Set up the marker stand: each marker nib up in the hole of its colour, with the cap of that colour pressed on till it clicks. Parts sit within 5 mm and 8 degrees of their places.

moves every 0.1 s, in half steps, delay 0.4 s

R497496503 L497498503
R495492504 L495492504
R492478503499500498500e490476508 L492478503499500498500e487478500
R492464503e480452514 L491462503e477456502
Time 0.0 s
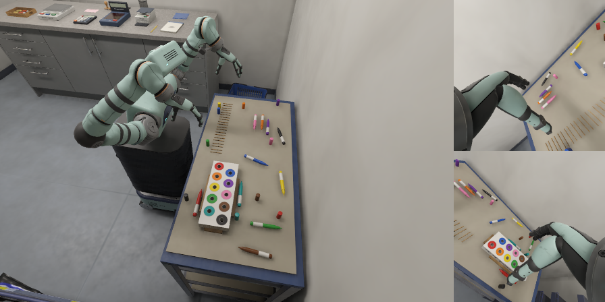C550 R468634399500600500599500484081t513490603i518589604m503590605e389635382 L504636478500600500401500516080t513510603i518411604m503410605e472618552

R489452504e476436517 L489448504e477446500
R491446505e482432520 L493444505e482450496
R497444503e487434517 L499446503e483452495
R503452501e489442510 L503456503e488456496
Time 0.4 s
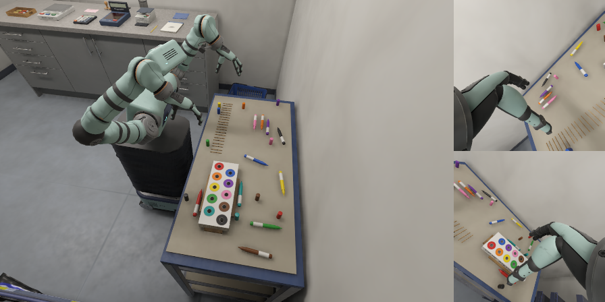C550 R467630399501600500599499484081t513490603i518589604m503590605e386629384 L503631478501600500401501516080t513510603i518411604m503410605e469612552

R503458501e490446508 L503458503e489458498
R501458502e490448508 L501460502e490460497
R499458503e492450507 L499460503e491460499
R497460503e493452505 L499462503e493462498
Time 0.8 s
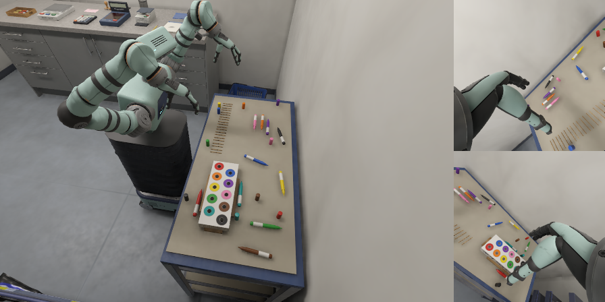C550 R466618399501600500599499484081t513490603i518589604m503590605e383615388 L502618478501600500401501516080t513510603i518411604m503410605e464601551

R500462504e493452505 L499462503e495462498
R501460502e496448506 L501460504e494462496
R503460501e498448507 L503460503e494462496
R503468503e499452503 L503468501e497466497
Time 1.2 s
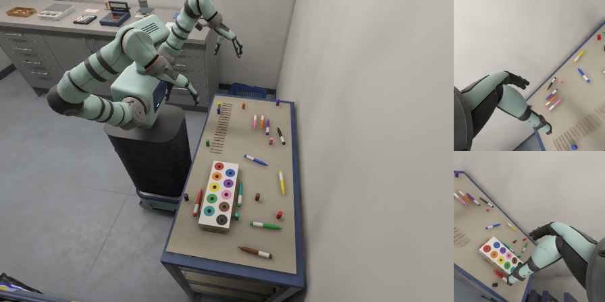C550 R466609399501600500599499484081t513490603i518589604m503590605e381603390 L503610478501600500401501516080t513510603i518411604m503410605e462592551

R503480503500500500500e499464498 L503482501e502474499
R503492501 L501494502500500500500
L501500504
hold
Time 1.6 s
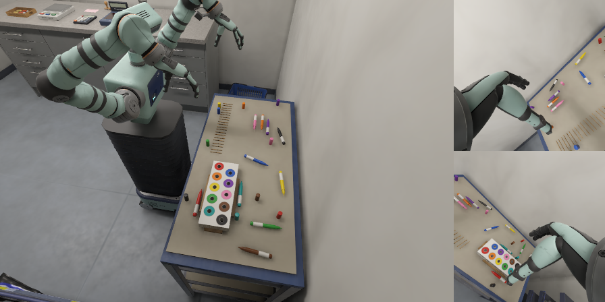C550 R467602399500600500599500484081t513490603i518589604m503590605e379592391 L504603478501600500401501516080t513510603i518411604m503410605e461583550

hold
hold
B501498500
B504491500
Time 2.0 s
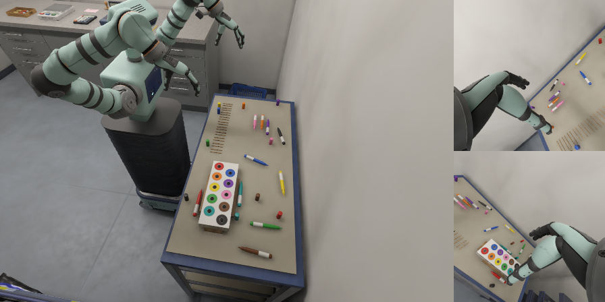C550 R468602399500600500599500484081t513490603i518589604m503590605e379590391 L504603478500600500401500516080t513510603i518411604m503410605e461582550

B509479500
B515466501
B519455501
R503504480 B522449501
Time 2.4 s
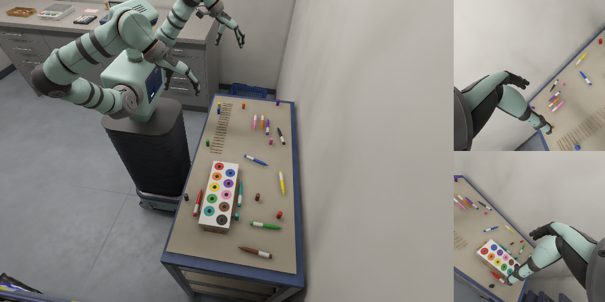C550 R468601399500600500599499484081t513490603i518589604m503590605e380590389 L504603478501600500401501516080t513510603i518411604m503410605e461582549

B523447501
B522449501
B519455501
L492492518498500501500 B515465500
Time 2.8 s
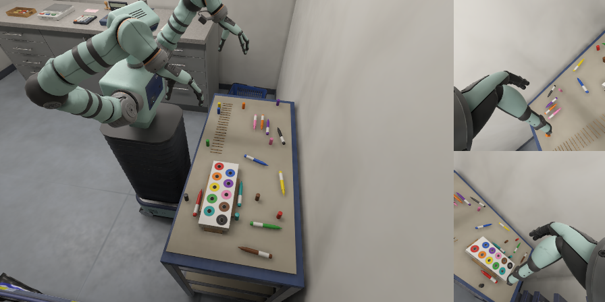C550 R475602374500600500599500484081t513490603i518589604m503590605e385591370 L511603453500600500401500516080t513510603i518411604m503410605e466582529

B510477500
B505490500
hold
hold
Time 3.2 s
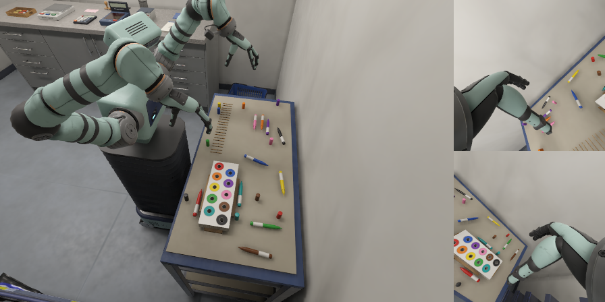C550 R479602355500600500599500485081t513490603i518589604m503590605e390590350 L515603434500600500401500515080t513510603i518411604m503410605e471582510

hold
hold
L500500489
hold
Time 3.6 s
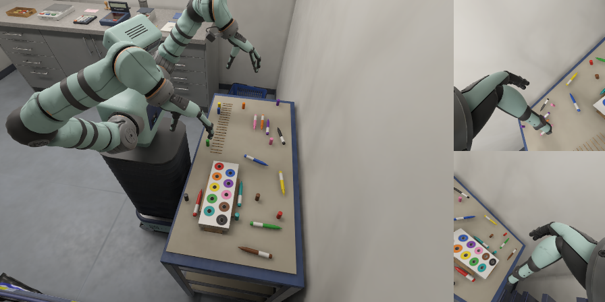C550 R479601357500600500599500485081t513490603i518589604m503590605e391590347 L515603435500600500401500515080t513510603i518411604m503410605e472582507

hold
hold
hold
R497496503
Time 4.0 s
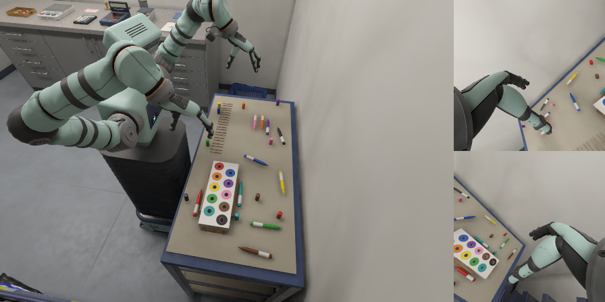C550 R480602354500600500599500484081t513490603i518589604m503590605e391590346 L516603433500600500401500515080t513510603i518411604m503410605e472582506

R500502494500498500500
R504512475500494500500
R509526450500488500500
R515544426499482498500
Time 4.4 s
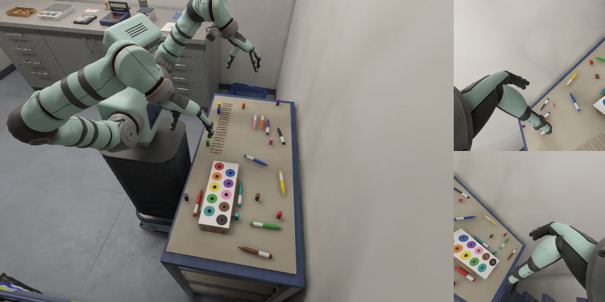C550 R480602355500600500599500485081t513490603i518589604m503590605e391590346 L516603434500600500401500515080t513510603i518411604m503410605e472582506

R523568411499478498500e527580424
R529594404500474500500e537600420
R534618407498472501500e541614425
R539634420498470501500e541622438
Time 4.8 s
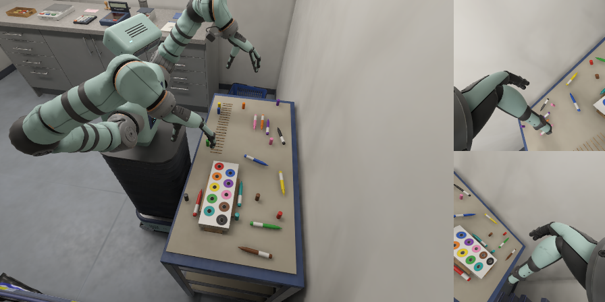C550 R482608344501600500600499493081t513490603i518589604m503590605e394598338 L516603434500600500401500515080t513510603i518411604m503410605e472582506

R537642439498470501500
R532642460498472501500e538622469
R528626479498476501500e536606482
R523600494498480501500e530586493
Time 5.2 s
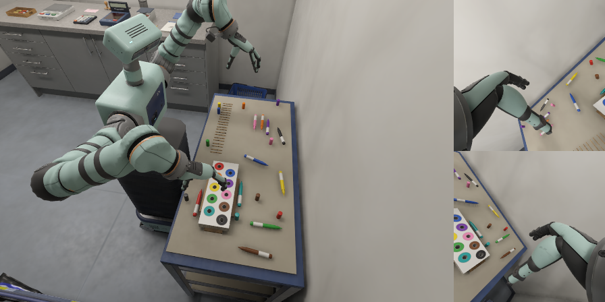C550 R490634324501600501599499515081t513490603i518589604m503590605e402622321 L516603433500600500401500515080t513510603i518411604m503410605e472582506

R513566501497486499500e523560498
R505532502
hold
R497496503500500500500 L497498503
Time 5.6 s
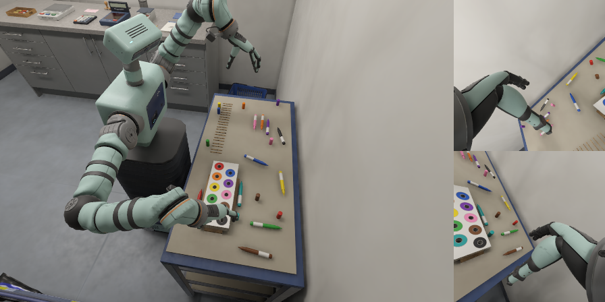C550 R497662317500600501594500534081t513490603i518589604m503590605e410646317 L516603434500600500401500515080t513510603i518411604m503410605e472582507

hold
hold
hold
hold
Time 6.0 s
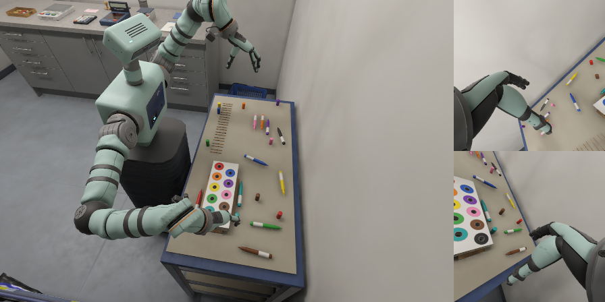C550 R498667317500600500593500536081t513490603i518589604m503590605e411649317 L516603434500600500401500515080t513510603i518411604m503410605e472582507

R496492506
hold
R495494504
hold
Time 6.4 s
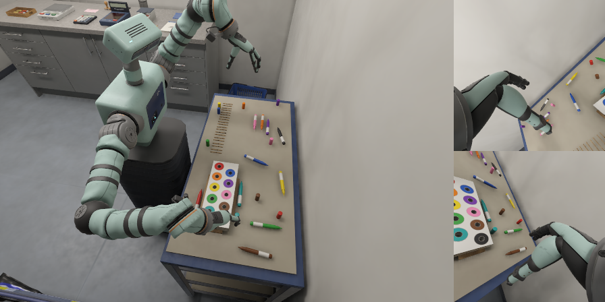C550 R499667317500600500593500536081t513490603i518589604m503590605e411649317 L516603434500600500401500515080t513510603i518411604m503410605e472582506

hold
hold
Rm500499500
Ri498500500m500484499
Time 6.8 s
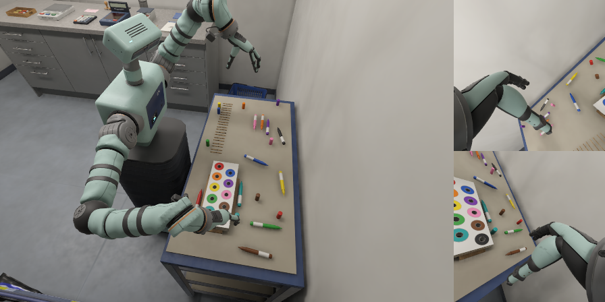C550 R498666317500600500593500536081t513490603i518589604m503590605e410649317 L516603434500600500401500515080t513510603i518411604m503410605e472582507

Ri496500500m500463488
Ri496500500m501453468
Ri497500500m502464463
Rm501483472
hold
Rm500498494
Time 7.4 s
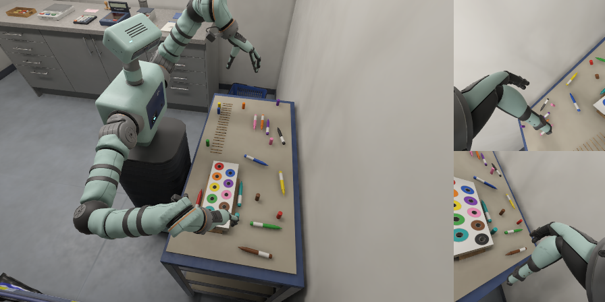C550 R498666317500600500593500536073t513490603i515589604m503563600e410649317 L516603434500600500401500515080t513510603i518411604m503410605e472582507

Rm500500496
R506498511503502501500t500506501i500495501
R520500525504506500500t500511501i500489501
R541506547507510502500t500512501i500488501
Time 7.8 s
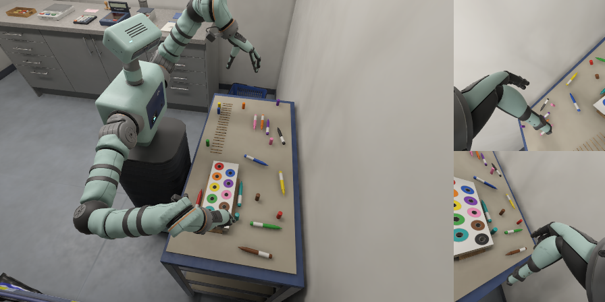C550 R498666317500600500593500536060t513490603i513589604m505536566e410649317 L516603434500600500401500515080t513510603i518411604m503410605e472582507

R564512570511512502500t500513500i500487500
R580518585515514501500t500512500i500487500
R588524594515514501500i500493500
R586528596513514501500t501515499i501486499m501500499
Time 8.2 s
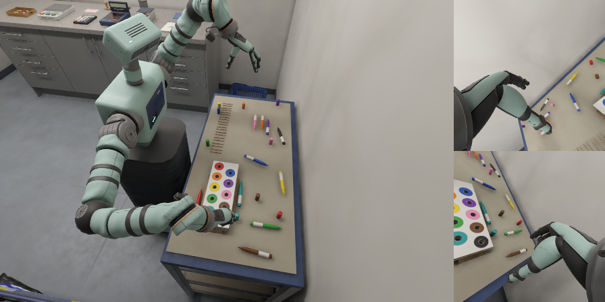C550 R501667321499600503594500533049t513497604i513581605m505537563e415650317 L516603434500600500401500515080t513510603i518411604m503410605e472582507

R586530594513514501500t500501500i500498500m501500500
R585534592515514501500t500499500i500499500e587542545
R583538593513514500500t499499500i499503500e583544553
R583544591513514500500
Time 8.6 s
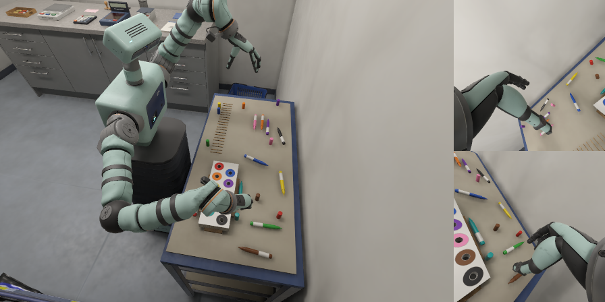C550 R519672340498599513597499523029t513510605i513568605m505537562e432656322 L516603434500600500401500515080t513510603i518411604m503410605e472582506

R583546591513514500500
R582552589511514500500
R579558586511512500500
R575566583511512500500
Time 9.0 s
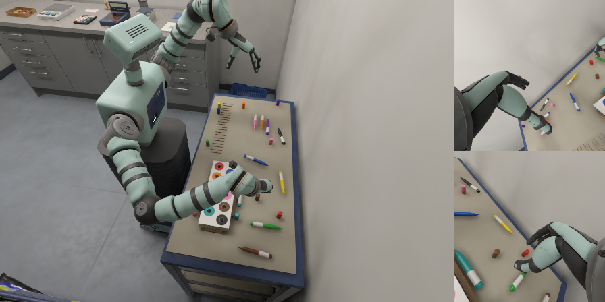C550 R538681360498597524599499513025t513513604i513565605m506537562e451664333 L516603434500600500401500515080t513510603i518411604m503410605e472582506

R569574579511512500500
R555568563506510500500
R535552543504506499500
R516534522
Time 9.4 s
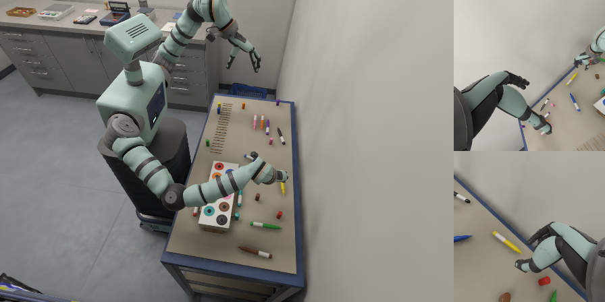C550 R557693379498595533600500504024t512514604i513565605m506537562e465669349 L516603434500600500401500515080t513510603i518411604m503410605e472582506

R503518508
R498504501
R498500501
R498500501
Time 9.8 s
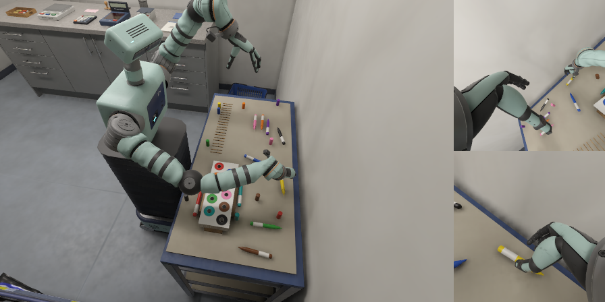C550 R568706391500593537600501499024t512514604i513565605m506537562e472672362 L516603434500600500401500515080t513510603i518411604m503410605e472582506

hold
hold
hold
hold
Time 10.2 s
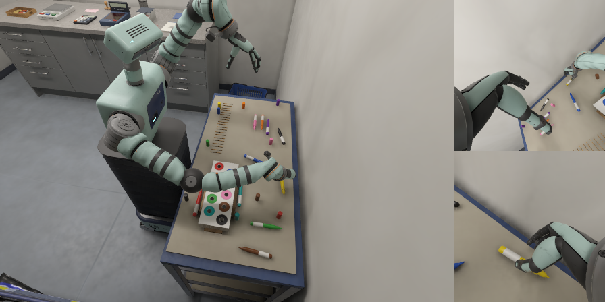C550 R568708391500593537600500498024t512514604i513565605m506537562e472672362 L516603434500600500401500515080t513510603i518411604m503410605e472582506

hold
R496496501
hold
R496496501
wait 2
R496512501t500503500i500497500
R496526501t500505500i500496500
R496530501i500496500
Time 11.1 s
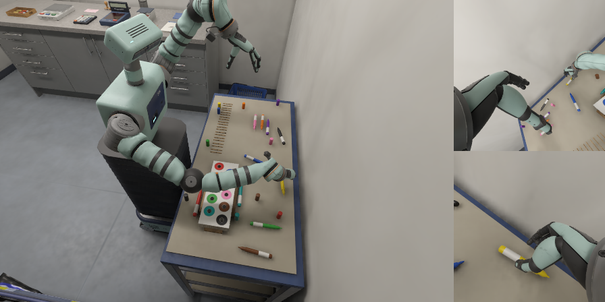C550 R568708391500593537600500498024t512514604i513565605m506537562e472673362 L516603434500600500401500515080t513510603i518411604m503410605e472582506

R496526501t500504500i500496500
R496518501499502498500t500504500i500496500
R496510501i500496500
R496504501502500499500t500504500i500496500
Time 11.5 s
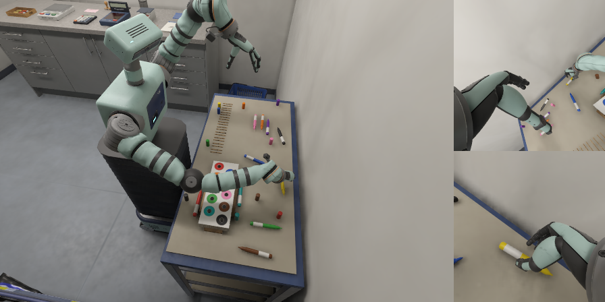C550 R568714391500593537600500498019t513518604i513562605m506537562e471675363 L516603434500600500401500515080t513510603i518411604m503410605e472582506

Rt500504500i500496500
Rt500504500i500496500
Rt500504500i500496500
Rt500504500i500496500
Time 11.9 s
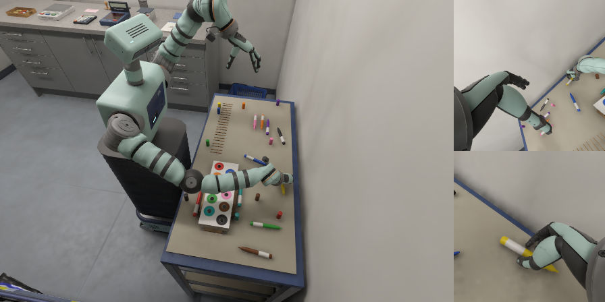C550 R568717391501593538600500498013t513521604i513557605m506537562e471676364 L516603434500600500401500515080t513510603i518411604m503410605e472582506

R499494503t500505500i501496500
R499480503t500505500i501496500
R494464502497498499500t500502500i500499500
R480442499491486488500t500505498i500495498m499500499
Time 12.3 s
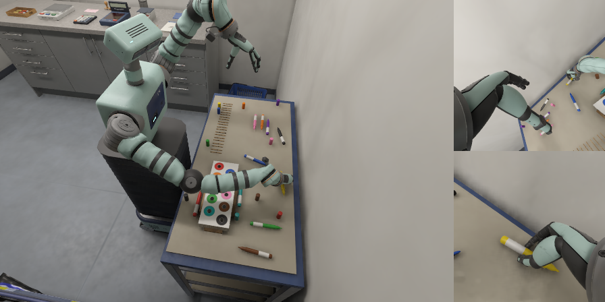C550 R568717391501592538600500498007t513524605i513553605m506537562e471676364 L516603434500600500401500515080t513510603i518411604m503410605e472582506

R465428498485472478500t501508497i501492497m500500497
R449432495480464473500
R440446494478460470500t500509498i501492498m500500497
R436458494478456468500m500500497
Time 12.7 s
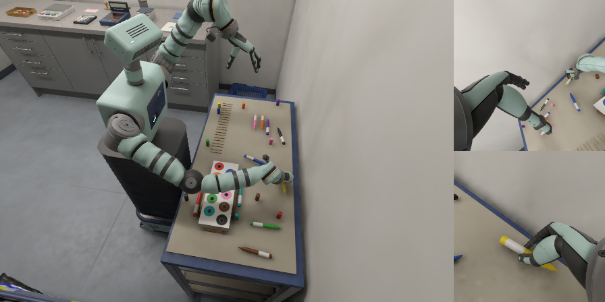C550 R567710391503594535600496502005t513526605i513552605m506537562e470675360 L516603434500600500401500515080t513510603i518411604m503410605e472582506

R434466494478456468500
R431474493478456470500t501508498m500500497
R429478492478456470500
R427482493478456468500
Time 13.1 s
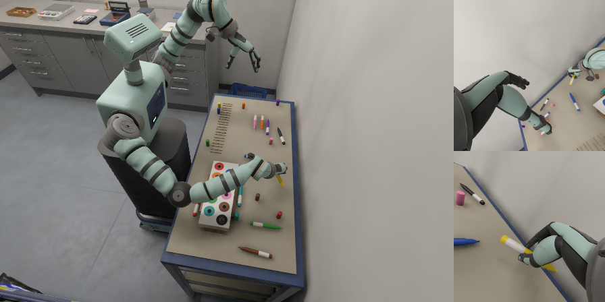C550 R555698389516596522592477533004t513527605i513551605m505537559e460677347 L516603434500600500401500515080t513510603i518411604m503410605e472582506

R427486493478456468500m500500498
R426490491478456470500
R426492491478456470500
R426494491476456468500m500501498
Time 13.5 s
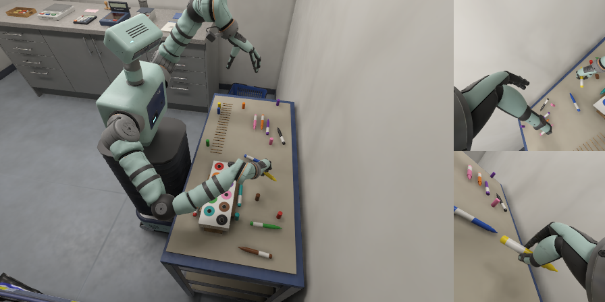C550 R541694387534593513568466564004t513527605i513551605m506537556e447680337 L516603434500600500401500515080t513510603i518411604m503410605e472582506

R426496491476456468500
R424500490478456468500
R423502488478456468500
R423502488478458470500
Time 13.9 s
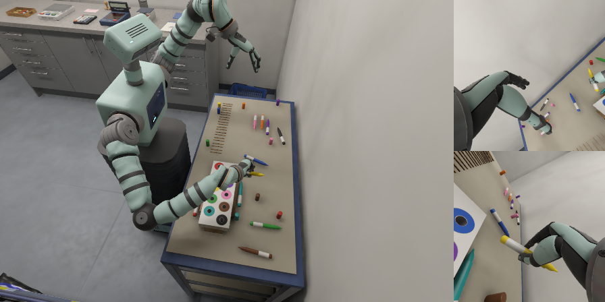C550 R525692384552585511535467588004t513527605i513551605m506537554e433682330 L516603434500600500401500515080t513510603i518411604m503410605e472582506

R421506488478458470500e437516497
R423508488478458470500e439518501
R428508488479460472500
R446508492484470478500
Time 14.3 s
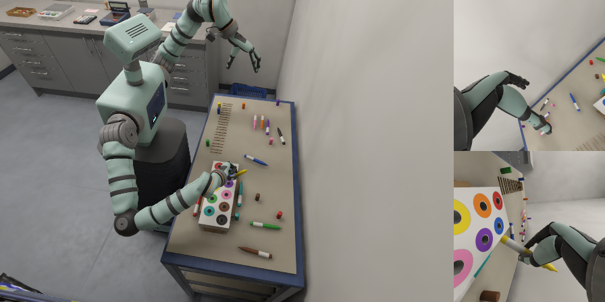C550 R509693381566573517498479598005t513527605i513551605m506538553e418684327 L516603434500600500401500515080t513510603i518411604m503410605e472582506

R464508496491482486500
R482508498496490495500
R494504502
R499502503498500501500
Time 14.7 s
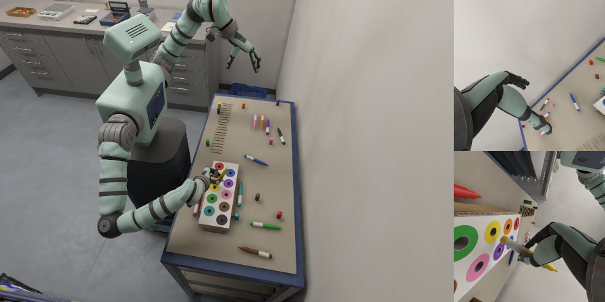C550 R495695379575561526469497595005t513527605i513551605m506538553e405687327 L516603434500600500401500515080t513510603i518411604m503410605e472582506

hold
hold
hold
R499496503505500496500
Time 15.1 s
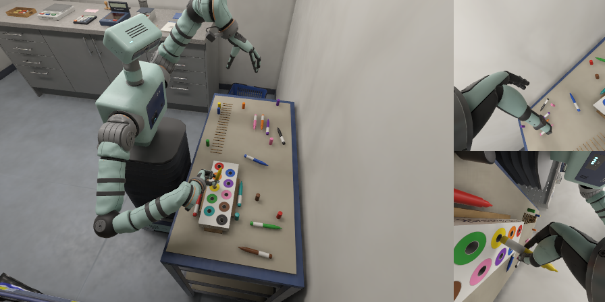C550 R493696379575560528465500594005t513527605i513551605m506538553e403687327 L516603434500600500401500515080t513510603i518411604m503410605e472582506

R501498502507500491500
R501502502
R499506503501500497500
R501508502501500497500
R501508502502500493500
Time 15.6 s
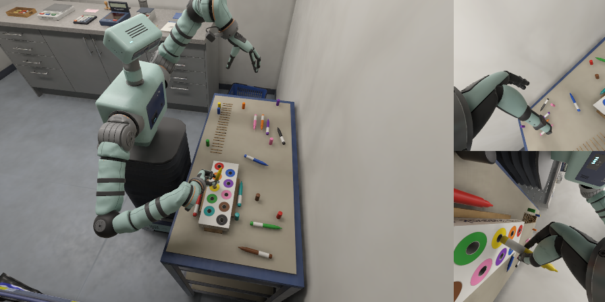C550 R493696379576558530465499594005t513527605i513551605m506538553e402689329 L516603434500600500401500515080t513510603i518411604m503410605e472582506

R492510501505500485500
R484514497509500478500
R482522496510502475500
R484526497509502478500
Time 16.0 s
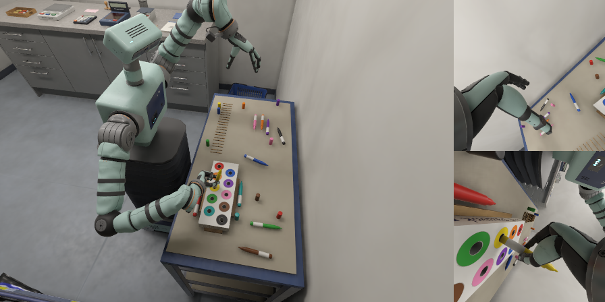C550 R494698379578555531465498594005t513527605i513551605m506538553e401692331 L516603434500600500401500515080t513510603i518411604m503410605e472582506

R489522500505500483500
R494514500503500490500
R496506501502500495500
hold
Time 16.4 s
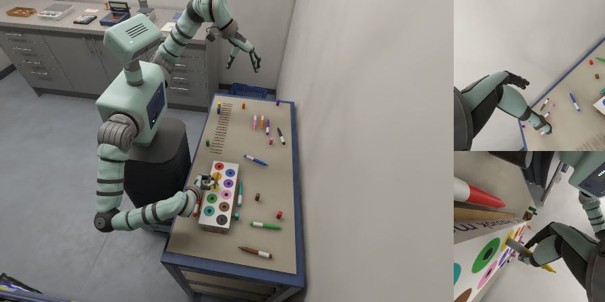C550 R491702378586539533465498594005t513527605i513551605m506538553e392702340 L516603434500600500401500515080t513510603i518411604m503410605e472582506

hold
hold
hold
R501498502
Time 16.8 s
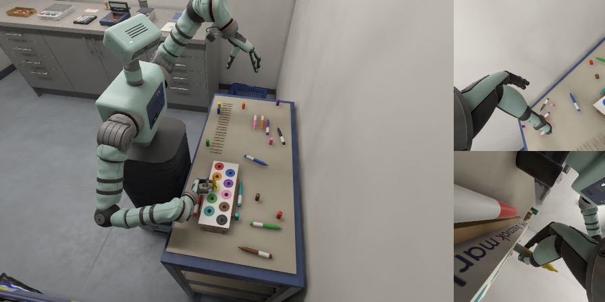C550 R490705377588532534465498594005t513527605i513551605m506538553e390705343 L516603434500600500401500515080t513510603i518411604m503410605e472582506

R501498504
hold
hold
hold
Rt501504499i501496499
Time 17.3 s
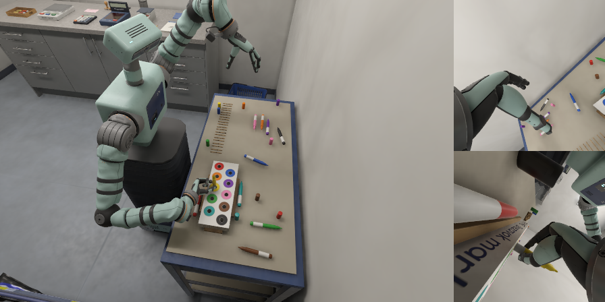C550 R490705377588532534465498593005t513527605i513551605m506538553e391705343 L516603434500600500401500515080t513510603i518411604m503410605e472582506

R499496503499500503500t499500500i500499500
Rt500499500i500501500
R496496501500500500500t500498500i500502500
R483488495t500498500i500502500
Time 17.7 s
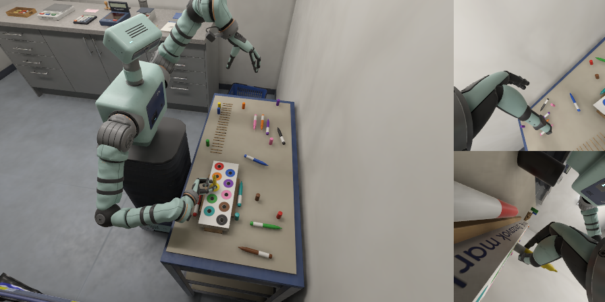C550 R490705378588532534465498594005t513527605i513551605m506538553e391705343 L516603434500600500401500515080t513510603i518411604m503410605e472582506

R472480482500502500500t500497500i500503500
R491476448499514509500t500492500i499508500m500498503
R521474413497528520500t501490500i500511500m500499503
R551482396498534524500t500492500m500498506
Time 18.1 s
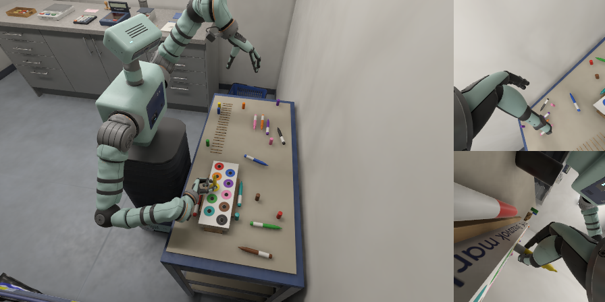C550 R490705377588533534465498594008t512525605i513553606m506538553e390704342 L516603434500600500401500515080t513510603i518411604m503410605e472582506

R572492395498534524500m500500505
R584496399498532524500m500500505
R587500400496532523500m500501504
R586504402496530523500
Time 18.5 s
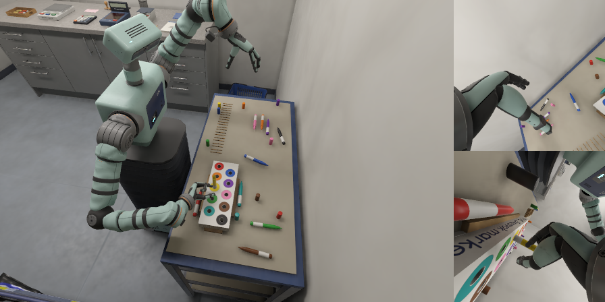C550 R491701363588543521478496598019t513517605i513562606m506537555e391696335 L515603434500600500401500515080t513510603i518411604m503410605e472582506

R586506404497530520500
R586510404496530518500
R582514410496526518500
R561514433497520514500
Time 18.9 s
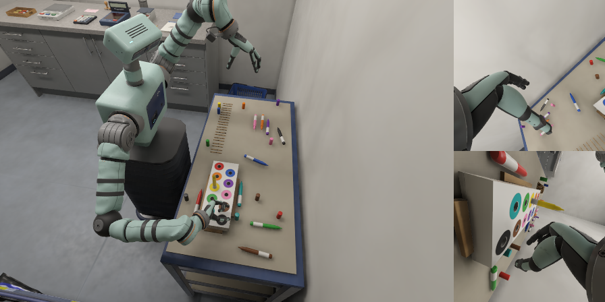C550 R509702339581558501502495600024t512514605i513565606m506537562e408687327 L516603434500600500401500515080t513510603i518411604m503410605e472582506

R534512460497514510500
R515508482
R503504497
R499500503
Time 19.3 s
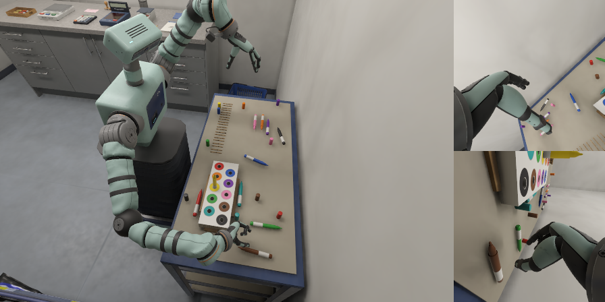C550 R527706318571569486521498598024t512514605i513565606m506537562e428681328 L516603434500600500401500515080t513510603i518411604m503410605e472582506

R497500503
hold
hold
hold
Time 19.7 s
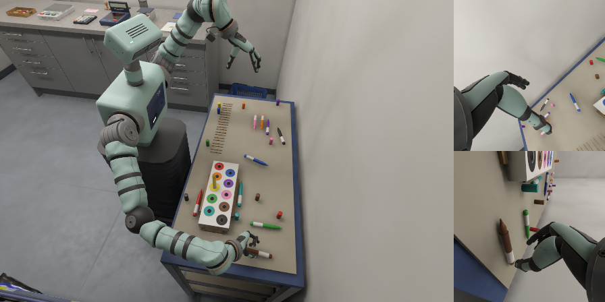C550 R530708314568571482525499597024t512514605i513565606m506537562e431680329 L516603434500600500401500515080t513510603i518411604m503410605e472582506

R499496503
hold
R497498503t500504500i500497500
R497512503t500506500i500494500
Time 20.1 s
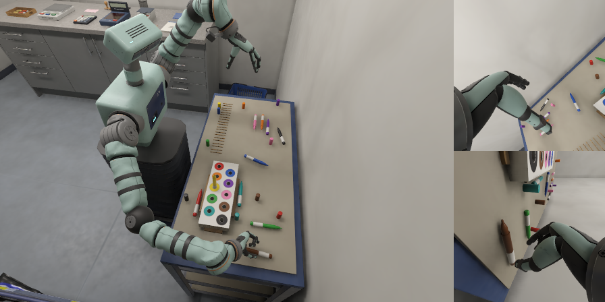C550 R531708314568571482526500597024t512514605i513565606m506537562e431680329 L516603434500600500401500515080t513510603i518411604m503410605e472582506

R497524503498500501500t500506500i500494500
R497528503t500506500i500494500
R497528503t500506500i500494500
R499520503t500506500i500494500
R498510501t500505500i500493500
Rt500506500i500493500
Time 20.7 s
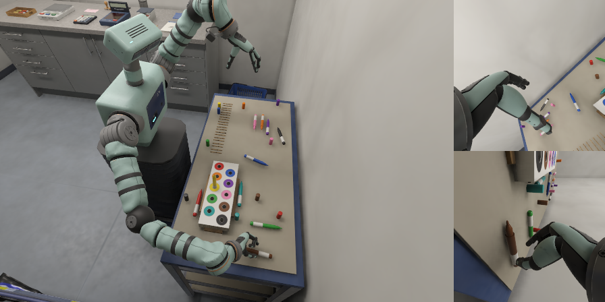C550 R530713314568571482526500597016t513520605i513559606m506537562e431683330 L516603434500600500401500515080t513510603i518411604m503410605e472582506

R497498503t500506500i501493500
Rt501504499i501496499
Rt501508497i501492497m500500498
Rt501510496i501490496m500500497
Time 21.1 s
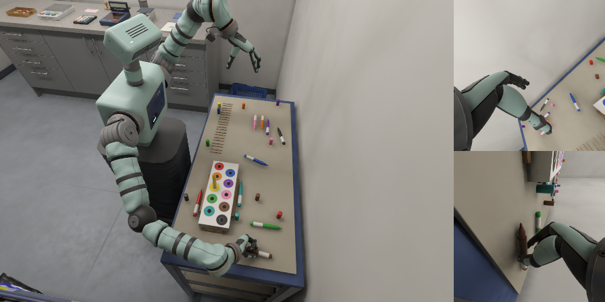C550 R530717314568571482526500597006t513526605i513553606m506537562e432684331 L516603434500600500401500515080t513510603i518411604m503410605e472582506

R499494503t501509497
R499480503t502511497i502489497m500500497
R497462503500502500500
R493440511508510505500
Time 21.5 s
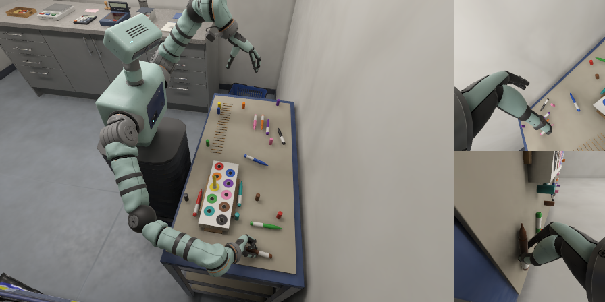C550 R530717314568571482526500597004t512527605i513551606m506537561e432684331 L516603434500600500401500515080t513510603i518411604m503410605e472582506

R488424519517516513500t501511497m500500497
R482426528524522519500
R479434535528528524500
R475446543531530527500m500500498
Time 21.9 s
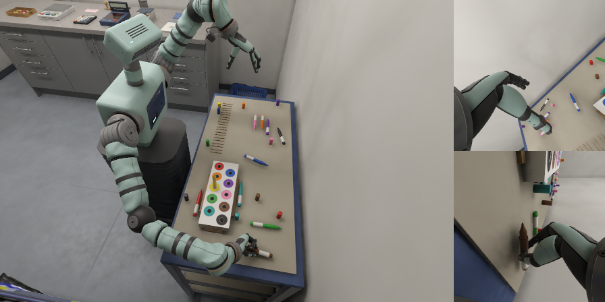C550 R530710315566573481529498596004t513527605i513551606m506537558e430681329 L516603434500600500401500515080t513510603i518411604m503410605e472582506

R474454546534532528500
R470462547536534529500m500500498
R469470550538534529500e479458484
R468478552538534529500
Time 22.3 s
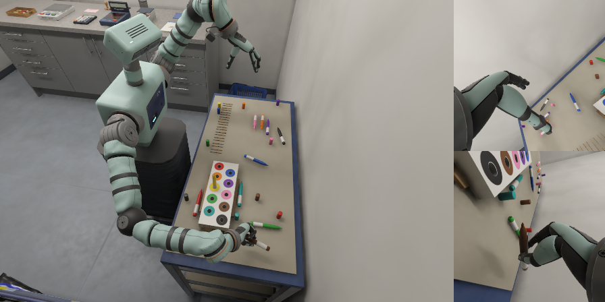C550 R526698321551584484546488588004t513527605i513551606m506537556e425673323 L516603434500600500401500515080t513510603i518411604m503410605e472582506

R466482553537534531500
R466486553537536531500
R467490555537536531500
R465496555539534530500
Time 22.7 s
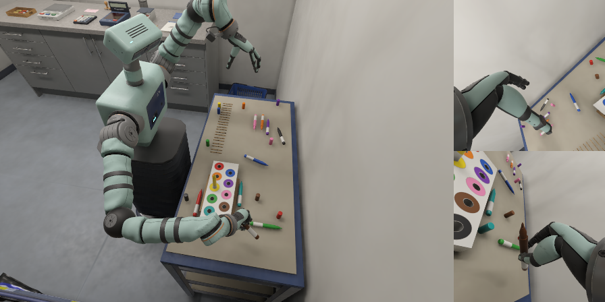C550 R519691331529596499570480568004t513527605i513551606m506537554e419663320 L516603434500600500401500515080t513510603i518411604m503410605e472582506

R463500556539534530500
R462504554536534529500
R464506552533532526500
R472508540525524521500
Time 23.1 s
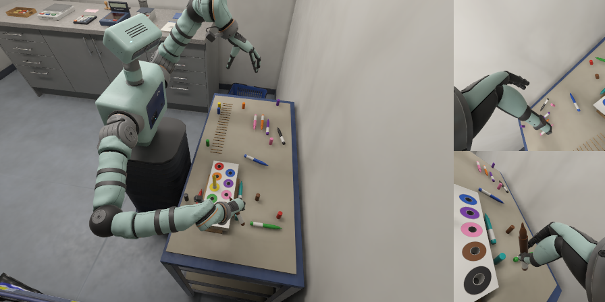C550 R511690344508597521590484541004t513527605i513551606m506537553e414656318 L516603434500600500401500515080t513510603i518411604m503410605e472582506

R482506526516514513500
R490506514507506506500
R496504506
R499502503500500500500
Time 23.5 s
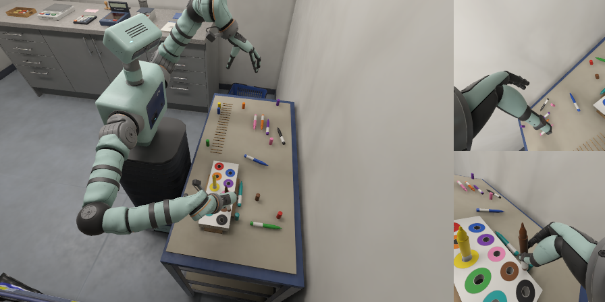C550 R503691356497589545599496514004t513527605i513551606m506537553e410650317 L516603434500600500401500515080t513510603i518411604m503410605e472582506

hold
hold
hold
R498496501501500497500
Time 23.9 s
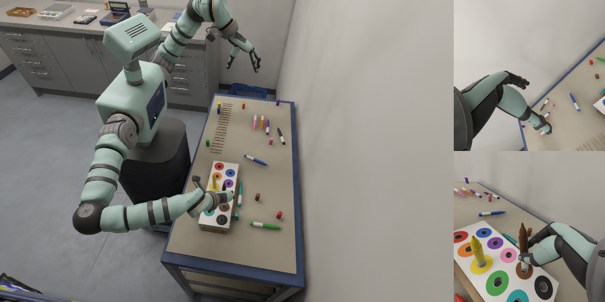C550 R502693358495587549600500510004t513527605i513551606m506537553e409650317 L516603434500600500401500515080t513510603i518411604m503410605e472582506

R499498498500500496500
R497502499
R497506503
R498508505502500499500
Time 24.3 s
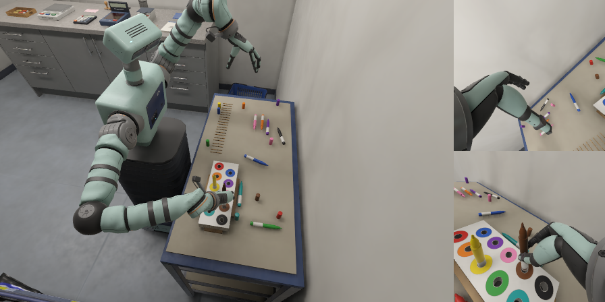C550 R502693358496587550600500510004t513527605i513551606m506537553e409650317 L516603434500600500401500515080t513510603i518411604m503410605e472582506

R499508503506500500500
R500510494515500501500
R498514484524500502500
R498520482526500501500
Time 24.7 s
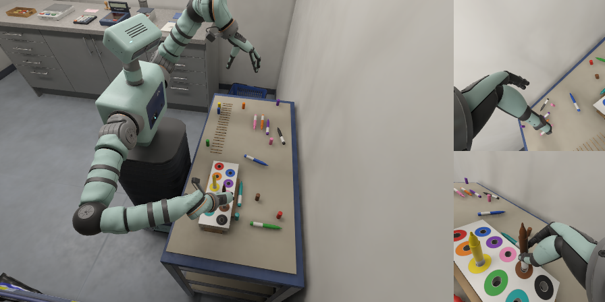C550 R502695358497586550600498510004t513527605i513551606m506537553e409652317 L516603434500600500401500515080t513510603i518411604m503410605e472582506

R499524485524500502500
R499520492518500502500
R499514496511500500500
R499506498
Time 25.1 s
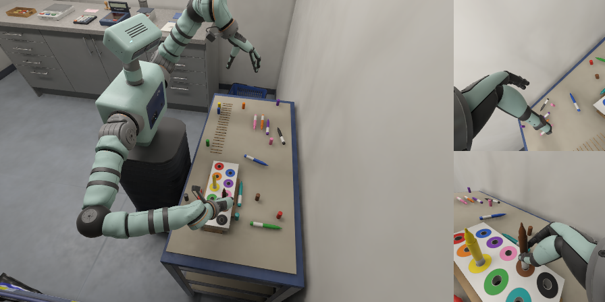C550 R502699355496578563600498509004t513527605i513551606m506537553e408660318 L516603434500600500401500515080t513510603i518411604m503410605e472582506

hold
hold
hold
R499496503500500500500t501505499i501494498
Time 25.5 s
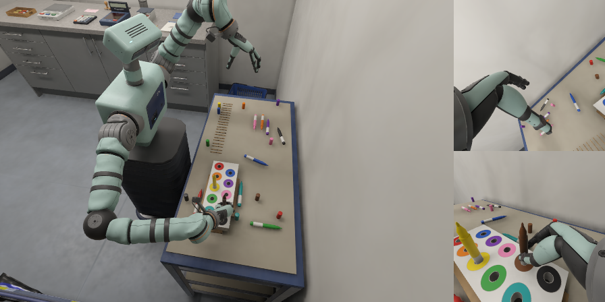C550 R502702354495571570600497509004t513528605i513551606m506537553e408666319 L516603434500600500401500515080t513510603i518411604m503410605e472582507

Rt501500500i500499500
Rt500499500i500501500
R498494501t500499500i500502500
R498482490t500498500i500502500
R502466482498502501500t500497500i500503500
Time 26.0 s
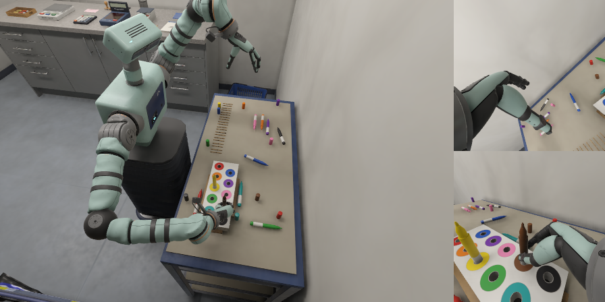C550 R502702354495571570600498509005t513527605i513551606m506537553e408666319 L516603434500600500401500515080t513510603i518411604m503410605e472582506

R522448484488512502500t500493499i500508499m500500502
R542436493479522506500t500488499i500512499m500499506
R554450508477526506500
R556476520476526505500m499500505
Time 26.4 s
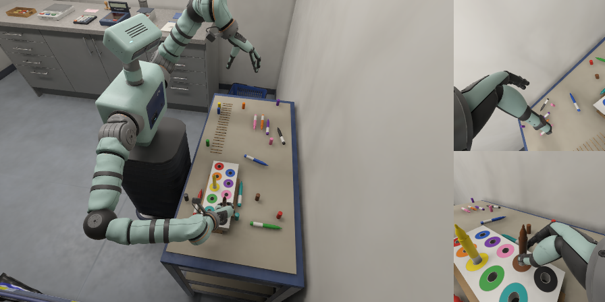C550 R503699351495571570600498509008t513524605i513554606m506537553e409664319 L516603434500600500401500515080t513510603i518411604m503410605e472582506

R555494527476524505500t500498500m499500504
R554502531478522504500
R553510534478522504500m500500502
R555520539478524504500i499500500
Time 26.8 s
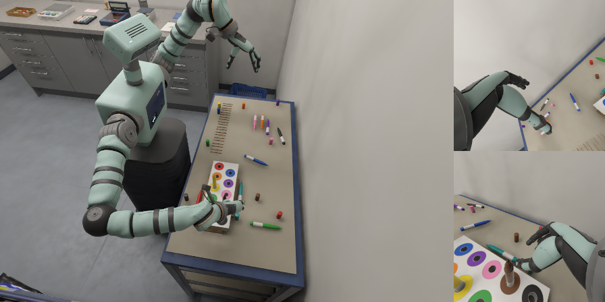C550 R514690351503582557600502491024t513514604i513565605m506536559e416653318 L516603434500600500401500515080t513510603i518411604m503410605e472582506

R559532551475526503500
R560540559475524503500
R547540553482518502500
R528534541488512502500
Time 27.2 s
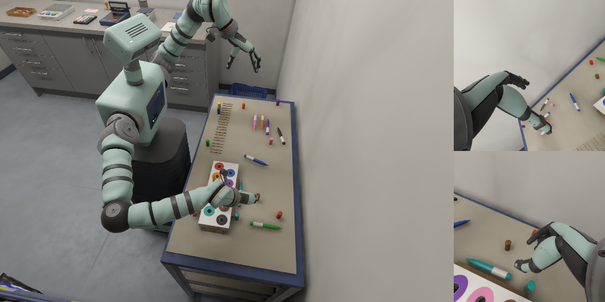C550 R527694358508590542596503474025t513513604i513566605m505536562e430654321 L516603434500600500401500515080t513510603i518411604m503410605e472582506

R508522523494506500500
R498510507
hold
R499500503
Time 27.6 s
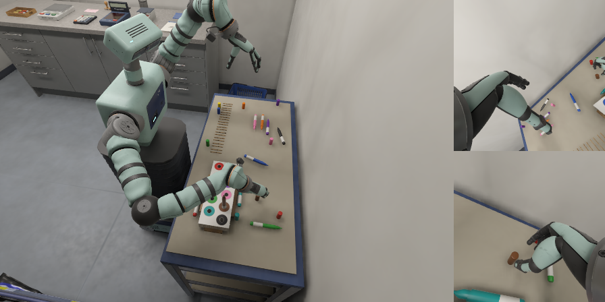C550 R537702367511595528592501460025t513513604i512566605m505536562e445661328 L516603434500600500401500515080t513510603i518411604m503410605e472582506

hold
hold
hold
hold
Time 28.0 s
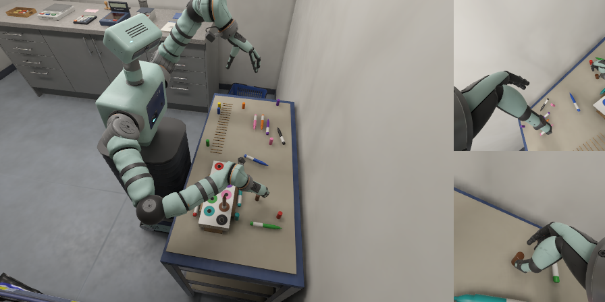C550 R537704368512596527591500459025t513513604i512566605m505536562e445663329 L515603433500600500401500515080t513510603i518411604m503410605e472582506

hold
hold
R496510501t500505500i500495500
R494524502498502501500
R494528502i500495500
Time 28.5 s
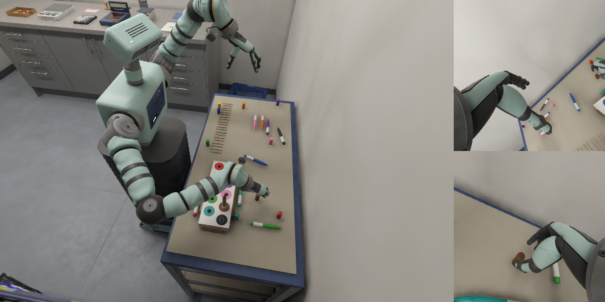C550 R538704368512596527591500459025t513513604i512566605m505536562e445663329 L516603434500600500401500515080t513510603i518411604m503410605e472582506

R496524501t500504500i500495500
R499516503t500504500i500494500
R499510503i500494500
Rt499504500i500494500
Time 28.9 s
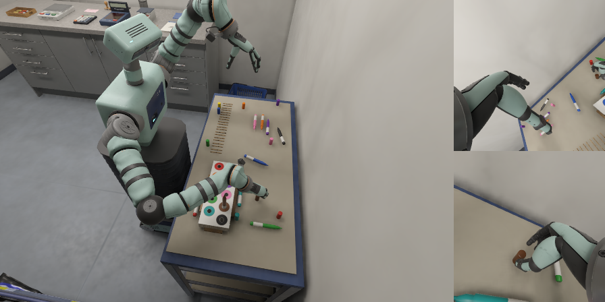C550 R537708368512596526591500459020t513517604i513562605m505536562e445665330 L516603434500600500401500515080t513510603i518411604m503410605e472582506

R496498501501500497500t499504500i500494500
Rt500504500i501494500
R499496503500500500500t500504500i501494500
Rt500501500i500498499
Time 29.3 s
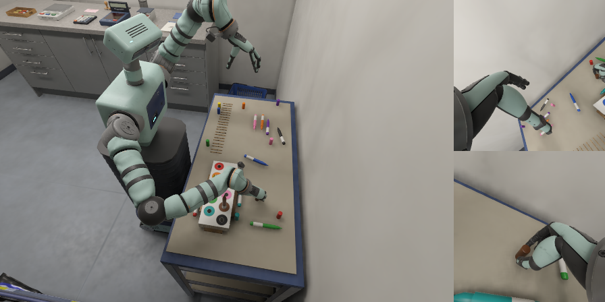C550 R537712368512596526591500459013t513521604i513556606m505536562e445667330 L516603434500600500401500515080t513510603i518411604m503410605e472582506

R499494503t501505499i501494498m500500499
R499482503498500501500t501506498m500500497
R496462501t501508498i501493498
R492434501500496500500m500500497
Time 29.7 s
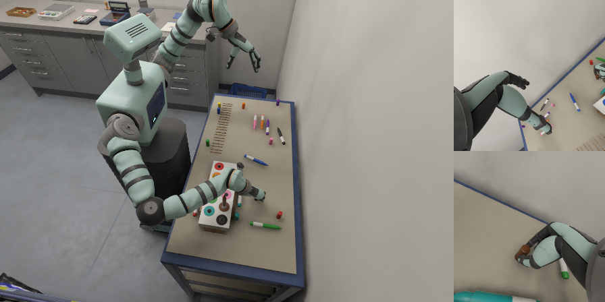C550 R537712368512596527591500459008t512523605i513551606m505536562e444667330 L516603434500600500401500515080t513510603i518411604m503410605e472582506

R484408497500490500500m500500497
R471394491500484500500t501506499
R457392486500478500500
R437402479500472500500m500500498
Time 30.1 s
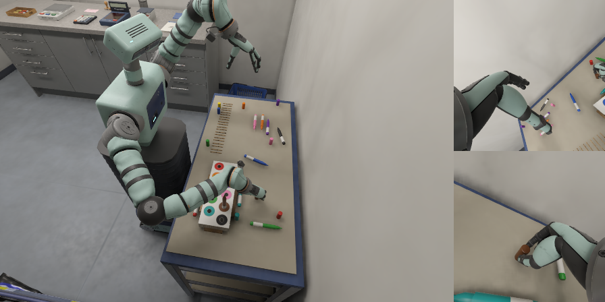C550 R536705368512596526592500460007t513524604i513550605m505537559e444663329 L516603434500600500401500515080t513510603i518411604m503410605e472582506

R422418473501466502500
R415442472501464502500
R415464472500464500500
R422484473501468502500
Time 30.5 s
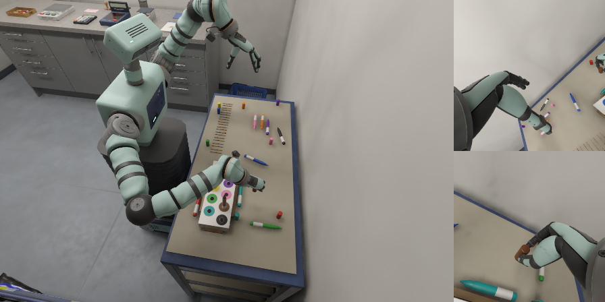C550 R529685365509596527596499472007t513524605i513550605m505537557e435649323 L516603434500600500401500515080t513510603i518411604m503410605e472582506

R432496476501472502500
R451504484501482502500
R471508491501490502500
R486506497500494500500t500506499i501495499m500501499
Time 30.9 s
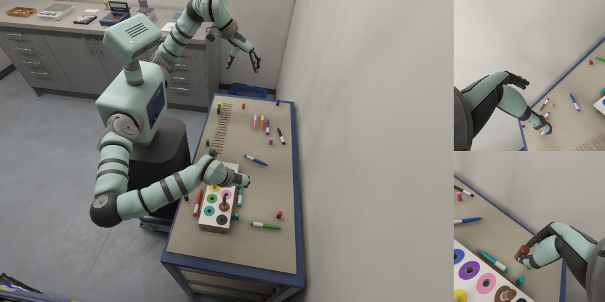C550 R509675358500596529600500500007t513524605i513550605m505537556e417638318 L516603434500600500401500515080t513510603i518411604m503410605e472582506

R494504500t500505499i501496499
R496502501m500500501
R498500501
hold
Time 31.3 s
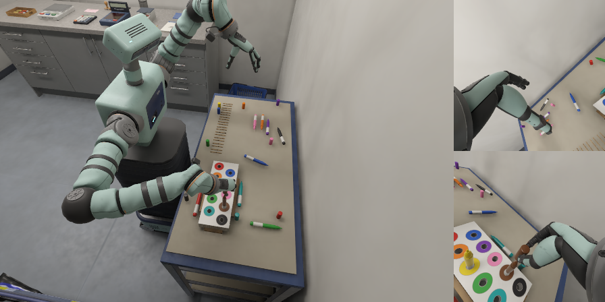C550 R502676355497596529600500510007t513524605i513550605m505537556e410633318 L516603434500600500401500515080t513510603i518411604m503410605e472582506

hold
R500502500501500502500
R503508497503500501500
R501512497
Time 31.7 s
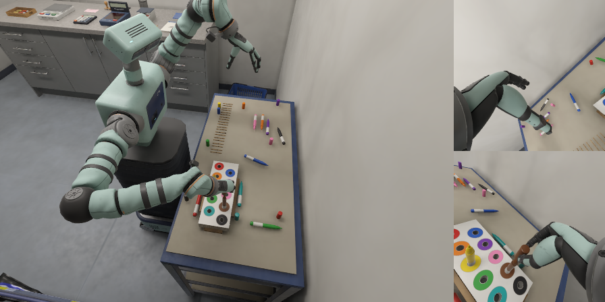C550 R502677355497596529600500510007t513524605i514550606m505537556e409633318 L516603434500600500401500515080t513510603i518411604m503410605e472582506

R498516501
R497522503
R499524503
R499522503
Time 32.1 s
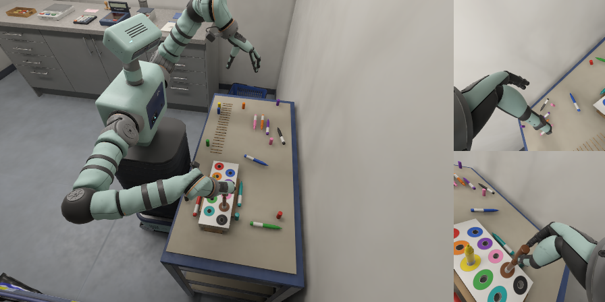C550 R503679354497595530600500510007t513524605i514550606m505537557e410635318 L516603434500600500401500515080t513510603i518411604m503410605e472582506

R499516503
hold
hold
hold
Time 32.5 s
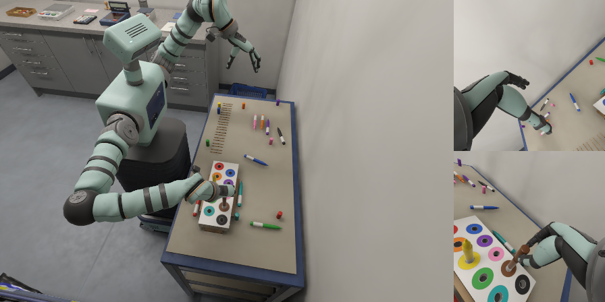C550 R503684354497595530600500510007t513524605i514550606m505537557e410637318 L516603434500600500401500515080t513510603i518411604m503410605e472582506

Rt500503499i500498499
R498498501502500499500t501500500i500499500
Rt500499500i500501500
R498494501500500500500t500498500i500502500
R497478499498500501500t500498500i500502500
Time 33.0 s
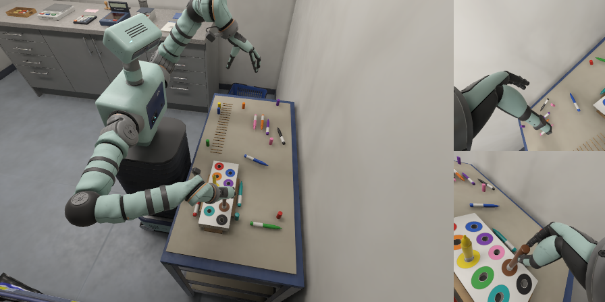C550 R503686354497595530600500510007t513524605i514550606m505537557e411637318 L516603434500600500401500515080t513510603i518411604m503410605e472582506

R498456494497502499500t500497500i500503500
R495420491496508500500t500492500i500510500m500500502
R488388491494514500500t500490500i500513500m500499503
R479372491491520499500t499493500i499510500m500500504
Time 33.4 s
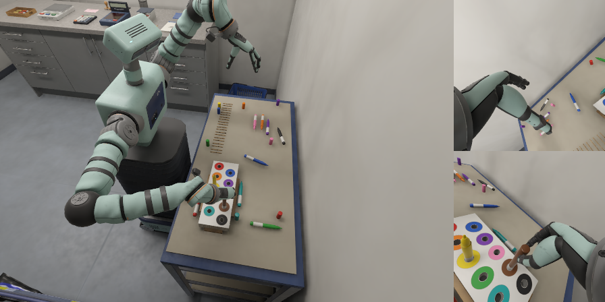C550 R503685354497595531600500510010t513522605i514552606m505537557e410637318 L516603434500600500401500515080t513510603i518411604m503410605e472582506

R472368489488528496500m500500504
R463374486484538497500
R455386482482546496500
R448406481479552495500
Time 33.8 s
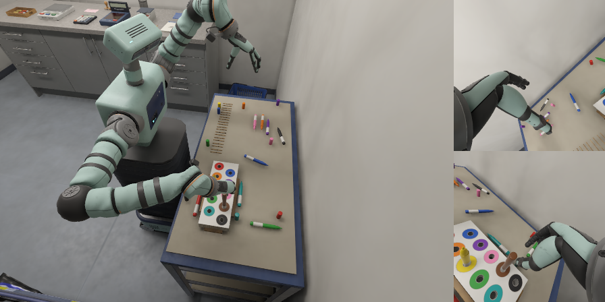C550 R501666351499596527600500502023t513514605i513563606m505536559e406626320 L516603434500600500401500515080t513510603i518411604m503410605e472582506

R442428481477556496500t500501500
R439452480478556498500e469472520
R442474481478552498500e467466525
R454490485482540498500e469466526
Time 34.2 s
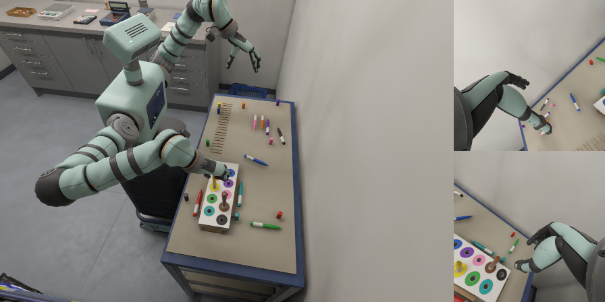C550 R493641347509599513596495472026t512512605i513565606m505537562e398616324 L516603434500600500401500515080t513510603i518411604m503410605e472582506

R467500491489528500500e479474523
R482504496494514500500
hold
hold
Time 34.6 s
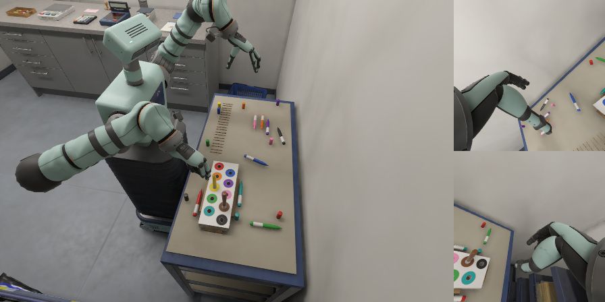C550 R481632341513599493577485438025t512513605i513565606m505537562e390608330 L516603434500600500401500515080t513510603i518411604m503410605e472582506

hold
B500499499
B499493491
B498483476
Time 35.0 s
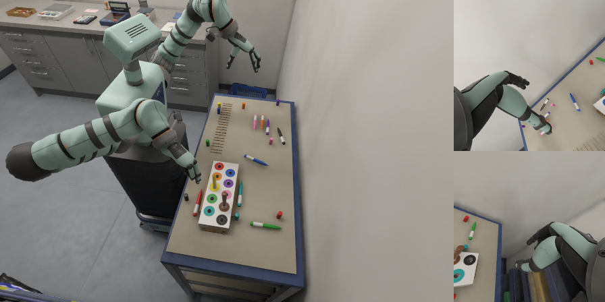C550 R478632340513598487571482432025t512513605i513565606m505537562e388606332 L516603434500600500401500515080t513510603i518411604m503410605e472582506

B496471459
B494462446
B493456438
B493454435
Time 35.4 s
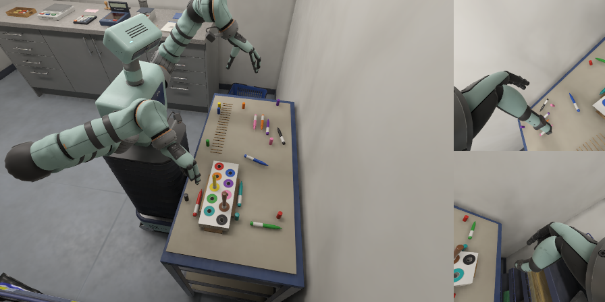C550 R476632338512598487570482430025t512513605i513565606m505537562e383606329 L515603431500600499402500517080t513510603i518411604m503410605e473582500

B493455438
B494461446
B496470457
B498481473
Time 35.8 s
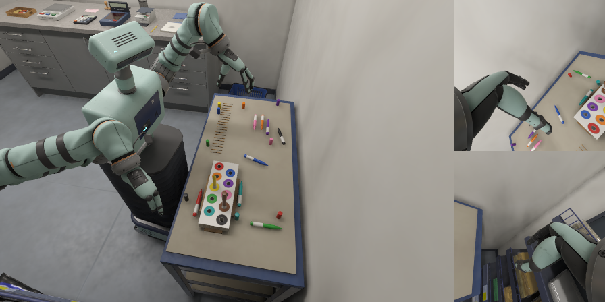C550 R449633309510598486557482420025t512513605i513565606m505537562e354606317 L503603393500600500406500534080t513510603i518411604m503410605e474582469

B499493489
hold
hold
hold
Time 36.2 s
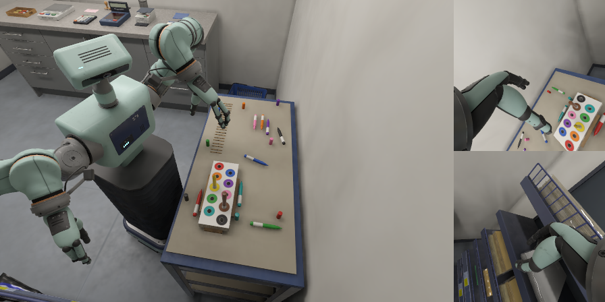C550 R419633287508598484543482412025t512513605i513565606m505537562e333606311 L486603362500600500412500548080t513510603i518411604m503410605e471582447

hold
hold
hold
hold
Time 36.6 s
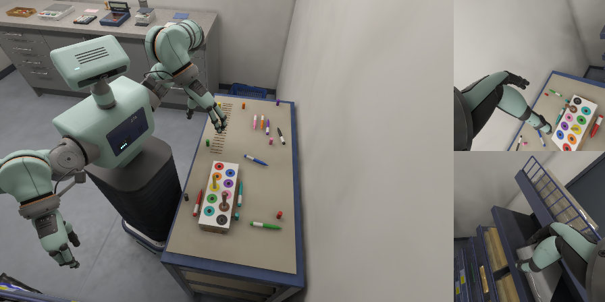C550 R420632289507598484543482412025t512513605i513565606m505537562e332606311 L488603364500600500412500548080t513510603i518411604m503410605e471582446

hold
hold
hold
Li499500500m500507500
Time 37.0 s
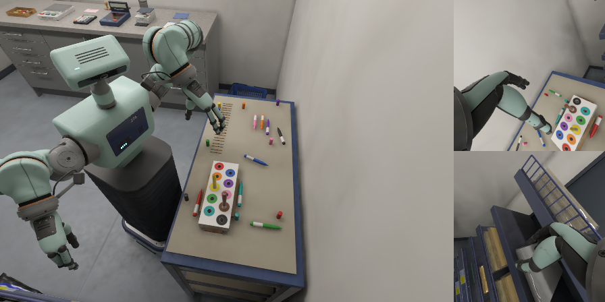C550 R419633287508598484543482412025t512513605i513565606m505537562e332606311 L486603362500600500413500548080t513510603i518411604m503410605e471582446

Li497500500m500525495
Li496500500m501545478
Li496500500m502544461
Li498500500m500527464
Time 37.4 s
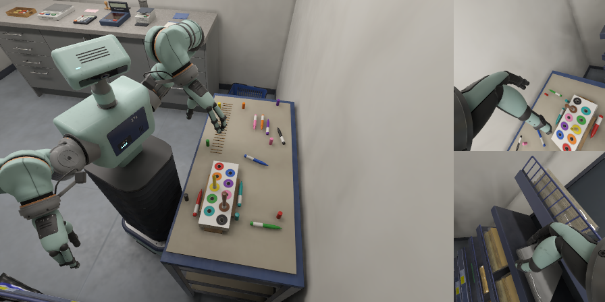C550 R420633288508598484543482412025t512513605i513565606m505537562e332606311 L487603363500600500412500548080t513510603i518411604m503411605e471582446

Lm500508481
Lm501502492
hold
L499498503500502500500t500497501i499503501
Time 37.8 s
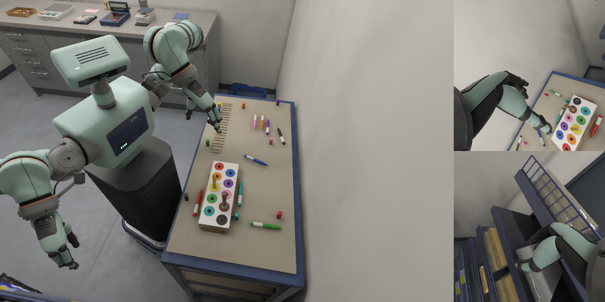C550 R420633288508598484543482412025t512513605i513565606m505537562e332606311 L487603363500600500412500548062t513510603i514412604m504459577e471582446

L506504500500508496500t500492501i499509501
L516518496504518492500t500489501i500512501m500500499
L532550488506530487500t500488500i500512500
L548580480508540482500t500489500i500512500
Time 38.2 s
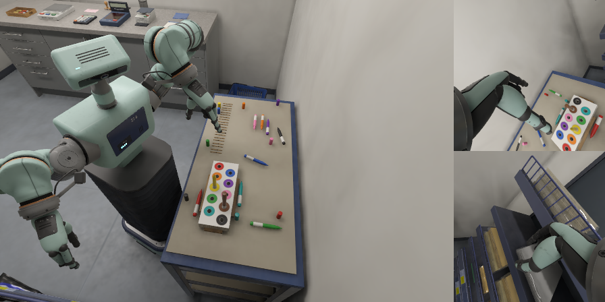C550 R420633288508598484543482412025t512513605i513565606m505537562e332606311 L487603363500600500413500549060t513511603i513411604m505464563e471582446

L556598477508544482500t500488500i500512500
L554604478508544482500t500493500i500505500
L552606479508540482500t500495500i500505500
L548606480507538485500t500497500i500502500
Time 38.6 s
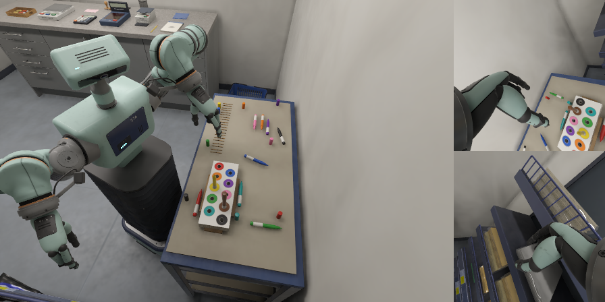C550 R419633288508598484543482412025t512513605i513565606m505537562e332606311 L492611360508600503423504563041t513498605i513425605m505464562e480590446

L548608480507538485500t500497500
L548610480507536485500t500495499i500506499
L548610480505534485500t501481496i502520495m500500498
L548610480505534485500t500495500i500505500m500499500
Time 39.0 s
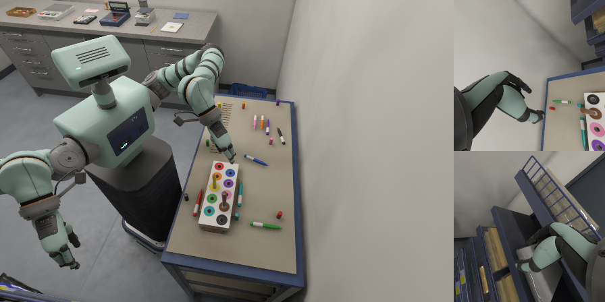C550 R420633288508598484543482412025t512513605i513565606m505537562e332606311 L505635355523597505448508585028t513489605i513434605m505464562e492606446

L549612482505532485500t500504501i500493501m500500501e517578489
L547612483506532487500m500500501
L545612483506530487500
L543612484504528488500
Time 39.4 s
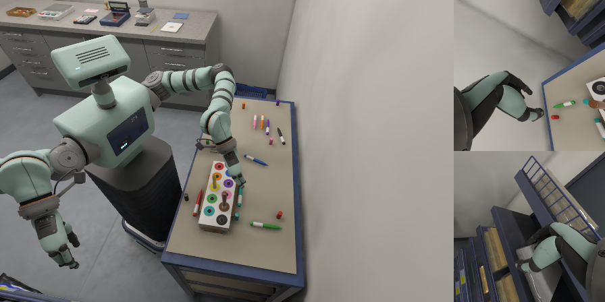C550 R420633288508598484543482412025t512513605i513565606m505537562e332606311 L518663349536593502477507597008t513477603i514448603m505463561e499625445

L541610485504526488500
L538602486504524488500
L528576490502516493500
L516548496500508496500
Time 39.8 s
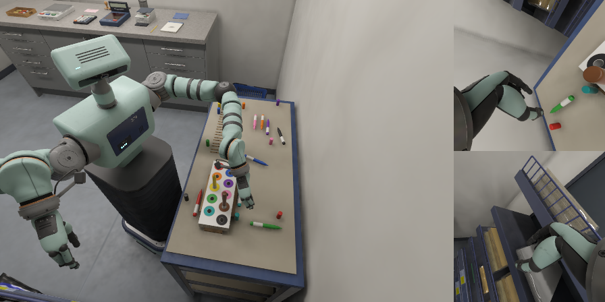C550 R420633288508598484543482412025t512513605i513565606m505537562e332606312 L527685344544590498498503600023t513486605i513436605m505463562e501642441

L506524500
L501508502499502498500
L499500503
hold
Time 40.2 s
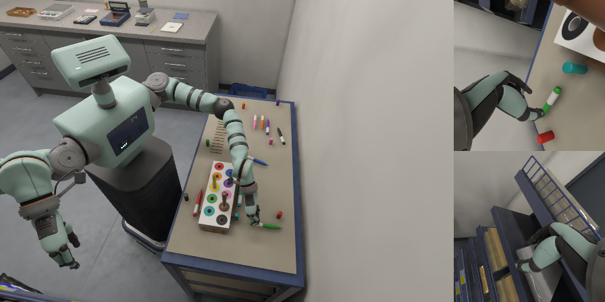C550 R420633288508598484543482412025t512513605i513565606m505537562e332606312 L535707341549587493514500599024t513486605i513435605m505463562e499654436

hold
hold
hold
L498494505
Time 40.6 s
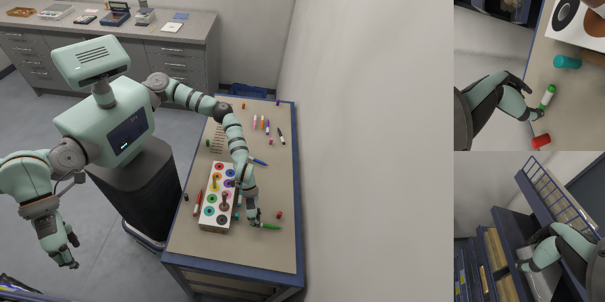C550 R420633288508598484543482412025t512513605i513565606m505537562e332606312 L535708341550586493515500599024t513486605i513435605m505463562e498655436

hold
L498494505
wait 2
L496514500t500497500i500501500
L492528496501502502500t500494500i500504500
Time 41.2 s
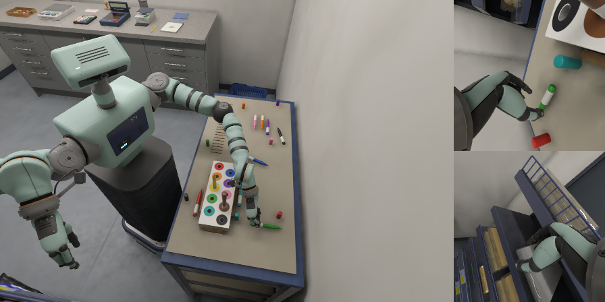C550 R420633288508598484543482412025t512513605i513565606m505537562e332606312 L535708341550586493514500599024t513486605i513435605m505463562e498655436

L495532498
L496530500t500495500i500504500
L498522501t500495500i500504500e495510491
L497512503i500504500e498504494
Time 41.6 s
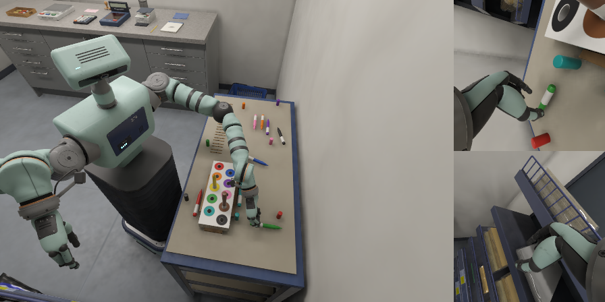C550 R420633288508598484543482412025t512513605i513565606m505537562e332606312 L535710341550586493515500599023t513485605i513436605m505463562e498657435

Lt500496500i500504500
L499498503499500498500t499496500i499504500
Lt499496500i499504500
Lt500495500i500504500
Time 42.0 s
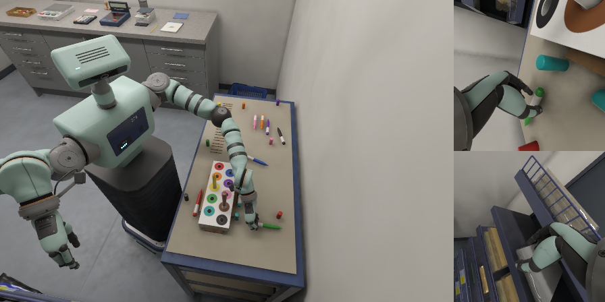C550 R420633288508598484543482412025t512513605i513565606m505537562e332607312 L534717340549587493515500599014t513479605i513441605m505463562e497660434

Lt500495500i500505500
L499494503t500495500i500505500
L500482504499500503500t500497499i500502499
L498464505t501493498i501506498m500500498
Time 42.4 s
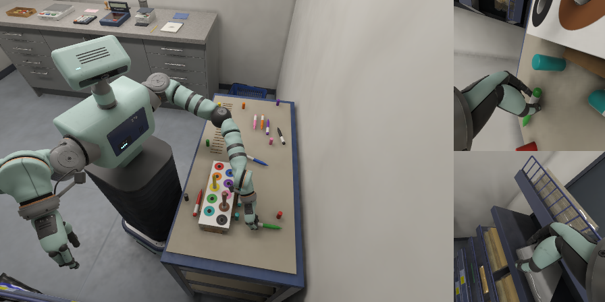C550 R420633288508598484543482412025t512513605i513565606m505537562e332606312 L534717340550586492515500599007t512474605i513445605m505464562e497660434

L498436511500498500500t501492497i501508497m500500497
L502414523500494500500
L503422548500486500500t500491497i501509497m500500497
L505444571500476500500i501508498m500500497
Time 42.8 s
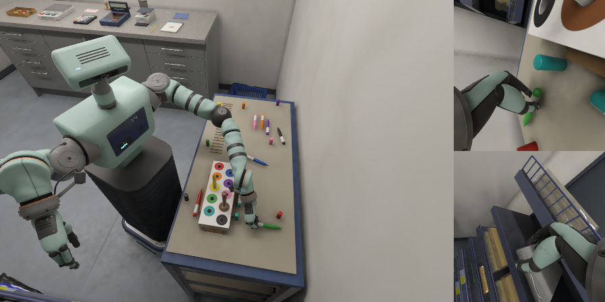C550 R420633288508598484543482412025t512513605i513565606m505537562e332606312 L534715340549587492515500599004t513472605i513447606m505464562e497658435

L506472587500470500500
L508496597500466500500
L508520604501464502500t501492498m500500497e510496573
L510538607503464501500e506506568
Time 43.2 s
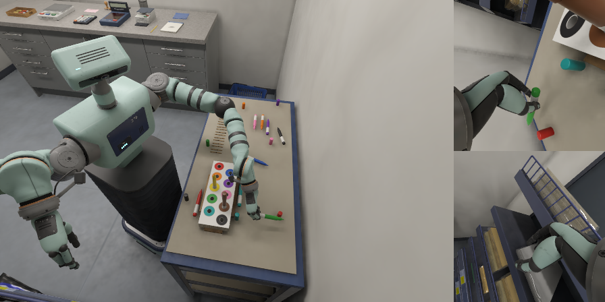C550 R420633288508598484543482412025t512513605i513565606m505537562e332606312 L535699347550587496508500600003t513471604i513448605m506463559e502648445

L509550601502466499500
L507556589500472500500m500500498
L504548564500480500500
L501536538503488501500
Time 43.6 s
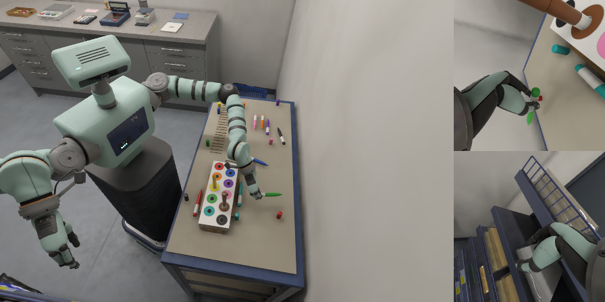C550 R420632288508598484543482412025t512513605i513565606m505537562e332606312 L537700369549587508482501598003t512471604i513447605m506463556e505647462

L500522517
L500510504
hold
L498500501
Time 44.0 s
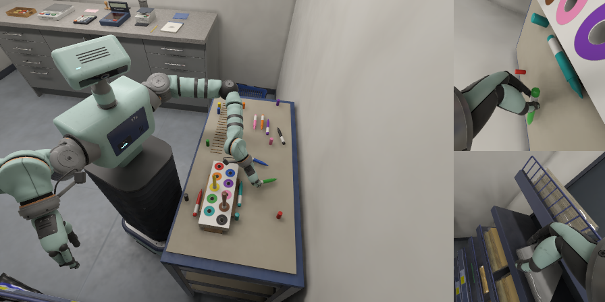C550 R420632288508598484543482412025t512513605i513565606m505537562e332606312 L538712386546587518464500593003t512471605i513447605m506463553e504652471

hold
hold
hold
hold
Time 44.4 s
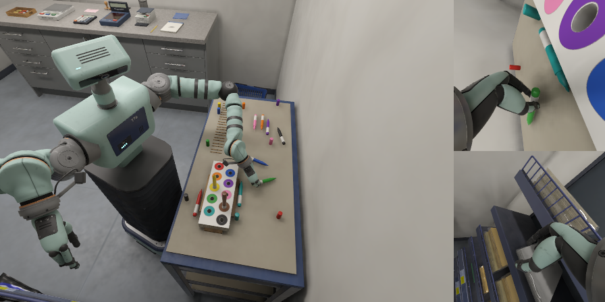C550 R420633288508598484543482412025t512513605i513565606m505537562e332606312 L538714386546587519463499593003t512471605i513447605m506463553e504653471

hold
hold
L498498501
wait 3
L498502501504500488500
L496506501507500478500
L496506501506500481500
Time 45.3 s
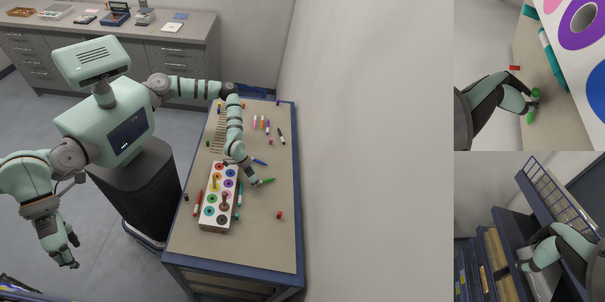C550 R420633288508598484543482412025t512513605i513565606m505537562e332606312 L538715386546587519463499593003t512471605i513447605m506463553e504653471

L498506501504500488500
L498504501
L499502503501498497500
hold
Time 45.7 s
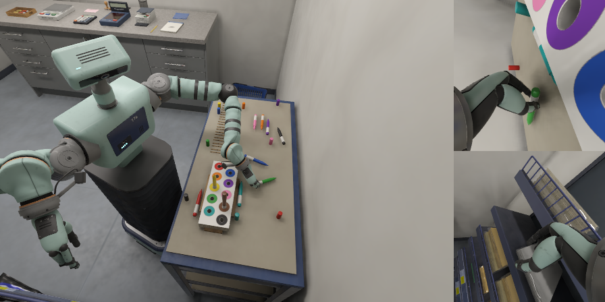C550 R420633288508598484543482412025t512513605i513565606m505537562e332606312 L538716386555581522463500593003t512471605i513447605m506463553e504656469

hold
hold
Lt501496499i501504499
Lt499500500i500501500
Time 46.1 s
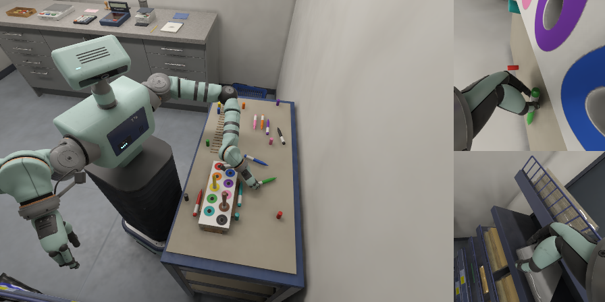C550 R420633288508598484543482412025t512513605i513565606m505537562e332606312 L538717386557579523463500593003t512471605i513447605m506463553e504657468

Lt500501500i500499500
L499494503t500502500i500498500
L499478503t500502500i500498500
L499460503499500503500t500503500i500497500
L507456506491500522500t500509500i500492500m500500503
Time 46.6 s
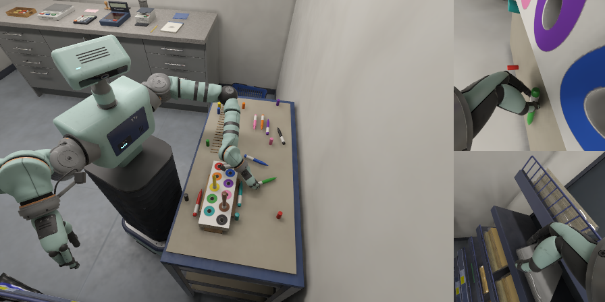C550 R420633288508598484543482412025t512513605i513565606m505537562e332606312 L538717386557579523463500593005t512472605i513447606m506463553e504657468

L515460507484500542500t501512500i500490500m500500505e502454523
L521470509480500550500i500493500m500500506
L521480511479500553500m500500505
L521486509479500548500m500500504
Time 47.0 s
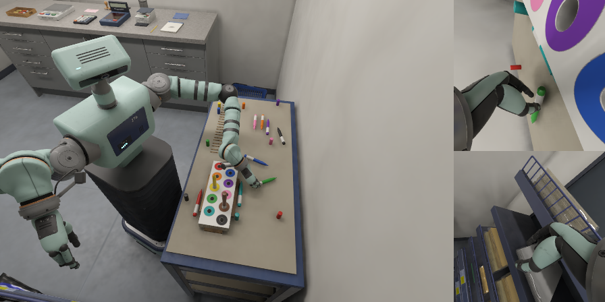C550 R420633288508598484543482412025t512513605i513565606m505537562e332606312 L538712386555581522463500593009t512475605i513444606m506463553e504653470

L520488508480500544500
L518492508482500543500
L516496509484500542500
L519498510482500543500m500500501
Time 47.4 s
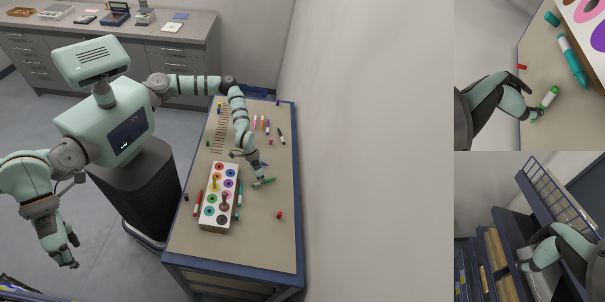C550 R420632288508598484543482412025t512513605i513565606m505537562e332606311 L542707388521597509463499593023t513486605i513436606m506463560e504647474

L519500510482500543500
L514502508485500535500
L508504504490500525500
L503504503494500513500
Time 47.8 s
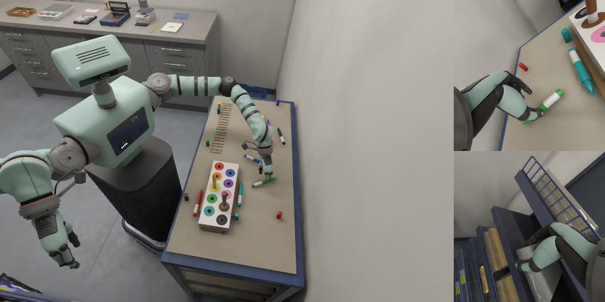C550 R420632288508598484543482412025t512513605i513565606m505537562e332606312 L545706389489599496463499593024t513486605i513435606m506463562e504652473

L499504503
hold
hold
L499498503
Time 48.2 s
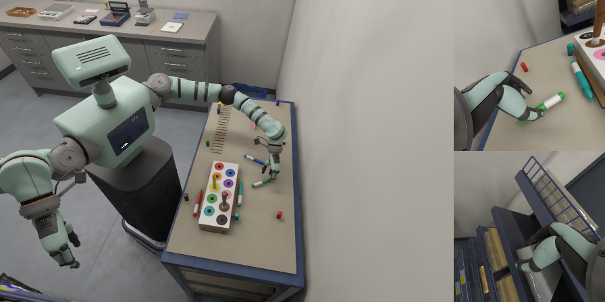C550 R420632288508598484543482412025t512513605i513565606m505537562e332606312 L548707390465593487463500593024t513486605i513435606m506464562e504658468

hold
L498498501
hold
L498498501t500497500i500503500
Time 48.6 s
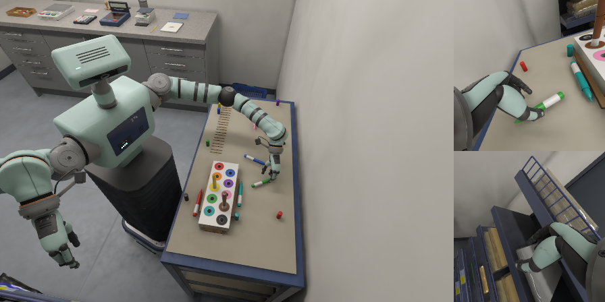C550 R420632288508598484543482412025t512513605i513565606m505537562e332606312 L548708390465593486463500593024t513486605i513435606m506464562e503658468

L496512501t500494500i500506500
L496526501500498500500
L497530503t500495500i500506500
L497530503t500495500i500506500
L496520501t500495500i500506500
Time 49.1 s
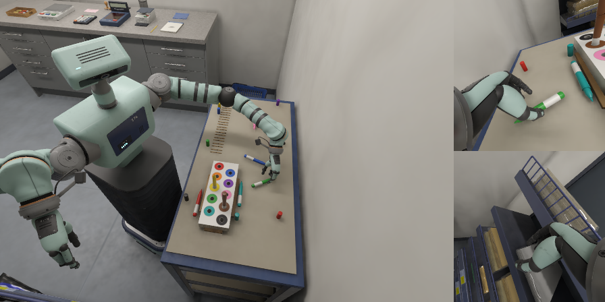C550 R420632288508598484543482412025t512513605i513565606m505537562e332606312 L548709389465593486463500593021t513484605i513438606m506464562e503659467

L498512501t499495500i500506500
L498504501501500497500t499495500i500506500
Lt500494500i501506500
Lt500493500i501505500
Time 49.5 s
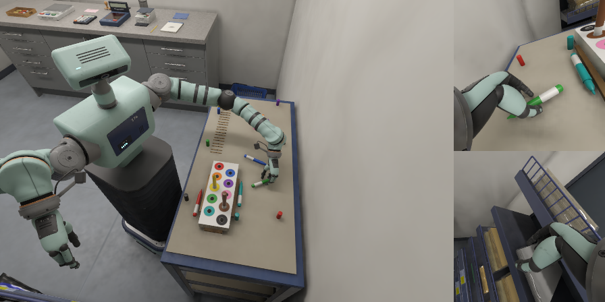C550 R420632288508598484543482412025t512513605i513565606m505537562e332606312 L548716390465593486462500592011t513478605i513445606m506464562e503663466

Lt500495498i501505498
Lt500492497i501509496m500500498
L498496501t501491497i502511496m500500497
L497480503i502509497
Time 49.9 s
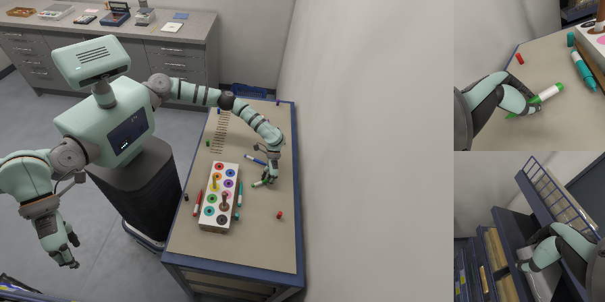C550 R420632288508598484543482412025t512513605i513565606m505537562e332606312 L548717390466593486462500592005t513474606i513449607m506464562e503663466

L496460501t500492498i501507498m500500497
L491428499t500494499i500505499m500500497
L480398492500502494500t500495499e508442523
L460390483502508476500m500500498e505426537
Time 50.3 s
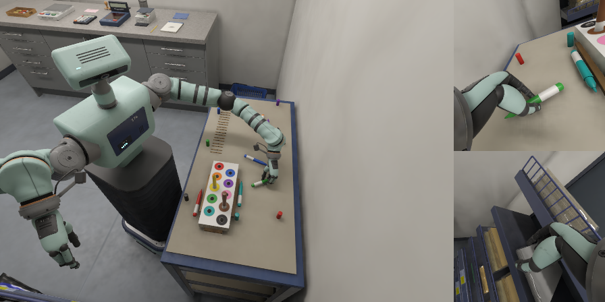C550 R420633288508598484543482412025t512513605i513565606m505537562e332606312 L548716389466593486462500592005t513474605i514451605m506463560e503662467

L437398474504516460500t501494498i501507498
L422420469505518451500t501493498
L417444466507518449500t501492497i501508497m500500498
L419464466507520449500t501491498i501509497
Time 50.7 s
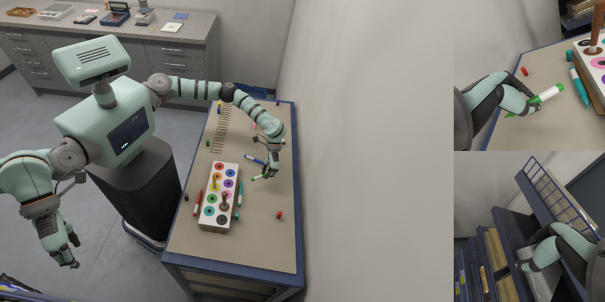C550 R420632288508598484543482412025t512513605i513565606m505537562e332606312 L543697387474596488464502593005t513474605i513450606m506463557e504650473

L422478467507520450500m500500498
L419492466507520449500t501491498m500499498
L415502465506520447500
L412508464507520444500
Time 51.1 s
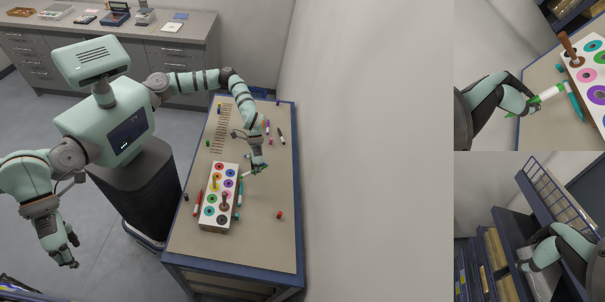C550 R420632288508598484543482412025t512513605i513565606m505537562e332606311 L527684380511599494480508598005t513474604i513450606m506463555e503638477

L412516462507520444500
L412526462506520447500
L417534465505518449500t501492498i501508498
L437532474503514461500t501495498i501505498
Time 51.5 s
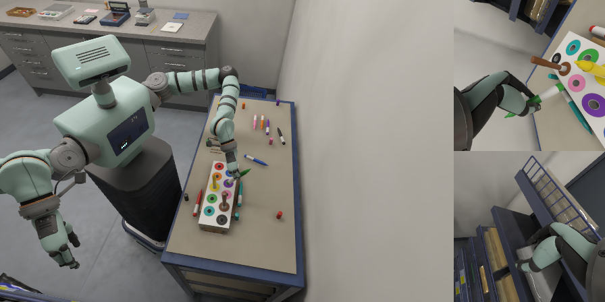C550 R420633288508598484543482412025t512513605i513565606m505537562e332606311 L510684372549587495498507600005t513474605i513450606m506462553e504636469

L458526485502508476500t501495499m500501502
L480518497502504489500
L494510502m500501503
hold
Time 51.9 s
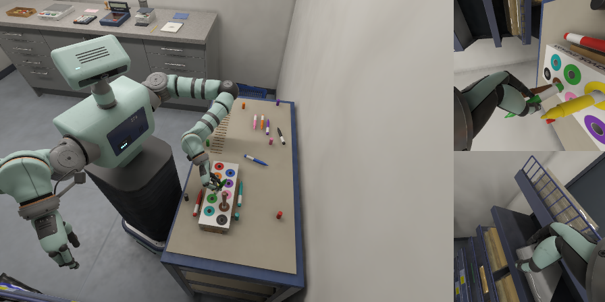C550 R420633288508598484543482412025t512513605i513565606m505537562e332606311 L494690364576564489513501599005t513474605i513450606m506462553e504645452

hold
L499498503
hold
hold
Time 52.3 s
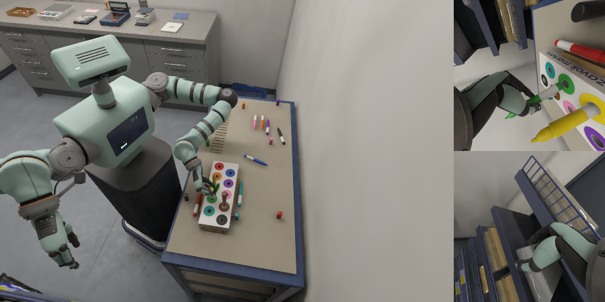C550 R420633288508598484543482412025t512513605i513565606m505537562e332606311 L492693363579560488515500599005t513474605i513450605m506463556e503648449

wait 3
L501498504
hold
L500498504
hold
hold
L499496503
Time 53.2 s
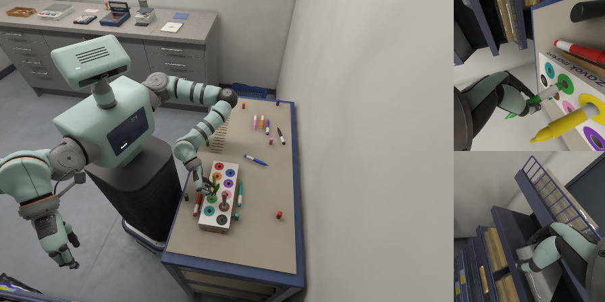C550 R420633288508598484543482412025t512513605i513565606m505537562e332606311 L492694363579560488515500599005t513474605i513450605m506463557e503648449

hold
L499500503
L499506503
L501508504499500498500
L501508504500500494500
L492512503498500484500
L482516504495500476500
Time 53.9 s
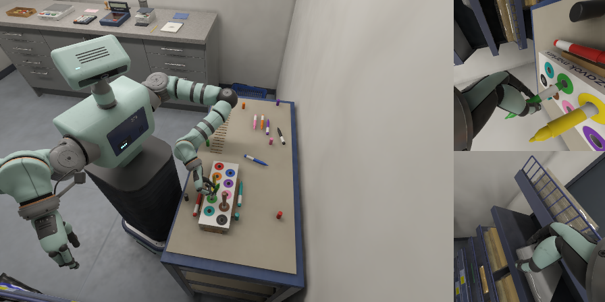C550 R420633288508598484543482412025t512513605i513565606m505537562e332606311 L492694363579560488515500599005t513474605i513450605m506463557e503648449

L479520506495500474500e491534476
L481524505495500476500
L484522504498500482500
L491514503498500488500
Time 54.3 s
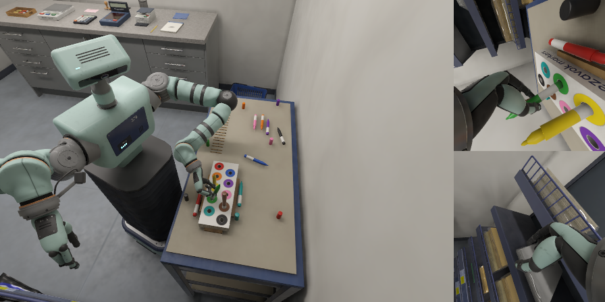C550 R420633288508598484543482412025t512513605i513565606m505537562e332606311 L491697363584553488515499599005t513474605i513450605m506463557e502654447

L495506504
hold
hold
hold
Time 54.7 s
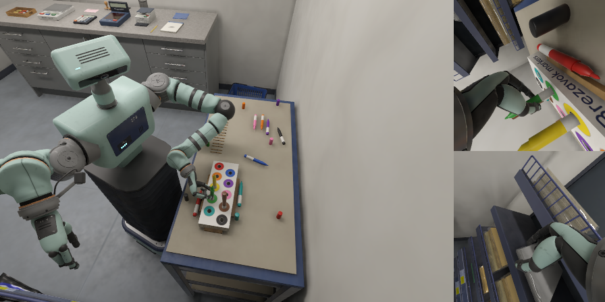C550 R420633288508598484543482412025t512513605i513565606m505537562e332606311 L488702364591539486515499599005t513474605i513450605m506463557e500660443

Lt500497499i500502499
L501498504501500497500t500499500i500501500
Lt500501500i500499500
L497494503500500500500t500502500i500499500
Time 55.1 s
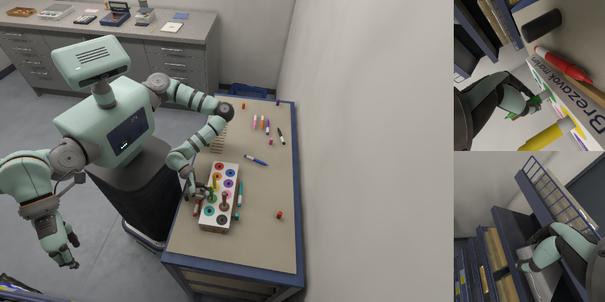C550 R420633288508598484543482412025t512513605i513565606m505537562e332606311 L487702364592537486515500599005t513474605i513450605m506463557e500661443

L486480503t500503500i500498500
L476462505t500503500i500497500
L471430508t500505500i500493500m500500502e502482493
L475404513497498503500m500500504e504466494
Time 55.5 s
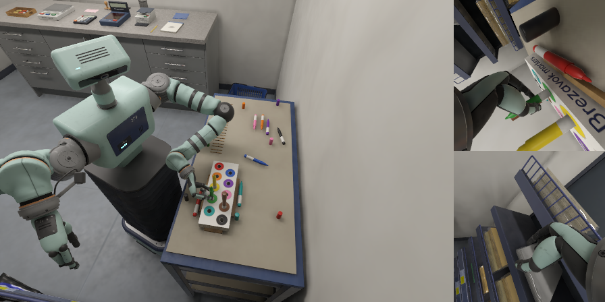C550 R420633288508598484543482412025t512513605i513565606m505537562e332606311 L488702364592537486515499599007t513475605i513449606m506463557e500661443

L501406515491486516500t500502500m499500504e507472508
L526426514481476530500m499500503e508484523
L538450511475468537500
L540470511474466539500m500500501
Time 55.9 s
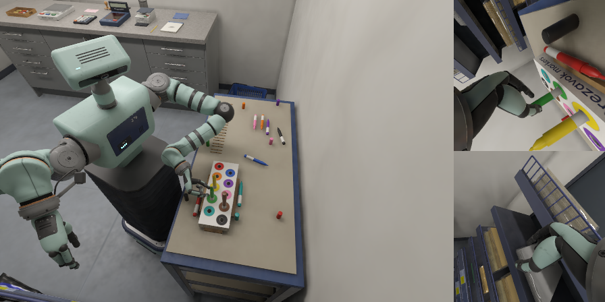C550 R420633288508598484543482412025t512513605i513565606m505537562e332607311 L483691365592538486515499599013t513480605i513444605m506463558e500657442

L540482511473466542500m500500501
L540488509473466542500
L540494509473466542500
L540500511473466542500e503510525
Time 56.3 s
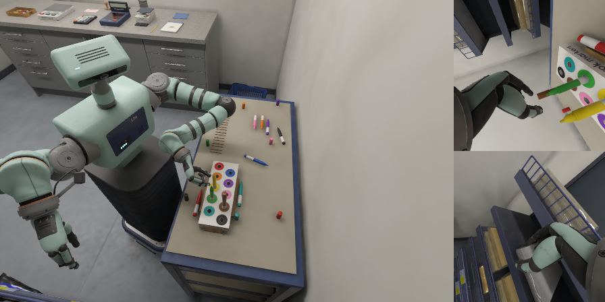C550 R420633288508598484543482412025t512513605i513565606m505537562e332606311 L488678368582557496494515599016t513481605i513441606m505464561e502656447

L541504513473466542500
L541506513473466542500
L541512513473464542500
L540516511475466541500
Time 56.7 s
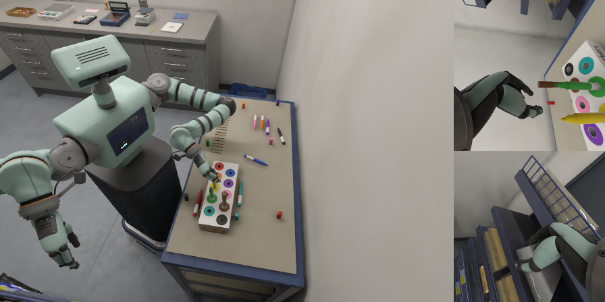C550 R420633288508598484543482412025t512513605i513565606m505537562e332606311 L496677369559581501462527589016t513481605i513441606m505464562e502660452

L541520513475466541500
L541524513473466542500
L539528513473466542500
L539534513473466542500
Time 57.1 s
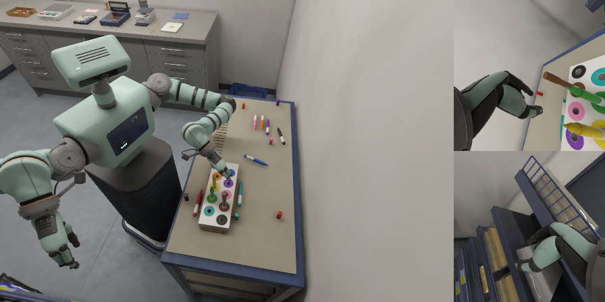C550 R420633288508598484543482412025t512513605i513565606m505537562e332606311 L505680371529595495432525569016t513481605i513441606m505464562e502664458

L539540513473466542500
L537548514473466542500
L537558514475466541500
L535566513476468539500
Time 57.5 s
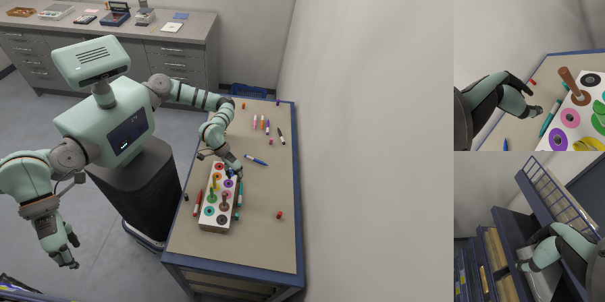C550 R420633288508598484543482412025t512513605i513565606m505537562e332606311 L513687373501598479411510544016t513481605i513441606m505464562e501670464

L523560511481474530500
L514548508488484519500
L506528504493492509500
L499510503
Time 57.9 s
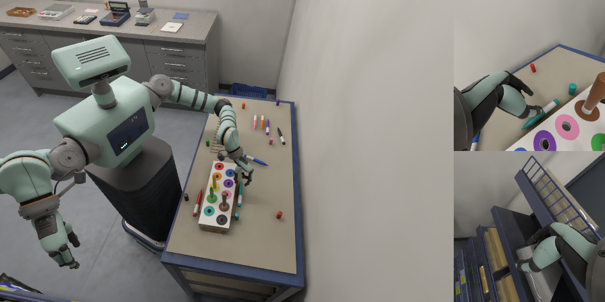C550 R420632288508598484543482412025t512513605i513565606m505537562e332606311 L521699374478588457403485520016t513481605i513441606m505464562e497680470

L497502503
L499500503
hold
hold
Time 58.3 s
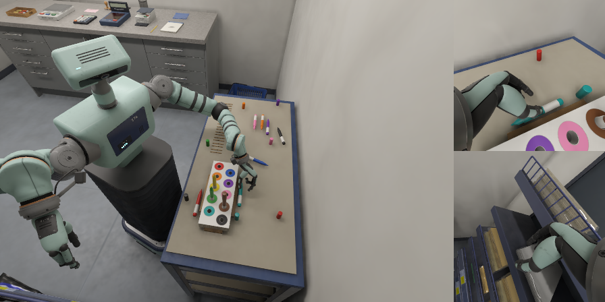C550 R420632288508598484543482412025t512513605i513565606m505537562e332606311 L524708375472580447404474511016t513481605i513441606m505464562e494684472

L496504500t500496500i500503500
L493512498499502498500t500494499i500504499
L491520499t500490498i500508498m500500498
L490528502t500498499i500502499m500500501
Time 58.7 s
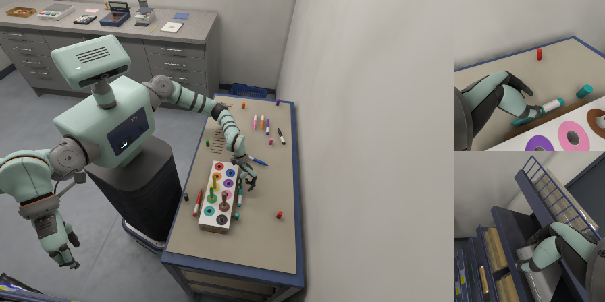C550 R420633288508598484543482412025t512513605i513565606m505537562e332606311 L524708375472580447404474511016t513481605i513441606m505464562e494685472

L491526503t500496499i500503500m500500499
L491520503t499504501i499498501m500500501
L494512502
L499506503
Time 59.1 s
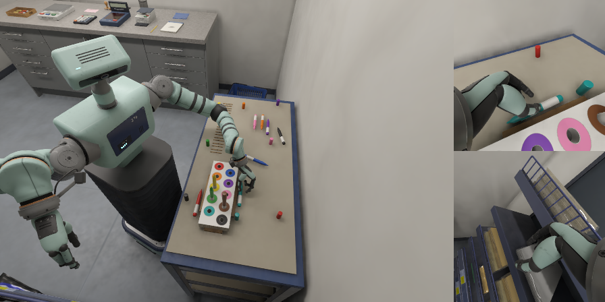C550 R420633288508598484543482412025t512513605i513565606m505537562e332606311 L522713375472580447404475512005t513473604i513447604m505464561e492687472

L503504501i500499500
L506502500
L507502502499500492500
L505502502498500482500t499497499
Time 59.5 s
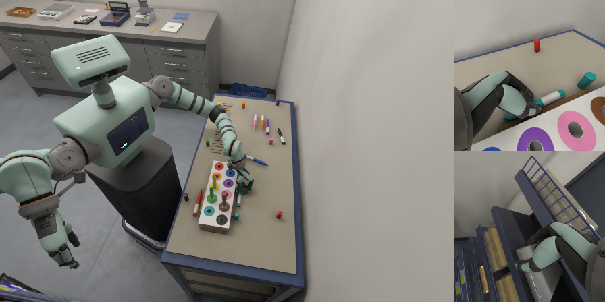C550 R419632288508598484543482412025t512513605i513565606m505537562e332606311 L521716375472580447404475512011t513478605i513445605m505464562e491689472

L503502501497500475500
L503504501498498471500t498493499
L503506501497498474500t498492499
L500508500497500480500t497490498
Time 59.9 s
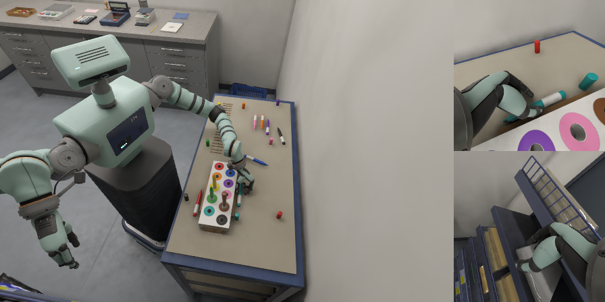C550 R420633288508598484543482412025t512513605i513565606m505537562e332606311 L522716375477581446403481512015t514482605i513445605m505464562e491690473

Lt496489498
Lt495490498
L504508500501498497500t494492498
L504508500t493492498
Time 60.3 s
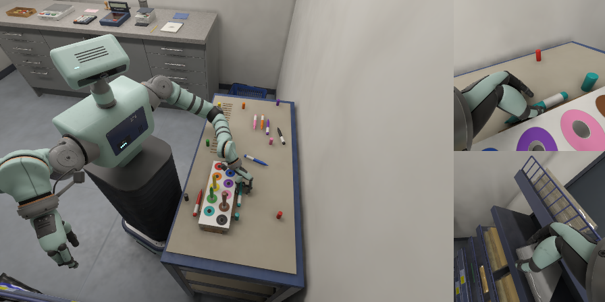C550 R419632288508598484543482412025t512513605i513565606m505537562e332607311 L522716375492583444401498513014t516481605i513444605m505464562e488693475

hold
Lt495499500i500502500
L507510502t497502500i500504500
L509510501504498499500
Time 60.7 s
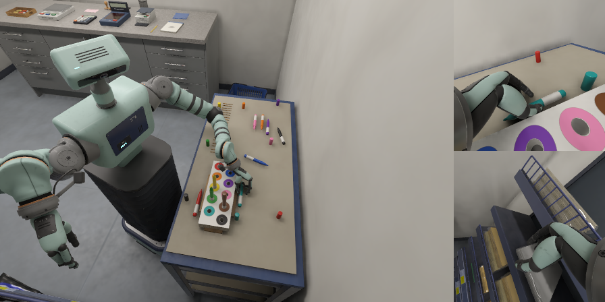C550 R419632288508598484543482412025t512513605i513565606m505537562e332607311 L522716375493583444401500512010t516477604i513444605m505464562e488693475

L506502500t500503500i500504500
Li500503500
Li500503500
Li500504500
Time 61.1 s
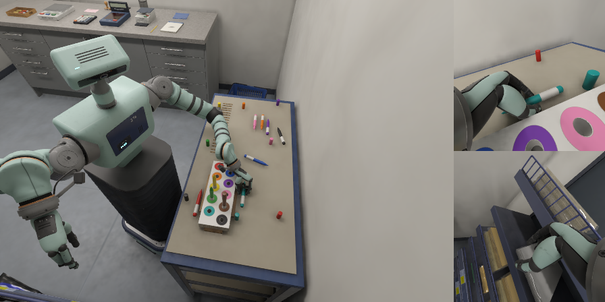C550 R420633288508598484543482412025t512513605i513565606m505537562e332607311 L523717375493583445401500512011t513479604i513448605m505464562e488694474

Li501504500
L498500501i501505500
L496490501i501506500
L496470500i500506499
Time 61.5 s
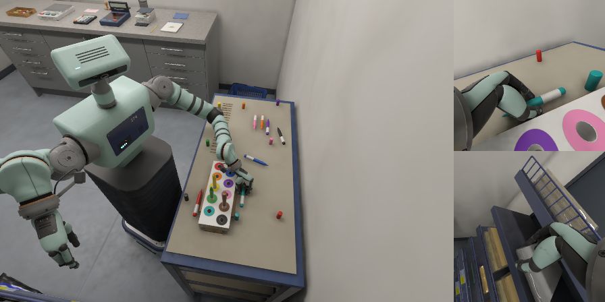C550 R420632288508598484543482412025t512513605i513565606m505537562e332607311 L524717375494584445401500512011t513481604i513450605m505464562e488693474

L494432496501502497500t500497500
L487400494505504496500t500492499i501506497m500500498
L478380487516510490500t500490498i501507497m500500497e541436461
L468374478528516483500t500490498i501508497e546416440
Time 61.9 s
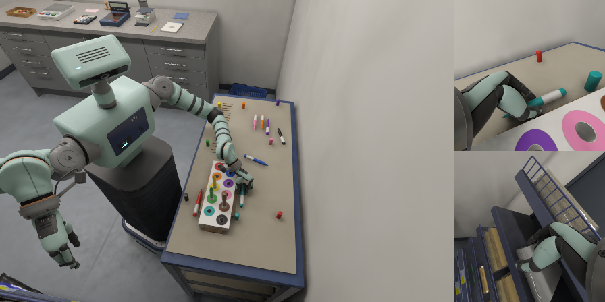C550 R420633288508598484543482412025t512513605i513565606m505537562e332607311 L523715374494584445401500511009t513481604i514455606m505464562e489693474

L457378469537522480500t501491498m500500497e541408421
L449388461543526478500e531402410
L445406461546528475500m500500497
L446426462547528472500
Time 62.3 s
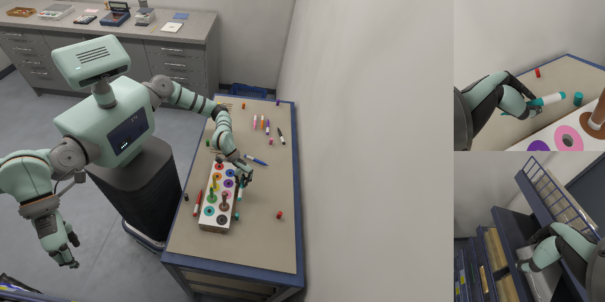C550 R420632288508598484543482412025t512513605i513565606m505537562e332606311 L519691371497590456402506519007t512479604i514455605m505464559e497680465

L446448462546528475500
L446464464546528475500m500500498
L447486466546528475500
L450506467546528475500
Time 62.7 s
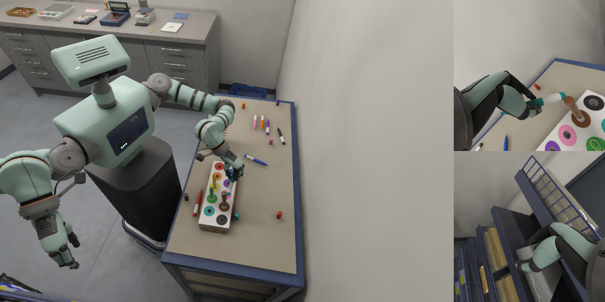C550 R420633288508598484543482412025t512513605i513565606m505537562e332606311 L508671364510599489410514542007t512479604i514455605m505464556e501659446

L452536469545528473500m500499498
L455564472542526474500e467506444
L465590481537522480500e471528457
L477604489531518485500
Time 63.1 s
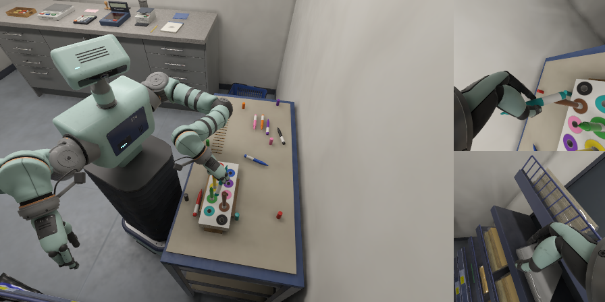C550 R420633288508598484543482412025t512513605i513565606m505537562e332606311 L497668356531593520425511565007t512479604i514455605m505463555e496647429

L489586498517512489500
L496554501507506495500
L497528503502504499500
L498510505
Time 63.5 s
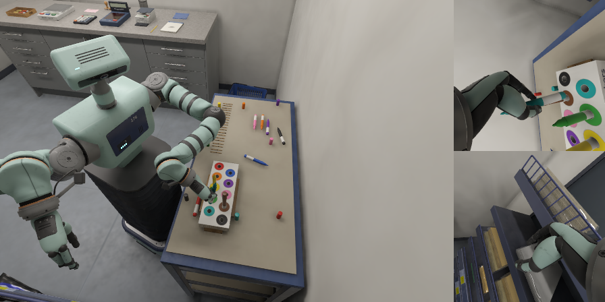C550 R419633288508598484543482412025t512513605i513565606m505537562e332607311 L490686351550578538438501579007t512479604i514455605m505462553e489653419

L500502504500500500500
L499502503
hold
hold
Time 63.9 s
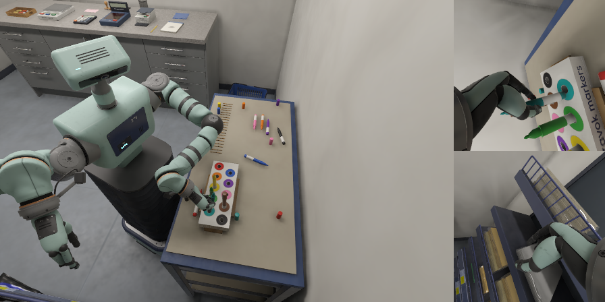C550 R420632288508598484543482412025t512513605i513565606m505537562e332606312 L490694351554575539441500581007t512479604i514455605m505462553e488658419

Lt503491498i501508497
hold
L501498504498500501500
L501488502491498505500
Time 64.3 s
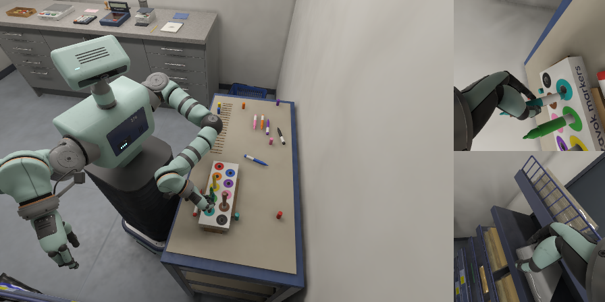C550 R419633288508598484543482412025t512513605i513565606m505537562e332606311 L490695351554575540441500581007t511479604i514455605m505462553e488658419

L501480502483498513500
L501480502480498514500
L501486502480498514500
L501494502486500509500
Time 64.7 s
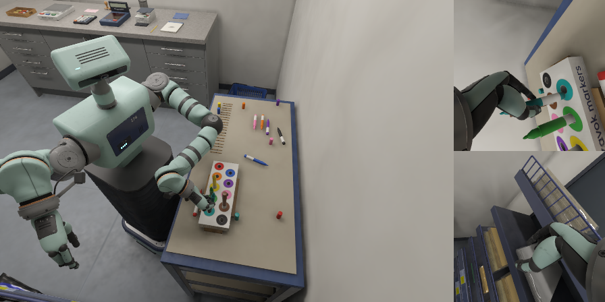C550 R420633288508598484543482412025t512513605i513565606m505537562e332607311 L490694351552576538440501580007t513479604i514455605m505462553e488658419

L499500503
L499502503
L499500503
hold
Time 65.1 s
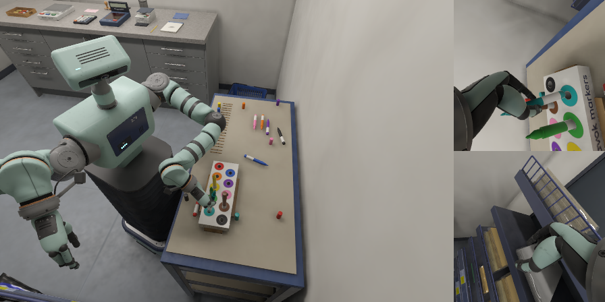C550 R420632288508598484543482412025t512513605i513565606m505537562e332606312 L490692350544585527440506579007t513479604i514455605m505462553e491658423

hold
L500496504504500499500
L497496503508500497500
L496498501508500497500
L499500503506500498500
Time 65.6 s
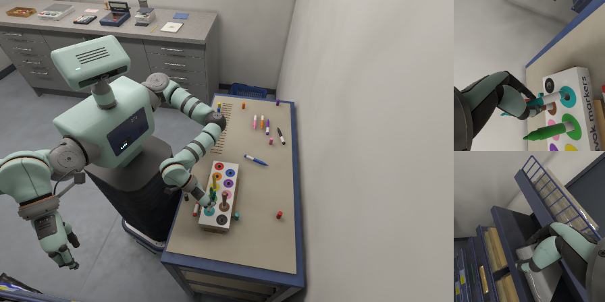C550 R420633288508598484543482412025t512513605i513565606m505537562e332606312 L490693350544585527440506580007t513479604i514455605m505462553e491659424

L500504504
L500508504
L501508504501500497500
L501508504504500494500
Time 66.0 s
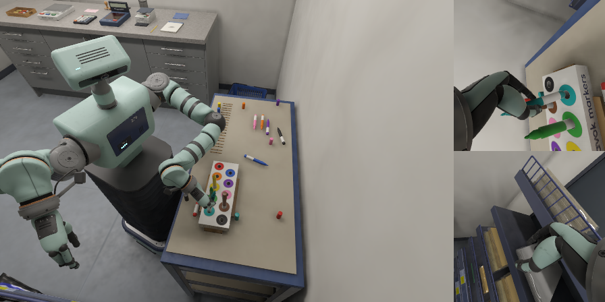C550 R420633288508598484543482412025t512513605i513565606m505537562e332606312 L490693350546583531440503580007t513479604i514455605m505462553e490658422

L491510499509500488500
L482514492512500481500
L481520490515500477500
L484524491514500480500
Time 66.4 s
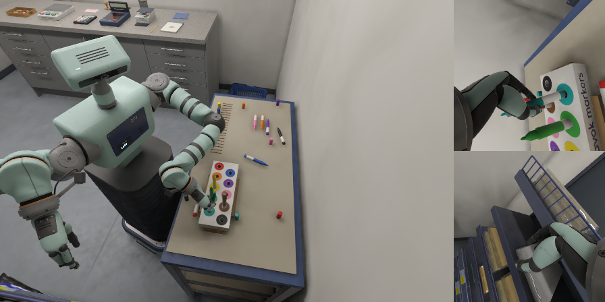C550 R420633288508598484543482412025t512513605i513565606m505537562e332606312 L491695351547582533440503580007t513479604i514455605m505462553e490659422

L488522496510502486500
L492514501505500492500
L496506501503500497500
L499500503
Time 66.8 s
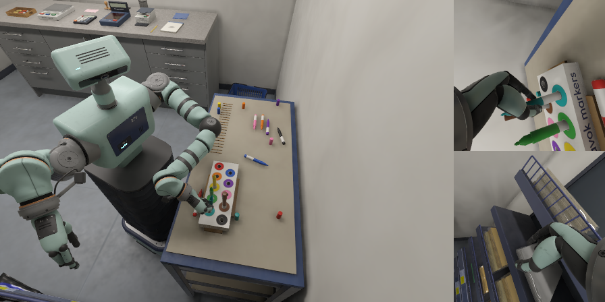C550 R419633288508598484543482412025t512513605i513565606m505537562e332606312 L488700348559570541440503580007t513479604i514455605m505462553e484661414

hold
hold
L499498503499500498500t501493499i501505498
Lt500498500i500502500
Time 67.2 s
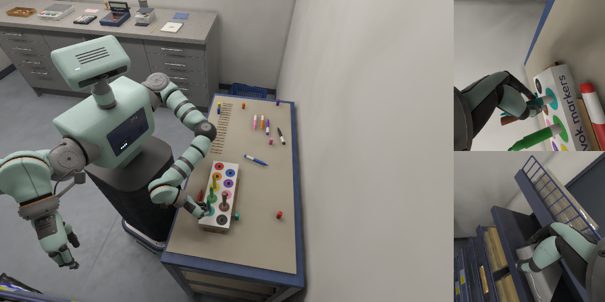C550 R420633288508598484543482412025t512513605i513565606m505537562e332606311 L487702348562566543440503580007t513479604i514455605m505462553e482662413

Lt500501500i500499500
L499494503t500502500i500499500
L493480498t501502500i500499499
L486460497t501502500i500497500e494476489
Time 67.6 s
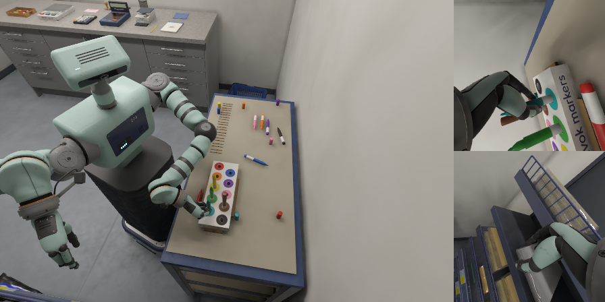C550 R420633288508598484543482412025t512513605i513565606m505537562e332606311 L487702348562565543441503580008t513479604i514455606m505462553e482662413

L482430504t501505500i499489500m500500502e501434487
L488406519t500506500i499480499m500501505e514386497
L510410556501498502500t499504500i499486498m500501506e531366525
L530426593501494502500t499500500i499493499m500500504e540366558
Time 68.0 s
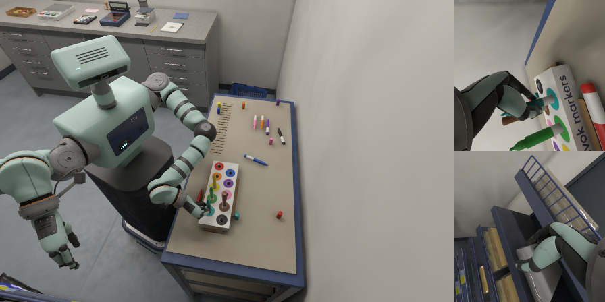C550 R420633288508598484543482412025t512513605i513565606m505537562e332606311 L485698347562566543441504580010t513482604i514455606m505463553e481660412

L544446614499488503500t500497500m500500504e541392577
L550462620499482503500t500495500i500501500m500500502e541426587
L550476620501480502500t500495500m500500502e537450589
L550484620501478502500m500500502e533464595
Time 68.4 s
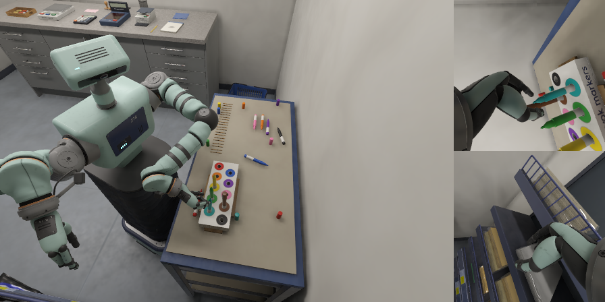C550 R419633288508598484543482412025t512513605i513565606m505537562e332606311 L486682355562566543440503580022t513487604i513440605m505464558e487633418

L553490621501478502500e531478602
L553496621501478502500e526488606
L554502623501478502500e521500609
L554506623501478502500
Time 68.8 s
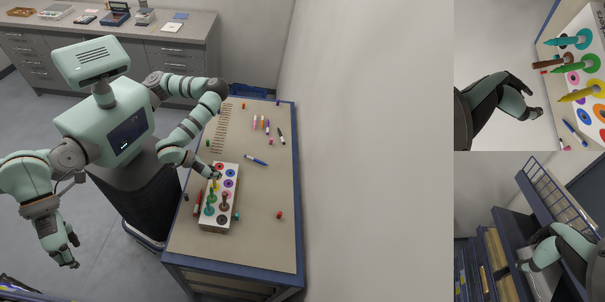C550 R420633288508598484543482412025t512513605i513565606m505537562e332607311 L497675381556567549432504573017t513482604i513440605m505464561e496620438

L554510623501478502500
L553516621499478503500
L554518619498478501500e488536619
L554522619500480500500e477536613
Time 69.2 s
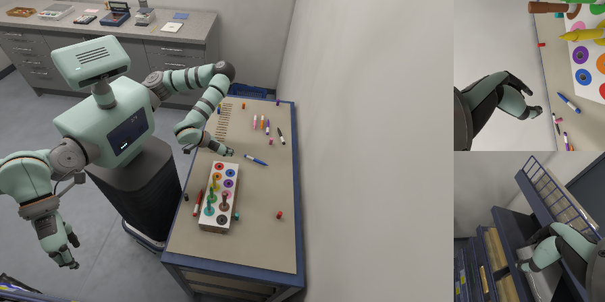C550 R420632288508598484543482412025t512513605i513565606m505537562e332606311 L508675407547568556421503562016t513481604i513440605m505464562e500619463

L552526617501480502500e468534605
L551526616500480500500
L551534616500480500500
L550538612500480500500
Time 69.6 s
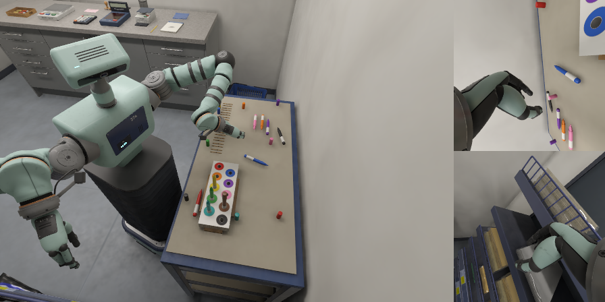C550 R420633288508598484543482412025t512513605i513565606m505537562e332607311 L521680436535569563412502547016t513481604i513440605m505464562e498626490

L548544608498480501500
L548552606498480501500
L545560600500482500500
L539564590500484500500
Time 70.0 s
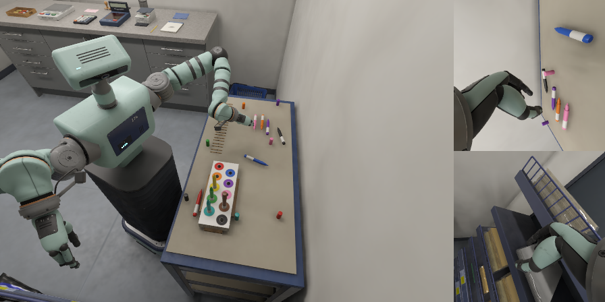C550 R420632288508598484543482412025t512513605i513565606m505537562e332607311 L531687459525570567406501534016t513481604i513440605m505464562e489630509

L529556566498488501500
L516544539498492501500
L506526515
L499510503
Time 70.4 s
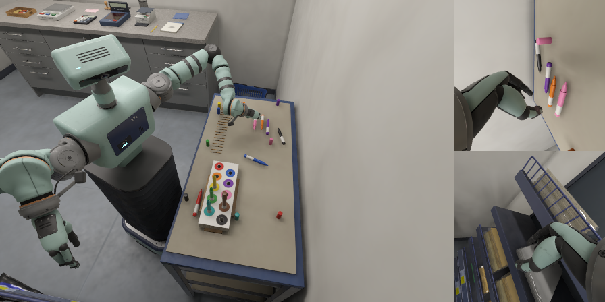C550 R420632288508598484543482412025t512513605i513565606m505537562e332607311 L542701484514570570402501519016t513481604i513440605m505464562e483633516

L497502499
hold
hold
hold
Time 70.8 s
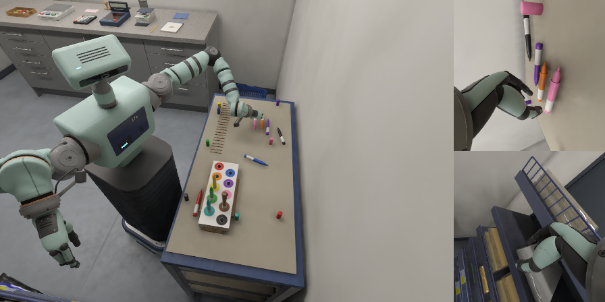C550 R420632288508598484543482412025t512513605i513565606m505537562e332607311 L545708489511571570401500515016t513481604i513440605m505464562e484635516

hold
hold
L497496497
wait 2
L500498500
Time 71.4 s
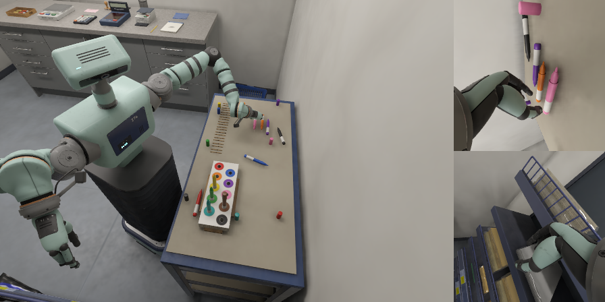C550 R420632288508598484543482412025t512513605i513565606m505537562e332607311 L545709489511571570401500515016t513481604i513440605m505464562e484636516

hold
L498500501
L498510501
L499522503
L499528503
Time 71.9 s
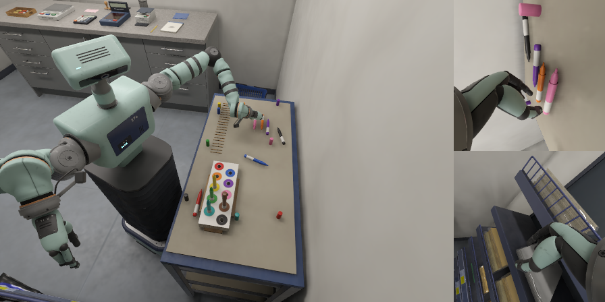C550 R420632288508598484543482412025t512513605i513565606m505537562e332607311 L545709488511571570401500515016t513481604i513440605m505464562e484636515

L500526500e513512489
L500518500e511506490
L498508501500500500500
hold
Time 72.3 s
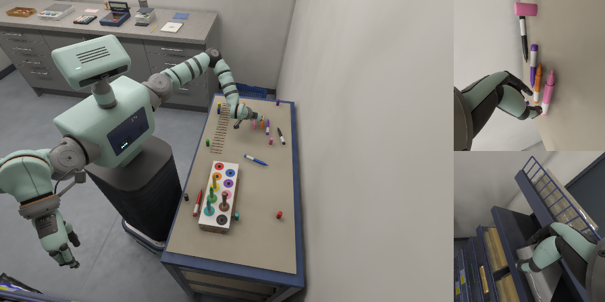C550 R420632288508598484543482412025t512513605i513565606m505537562e332607311 L545712489511571570401500515016t513481604i513440605m505464562e486638514

hold
L498498501
hold
Lt500498500i500501500
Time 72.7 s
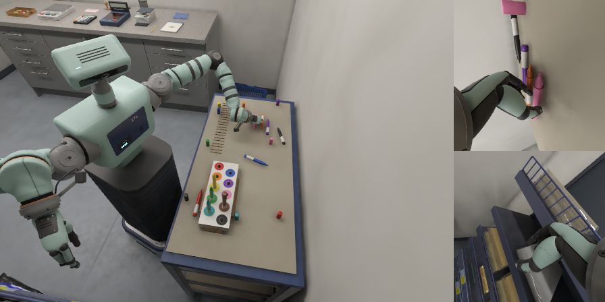C550 R420633288508598484543482412025t512513605i513565606m505537562e332606311 L545716489511571570401500515016t513481604i513440605m505464562e487639513

L498498501t500496500i500504500
L498500501
L498502501t500496500i500504500
L497500499502500499500t500496500i500504500
L497500499i500504500
Lt500497500i500504500
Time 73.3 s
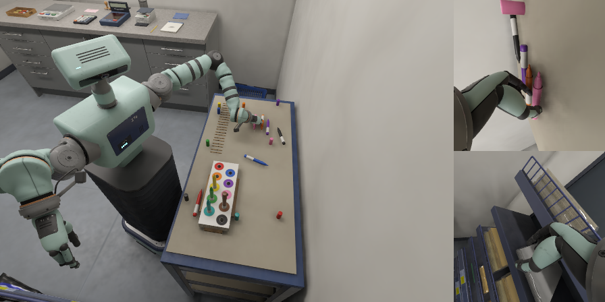C550 R420632288508598484543482412025t512513605i513565606m505537562e332606311 L545717489511571570401500515013t513478604i513442605m505464562e487639513

Lt499496500i500504500
Lt500496500i501504500
Lt500498499i500502499
L499494503t501495498i501506498m500500498
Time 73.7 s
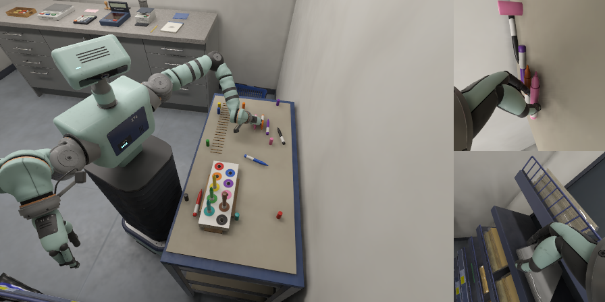C550 R420632288508598484543482412025t512513605i513565606m505537562e332606311 L545718489511570570401500515007t513474604i513447605m505464562e487640512

L499480503t501493497i501507497m500500497
L496462495499502503500t501492498i501507498
L488438473489510510500m500500497
L478420446482520520500m500500497
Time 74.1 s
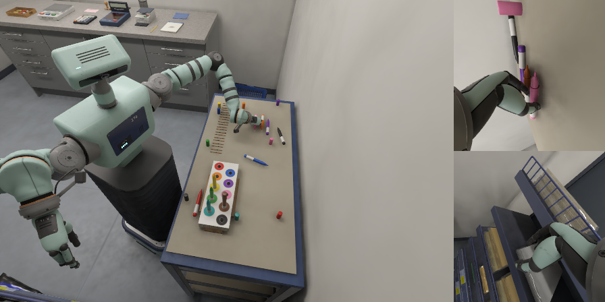C550 R420632288508598484543482412025t512513605i513565606m505537562e332606311 L545717489511570570401500515005t513473604i513448605m505464562e487639513

L466420419475528526500i501507498
L458432396471534530500
L457448384469536533500m500500497
L458460379467534533500
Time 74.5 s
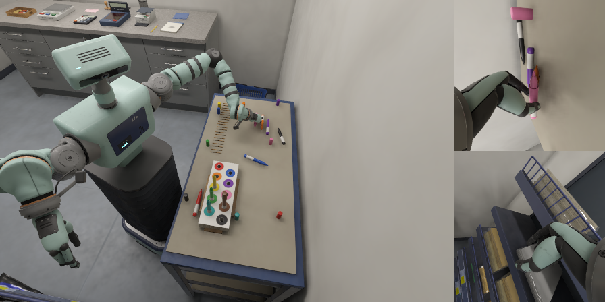C550 R420632288508598484543482412025t512513605i513565606m505537562e332606311 L543708484510575566402496520004t513473604i513449605m505463559e483633516

L455468378467534533500
L455474378469534533500m500499498e529492464
L455480378469534531500
L454484374469534531500
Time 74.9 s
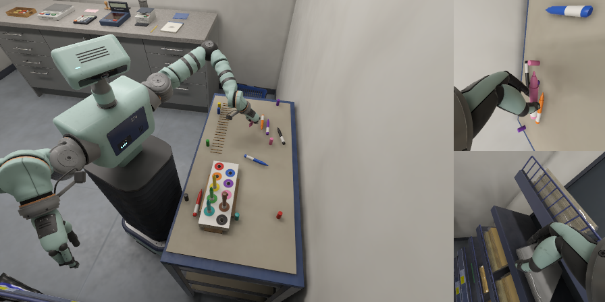C550 R420632288508598484543482412025t512513605i513565606m505537562e332607311 L535695461506588546413482546004t513472604i513448605m505463556e483628515

L454490374471532530500
L454492374471532530500
L454496374471532530500
L454500374471532530500
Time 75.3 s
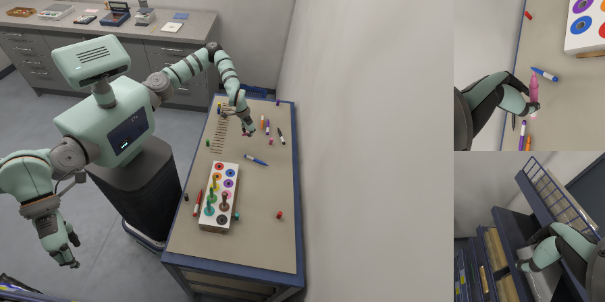C550 R420632288508598484543482412025t512513605i513565606m505537562e332606311 L525691433494597525434477571004t513472604i513448605m506462553e490628506

L454502376471530530500
L454504376470530528500
L456508380474528527500
L459508387475524524500
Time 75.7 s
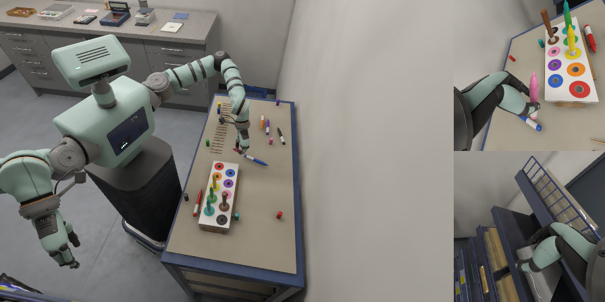C550 R420632288508598484543482412025t512513605i513565606m505537562e332606311 L515690405476597509458481589004t513472604i513448605m506462553e499635491

L469508416481518518500e505546426
L479510450489510510500e501528451
L487508477493504505500
L494504496
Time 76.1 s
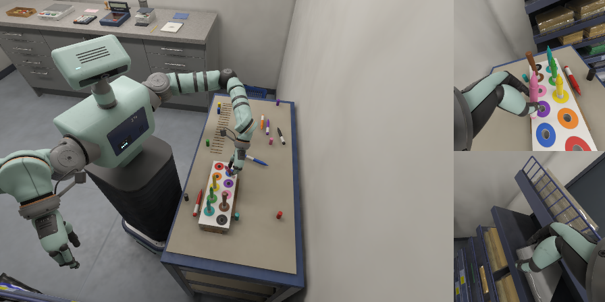C550 R420632288508598484543482412025t512513605i513565606m505537562e332606311 L505691378457590499482493598004t513472604i513448605m506462553e504648471

L499502503
hold
hold
hold
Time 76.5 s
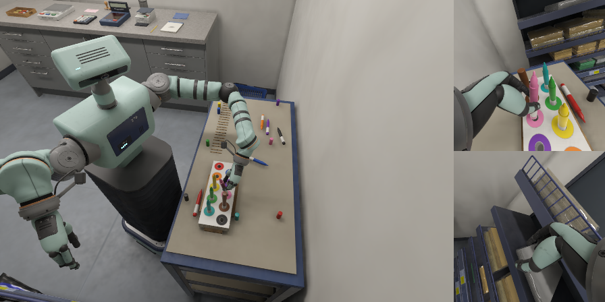C550 R420633288508598484543482412025t512513605i513565606m505537562e332606312 L501693368450587495489499599004t513472604i513448605m506462553e504652465

hold
hold
L500498504
hold
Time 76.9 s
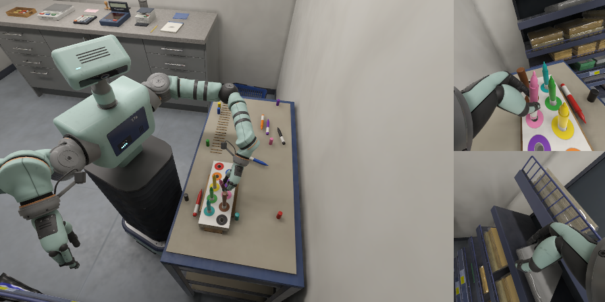C550 R420633288508598484543482412025t512513605i513565606m505537562e332606312 L501694368450587495489500599004t513472604i513448605m506462553e504652465

hold
L499496503
hold
hold
L497496503499500496500
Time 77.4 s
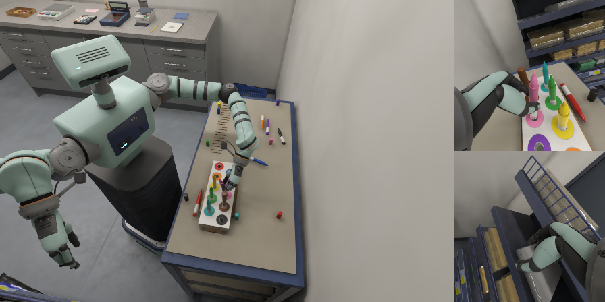C550 R420633288508598484543482412025t512513605i513565606m505537562e332606312 L501694368450587495489500599004t513472604i513448605m506462553e504652465

L493496505498500494500
L493500505498500494500
L497506503499500498500
L497508503501500502500
L498508501500500506500
L507510502497500516500
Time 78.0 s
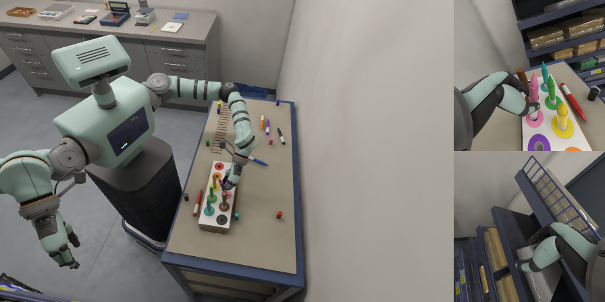C550 R420633288508598484543482412025t512513605i513565606m505537562e332606312 L501694369453588494489501599004t513472604i513448605m506462553e504652466

L517512505496500523500
L519520506496500525500
L517524505496500525500
L510522505498500518500e492540484
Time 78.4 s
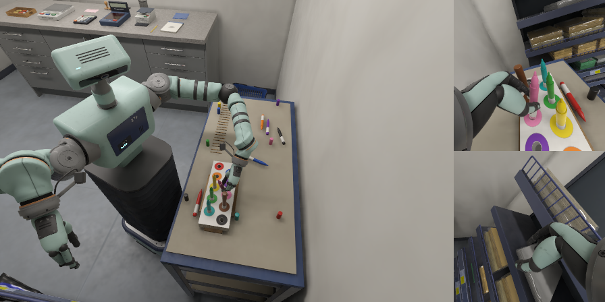C550 R420633288508598484543482412025t512513605i513565606m505537562e332606312 L501696368448585494489501599004t513472604i513448605m506462553e504655465

L505514502500500511500e491532488
L501506502500500504500
hold
L499498503
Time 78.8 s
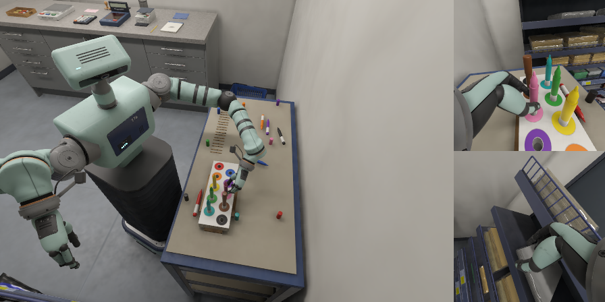C550 R420633288508598484543482412025t512513605i513565606m505537562e332606312 L504701369434575492489501599004t513472604i513448605m506462553e503663462

hold
Lt501495499i501506499
Lt500498500i500502500
Lt500501500i500499500
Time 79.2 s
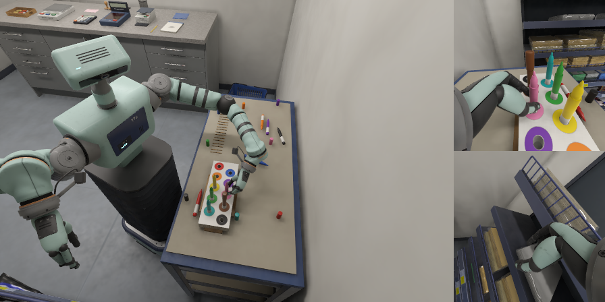C550 R420632288508598484543482412025t512513605i513565606m505537562e332606312 L505702369432573492489501599004t513472604i513448605m506462553e502665462

Lt500501500
L501494502t500502500i500498500
L510480505t500502500i500497500
L524468513502498499500t500505500i500495500m500500501e500498500
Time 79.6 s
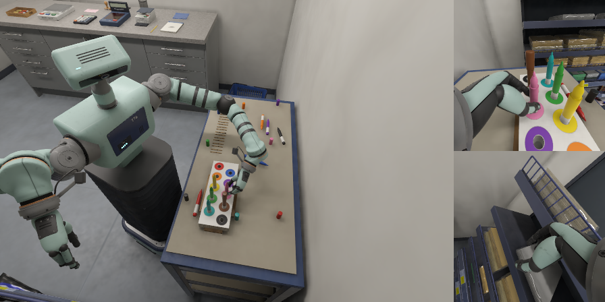C550 R420633288508598484543482412025t512513605i513565606m505537562e332606312 L505702369432573492489501599006t513474605i513447605m506462553e502665462

L543466546508482493500t500505500m500501504
L558468583515466484500i500497500m500500505
L561474608518458480500m500500505
L559486619518456480500t500501500i500499500m500500505
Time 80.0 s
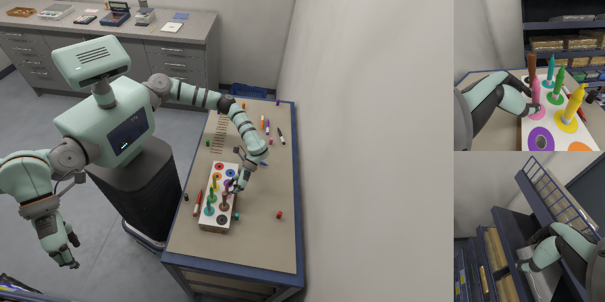C550 R420633288508598484543482412025t512513605i513565606m505537562e332606312 L508699370433573492488500599010t513476605i513444605m506462553e502665462

L557494622518458480500t500501500m500501503
L556500618519460482500m500501503
L554504617519460482500m500500502e466450581
L552506619519460482500
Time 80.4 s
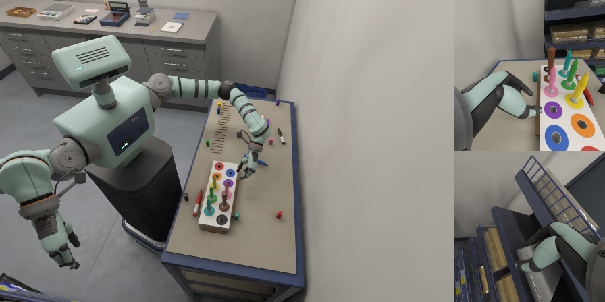C550 R420632288508598484543482412025t512513605i513565606m505537562e332606312 L521695391447583484459492591015t513480604i513441605m506463559e502655485

L552506619519462482500
L550510620519462482500
L550512618519462482500
L550514618519462482500
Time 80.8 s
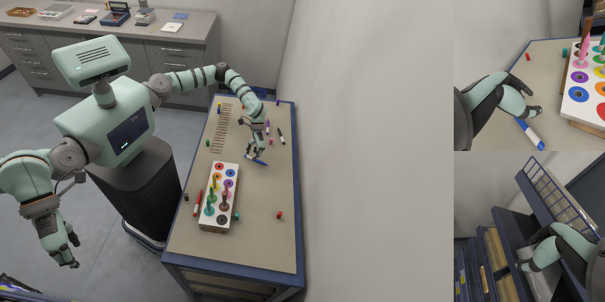C550 R420632288508598484543482412025t512513605i513565606m505537562e332606311 L534696417465592482432488572015t512480604i513441605m506464562e494644504

L550516618519464482500
L551518616517464483500
L550522614517466483500
L548522608515468484500
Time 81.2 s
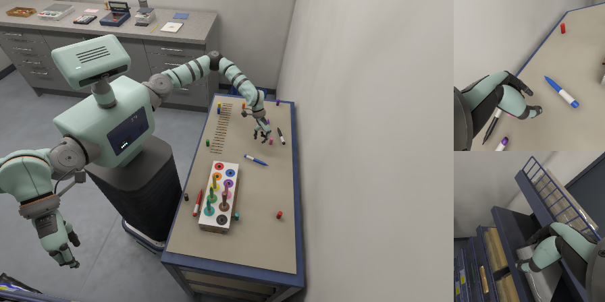C550 R420632288508598484543482412025t512513605i513565606m505537562e332606311 L548700447484598488411491544015t512480604i513441605m506463562e486638514

L537520582513476489500
L524518553508486493500
L512512526505492496500
L503506508
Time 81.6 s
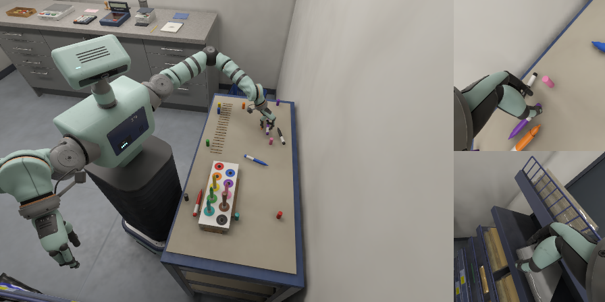C550 R420632288508598484543482412025t512513605i513565606m505537562e332606311 L558705469496600496403497522015t512480604i513441605m506463562e481636519

L497502499
hold
L497498499
hold
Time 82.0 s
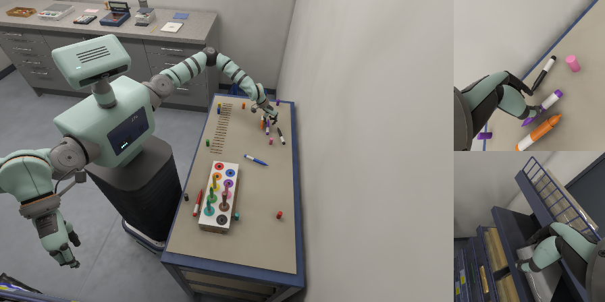C550 R420632288508598484543482412025t512513605i513565606m505537562e332606311 L562708477499600500401499515015t512480604i513441605m506463562e481638519

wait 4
L497496497
hold
hold
hold
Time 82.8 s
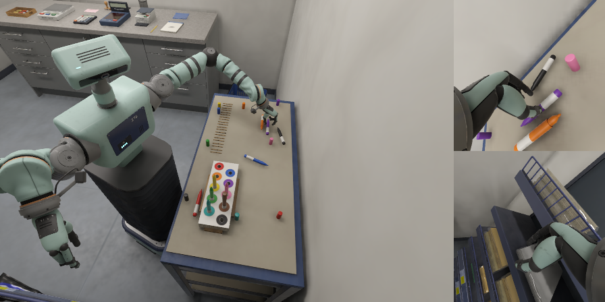C550 R420632288508598484543482412025t512513605i513565606m505537562e332606311 L562708477500600500401500515015t512480604i513441605m506463562e481638519

L498510501499502498500
L498524501
L497528499
L498524501
L498516501
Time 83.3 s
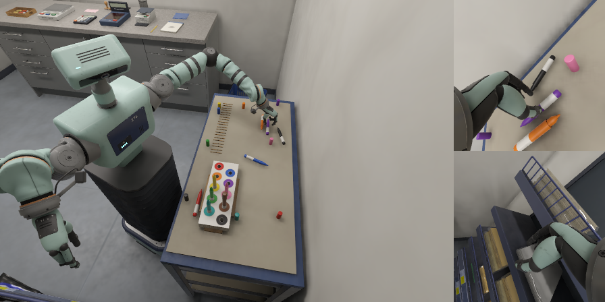C550 R420632288508598484543482412025t512513605i513565606m505537562e332606311 L562709476500600500401500515015t512480604i513441605m506463562e481638519

L497508499
L498502501
hold
hold
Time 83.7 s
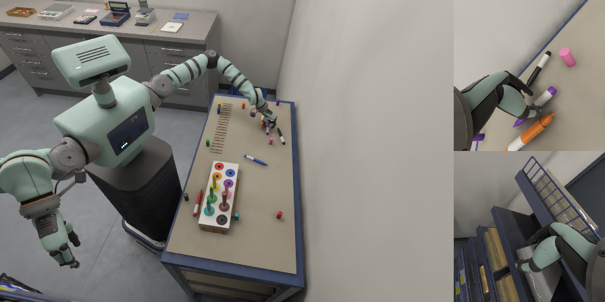C550 R420632288508598484543482412025t512513605i513565606m505537562e332606311 L562715476500600500401500516015t512480604i513441605m506463562e482641518

hold
L496498500t500495500i500505500
L496500500
L498502501t500495500i500505500
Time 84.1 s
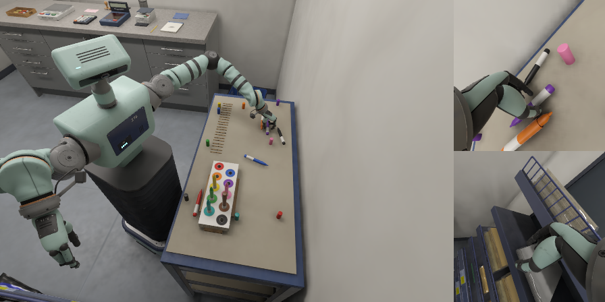C550 R420632288508598484543482412025t512513605i513565606m505537562e332606311 L562716476500600500401500516015t512480604i513441605m506463562e483642518

Lt500496500i500505500
Lt500496500i500505500
L497498499502500499500t500496500i500506500
Lt500499499i500502499
Lt501495498i501506498m500500499
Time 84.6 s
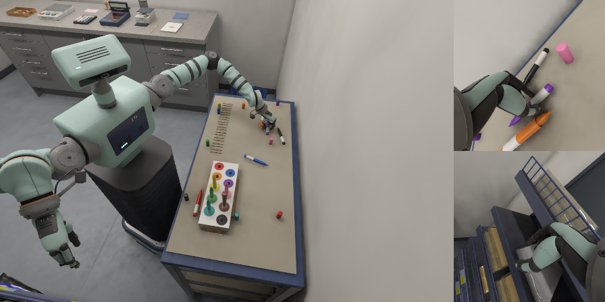C550 R420632288508598484543482412025t512513605i513565606m505537562e332606311 L562717476500600500401500516008t513475605i513446605m506463562e483642518

Lt501492498i502509497m500500497
L498494501
L498482501498500501500t501492498m500500497
L496470500m500500497
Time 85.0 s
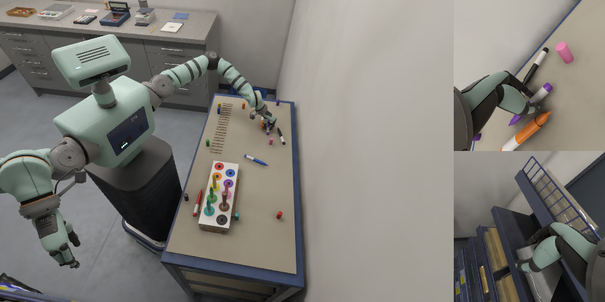C550 R420632288508598484543482412025t512513605i513565606m505537562e332606311 L561717476500600501401500516005t512474605i513449606m506463562e483642518

L488462491500492500500
L477462483500484500500m500500497
L468472476500478500500
L462484467500474500500
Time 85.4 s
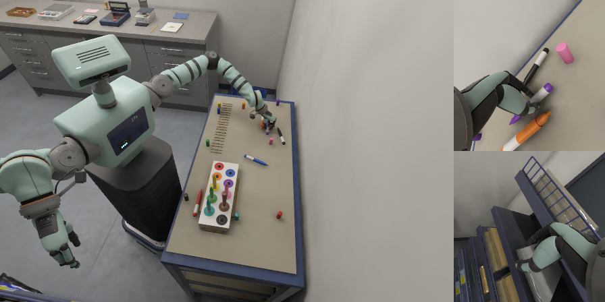C550 R420632288508598484543482412025t512513605i513565606m505537562e332606311 L561715476500600500401500516004t513473604i514450605m506463559e482640519

L458492462500474500500m500500498e507494491
L454498462500474500500
L451504458500472500500
L450508457500470500500m500499498
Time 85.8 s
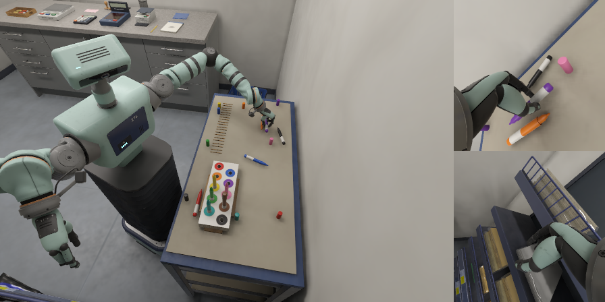C550 R420632288508598484543482412025t512513605i513565606m505537562e332606311 L556709472500600500400500502004t513473604i514450605m506463556e481638519

L451510458500472500500
L451512460498474501500
L463510469500480500500
L476508481500488500500
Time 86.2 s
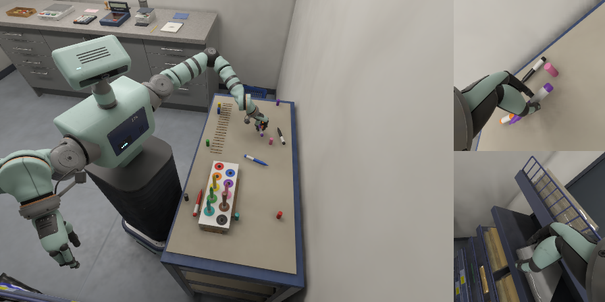C550 R420632288508598484543482412025t512513605i513565606m505537562e332607311 L546709463501600500402501482004t513473604i514450605m506463554e484639516

L488508491
L495506498501498502500
L498502501
L498500501
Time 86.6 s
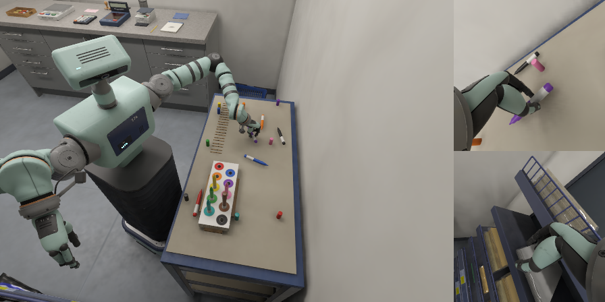C550 R420632288508598484543482412025t512513605i513565606m505537562e332607311 L538712455501600500406501465005t513473604i514450605m506462553e488643512

hold
hold
hold
L498504501503500501500
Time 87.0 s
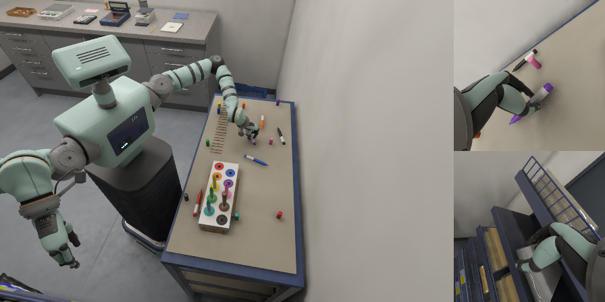C550 R420632288508598484543482412025t512513605i513565606m505537562e332607311 L537714454500600500407500464005t513473604i514450605m506462553e489644511

L498510501
L498510501503500501500
L498506501503500501500
L498504501
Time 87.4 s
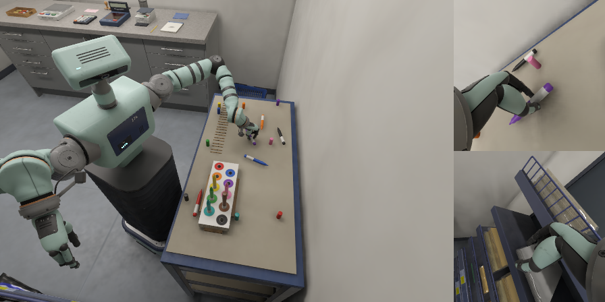C550 R420632288508598484543482412025t512513605i513565606m505537562e332607311 L537715454500600501407500464005t513473604i514450605m506462553e489644511

hold
Lt502492498
L500498500
hold
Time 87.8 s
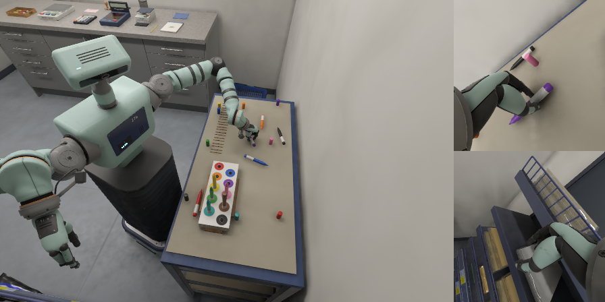C550 R420632288508598484543482412025t512513605i513565606m505537562e332607311 L537717454499600503407500464005t513473604i514450605m506462553e490646510

hold
L498498501502500499500t501494498i500505498
Lt500498499i500502499
Lt500501500i500499500
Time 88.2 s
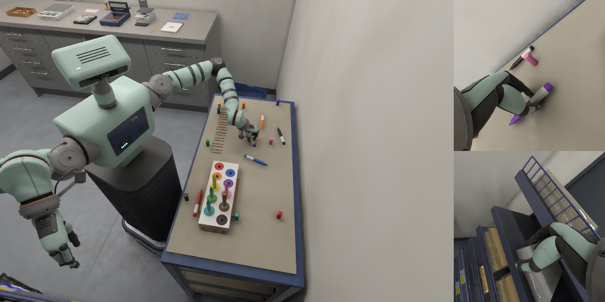C550 R420632288508598484543482412025t512513605i513565606m505537562e332607311 L537717454499600503407500464005t513473604i514450605m506462553e490646510

L498494501t500501500i500499500
L498476501t500502500i500498500
L497460503495500498500t500502500i500498500
L495456510478502491500t500506500i500494500m500500501
L494460517460502485500t500510500i500489500m500501505
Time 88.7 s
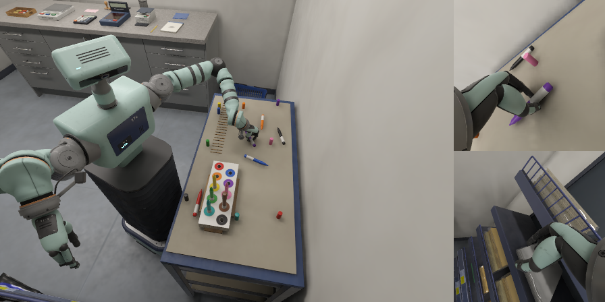C550 R420632288508598484543482412025t512513605i513565606m505537562e332607311 L537717454499600504407500464007t513475604i514448605m506462553e490646510

L492470520451502484500i500490500m500502506
L493482522451504482500m500501506
L494492519455504482500i499497500m500500505
L495498517458502485500
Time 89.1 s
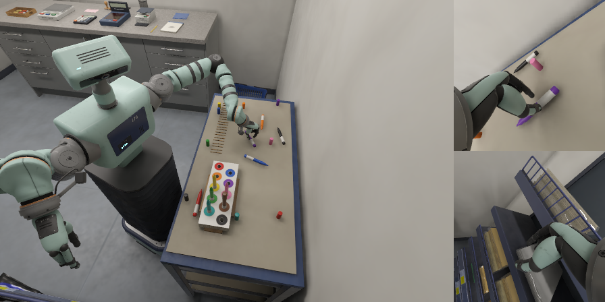C550 R420633288508598484543482412025t512513605i513565606m505537562e332607311 L537710455504600492407501464013t513478604i513444605m506462553e483639517

L496502512469502490500
L494504507483502494500
L495506504492502496500
L496504501
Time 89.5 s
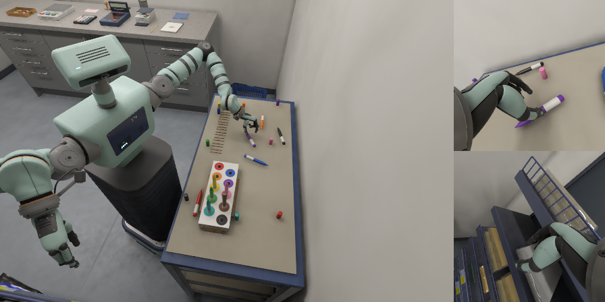C550 R420632288508598484543482412025t512513605i513565606m505537562e332607311 L536706458516589458406501466023t513485604i513436605m506464561e473631525

L498502501
hold
Lm499500501
hold
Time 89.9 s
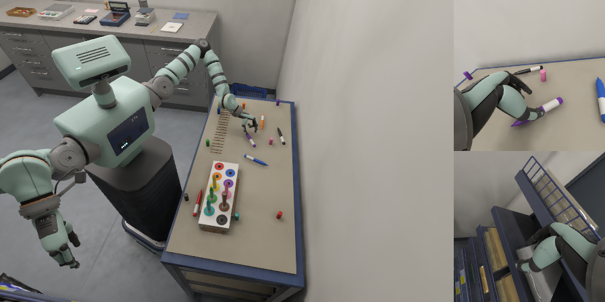C550 R420632288508598484543482412025t512513605i513565606m505537562e332607311 L535708459518583447405500467024t513486604i513435605m506463562e471631526

hold
L497514497498496501500t500495500i500505500
L498528494498492501500
L499532496500492500500t500495500i500506500
L497528499t500496500i500506500
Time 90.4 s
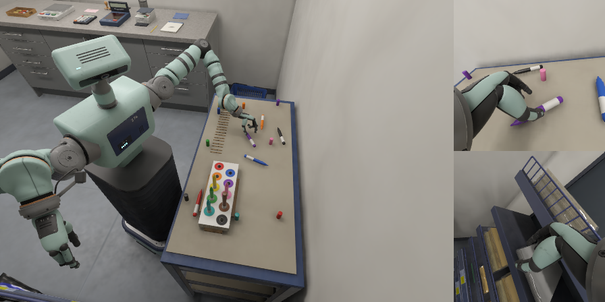C550 R420632288508598484543482412025t512513605i513565606m505537562e332607311 L535708459519583448405501467024t513486604i513435605m505463562e471631526

L497520499500498500500t500496500i500506500
L497512499t500496500i500506500
Lt499496500i500506500
Lt499496500i500506500
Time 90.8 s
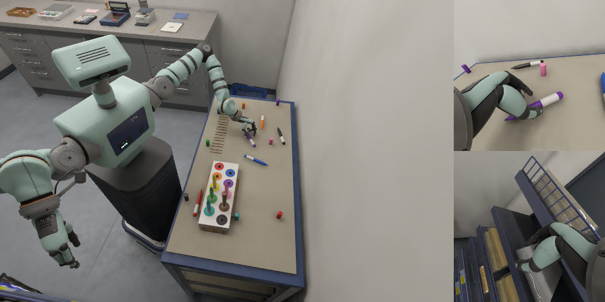C550 R420632288508598484543482412025t512513605i513565606m505537562e332607311 L535715458520583448407500463016t513481604i513441606m505463562e474637525

Lt500496500i501506500
Lt500496500i501506500
Lt500498500i500504499
L498494501t501494498i501507497m500500498
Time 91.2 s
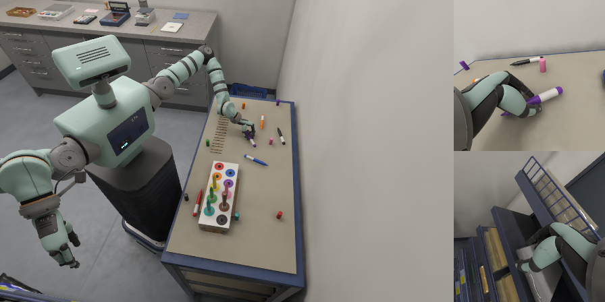C550 R420632288508598484543482412025t512513605i513565606m505537562e332607311 L535717458521583448407500462008t512476604i513448606m505463562e475638524

L498482501t501491497i501509496m501500497
L498466501500502500500i501508497
L496456495505512502500t501490497i501509497m500500497
L496452489510524503500t501490498m500500497
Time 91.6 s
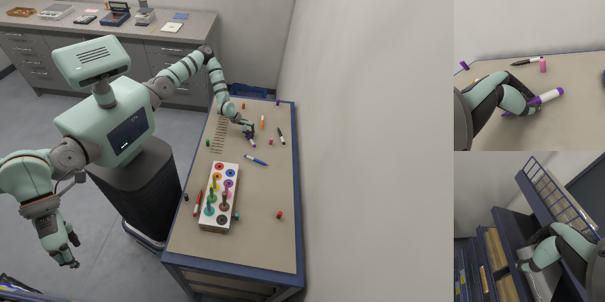C550 R420632288508598484543482412025t512513605i513565606m505537562e332607311 L535717458521583448407500462006t512476605i513451606m505463562e475638524

L494456483511532502500
L493462481511534502500
L494468479511534502500m500500497
L494472477513534501500
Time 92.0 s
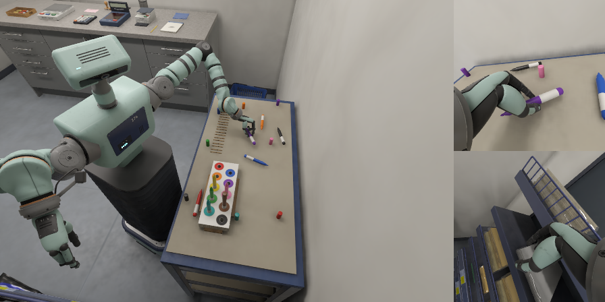C550 R420632288508598484543482412025t512513605i513565606m505537562e332607311 L535709457515585450404500471005t513475604i513451605m505463558e472632525

L492474477513534500500
L492476477513536500500m500500498
L491478476514536497500
L490480472514538497500
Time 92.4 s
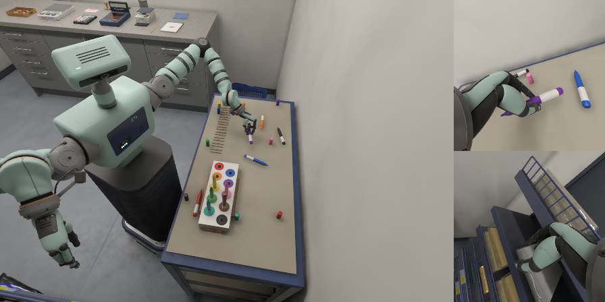C550 R420632288508598484543482412025t512513605i513565606m505537562e332607311 L533702452501590456400500496005t513475605i513451605m505463556e471629525

L488480468516542496500
L487480464517546494500
L486480461516550492500
L485480459517554489500e527506480
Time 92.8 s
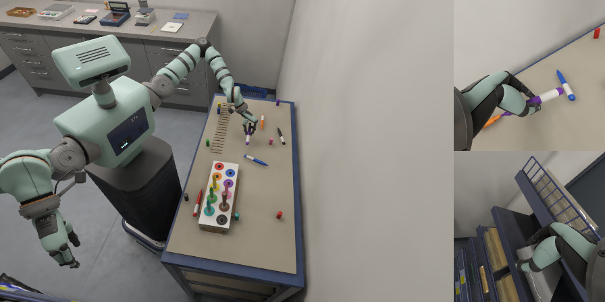C550 R420632288508598484543482412025t512513605i513565606m505537562e332607311 L531698447492594466403500524005t513475605i513451605m506463554e473629524

L482482458517554487500
L482482456516556486500
L482486456513556484500
L481486454511554483500
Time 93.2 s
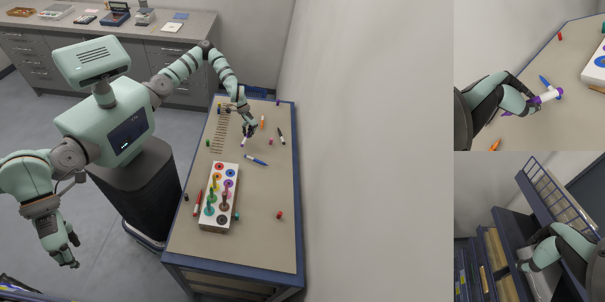C550 R420632288508598484543482412025t512513605i513565606m505537562e332607311 L528694438489598485422500562005t513475605i513451605m506463554e478631521

L479488454510554481500
L480490456509556479500
L480490456505556479500
L480492456503554480500
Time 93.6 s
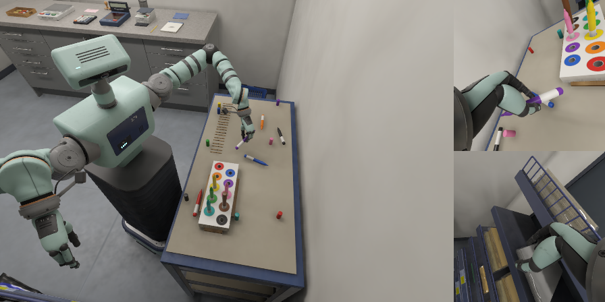C550 R420632288508598484543482412025t512513605i513565606m505537562e332606311 L524691428498600498454500589005t513475605i513451605m506463554e484634515

L478492457501554480500
L478494457499554479500
L480496456496556478500
L480496456494556479500
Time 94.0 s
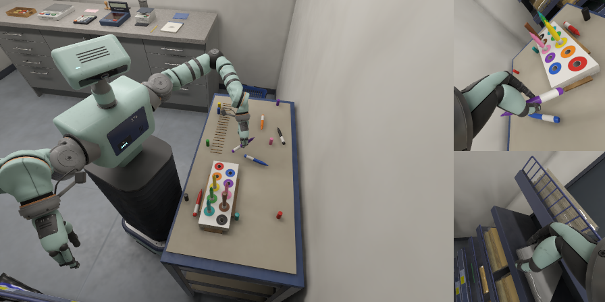C550 R420632288508598484543482412025t512513605i513565606m505537562e332606311 L521690419512599501489500599005t513475605i513451605m506463554e489637510

L480496458492554479500
L480498458491554480500
L480498458489554483500e518526463
L480500456487556483500
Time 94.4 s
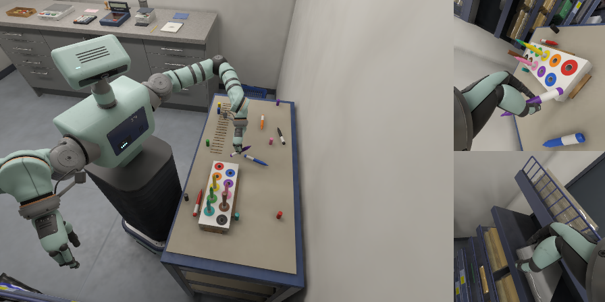C550 R420632288508598484543482412025t512513605i513565606m505537562e332606311 L518689409526596491531501595005t513475605i513451605m506463554e494642504

L480500456484556485500
L482502458482554485500
L484502457483554487500
L483504455481554490500
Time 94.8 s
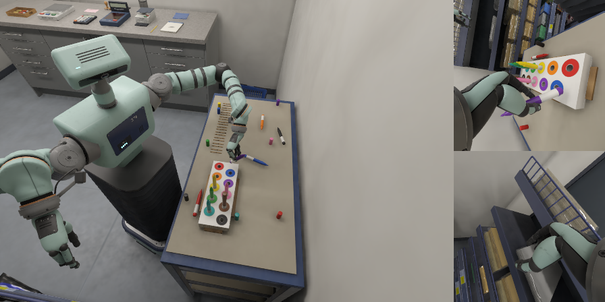C550 R420632288508598484543482412025t512513605i513565606m505537562e332606311 L513690397531590468572501570005t513475605i513451605m506463554e498649496

L483504455479552491500
L485504459482548492500
L488506468487536494500
L491506480490522497500
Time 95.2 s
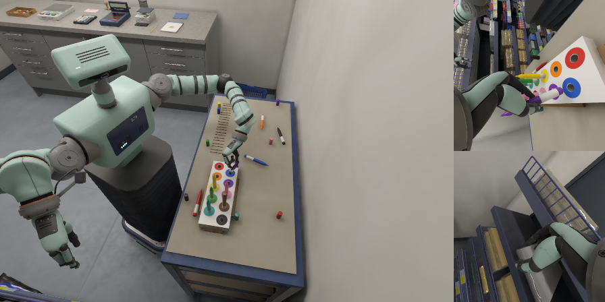C550 R420632288508598484543482412025t512513605i513565606m505537562e332606311 L509691386520581445594501535005t513475605i513451605m506463554e500658486

L495504493
L498502501500502500500
L499502503
hold
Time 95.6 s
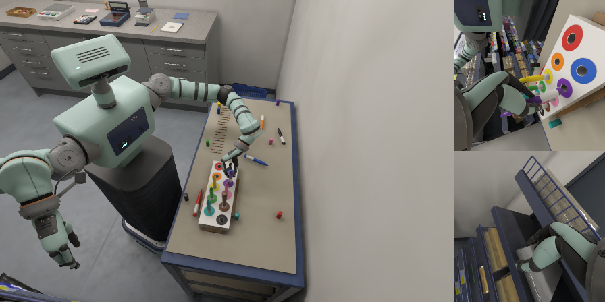C550 R420633288508598484543482412025t512513605i513565606m505537562e332606311 L507692379508575435599500512005t513475605i513451605m506463554e501664476

hold
hold
hold
hold
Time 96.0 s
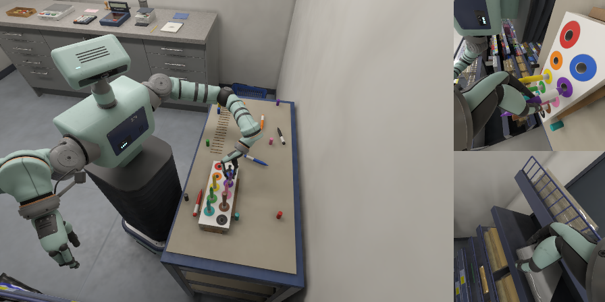C550 R420633288508598484543482412025t512513605i513565606m505537562e332606311 L507693379507575435599500511005t513475605i513451605m506463554e501665475

L498498505
hold
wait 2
L497496503
L493496505
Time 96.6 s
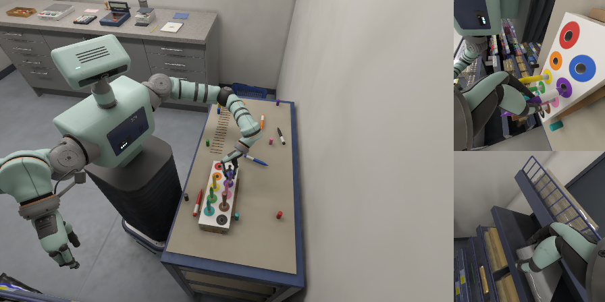C550 R420632288508598484543482412025t512513605i513565606m505537562e332606311 L507693380507575435599500511005t513475605i513451605m506463554e501665476

L493500505503500501500
L495502504
L496504501
L497508499
L497508499496500500500
L498508501493500498500
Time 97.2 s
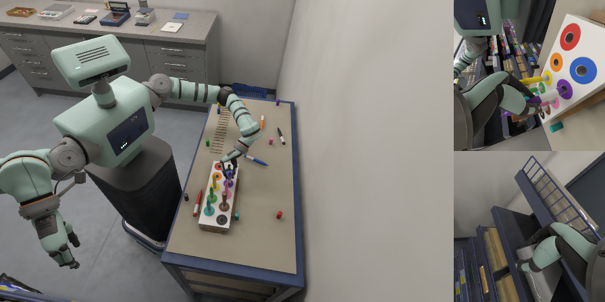C550 R420632288508598484543482412025t512513605i513565606m505537562e332606311 L506694380507576436599500511005t513475605i513451605m506463554e501665476

L498510511484500497500e493518522
L497514520476500498500
L498520522473500497500
L497524520475500496500
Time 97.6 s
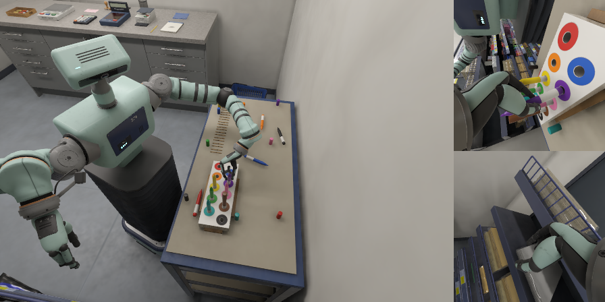C550 R420633288508598484543482412025t512513605i513565606m505537562e332606311 L506696380507575434599500511005t513475605i513451605m506463554e501667477

L497522514482500498500
L499516509489500500500
L500508504
hold
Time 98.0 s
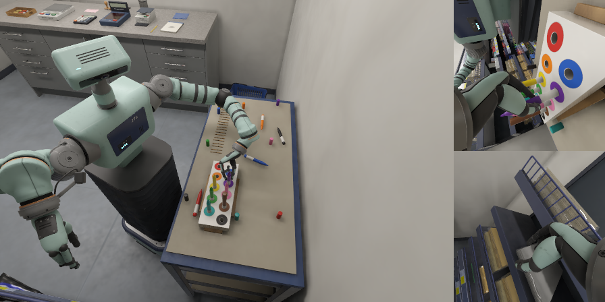C550 R420632288508598484543482412025t512513605i513565606m505537562e332607312 L505699383509563423599500511005t513475605i513451605m506463554e496675485

hold
hold
L498498501497500499500t501495499i501504499
Lt501500500i500501500
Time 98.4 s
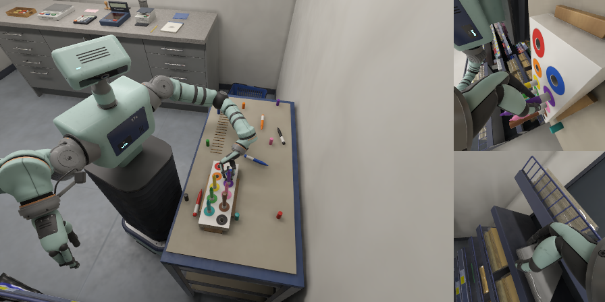C550 R420632288508598484543482412025t512513605i513565606m505537562e332607311 L505703384509557418599501511005t513475605i513451605m506463554e495678486

Lt500501500i500499500
L498494505t500502500i500499500
L495484517t500502500i500498500
L493472534504500500500t500503500i499497500
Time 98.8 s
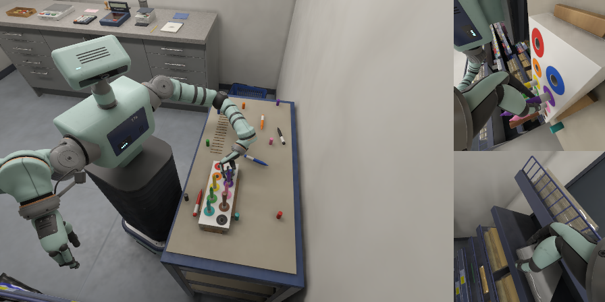C550 R420632288508598484543482412025t512513605i513565606m505537562e332607311 L505703384509556418599500511006t513476605i513450606m506463554e494678486

L480466567522500502500t500507500i499490500m500501502
L464466599543500506500t500511500i499486500m500502504
L453476615555502505500t500508500m500500506
L447488617560502508500i500493499m500500505e490406555
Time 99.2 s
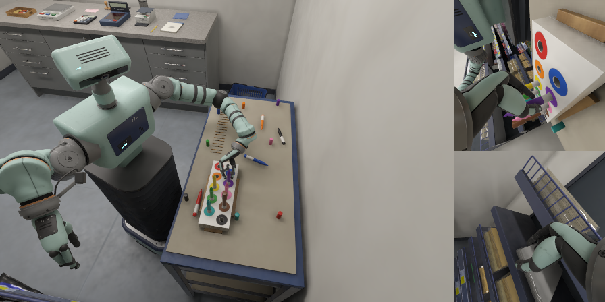C550 R420633288508598484543482412025t512513605i513565606m505537562e332607311 L505700388509557419599500511009t512478605i513448606m506463554e494676490

L443500617563502509500m500499505
L443510617565502508500
L442520615562502507500
L446524607556502507500
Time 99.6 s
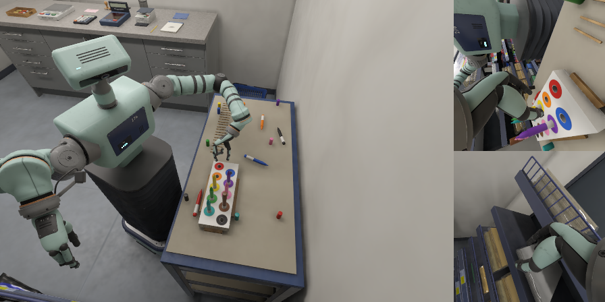C550 R420632288508598484543482412025t512513605i513565606m505537562e332606311 L495696412507583445599500512025t512487605i512435606m506464559e493657504

L458522584543500506500
L473518555527500505500
L485514529514502503500
L495508510
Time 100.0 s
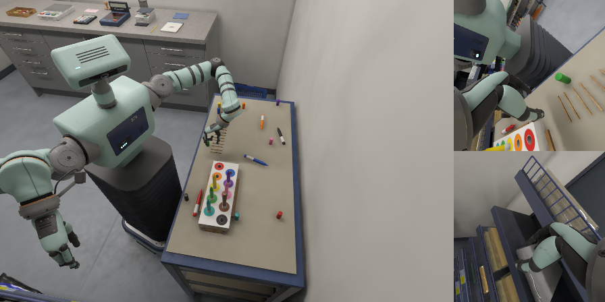C550 R420633288508598484543482412025t512513605i513565606m505537562e332606311 L483701438502599487599499511026t512487605i512434605m506463562e488645512

L498504501502500499500
hold
hold
hold
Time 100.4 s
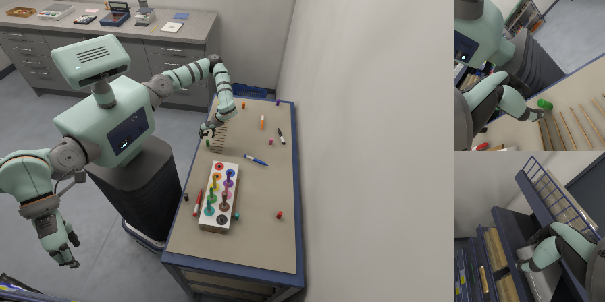C550 R420632288508598484543482412025t512513605i513565606m505537562e332606311 L480704446500600499599500511026t512487605i512434605m506463562e487644514

L498512501t500494499i500505500
L500526500501500502500
L500528500t500494500
L501526502t500496500i500504500
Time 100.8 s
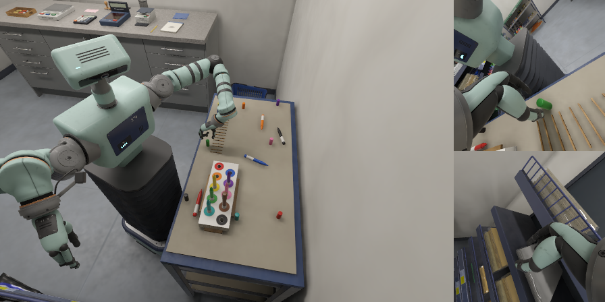C550 R420632288508598484543482412025t512513605i513565606m505537562e332606311 L480705445501600500599499511026t512487605i512434605m506463562e487645514

L499518503t500497500i500504500
L498510501t500496500i500504500
Lt500496500i500504500
Lt500496500i500504500
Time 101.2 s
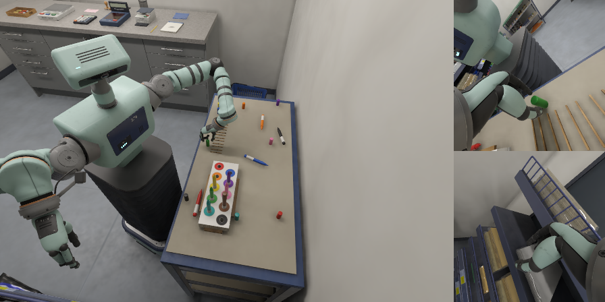C550 R420633288508598484543482412025t512513605i513565606m505537562e332606311 L480711445499600500599501511016t512481604i512440605m506463562e488649513

L498498501t500496500i500504500
Lt500496500i500504500
Lt500496500i500504500
L498494501t500498500
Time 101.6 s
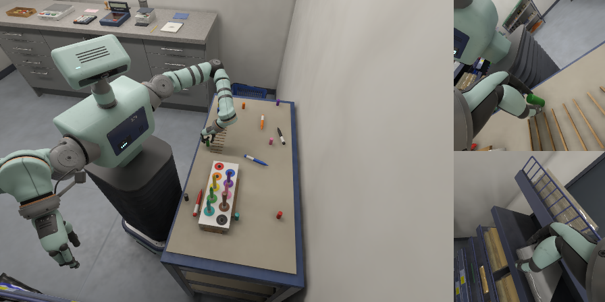C550 R420632288508598484543482412025t512513605i513565606m505537562e332606311 L480712445500600500599500511010t513477604i512444605m506463562e488650513

L498482501t501497499i501503499m500500499
L499464498500498500500t501495498i501505498m500500497
L500434487500490500500
L502412471500480500500t500493499i501506499m500500497
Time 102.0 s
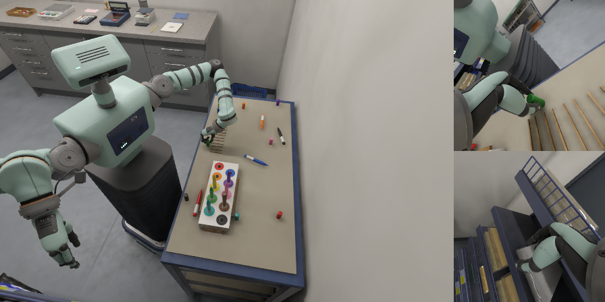C550 R420632288508598484543482412025t512513605i513565606m505537562e332606311 L480712445500600500599500511007t513474605i513446606m506463562e488649513

L504404447500468500500m500500497
L507406425500458500500t500494499
L509420407500452500500m500500497
L511434396500448500500e536490442
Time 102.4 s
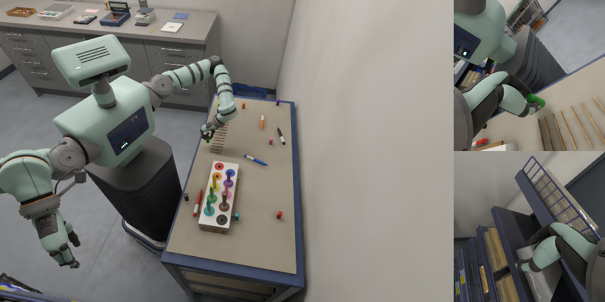C550 R420632288508598484543482412025t512513605i513565606m505537562e332606311 L480699442500600500598500519006t513474604i513447605m506463559e488643513

L512448389498446501500e536490436
L512458383498446501500
L512468381498444501500
L511478379497444499500
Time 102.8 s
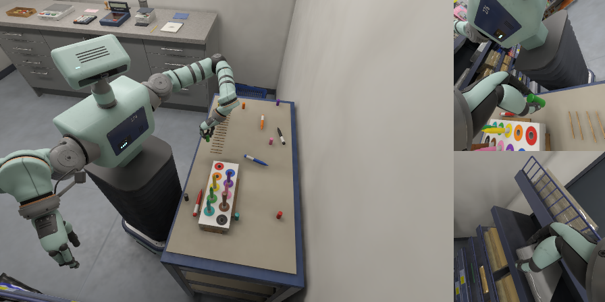C550 R420633288508598484543482412025t512513605i513565606m505537562e332606311 L482682423500600501586499551006t513473605i513447606m506463556e494639503

L513484378497446499500
L513490378497446499500
L512498381497448499500
L511502390497454497500
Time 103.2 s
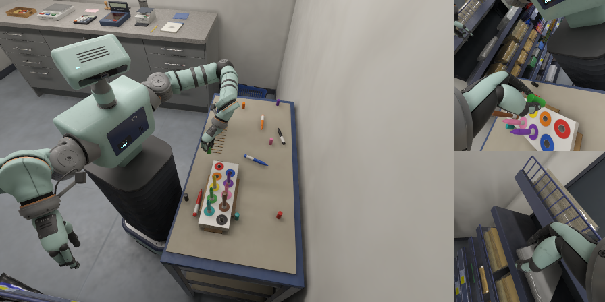C550 R420632288508598484543482412025t512513605i513565606m505537562e332606311 L485675397500600502558499581006t513473605i513447606m506463556e501638486

L506506419497468497500
L504508452497480499500
L503506480497490499500
L501504497497496499500
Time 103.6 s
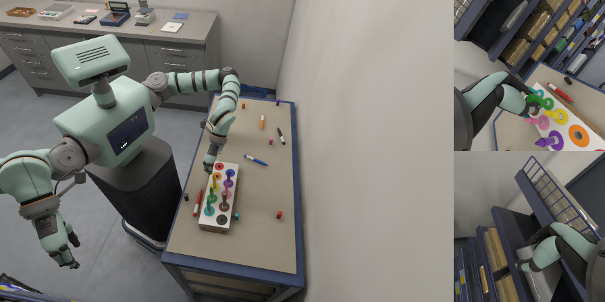C550 R420633288508598484543482412025t512513605i513565606m505537562e332606311 L489675371499600502525499597006t513473605i513447606m506463556e504635465

L499504503
hold
hold
hold
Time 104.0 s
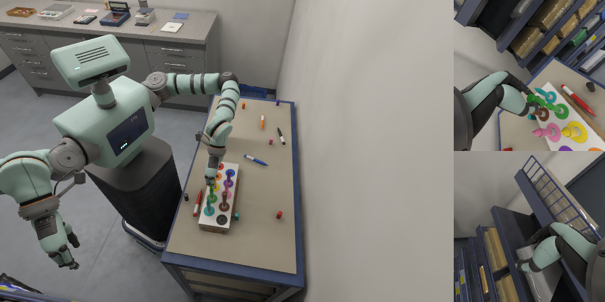C550 R420633288508598484543482412025t512513605i513565606m505537562e332606311 L489677364499600501515499599006t513473605i513447606m506463556e504635459

L498498505496500500500
L498502507491500499500
L498510507
L500518504
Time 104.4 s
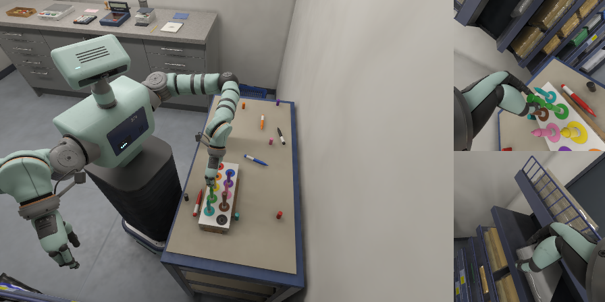C550 R420633288508598484543482412025t512513605i513565606m505537562e332606311 L489677364500600501515500599006t513473605i513447606m506463556e504635459

L501524502
L499526503
L499522503
L499514503
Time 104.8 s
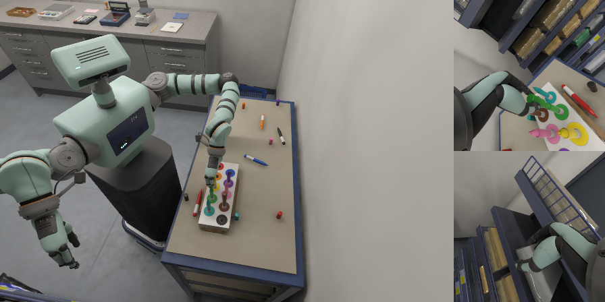C550 R420632288508598484543482412025t512513605i513565606m505537562e332606311 L489680364500600497515503599006t513473605i513447606m506463556e504638461

L499506503
hold
hold
Lt501496499i500505499
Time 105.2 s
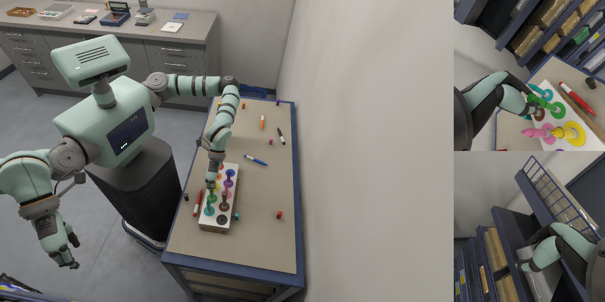C550 R420633288508598484543482412025t512513605i513565606m505537562e332606311 L489685364500600497515503599006t513473605i513447606m506463556e504641461

L499498503499500498500t500499500i500502500
Lt500501500i500499500
L499494503500500500500t500501500i500499500
L499480503t500502500i500498500
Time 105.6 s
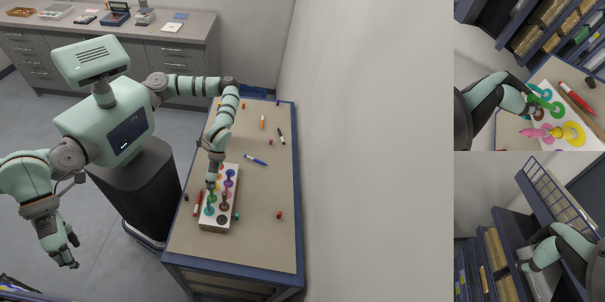C550 R420633288508598484543482412025t512513605i513565606m505537562e332606311 L489686364500600497515503599006t513473605i513447606m506463556e504641461

L502460506t500502500i500497500
L513432517501502502500t500506500i500495500m500500501
L525416533501504504500t500510500i500490500m500500504
L549436557502510506500i500492500m500500505
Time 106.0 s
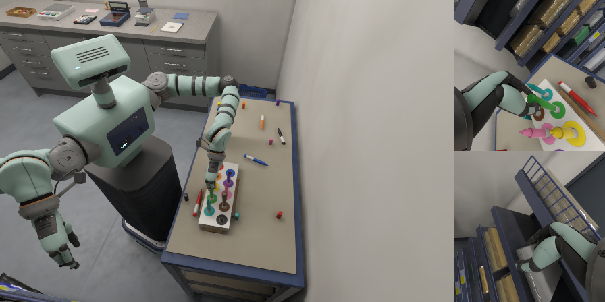C550 R420633288508598484543482412025t512513605i513565606m505537562e332606311 L489684364500600497515503599008t513475605i513445606m506463556e504640461

L569468579505514507500m500500505
L579498588505516509500
L582520589505516509500
L579536586505516509500
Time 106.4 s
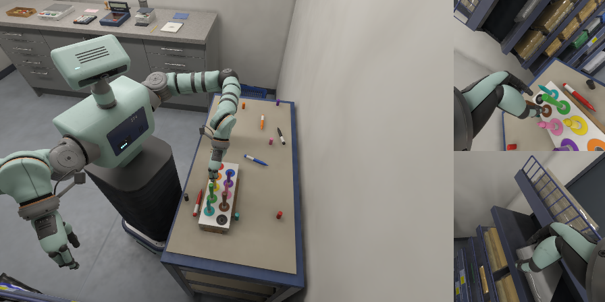C550 R419633288508598484543482412025t512513605i513565606m505537562e332606311 L495670371498600498519503598021t513483605i513437606m506463559e504634467

L575546583505516509500e497528531
L572554580505514507500e498526522
L569562577505514507500m500500501
L566568574505514507500
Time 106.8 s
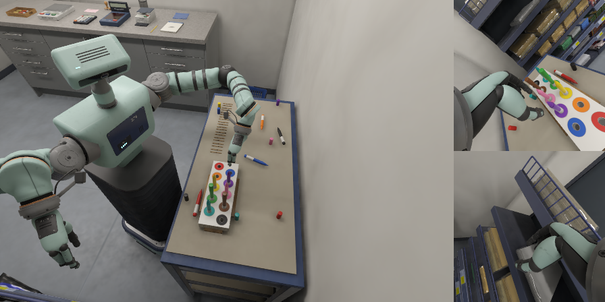C550 R420632288508598484543482412025t512513605i513565606m505537562e332606311 L513673390491600502531501595024t513485605i513435606m506463562e503639479

L562576571504512505500
L558582564505510502500
L550582556505510502500e499556473
L535568543e500558472
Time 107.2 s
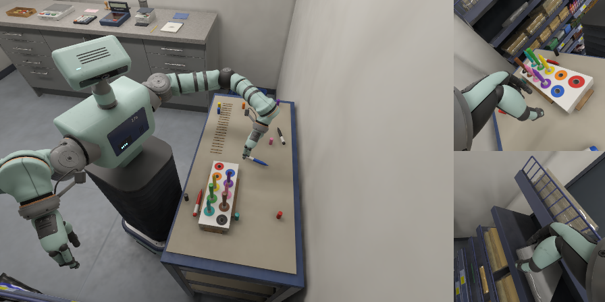C550 R420632288508598484543482412025t512513605i513565606m505537562e332607312 L530689409485599506542501591024t513486605i513435606m506463562e503646482

L519552527503504501500
L507530512
L501510504502500499500
L498502501
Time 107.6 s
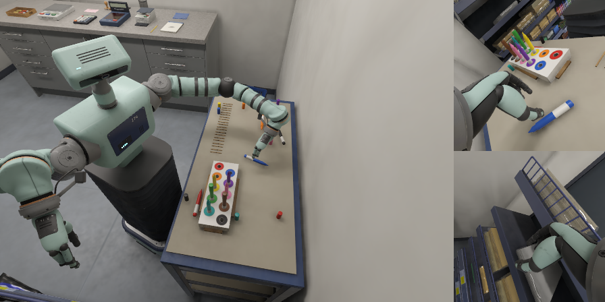C550 R420632288508598484543482412025t512513605i513565606m505537562e332606312 L539703419483598508547501588024t513486605i513435606m506463563e503657479

hold
hold
L498498501
hold
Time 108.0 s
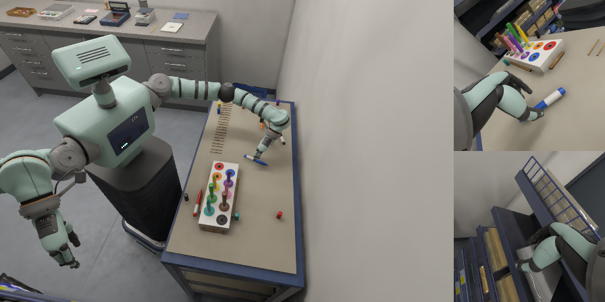C550 R420632288508598484543482412025t512513605i513565606m505537562e332606312 L541708420483598509548500588024t513486605i513435606m506463563e502660477

hold
L498512501t500496500i500505500
L498526501t500494500i500507500
L498532501
L497530499t500494500i500507500
L498520501t500495500i500507500
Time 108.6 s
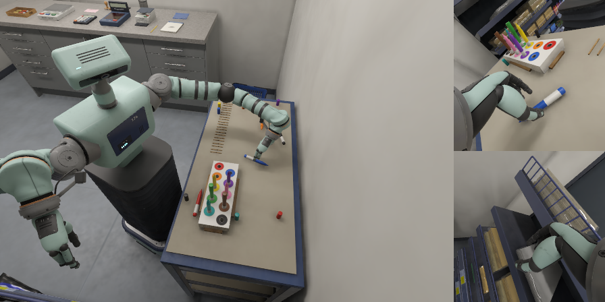C550 R420632288508598484543482412025t512513605i513565606m505537562e332606312 L541709420483598509548500588023t513485605i513436606m506463563e502660476

L498510501499500498500t500495500i500507500
L496504501t500495499i500508499
L496500501499500498500t500494499i501508499
Lt500495500
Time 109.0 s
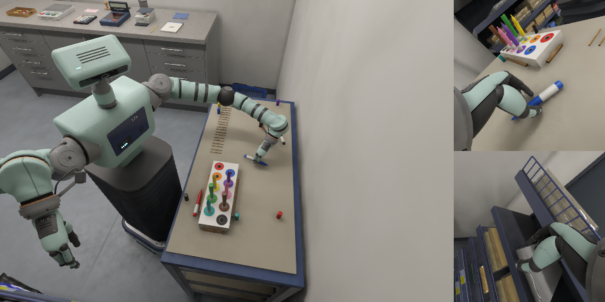C550 R420632288508598484543482412025t512513605i513565606m505537562e332606311 L541716420483598509547500588012t513478605i513445606m506463563e502664475

Lt500497499i501504499
Lt500492498i501508497m500500497
L499494503i501509497
L499480503t501490497i502510497
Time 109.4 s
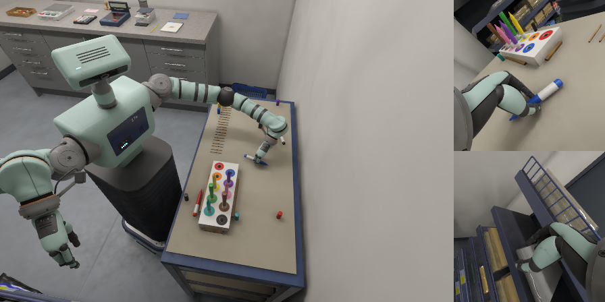C550 R420632288508598484543482412025t512513605i513565606m505537562e332606312 L541717420484598509547500588006t513475605i513450606m506463563e502664475

L496462501m500500497
L487436494490504491500i501509497
L476416487479508478500m500500497
L463418482470512466500
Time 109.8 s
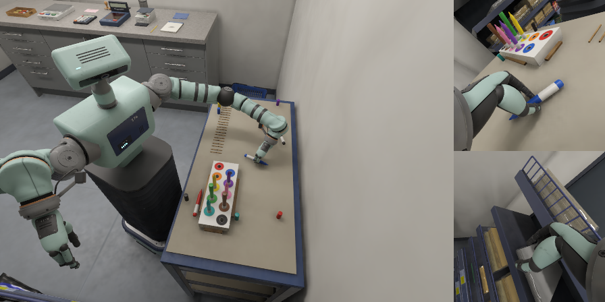C550 R420632288508598484543482412025t512513605i513565606m505537562e332606311 L541716420484598509547500588005t513475605i513451606m506463560e502664476

L454430474464516460500m500500497
L448446470461518457500
L447462466460518455500e472514557
L446476464460518455500m500500498
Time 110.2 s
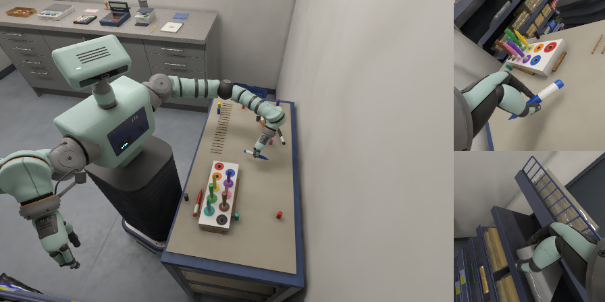C550 R420632288508598484543482412025t512513605i513565606m505537562e332606312 L537700417500600496553503585005t513474604i513451606m506463557e500659488

L446486464459518458500
L446494464459518458500
L446498462461518457500
L446504462463518458500
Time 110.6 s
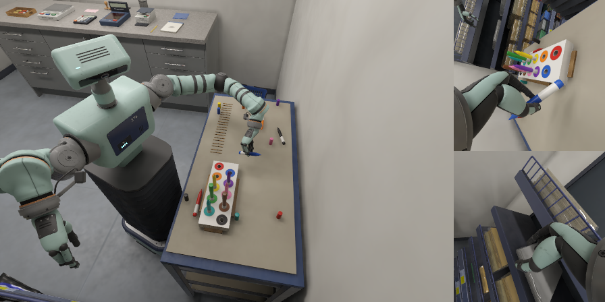C550 R420632288508598484543482412025t512513605i513565606m505537562e332606311 L525691407533586462567507574005t513474604i513451606m506463554e494661501

L449510465465516462500
L462510471472510470500
L474510482482506481500
L486510492493504492500
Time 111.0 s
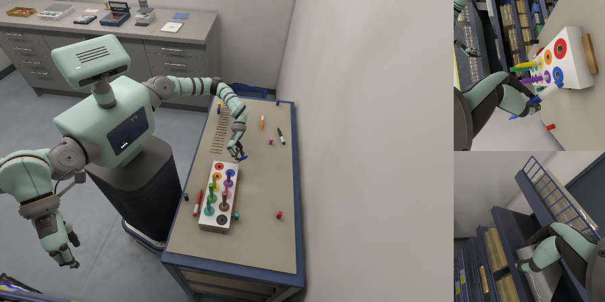C550 R420632288508598484543482412025t512513605i513565606m505537562e332606311 L515691399549562438577504564005t513474604i513451606m506463553e487674506

L495506498
L498504501
hold
hold
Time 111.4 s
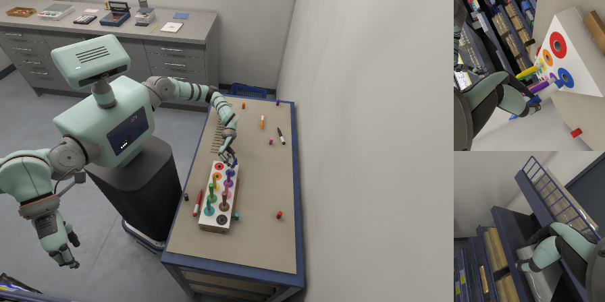C550 R420632288508598484543482412025t512513605i513565606m505537562e332606311 L510693394553544428580500559005t513474604i513451606m506463553e481685505

hold
L496498501498500501500
L496498501499500503500
L498502501499500503500
L500506500
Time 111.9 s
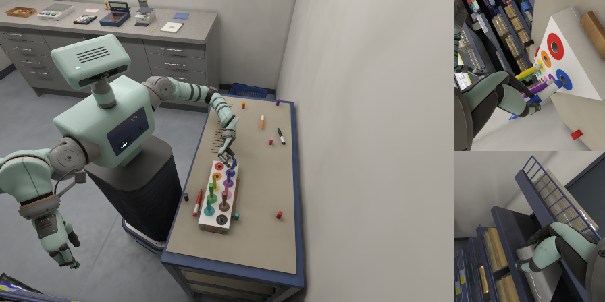C550 R420632288508598484543482412025t512513605i513565606m505537562e332606311 L510694394553544428581500559005t513474604i513451606m506463553e481685505

L500508500497500499500
L498508501494500496500
L494510507488500490500
L488516515480500486500
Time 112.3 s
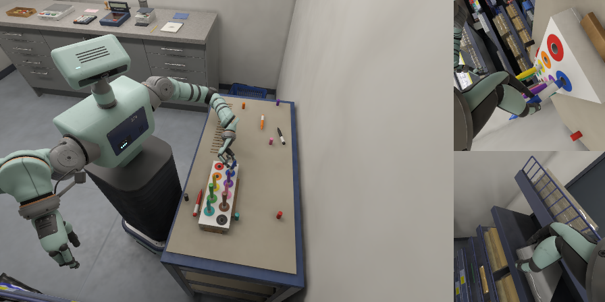C550 R420632288508598484543482412025t512513605i513565606m505537562e332606311 L510695394552544427581502559005t513474604i513451606m506463553e480686505

L487522517479500484500
L488526515480500486500
L493522511485500488500
L496516508491498493500
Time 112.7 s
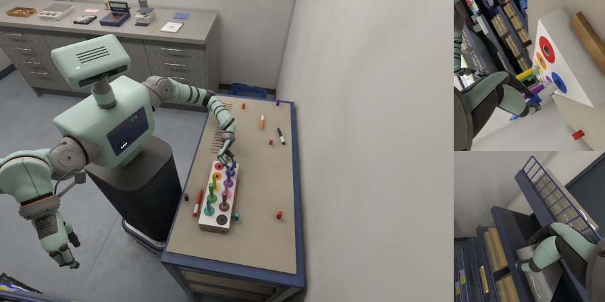C550 R420633288508598484543482412025t512513605i513565606m505537562e332606311 L508698396555531423581502559005t513474604i513451606m506463553e474693506

hold
hold
hold
L498498501499500498500t501495499i501505499
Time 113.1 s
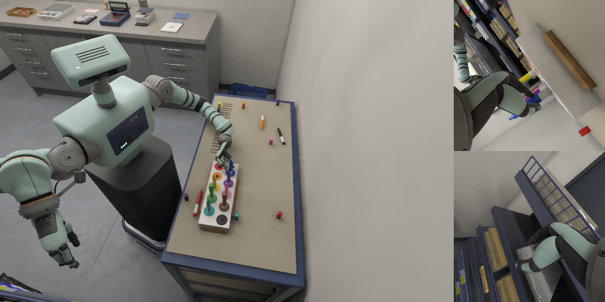C550 R420632288508598484543482412025t512513605i513565606m505537562e332606311 L507702397557520421581502559005t513474604i513451606m506463553e464702506

Lt501500500i500501500
Lt500501500i500499500
L497496503t500502500i500499500
L488492515t500502500i500498500
L484486531501500504500t500503500i500497500
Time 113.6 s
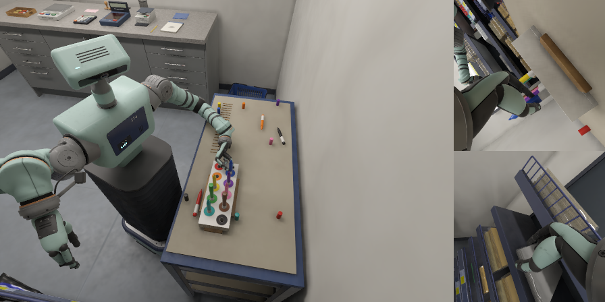C550 R420633288508598484543482412025t512513605i513565606m505537562e332606311 L507702397558519421581501559005t513475604i513450606m506463553e463703506

L501478555512494515500t500508500i499490499m500500503
L524476572523486528500t500512500i500486499e527414567
L554482578530480534500t500509500m500502504e541396559
L577486576531478538500t500504500m499500505e546396538
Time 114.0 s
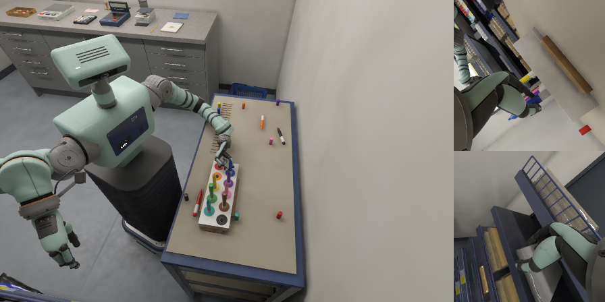C550 R420633288508598484543482412025t512513605i513565606m505537562e332606311 L506702399558519421581502559008t513477605i513449606m506463553e461701509

L590490571532478540500i500498500m499500505
L598492569533478539500m500499504
L600494568533478539500
L600496568533478537500
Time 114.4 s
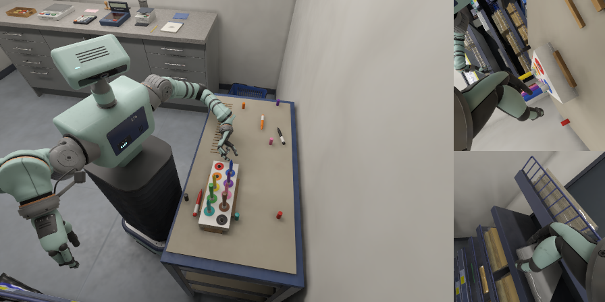C550 R420632288508598484543482412025t512513605i513565606m505537562e332607311 L514699416559545433572507569025t513487605i513435605m506464557e469681521

L601498565530480536500m500500501
L597502560530480534500
L588508555527482528500
L575510547523486523500
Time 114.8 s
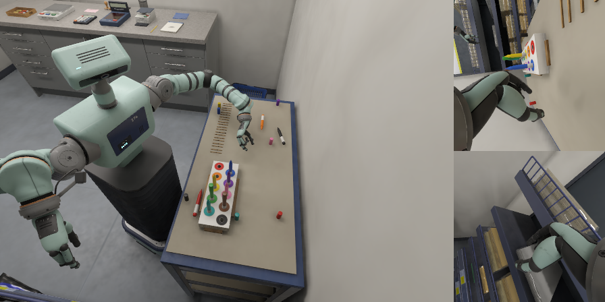C550 R420632288508598484543482412025t512513605i513565606m505537562e332607311 L536699431549576458558508581026t513487605i513434605m506464562e480665518

L551510535517490517500
L528510519510494509500
L512508509505498502500
L501506502
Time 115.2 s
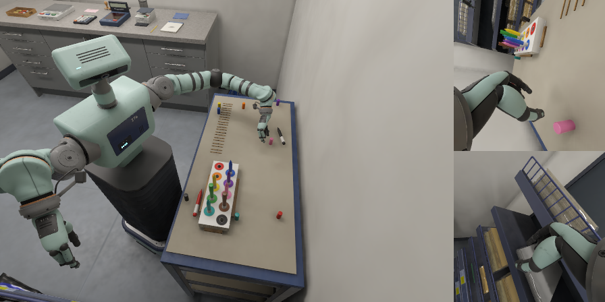C550 R420632288508598484543482412025t512513605i513565606m505537562e332607311 L556701445533593480544503590025t513487605i513434605m505464562e492661505

hold
L497502499
hold
hold
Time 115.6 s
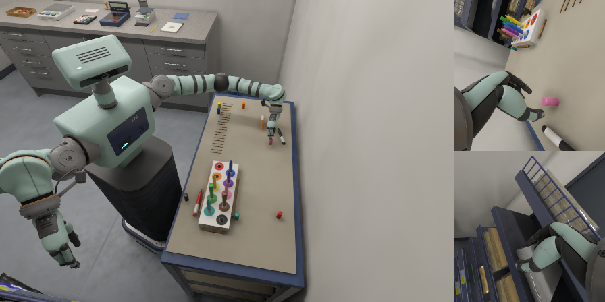C550 R420632288508598484543482412025t512513605i513565606m505537562e332606312 L562703450527596487541501591025t513487605i513434605m505464562e494661500

hold
hold
hold
hold
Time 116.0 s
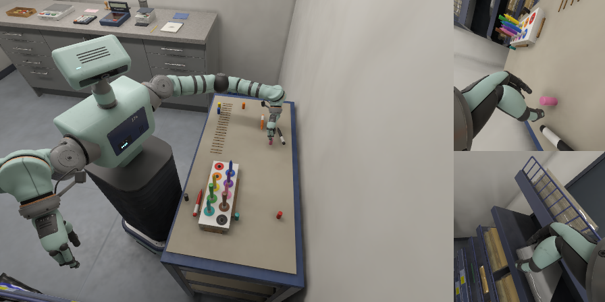C550 R420632288508598484543482412025t512513605i513565606m505537562e332607311 L562704450527595488541500591025t513487605i513434605m505464562e494662500

L497496499
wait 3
L497510503t500494500i500505500
L495524504502498499500
L497528503i500505500
L499524503t500495500i500505500
L498518501t500495500i500505500
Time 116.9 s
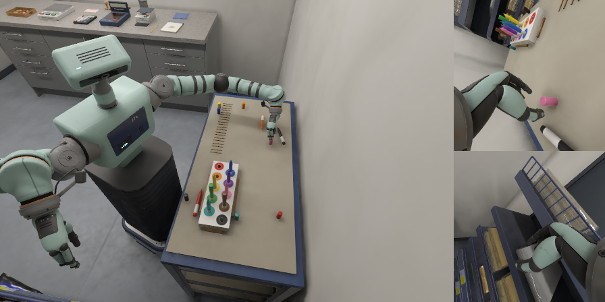C550 R420632288508598484543482412025t512513605i513565606m505537562e332606311 L562705449527595488541500591025t513487605i513435605m505464562e494662500

L496510501t500495500i500505500
L496504501t500495500i500505500
Lt500495500i500505500
Lt500495500i500505500
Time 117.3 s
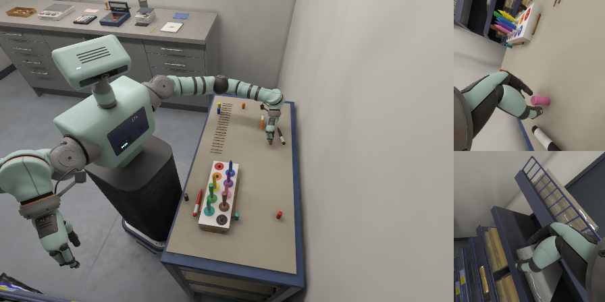C550 R420632288508598484543482412025t512513605i513565606m505537562e332607311 L562712450527596489540499592014t513480605i513442605m505464562e494665499

Lt500495500i500505500
Lt500496499i500504499
L498494501t500493498i501506498m500500497
L498480501
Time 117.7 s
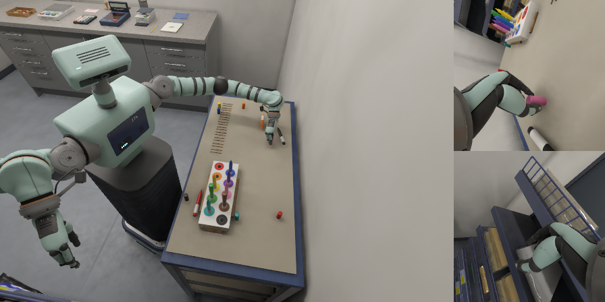C550 R420632288508598484543482412025t512513605i513565606m505537562e332606311 L562713450527596489540499592007t513475605i513446606m505464562e494665500

L497462497500502500500t501491498i502509498
L488434485501506502500i501509498m500500497e505466502
L477410472501512502500e507456502
L461404451500518500500e509462497
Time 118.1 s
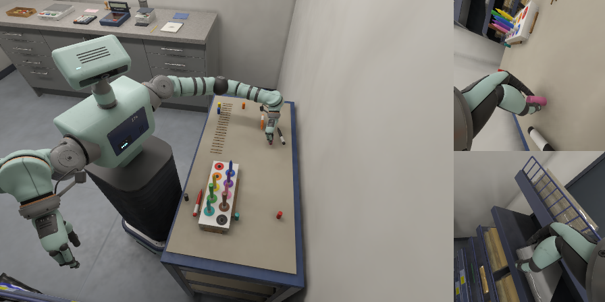C550 R420632288508598484543482412025t512513605i513565606m505537562e332607311 L562712450527596489540499592006t513474605i513448606m506463561e494665500

L449410431498522501500m500500497e509466490
L441424420498526501500
L435438411500528500500
L431452406500528500500
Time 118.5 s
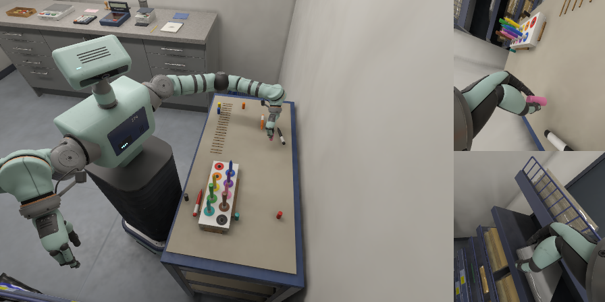C550 R420632288508598484543482412025t512513605i513565606m505537562e332606311 L559697445526596487546499589005t513474605i513448606m506463558e495657501

L428460403499528503500
L427470401499528503500
L427476399498528501500
L425480400498528501500
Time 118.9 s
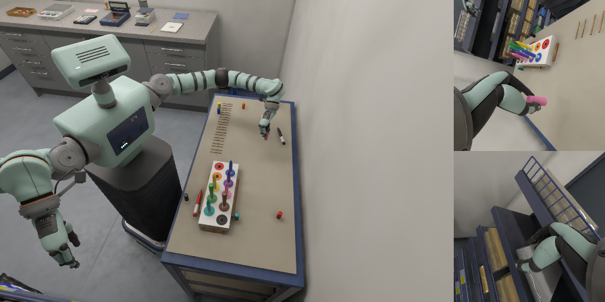C550 R420632288508598484543482412025t512513605i513565606m505537562e332606311 L545681427524596483562499578005t513474605i513448606m506463555e498652495

L425486400498528501500
L427492399498526501500
L427494401498526501500
L429498405498524501500
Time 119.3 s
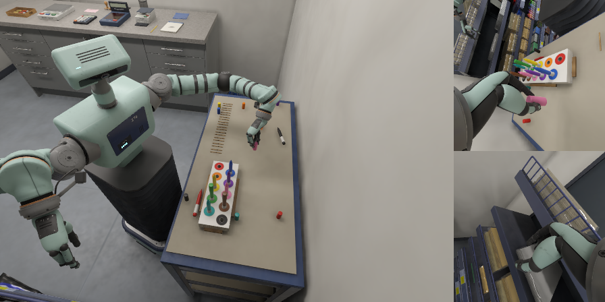C550 R420632288508598484543482412025t512513605i513565606m505537562e332606311 L527675402518596478579499561005t513474605i513448606m506463555e502652482

L433502412498522501500
L451506435500516500500
L469506462500510500500
L486506486
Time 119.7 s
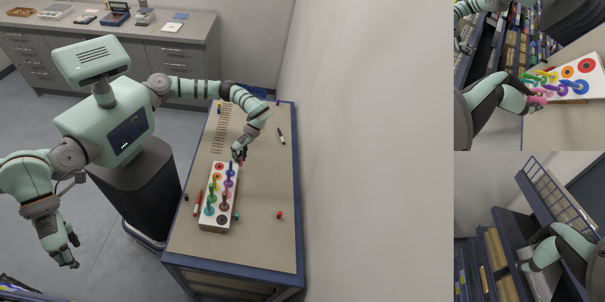C550 R420633288508598484543482412025t512513605i513565606m505537562e332606311 L511675379513596474590500544005t513474605i513448606m506463555e504653463

L497504499
L500502504
L500500504
hold
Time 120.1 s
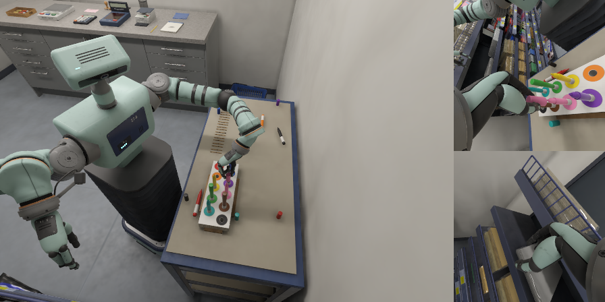C550 R420633288508598484543482412025t512513605i513565606m505537562e332606312 L504676369510596474593500536005t513474605i513448606m506463555e503654453

hold
hold
hold
L500498504
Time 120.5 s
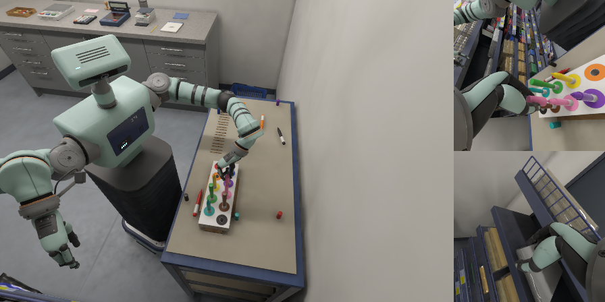C550 R420633288508598484543482412025t512513605i513565606m505537562e332606312 L504677369510596474593500536005t513474605i513448606m506463555e503654453

hold
L500498504
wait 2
L500498504496500501500
L498500507495500504500
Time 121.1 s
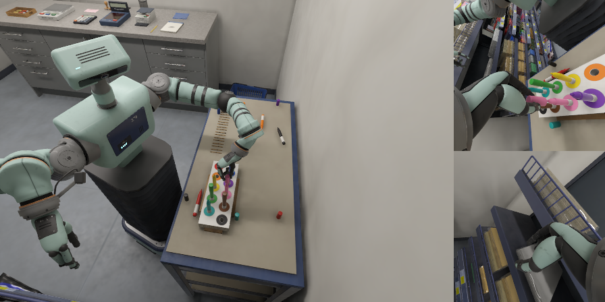C550 R420633288508598484543482412025t512513605i513565606m505537562e332606311 L504678369510596474593500536005t513474605i513448606m506463555e503654453

L498508505
L499518503
L499524503e499510503
L499526503
L499522503
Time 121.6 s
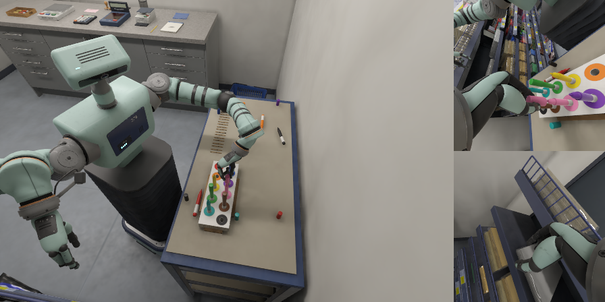C550 R420633288508598484543482412025t512513605i513565606m505537562e332606311 L504678369509595472593502536005t513474605i513448606m506463555e503656454

L499514503
L499506503
hold
hold
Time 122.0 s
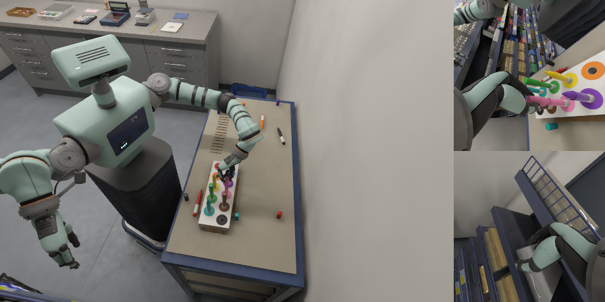C550 R420633288508598484543482412025t512513605i513565606m505537562e332606311 L504685369509595472593502536005t513474605i513448606m506463555e503659455

Lt501493498i501506498
Lt500498499i500502499
Lt500501500i500499500
L500494504t500501500i500499500
L496478508t500502500i500498500
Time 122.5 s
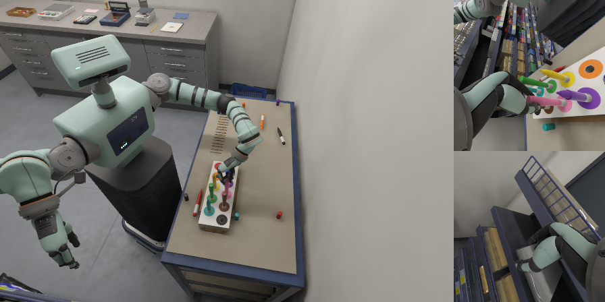C550 R420633288508598484543482412025t512513605i513565606m505537562e332606311 L504686369509595472593502536006t513474605i513447606m506463555e503660455

L498462518500496500500t500502500i500498500
L511462543501476497500t500505500i500495500m500500501
L524472570502454495500t500509500i500491500m500499503
L535480589502444493500t500510499i500490499m500500504
L543488599502442493500m500500505
L546496602504440494500m500500504
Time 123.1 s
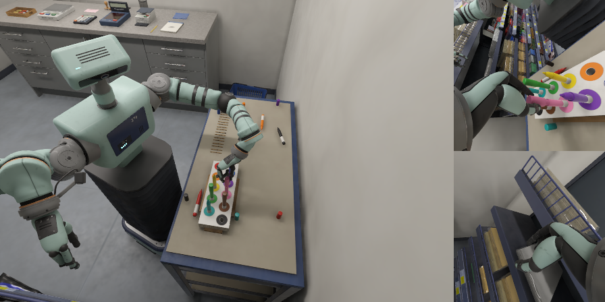C550 R420633288508598484543482412025t512513605i513565606m505537562e332606312 L504681372510595472592502540010t512477605i513445606m506463555e504656461

L547498604504440494500
L549502605504440492500m500500502
L551504609504440492500
L551506611504442492500
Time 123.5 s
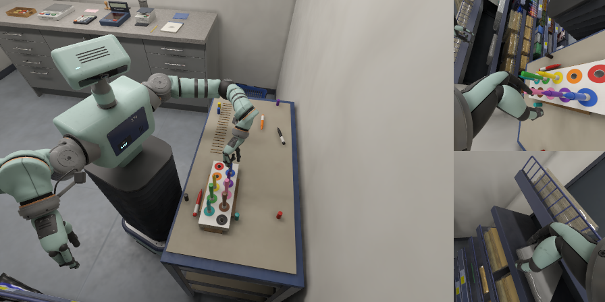C550 R420632288508598484543482412025t512513605i513565606m505537562e332606311 L515677395527595483562496578025t512487604i513435605m506463560e501652486

L554508612504440492500
L556510612504440492500
L556512612504440492500
L557514613504440492500
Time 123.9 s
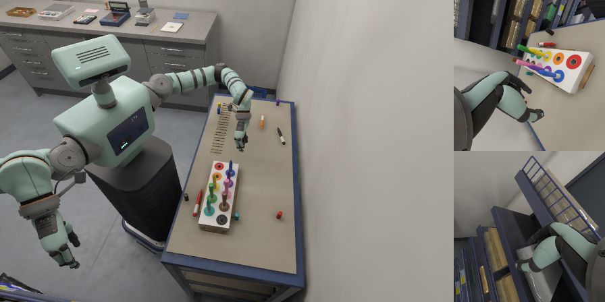C550 R420632288508598484543482412025t512513605i513565606m505537562e332606311 L525678416536593498526492596026t512487604i513434605m506463562e491645508

L558514613504440492500
L558516613504442492500
L559518615504442492500
L559518615504442492500
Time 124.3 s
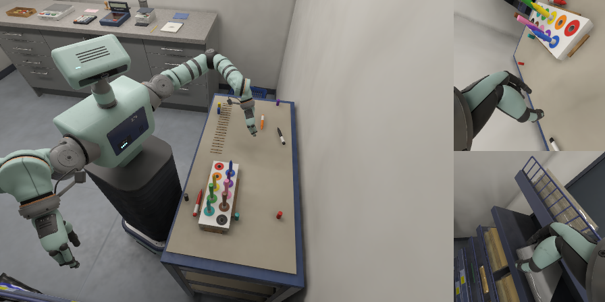C550 R420632288508598484543482412025t512513605i513565606m505537562e332606311 L538682441537591517480490597026t512487604i513434605m506463562e480636520

L559520615504442492500
L559522615504442492500
L559524615505444492500
L561526614505446492500
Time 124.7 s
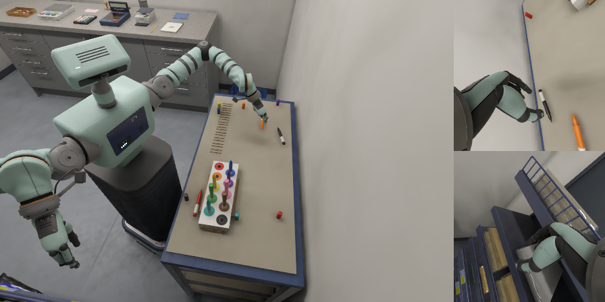C550 R420632288508598484543482412025t512513605i513565606m505537562e332606311 L551686467530589534439491579026t512487604i513434605m506463562e474632524

L561528614504446492500
L559532615504446492500
L558534611504448494500
L555534603504452494500
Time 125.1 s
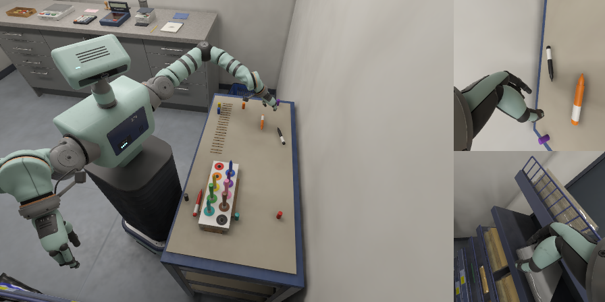C550 R420632288508598484543482412025t512513605i513565606m505537562e332606311 L566692496516587547409494542026t512487604i513434605m506463562e476636523

L548534589504460494500
L531528561503472497500
L515520535503484497500
L505512513
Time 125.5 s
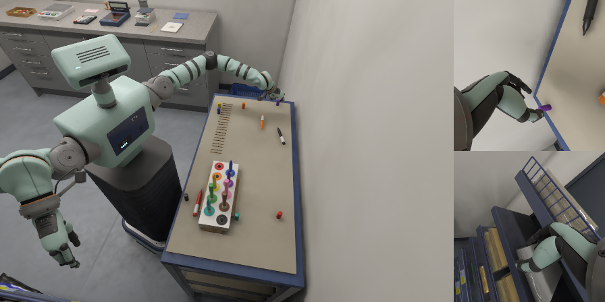C550 R420632288508598484543482412025t512513605i513565606m505537562e332606311 L578699521500586552400498504026t512487604i513434605m506463562e484648517

L500506500
L497502497500500500500
hold
hold
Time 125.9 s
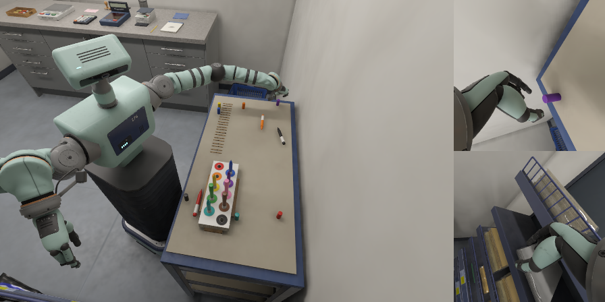C550 R420632288508598484543482412025t512513605i513565606m505537562e332606311 L583704531494585552401500489026t512487604i513434605m506463562e489655510

L499498498
hold
hold
hold
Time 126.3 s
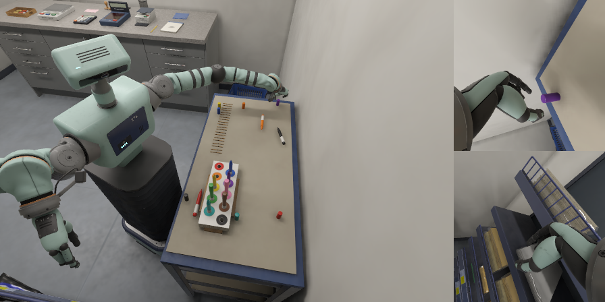C550 R420632288508598484543482412025t512513605i513565606m505537562e332606311 L583705531494585552401500489026t512487604i513434605m506463562e490655510

hold
L496496500
L495496498
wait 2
L497496499
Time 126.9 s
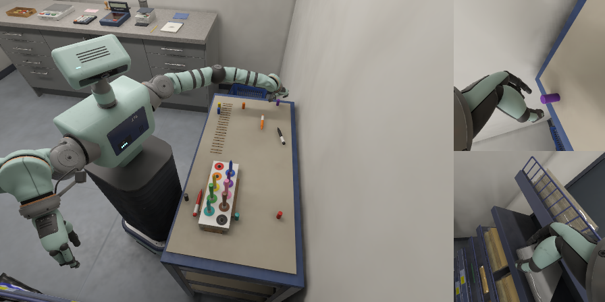C550 R420632288508598484543482412025t512513605i513565606m505537562e332606311 L583705531494585553401500489026t512487604i513434605m506463562e490655509

hold
L498502501t500495500i500505500
L498516501
L498526501
L498528501t500496500i500504500
L498522501i500504500
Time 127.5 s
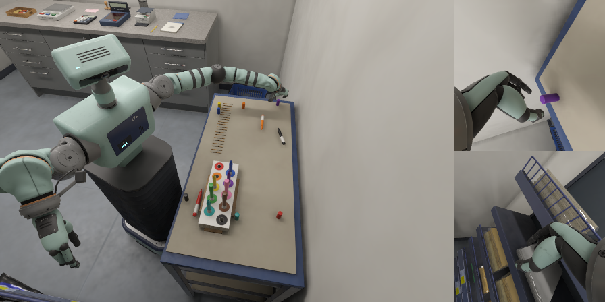C550 R420632288508598484543482412025t512513605i513565606m505537562e332606311 L583705530494585552401500489025t512487604i513435605m506463562e490655509

L497512499t500497500
L497506499502500499500t500497500i500504500
Lt500497500
Lt500496500i500503500
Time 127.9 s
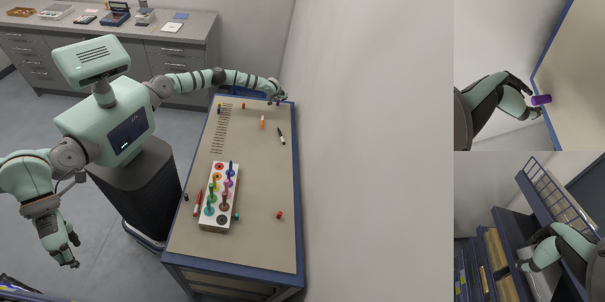C550 R420632288508598484543482412025t512513605i513565606m505537562e332606311 L583711531494585553401499489017t512481604i513441605m506463562e490659508

Li500504500
Lt500496500
Lt500496500i500504500
L497486499i500504500
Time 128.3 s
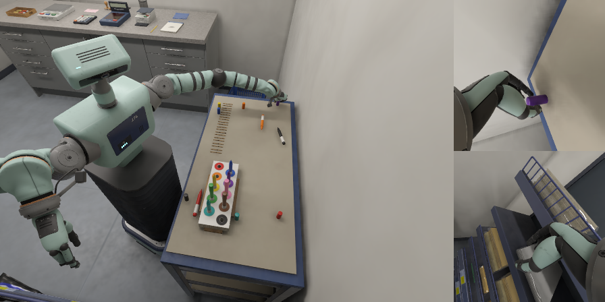C550 R420632288508598484543482412025t512513605i513565606m505537562e332606311 L583713530494584553401500489011t513478604i513445605m506463562e490659507

L497470499t500498499i500502499e498480505
L492450490497506499500t500495498i501505498m500500497
L481430471497518499500
L465418447500532500500t501494499i501506499
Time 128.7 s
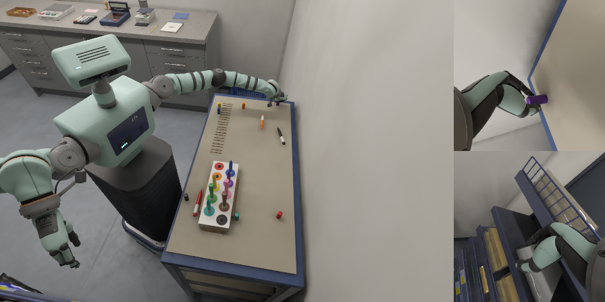C550 R420632288508598484543482412025t512513605i513565606m505537562e332606311 L583712530494584553401500489007t513475605i513447606m506463562e490659508

L452418422500542500500m500500497
L443428404500546500500
L439438392499550503500t500495499m500500497
L438448389499550503500
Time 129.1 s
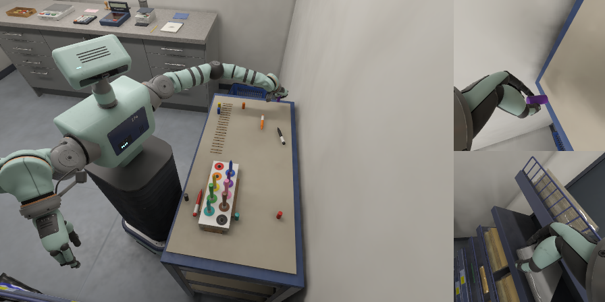C550 R420632288507598484543482412025t512513605i513565606m505537562e332606311 L580699524502585553400500503006t513475604i513448605m506463560e484648517

L435458387499550503500
L434466386499550503500m500500498
L434470384498550501500
L434474384498550501500
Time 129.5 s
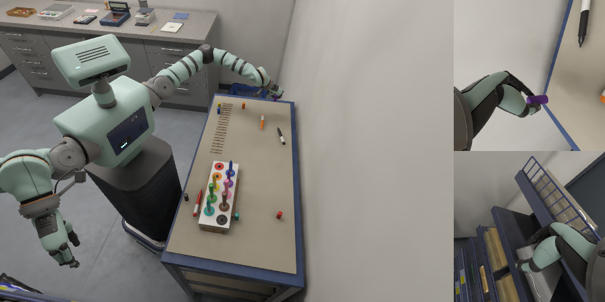C550 R420632288507598484543482412025t512513605i513565606m505537562e332606311 L568685502521584550408500538006t513475604i513448605m506463557e474633524

L434476384499550503500
L436480383499548503500
L436484383498548501500
L436486383498548501500
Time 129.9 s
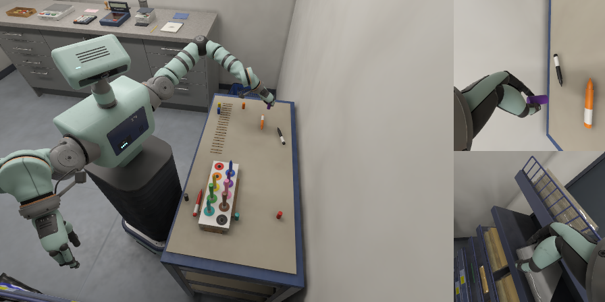C550 R420632288508598484543482412025t512513605i513565606m505537562e332606311 L555679476537584539428500569006t513475604i513448605m506463555e470626525

L436488383498548501500e539538479
L435490381498548501500e547544472
L435492381499546503500e556550460
L436494383499546503500
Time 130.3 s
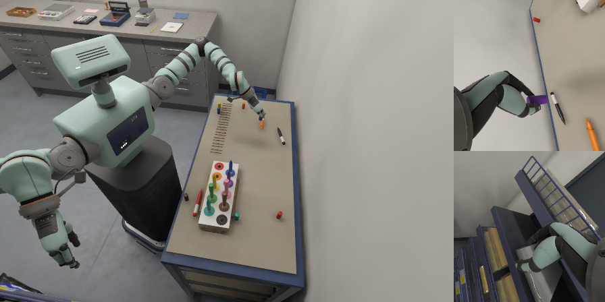C550 R420632288508598484543482412025t512513605i513565606m505537562e332606311 L541676450548584524457499590006t513475604i513448605m506463555e474630524

L436494383498546501500
L436496383498546501500
L436498383498544501500
L437500387498542501500
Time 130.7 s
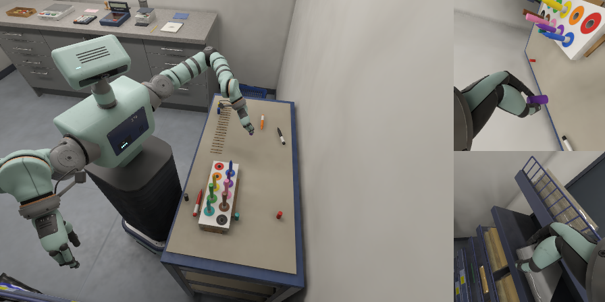C550 R420632288508598484543482412025t512513605i513565606m505537562e332607311 L526675420553585504494499600006t513475604i513448605m506463555e485640515

L441502392498540501500
L450504412497532499500
L465504440497522499500
L482504468500512500500
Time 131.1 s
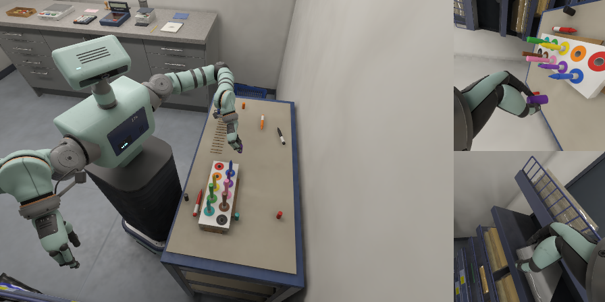C550 R420632288508598484543482412025t512513605i513565606m505537562e332607311 L514675397551585488523499597006t513475604i513448605m506463555e498649496

L492504490
L498504501498500501500
L500502504
hold
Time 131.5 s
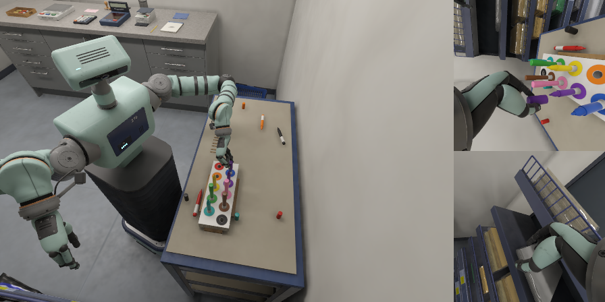C550 R420633288508598484543482412025t512513605i513565606m505537562e332607312 L506676382549585480540499592006t513475604i513448605m506463555e502654483

hold
hold
hold
hold
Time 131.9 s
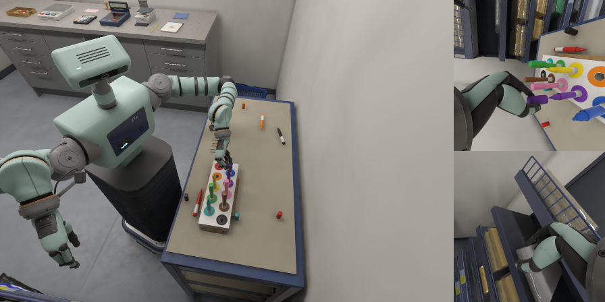C550 R420632288508598484543482412025t512513605i513565606m505537562e332607311 L506677382548585479540500592006t513475604i513448605m506463555e502654483

L500498504
hold
hold
L499498503
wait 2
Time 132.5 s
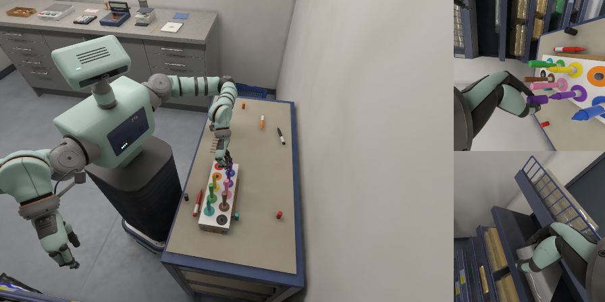C550 R420632288508598484543482412025t512513605i513565606m505537562e332607311 L506678382548585479540500592006t513475604i513448605m506463555e502654483

L497498503496500501500
L495502504494500502500
L497508503496500501500
L499516503
L499524503
L499526503
L498522501
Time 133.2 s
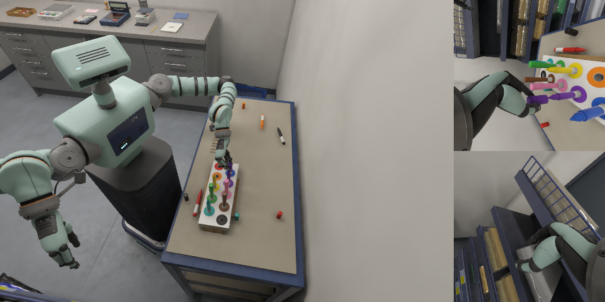C550 R420633288508598484543482412025t512513605i513565606m505537562e332607311 L506678383548585477540502592006t513475604i513448605m506463555e501656484

L496516501
hold
L499500503
hold
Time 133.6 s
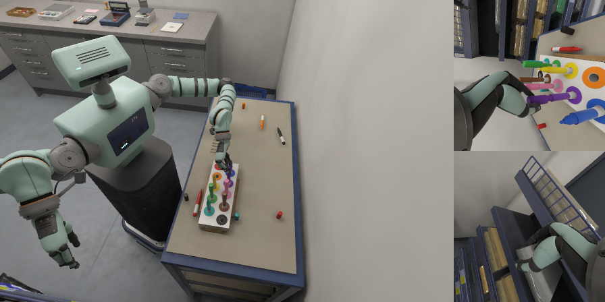C550 R420633288508598484543482412025t512513605i513565606m505537562e332607311 L506684383547585477540503592006t513475604i513448605m506463555e501660485

hold
Lt501496499i501505498
L499498503499500498500t500499500i500502500
Lt500501500i500499500
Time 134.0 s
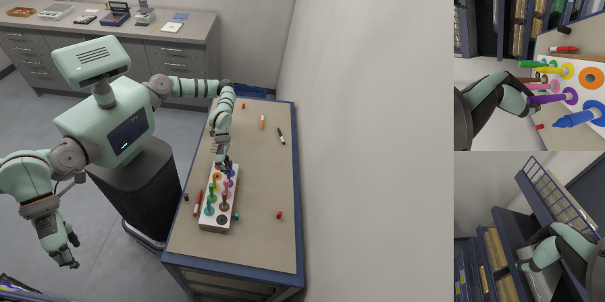C550 R420632288508598484543482412025t512513605i513565606m505537562e332607311 L506686383547585477540503592006t513475604i513448605m506463555e501661485

L497494503t500501500i500498500
L491480505t500502500i500498500
L487466511499498503500t500502500i500497500
L502466529492482514500t500506500i500494500m500500501
L521470546485466523500t500509500i500490500m500500504
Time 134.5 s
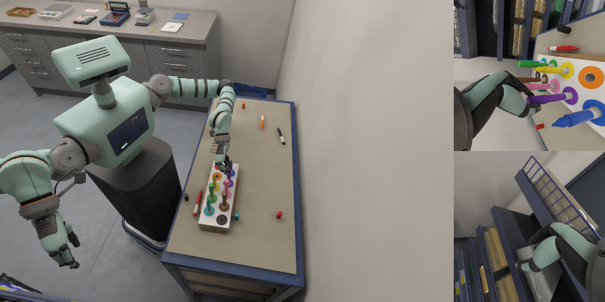C550 R420633288508598484543482412025t512513605i513565606m505537562e332607311 L505686383548585476540503592008t513476604i513447605m506463555e500660485

L538480556480456527500m500500505
L549490563480454527500m499500505
L555500567481454528500m499500504
L559504568481454528500
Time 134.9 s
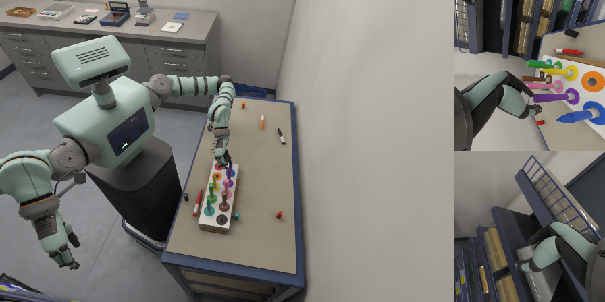C550 R420633288508598484543482412025t512513605i513565606m505537562e332607311 L507679390542588478522514596019t512483604i513439606m506463557e499656492

L562508569480454527500e462502554
L564510570480452527500e463502550
L567514571481452528500e467490544
L567518571480454527500e471490536
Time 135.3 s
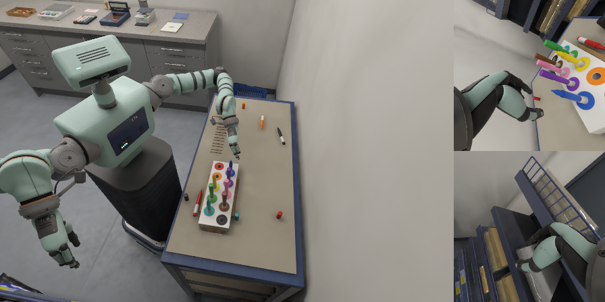C550 R420632288508598484543482412025t512513605i513565606m505537562e332607311 L520679404530593476483529594024t512486604i513435606m505463562e492654507

L569520571480454527500
L571520572480454527500
L572524574481454528500
L570526574481454528500
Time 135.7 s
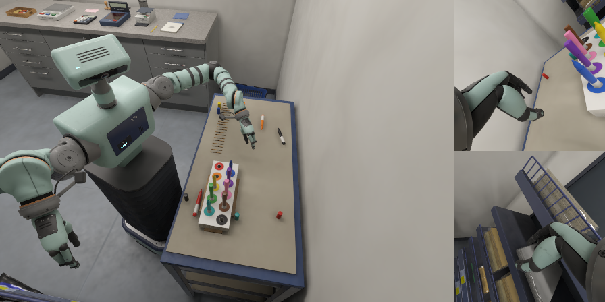C550 R420632288508598484543482412025t512513605i513565606m505537562e332607311 L534683420519594470445535576024t512486604i513435606m505463562e484653517

L571530576482452526500
L573532577482452526500
L575536577481452528500
L576542579481454528500
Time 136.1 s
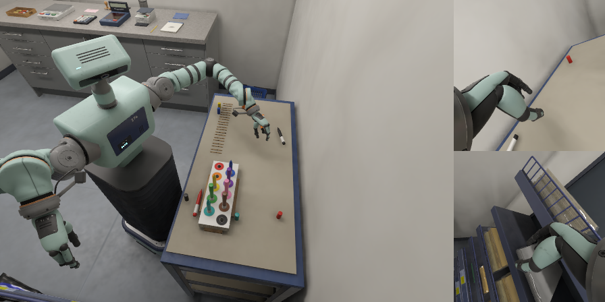C550 R420632288508598484543482412025t512513605i513565606m505537562e332607311 L548688434511592462419530550024t512486604i513435606m505463562e480653521

L576548579482454526500
L570552574484458525500
L552546555488468519500
L531534533493480511500
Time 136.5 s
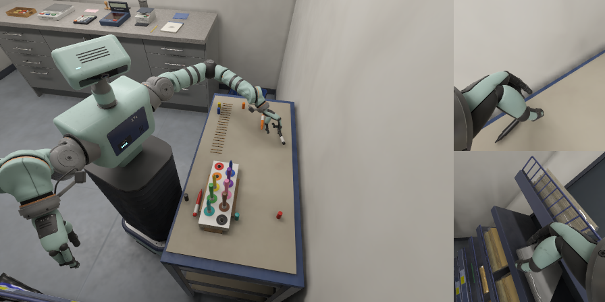C550 R420632288508598484543482412025t512513605i513565606m505537562e332607311 L565697451506587451402515514024t512486604i513435606m505463562e480657520

L514520514498490505500
L503508503
hold
L497498499
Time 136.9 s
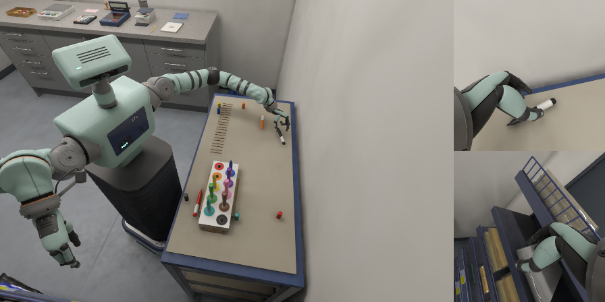C550 R420632288508598484543482412025t512513605i513565606m505537562e332607311 L577707464506583444401500489024t512486604i513435606m505463562e484664515

L497498499
hold
hold
hold
hold
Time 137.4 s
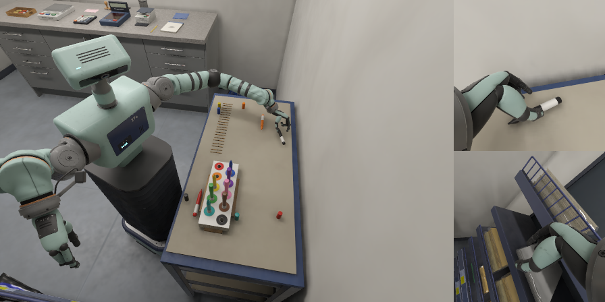C550 R420632288508598484543482412025t512513605i513565606m505537562e332607311 L578709464507583444401499487024t512486604i513435606m505463562e484665514

hold
L497496499
L497494497
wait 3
L496512501t500494500i499505500
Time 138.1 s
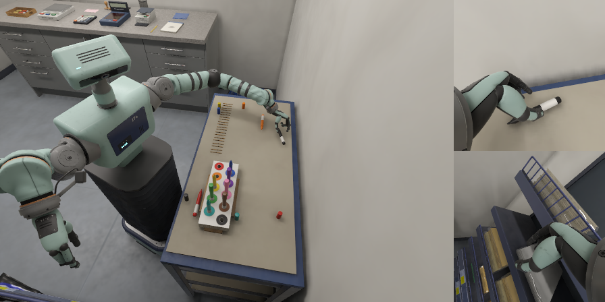C550 R420632288508598484543482412025t512513605i513565606m505537562e332607311 L578709464507583444401499487024t512486604i513435606m505463562e484664514

L497528503501498497500
L497530503i500506500
L498526501t500496500i500506500
L498520501t500496500i500506500
L498512501t500496500i500506500
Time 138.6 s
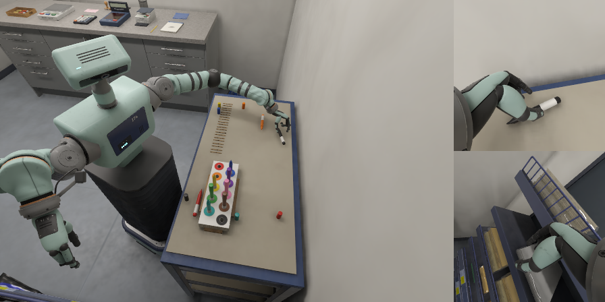C550 R420632288508598484543482412025t512513605i513565606m505537562e332607311 L578711464507583444401500487020t513484604i513437606m505463562e484666514

Lt500496500i500507500
Lt500496500i501507500
Lt500496500i501507500
Li501506500
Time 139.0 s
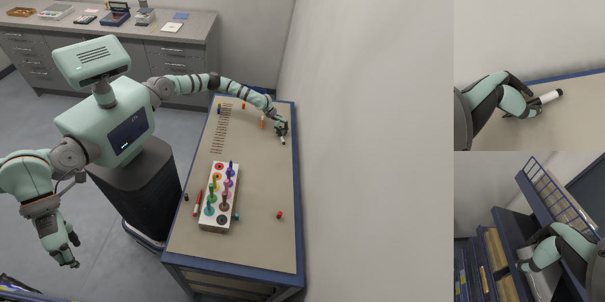C550 R420632288508598484543482412025t512513605i513565606m505537562e332607311 L578717464508583445401501487012t513478605i513444606m505463562e484669513

Lt500496499i500505498
L497494499t500492497i501509496m500500498
L497482499t501491497m500500497
L495462498t501489497i502510497
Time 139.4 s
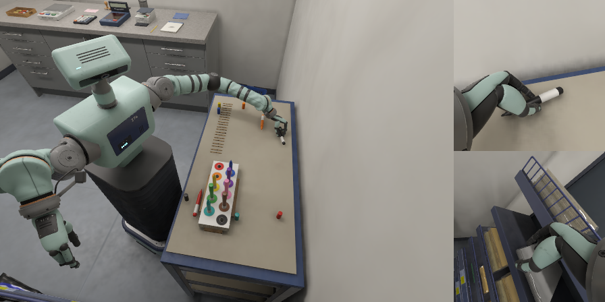C550 R420632288508598484543482412025t512513605i513565606m505537562e332607311 L578717464508583445401501487006t513476605i513450606m505463562e484669513

L488430485502502499500m500500497
L479406472504504499500t501490498
L466398449511508496500m500500497
L454398427519514493500
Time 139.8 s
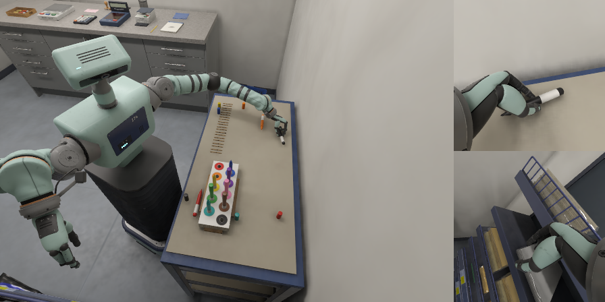C550 R420632288508598484543482412025t512513605i513565606m505537562e332607311 L578715464508583445401500487005t513475604i513451605m505463560e483667514

L446408416522518490500
L442420406524518489500m500500498
L438428401526520490500
L435436398526520490500
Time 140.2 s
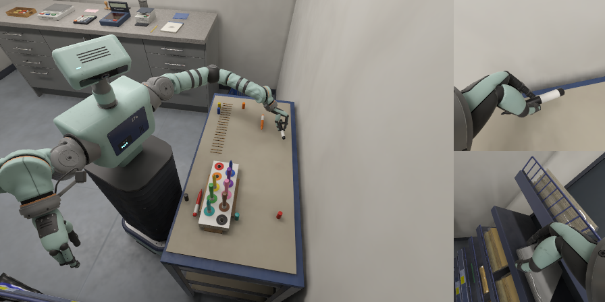C550 R420632288508598484543482412025t512513605i513565606m505537562e332607311 L572696455508586450400504491005t513475605i514451606m505463557e484655517

L434444396526520488500t502490498m500500498
L434448394527522488500
L432454391528522490500
L430462391528520490500
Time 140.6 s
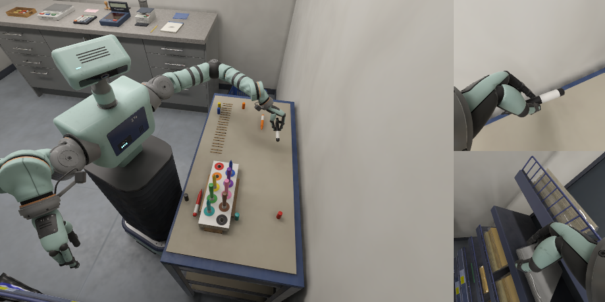C550 R420632288507598484543482412025t512513605i513565606m505537562e332607311 L560679435509594466401512507005t513475605i514451606m505463555e490650510

L428468390527522488500
L430472390529522487500
L429480388530522489500
L427486388530522489500
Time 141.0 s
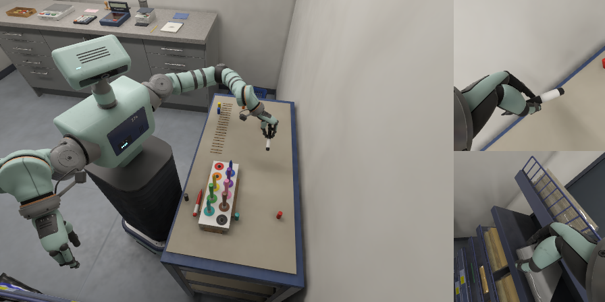C550 R420632288507598484543482412025t512513605i513565606m505537562e332606311 L545669412514598485405518525005t513475605i514451606m505463553e500648492

L428494390531524486500
L428502390531524486500
L428514390531524486500
L429528394531524486500
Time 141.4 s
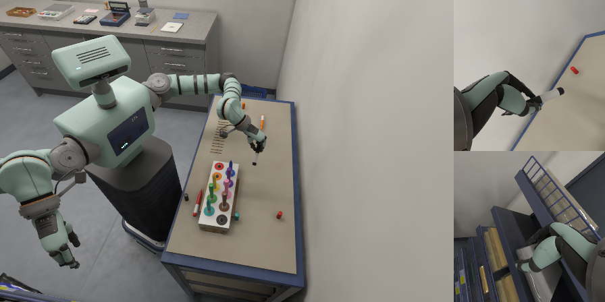C550 R420633288507598484543482412025t512513605i513565606m505537562e332606312 L530665387522597505412518545005t513475605i514451606m505463553e505643465

L433546399533526486500
L439564409531526486500
L451584431527522488500
L468594454524518489500
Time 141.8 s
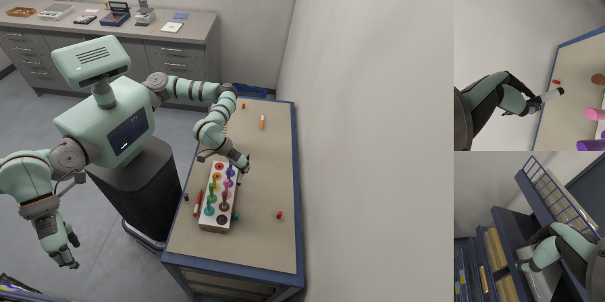C550 R420633288508598484543482412025t512513605i513565606m505537562e332606312 L515667363535591523424513563005t513475605i514451606m505463553e499640436

L484580478516514492500
L494556496508508497500
L499530503
L501512504
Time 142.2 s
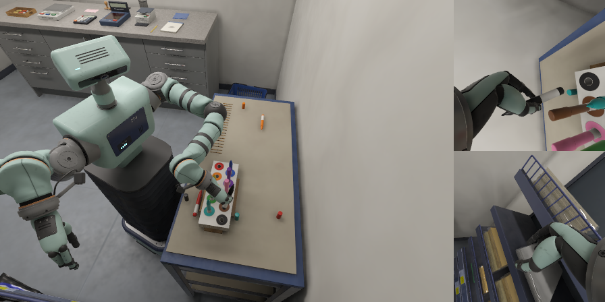C550 R419633288508598484543482412025t512513605i513565606m505537562e332606312 L503682345549579537437503577005t513475605i514451606m505463553e488648417

hold
L499500503
hold
L500498504
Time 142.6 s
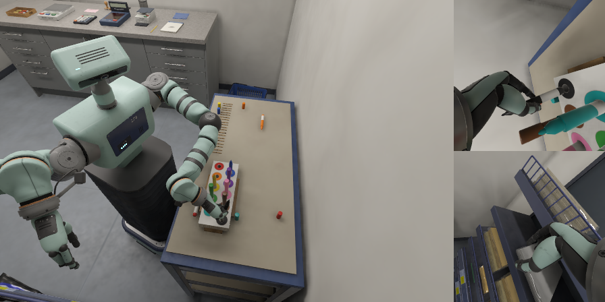C550 R420633288508598484543482412025t512513605i513565606m505537562e332606312 L502693342553575539441500581005t513475605i514451606m505463553e486653416

hold
hold
hold
hold
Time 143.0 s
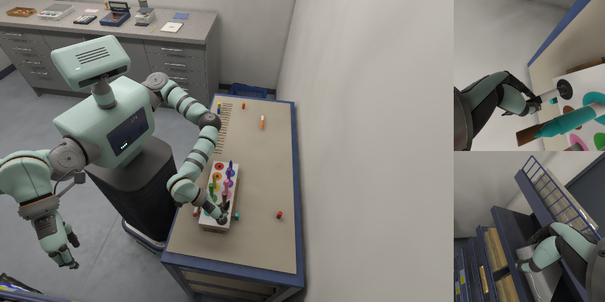C550 R420633288508598484543482412025t512513605i513565606m505537562e332606312 L502694342553575539441500581005t513475605i514451606m505463553e486653416

hold
L500498506
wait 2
L499496503
hold
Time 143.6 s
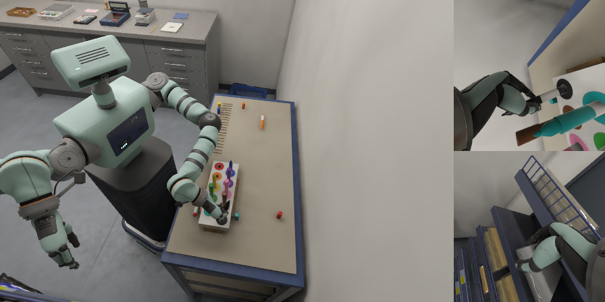C550 R420633288508598484543482412025t512513605i513565606m505537562e332606312 L502694343553575539441500581005t513475605i514451606m505463553e487653416

L498494501499500498500
L496490501497500499500t503490497i501509497m500499499
L496490501497500499500
L498496501497500499500
L499502503
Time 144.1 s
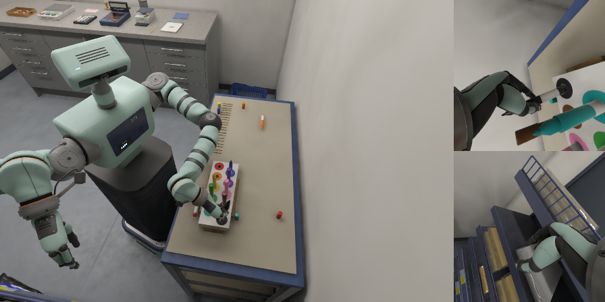C550 R420633288508598484543482412025t512513605i513565606m505537562e332606312 L502694343553575539441500581005t513475605i514451606m505463553e487653416

L500506504t500490497i501510497
L501508504501500497500
L501508504502500495500
L496508501505500492500
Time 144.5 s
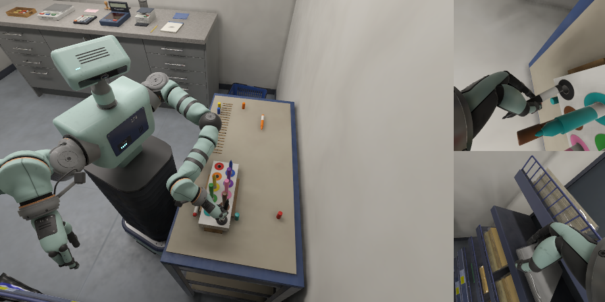C550 R420633288508598484543482412025t512513605i513565606m505537562e332606312 L502693342554575538441502581005t515474605i514451606m505462552e487653416

L487512494511500483500
L481522490514500480500
L483530489514500480500
L486528492513500483500
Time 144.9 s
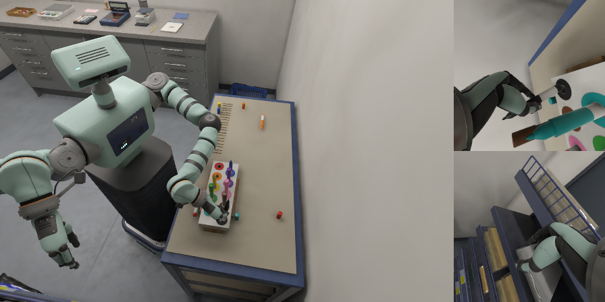C550 R420632288508598484543482412025t512513605i513565606m505537562e332606312 L502695342557572539441502581005t514474605i513451606m505462552e486654415

L491522499509500488500
L494514502504500494500
hold
hold
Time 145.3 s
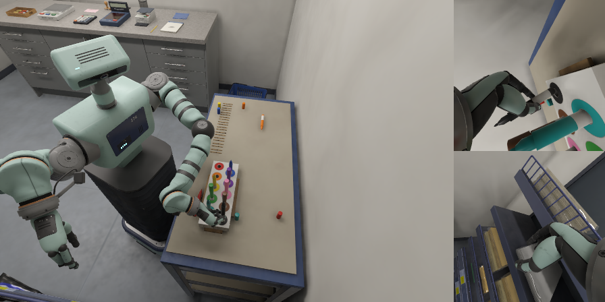C550 R419633288508598484543482412025t512513605i513565606m505537562e332606311 L499700340566559546441503581005t513474605i513451606m505462552e478658408

hold
hold
L499502503500500500500t501495499i501506498
L499502503t501500500i500501500
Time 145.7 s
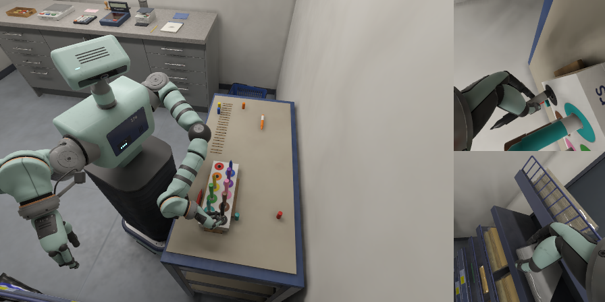C550 R420633288508598484543482412025t512513605i513565606m505537562e332606311 L499702340568556548441503581005t513474605i513450606m505462552e477659407

L499502503500500500500t500501500i500499500
L496498501t501502500i500498500
L488486496i500498500
L471470491499500503500t501503500i500497500
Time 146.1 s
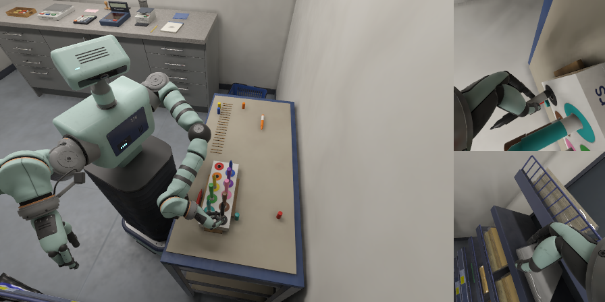C550 R420633288508598484543482412025t512513605i513565606m505537562e332606311 L499702340568555548441503581007t512475605i513449607m505462552e476659407

L442450498496506508500t500507500i499491499m500501504
L416440514492510514500t500512500i500487499m500501503e510478505
L399452537490514519500i500488499m500501506e519476512
L388474556489516523500t500505500m500500503e524448513
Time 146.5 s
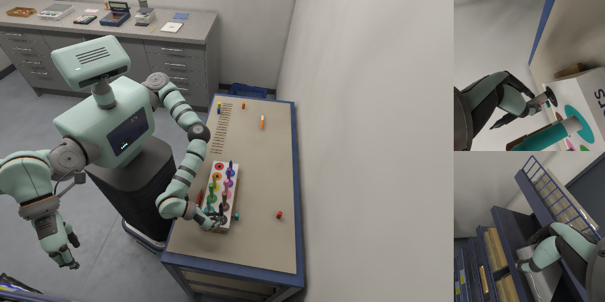C550 R420633288508598484543482412025t512513605i513565606m505537562e332606312 L496699338568556548441503581009t513477605i513447607m505462552e475658406

L390496570488516526500i500498500m500500505e521416509
L403514583491516527500m500500504e521432516
L432536593491516529500m500500504e535488536
L462554595491514529500e550536556
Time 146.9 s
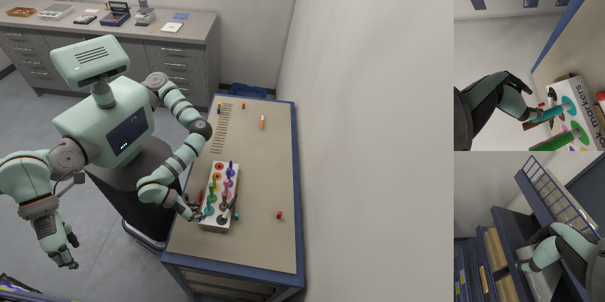C550 R420633288508598484543482412025t512513605i513565606m505537562e332606311 L474691344564568535450502587026t513487605i513435605m505463558e479651408

L495550572492508520500
L515536541498504511500
L515520518
L504510505501500502500
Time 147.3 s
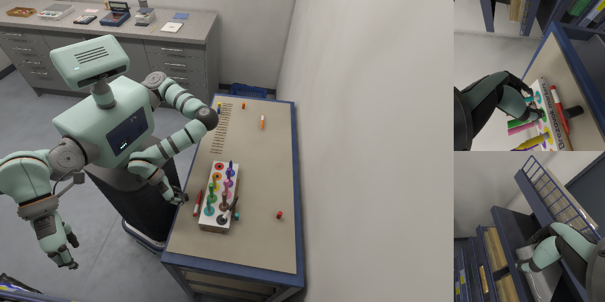C550 R419633288508598484543482412025t512513605i513565606m505537562e332606311 L459699362553582521462500593026t513487605i513435606m505463562e487646416

hold
L497500503
hold
hold
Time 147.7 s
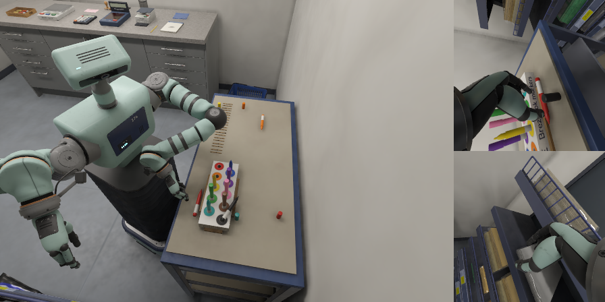C550 R420633288508598484543482412025t512513605i513565606m505537562e332606311 L461704367549585519464500593026t513487605i513435606m505463562e491652422

hold
hold
L499512503499500498500t500497500i500504500
L499524503t500494500i500506500
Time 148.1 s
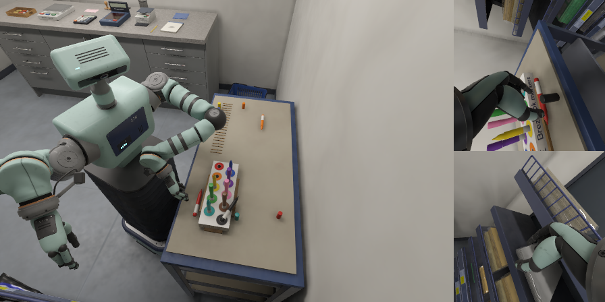C550 R420633288508598484543482412025t512513605i513565606m505537562e332606311 L461705367549585519464500593026t513487605i513435606m505463562e491652422

L499526503
L500526504t500495500i500506500
L500518504t500495500i500506500
L499510503t500495500i500506500
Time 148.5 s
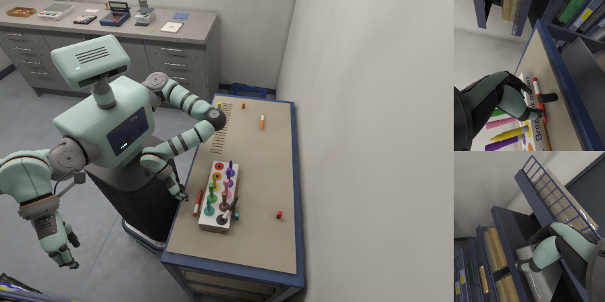C550 R420633288508598484543482412025t512513605i513565606m505537562e332606311 L461708367550585519464500593022t513485605i513437606m505463562e491654422

L499504503t500495500i500506500
L499500503499500498500t500495500i500506500
Lt500495500i501507500
L499496503
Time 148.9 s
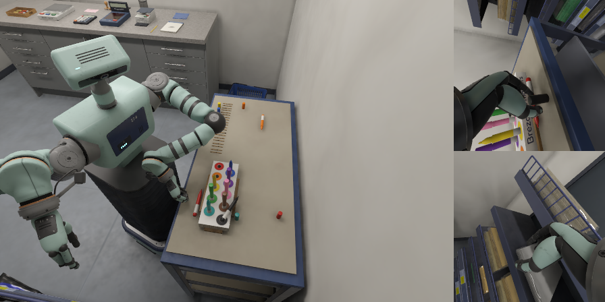C550 R420633288508598484543482412025t512513605i513565606m505537562e332606311 L461713367550585519464500593012t513478605i513445606m505463562e491658422

Lt500495498i501505498m500500499
L499494503t501493498i501507497m500500497
L499480503
L501462502499500503500t501490498i501509498m500500497
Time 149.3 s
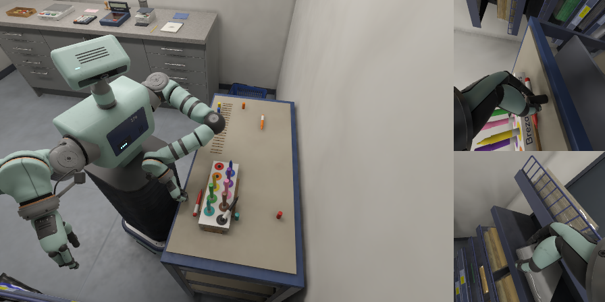C550 R420633288508598484543482412025t512513605i513565606m505537562e332606311 L461713367550584519464501593007t513476605i513449607m505463562e490658422

L508432497501502502500i501508498m500500497
L516404492500504500500e512444510
L532390482500508500500e517448524
L547392470500512500500t500492498i501509497m500500497e520460531
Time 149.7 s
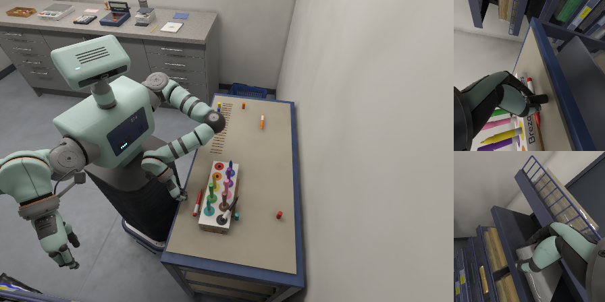C550 R420633288508598484543482412025t512513605i513565606m505537562e332606311 L461709367550585519464500593006t513475605i513450606m505463559e491655422

L560408461499514498500e517482530
L571428455499514498500e513502525
L579448449499514498500
L583466448497516499500
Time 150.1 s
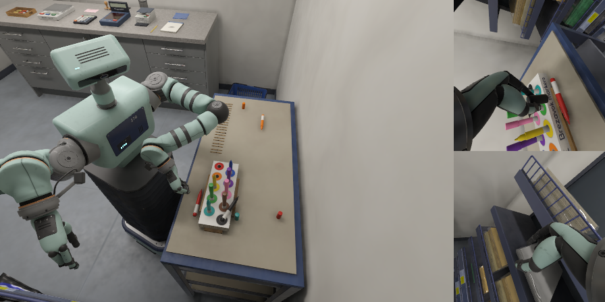C550 R420633288508598484543482412025t512513605i513565606m505537562e332606311 L469685361551585516471500596006t513475605i513450606m505463556e495644427

L583482446497516499500
L579496449499514498500
L561506463499512498500
L538510475497508499500
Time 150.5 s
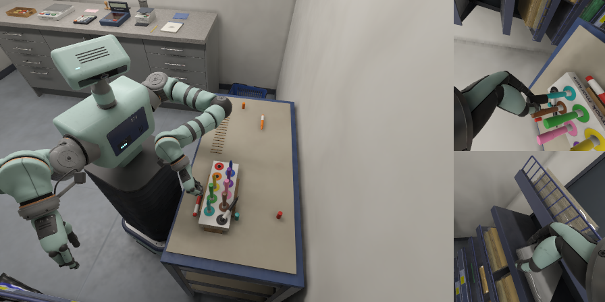C550 R420633288508598484543482412025t512513605i513565606m505537562e332606311 L485675351552585511480500598006t513475605i513450606m505463555e497645432

L517510489
L504506499
L499504503
hold
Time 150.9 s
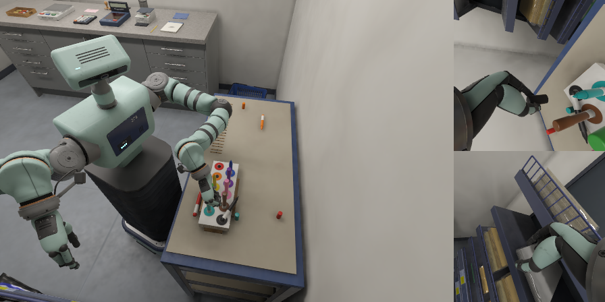C550 R420633288508598484543482412025t512513605i513565606m505537562e332606311 L499676341553585506489500599006t513475605i513450606m505463555e497649431

hold
hold
L499504503
L501510502497500499500
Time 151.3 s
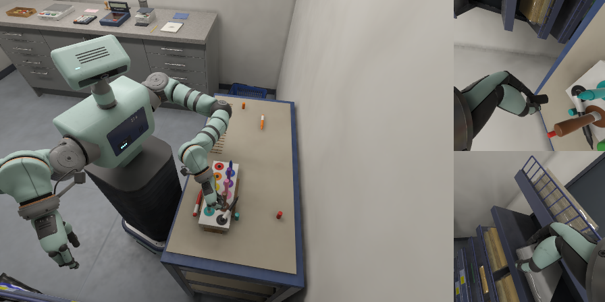C550 R420633288508598484543482412025t512513605i513565606m505537562e332606312 L499677341553584505489501599006t513475605i513450606m505463555e497650431

L501516502
L499518503t501491498i501508498
L497522503
L500526504
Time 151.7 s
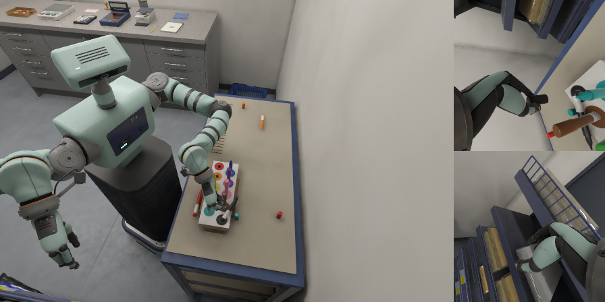C550 R420633288508598484543482412025t512513605i513565606m505537562e332606311 L499678341553584505489501599006t513475605i513450606m505463555e497651431

L500522504
L499514503
L499506503
hold
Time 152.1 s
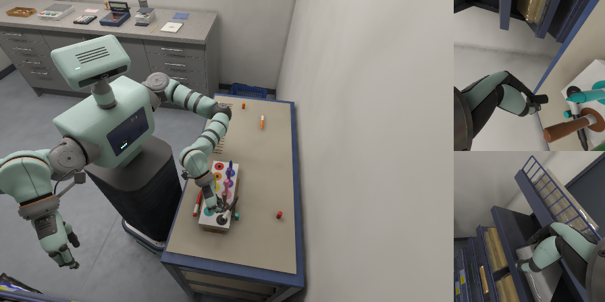C550 R420633288508598484543482412025t512513605i513565606m505537562e332606311 L500684341554584505489502599006t513475605i513450606m505463555e497655432

hold
L500478504500502500500
L500456511500504500500
L506432534500514500500
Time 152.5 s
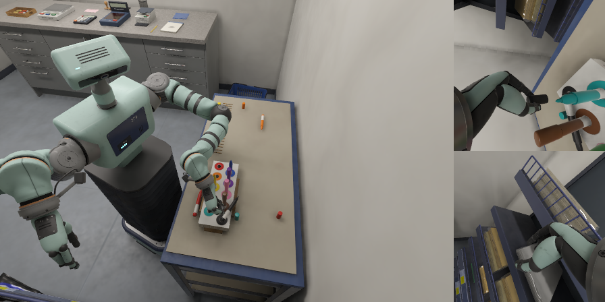C550 R420633288508598484543482412025t512513605i513565606m505537562e332606311 L499686341554584505489502599006t513475605i513450606m505463555e496656432

L512416562498526501500
L519424591499536503500
L524442613499542503500
L525460619499542503500
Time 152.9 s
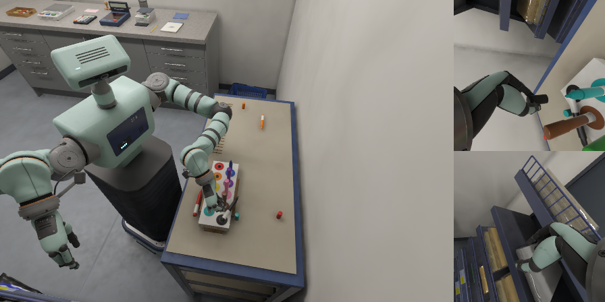C550 R420633288508598484543482412025t512513605i513565606m505537562e332606311 L500678344554584502494502600006t513475605i513450606m505463555e499652436

L524478617501540502500
L523490609501538502500
L523496602499534503500
L524504600501532502500e475520601
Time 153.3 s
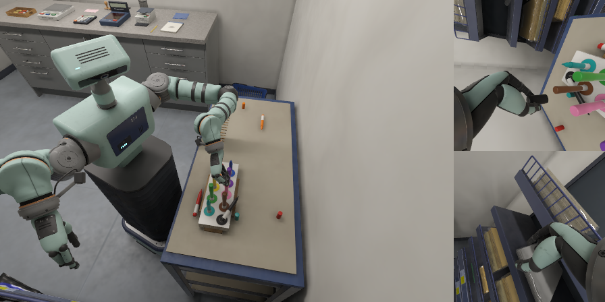C550 R420632288508598484543482412025t512513605i513565606m505537562e332606311 L505665365551585485523503597006t513475605i513450606m505463555e505649462

L522508594500530500500
L516508573500522500500
L510506550501514502500
L505504524501508502500
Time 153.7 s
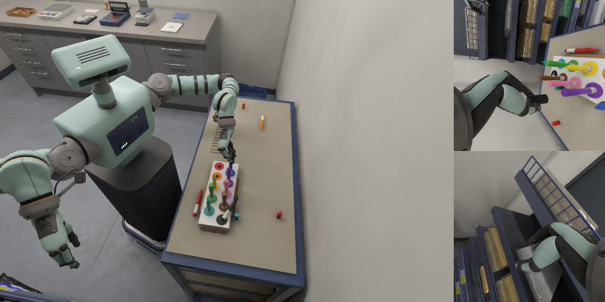C550 R420632288508598484543482412025t512513605i513565606m505537562e332606311 L510665387545585472548504588006t513475605i513450606m505463555e501651487

L500500506
hold
hold
hold
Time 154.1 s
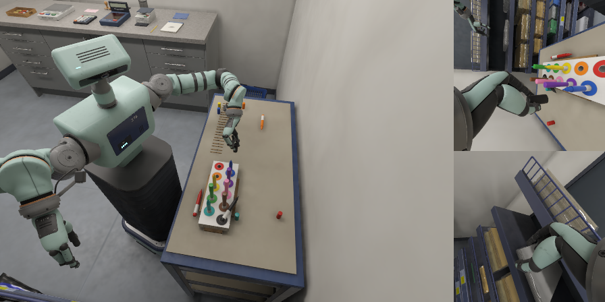C550 R420632288508598484543482412025t512513605i513565606m505537562e332606311 L512666398540585466559505581006t513475605i513450606m505463555e497653498

hold
Lt502492498 B500502505
B501509519
B501518536
B501525549
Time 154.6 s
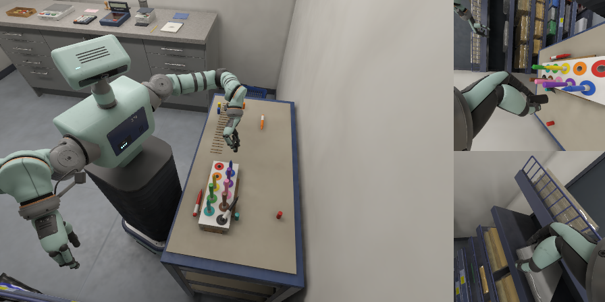C550 R420632288508598484543482412025t512513605i513565606m505537562e332606311 L512667398540585466559505581006t513475605i513450606m505463555e497653498

B501527553
B501525549
B501518537
B501509518
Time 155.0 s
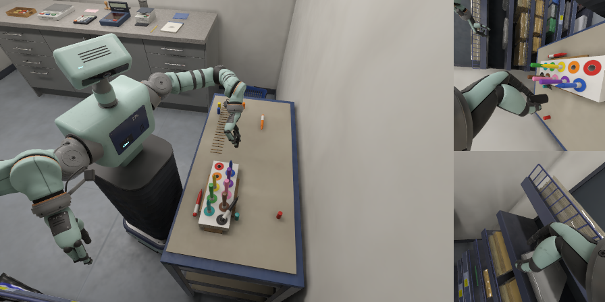C550 R432633294509598485550483415025t512513605i513565606m505537562e347606312 L516666411543585470552504585006t514475605i513450606m505463555e492653514

hold
hold
hold
hold
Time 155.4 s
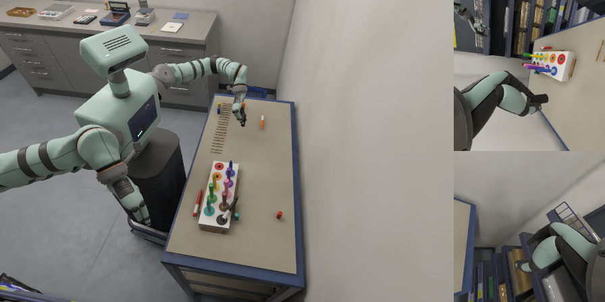C550 R455632313510598485561482423025t512513605i513565606m505537562e363606316 L522667440546585474541505591006t514475605i513450606m505463555e486653532

hold
hold
hold
hold
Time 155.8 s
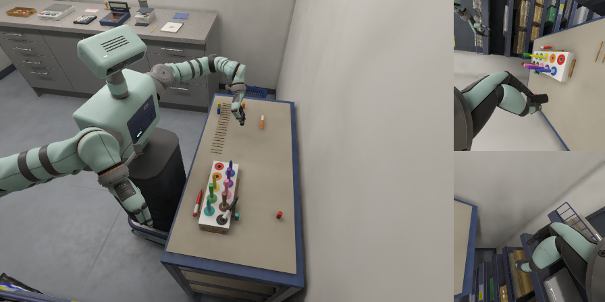C550 R453633310511598486561482422025t512513605i513565606m505537562e363606316 L521667437546585475541504591006t514475605i513450606m505463555e486653532

hold
R499498496
R507500489504500499500e513516483
R518508479508502499500e526534467
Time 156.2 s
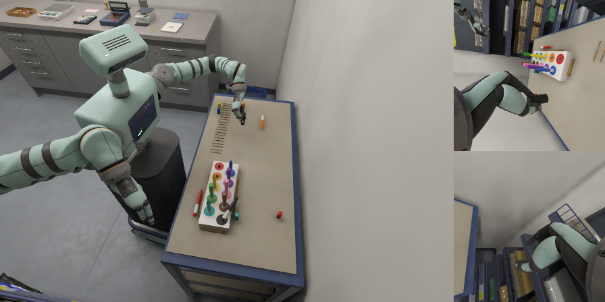C550 R454632311511598486561482422025t512513605i513565606m505537562e363606316 L521667438546585475541505591006t514475605i513450606m505463555e486653532

R530518466513502500500e543550454 Lt500492498
R544530458515500501500e561564446
R561542463517498505500e583570446
R580556475515496512500e609572454
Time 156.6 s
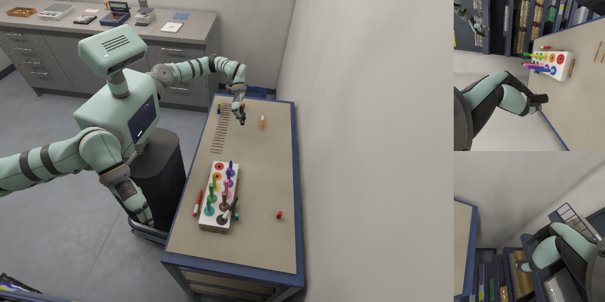C550 R455633309511599488560484422025t512513605i513565606m505537562e366610312 L521667438546585475541505591006t514475605i513450606m505463555e486653532

R595566493510494516500e626574466
R607564518501488521500e642562486
R609560541494484524500e647546506
R604552556489484523500e639536524
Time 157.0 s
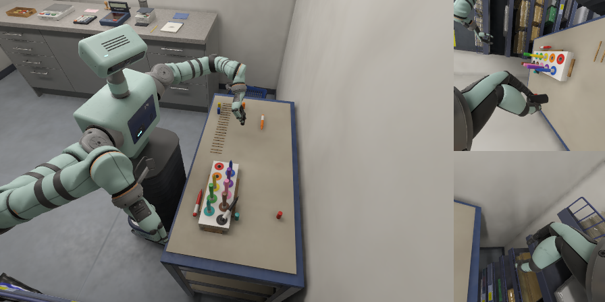C550 R467641301508600501561496421025t512513605i513565606m505537562e383625301 L521667438546585475541504591006t514475605i513450606m505463555e486653532

R592540564484484521500e626522537
R574526562481484518500
R553514553483486513500
R533506539488492507500
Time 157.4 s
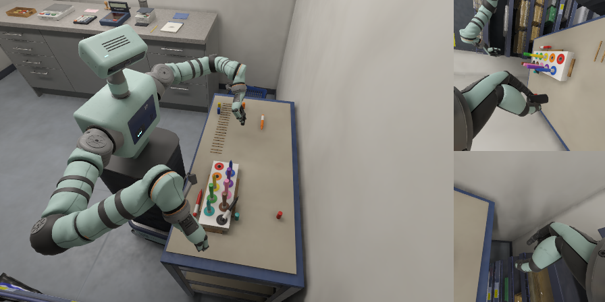C550 R492657307488599501569509428025t512513605i513565606m505537562e414635302 L522667438546585475541504591006t513475605i513450606m505463555e486653532

R514502520492496503500
hold
hold
hold
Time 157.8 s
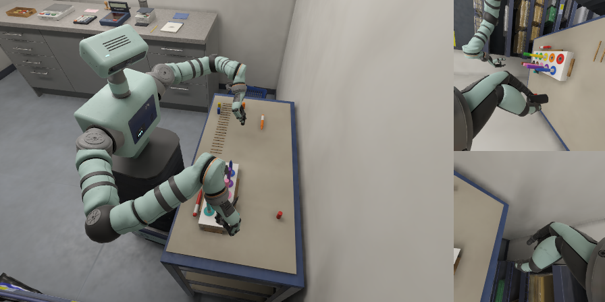C550 R505661317478597488574509433025t512513605i513565606m505537562e431636309 L522667438546585475541504591006t513475605i513450606m505463555e486653532

hold
hold
R497496499
hold
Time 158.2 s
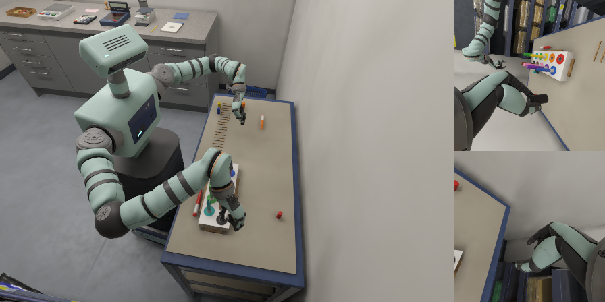C550 R506662319478596486575508434025t512513605i513565606m505537562e432637310 L521667438546585475541504591006t513475605i513450606m505463555e485653532

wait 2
R502502516501496508500t500505500i500495500
R509510535501492519500t501505499i501495499 Lt499492498i502509497
R520530567501486532500t500502500i500497500
R531552595503480542500t500502500i500497500
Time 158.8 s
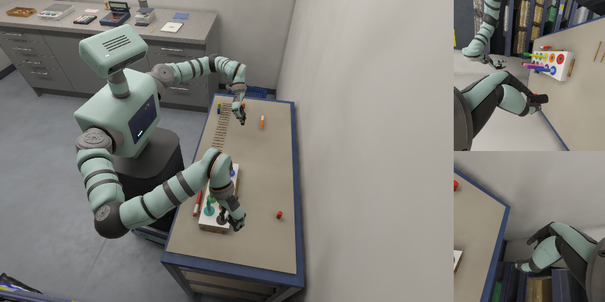C550 R506662318478596486575508434025t512513605i513565606m505537562e432637310 L521667438546585475541505591006t513475605i513450606m505463555e486653532

R534572605501478544500t500505499i500494499m500500498
R531586602500480540500t500501500i500498500m500500501e580542590
R525598591501484532500i500501500m500500501e567562588
R519602574503488525500m500500501
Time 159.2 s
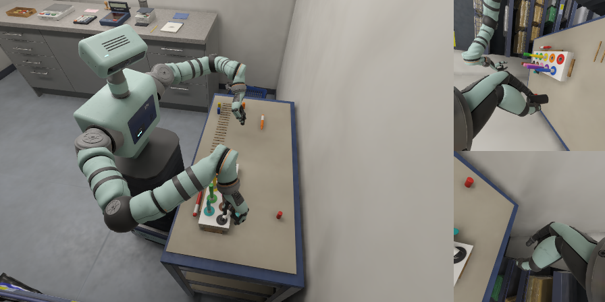C550 R509667329462591484577522440019t513517604i513561605m505537562e444636320 L521667438546585475541504591006t512475605i514450606m505463555e486653532

R510584550502492516500 Lt502492498
R503562526501494508500
R499534509
R496512501
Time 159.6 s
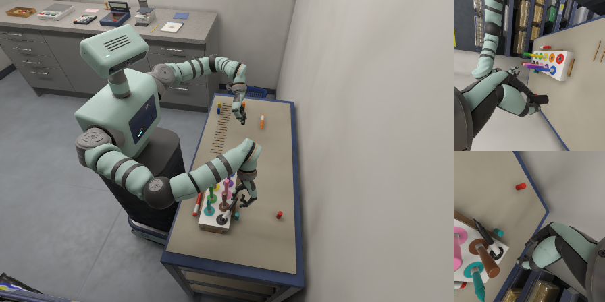C550 R516690352438575478574547452017t513519604i513560605m505537562e459647339 L522667438546585475541505591006t512475605i514450606m505463555e485653532

R496502500
R496500500500500500500
R497498499
hold
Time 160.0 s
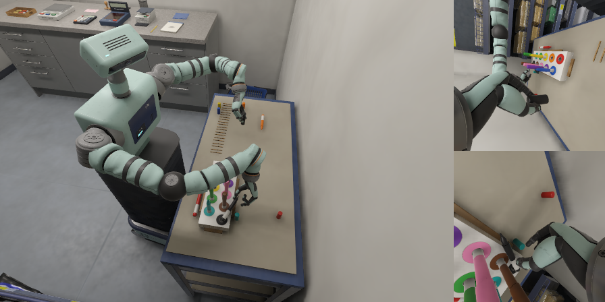C550 R517699355435572476573550454017t512518605i513560605m505537562e461653343 L521667438546585475541505591006t513475605i514450606m505463555e485653532

hold
hold
Lt502491498i500508498
hold
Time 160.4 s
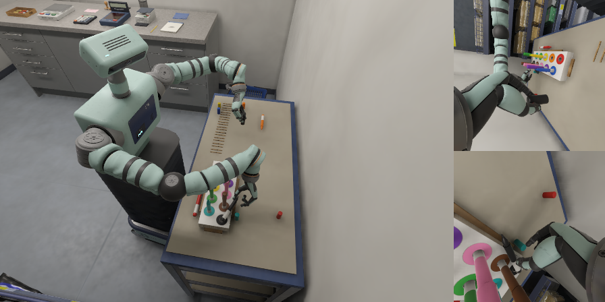C550 R517699356435572476573550454017t512518605i513560605m505537562e461653344 L522667438546585475541505591006t513475605i514450606m505463555e485653532

R495496498
hold
hold
hold
R489510500
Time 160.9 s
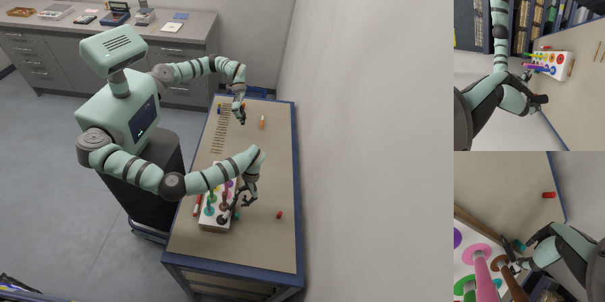C550 R517699355435572476573550454017t512518605i513560605m505537562e461653343 L521667438546585475541505591006t513475605i513450606m505463555e485653532

R481524501502502499500
R480528503
R481526505
R485520506
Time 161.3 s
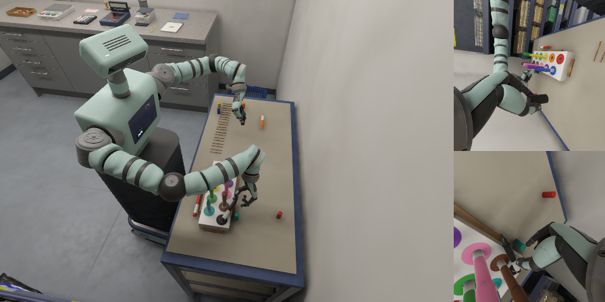C550 R516701355435572476573550454017t512518605i513560605m505537562e460653343 L521667438546585475541505591006t514475605i513450606m505463555e485653532

R489514504
R492506503
hold
hold
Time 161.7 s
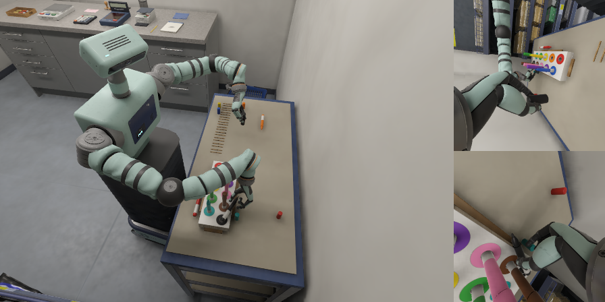C550 R512707356435573477573550453017t512518605i513560605m505537562e459657341 L521667438546585475541505591006t514475605i513450606m505463555e485653532

hold
R496498500t500506500i500495500
hold
R496498500i500495500
R496498500t500505500i500495500
R496498500499500498500t500504500i500495500
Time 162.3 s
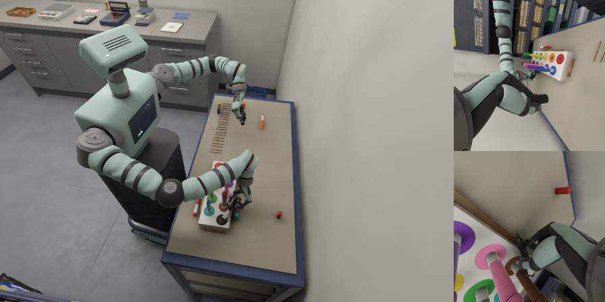C550 R512708357435573477573550453017t512518605i513560605m505537562e459658340 L521667438546585475541505591006t514475605i513450606m505463555e485653532

Rt500504500i500494500
Ri500494500
Rt500504499i500496499
Rt501508497i501493497m500500498
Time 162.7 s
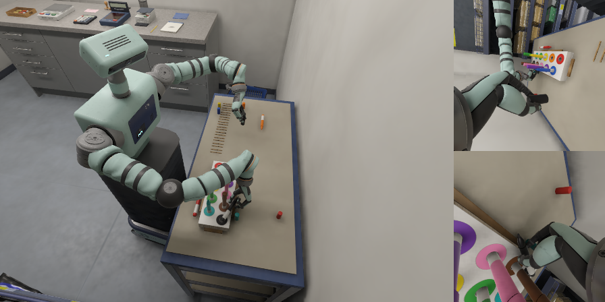C550 R512708357435573477573550453007t513525605i513554606m505537562e458658340 L521667438546585475541505591006t514475605i513450606m505463555e485653532

R497496499t501509497i501493497m500500497
R502488495t501510497i502490497
R506474493m500500497
R507450489505498496500
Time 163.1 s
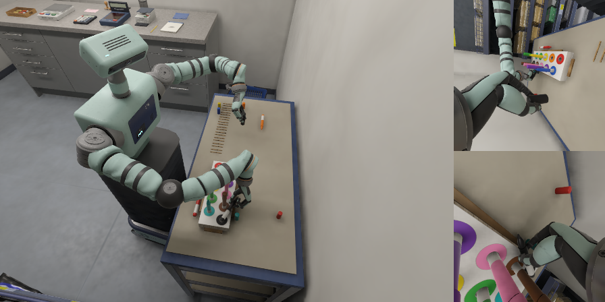C550 R512708357436573477573550453005t513526605i513551606m505537562e458658340 L521667438546585475541505591006t514475605i513450606m505463555e485653532

R504430482513498489500m500500497e490476472
R493420469526500478500e466480438
R480420456536500472500e443488414
R471432449541500468500m500500498
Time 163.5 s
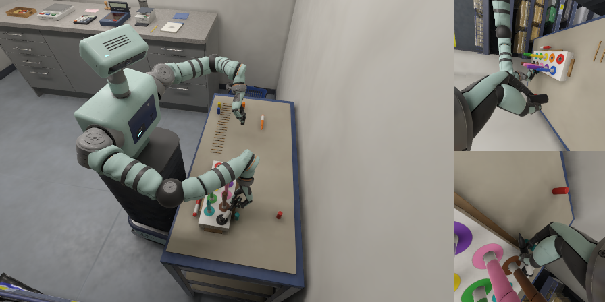C550 R513705356436573477573550454004t513527604i514551606m505537559e458654339 L522667438546585475541505591006t514475605i513450606m505463555e485653532

R468448448543502465500
R468462452543500465500
R467474457541500466500m500500498
R468484460541500468500
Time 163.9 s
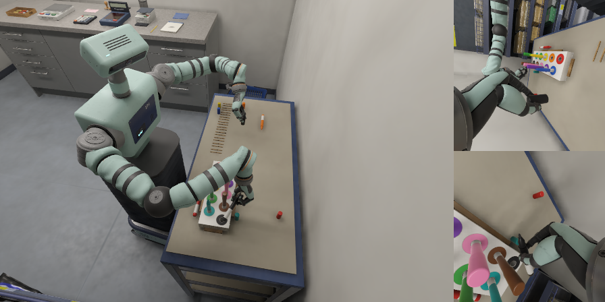C550 R512689349451587494582544465004t513527604i514551606m505537556e447652322 L521667438546585475541505591006t514475605i513450606m505463555e485653532

R469490467543500467500e417558466
R470498477543500465500e420568480
R473506491541500466500m500501499e427572493 Lt500492498i502509497
R480514514540500468500e439580508
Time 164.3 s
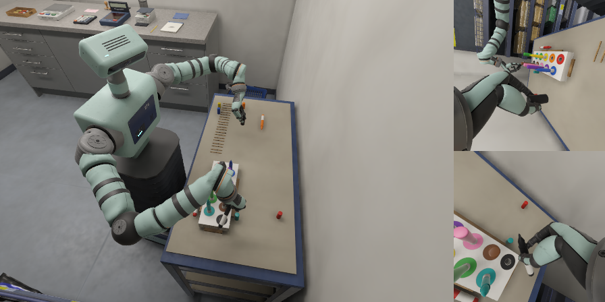C550 R506682340475594523592530476004t513527604i514551606m506537554e427659308 L521667438546585475541505591006t514475605i513450606m505463555e485653532

R486522533536500470500
R493520539528500479500
R499518537517500487500
R500514523
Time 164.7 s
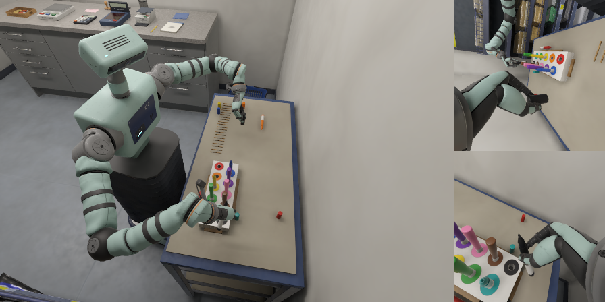C550 R501682337499586552598511483004t513527604i514551606m506537553e410675305 L521667438546585475541505591006t513475605i513450606m505463555e485653532

R499506509
R499502503
R496500501
hold
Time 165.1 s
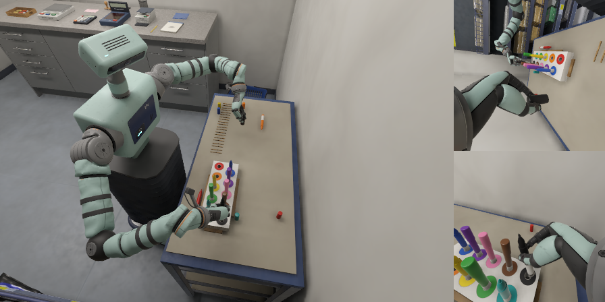C550 R500686345511574566599499484005t513527604i514551606m506538553e406686309 L521667438546585475541505591006t513475605i514450606m505463555e486653532

R498498501
hold
hold
hold
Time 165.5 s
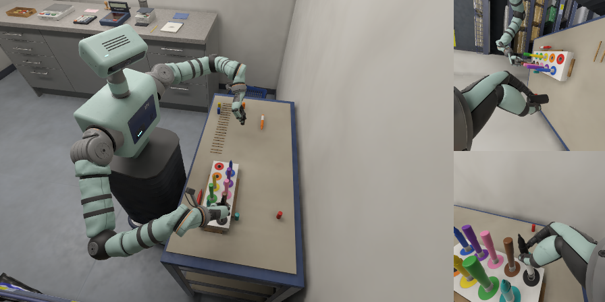C550 R500687345511574566599500484005t513527604i514551606m506538553e406686310 L521667438546585475541504591006t513475605i514450606m505463555e486653532

hold
R499496503t502509498
hold
hold
R499498503
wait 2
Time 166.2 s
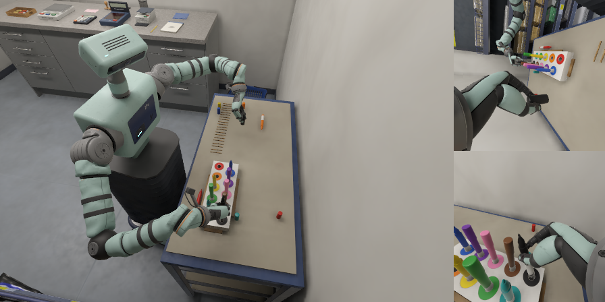C550 R500687345511574566599500484005t513527604i514551606m506538553e406686310 L521667438546585475541504591006t513475605i514450606m505463555e486653532

R498500501498500501500 Lt502492498
R498506501496500501500
R498508501496500501500
R499508503
R499508503502500499500
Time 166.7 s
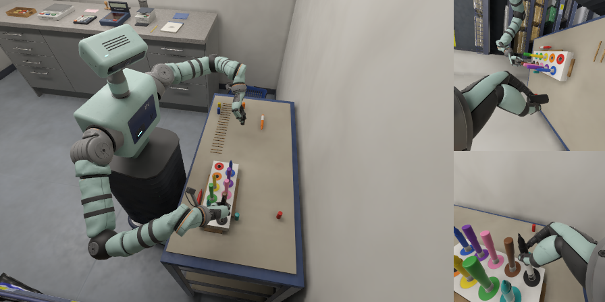C550 R501687346511575566599500484005t513527605i514551606m506538553e406686310 L521667438546585475541505591006t513475605i514450606m505463555e486653532

R497508499506500498500
R496508489516500496500
R494514479524500495500
R494520477526500495500
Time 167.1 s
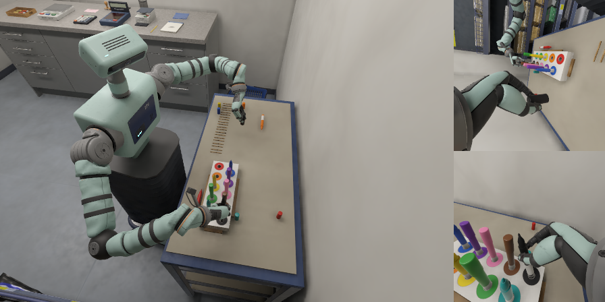C550 R501690346510576564599500484005t513527605i514551606m506538553e406687310 L521667438546585475541505591006t514475605i514450606m505463555e486653532

R495526481524500495500
R495522487518500498500
R497514491510500498500
R497506497
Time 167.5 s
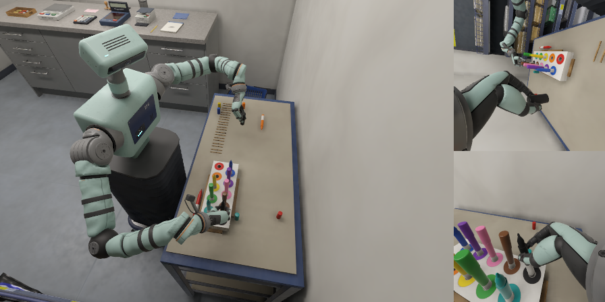C550 R500693343512566574599500484005t513527605i514551606m506538553e403692313 L521667438546585475541505591006t514475605i514450606m505463555e486653532

hold
hold
hold
R498498501502500499500t501505499i500495499
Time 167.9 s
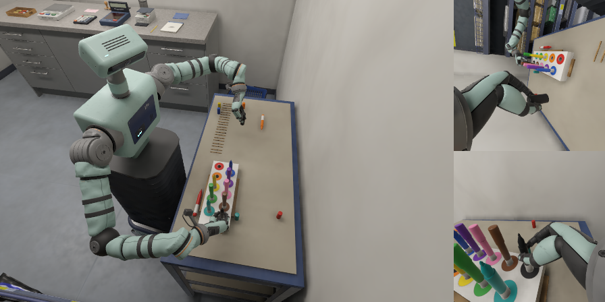C550 R500697340513557581599500484005t513527605i514551606m506538553e401696315 L521667438546585475541504591006t514475605i514450606m505463555e486653532

Rt499500500i500499500
Rt500499500i500501500
R498494501t500498500i500501500
R498480494t500498500i500502500
R498462488498498501500t500497500i500503500
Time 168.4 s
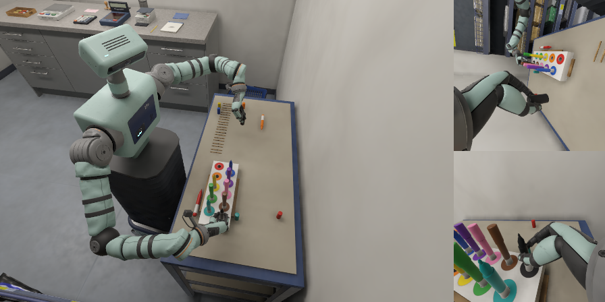C550 R500697340513556582599500484005t513527605i513551606m506538553e401696315 L521667438546585475541504591006t514475605i514450606m505463555e486653532

R502440489493492498500t500492499i500509499m500499504e525468480
R507424491488484496500t500488499i500513499m500499503e542456480
R515440501480470492500t500491500m500500505
R521466511474460488500m500500505
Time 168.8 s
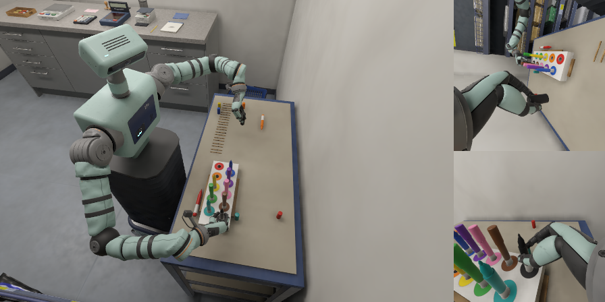C550 R500695339513556582599500485008t513524605i513553606m506538553e402693314 L521667438546585475541505591006t514475605i514450606m505463555e486653532

R525490516472456489500m500500505
R526502518471454490500i499500500m500500504
R524510519470454488500
R524518519470456488500
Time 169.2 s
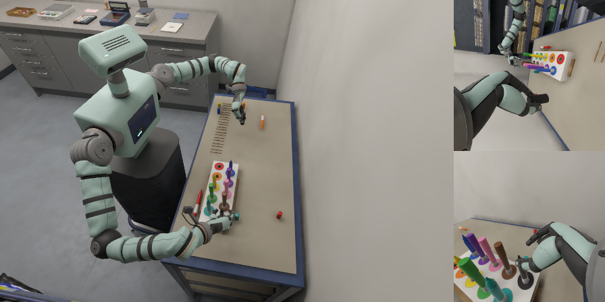C550 R502683338502566575600495502024t513514604i513565605m506537557e413684311 L521667438546585475541504591006t514475605i514450606m505463555e485653532

R523526521470456488500
R523534523470456488500
R523546523471456490500
R523556521471458490500
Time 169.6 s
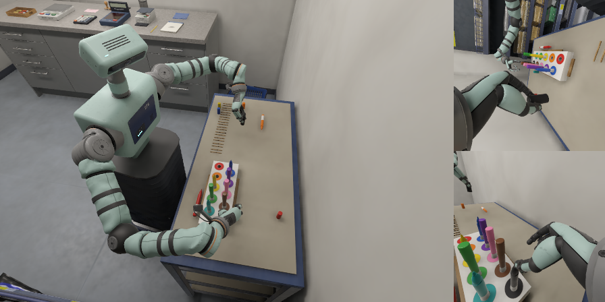C550 R508685341485581557592491538026t513513605i513566605m506537562e427678315 L521667438546585475541504591006t514475605i514450606m505463555e485653532

R517552517478468491500
R510542511485480495500
R504526505
R498510501497498499500
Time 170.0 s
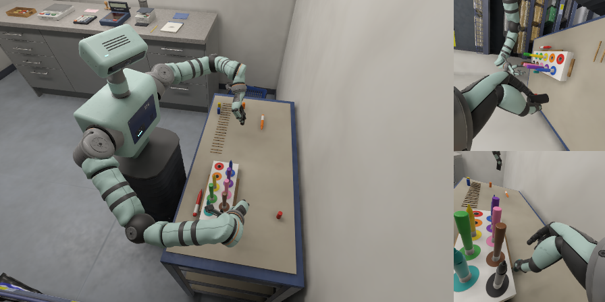C550 R513695345477592531573495568026t513513605i512566605m506537562e439676323 L521667438546585475541504591006t514475605i514450606m505463555e485653532

R496502500
hold
R498498501
hold
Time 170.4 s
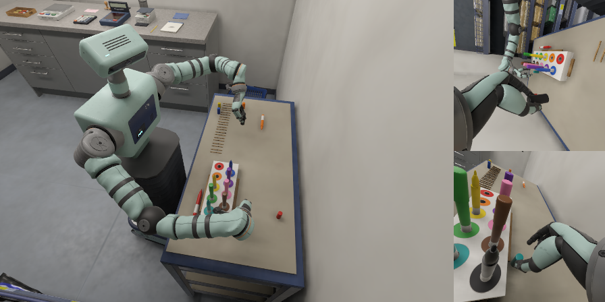C550 R516704346477595519563500578026t513513605i512566605m506537562e442677326 L521667438546585475541505591006t514475605i514450606m505463555e485653532

hold
hold
R496512500t500506500i500495500
R495526498
R495528498i500495500
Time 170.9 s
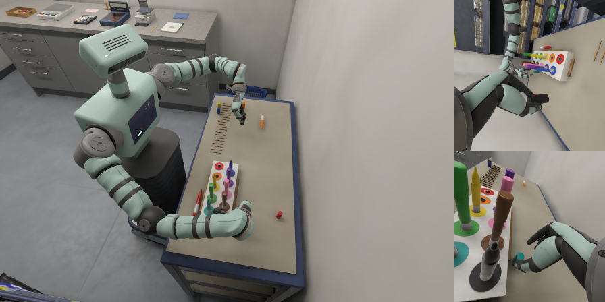C550 R516704346477596519563500578026t513513605i512566605m506537562e442677326 L521667438546585475541505591006t514475605i514450606m505463555e485653532

R496524500t500505500i500495500
R496518500499500498500t500505500i500495500
R496512501i500495500
R498504501500500500500t499505500i500495500
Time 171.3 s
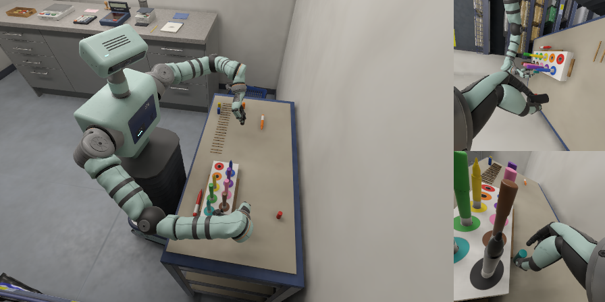C550 R515709346477595519563500578019t513518605i513561605m506537562e441679327 L521667438546585475541505591006t514475605i514450606m505463555e485653532

Rt499505500i500495500
R498496501t500505500i501495500
Rt500505500i500495500
Rt501504499i501496499
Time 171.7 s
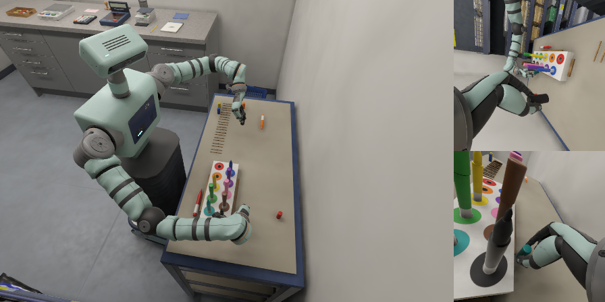C550 R515712346477596519563500578011t513523605i513556605m506537562e441680327 L521667438546585475541505591006t514475605i514450606m505463555e485653532

R498494501t501507498i501494498m500500498
R498480501m500500497
R496460500t501509498i501492498
R494430500m500500497
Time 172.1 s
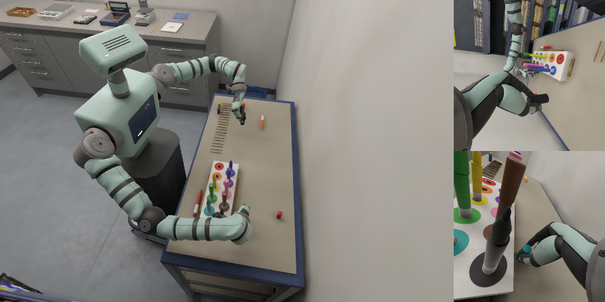C550 R515712346477596519563500578007t512525605i513553606m506537562e441680327 L521667438546585475541505591006t514475605i514450606m505463555e485653532

R490400502e507464485
R480380503
R470374505m500500497
R450380508
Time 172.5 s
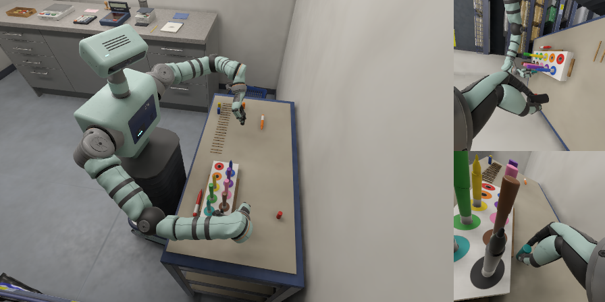C550 R515704346477596518563500578006t513526605i513553606m506537559e441677325 L521667438546585475541505591006t514475605i514450606m505463555e485653532

R427398510
R407444513
R399492514
R421520512e442534475
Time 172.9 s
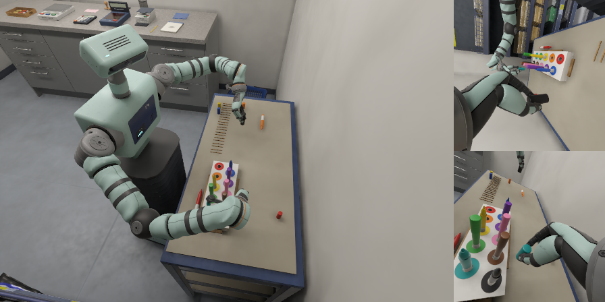C550 R508678347478596518563500578006t513526605i513553606m506537556e439666318 L522667438546585475541505591006t514475605i514450606m505463555e486653532

R455528506
R482522502
R494512502
hold
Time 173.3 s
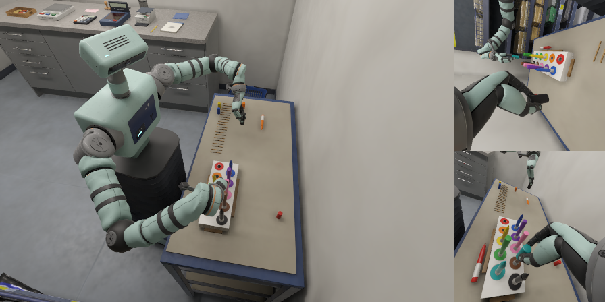C550 R489673350478596518563500577006t513526605i513553606m506537555e425668309 L521667438546585475541505591006t514475605i514450606m505463555e486653532

R498500501
hold
hold
hold
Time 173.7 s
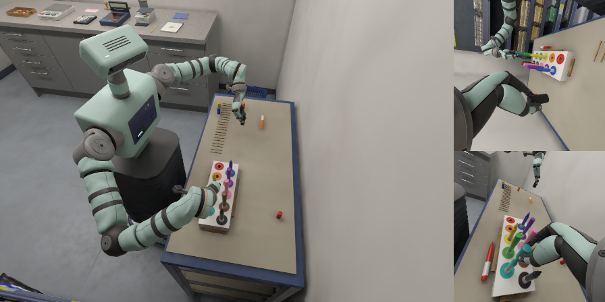C550 R487677350477596518563500578006t513526605i513553606m506537555e422671308 L522667438546585475541505591006t514475605i514450606m505463555e486653532

R496500501501500497500
R496504500504500494500
R496512500
R497518499 Lt500491498
R498522501
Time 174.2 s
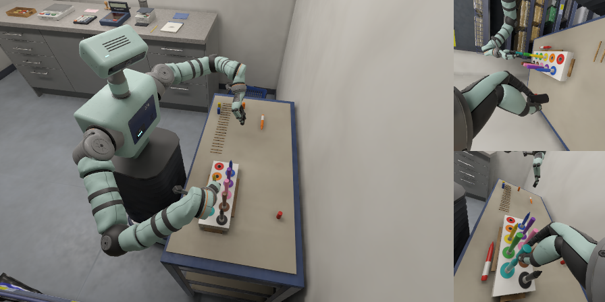C550 R487677350477596519563500578006t513526605i513553606m506537555e422671309 L521667438546585475541505591006t514475605i514450606m505463555e486653532

R498526501
R498522501
R498516501
hold
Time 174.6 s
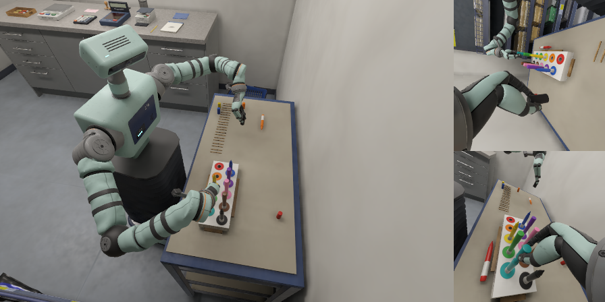C550 R487681350480596520563497578006t513526605i513553606m506537555e420675309 L521667438546585475541504591006t514475605i514450606m505463555e486653532

hold
hold
R498498501t501506498i501494498 L496486489
R498498501501500502500t500502500i500498500 L491476469
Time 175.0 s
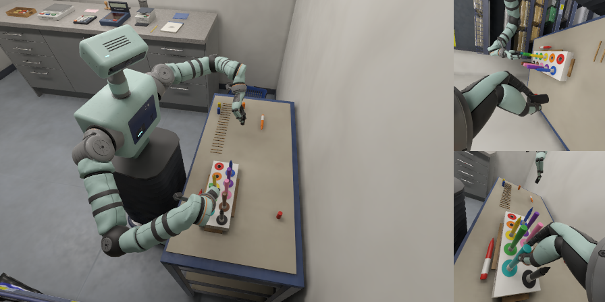C550 R487686350479596521563497578006t513527605i513553606m506537555e420678310 L521667438546585475541505591006t514475605i514450606m505463555e486653532

Rt500499500i500501500 L484474438
R497496499t500499500i500501500 L476478406499500498500
R500482496499500498500t500498500i500502500 L472486389
R503462490499502498500t500498500i500502500 L472494383499500498500
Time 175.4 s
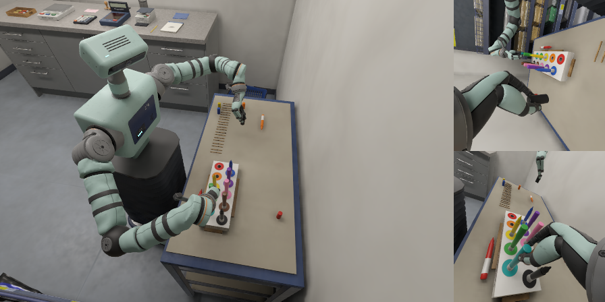C550 R487686350479596520563497578006t513526605i513553606m506537555e420677310 L521665436546585475541505591006t514475605i514450606m505463555e488652529

R498436477497510497500t500494500i500505500m500500501e504462488 L469500381
R493416458492522495500t500490499i500509499m500499504e492448477 L470506383
R482420434486532492500t500490499i500510499e467444469 L468510384497500497500
R471438415482540492500i500507500m500500505e445452467 L468512384
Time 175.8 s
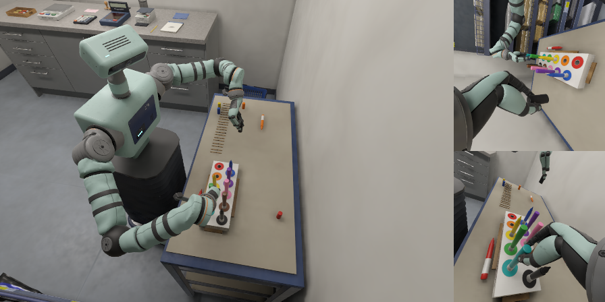C550 R488683349479596520563497578009t513524605i513555606m506537555e421675309 L516662415547585475541504591006t513475605i514450606m505463555e498650510

R464458402482544492500i500503500e432466472 L470514383
R462476397482546492500m499500503e428482478 L472518383499500498500
R462492397482544492500e431494485 L473520386
R464504402482542492500e435504492 L472524389497500497500
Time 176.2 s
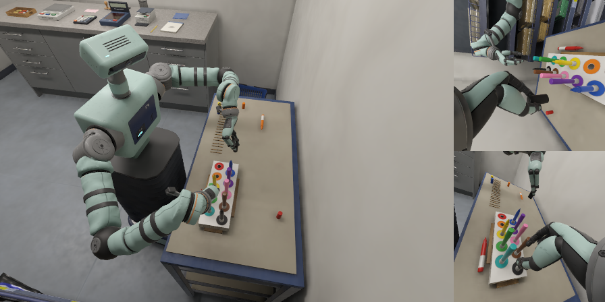C550 R486668337487598516577500564022t512515604i513564605m506536559e413663303 L510664389548584475541504591006t513475605i514450606m505463555e502650486

R472508425485532495500 L472526389
R483508453490520497500 L475528396
R492504479 L480526422
R497500497 L487520452
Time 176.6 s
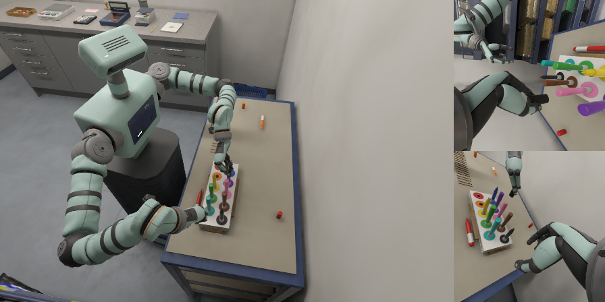C550 R478664314497600506594500535025t512513604i513566605m505536562e397661299 L505669363548584476541503591006t513475605i514450606m505463555e498651461

R499496503498500501500 L494512479
L499506496
R498496505 L500502504
hold
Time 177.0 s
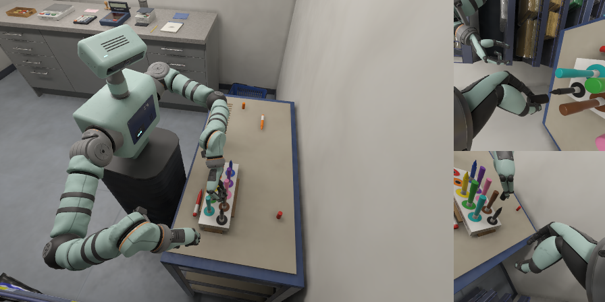C550 R475666304500600501597500522025t512513604i513566605m505536562e393662299 L499676341549584475541503591006t513475605i514450606m505463555e490652445

L499498503
hold
hold
hold
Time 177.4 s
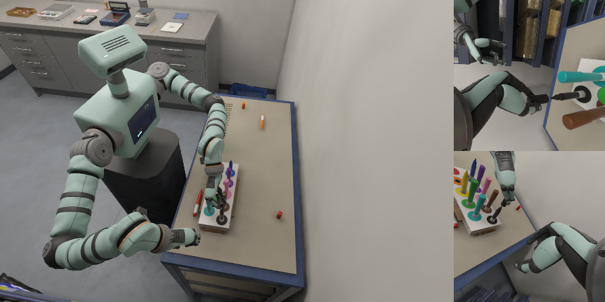C550 R475666304500600500597500522025t512513604i513566605m505536562e393662299 L499677341549583474541504591006t513475605i514450606m505463555e489653444

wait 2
R500496504 L500496504t502491498i500508498
hold
R500496504
hold
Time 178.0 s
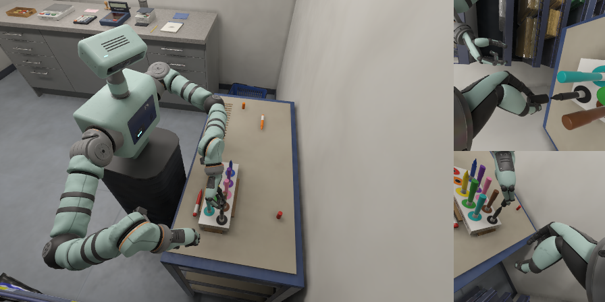C550 R475666304500600500597500522025t512513604i513566605m505536562e393662299 L499677340549583474541504591006t513475605i514450606m505463555e489653444

hold
L496500506502500499500
L496506508504500499500
L498512505
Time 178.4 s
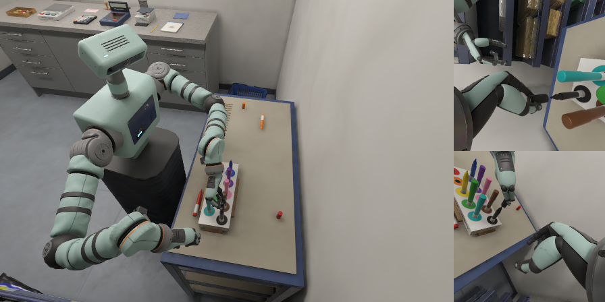C550 R476666304500600500597500522025t512513604i513566605m505536562e393662299 L500677340549583474541504591006t515475605i513450606m505463555e489653444

L498518505
L498522505t499492498
L499524503
L499522503
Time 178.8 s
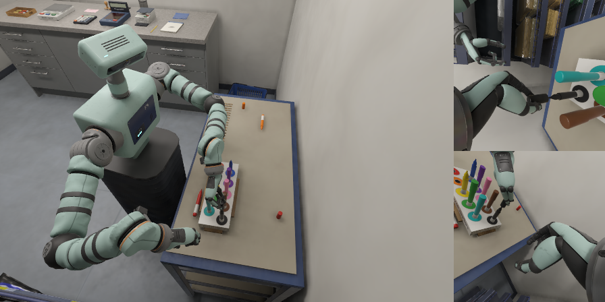C550 R475666304500600500597500522025t512513604i513566605m505536562e393662299 L499678341550583476541502591006t515475605i513450606m505463555e489653444

L497516503
hold
hold
hold
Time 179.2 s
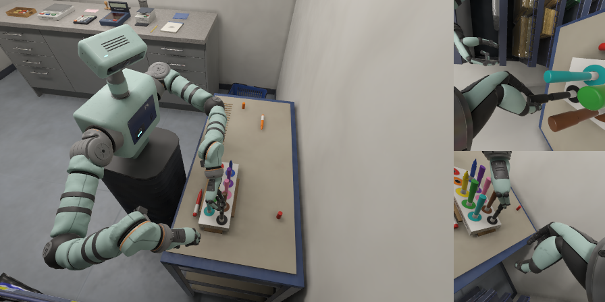C550 R476666304500600500597500522025t512513604i513566605m505536562e393662299 L499684341550583476541502591006t514475605i513450606m505463555e489657445

Lt501496499i501505499
Lt501500500i500501500
Lt500501500i500499500
L499494503t500502500i500499500
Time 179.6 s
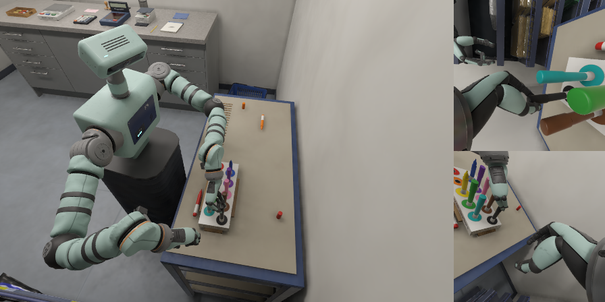C550 R475666304500600500597500522025t512513604i513566605m505536562e393662299 L499686341549583476541502591005t513475605i513450606m505463555e489658445

L495478504t500502500i500498500
L491460512t500503500i500497500
L497438533500494500500t499507500i499491499m500500502
L509424559500486500500t499511499i499487498
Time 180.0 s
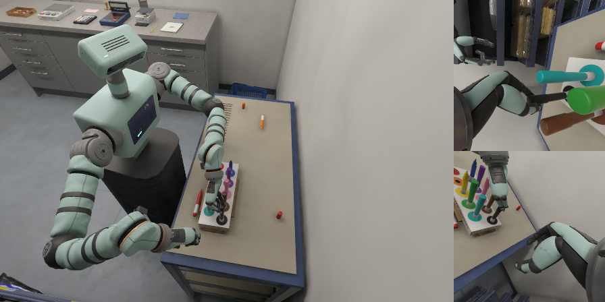C550 R475666304500600500597500522025t512513604i513566605m505536562e393662299 L499686341549583476541502591008t514476605i513448607m505463555e489657445

L521438586501474502500t500508499i500489499m500502504
L532460605503462501500t500503499i500494499m500502504
L540480615502456499500m500500505
L543492616500454500500
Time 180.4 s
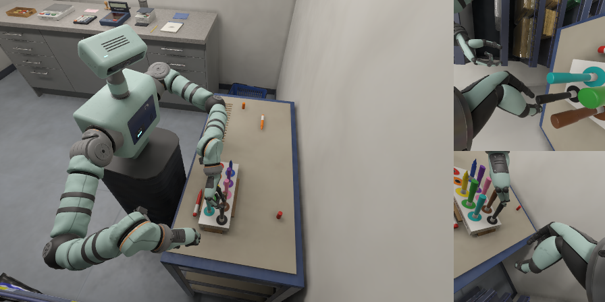C550 R475666304500600500597500522025t512513604i513566605m505536562e393662299 L499676346550583478538502593015t513481605i513443606m505463556e493651450

L543498618501454502500
L543504618503454501500
L545510618503454501500
L545514618503454501500
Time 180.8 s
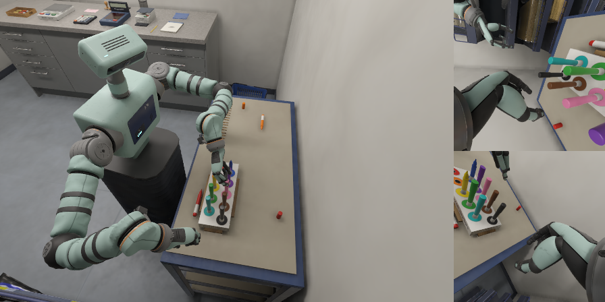C550 R476666304500600500597500522025t512513604i513566605m505536562e393662299 L507669369555583492511502599024t513486604i512435605m505464561e500647468

L545518618503454501500
L547520617503454501500
L547522617502454499500
L547526617502456499500
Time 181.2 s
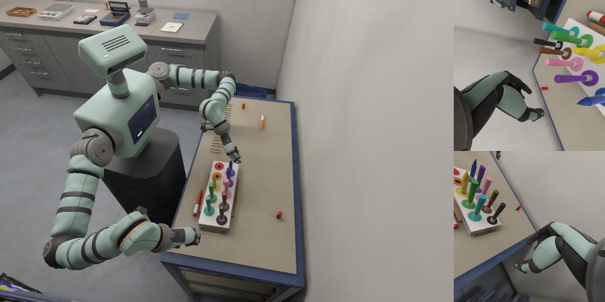C550 R475666304500600500597500522025t512513604i513566605m505536562e393662299 L517671395553584511477502597024t513486604i512435605m505464562e502645486

L547530615503458501500
L547532615503458501500
L547534615502456499500
L546536613502458499500
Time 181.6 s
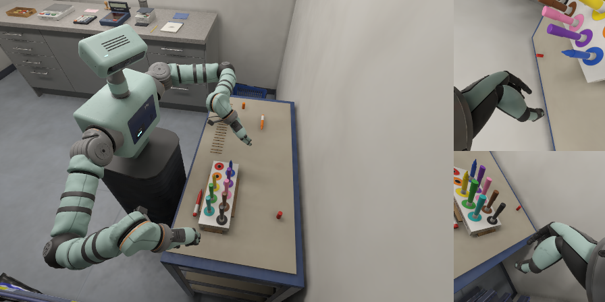C550 R476666304500600500597500522025t512513604i513566605m505536562e393662299 L527675420546584528446502584024t513486604i512435605m505464562e500645503

L545540611500460500500
L545542611500460500500
L544546609503462501500
L542550608502464499500
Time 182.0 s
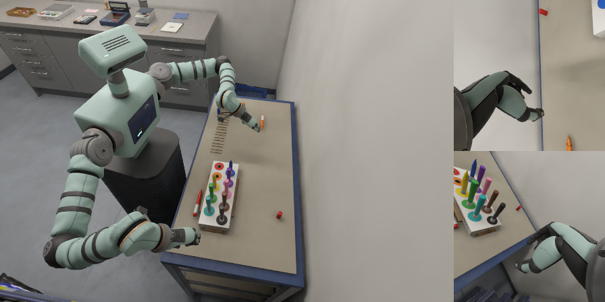C550 R476666304500600500597500522025t512513604i513566605m505536562e393662299 L538684448533584543420500560024t513486604i512435605m505464562e495646517

L540554603500466500500
L537554595502468499500
L529546573502478499500
L517534547500486500500
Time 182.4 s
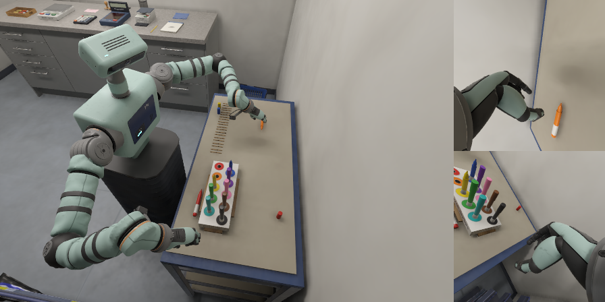C550 R476666304500600500597500522025t512513604i513566605m505536562e393662299 L547694470520584551407500537024t513486604i512435605m505464562e489649527

L506520521
L500508504
L497502499
L498500501
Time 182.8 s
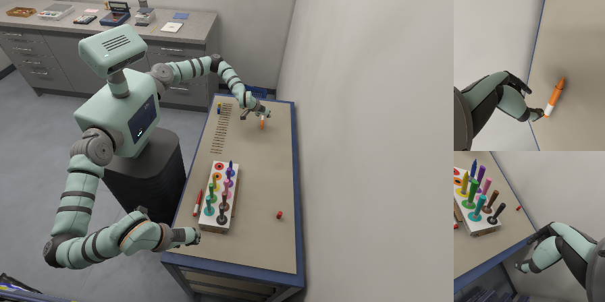C550 R476666305500600500597500522025t512513604i513566605m505536562e393662299 L554705488509584554402499518024t513486604i512435605m505464562e487653530

hold
hold
hold
hold
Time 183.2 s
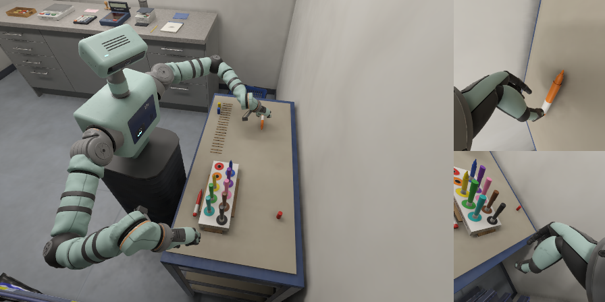C550 R476666304500600500597500522025t512513604i513566605m505536562e393662299 L555707489508584554401499516024t513486604i512435605m505464562e487654530

hold
L497498497
hold
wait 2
L500514500499500498500t499495500i500505500
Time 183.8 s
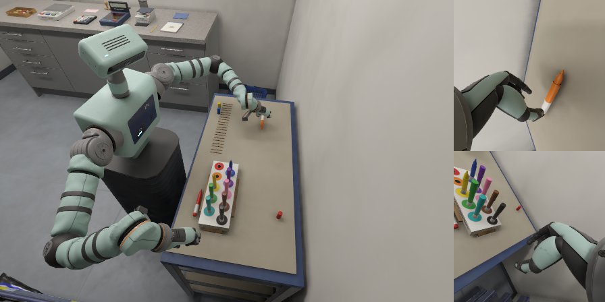C550 R476666304500600500597500522025t512513604i513566605m505536562e393662299 L555708489508584554401499516024t513486604i512435605m505464562e487654530

L502530499
L502534499t500495500
L501530502t500496500i500504500
L498524501t500496500i500504500
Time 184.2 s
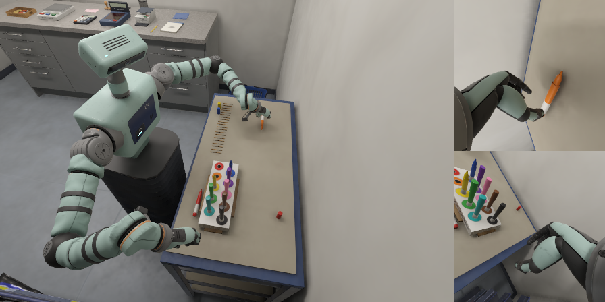C550 R476666304500600500597500522025t512513604i513566605m505536562e393662299 L555709489509584554401500516023t513485604i512436605m505464562e487655530

L498514501
L497504503502500499500t500496500i500504500
Lt500496500i500504500
L498498501t500496500i500504500
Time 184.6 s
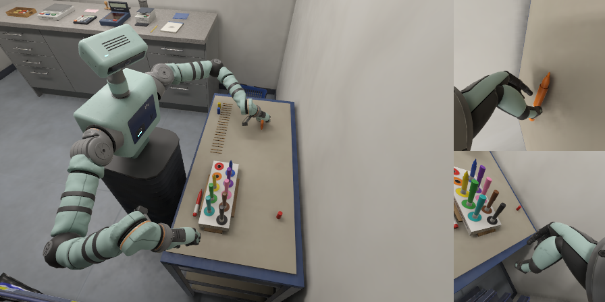C550 R476666304500600500597500522025t512513604i513566605m505536562e393662299 L555716489509584554401500516015t513480604i513441605m505464562e487659529

Lt500496500i500504500
Lt500496500i500504500
L498494501t500496500i500504500
L498480501t500499500i500501500
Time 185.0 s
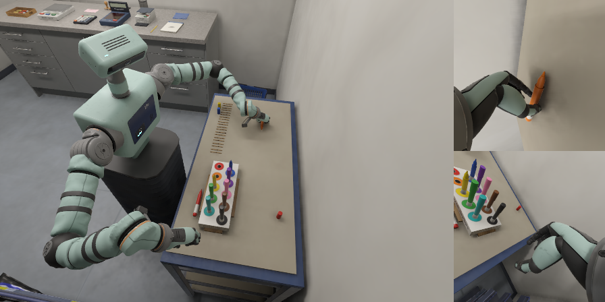C550 R476666304500600500597500522025t512513604i513566605m505536562e393662299 L555717489509583555401500516008t513475604i513446605m505464562e487659528

L497462499497500499500t501496499i501505499m500500499
L487434488489500500500t501492497i501508497m500500497
L474410471480500503500
L458408449470500507500t500491498i501509498m500500497e496454512
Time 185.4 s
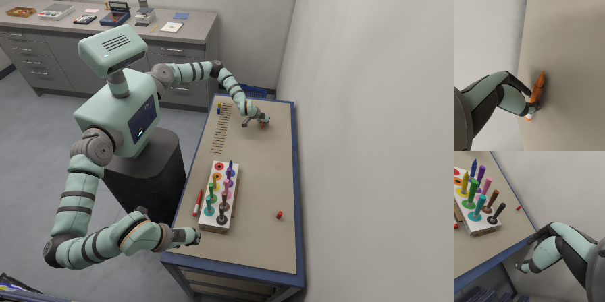C550 R476666304500600500597500522025t512513604i513566605m505536562e393662299 L555716489509583555401500516005t513473605i513447606m505464562e487659528

L444416429464500507500i501508498m500500497e500456504
L433430416460500506500
L428446409456500508500m500500497
L427460405457500510500
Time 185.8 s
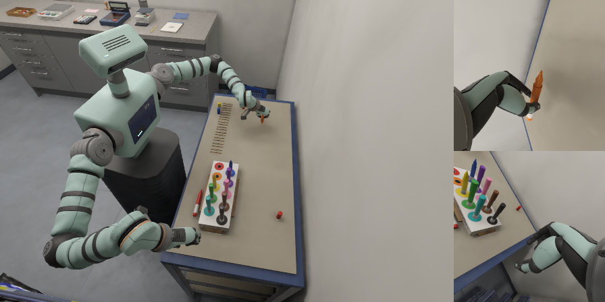C550 R476666305500600500597500522025t512513604i513566605m505536562e393662299 L550700482508590542401501516004t513473604i513449605m505463559e486650532

L425470402457500510500
L425478400458500507500t501492497m500500498
L425486400458500507500
L426492397459500509500
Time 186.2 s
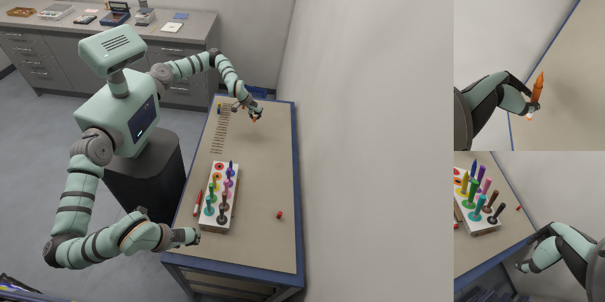C550 R475666304500600500597500522025t512513604i513566605m505536562e393662299 L535688461503599512401501516004t512472605i513449605m505463556e487645531

L427498395459500509500m500499499
L427504395458500507500
L430508396460500506500
L434512394462500507500
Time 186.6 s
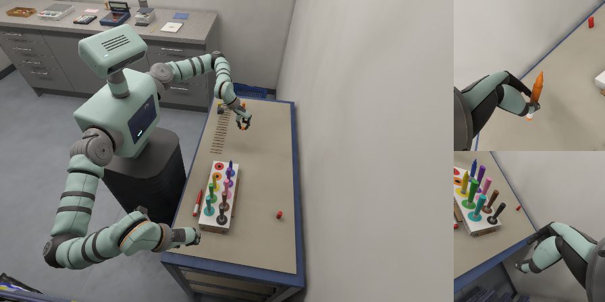C550 R476666304500600500597500522025t512513604i513566605m505536562e393662299 L519685438498598482401501516004t512472604i513449605m506463554e491648525

L439516392464500507500
L446520394465500504500
L453524402470500505500
L467520429478500504500
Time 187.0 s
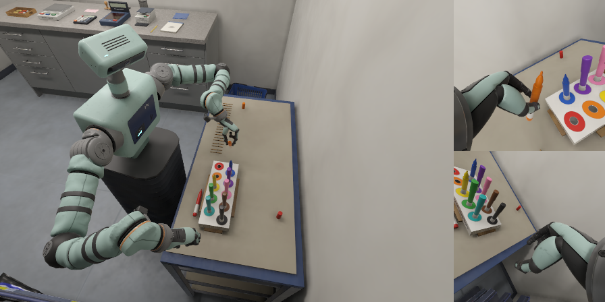C550 R476666304500600500597500522025t512513604i513566605m505536562e393662299 L504687413493589454401500516004t512472604i513449605m506462553e496659510

L482516458485500501500
L493512481
L497506497
L499502503
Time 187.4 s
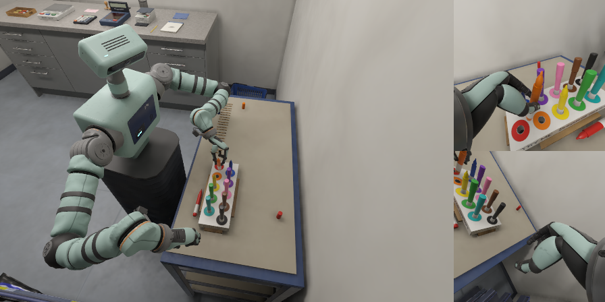C550 R476666304500600500597500522025t512513604i513566605m505536562e393662299 L494691392490577437401500515004t512472604i513449605m506462553e496674493

L499500503
hold
hold
hold
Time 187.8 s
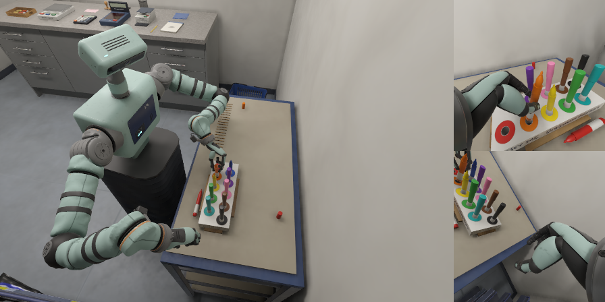C550 R476666304500600500597500522025t512513604i513566605m505536562e393662299 L493693389490575434401500515004t512472604i513449605m506462553e495677491

hold
hold
L500498504
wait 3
L495494504504500499500
L493494505508500497500
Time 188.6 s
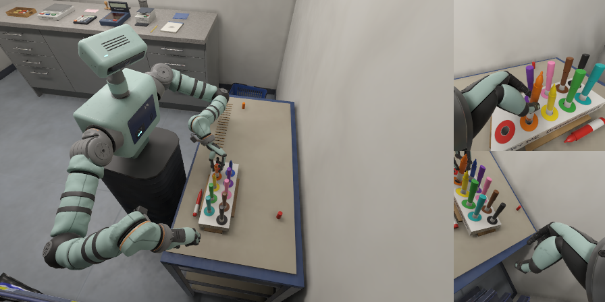C550 R475666304500600500597500522025t512513604i513566605m505536562e393662299 L493694389490575434401500515004t512472604i513449605m506462553e495677492

L496500501
L498506501
L498508501498500501500
L498506501494500502500
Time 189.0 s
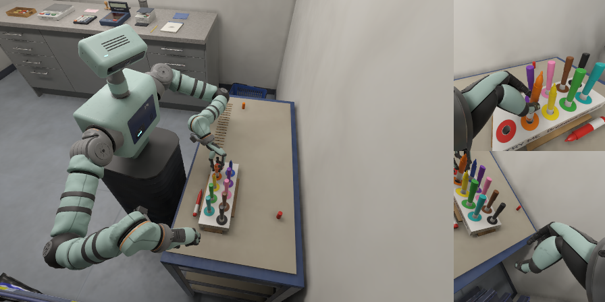C550 R476666304500600500597500522025t512513604i513566605m505536562e393662299 L493693389491577436401501515004t512472604i513449605m506462553e495676491

L500510511484500502500
L501516521475500503500e482530549
L502520523474500503500
L501524521476500505500
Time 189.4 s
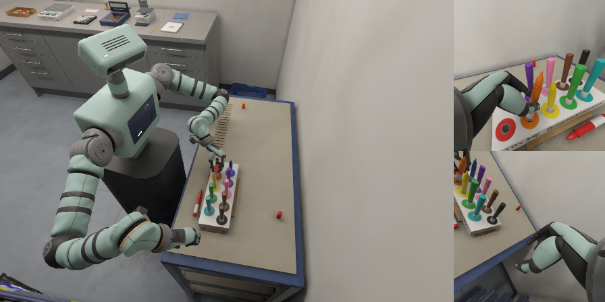C550 R476666304500600500597500522025t512513604i513566605m505536562e393662299 L493696389490576436401501515004t512472604i513449605m506462553e494678491

L499520515482500502500
L497516510487500500500
L498508505
hold
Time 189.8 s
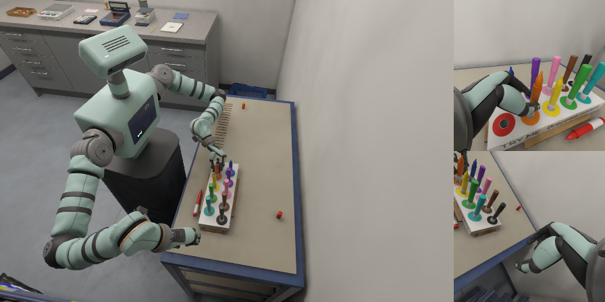C550 R476666304500600500597500522025t512513604i513566605m505536562e393662299 L493700392488563423401501515004t512472604i513449605m506462553e489685502

Lt502492498m500500499
hold
Lt501494499i501506498
L499496503t500498499i500502499m500500501
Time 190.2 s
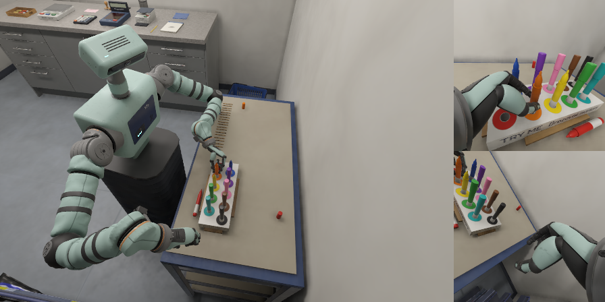C550 R475666304500600500597500522025t512513604i513566605m505536562e393662299 L493702393488558420401501515004t512472604i513449605m506462553e486688505

Lt499500500i500499500m500500501
Lt500501500i500499500
L500494504t500502500i500498500
L500480513t500502500i500498500
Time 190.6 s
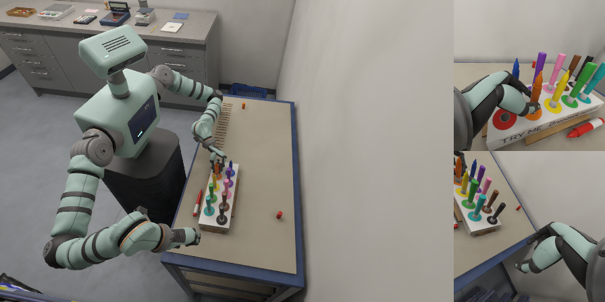C550 R476666304500600500597500522025t512513604i513566605m505536562e393662299 L493702393488558420401501515005t513473604i513448605m506462553e486688505

L501460521t500506500i500494500m500500501
L499426526m500502503e523450515
L494398519m500500505e535432502
L477398489505500496500m500500505e541440455
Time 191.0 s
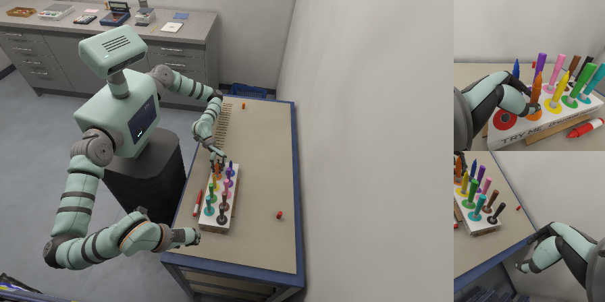C550 R476666304500600500597500522025t512513604i513566605m505536562e393662299 L493701394488558420401501515008t513475604i513446605m506462553e487687506

L458418456511498490500m500500505e541454402
L445458426519496482500m500500504e518496357
L437500410524496478500m500500502e475556332
L436540408525494476500m500500502e435594345
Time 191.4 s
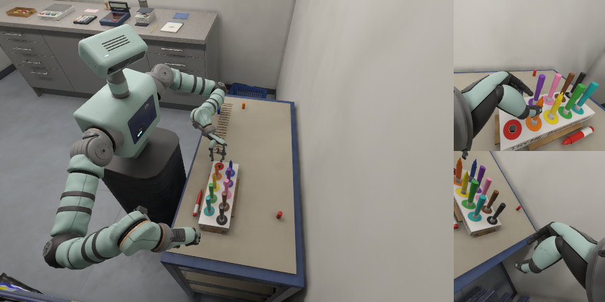C550 R475666305500600500597500522025t512513604i513566605m505536562e393662299 L492682396489560420401502515015t512480605i513441605m506463558e494676503

L439572416523494477500e419586378
L450592433518496480500e437552421
L462602450515496484500e461524451
L476588470509498490500e477512472
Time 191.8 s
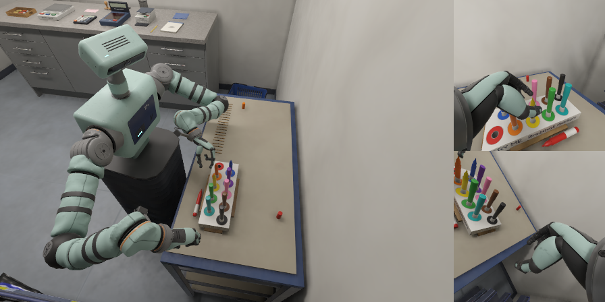C550 R476666304500600500597500522025t512513604i513566605m505536562e393662299 L480682378502573432402514513016t512480605i513441605m506463561e490684470

L488564485504498494500e488508490
L495536498
L499514503
L499504503
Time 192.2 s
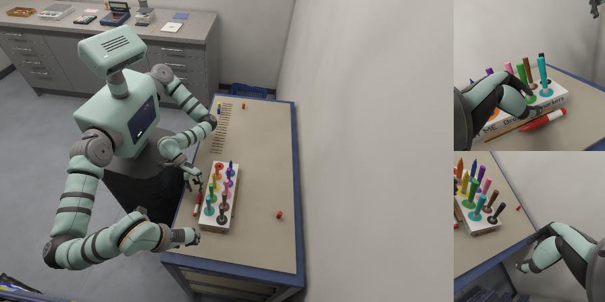C550 R475666304500600500597500522025t512513604i513566605m505536562e393662299 L471702366512580441404525513015t512480605i513441605m506463562e479692457

L499500503
hold
hold
L504504500502504499500t500498500i500502500
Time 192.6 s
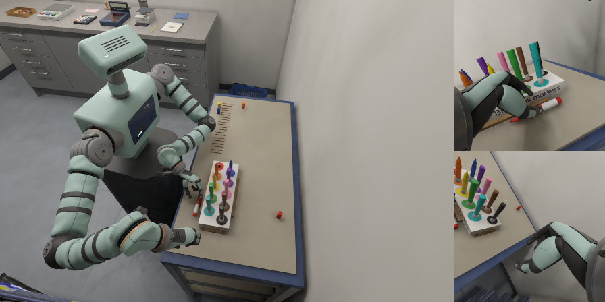C550 R475666304500600500597500522025t512513604i513566605m505536562e393662299 L471708365514580441404526512015t512480605i513441605m506463562e478693457

L508514499502506499500t501494499i501506499m500500499
L509522501t500498500i500502500m499500500
L507526502500502500500t500497500i500502500
L507526502t500495499i500505499m500500498e506494504
L505520502t500499500i500502500m500500501e505494502
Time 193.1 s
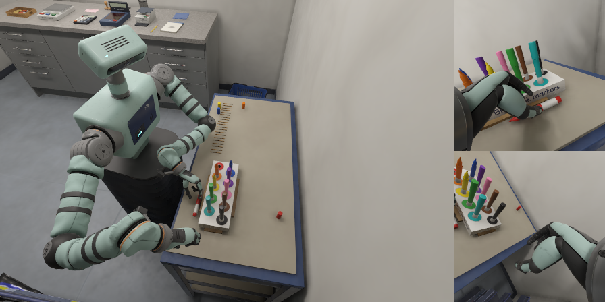C550 R475666304500600500597500522025t512513604i513566605m505536562e393662299 L472709364513580442404526514014t512479605i513442605m506463562e480692458

L503512501t500501500i499499500m500500501e503496501
L499506503
L494502502
L491500503
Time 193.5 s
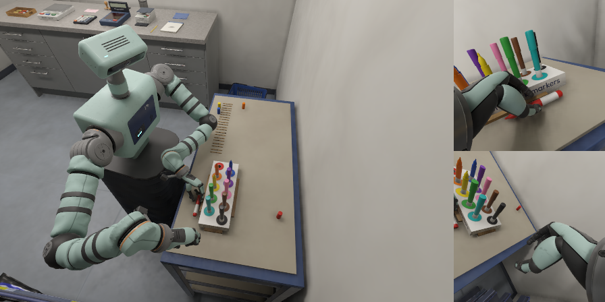C550 R475666304500600500597500522025t512513604i513566605m505536562e393662299 L474715364512580442405526516006t513474604i513447605m505464561e481691459

L489498504501500508500t499503501
L486498503502500518500t499504501
L488500502503500525500i500503500
L492502503504500528500t500501500i501506499e505498502
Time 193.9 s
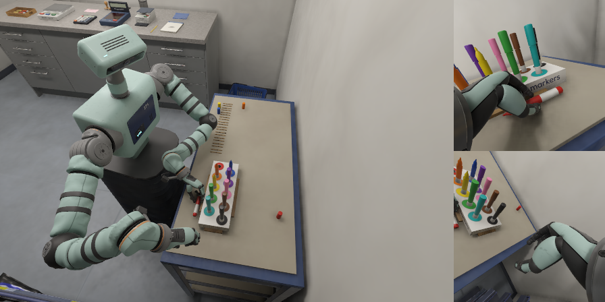C550 R475666304500600500597500522025t512513604i513566605m505536562e393662299 L473716364512580442405526516008t513474604i513444605m505464563e480692459

L497500503505500526500i500503500e507494502
L499498503502500518500i500501500
L499498503502500510500i500499500
hold
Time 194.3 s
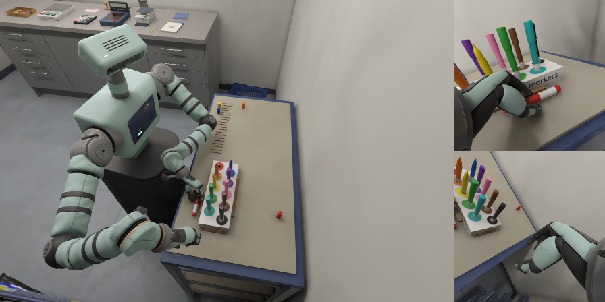C550 R475666304500600500597500522025t512513604i513566605m505536562e393662299 L471717365499583444402509516009t513475604i513444605m505464563e480693460

L496496501
Lt499501500
Lt499498500i499502500
Lt500495500i500504500
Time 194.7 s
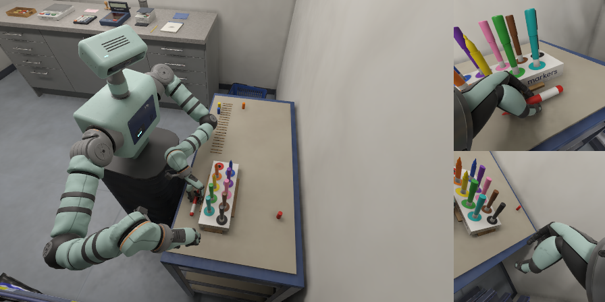C550 R476666304500600500597500522025t512513604i513566605m505536562e393662299 L470717365491583445401500516010t513477604i513445605m505464563e480692460

L496496501t500495500i500504500
Lt500495500i501505500
L499496503t500498500i500501500
Lt500497499i500504499m500500499
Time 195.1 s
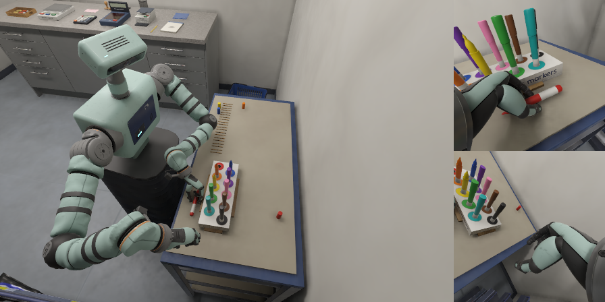C550 R475666304500600500597500522025t512513604i513566605m505536562e393662299 L470717364491583445401500516010t513477604i513445605m505463563e480692460

Lt501493497i501508497m500500497
Lt500492497
L499494503t500491498i501508498m500500497
L499480503497500499500m500500497
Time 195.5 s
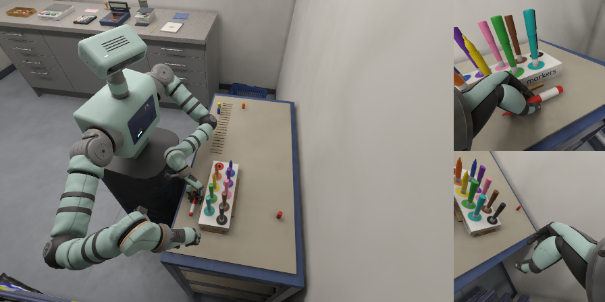C550 R475666304500600500597500522025t512513604i513566605m505536562e393662299 L470717364491583445401500516005t513473605i513447606m505463563e480693460

L500460504499502498500t501492498
L500428511507510491500m500500497e519468489
L503402520517520481500e532446484
L505402532526530473500e537438491
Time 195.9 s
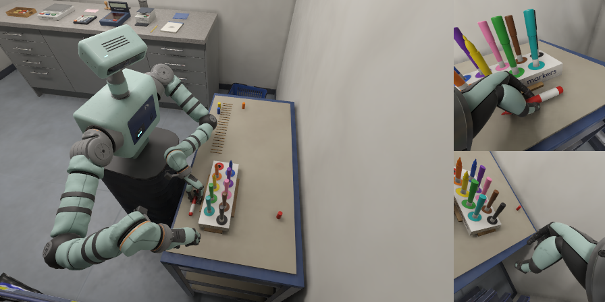C550 R475666304500600500597500522025t512513604i513566605m505536562e393662299 L470716364491583445401500516004t513473604i513449605m505463559e480692460

L507414542531536467500m500500498e538434499
L509432548534538464500
L510450550534538464500
L510464552534538464500m500500498
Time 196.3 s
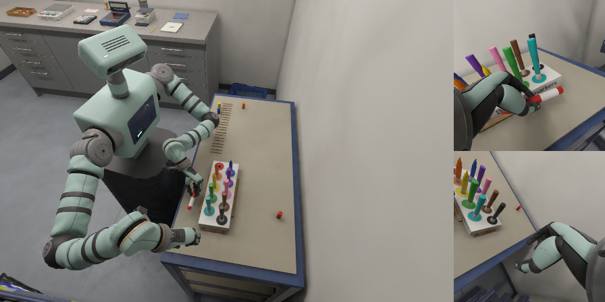C550 R475666304500600500597500522025t512513604i513566605m505536562e393662299 L471700368494588453404508527004t513472604i513449606m505463556e486683458

L513474553536538463500
L516484554536538465500
L518490555534538466500
L524496553534538466500
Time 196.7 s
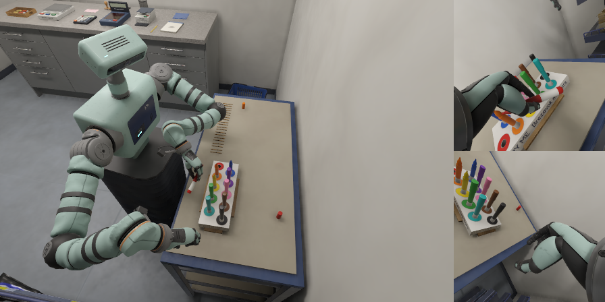C550 R476666304500600500597500522025t512513604i513566605m505536562e393662299 L474687380512597479423523560004t513472604i513449606m505463554e494670462

L530504553534538464500
L538510552532538465500
L546516551531536467500
L554522544529532470500
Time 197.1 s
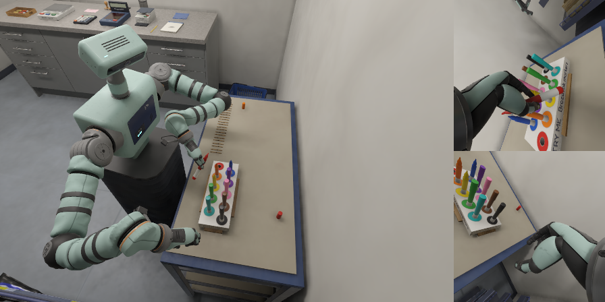C550 R475666304500600500597500522025t512513604i513566605m505536562e393662299 L478685390532595495447522582004t513472604i513449606m505463553e498662470

L558524536525526476500
L548520525517518483500
L533514514511512490500
L517510505
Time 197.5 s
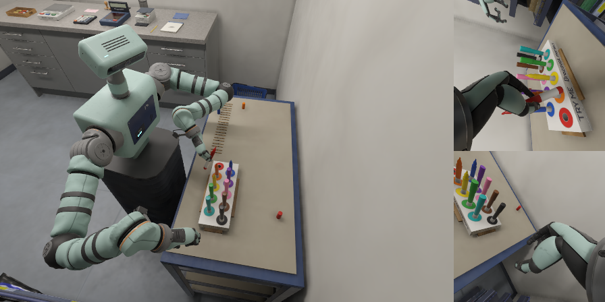C550 R475666304500600500597500522025t512513604i513566605m505536562e393662299 L489688401555583505477510597004t513472604i513449606m505463553e500661485

L503506503
hold
L497500503
hold
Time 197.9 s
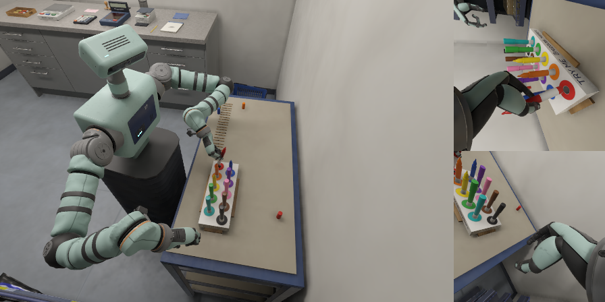C550 R476666304500600500597500522025t512513604i513566605m505536562e393662299 L499692406565576507490500600004t513472604i513449606m505463553e500661493

hold
hold
L496496501497500499500
L496496501496500500500
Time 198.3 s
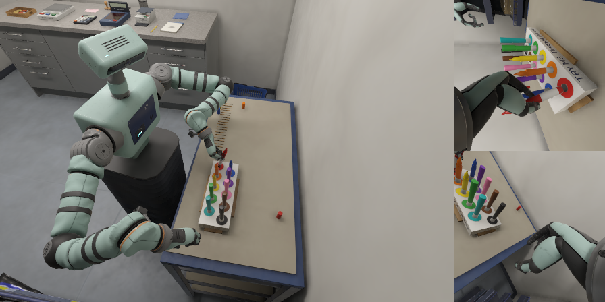C550 R475666304500600500597500522025t512513604i513566605m505536562e393662299 L499693406565576507490500599004t513472604i513449606m505463553e500662493

L496502501498500501500
L499508503
L501508502499500498500
L499508503500500494500
L490512502503500484500
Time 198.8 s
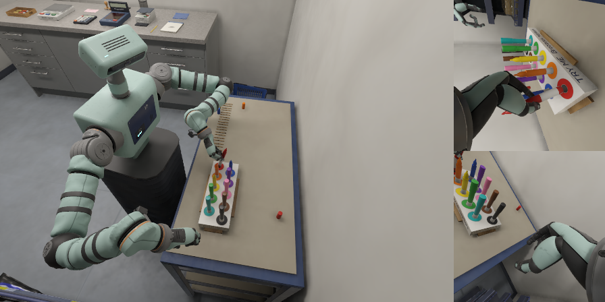C550 R475666304500600500597500522025t512513604i513566605m505536562e393662299 L498694406565576506490501599004t513472604i513449606m505463553e499663493

L481516501502500476500
L478520499501500474500
L481524501502500476500
L486522503501500480500
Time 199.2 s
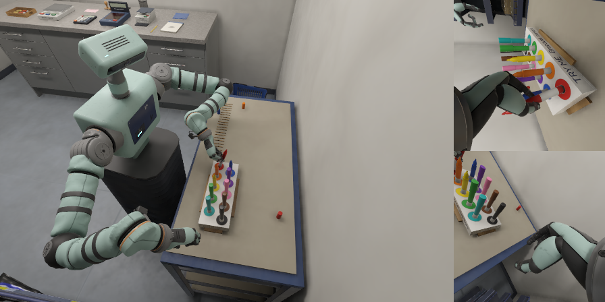C550 R476666304500600500597500522025t512513604i513566605m505536562e393662299 L498696406568573506490501599004t513472604i513449606m505463553e499665492

L491514503501500487500
L494506502
hold
hold
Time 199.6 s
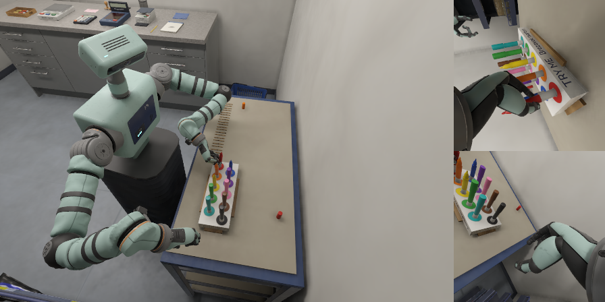C550 R475666304500600500597500522025t512513604i513566605m505536562e393662299 L495701405580560507490502600004t513472604i513449606m505463553e497673488

R513498512495498498500 Lt501494499i501506498m500499500
R534502522490494495500 L499498503499500498500t500498499i500502499m500499500
R561508537485488493500 Lt500501500i500499500m500501500
R583512553482486492500e586528520 L499494503t500501500i500499500m500501500
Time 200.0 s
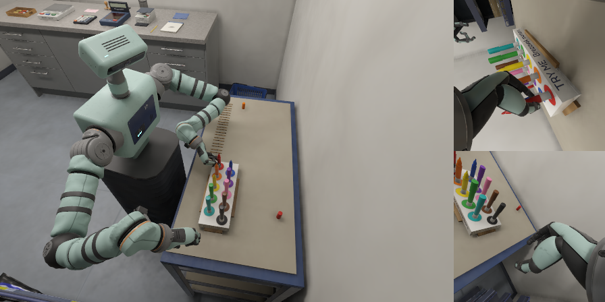C550 R475666304500600500597500522025t512513604i513566605m505536562e393662299 L494702405582556507490501600004t513472604i513449606m505463553e496675487

R597518560481486490500e598534530 L494480502501500502500t500502500i500498500e504490492
R601522561479484491500e598534541 L488460502t500502500i500498500e504486488
R601524559479484491500 L483428506498498501500t500506500i500494500m500500501e506482487
R599528562481486488500 L485400512497496503500t500511500i500490500m500500502e509474484
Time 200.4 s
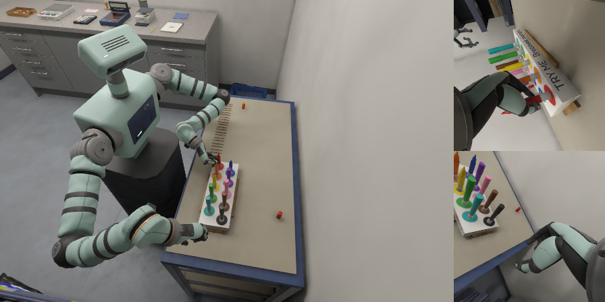C550 R488668311504599490595499530025t512513604i513566605m505536562e405665301 L494702405583556507490502600006t513474604i513447606m505463553e496675487

R599532562481486488500 L496394523493490509500t500511500i500490500m500500507e509470490
R599536560481486490500 L510398533488480515500i500493500m500500507e510466498
R599540560484488491500 L522410543483472519500e512458510
R596546558484488491500 L527422550480468522500m500500503
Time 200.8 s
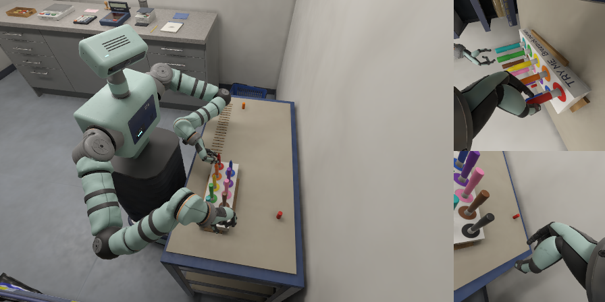C550 R508673322511597478592498539025t512513604i513566605m505536562e426672311 L492691406582557508489502599011t512478605i513443605m505463554e497671484

R593550557483488489500 L534434558480464527500m500500502
R590554554483488489500 L539444565477460530500
R584562550484488491500 L540458568475458531500
R577566546486490492500 L542470568477458530500e489474574
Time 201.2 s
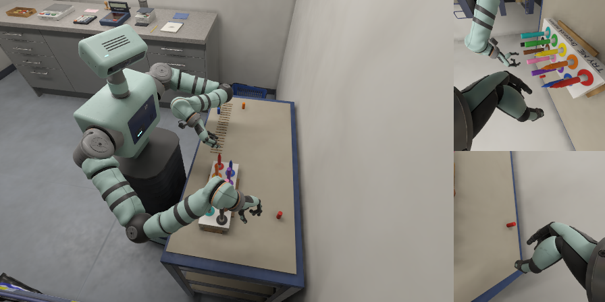C550 R531682334520592467587498549025t512513604i513566605m505536562e442675325 L495670413572568514473510596025t512487604i513435606m505464561e500661487

R555556535492494495500 L546480568477458530500e482492573
R533542520494496496500 L546490568477458530500e478500574
R514526508 L544498569477458530500e475508571
R500512500 L547506570477460530500
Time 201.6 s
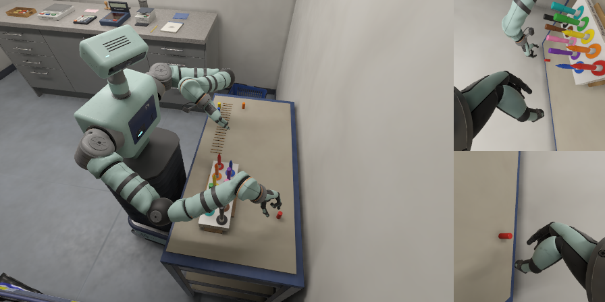C550 R553697346529586458582500557025t512513604i513566605m505536562e452675339 L504660429546587518439516578025t512487604i513435605m505464562e500650503

L548514572477460530500
R497500499 L544522569478462527500e466526557
L533524556484470521500e473528538
L523522539490480514500
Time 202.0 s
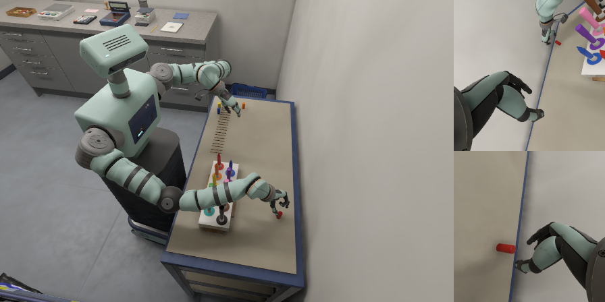C550 R558703349531585456581500559025t512513604i513566605m505536562e455675344 L513660443522597513417511555025t512487604i513435605m505464562e494651519

L511512517496490506500
hold
hold
R496496500
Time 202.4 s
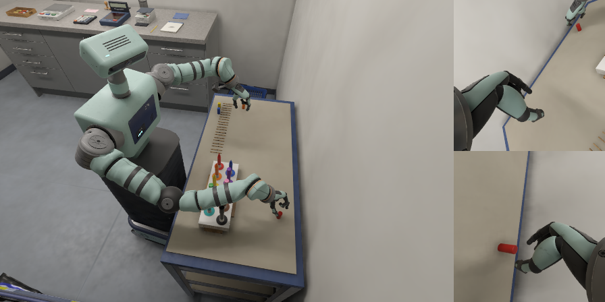C550 R558704349531584457581500559025t512513604i513566605m505536562e455675344 L522665456501600501405501532025t512487604i513435605m505464562e487655529

hold
L497496497
L496496495
hold
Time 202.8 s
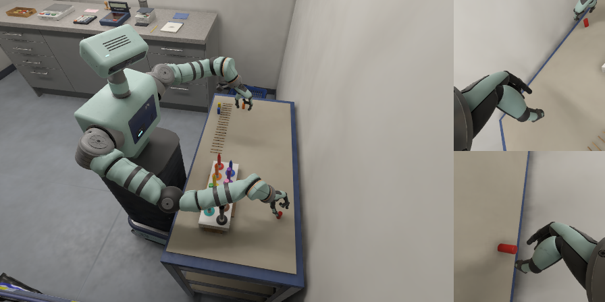C550 R558704349531585457581500558025t512513604i513566605m505536562e455675344 L523666457500600500404500529025t512487604i513435605m505464562e487656530

L495496498
hold
hold
hold
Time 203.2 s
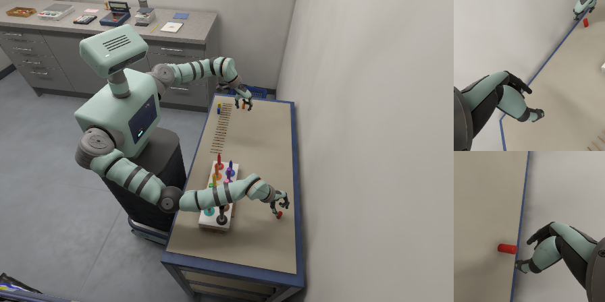C550 R558704349531585457581500558025t512513604i513566605m505536562e455675344 L523666457500600500404500529025t512487604i513435605m505464562e487656529

Re503478486
Re503462473
Re503458473
Re505456479
Re505454485
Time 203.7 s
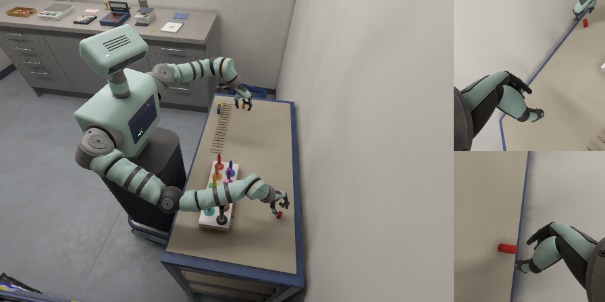C550 R558704349531585457581500559025t512513604i513566605m505536562e455673342 L522666457500600500404500529025t512487604i513435605m505464562e487655529

Re507454491
Re509456495
Re508462497
hold
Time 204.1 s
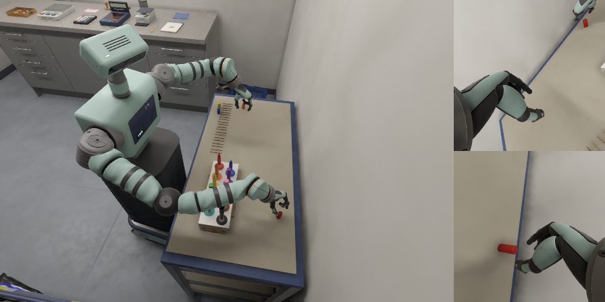C550 R558704349531584456581500558025t512513604i513566605m505536562e455664337 L522666457500600500404500529025t512487604i513435605m505464562e487655529

hold
L497496499
hold
hold
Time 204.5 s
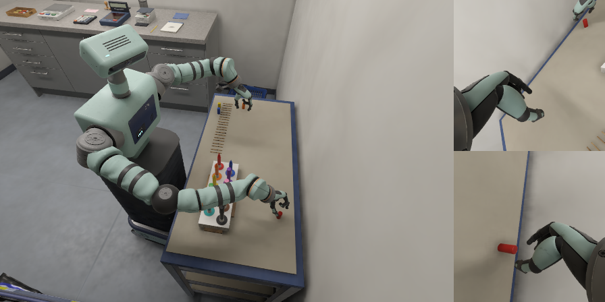C550 R558704349531584456581500558025t512513604i513566605m505536562e456656335 L522666457500600500404500529025t512487604i513435605m505464562e487655529

R494512500t500505500i500495500
R490526502
R492530501i500495500
R494526500t500504500i500495500
R496518500t500504500i500495500
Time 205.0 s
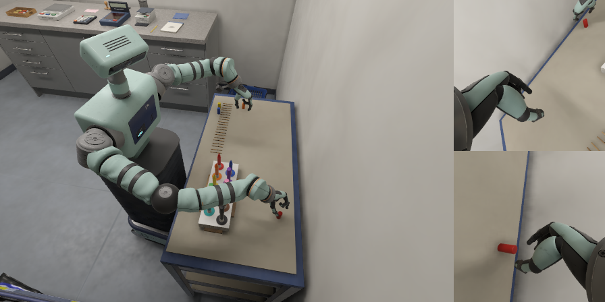C550 R558704349531585457581500558025t512513604i513565605m505536562e456657335 L522666457500600500404500529025t512487604i513435605m505464562e487655529

R496510501i500495500
R496504501503500501500t500503500i500495500
Rt500504500i500495500
Ri500495500
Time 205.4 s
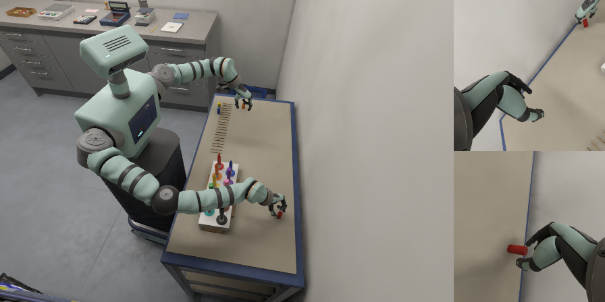C550 R557711349531585457581500558017t513518604i513559605m505536562e456660336 L522666457500600500404500529025t512487604i513435605m505464562e487655529

Rt500504500i500495500
Rt500504500i500495500
R496494500t500501500i500498499
R496480500t501505499i501494498m500500499
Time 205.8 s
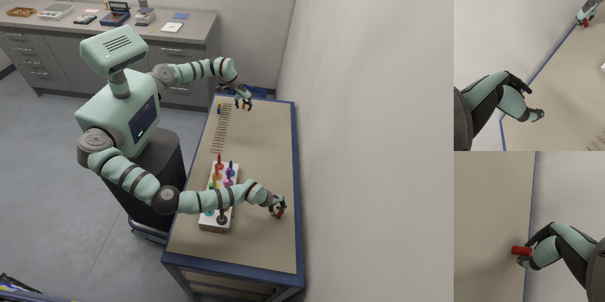C550 R557713349531585458581500558010t513522604i513554606m505536562e456661336 L522666457500600500404500529025t512487604i513435605m505464562e487655529

R494462500497498499500m501500497
R484432510499490498500t501507498i501493498
R472408521500478500500t500507498m500500497e485452465
R452402537500466500500m500500497
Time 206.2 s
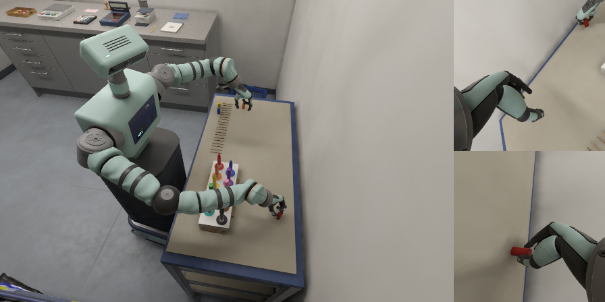C550 R557712349531585458581500558008t513523605i513551606m505536562e456660336 L522666457500600500404500529025t512487604i513435605m505464562e487655529

R436406551500458500500
R423418562501452502500
R415432570503448501500m500500498
R411448575503446501500
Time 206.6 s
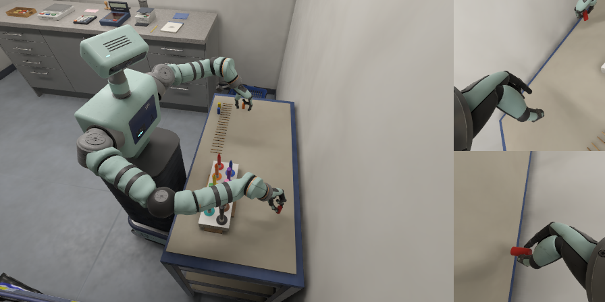C550 R554696352536584461574500568007t513524604i513550605m505536559e451651327 L522666457500600500404500529025t512487604i513435605m505464562e487655529

R407460579501444502500
R406470581501444502500
R404478582501444502500
R403486583501446502500
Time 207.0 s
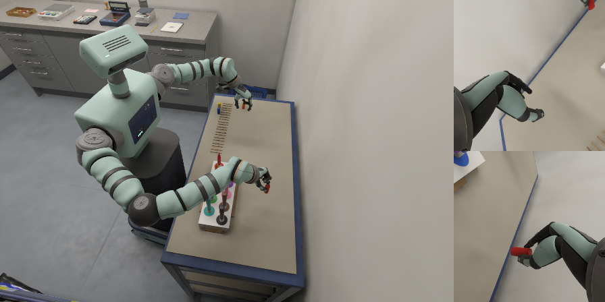C550 R537680367548584476545500589007t513524604i513550605m505537556e444645318 L522666457500600500404500529025t512487604i513435605m505464562e487655529

R404492582501448502500
R408498581501450502500e510508509
R414502574501454502500e513510512
R435506556503466501500e510512509
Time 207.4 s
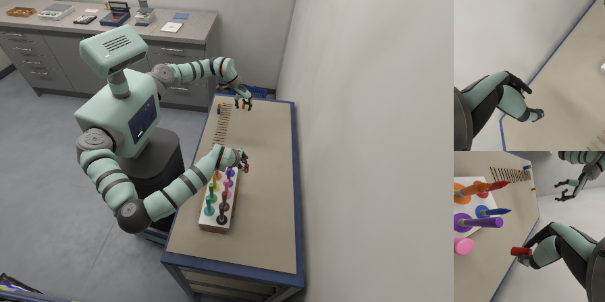C550 R517675385554584497505501600007t513524604i513550605m505537556e440645315 L522666457500600500404500529025t512487604i513435605m505464562e487655529

R458508537503478501500e510512509
R478506516501488502500e507512506
R491504505
R498502501
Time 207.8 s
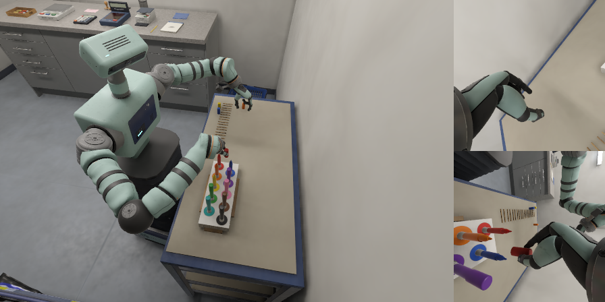C550 R498675402552584515471501596007t513524604i513550605m505537556e442647317 L522666457500600500404500529025t512487604i513435605m505464562e487655529

hold
hold
R496498500
hold
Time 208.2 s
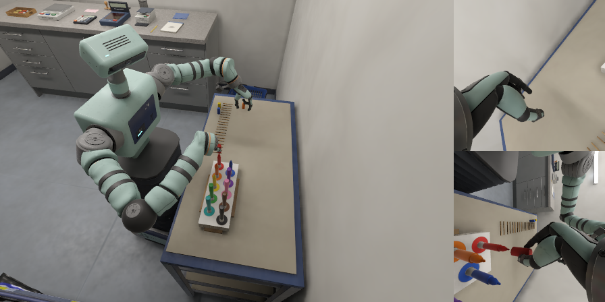C550 R495677406550585519464500593007t513524604i513550605m505537556e443648318 L522666457500600500404500529025t512487604i513435605m505464562e487655529

hold
hold
hold
R497498499
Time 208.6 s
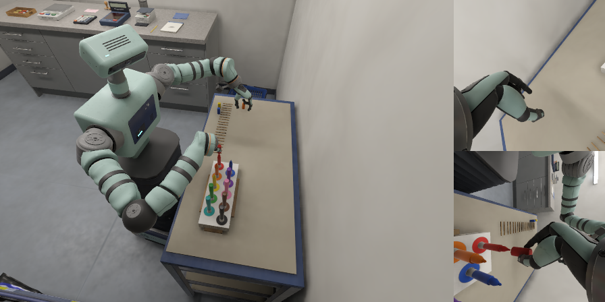C550 R495677405550585519464500593007t513524604i513550605m505537556e443648317 L522666457500600500404500529025t512487604i513435605m505464562e487655529

R497498497
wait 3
R498500501499500503500
R499506503500500504500
R499512503
R498518501
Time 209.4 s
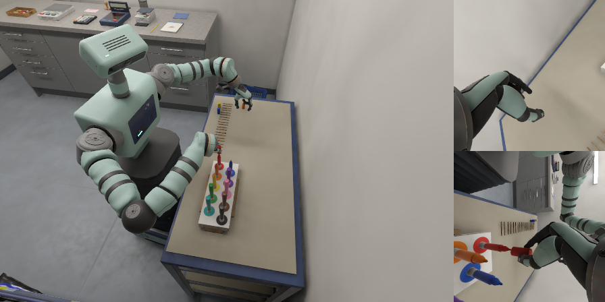C550 R495677405549585519464500593007t513524604i513550605m505537556e442648317 L522666457500600500404500529025t512487604i513435605m505464562e487655529

R497524499
R496526500
R496522500
R498516501
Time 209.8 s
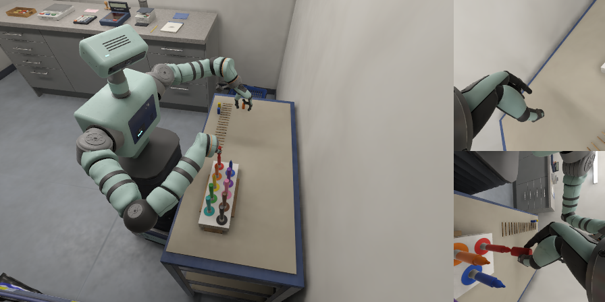C550 R495680406548586519464500593007t513524604i513550605m505537556e443650318 L522666457500600500404500529025t512487604i513435605m505464562e487655529

R498506501
hold
hold
Rt501505499i501495499 L494498507499506503500
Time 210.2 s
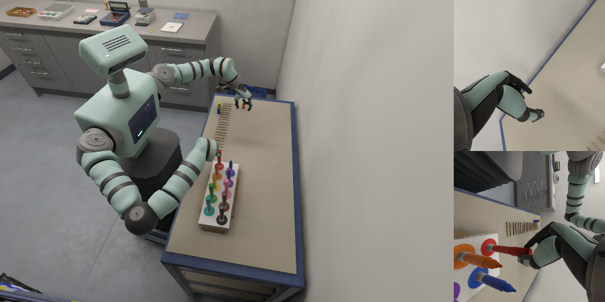C550 R495686406548586519464500593007t513524604i513550605m505537556e442654318 L522666457500600500404500529025t512487604i513435605m505464562e487655529

R497498499499500503500t500502500i500498500 L490500519497514503500
Rt500499500i500501500 L480504539495526504500
R496496501500500500500t500499500 L473510559494536507500e448548549
R489482500t500498500i500502500 L467516572493542509500e437560549
R484464491502504499500t500497500i500502500 L461522580493546511500e431564544
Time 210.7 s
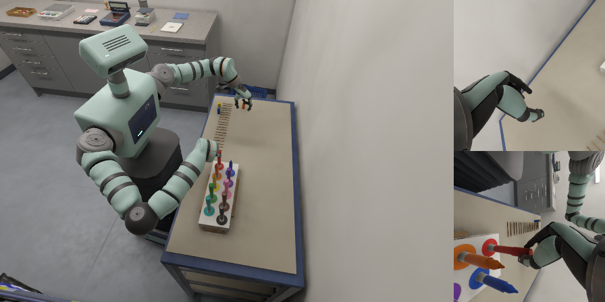C550 R495686405547586519464500593007t512524604i513551606m505537556e443653318 L521666459498600499406499534025t512487604i513435605m505464562e485657532

R476442464504520505500t501494500i500507500m500500501 L457530591493550511500e425564538
R472430436506538511500t501489500i500513500m500500504 L455536598493552511500e423562533
R473436416507548514500t500492500 L452544601493552511500e422552526
R476450405509552518500t500496500m500500505 L450550602494552513500e426538525
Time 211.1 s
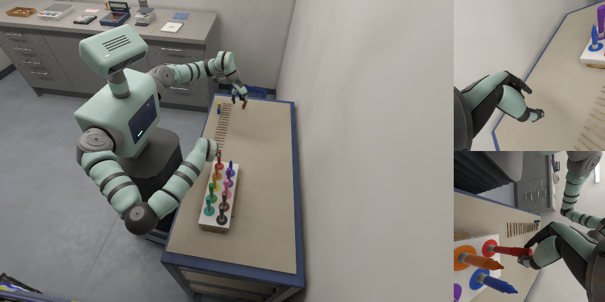C550 R493683405547586518464500593010t512522604i513553606m505537556e441651316 L516669471493600495418497557025t512487604i513435605m505464562e472669542

R479462397509554518500 L452558601494552513500e432524523
R482472392509554518500 L454566600493550511500
R481478390509554518500m500500501 L457574592495546510500e438490527
R483482389509554518500 L461578580497540510500e446478528
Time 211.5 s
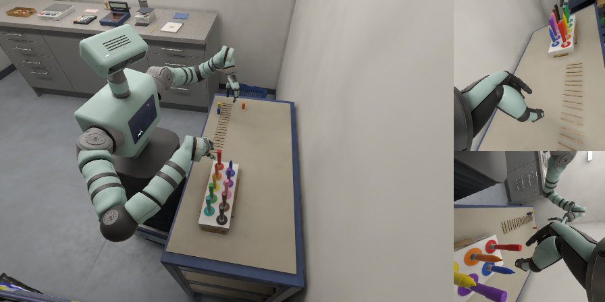C550 R488671390544589509493493600025t513513605i513564606m505536559e425639306 L506679493483598493446497584025t512487604i513435605m505464562e454681549

R484486387509554518500 L470566558498528507500e464486518
R483490385509554518500 L481548535500516504500e480492509
R484492382509554518500 L491526516e493494505
R484496380509554518500 L498512505
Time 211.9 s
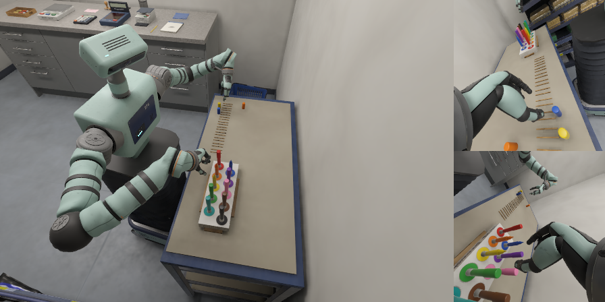C550 R484665367533594500535488593025t513513604i513566606m505536562e403631300 L496694514474596495479500598025t512487604i513435605m505464562e440681554

R484500380509554518500 L498504501
R483500378506552517500 L497500499
R483504378506550517500
R483506385506548517500
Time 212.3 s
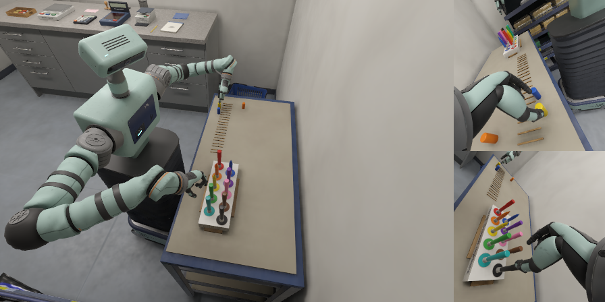C550 R480664341519598496571489570025t513513605i513566606m505536562e387626300 L493704521471596497489500599025t512487604i513435605m505464562e437681555

R486506409504538511500
R489506442502524506500
R494502472500510504500
hold
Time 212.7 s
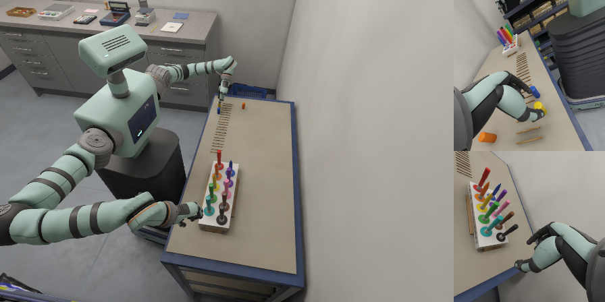C550 R477665314505600499593496537025t513513605i513566606m505536562e381624302 L493704521471596497489500599025t512487604i513435605m505464562e437681555

hold
hold
hold
hold
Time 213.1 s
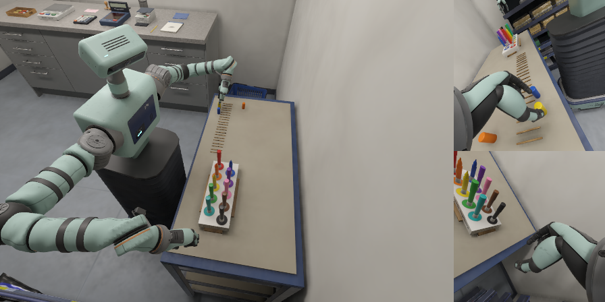C550 R475666303499600500598500522025t513513605i513566606m505536562e380624302 L493704521471596497489500599025t512487604i513435605m505464562e437681555

L499498503
hold
hold
hold
L500512500t500495500i500505500
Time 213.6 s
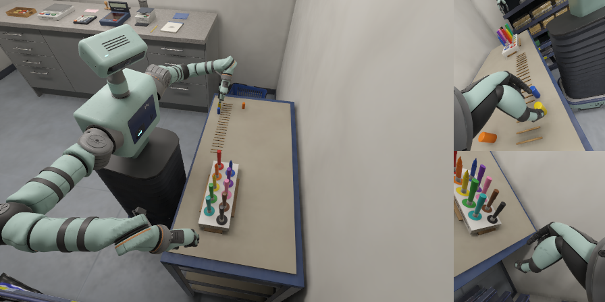C550 R475666303499600500597501522025t513513605i513566606m505536562e380624302 L493704521471596497489500599025t512487604i513435605m505464562e437681555

L501526502
L499530503t500495500i500505500
L499528503t500495500i500506500
L499520503t500496500i500506500
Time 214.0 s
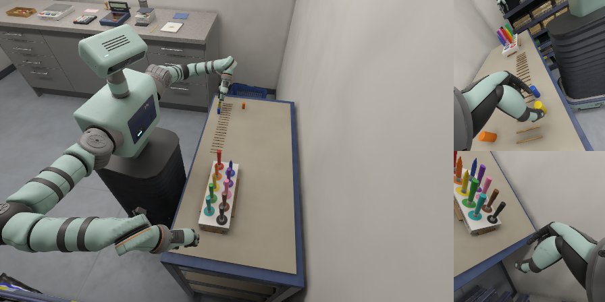C550 R475666304499600500597501522025t513513605i513566606m505536562e380624302 L493706521471596497489500599022t512485605i513437606m505464562e437682555

L498512501t500496500i500506500
L497504499499502498500t500496500i500506500
Lt500495500i500506500
Lt500495500i500506500
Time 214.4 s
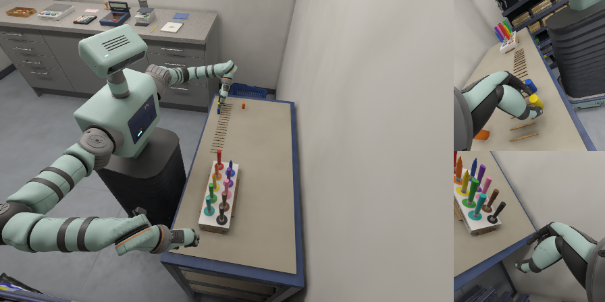C550 R475666304499600500597501522025t513513605i513566606m505536562e380624302 L493712522471596497489500599015t513480605i513443606m505464562e436686553

Lt500495500i501507500
Lt500497499i501505498
L498494501t500495498i501507497m500500498
L498480501m500500497
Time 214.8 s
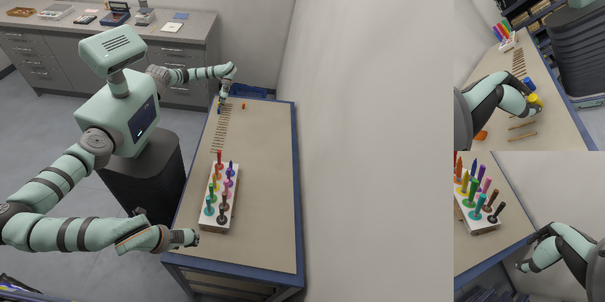C550 R475666304499600500597501522025t513513605i513566606m505536562e380624302 L493713522471596497490500600008t513476605i513448606m505464562e436686553

L497460499t501490498i501508498e506478511
L498430490m500500497e513462517
L499404475498498501500m500500497e518444521
L498396448499494503500i502509497e525444516
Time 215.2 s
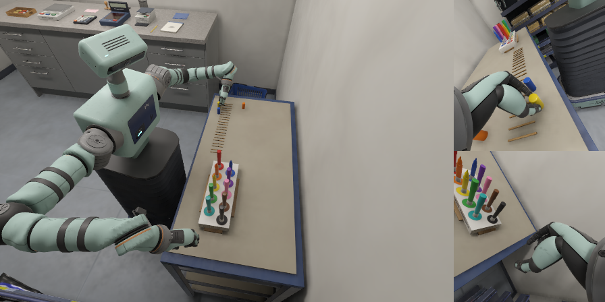C550 R475666304499600500597501522025t513513605i513566606m505536562e380624302 L493711522471596497490500600007t512477604i513451605m505463561e436685553

L496400420500492500500m500500497
L496414401500488500500
L496426391498486501500
L497440382498486501500e560478484
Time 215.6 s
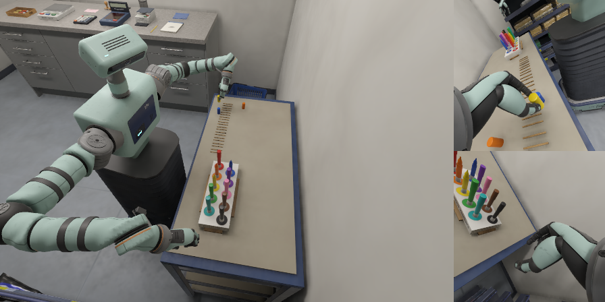C550 R475666304500600500597501522025t513513605i513566606m505536562e380624302 L493693515471596496488500599006t513475605i513450606m505463557e440675557

L498452377498486501500e571484474
L496460374496484500500e574482469
L495466372496484500500e579480460
L497474369496484500500e587486447
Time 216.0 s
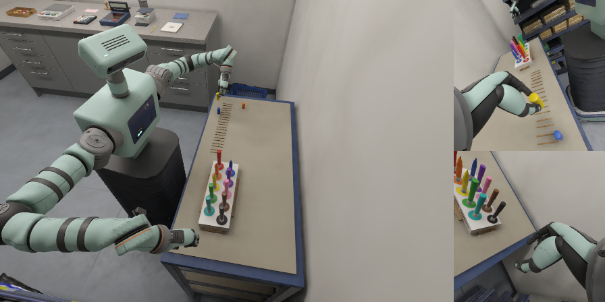C550 R475666303499600500597501522025t513513605i513566606m505536562e380624302 L493677492471596495480499598006t513476605i514450606m505463555e451666556

L496478367497484499500e595492429
L496484367497486499500e595498416
L496488367495486498500e589500401
L496494367495484498500e581502389
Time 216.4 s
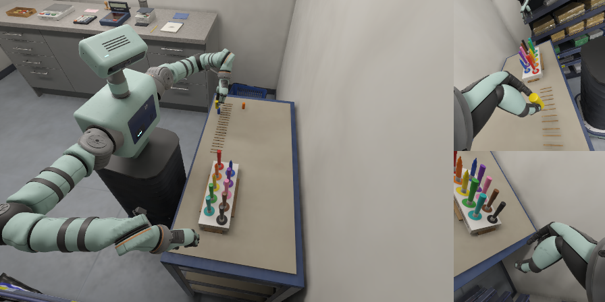C550 R475666303499600500597501522025t513513605i513566606m505536562e380624302 L493670464472596492469499595006t513476605i514450606m505463555e469661547

L495498365497484499500e572502384
L496500367497486499500e561502375
L494504368497486499500e547504372
L494510368497486499500e534504372
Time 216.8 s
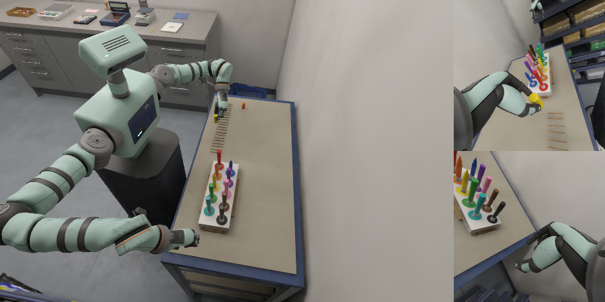C550 R475666303499600500597501522025t513513605i513566606m505536562e380624302 L492668435473596489459499591006t513476605i514450606m505463555e488660526

L495512370497486497500e520504373
L496516374497486497500e506508378
L496520384497488499500e496510391
L495520417497492499500t502491498i500508498e492512420
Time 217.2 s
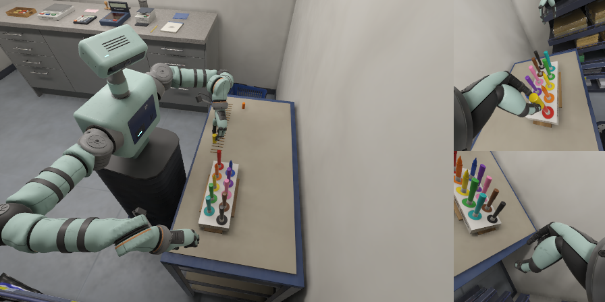C550 R475666303499600500597501522025t513513605i513566606m505536562e380624302 L492670405474595486450499586006t513476605i514450606m505463555e499659499

L497516450497494497500
L498510477
L498506494
hold
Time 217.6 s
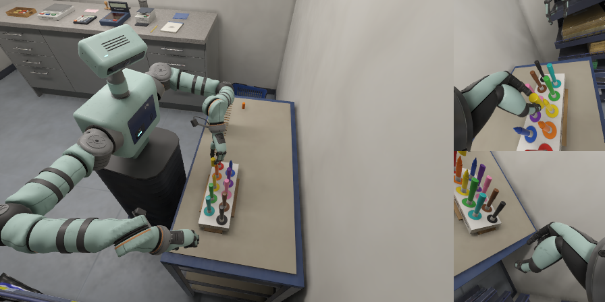C550 R475666303499600500597501522025t513513605i513566606m505536562e380624302 L491674381475595484443499582006t513476605i514450606m505463555e500660476

L499500503
hold
hold
hold
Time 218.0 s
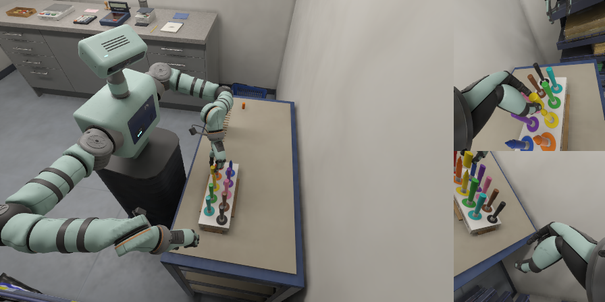C550 R475666303499600500597501522025t513513605i513566606m505536562e380624302 L491676378476596482442500581006t514475605i513450606m505463555e499662474

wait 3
L498496505
hold
hold
Lt499492498i501509497
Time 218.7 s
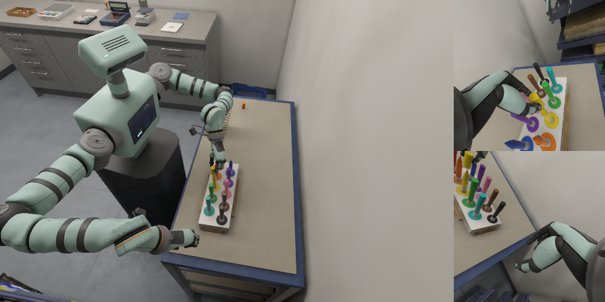C550 R475666303499600500597501522025t513513604i513566606m505536562e380624302 L491676378476596482442501581006t514475605i513450606m505463555e499662474

hold
L500498504
L501500504
L505504502
L505508502497500499500
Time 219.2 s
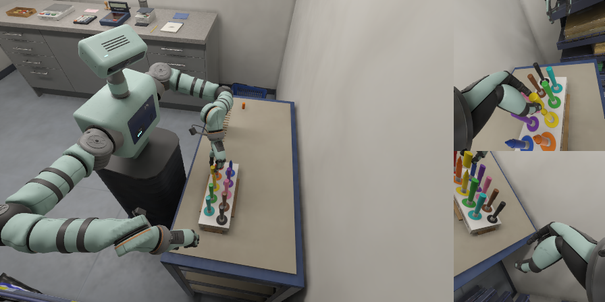C550 R475666303499600500597501522025t513513605i513566606m505536562e380624302 L491676378476596482442501581006t513475605i513450606m505463555e499662474

L501510504
L500512504
L500518504
L499524503
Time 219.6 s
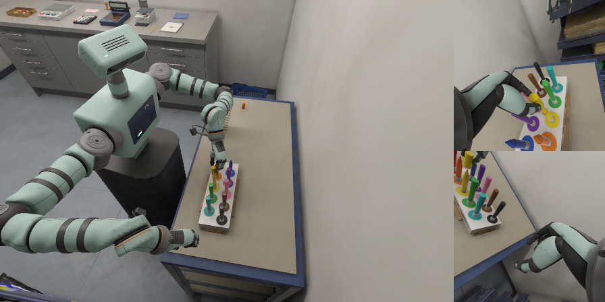C550 R475666303500600500597501522025t513513605i513566606m505536562e380624302 L492678378476595482442501581006t513475605i513450606m505463555e499664475

L499524503
L499520503
L499514503
L499506503
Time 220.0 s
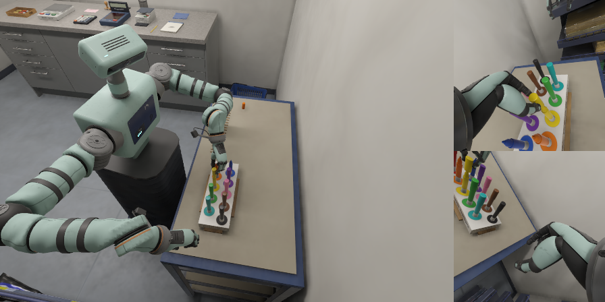C550 R475666303500600500597501522025t513513605i513566606m505536562e380624302 L493682378477595481442502581006t513475605i513450606m505463555e498667476

hold
L497500503
hold
hold
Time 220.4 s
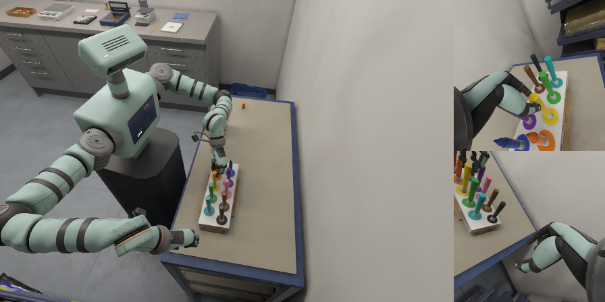C550 R475666303499600500597501522025t513513605i513566606m505536562e380624302 L493686378477595481442502581006t513475605i513450606m505463555e497669476

Lt500494498i501506498
L499498503502500499500t500498500i500502500
Lt500501500i500499500
L499496503t500501500i500499500
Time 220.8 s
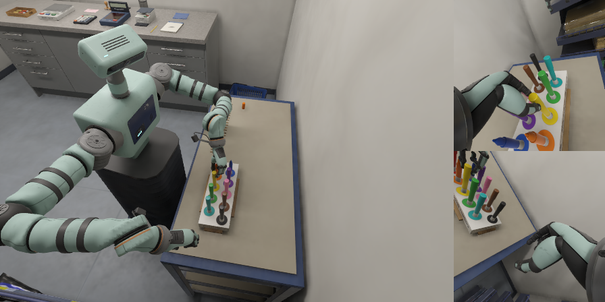C550 R475666303500600500597501522025t513513605i513566606m505536562e380624302 L493686378477595481442502581006t513475605i513450606m505463555e497669476

L501480504498500501500t500502500i500498500
L503460509t500502500i500498500
L504434533500502500500t500506499i499492499m500500501
L502420559500504500500t500510499i500488499m500500504
L502436591500510500500t500510499i500488499e510472573
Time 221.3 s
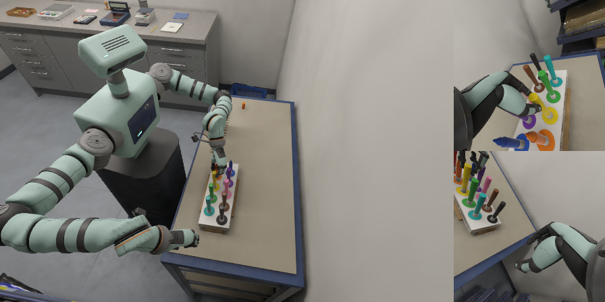C550 R475666303499600500597501522025t513513605i513566606m505536562e380624302 L493686378477596482442501581008t513477605i513448606m505463555e498668476

L500460617500514500500t500505500m500500504e500492598
L500480628501516502500m500500504e490502612
L499492630501516502500e477508617
L496504629503516501500e464512618
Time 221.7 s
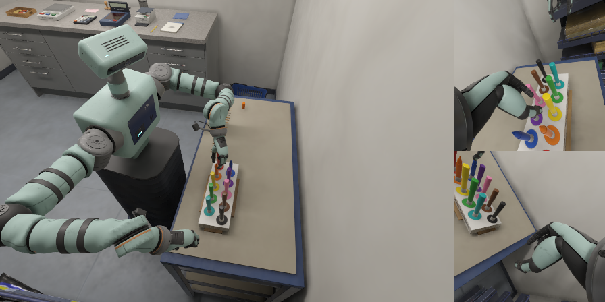C550 R475666303500600500597500522025t513513605i513566606m505536562e380624302 L494672387477596482444502582020t513484604i513440605m505464557e500660486

L496510627503516501500e451514616
L496516627503516501500e440514614
L498522627503516501500e429512609
L498526627503516501500e420512602
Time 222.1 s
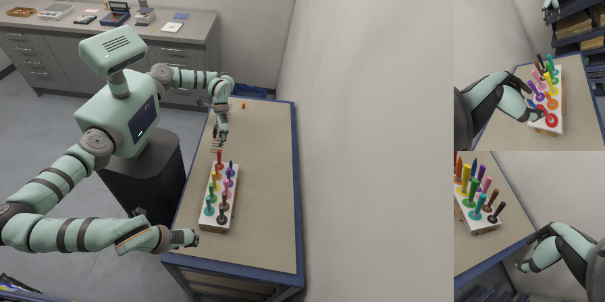C550 R475666303500600500597500522025t513513605i513566606m505536562e380624302 L494669418475596485454502589025t513487604i513434605m505464562e495662512

L498530627503516501500e412510592
L497534625503516501500e408508581
L496536623503516501500e408512568
L495540621503516501500e413514553
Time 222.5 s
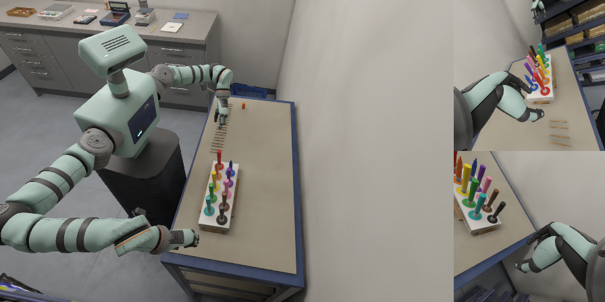C550 R475666303500600500597500522025t513513604i513566606m505536562e380624302 L493674445473596488465502594025t513487604i513434605m505464562e480665536

R498498501 L497546620503514501500e417516541
L499550618503514501500e426520529
L496554617504514499500
L496560612504512499500
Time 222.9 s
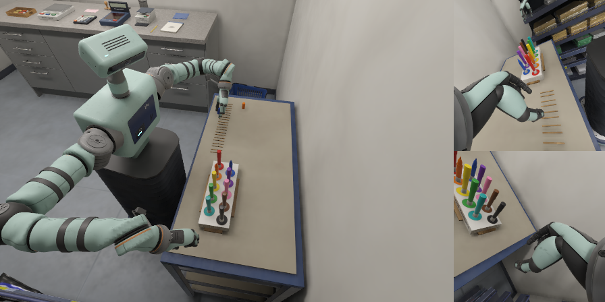C550 R475666303500600500597500522025t513513605i513566606m505536562e380624302 L493681469472595491474502597025t513487604i513434605m505464562e459668552

L497560603504512500500
L497552578503510501500
L497538550
L498522524
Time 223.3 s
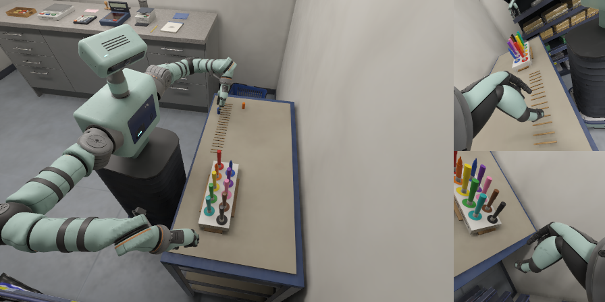C550 R475666304500600500597501522025t513513605i513566606m505536562e380624302 L493693494472596494484501599025t513487604i513434605m505464562e443673557

L499510509e499510496
L498504501502502499500e503508497
Le502502499
hold
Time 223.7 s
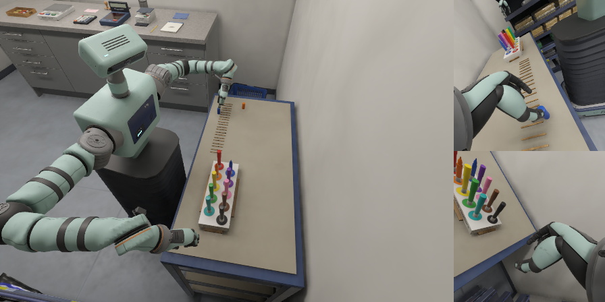C550 R475666304499600500597501522025t513513605i513566606m505536562e380624302 L493703509471595496489501599025t513487604i513434605m505464562e438675557

hold
hold
hold
L498498501
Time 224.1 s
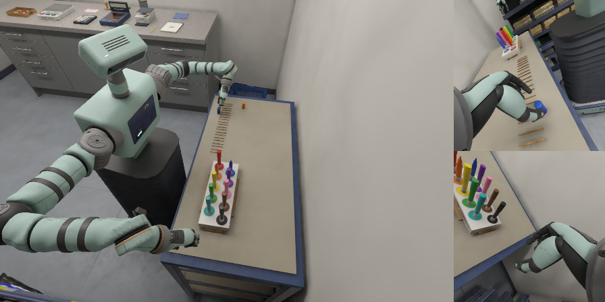C550 R475666304499600500597501522025t513513605i513566606m505536562e380624302 L493704509471596497490500599025t513487604i513434605m505464562e438676557

hold
L497498499
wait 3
L498512501t500494500i500505500
L498526501500498500500
L498530501
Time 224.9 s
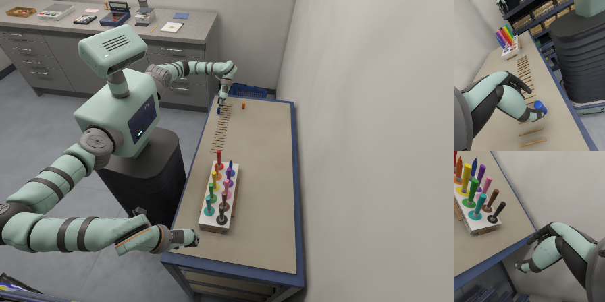C550 R475666304499600500597501522025t513513604i513566606m505536562e380624302 L492704509471596497490500599025t513487604i513434605m505464562e438676557

L498526501t500496500i500504500
L498518501t500496500i500504500
L498510501t500496500i500504500
L497504499t500496500i500504500
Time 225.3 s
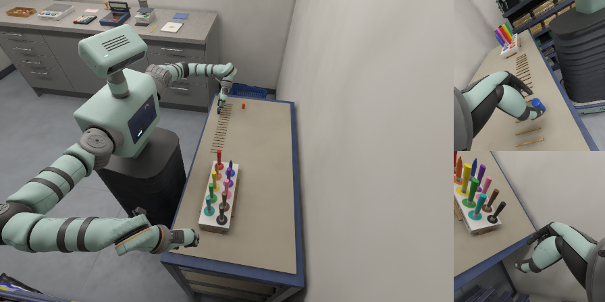C550 R475666304499600500597501522025t513513605i513566606m505536562e380624302 L492709509471596497489500599018t513482604i513439605m505464562e437679556

L497500499501500497500t500496500i500504500
Lt500496500i500504500
L498498501500500500500t500496500i500504500
Lt500496500i500504500
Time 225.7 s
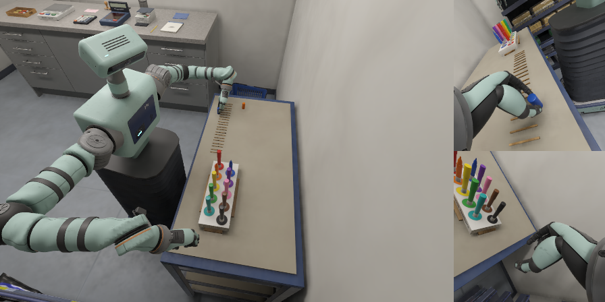C550 R475666304499600500597501522025t513513605i513566606m505536562e380624302 L492713509471596497489500599012t513478604i513443605m505464562e437681555

L498494501t500499500i500501500
L498480501t500496499i500504499m500500499e504496500
L499464498t500494498i501506498m500500497
L502436482498498501500t500493498i501507498
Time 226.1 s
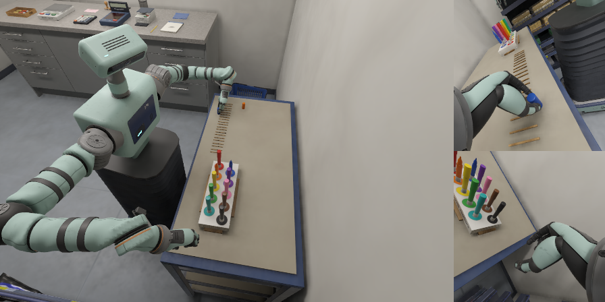C550 R475666303499600500597501522025t513513605i513566606m505536562e380624302 L492713509471596497489500599007t513474605i513446605m505464562e437681555

L505414462498496501500m500500497
L508410435500494500500m500500497
L509416416500494500500e559460493
L512426400498492501500m500500497e570470483
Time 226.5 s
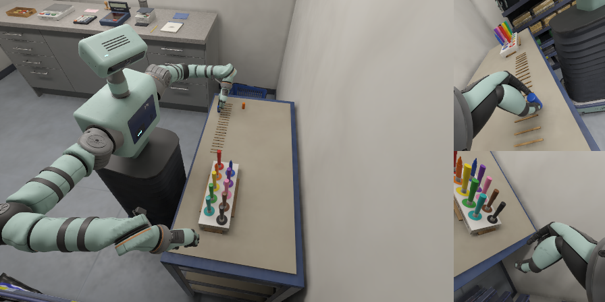C550 R475666304499600500597501522025t513513605i513566606m505536562e380624302 L493705507471596497488500599006t513474604i513447605m506463560e439677556

L515438390498492501500e578474474
L515452386498492501500e584482463
L514460382497490499500e588494449
L515468379497490499500e590502437
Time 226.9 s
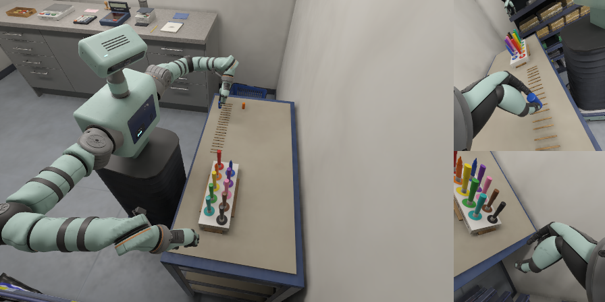C550 R475666303499600500597501522025t513513605i513566606m505536562e380624302 L495687490471596496484499599006t513474604i513447605m506463557e451667556

L516472377497492499500e591504424
L516478377497492499500e587508413
L516482377497490499500e580510405
L518486374497490499500e571510397
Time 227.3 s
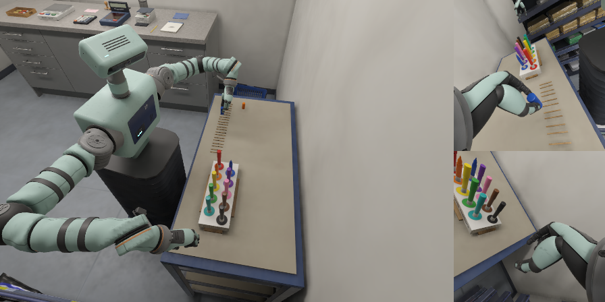C550 R475666303499600500597501522025t513513605i513566606m505536562e380624302 L500678461471596495477499597006t513474604i513447605m506463555e471664545

L517490372497492497500
L515494373497492497500
L514498376497492499500
L515500379497492499500e531506386
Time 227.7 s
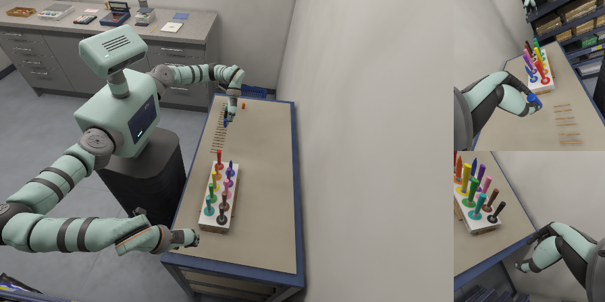C550 R475666303499600500597501522025t513513605i513566606m505536562e380624302 L503675437471595493472498596006t513474604i513447605m506463555e488665525

L515504390499492498500e520506392
L510508417
L505506449497496497500
L501506478497498497500
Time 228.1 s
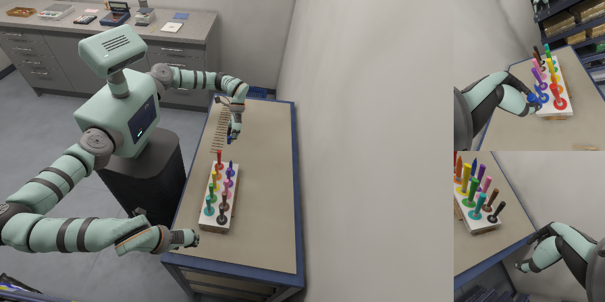C550 R475666303499600500597501522025t513513605i513566606m505536562e380624302 L507674409471595491467499594006t513474604i513447605m506463555e498664500

L499504496
L499504503
hold
hold
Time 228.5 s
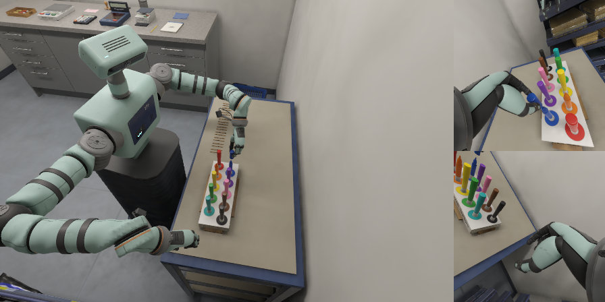C550 R475666303499600500597501522025t513513605i513566606m505536562e380624302 L509676396472596490464499593006t513474604i513447605m506463555e499665489

hold
hold
hold
hold
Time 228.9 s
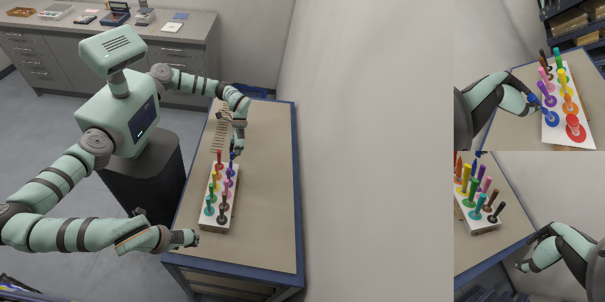C550 R475666303499600500597501522025t513513605i513566606m505536562e380624302 L509677396473596489464500593006t513474604i513447605m506463555e499666489

hold
hold
L498496505
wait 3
L495502504
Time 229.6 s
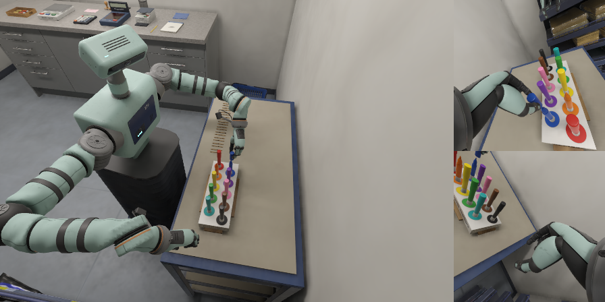C550 R475666303499600500597501522025t513513605i513566606m505536562e380624302 L509677397473596489464500593006t513474604i513447605m506463555e499666489

L493506505497500499500
L495512504
L497518503
L497524503
L499526503
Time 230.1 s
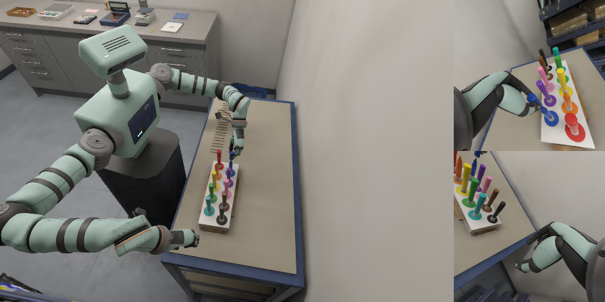C550 R475666303499600500597501522025t513513605i513566606m505536562e380624302 L509678397473596489464501593006t513474604i513447605m506463555e499667490

L499522503
L497516503
hold
L499498503
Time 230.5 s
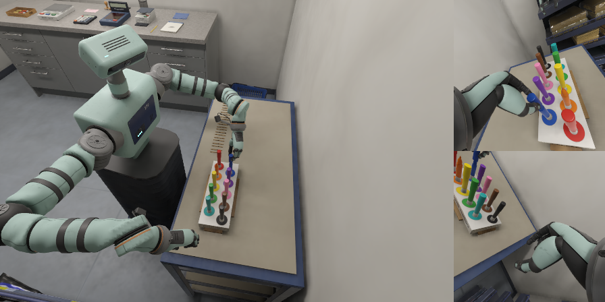C550 R475666303499600500597501522025t513513605i513566606m505536562e380624302 L508684397473596488464501593006t513474604i513447605m506463555e497670490

hold
Lt502493498
L499498503t501495499i500505499
L499498503501500497500t500498500i500502500
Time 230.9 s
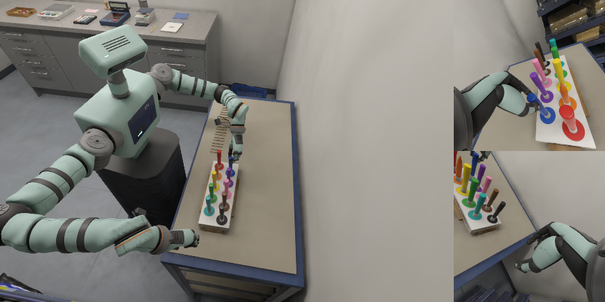C550 R475666303500600500597501522025t513513604i513566606m505536562e380624302 L508686397473596488464501593006t513474604i513447605m506463555e497672491

Lt499501500i500499500
Lt499501500i500499500
L499494503t499502500i500498500
L502478506t500503500i500498500
L507464514t500506500i500494500m500500501
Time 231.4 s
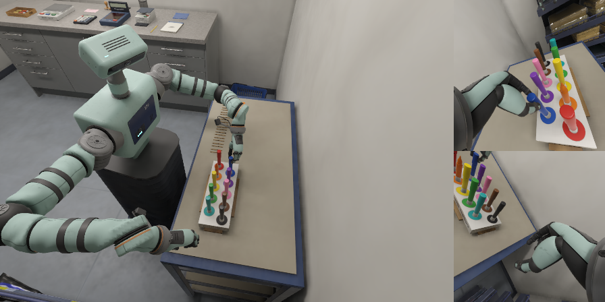C550 R475666303499600500597501522025t513513605i513566606m505536562e380624302 L508686397474596489464501593006t513474605i513447606m506463555e497672491

L514460550501496497500t500511500i500490500m500500502
L520464590502492495500
L521478616504492492500m500500505e484490591
L519492627505492492500m500500505e473498600
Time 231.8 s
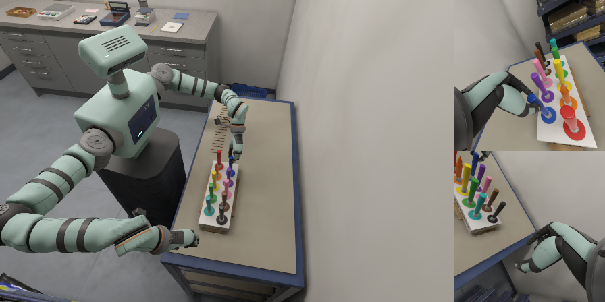C550 R475666303499600500597501522025t513513605i513566606m505536562e380624302 L509683398474596489464501593010t512477605i513444606m506463555e498669491

L518502630506492493500e463496601
L517508628506494493500e454496600
L517512626506494493500e446496597
L517516626506492493500e441496590
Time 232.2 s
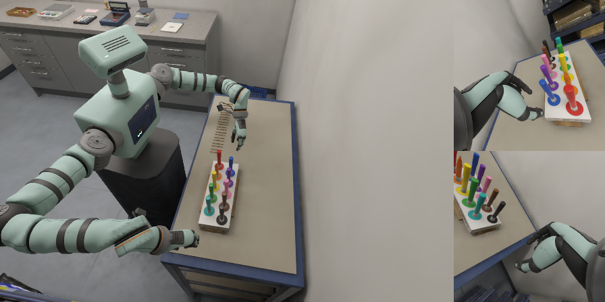C550 R475666303500600500597500522025t513513605i513566606m505536562e380624302 L514678421480598490458501591024t512486605i513435606m506464560e495666511

L517518628506492493500e435494584
L517522626506494493500e430494577
L517524626506494493500e429494567
L516526624506494493500e428498559
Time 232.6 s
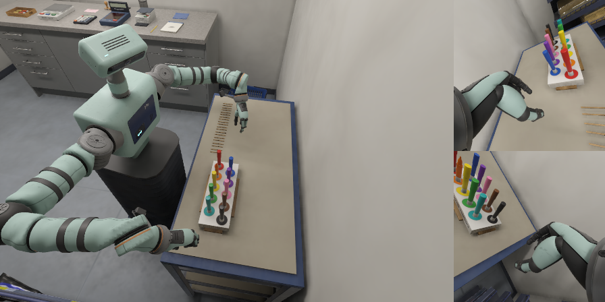C550 R475666303500600500597500522025t513513605i513566606m505536562e380624302 L519681448486599492453500588025t512487605i513435606m506463562e483665533

L514528625506494493500e432504546
L516530624506492493500
L515534622506492493500
L515538622506494493500
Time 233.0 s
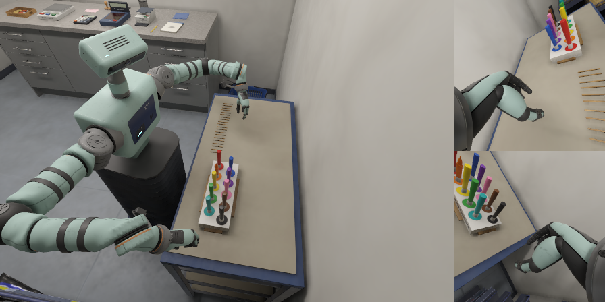C550 R475666304500600500597500522025t513513605i513566606m505536562e380624302 L523686476492600495449500586025t512487605i513435606m506463562e467664548

L514542620506494493500
L514544612504494494500e468530505
L510538586505496496500e480530499
L505530556503496497500
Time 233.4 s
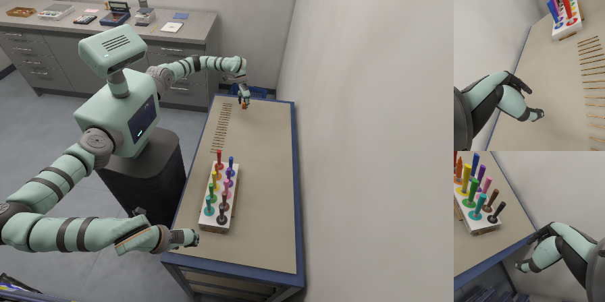C550 R475666303500600500597500522025t513513605i513566606m505536562e380624302 L526692499496600497445500583025t512487605i513435606m506463562e453667555

L501518527
L499508509
L498502501
hold
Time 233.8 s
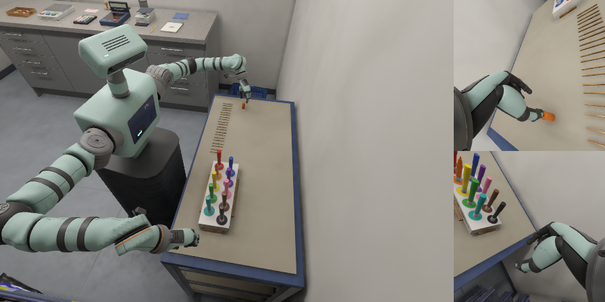C550 R475666304500600500597501522025t513513605i513566606m505536562e380624302 L529701520500600499442500581025t512487605i513435606m506463562e448673555

L498498501
L498498501
hold
hold
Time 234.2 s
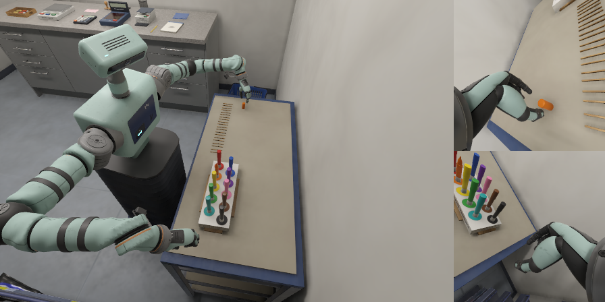C550 R475666304499600500597501522025t513513605i513566606m505536562e380624302 L529704522500600500441500581025t512487605i513435606m506463562e448674555

hold
hold
L497496499
L497496497
L497498499
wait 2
L498512501t500496500i500503500
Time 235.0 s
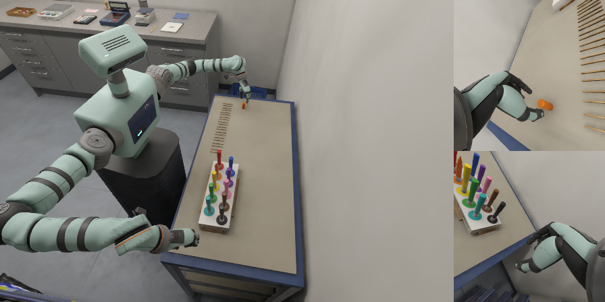C550 R475666304499600500597501522025t513513605i513566606m505536562e380624302 L529704522500600500441500581025t512487605i513435606m506463562e448674555

L498528501t500494500i500506500
L498532501
L499528503503502501500t500495500i500506500
L499520503t500495500i500506500
L498512501500500500500t500495500i500506500
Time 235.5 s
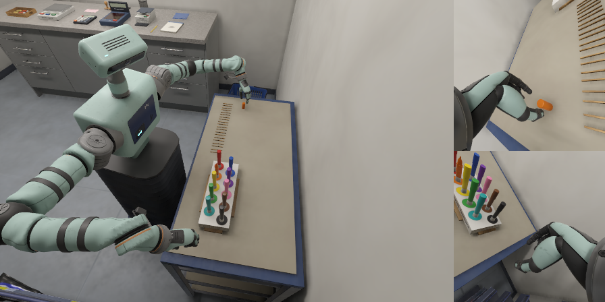C550 R475666304499600500597501522025t513513605i513566606m505536562e380624302 L529707522500600500441500581021t512484605i513437606m506463562e447676554

L497504499t500495500i500506500
L497498499501500497500t500495500i500506500
Lt500495500i500506500
L498496501500500500500t500498499i500503499
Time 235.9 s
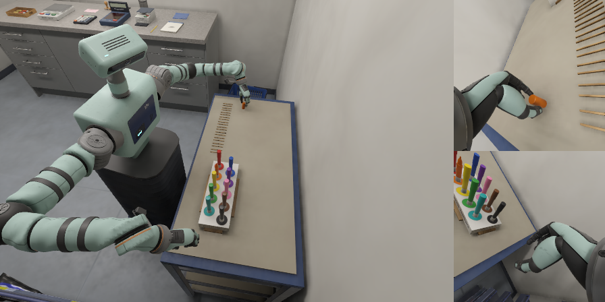C550 R475666304499600500597501522025t513513605i513566606m505536562e380624302 L530712522500600501442499581013t512479605i513444606m506463562e447678553

Lt501494498i501507498m500500499
L498494501t501493498i501507497m500500497
L498482501t501491498i501508498
L497462499m500500497
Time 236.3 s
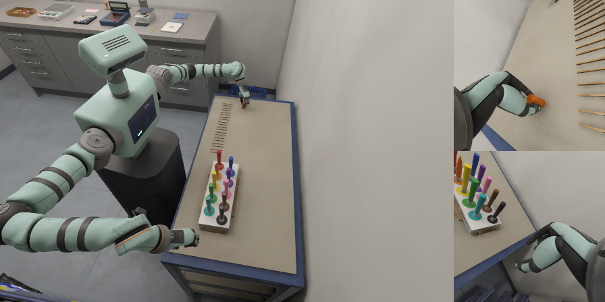C550 R475666304499600500597501522025t513513605i513566606m505536562e380624302 L530713522501600501442500581007t512476605i513448606m506463562e447678553

L496432489t501492498m500500497
L492406477498502501500
L485398454498512501500
L479402431500524500500m500500498
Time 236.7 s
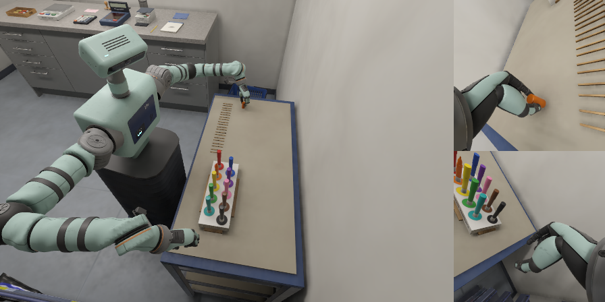C550 R475666304499600500597501522025t513513605i513566606m505536562e380624302 L530710522500600501442499581006t513475605i513449606m506463559e447676554

L473414414500532500500e537450495
L470426402498538501500e546462485
L470440394498540501500e552468479
L467450388498542501500e561478469
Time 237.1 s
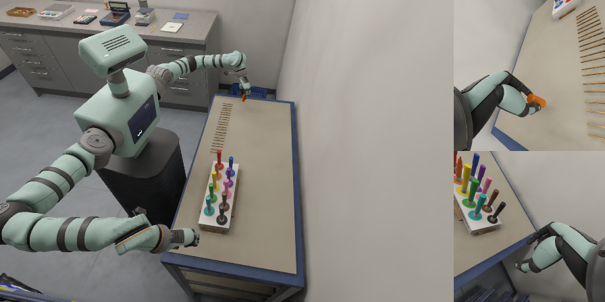C550 R475666304499600500597501522025t513513605i513566606m505536562e380624302 L527688512500600501449499586006t513475605i513449606m506463557e451663557

L464460385498544501500e571492457
L465466383498544501500e578500446
L465474381498544501500e582510434
L463480377496544501500
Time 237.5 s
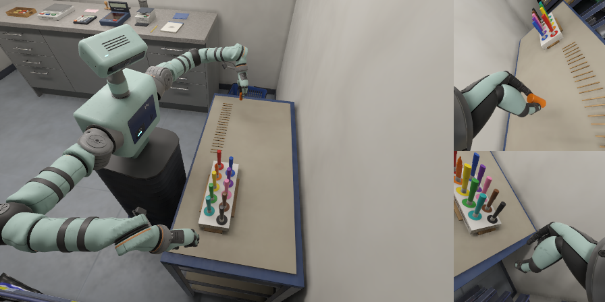C550 R475666303499600500597501522025t513513605i513566606m505536562e380624302 L521676493500600501473499596006t513475605i513449606m506463555e462655552

L463486377496544501500
L463490377498544501500
L463494375497544499500
L463498375497544499500e561514382
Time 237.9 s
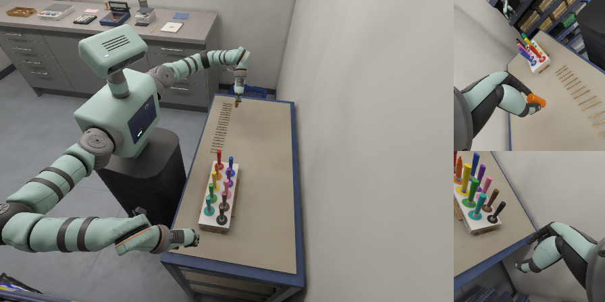C550 R475666303499600500597501522025t513513605i513566606m505536562e380624302 L514670467500600501505499600006t513475605i513449606m506463555e479656539

L463502377498544501500e551516373
L463506377498544501500
L463510377497542499500
L464514379497540499500
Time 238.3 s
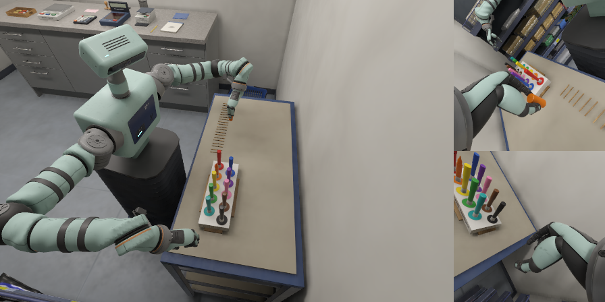C550 R475666303499600500597501522025t513513604i513566606m505536562e380624302 L507669440500600501538499593006t513475605i513449606m506463555e494658516

L464520385497538499500
L466522395497534499500
L474520422497524499500e485510407
L483518453497516499500
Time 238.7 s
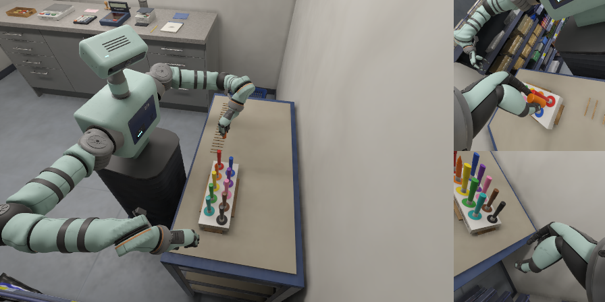C550 R475666303499600500597501522025t513513605i513566606m505536562e380624302 L499671413500600501565499576006t513475605i513449606m506463555e501658488

L491512480
L496506495
L499502503t499495499i501507498
L499500503i501506498m500500501
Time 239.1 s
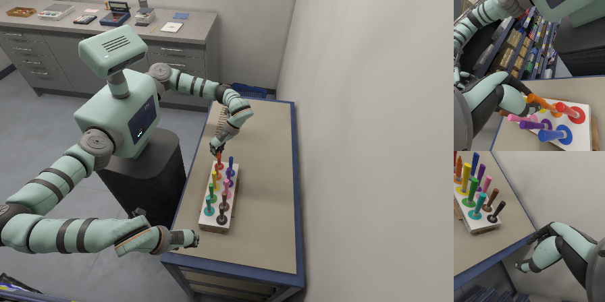C550 R475666303499600500597501522025t513513605i513566606m505536562e380624302 L493676393500600501580500560006t513475605i513449606m506463555e498660469

hold
Lt500495499
hold
hold
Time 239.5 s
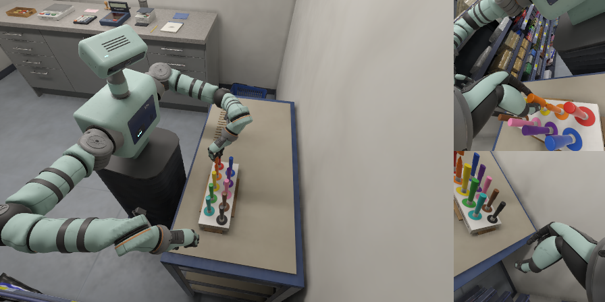C550 R475666303499600500597501522025t513513605i513566606m505536562e380624302 L493677391500600500581500558006t512475605i513449606m506463555e498661468

hold
hold
L498498505
Lt502494499m500500501
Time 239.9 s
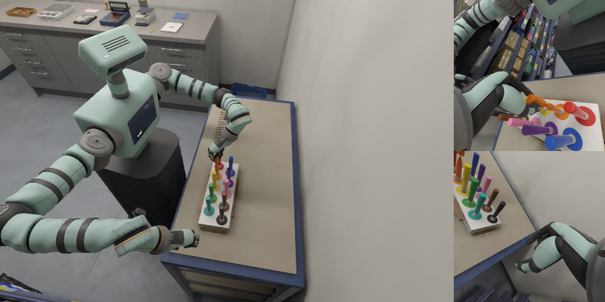C550 R475666303499600500597501522025t513513605i513566606m505536562e380624302 L493677391500600500581500559007t512476605i513449606m506463556e498661468

L500498504
hold
hold
L499492503
L499490503498500501500
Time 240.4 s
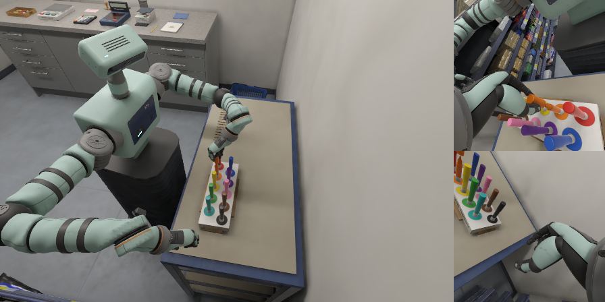C550 R475666303499600500597501522025t513513605i513566606m505536562e380624302 L493678391500600500581500559007t512476605i513449606m506463557e498661468

L499498503496500501500
L500506504
L500512504
L497518503
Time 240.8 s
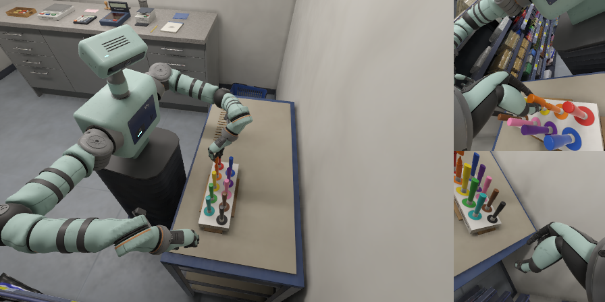C550 R475666303499600500597501522025t513513605i513566606m505536562e380624302 L493677392500600500581500559007t513476605i513449606m506463557e498661468

L496524501
L499526503
L499522503
L499514503
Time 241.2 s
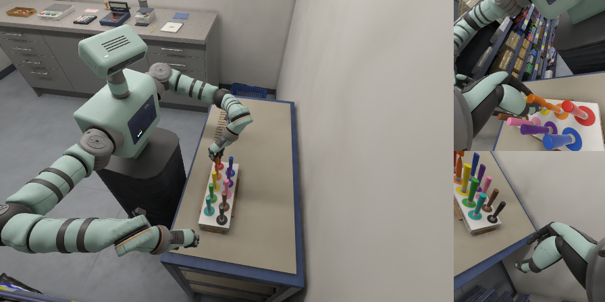C550 R475666303499600500597501522025t513513605i513566606m505536562e380624302 L493679392499600499581501559007t513476605i513449606m506463557e498663469

L497506503
hold
hold
Lt500494498
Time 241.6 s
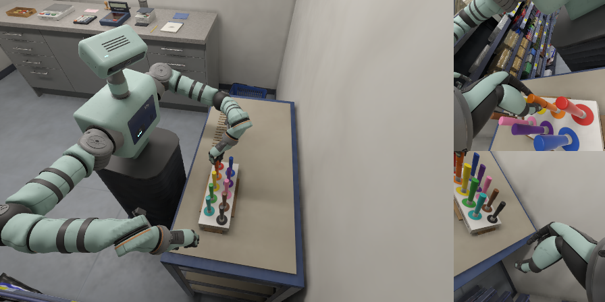C550 R475666303499600500597501522025t513513605i513566606m505536562e380624302 L493685392499600499581501559007t513476605i513449606m506463557e497667469

Lt500495499i501504499
Lt500498500i500501500
L499496503497500499500t500501500i500499500
Lt500501500
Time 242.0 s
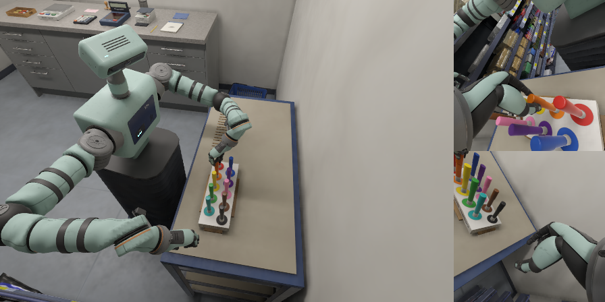C550 R475666303500600500597501522025t513513605i513566606m505536562e380624302 L493686392499600499581501558007t513475605i513449606m506463557e497667469

L499494503500500500500t500502500i500498500
L499480503t500503500
L500462506501498502500t500505500i499494500m500500501
L504440522496486512500t500509499i500489499m500500502
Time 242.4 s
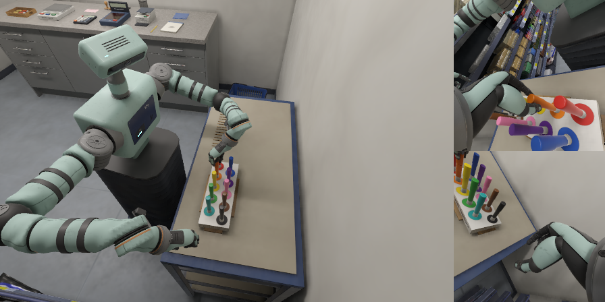C550 R475666303499600500597501522025t513513605i513566606m505536562e380624302 L493685392500600498581502558009t513477605i513448606m506463557e497667470

L508428540489472521500t500508499i500489499
L511446553486464526500m499500502
L514470561485462529500m499500503e495538574
L512490551487470524500
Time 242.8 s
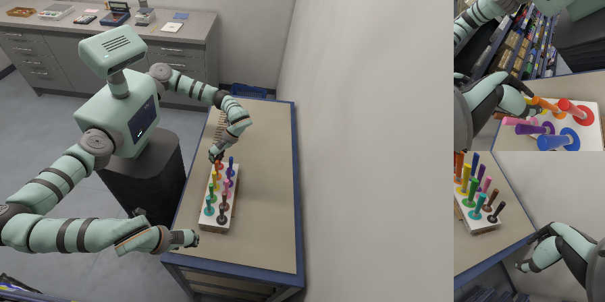C550 R475666303500600500597500522025t513513605i513566606m505536562e380624302 L494678393496600497578505562016t513482605i513442606m506463558e498663472

L507504536494480517500m500500502
L502508518497490510500
L500506506
L498502501
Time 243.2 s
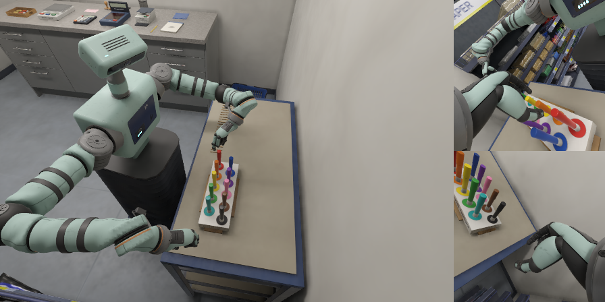C550 R475666304500600500597501522025t513513605i513566606m505536562e380624302 L496670404480597483557525578025t513487604i513435605m505463561e498669487

hold
hold
hold
Lt504498501i500497500m500500501
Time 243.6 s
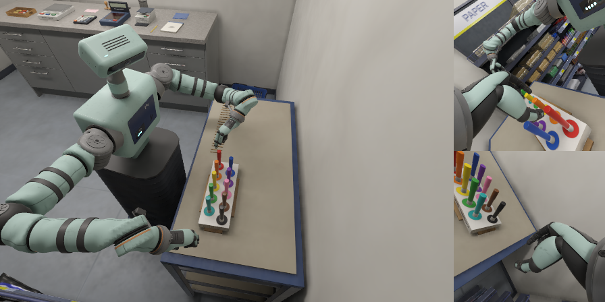C550 R475666303499600500597501522025t513513605i513566606m505536562e380624302 L497672406476595481552529580026t513487604i513435605m505463562e497672490

Lt524487499i501484499m500501513
Lt541468489i504464492m498476538
Lt541451474i507455482m498432537
Lt519443463i507465480m499414513
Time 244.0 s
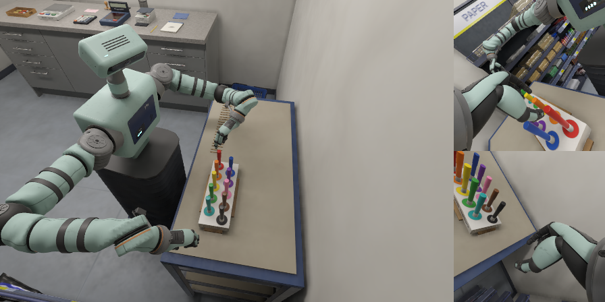C550 R475666303499600500597501522025t513513605i513566606m505536562e380624302 L497672406476595481552529580026t513487604i513434605m505463562e497672490

Lt495451465i506480485m501433490
Lt486470479i504491492m501469484
Lt489488492i501500500m500492494
Lt495504505i495518515m499516509
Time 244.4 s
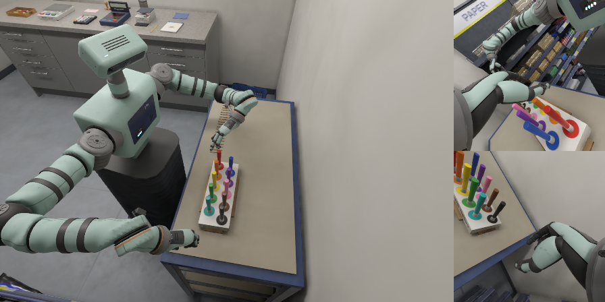C550 R475666303499600500597501522025t513513605i513566606m505536562e380624302 L497672406476595481552529580032t561442583i519390591m503406606e497671490

Lt495518511i491546524m499557512
Lt488530511i494567518m501581485
Lt477537503i498560507m502566463
Lt475534495i500536498m502532460
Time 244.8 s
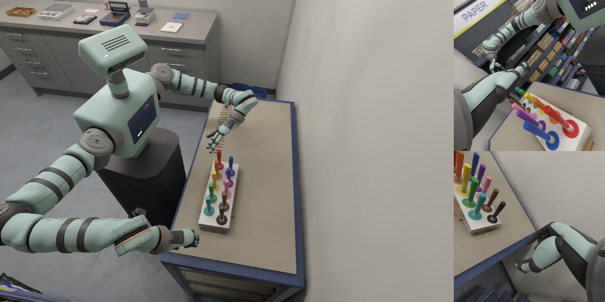C550 R475666303499600500597501522025t513513605i513566606m505536562e380624302 L497672406476595481552529580019t548414564i521386588m503379594e497671490

Lt482523495i500515497
Lt491510497
Lt496502498i501503499
L497506503t499501499
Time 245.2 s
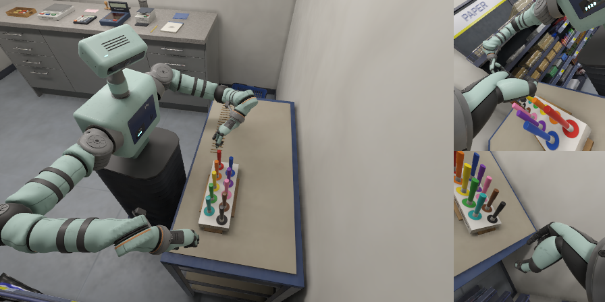C550 R475666303499600500597501522025t513513605i513566606m505536562e380624302 L497672406476595481552529580000t528451572i514454606m505462570e497672490

L497520503t499501499
L497528503t498501498
L499528503
L499526503
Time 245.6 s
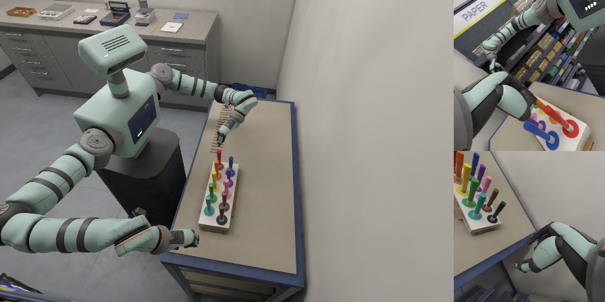C550 R475666303499600500597501522025t513513605i513566606m505536562e380624302 L496673406476595481552529580000t519461569i515459605m505463562e497672490

L499526503
L497526503
L497530503i500501500
L499536503
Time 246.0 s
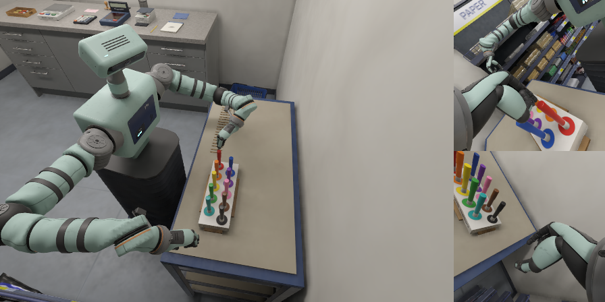C550 R475666303499600500597501522025t513513605i513566606m505536562e380624302 L496679406476595481552529580000t518462567i515460605m505463562e495676491

L503536503i500501500
Li500504499
hold
L504518499
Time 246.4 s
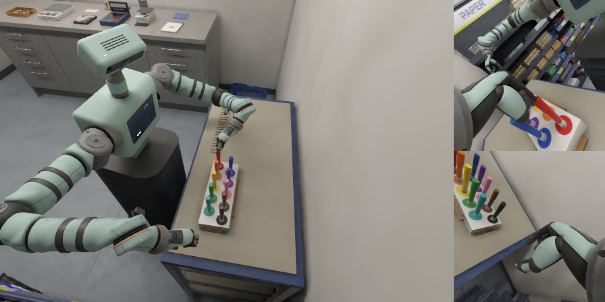C550 R474666303500600500597500522025t513513605i513566606m505536562e380624302 L495682406476595480552530580000t517462567i514456606m505463562e494678491

R504500500 L504500500500500500500i501507498
R503498501 Li501508498
Li501508497
hold
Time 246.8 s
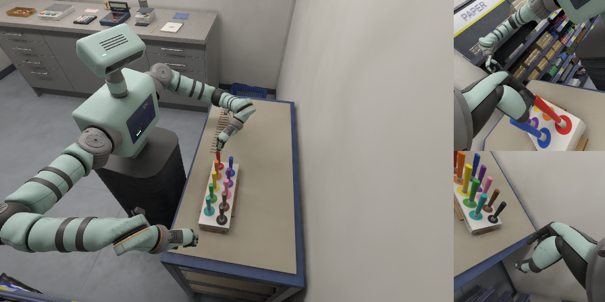C550 R474666303500600500597500522025t513513605i513566606m505536562e380624301 L496682406476595480552530580000t517462567i514454606m505463562e494678491

hold
Li501504499
Li500503499
L498500501502500499500
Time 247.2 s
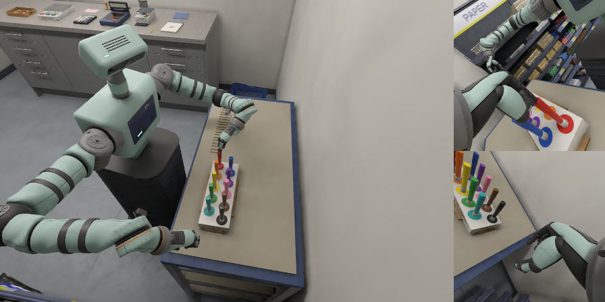C550 R475666303499600500597501522025t513513605i513566606m505536562e380624302 L497682406475595479552531580000t517463567i515463603m505463562e494679492

L496490501504500499500i500501499
L503482497505498496500
L527480481503492497500i499500500
L550486467502488499500i500498501
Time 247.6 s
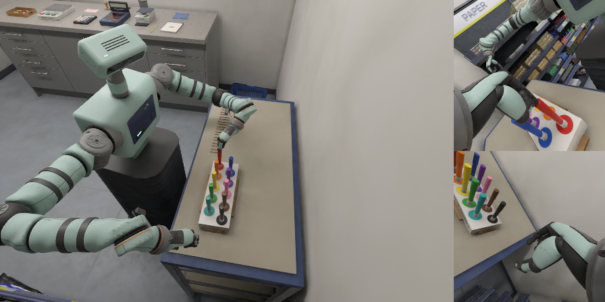C550 R475666303500600500597500522025t513513605i513566606m505536562e380624302 L496681406476595479552531580000t517463567i515464603m505463562e494678492

L556498462500488500500
L546508468499488498500
L524516485i500498501
L504522499
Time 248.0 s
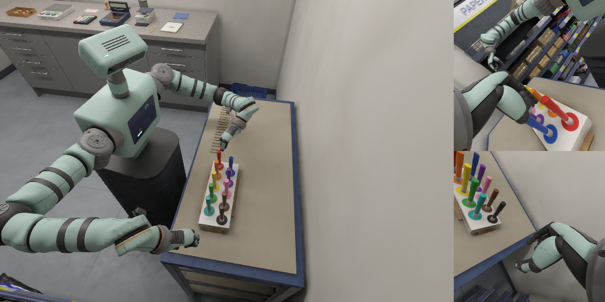C550 R475666303500600500597500522025t513513605i513566606m505536562e380624302 L502679402478596481548528583000t517463567i515463604m505463562e496673487

L498530505
L500538504
L501538504i499500500
hold
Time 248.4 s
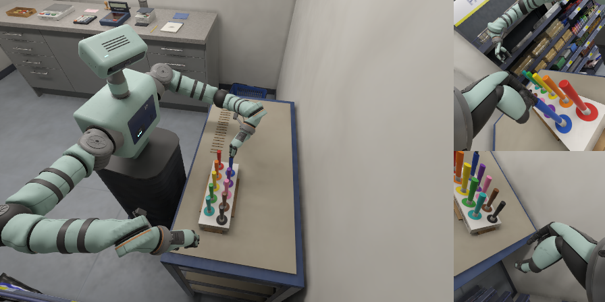C550 R475666303500600500597501522025t513513605i513566606m505536562e380624302 L509681397479596480544528585000t517463567i515460605m505463562e496673483

Li500504499
L506528500
L504502500i501508498
L495480498504498499500i501510497
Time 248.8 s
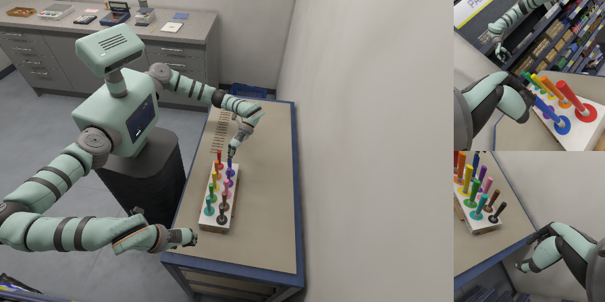C550 R474666304500600500597500522025t513513605i513566606m505536562e380624301 L508682397479595478544530585000t517463567i513454606m505463562e496674483

L462476489502492499500i501508497
L432480484502488499500i500503499
L424494485500486500500i500498501e489524504
L438506487498488501500
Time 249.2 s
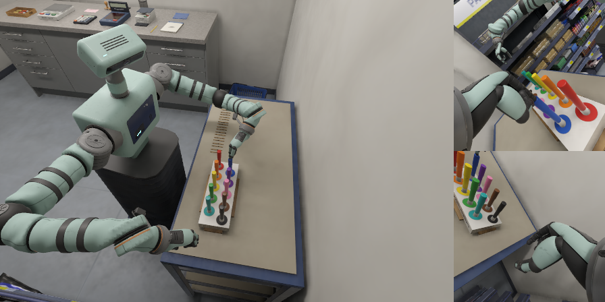C550 R475667303499600500597501522025t513513605i513566606m505536562e380624301 L508681397479595479544528585000t517463567i514460605m505463562e496673483

L468516493
L494524500
L503532503
L503538503502500499500
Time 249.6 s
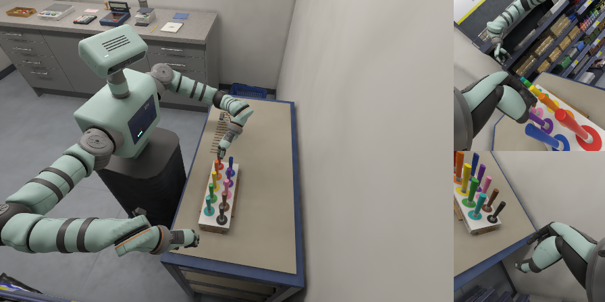C550 R474666303500600500597500522025t513513605i513566606m505536562e380624302 L494680393482596477535528589000t517463567i515461604m505463562e495677485

L503538503i500502500
L505538502i500504499
L506538500
L506530500i500506498
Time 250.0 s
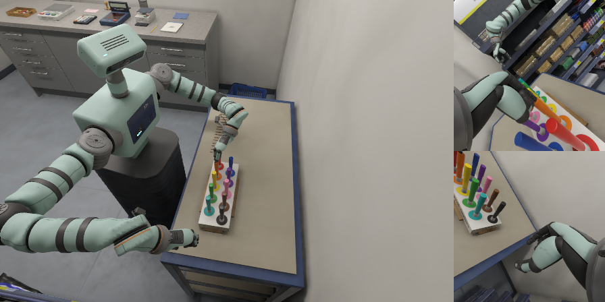C550 R474666304500600500597500522025t513513605i513566606m505536562e380624302 L493682392481595476535530589000t517463567i514455606m505463562e493680485

R506500500 L506500500500500500500
Li501508498
L500504500i501509497
Li501508497
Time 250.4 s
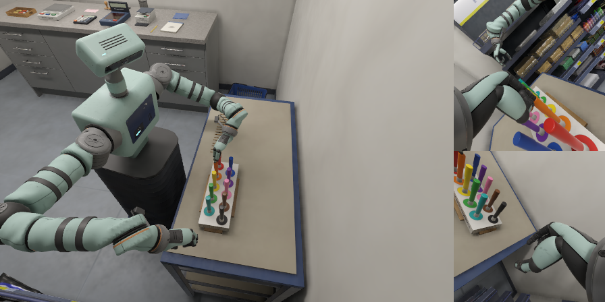C550 R474666304500600500597500522025t513513605i513566606m505536562e380624301 L493682393481595475535530589000t517463567i513454606m505463562e493680485

Li501505498
hold
hold
L503494503504500499500i500499500
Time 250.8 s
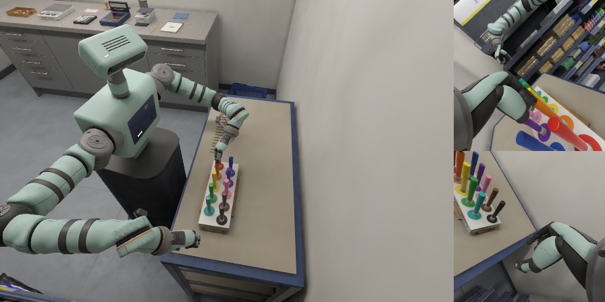C550 R475666303499600500597501522025t513513605i513566606m505536562e380624302 L494681392481595475534531589000t517463567i515463604m505463562e494680485

L506484500506500500500
L526480484504494499500i499498501
L548486469502488499500
L556496462500486500500i500499501
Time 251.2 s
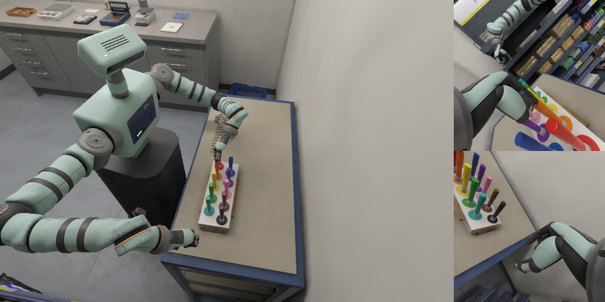C550 R475666303500600500597501522025t513513605i513566606m505536562e380624302 L494681392481595476534529589000t517463567i515464603m505463562e494679485

L551506466499488498500i500498501
L530516483499492498500
L508522497
L500528504
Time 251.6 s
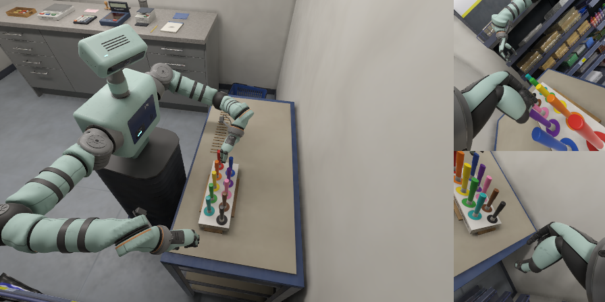C550 R475666303500600500597500522025t513513605i513566606m505536562e380624302 L503679386482596477528528592000t517463567i515461604m505463562e496674479

L498538505
L501538502
Li500505499
hold
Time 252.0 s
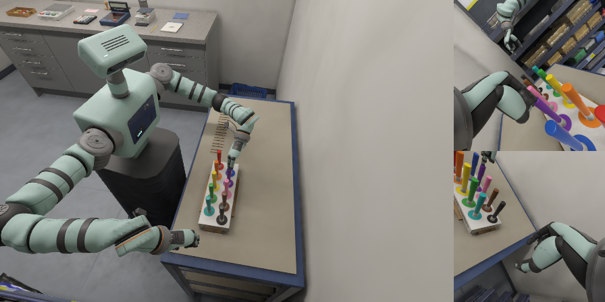C550 R474666304500600500597500522025t513513605i513566606m505536562e380624302 L506682384484595475525529592000t517463567i514457606m505463562e495675477

R506500498 L506532500i501507498
L504510500i501507498
L497484499i501507498
L469478490502494499500
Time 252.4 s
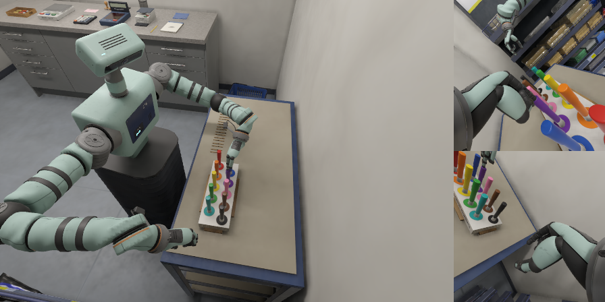C550 R474666304500600500597500522025t513513605i513566606m505536562e381624301 L506682384484595474525530592000t517463567i514456606m505463562e495676477

L437480485500488500500i500501500
L424492485500486500500i500499500e491516499
L431502487500488500500e489520493
L461514493500494500500
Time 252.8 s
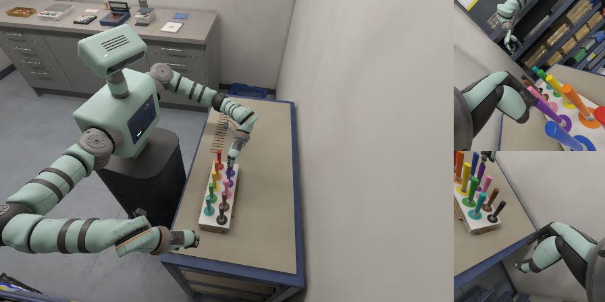C550 R476667303499600500597501522025t513513605i513566606m505536562e380624302 L504680382484596475523528593000t517463567i515462604m505463562e496674477

L491524499500498500500
L503530501i499497501
L503536503
L503538503
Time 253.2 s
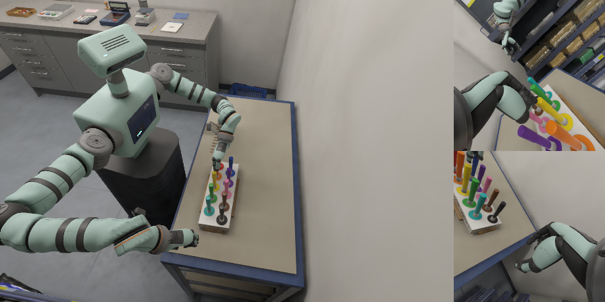C550 R474666303500600500597500522025t513513605i513566606m505536562e380624302 L491681379487596474516528595000t517463567i515462604m505463562e494677477

hold
hold
L508534497
L508510497
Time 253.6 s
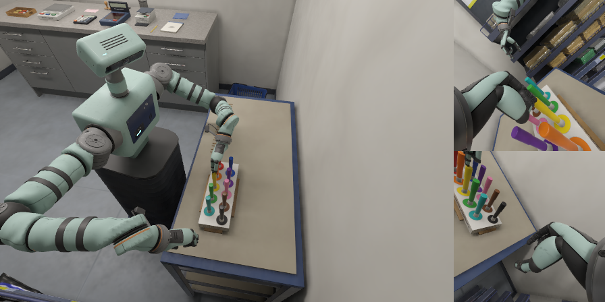C550 R474666304500600500597500522025t513513605i513566606m505536562e380624302 L491682379486595472515530594000t517463567i514458605m505463562e493679477

L511486496i501504499
L529478481502494499500
L548480468502488499500
L551492466500486500500
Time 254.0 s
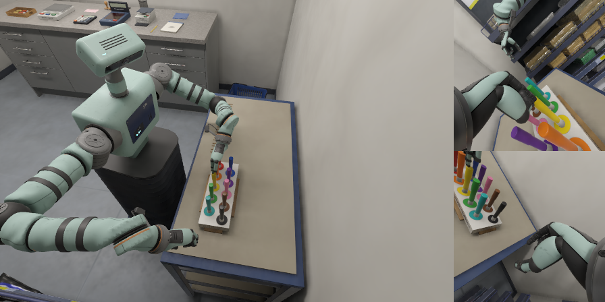C550 R474666303500600500597500522025t513513605i513566606m505536562e380624301 L491682379486595473515529594000t517463567i514458605m505463562e493679477

L546504468499488498500i500499500
L530514483499492498500
L509522497
L500528504
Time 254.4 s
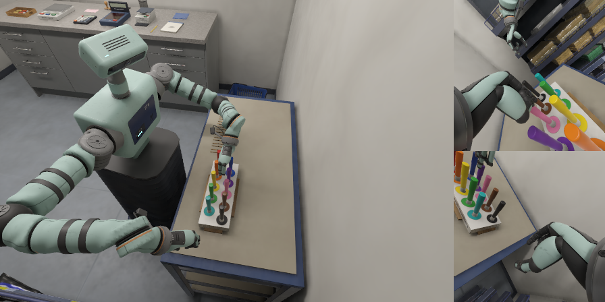C550 R475666303500600500597501522025t513513605i513566606m505536562e380624302 L501679372487596474509528596000t517463567i515460604m505463562e495673471

L500538504
L503538503i499498501
hold
Li499498501
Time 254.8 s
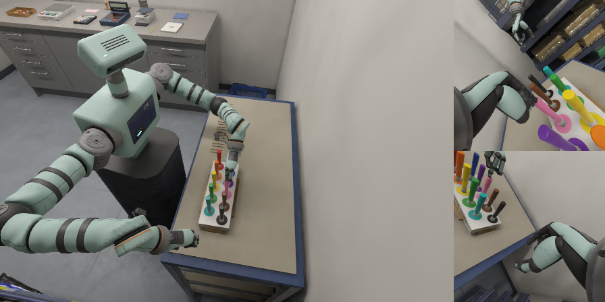C550 R474666303500600500597500522025t513513605i513566606m505536562e380624302 L504682370489595472505529596000t517463567i515461604m505463562e494674469

L506534498
L504510499i500504499
L499486498e503490490
L471478490504494499500i501506498
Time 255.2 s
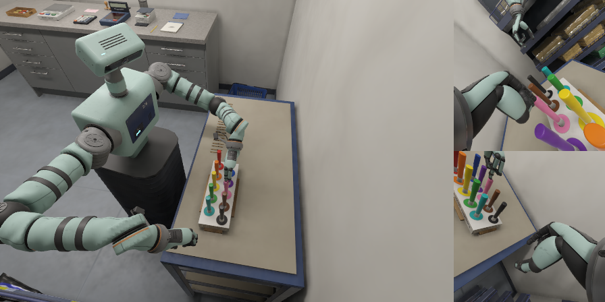C550 R474666304500600500597500522025t513513605i513566606m505536562e380624301 L504682370489595471506530595000t517463567i514455606m505463562e493675469

L436480483502488499500i501505498
L424490483500486500500i500502499
L431502487500488500500
L462514495i500499501
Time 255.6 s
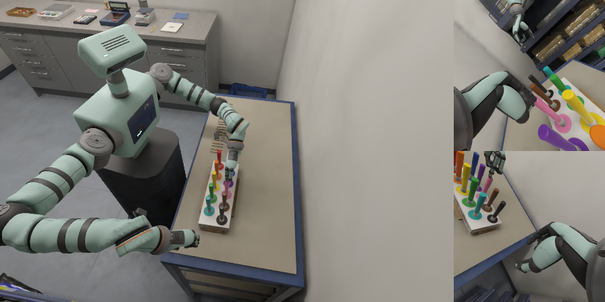C550 R476667303499600500597501522025t513513605i513566606m505536562e380624302 L502680368490596473504528596000t517463567i514459605m505463562e494674468

L494524500500498500500
L503530501
L503540501
L503540501
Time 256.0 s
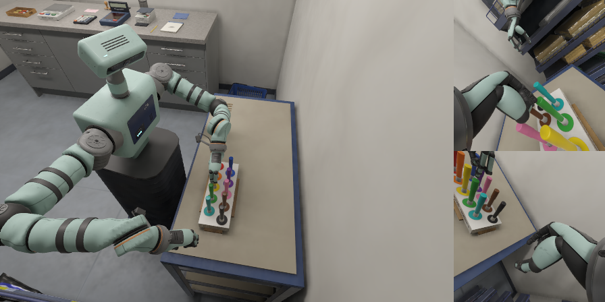C550 R474666303500600500597500522025t513513605i513566606m505536562e380624302 L489681365492596472496528596000t517463567i515460604m505463562e493676467

hold
L505540496i500502499
L507536495i500503499
L507512495i500505499
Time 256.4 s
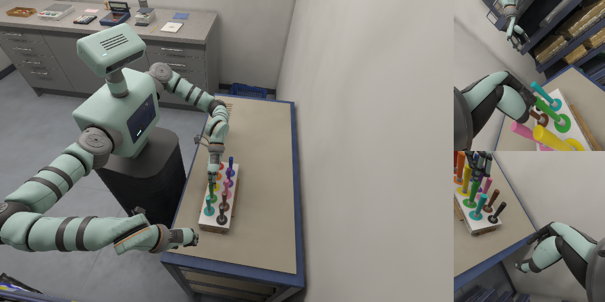C550 R474666304500600500597500522025t513513605i513566606m505536562e380624302 L488682366492595470495530595000t517463567i514457605m505463562e492677467

L511488494i500503499
L530480478504494500500i501504499
L550480467500488500500i500502499
L551490466499486498500i500499500
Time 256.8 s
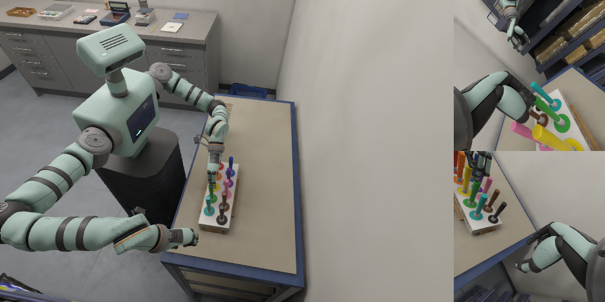C550 R474666304500600500597500522025t513513605i513566606m505536562e380624301 L489681366492595470495529596000t517463567i514457605m505463562e492677467

L547502470499488498500
L528514483499492498500i500499501e496490484
L509522497i500501500e501498502
L501528504i500500501e498510505
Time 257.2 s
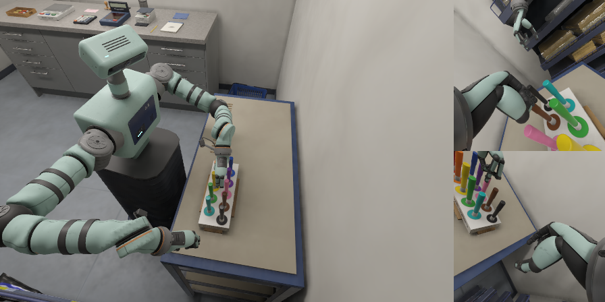C550 R475666303499600500597501522025t513513605i513566606m505536562e380624302 L499679358494596472489527596000t517463567i515462604m505463562e493671461

L501540504i500501500e493522505
L503540501i499500500
Li500499500
L508540497i500501500
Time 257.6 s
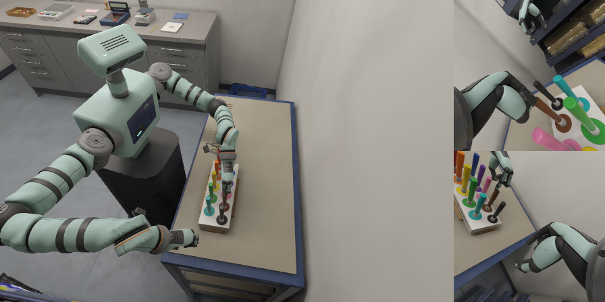C550 R474666304500600500597500522025t513513605i513566606m505536562e380624302 L501682356496595470486529595000t517463567i514459605m505463562e492670460

L508536497
L508512499i500503499
L506488500
L504484499i501506498
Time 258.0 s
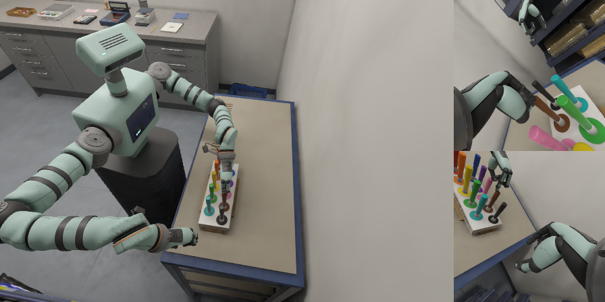C550 R474666304500600500597500522025t513513605i513566606m505536562e380624301 L501682356496595469486530594000t517463567i514456606m505463562e492671460

Li500503499
L494490507500500500500i500501500
Li500499501
hold
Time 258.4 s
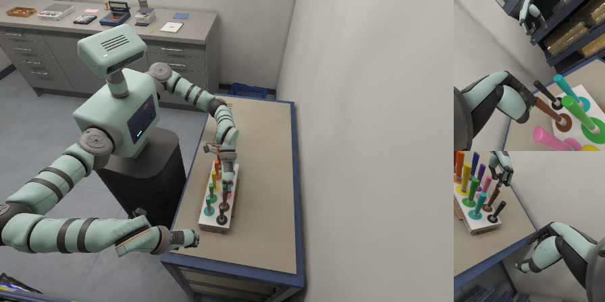C550 R475667303499600500597501522025t513513605i513566606m505536562e380624301 L503681356495596471485528595000t517463567i514460604m505463562e493669459

hold
L469490492498494501500
L436482483498488501500
L427488482498486501500
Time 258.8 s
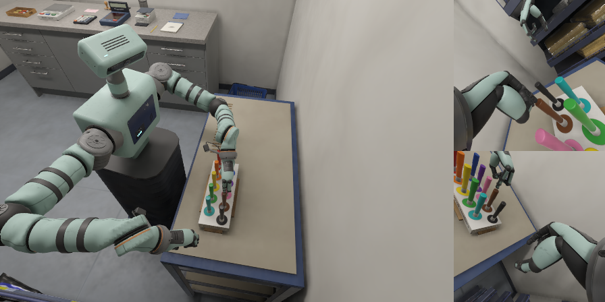C550 R474666303500600500597500522025t513513605i513566606m505536562e380624302 L502679356495596471485528595000t517463567i515461604m505463562e493668460

L432500484498488501500e496488484
L461514493e500490494
L492524501500498500500e498506501
L501530504
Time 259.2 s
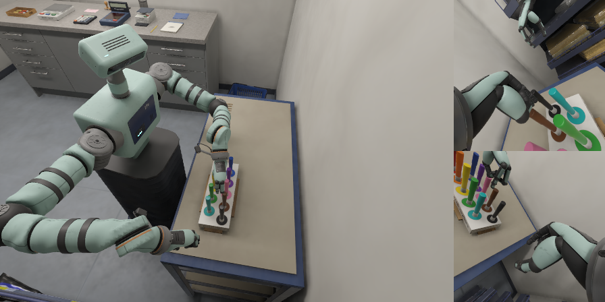C550 R475666303500600500597500522025t513513605i513566606m505536562e380624302 L490678352497595470477529593000t517463567i515461604m505463562e492668457

L501530504
L501530502
hold
hold
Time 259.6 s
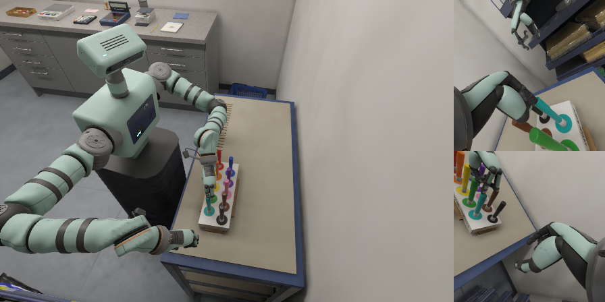C550 R475666303500600500597501522025t513513605i513566606m505536562e380624302 L487681351498595469475529592000t517463567i515461604m505463562e492668457

L506524498i499500500
L504500500
L508476497i499500500
L527470481502494499500
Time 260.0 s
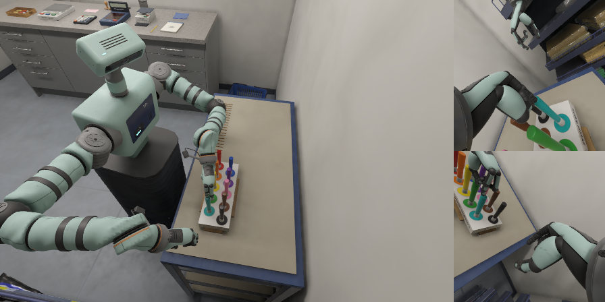C550 R474666304500600500597500522025t513513605i513566606m505536562e380624301 L486682352498595468476530592000t517463567i515460605m505463562e492669457

L546476468500488500500i500499500
L551490464500486500500
L548502468499488498500
L530514483499492498500
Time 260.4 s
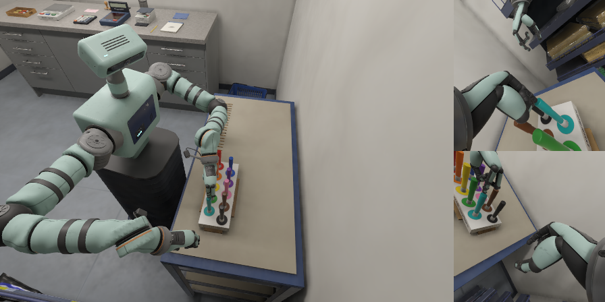C550 R475667303499600500597501522025t513513605i513566606m505536562e380624302 L490679349499595470474528592000t517463567i514460604m505463562e492665455

L509522497i500499500
L499528503
L498528505i500499500
L500530504i499500500
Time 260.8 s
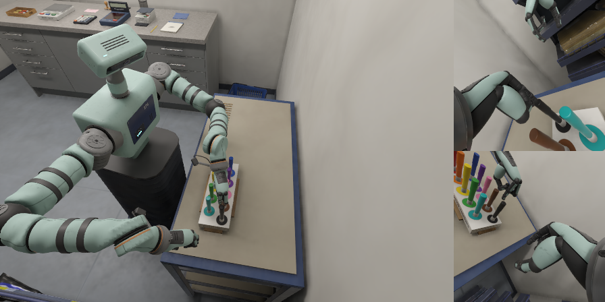C550 R475666303500600500597500522025t513513605i513566606m505536562e380624302 L500680342501596471466528590000t517463567i515461604m505463562e489662448

Li499500500
hold
L508524497i500499500
L506500498
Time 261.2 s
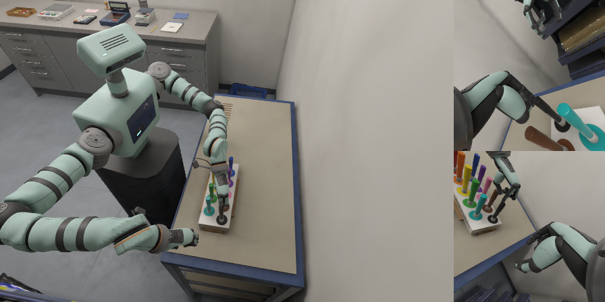C550 R474666304500600500597500522025t513513605i513566606m505536562e380624302 L499682343502595469466530589000t517463567i515461604m505463562e489665449

L504476500
L501472502i500499500
Li500499500
Li500499500
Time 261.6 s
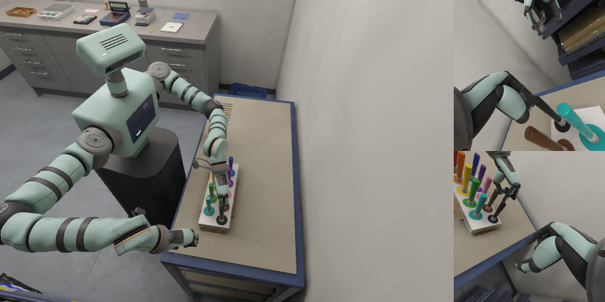C550 R475667303499600500597501522025t513513605i513566606m505536562e380624301 L500681343502595470466529590000t517463567i515461604m505463562e489664449

Li500499500
L497496503i499500500
Li499500500
L501488502i500499501
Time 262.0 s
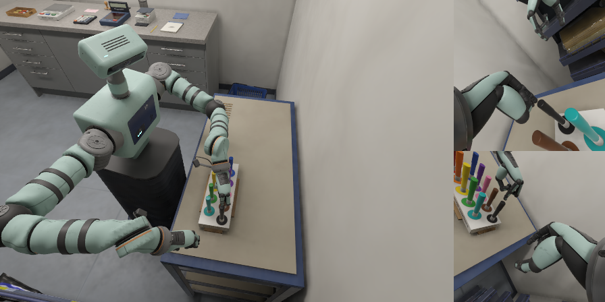C550 R475666303500600500597500522025t513513605i513566606m505536562e380624302 L500678342501595470466528590000t517463567i515462604m505463562e490662448

L499468503i500498501
L496440518
L494412543
L493402569498500501500
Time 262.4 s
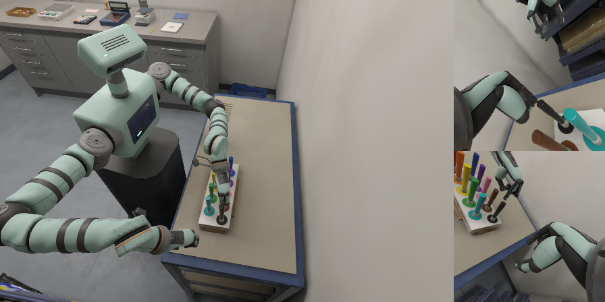C550 R475666303499600500597501522025t513513605i513566606m505536562e380624302 L500677342501595470466528590000t517463567i515462604m505463562e490661448

L492412595
L491430614
L489446628
L487460633
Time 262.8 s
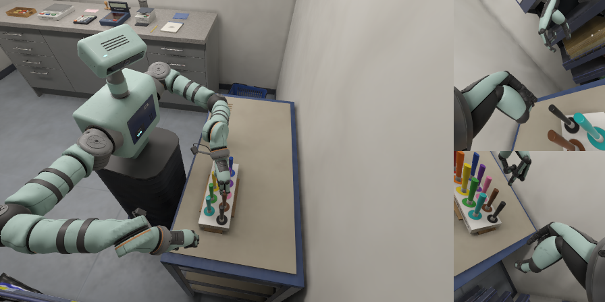C550 R475666303500600500597500522025t513513605i513566606m505536562e380624302 L499661350502595470466529589000t517463567i515460605m505463562e494654454

L488472635
L488482635
L486490637
L486496637e481506628
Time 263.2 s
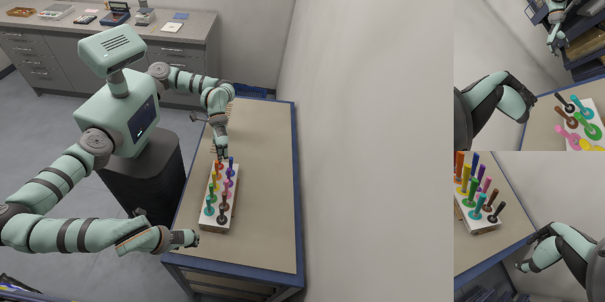C550 R475666303500600500597500522025t513513605i513566606m505536562e380624302 L497649377502595469466530589000t517463567i515460605m505463562e501650475

L488504635e468512627
L489508615e462512610
L492510582e465510579
L494510547e476510545
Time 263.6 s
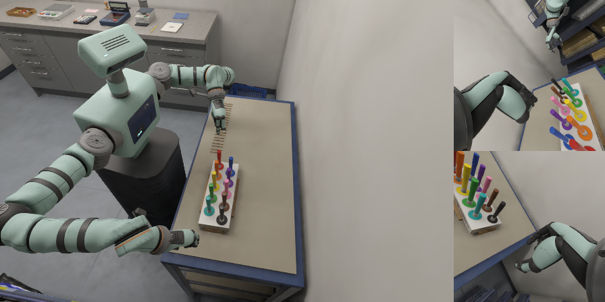C550 R475666303500600500597500522025t513513605i513566606m505536562e380624302 L495647406502595469466530589000t517463567i515460605m505463562e499650503

L497508520
L500504504
L500502500
L499500503
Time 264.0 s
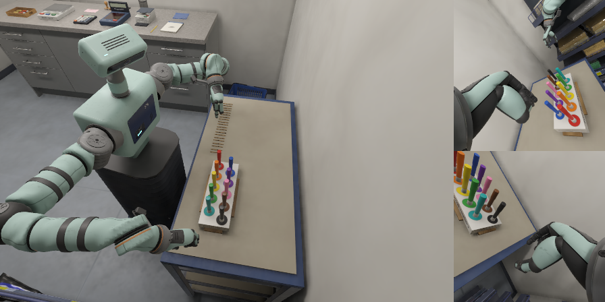C550 R475666304500600500597500522025t513513605i513566606m505536562e380624302 L493649424501595469466530589000t517463567i515460605m505463562e492652522

hold
hold
hold
hold
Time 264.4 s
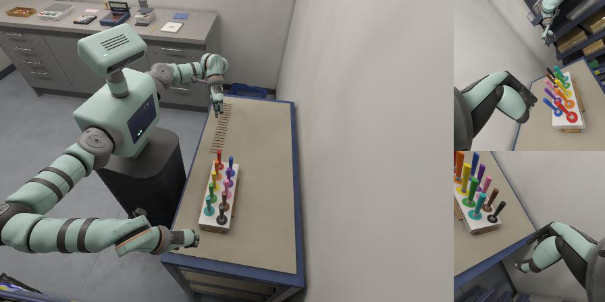C550 R475666303499600500597501522025t513513605i513566606m505536562e380624302 L493650425501595470466529589000t517463567i515460605m505463562e492653522

hold
L498498501
hold
L498498501
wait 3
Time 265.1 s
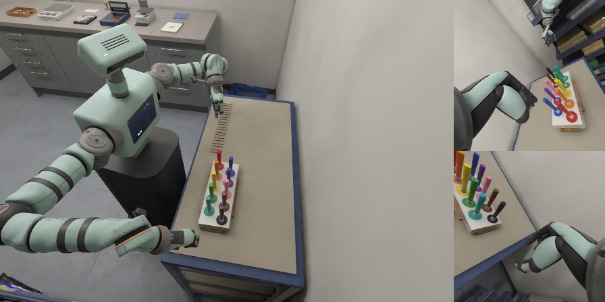C550 R475666303499600500597501522025t513513605i513566606m505536562e380624302 L493650425501595470466529589000t517463567i515460605m505463562e492653522

Lt500500507i499492502m500500503
Lt499507525i499476504m499497518
Lt497528536i500465503m499479536
Lt496542529i502463499m499459537
Lt497538514i503470496m500451524
Lt498525501m499469508
Lt499513498i502490497m500482501
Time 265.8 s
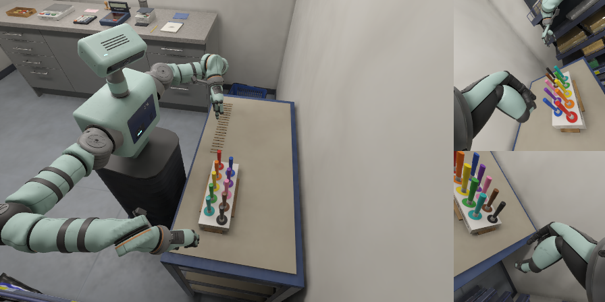C550 R475666303499600500597501522025t513513605i513566606m505536562e380624302 L493650425501595470466529589005t516468590i514440608m504460581e492653522

hold
hold
hold
hold
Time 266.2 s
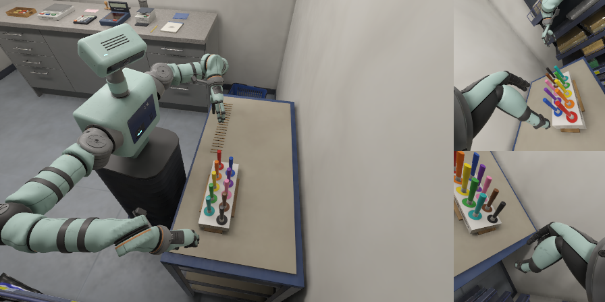C550 R475666303499600500597501522025t513513605i513566606m505536562e380624302 L493650425501595470466529589080t513509604i517413605m504413606e492653522

hold
hold
hold
hold
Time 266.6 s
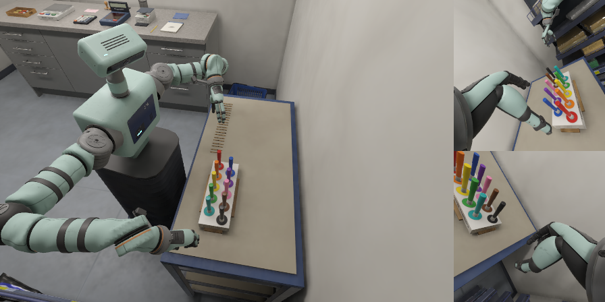C550 R475666303499600500597501522025t513513605i513566606m505536562e380624302 L493650425501595470466529589080t512511603i517414605m504411606e492653522

hold
hold
hold
hold
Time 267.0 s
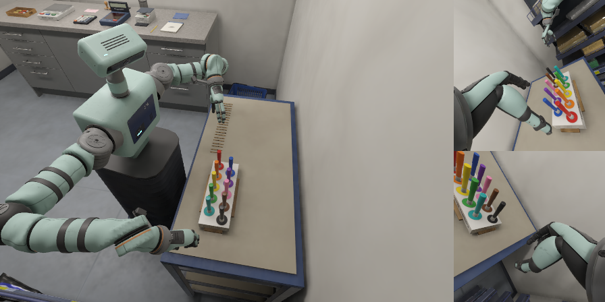C550 R475666303499600500597501522025t513513605i513566606m505536562e380624302 L493650425501595470466529589080t512511603i517414605m504411606e492653522

done
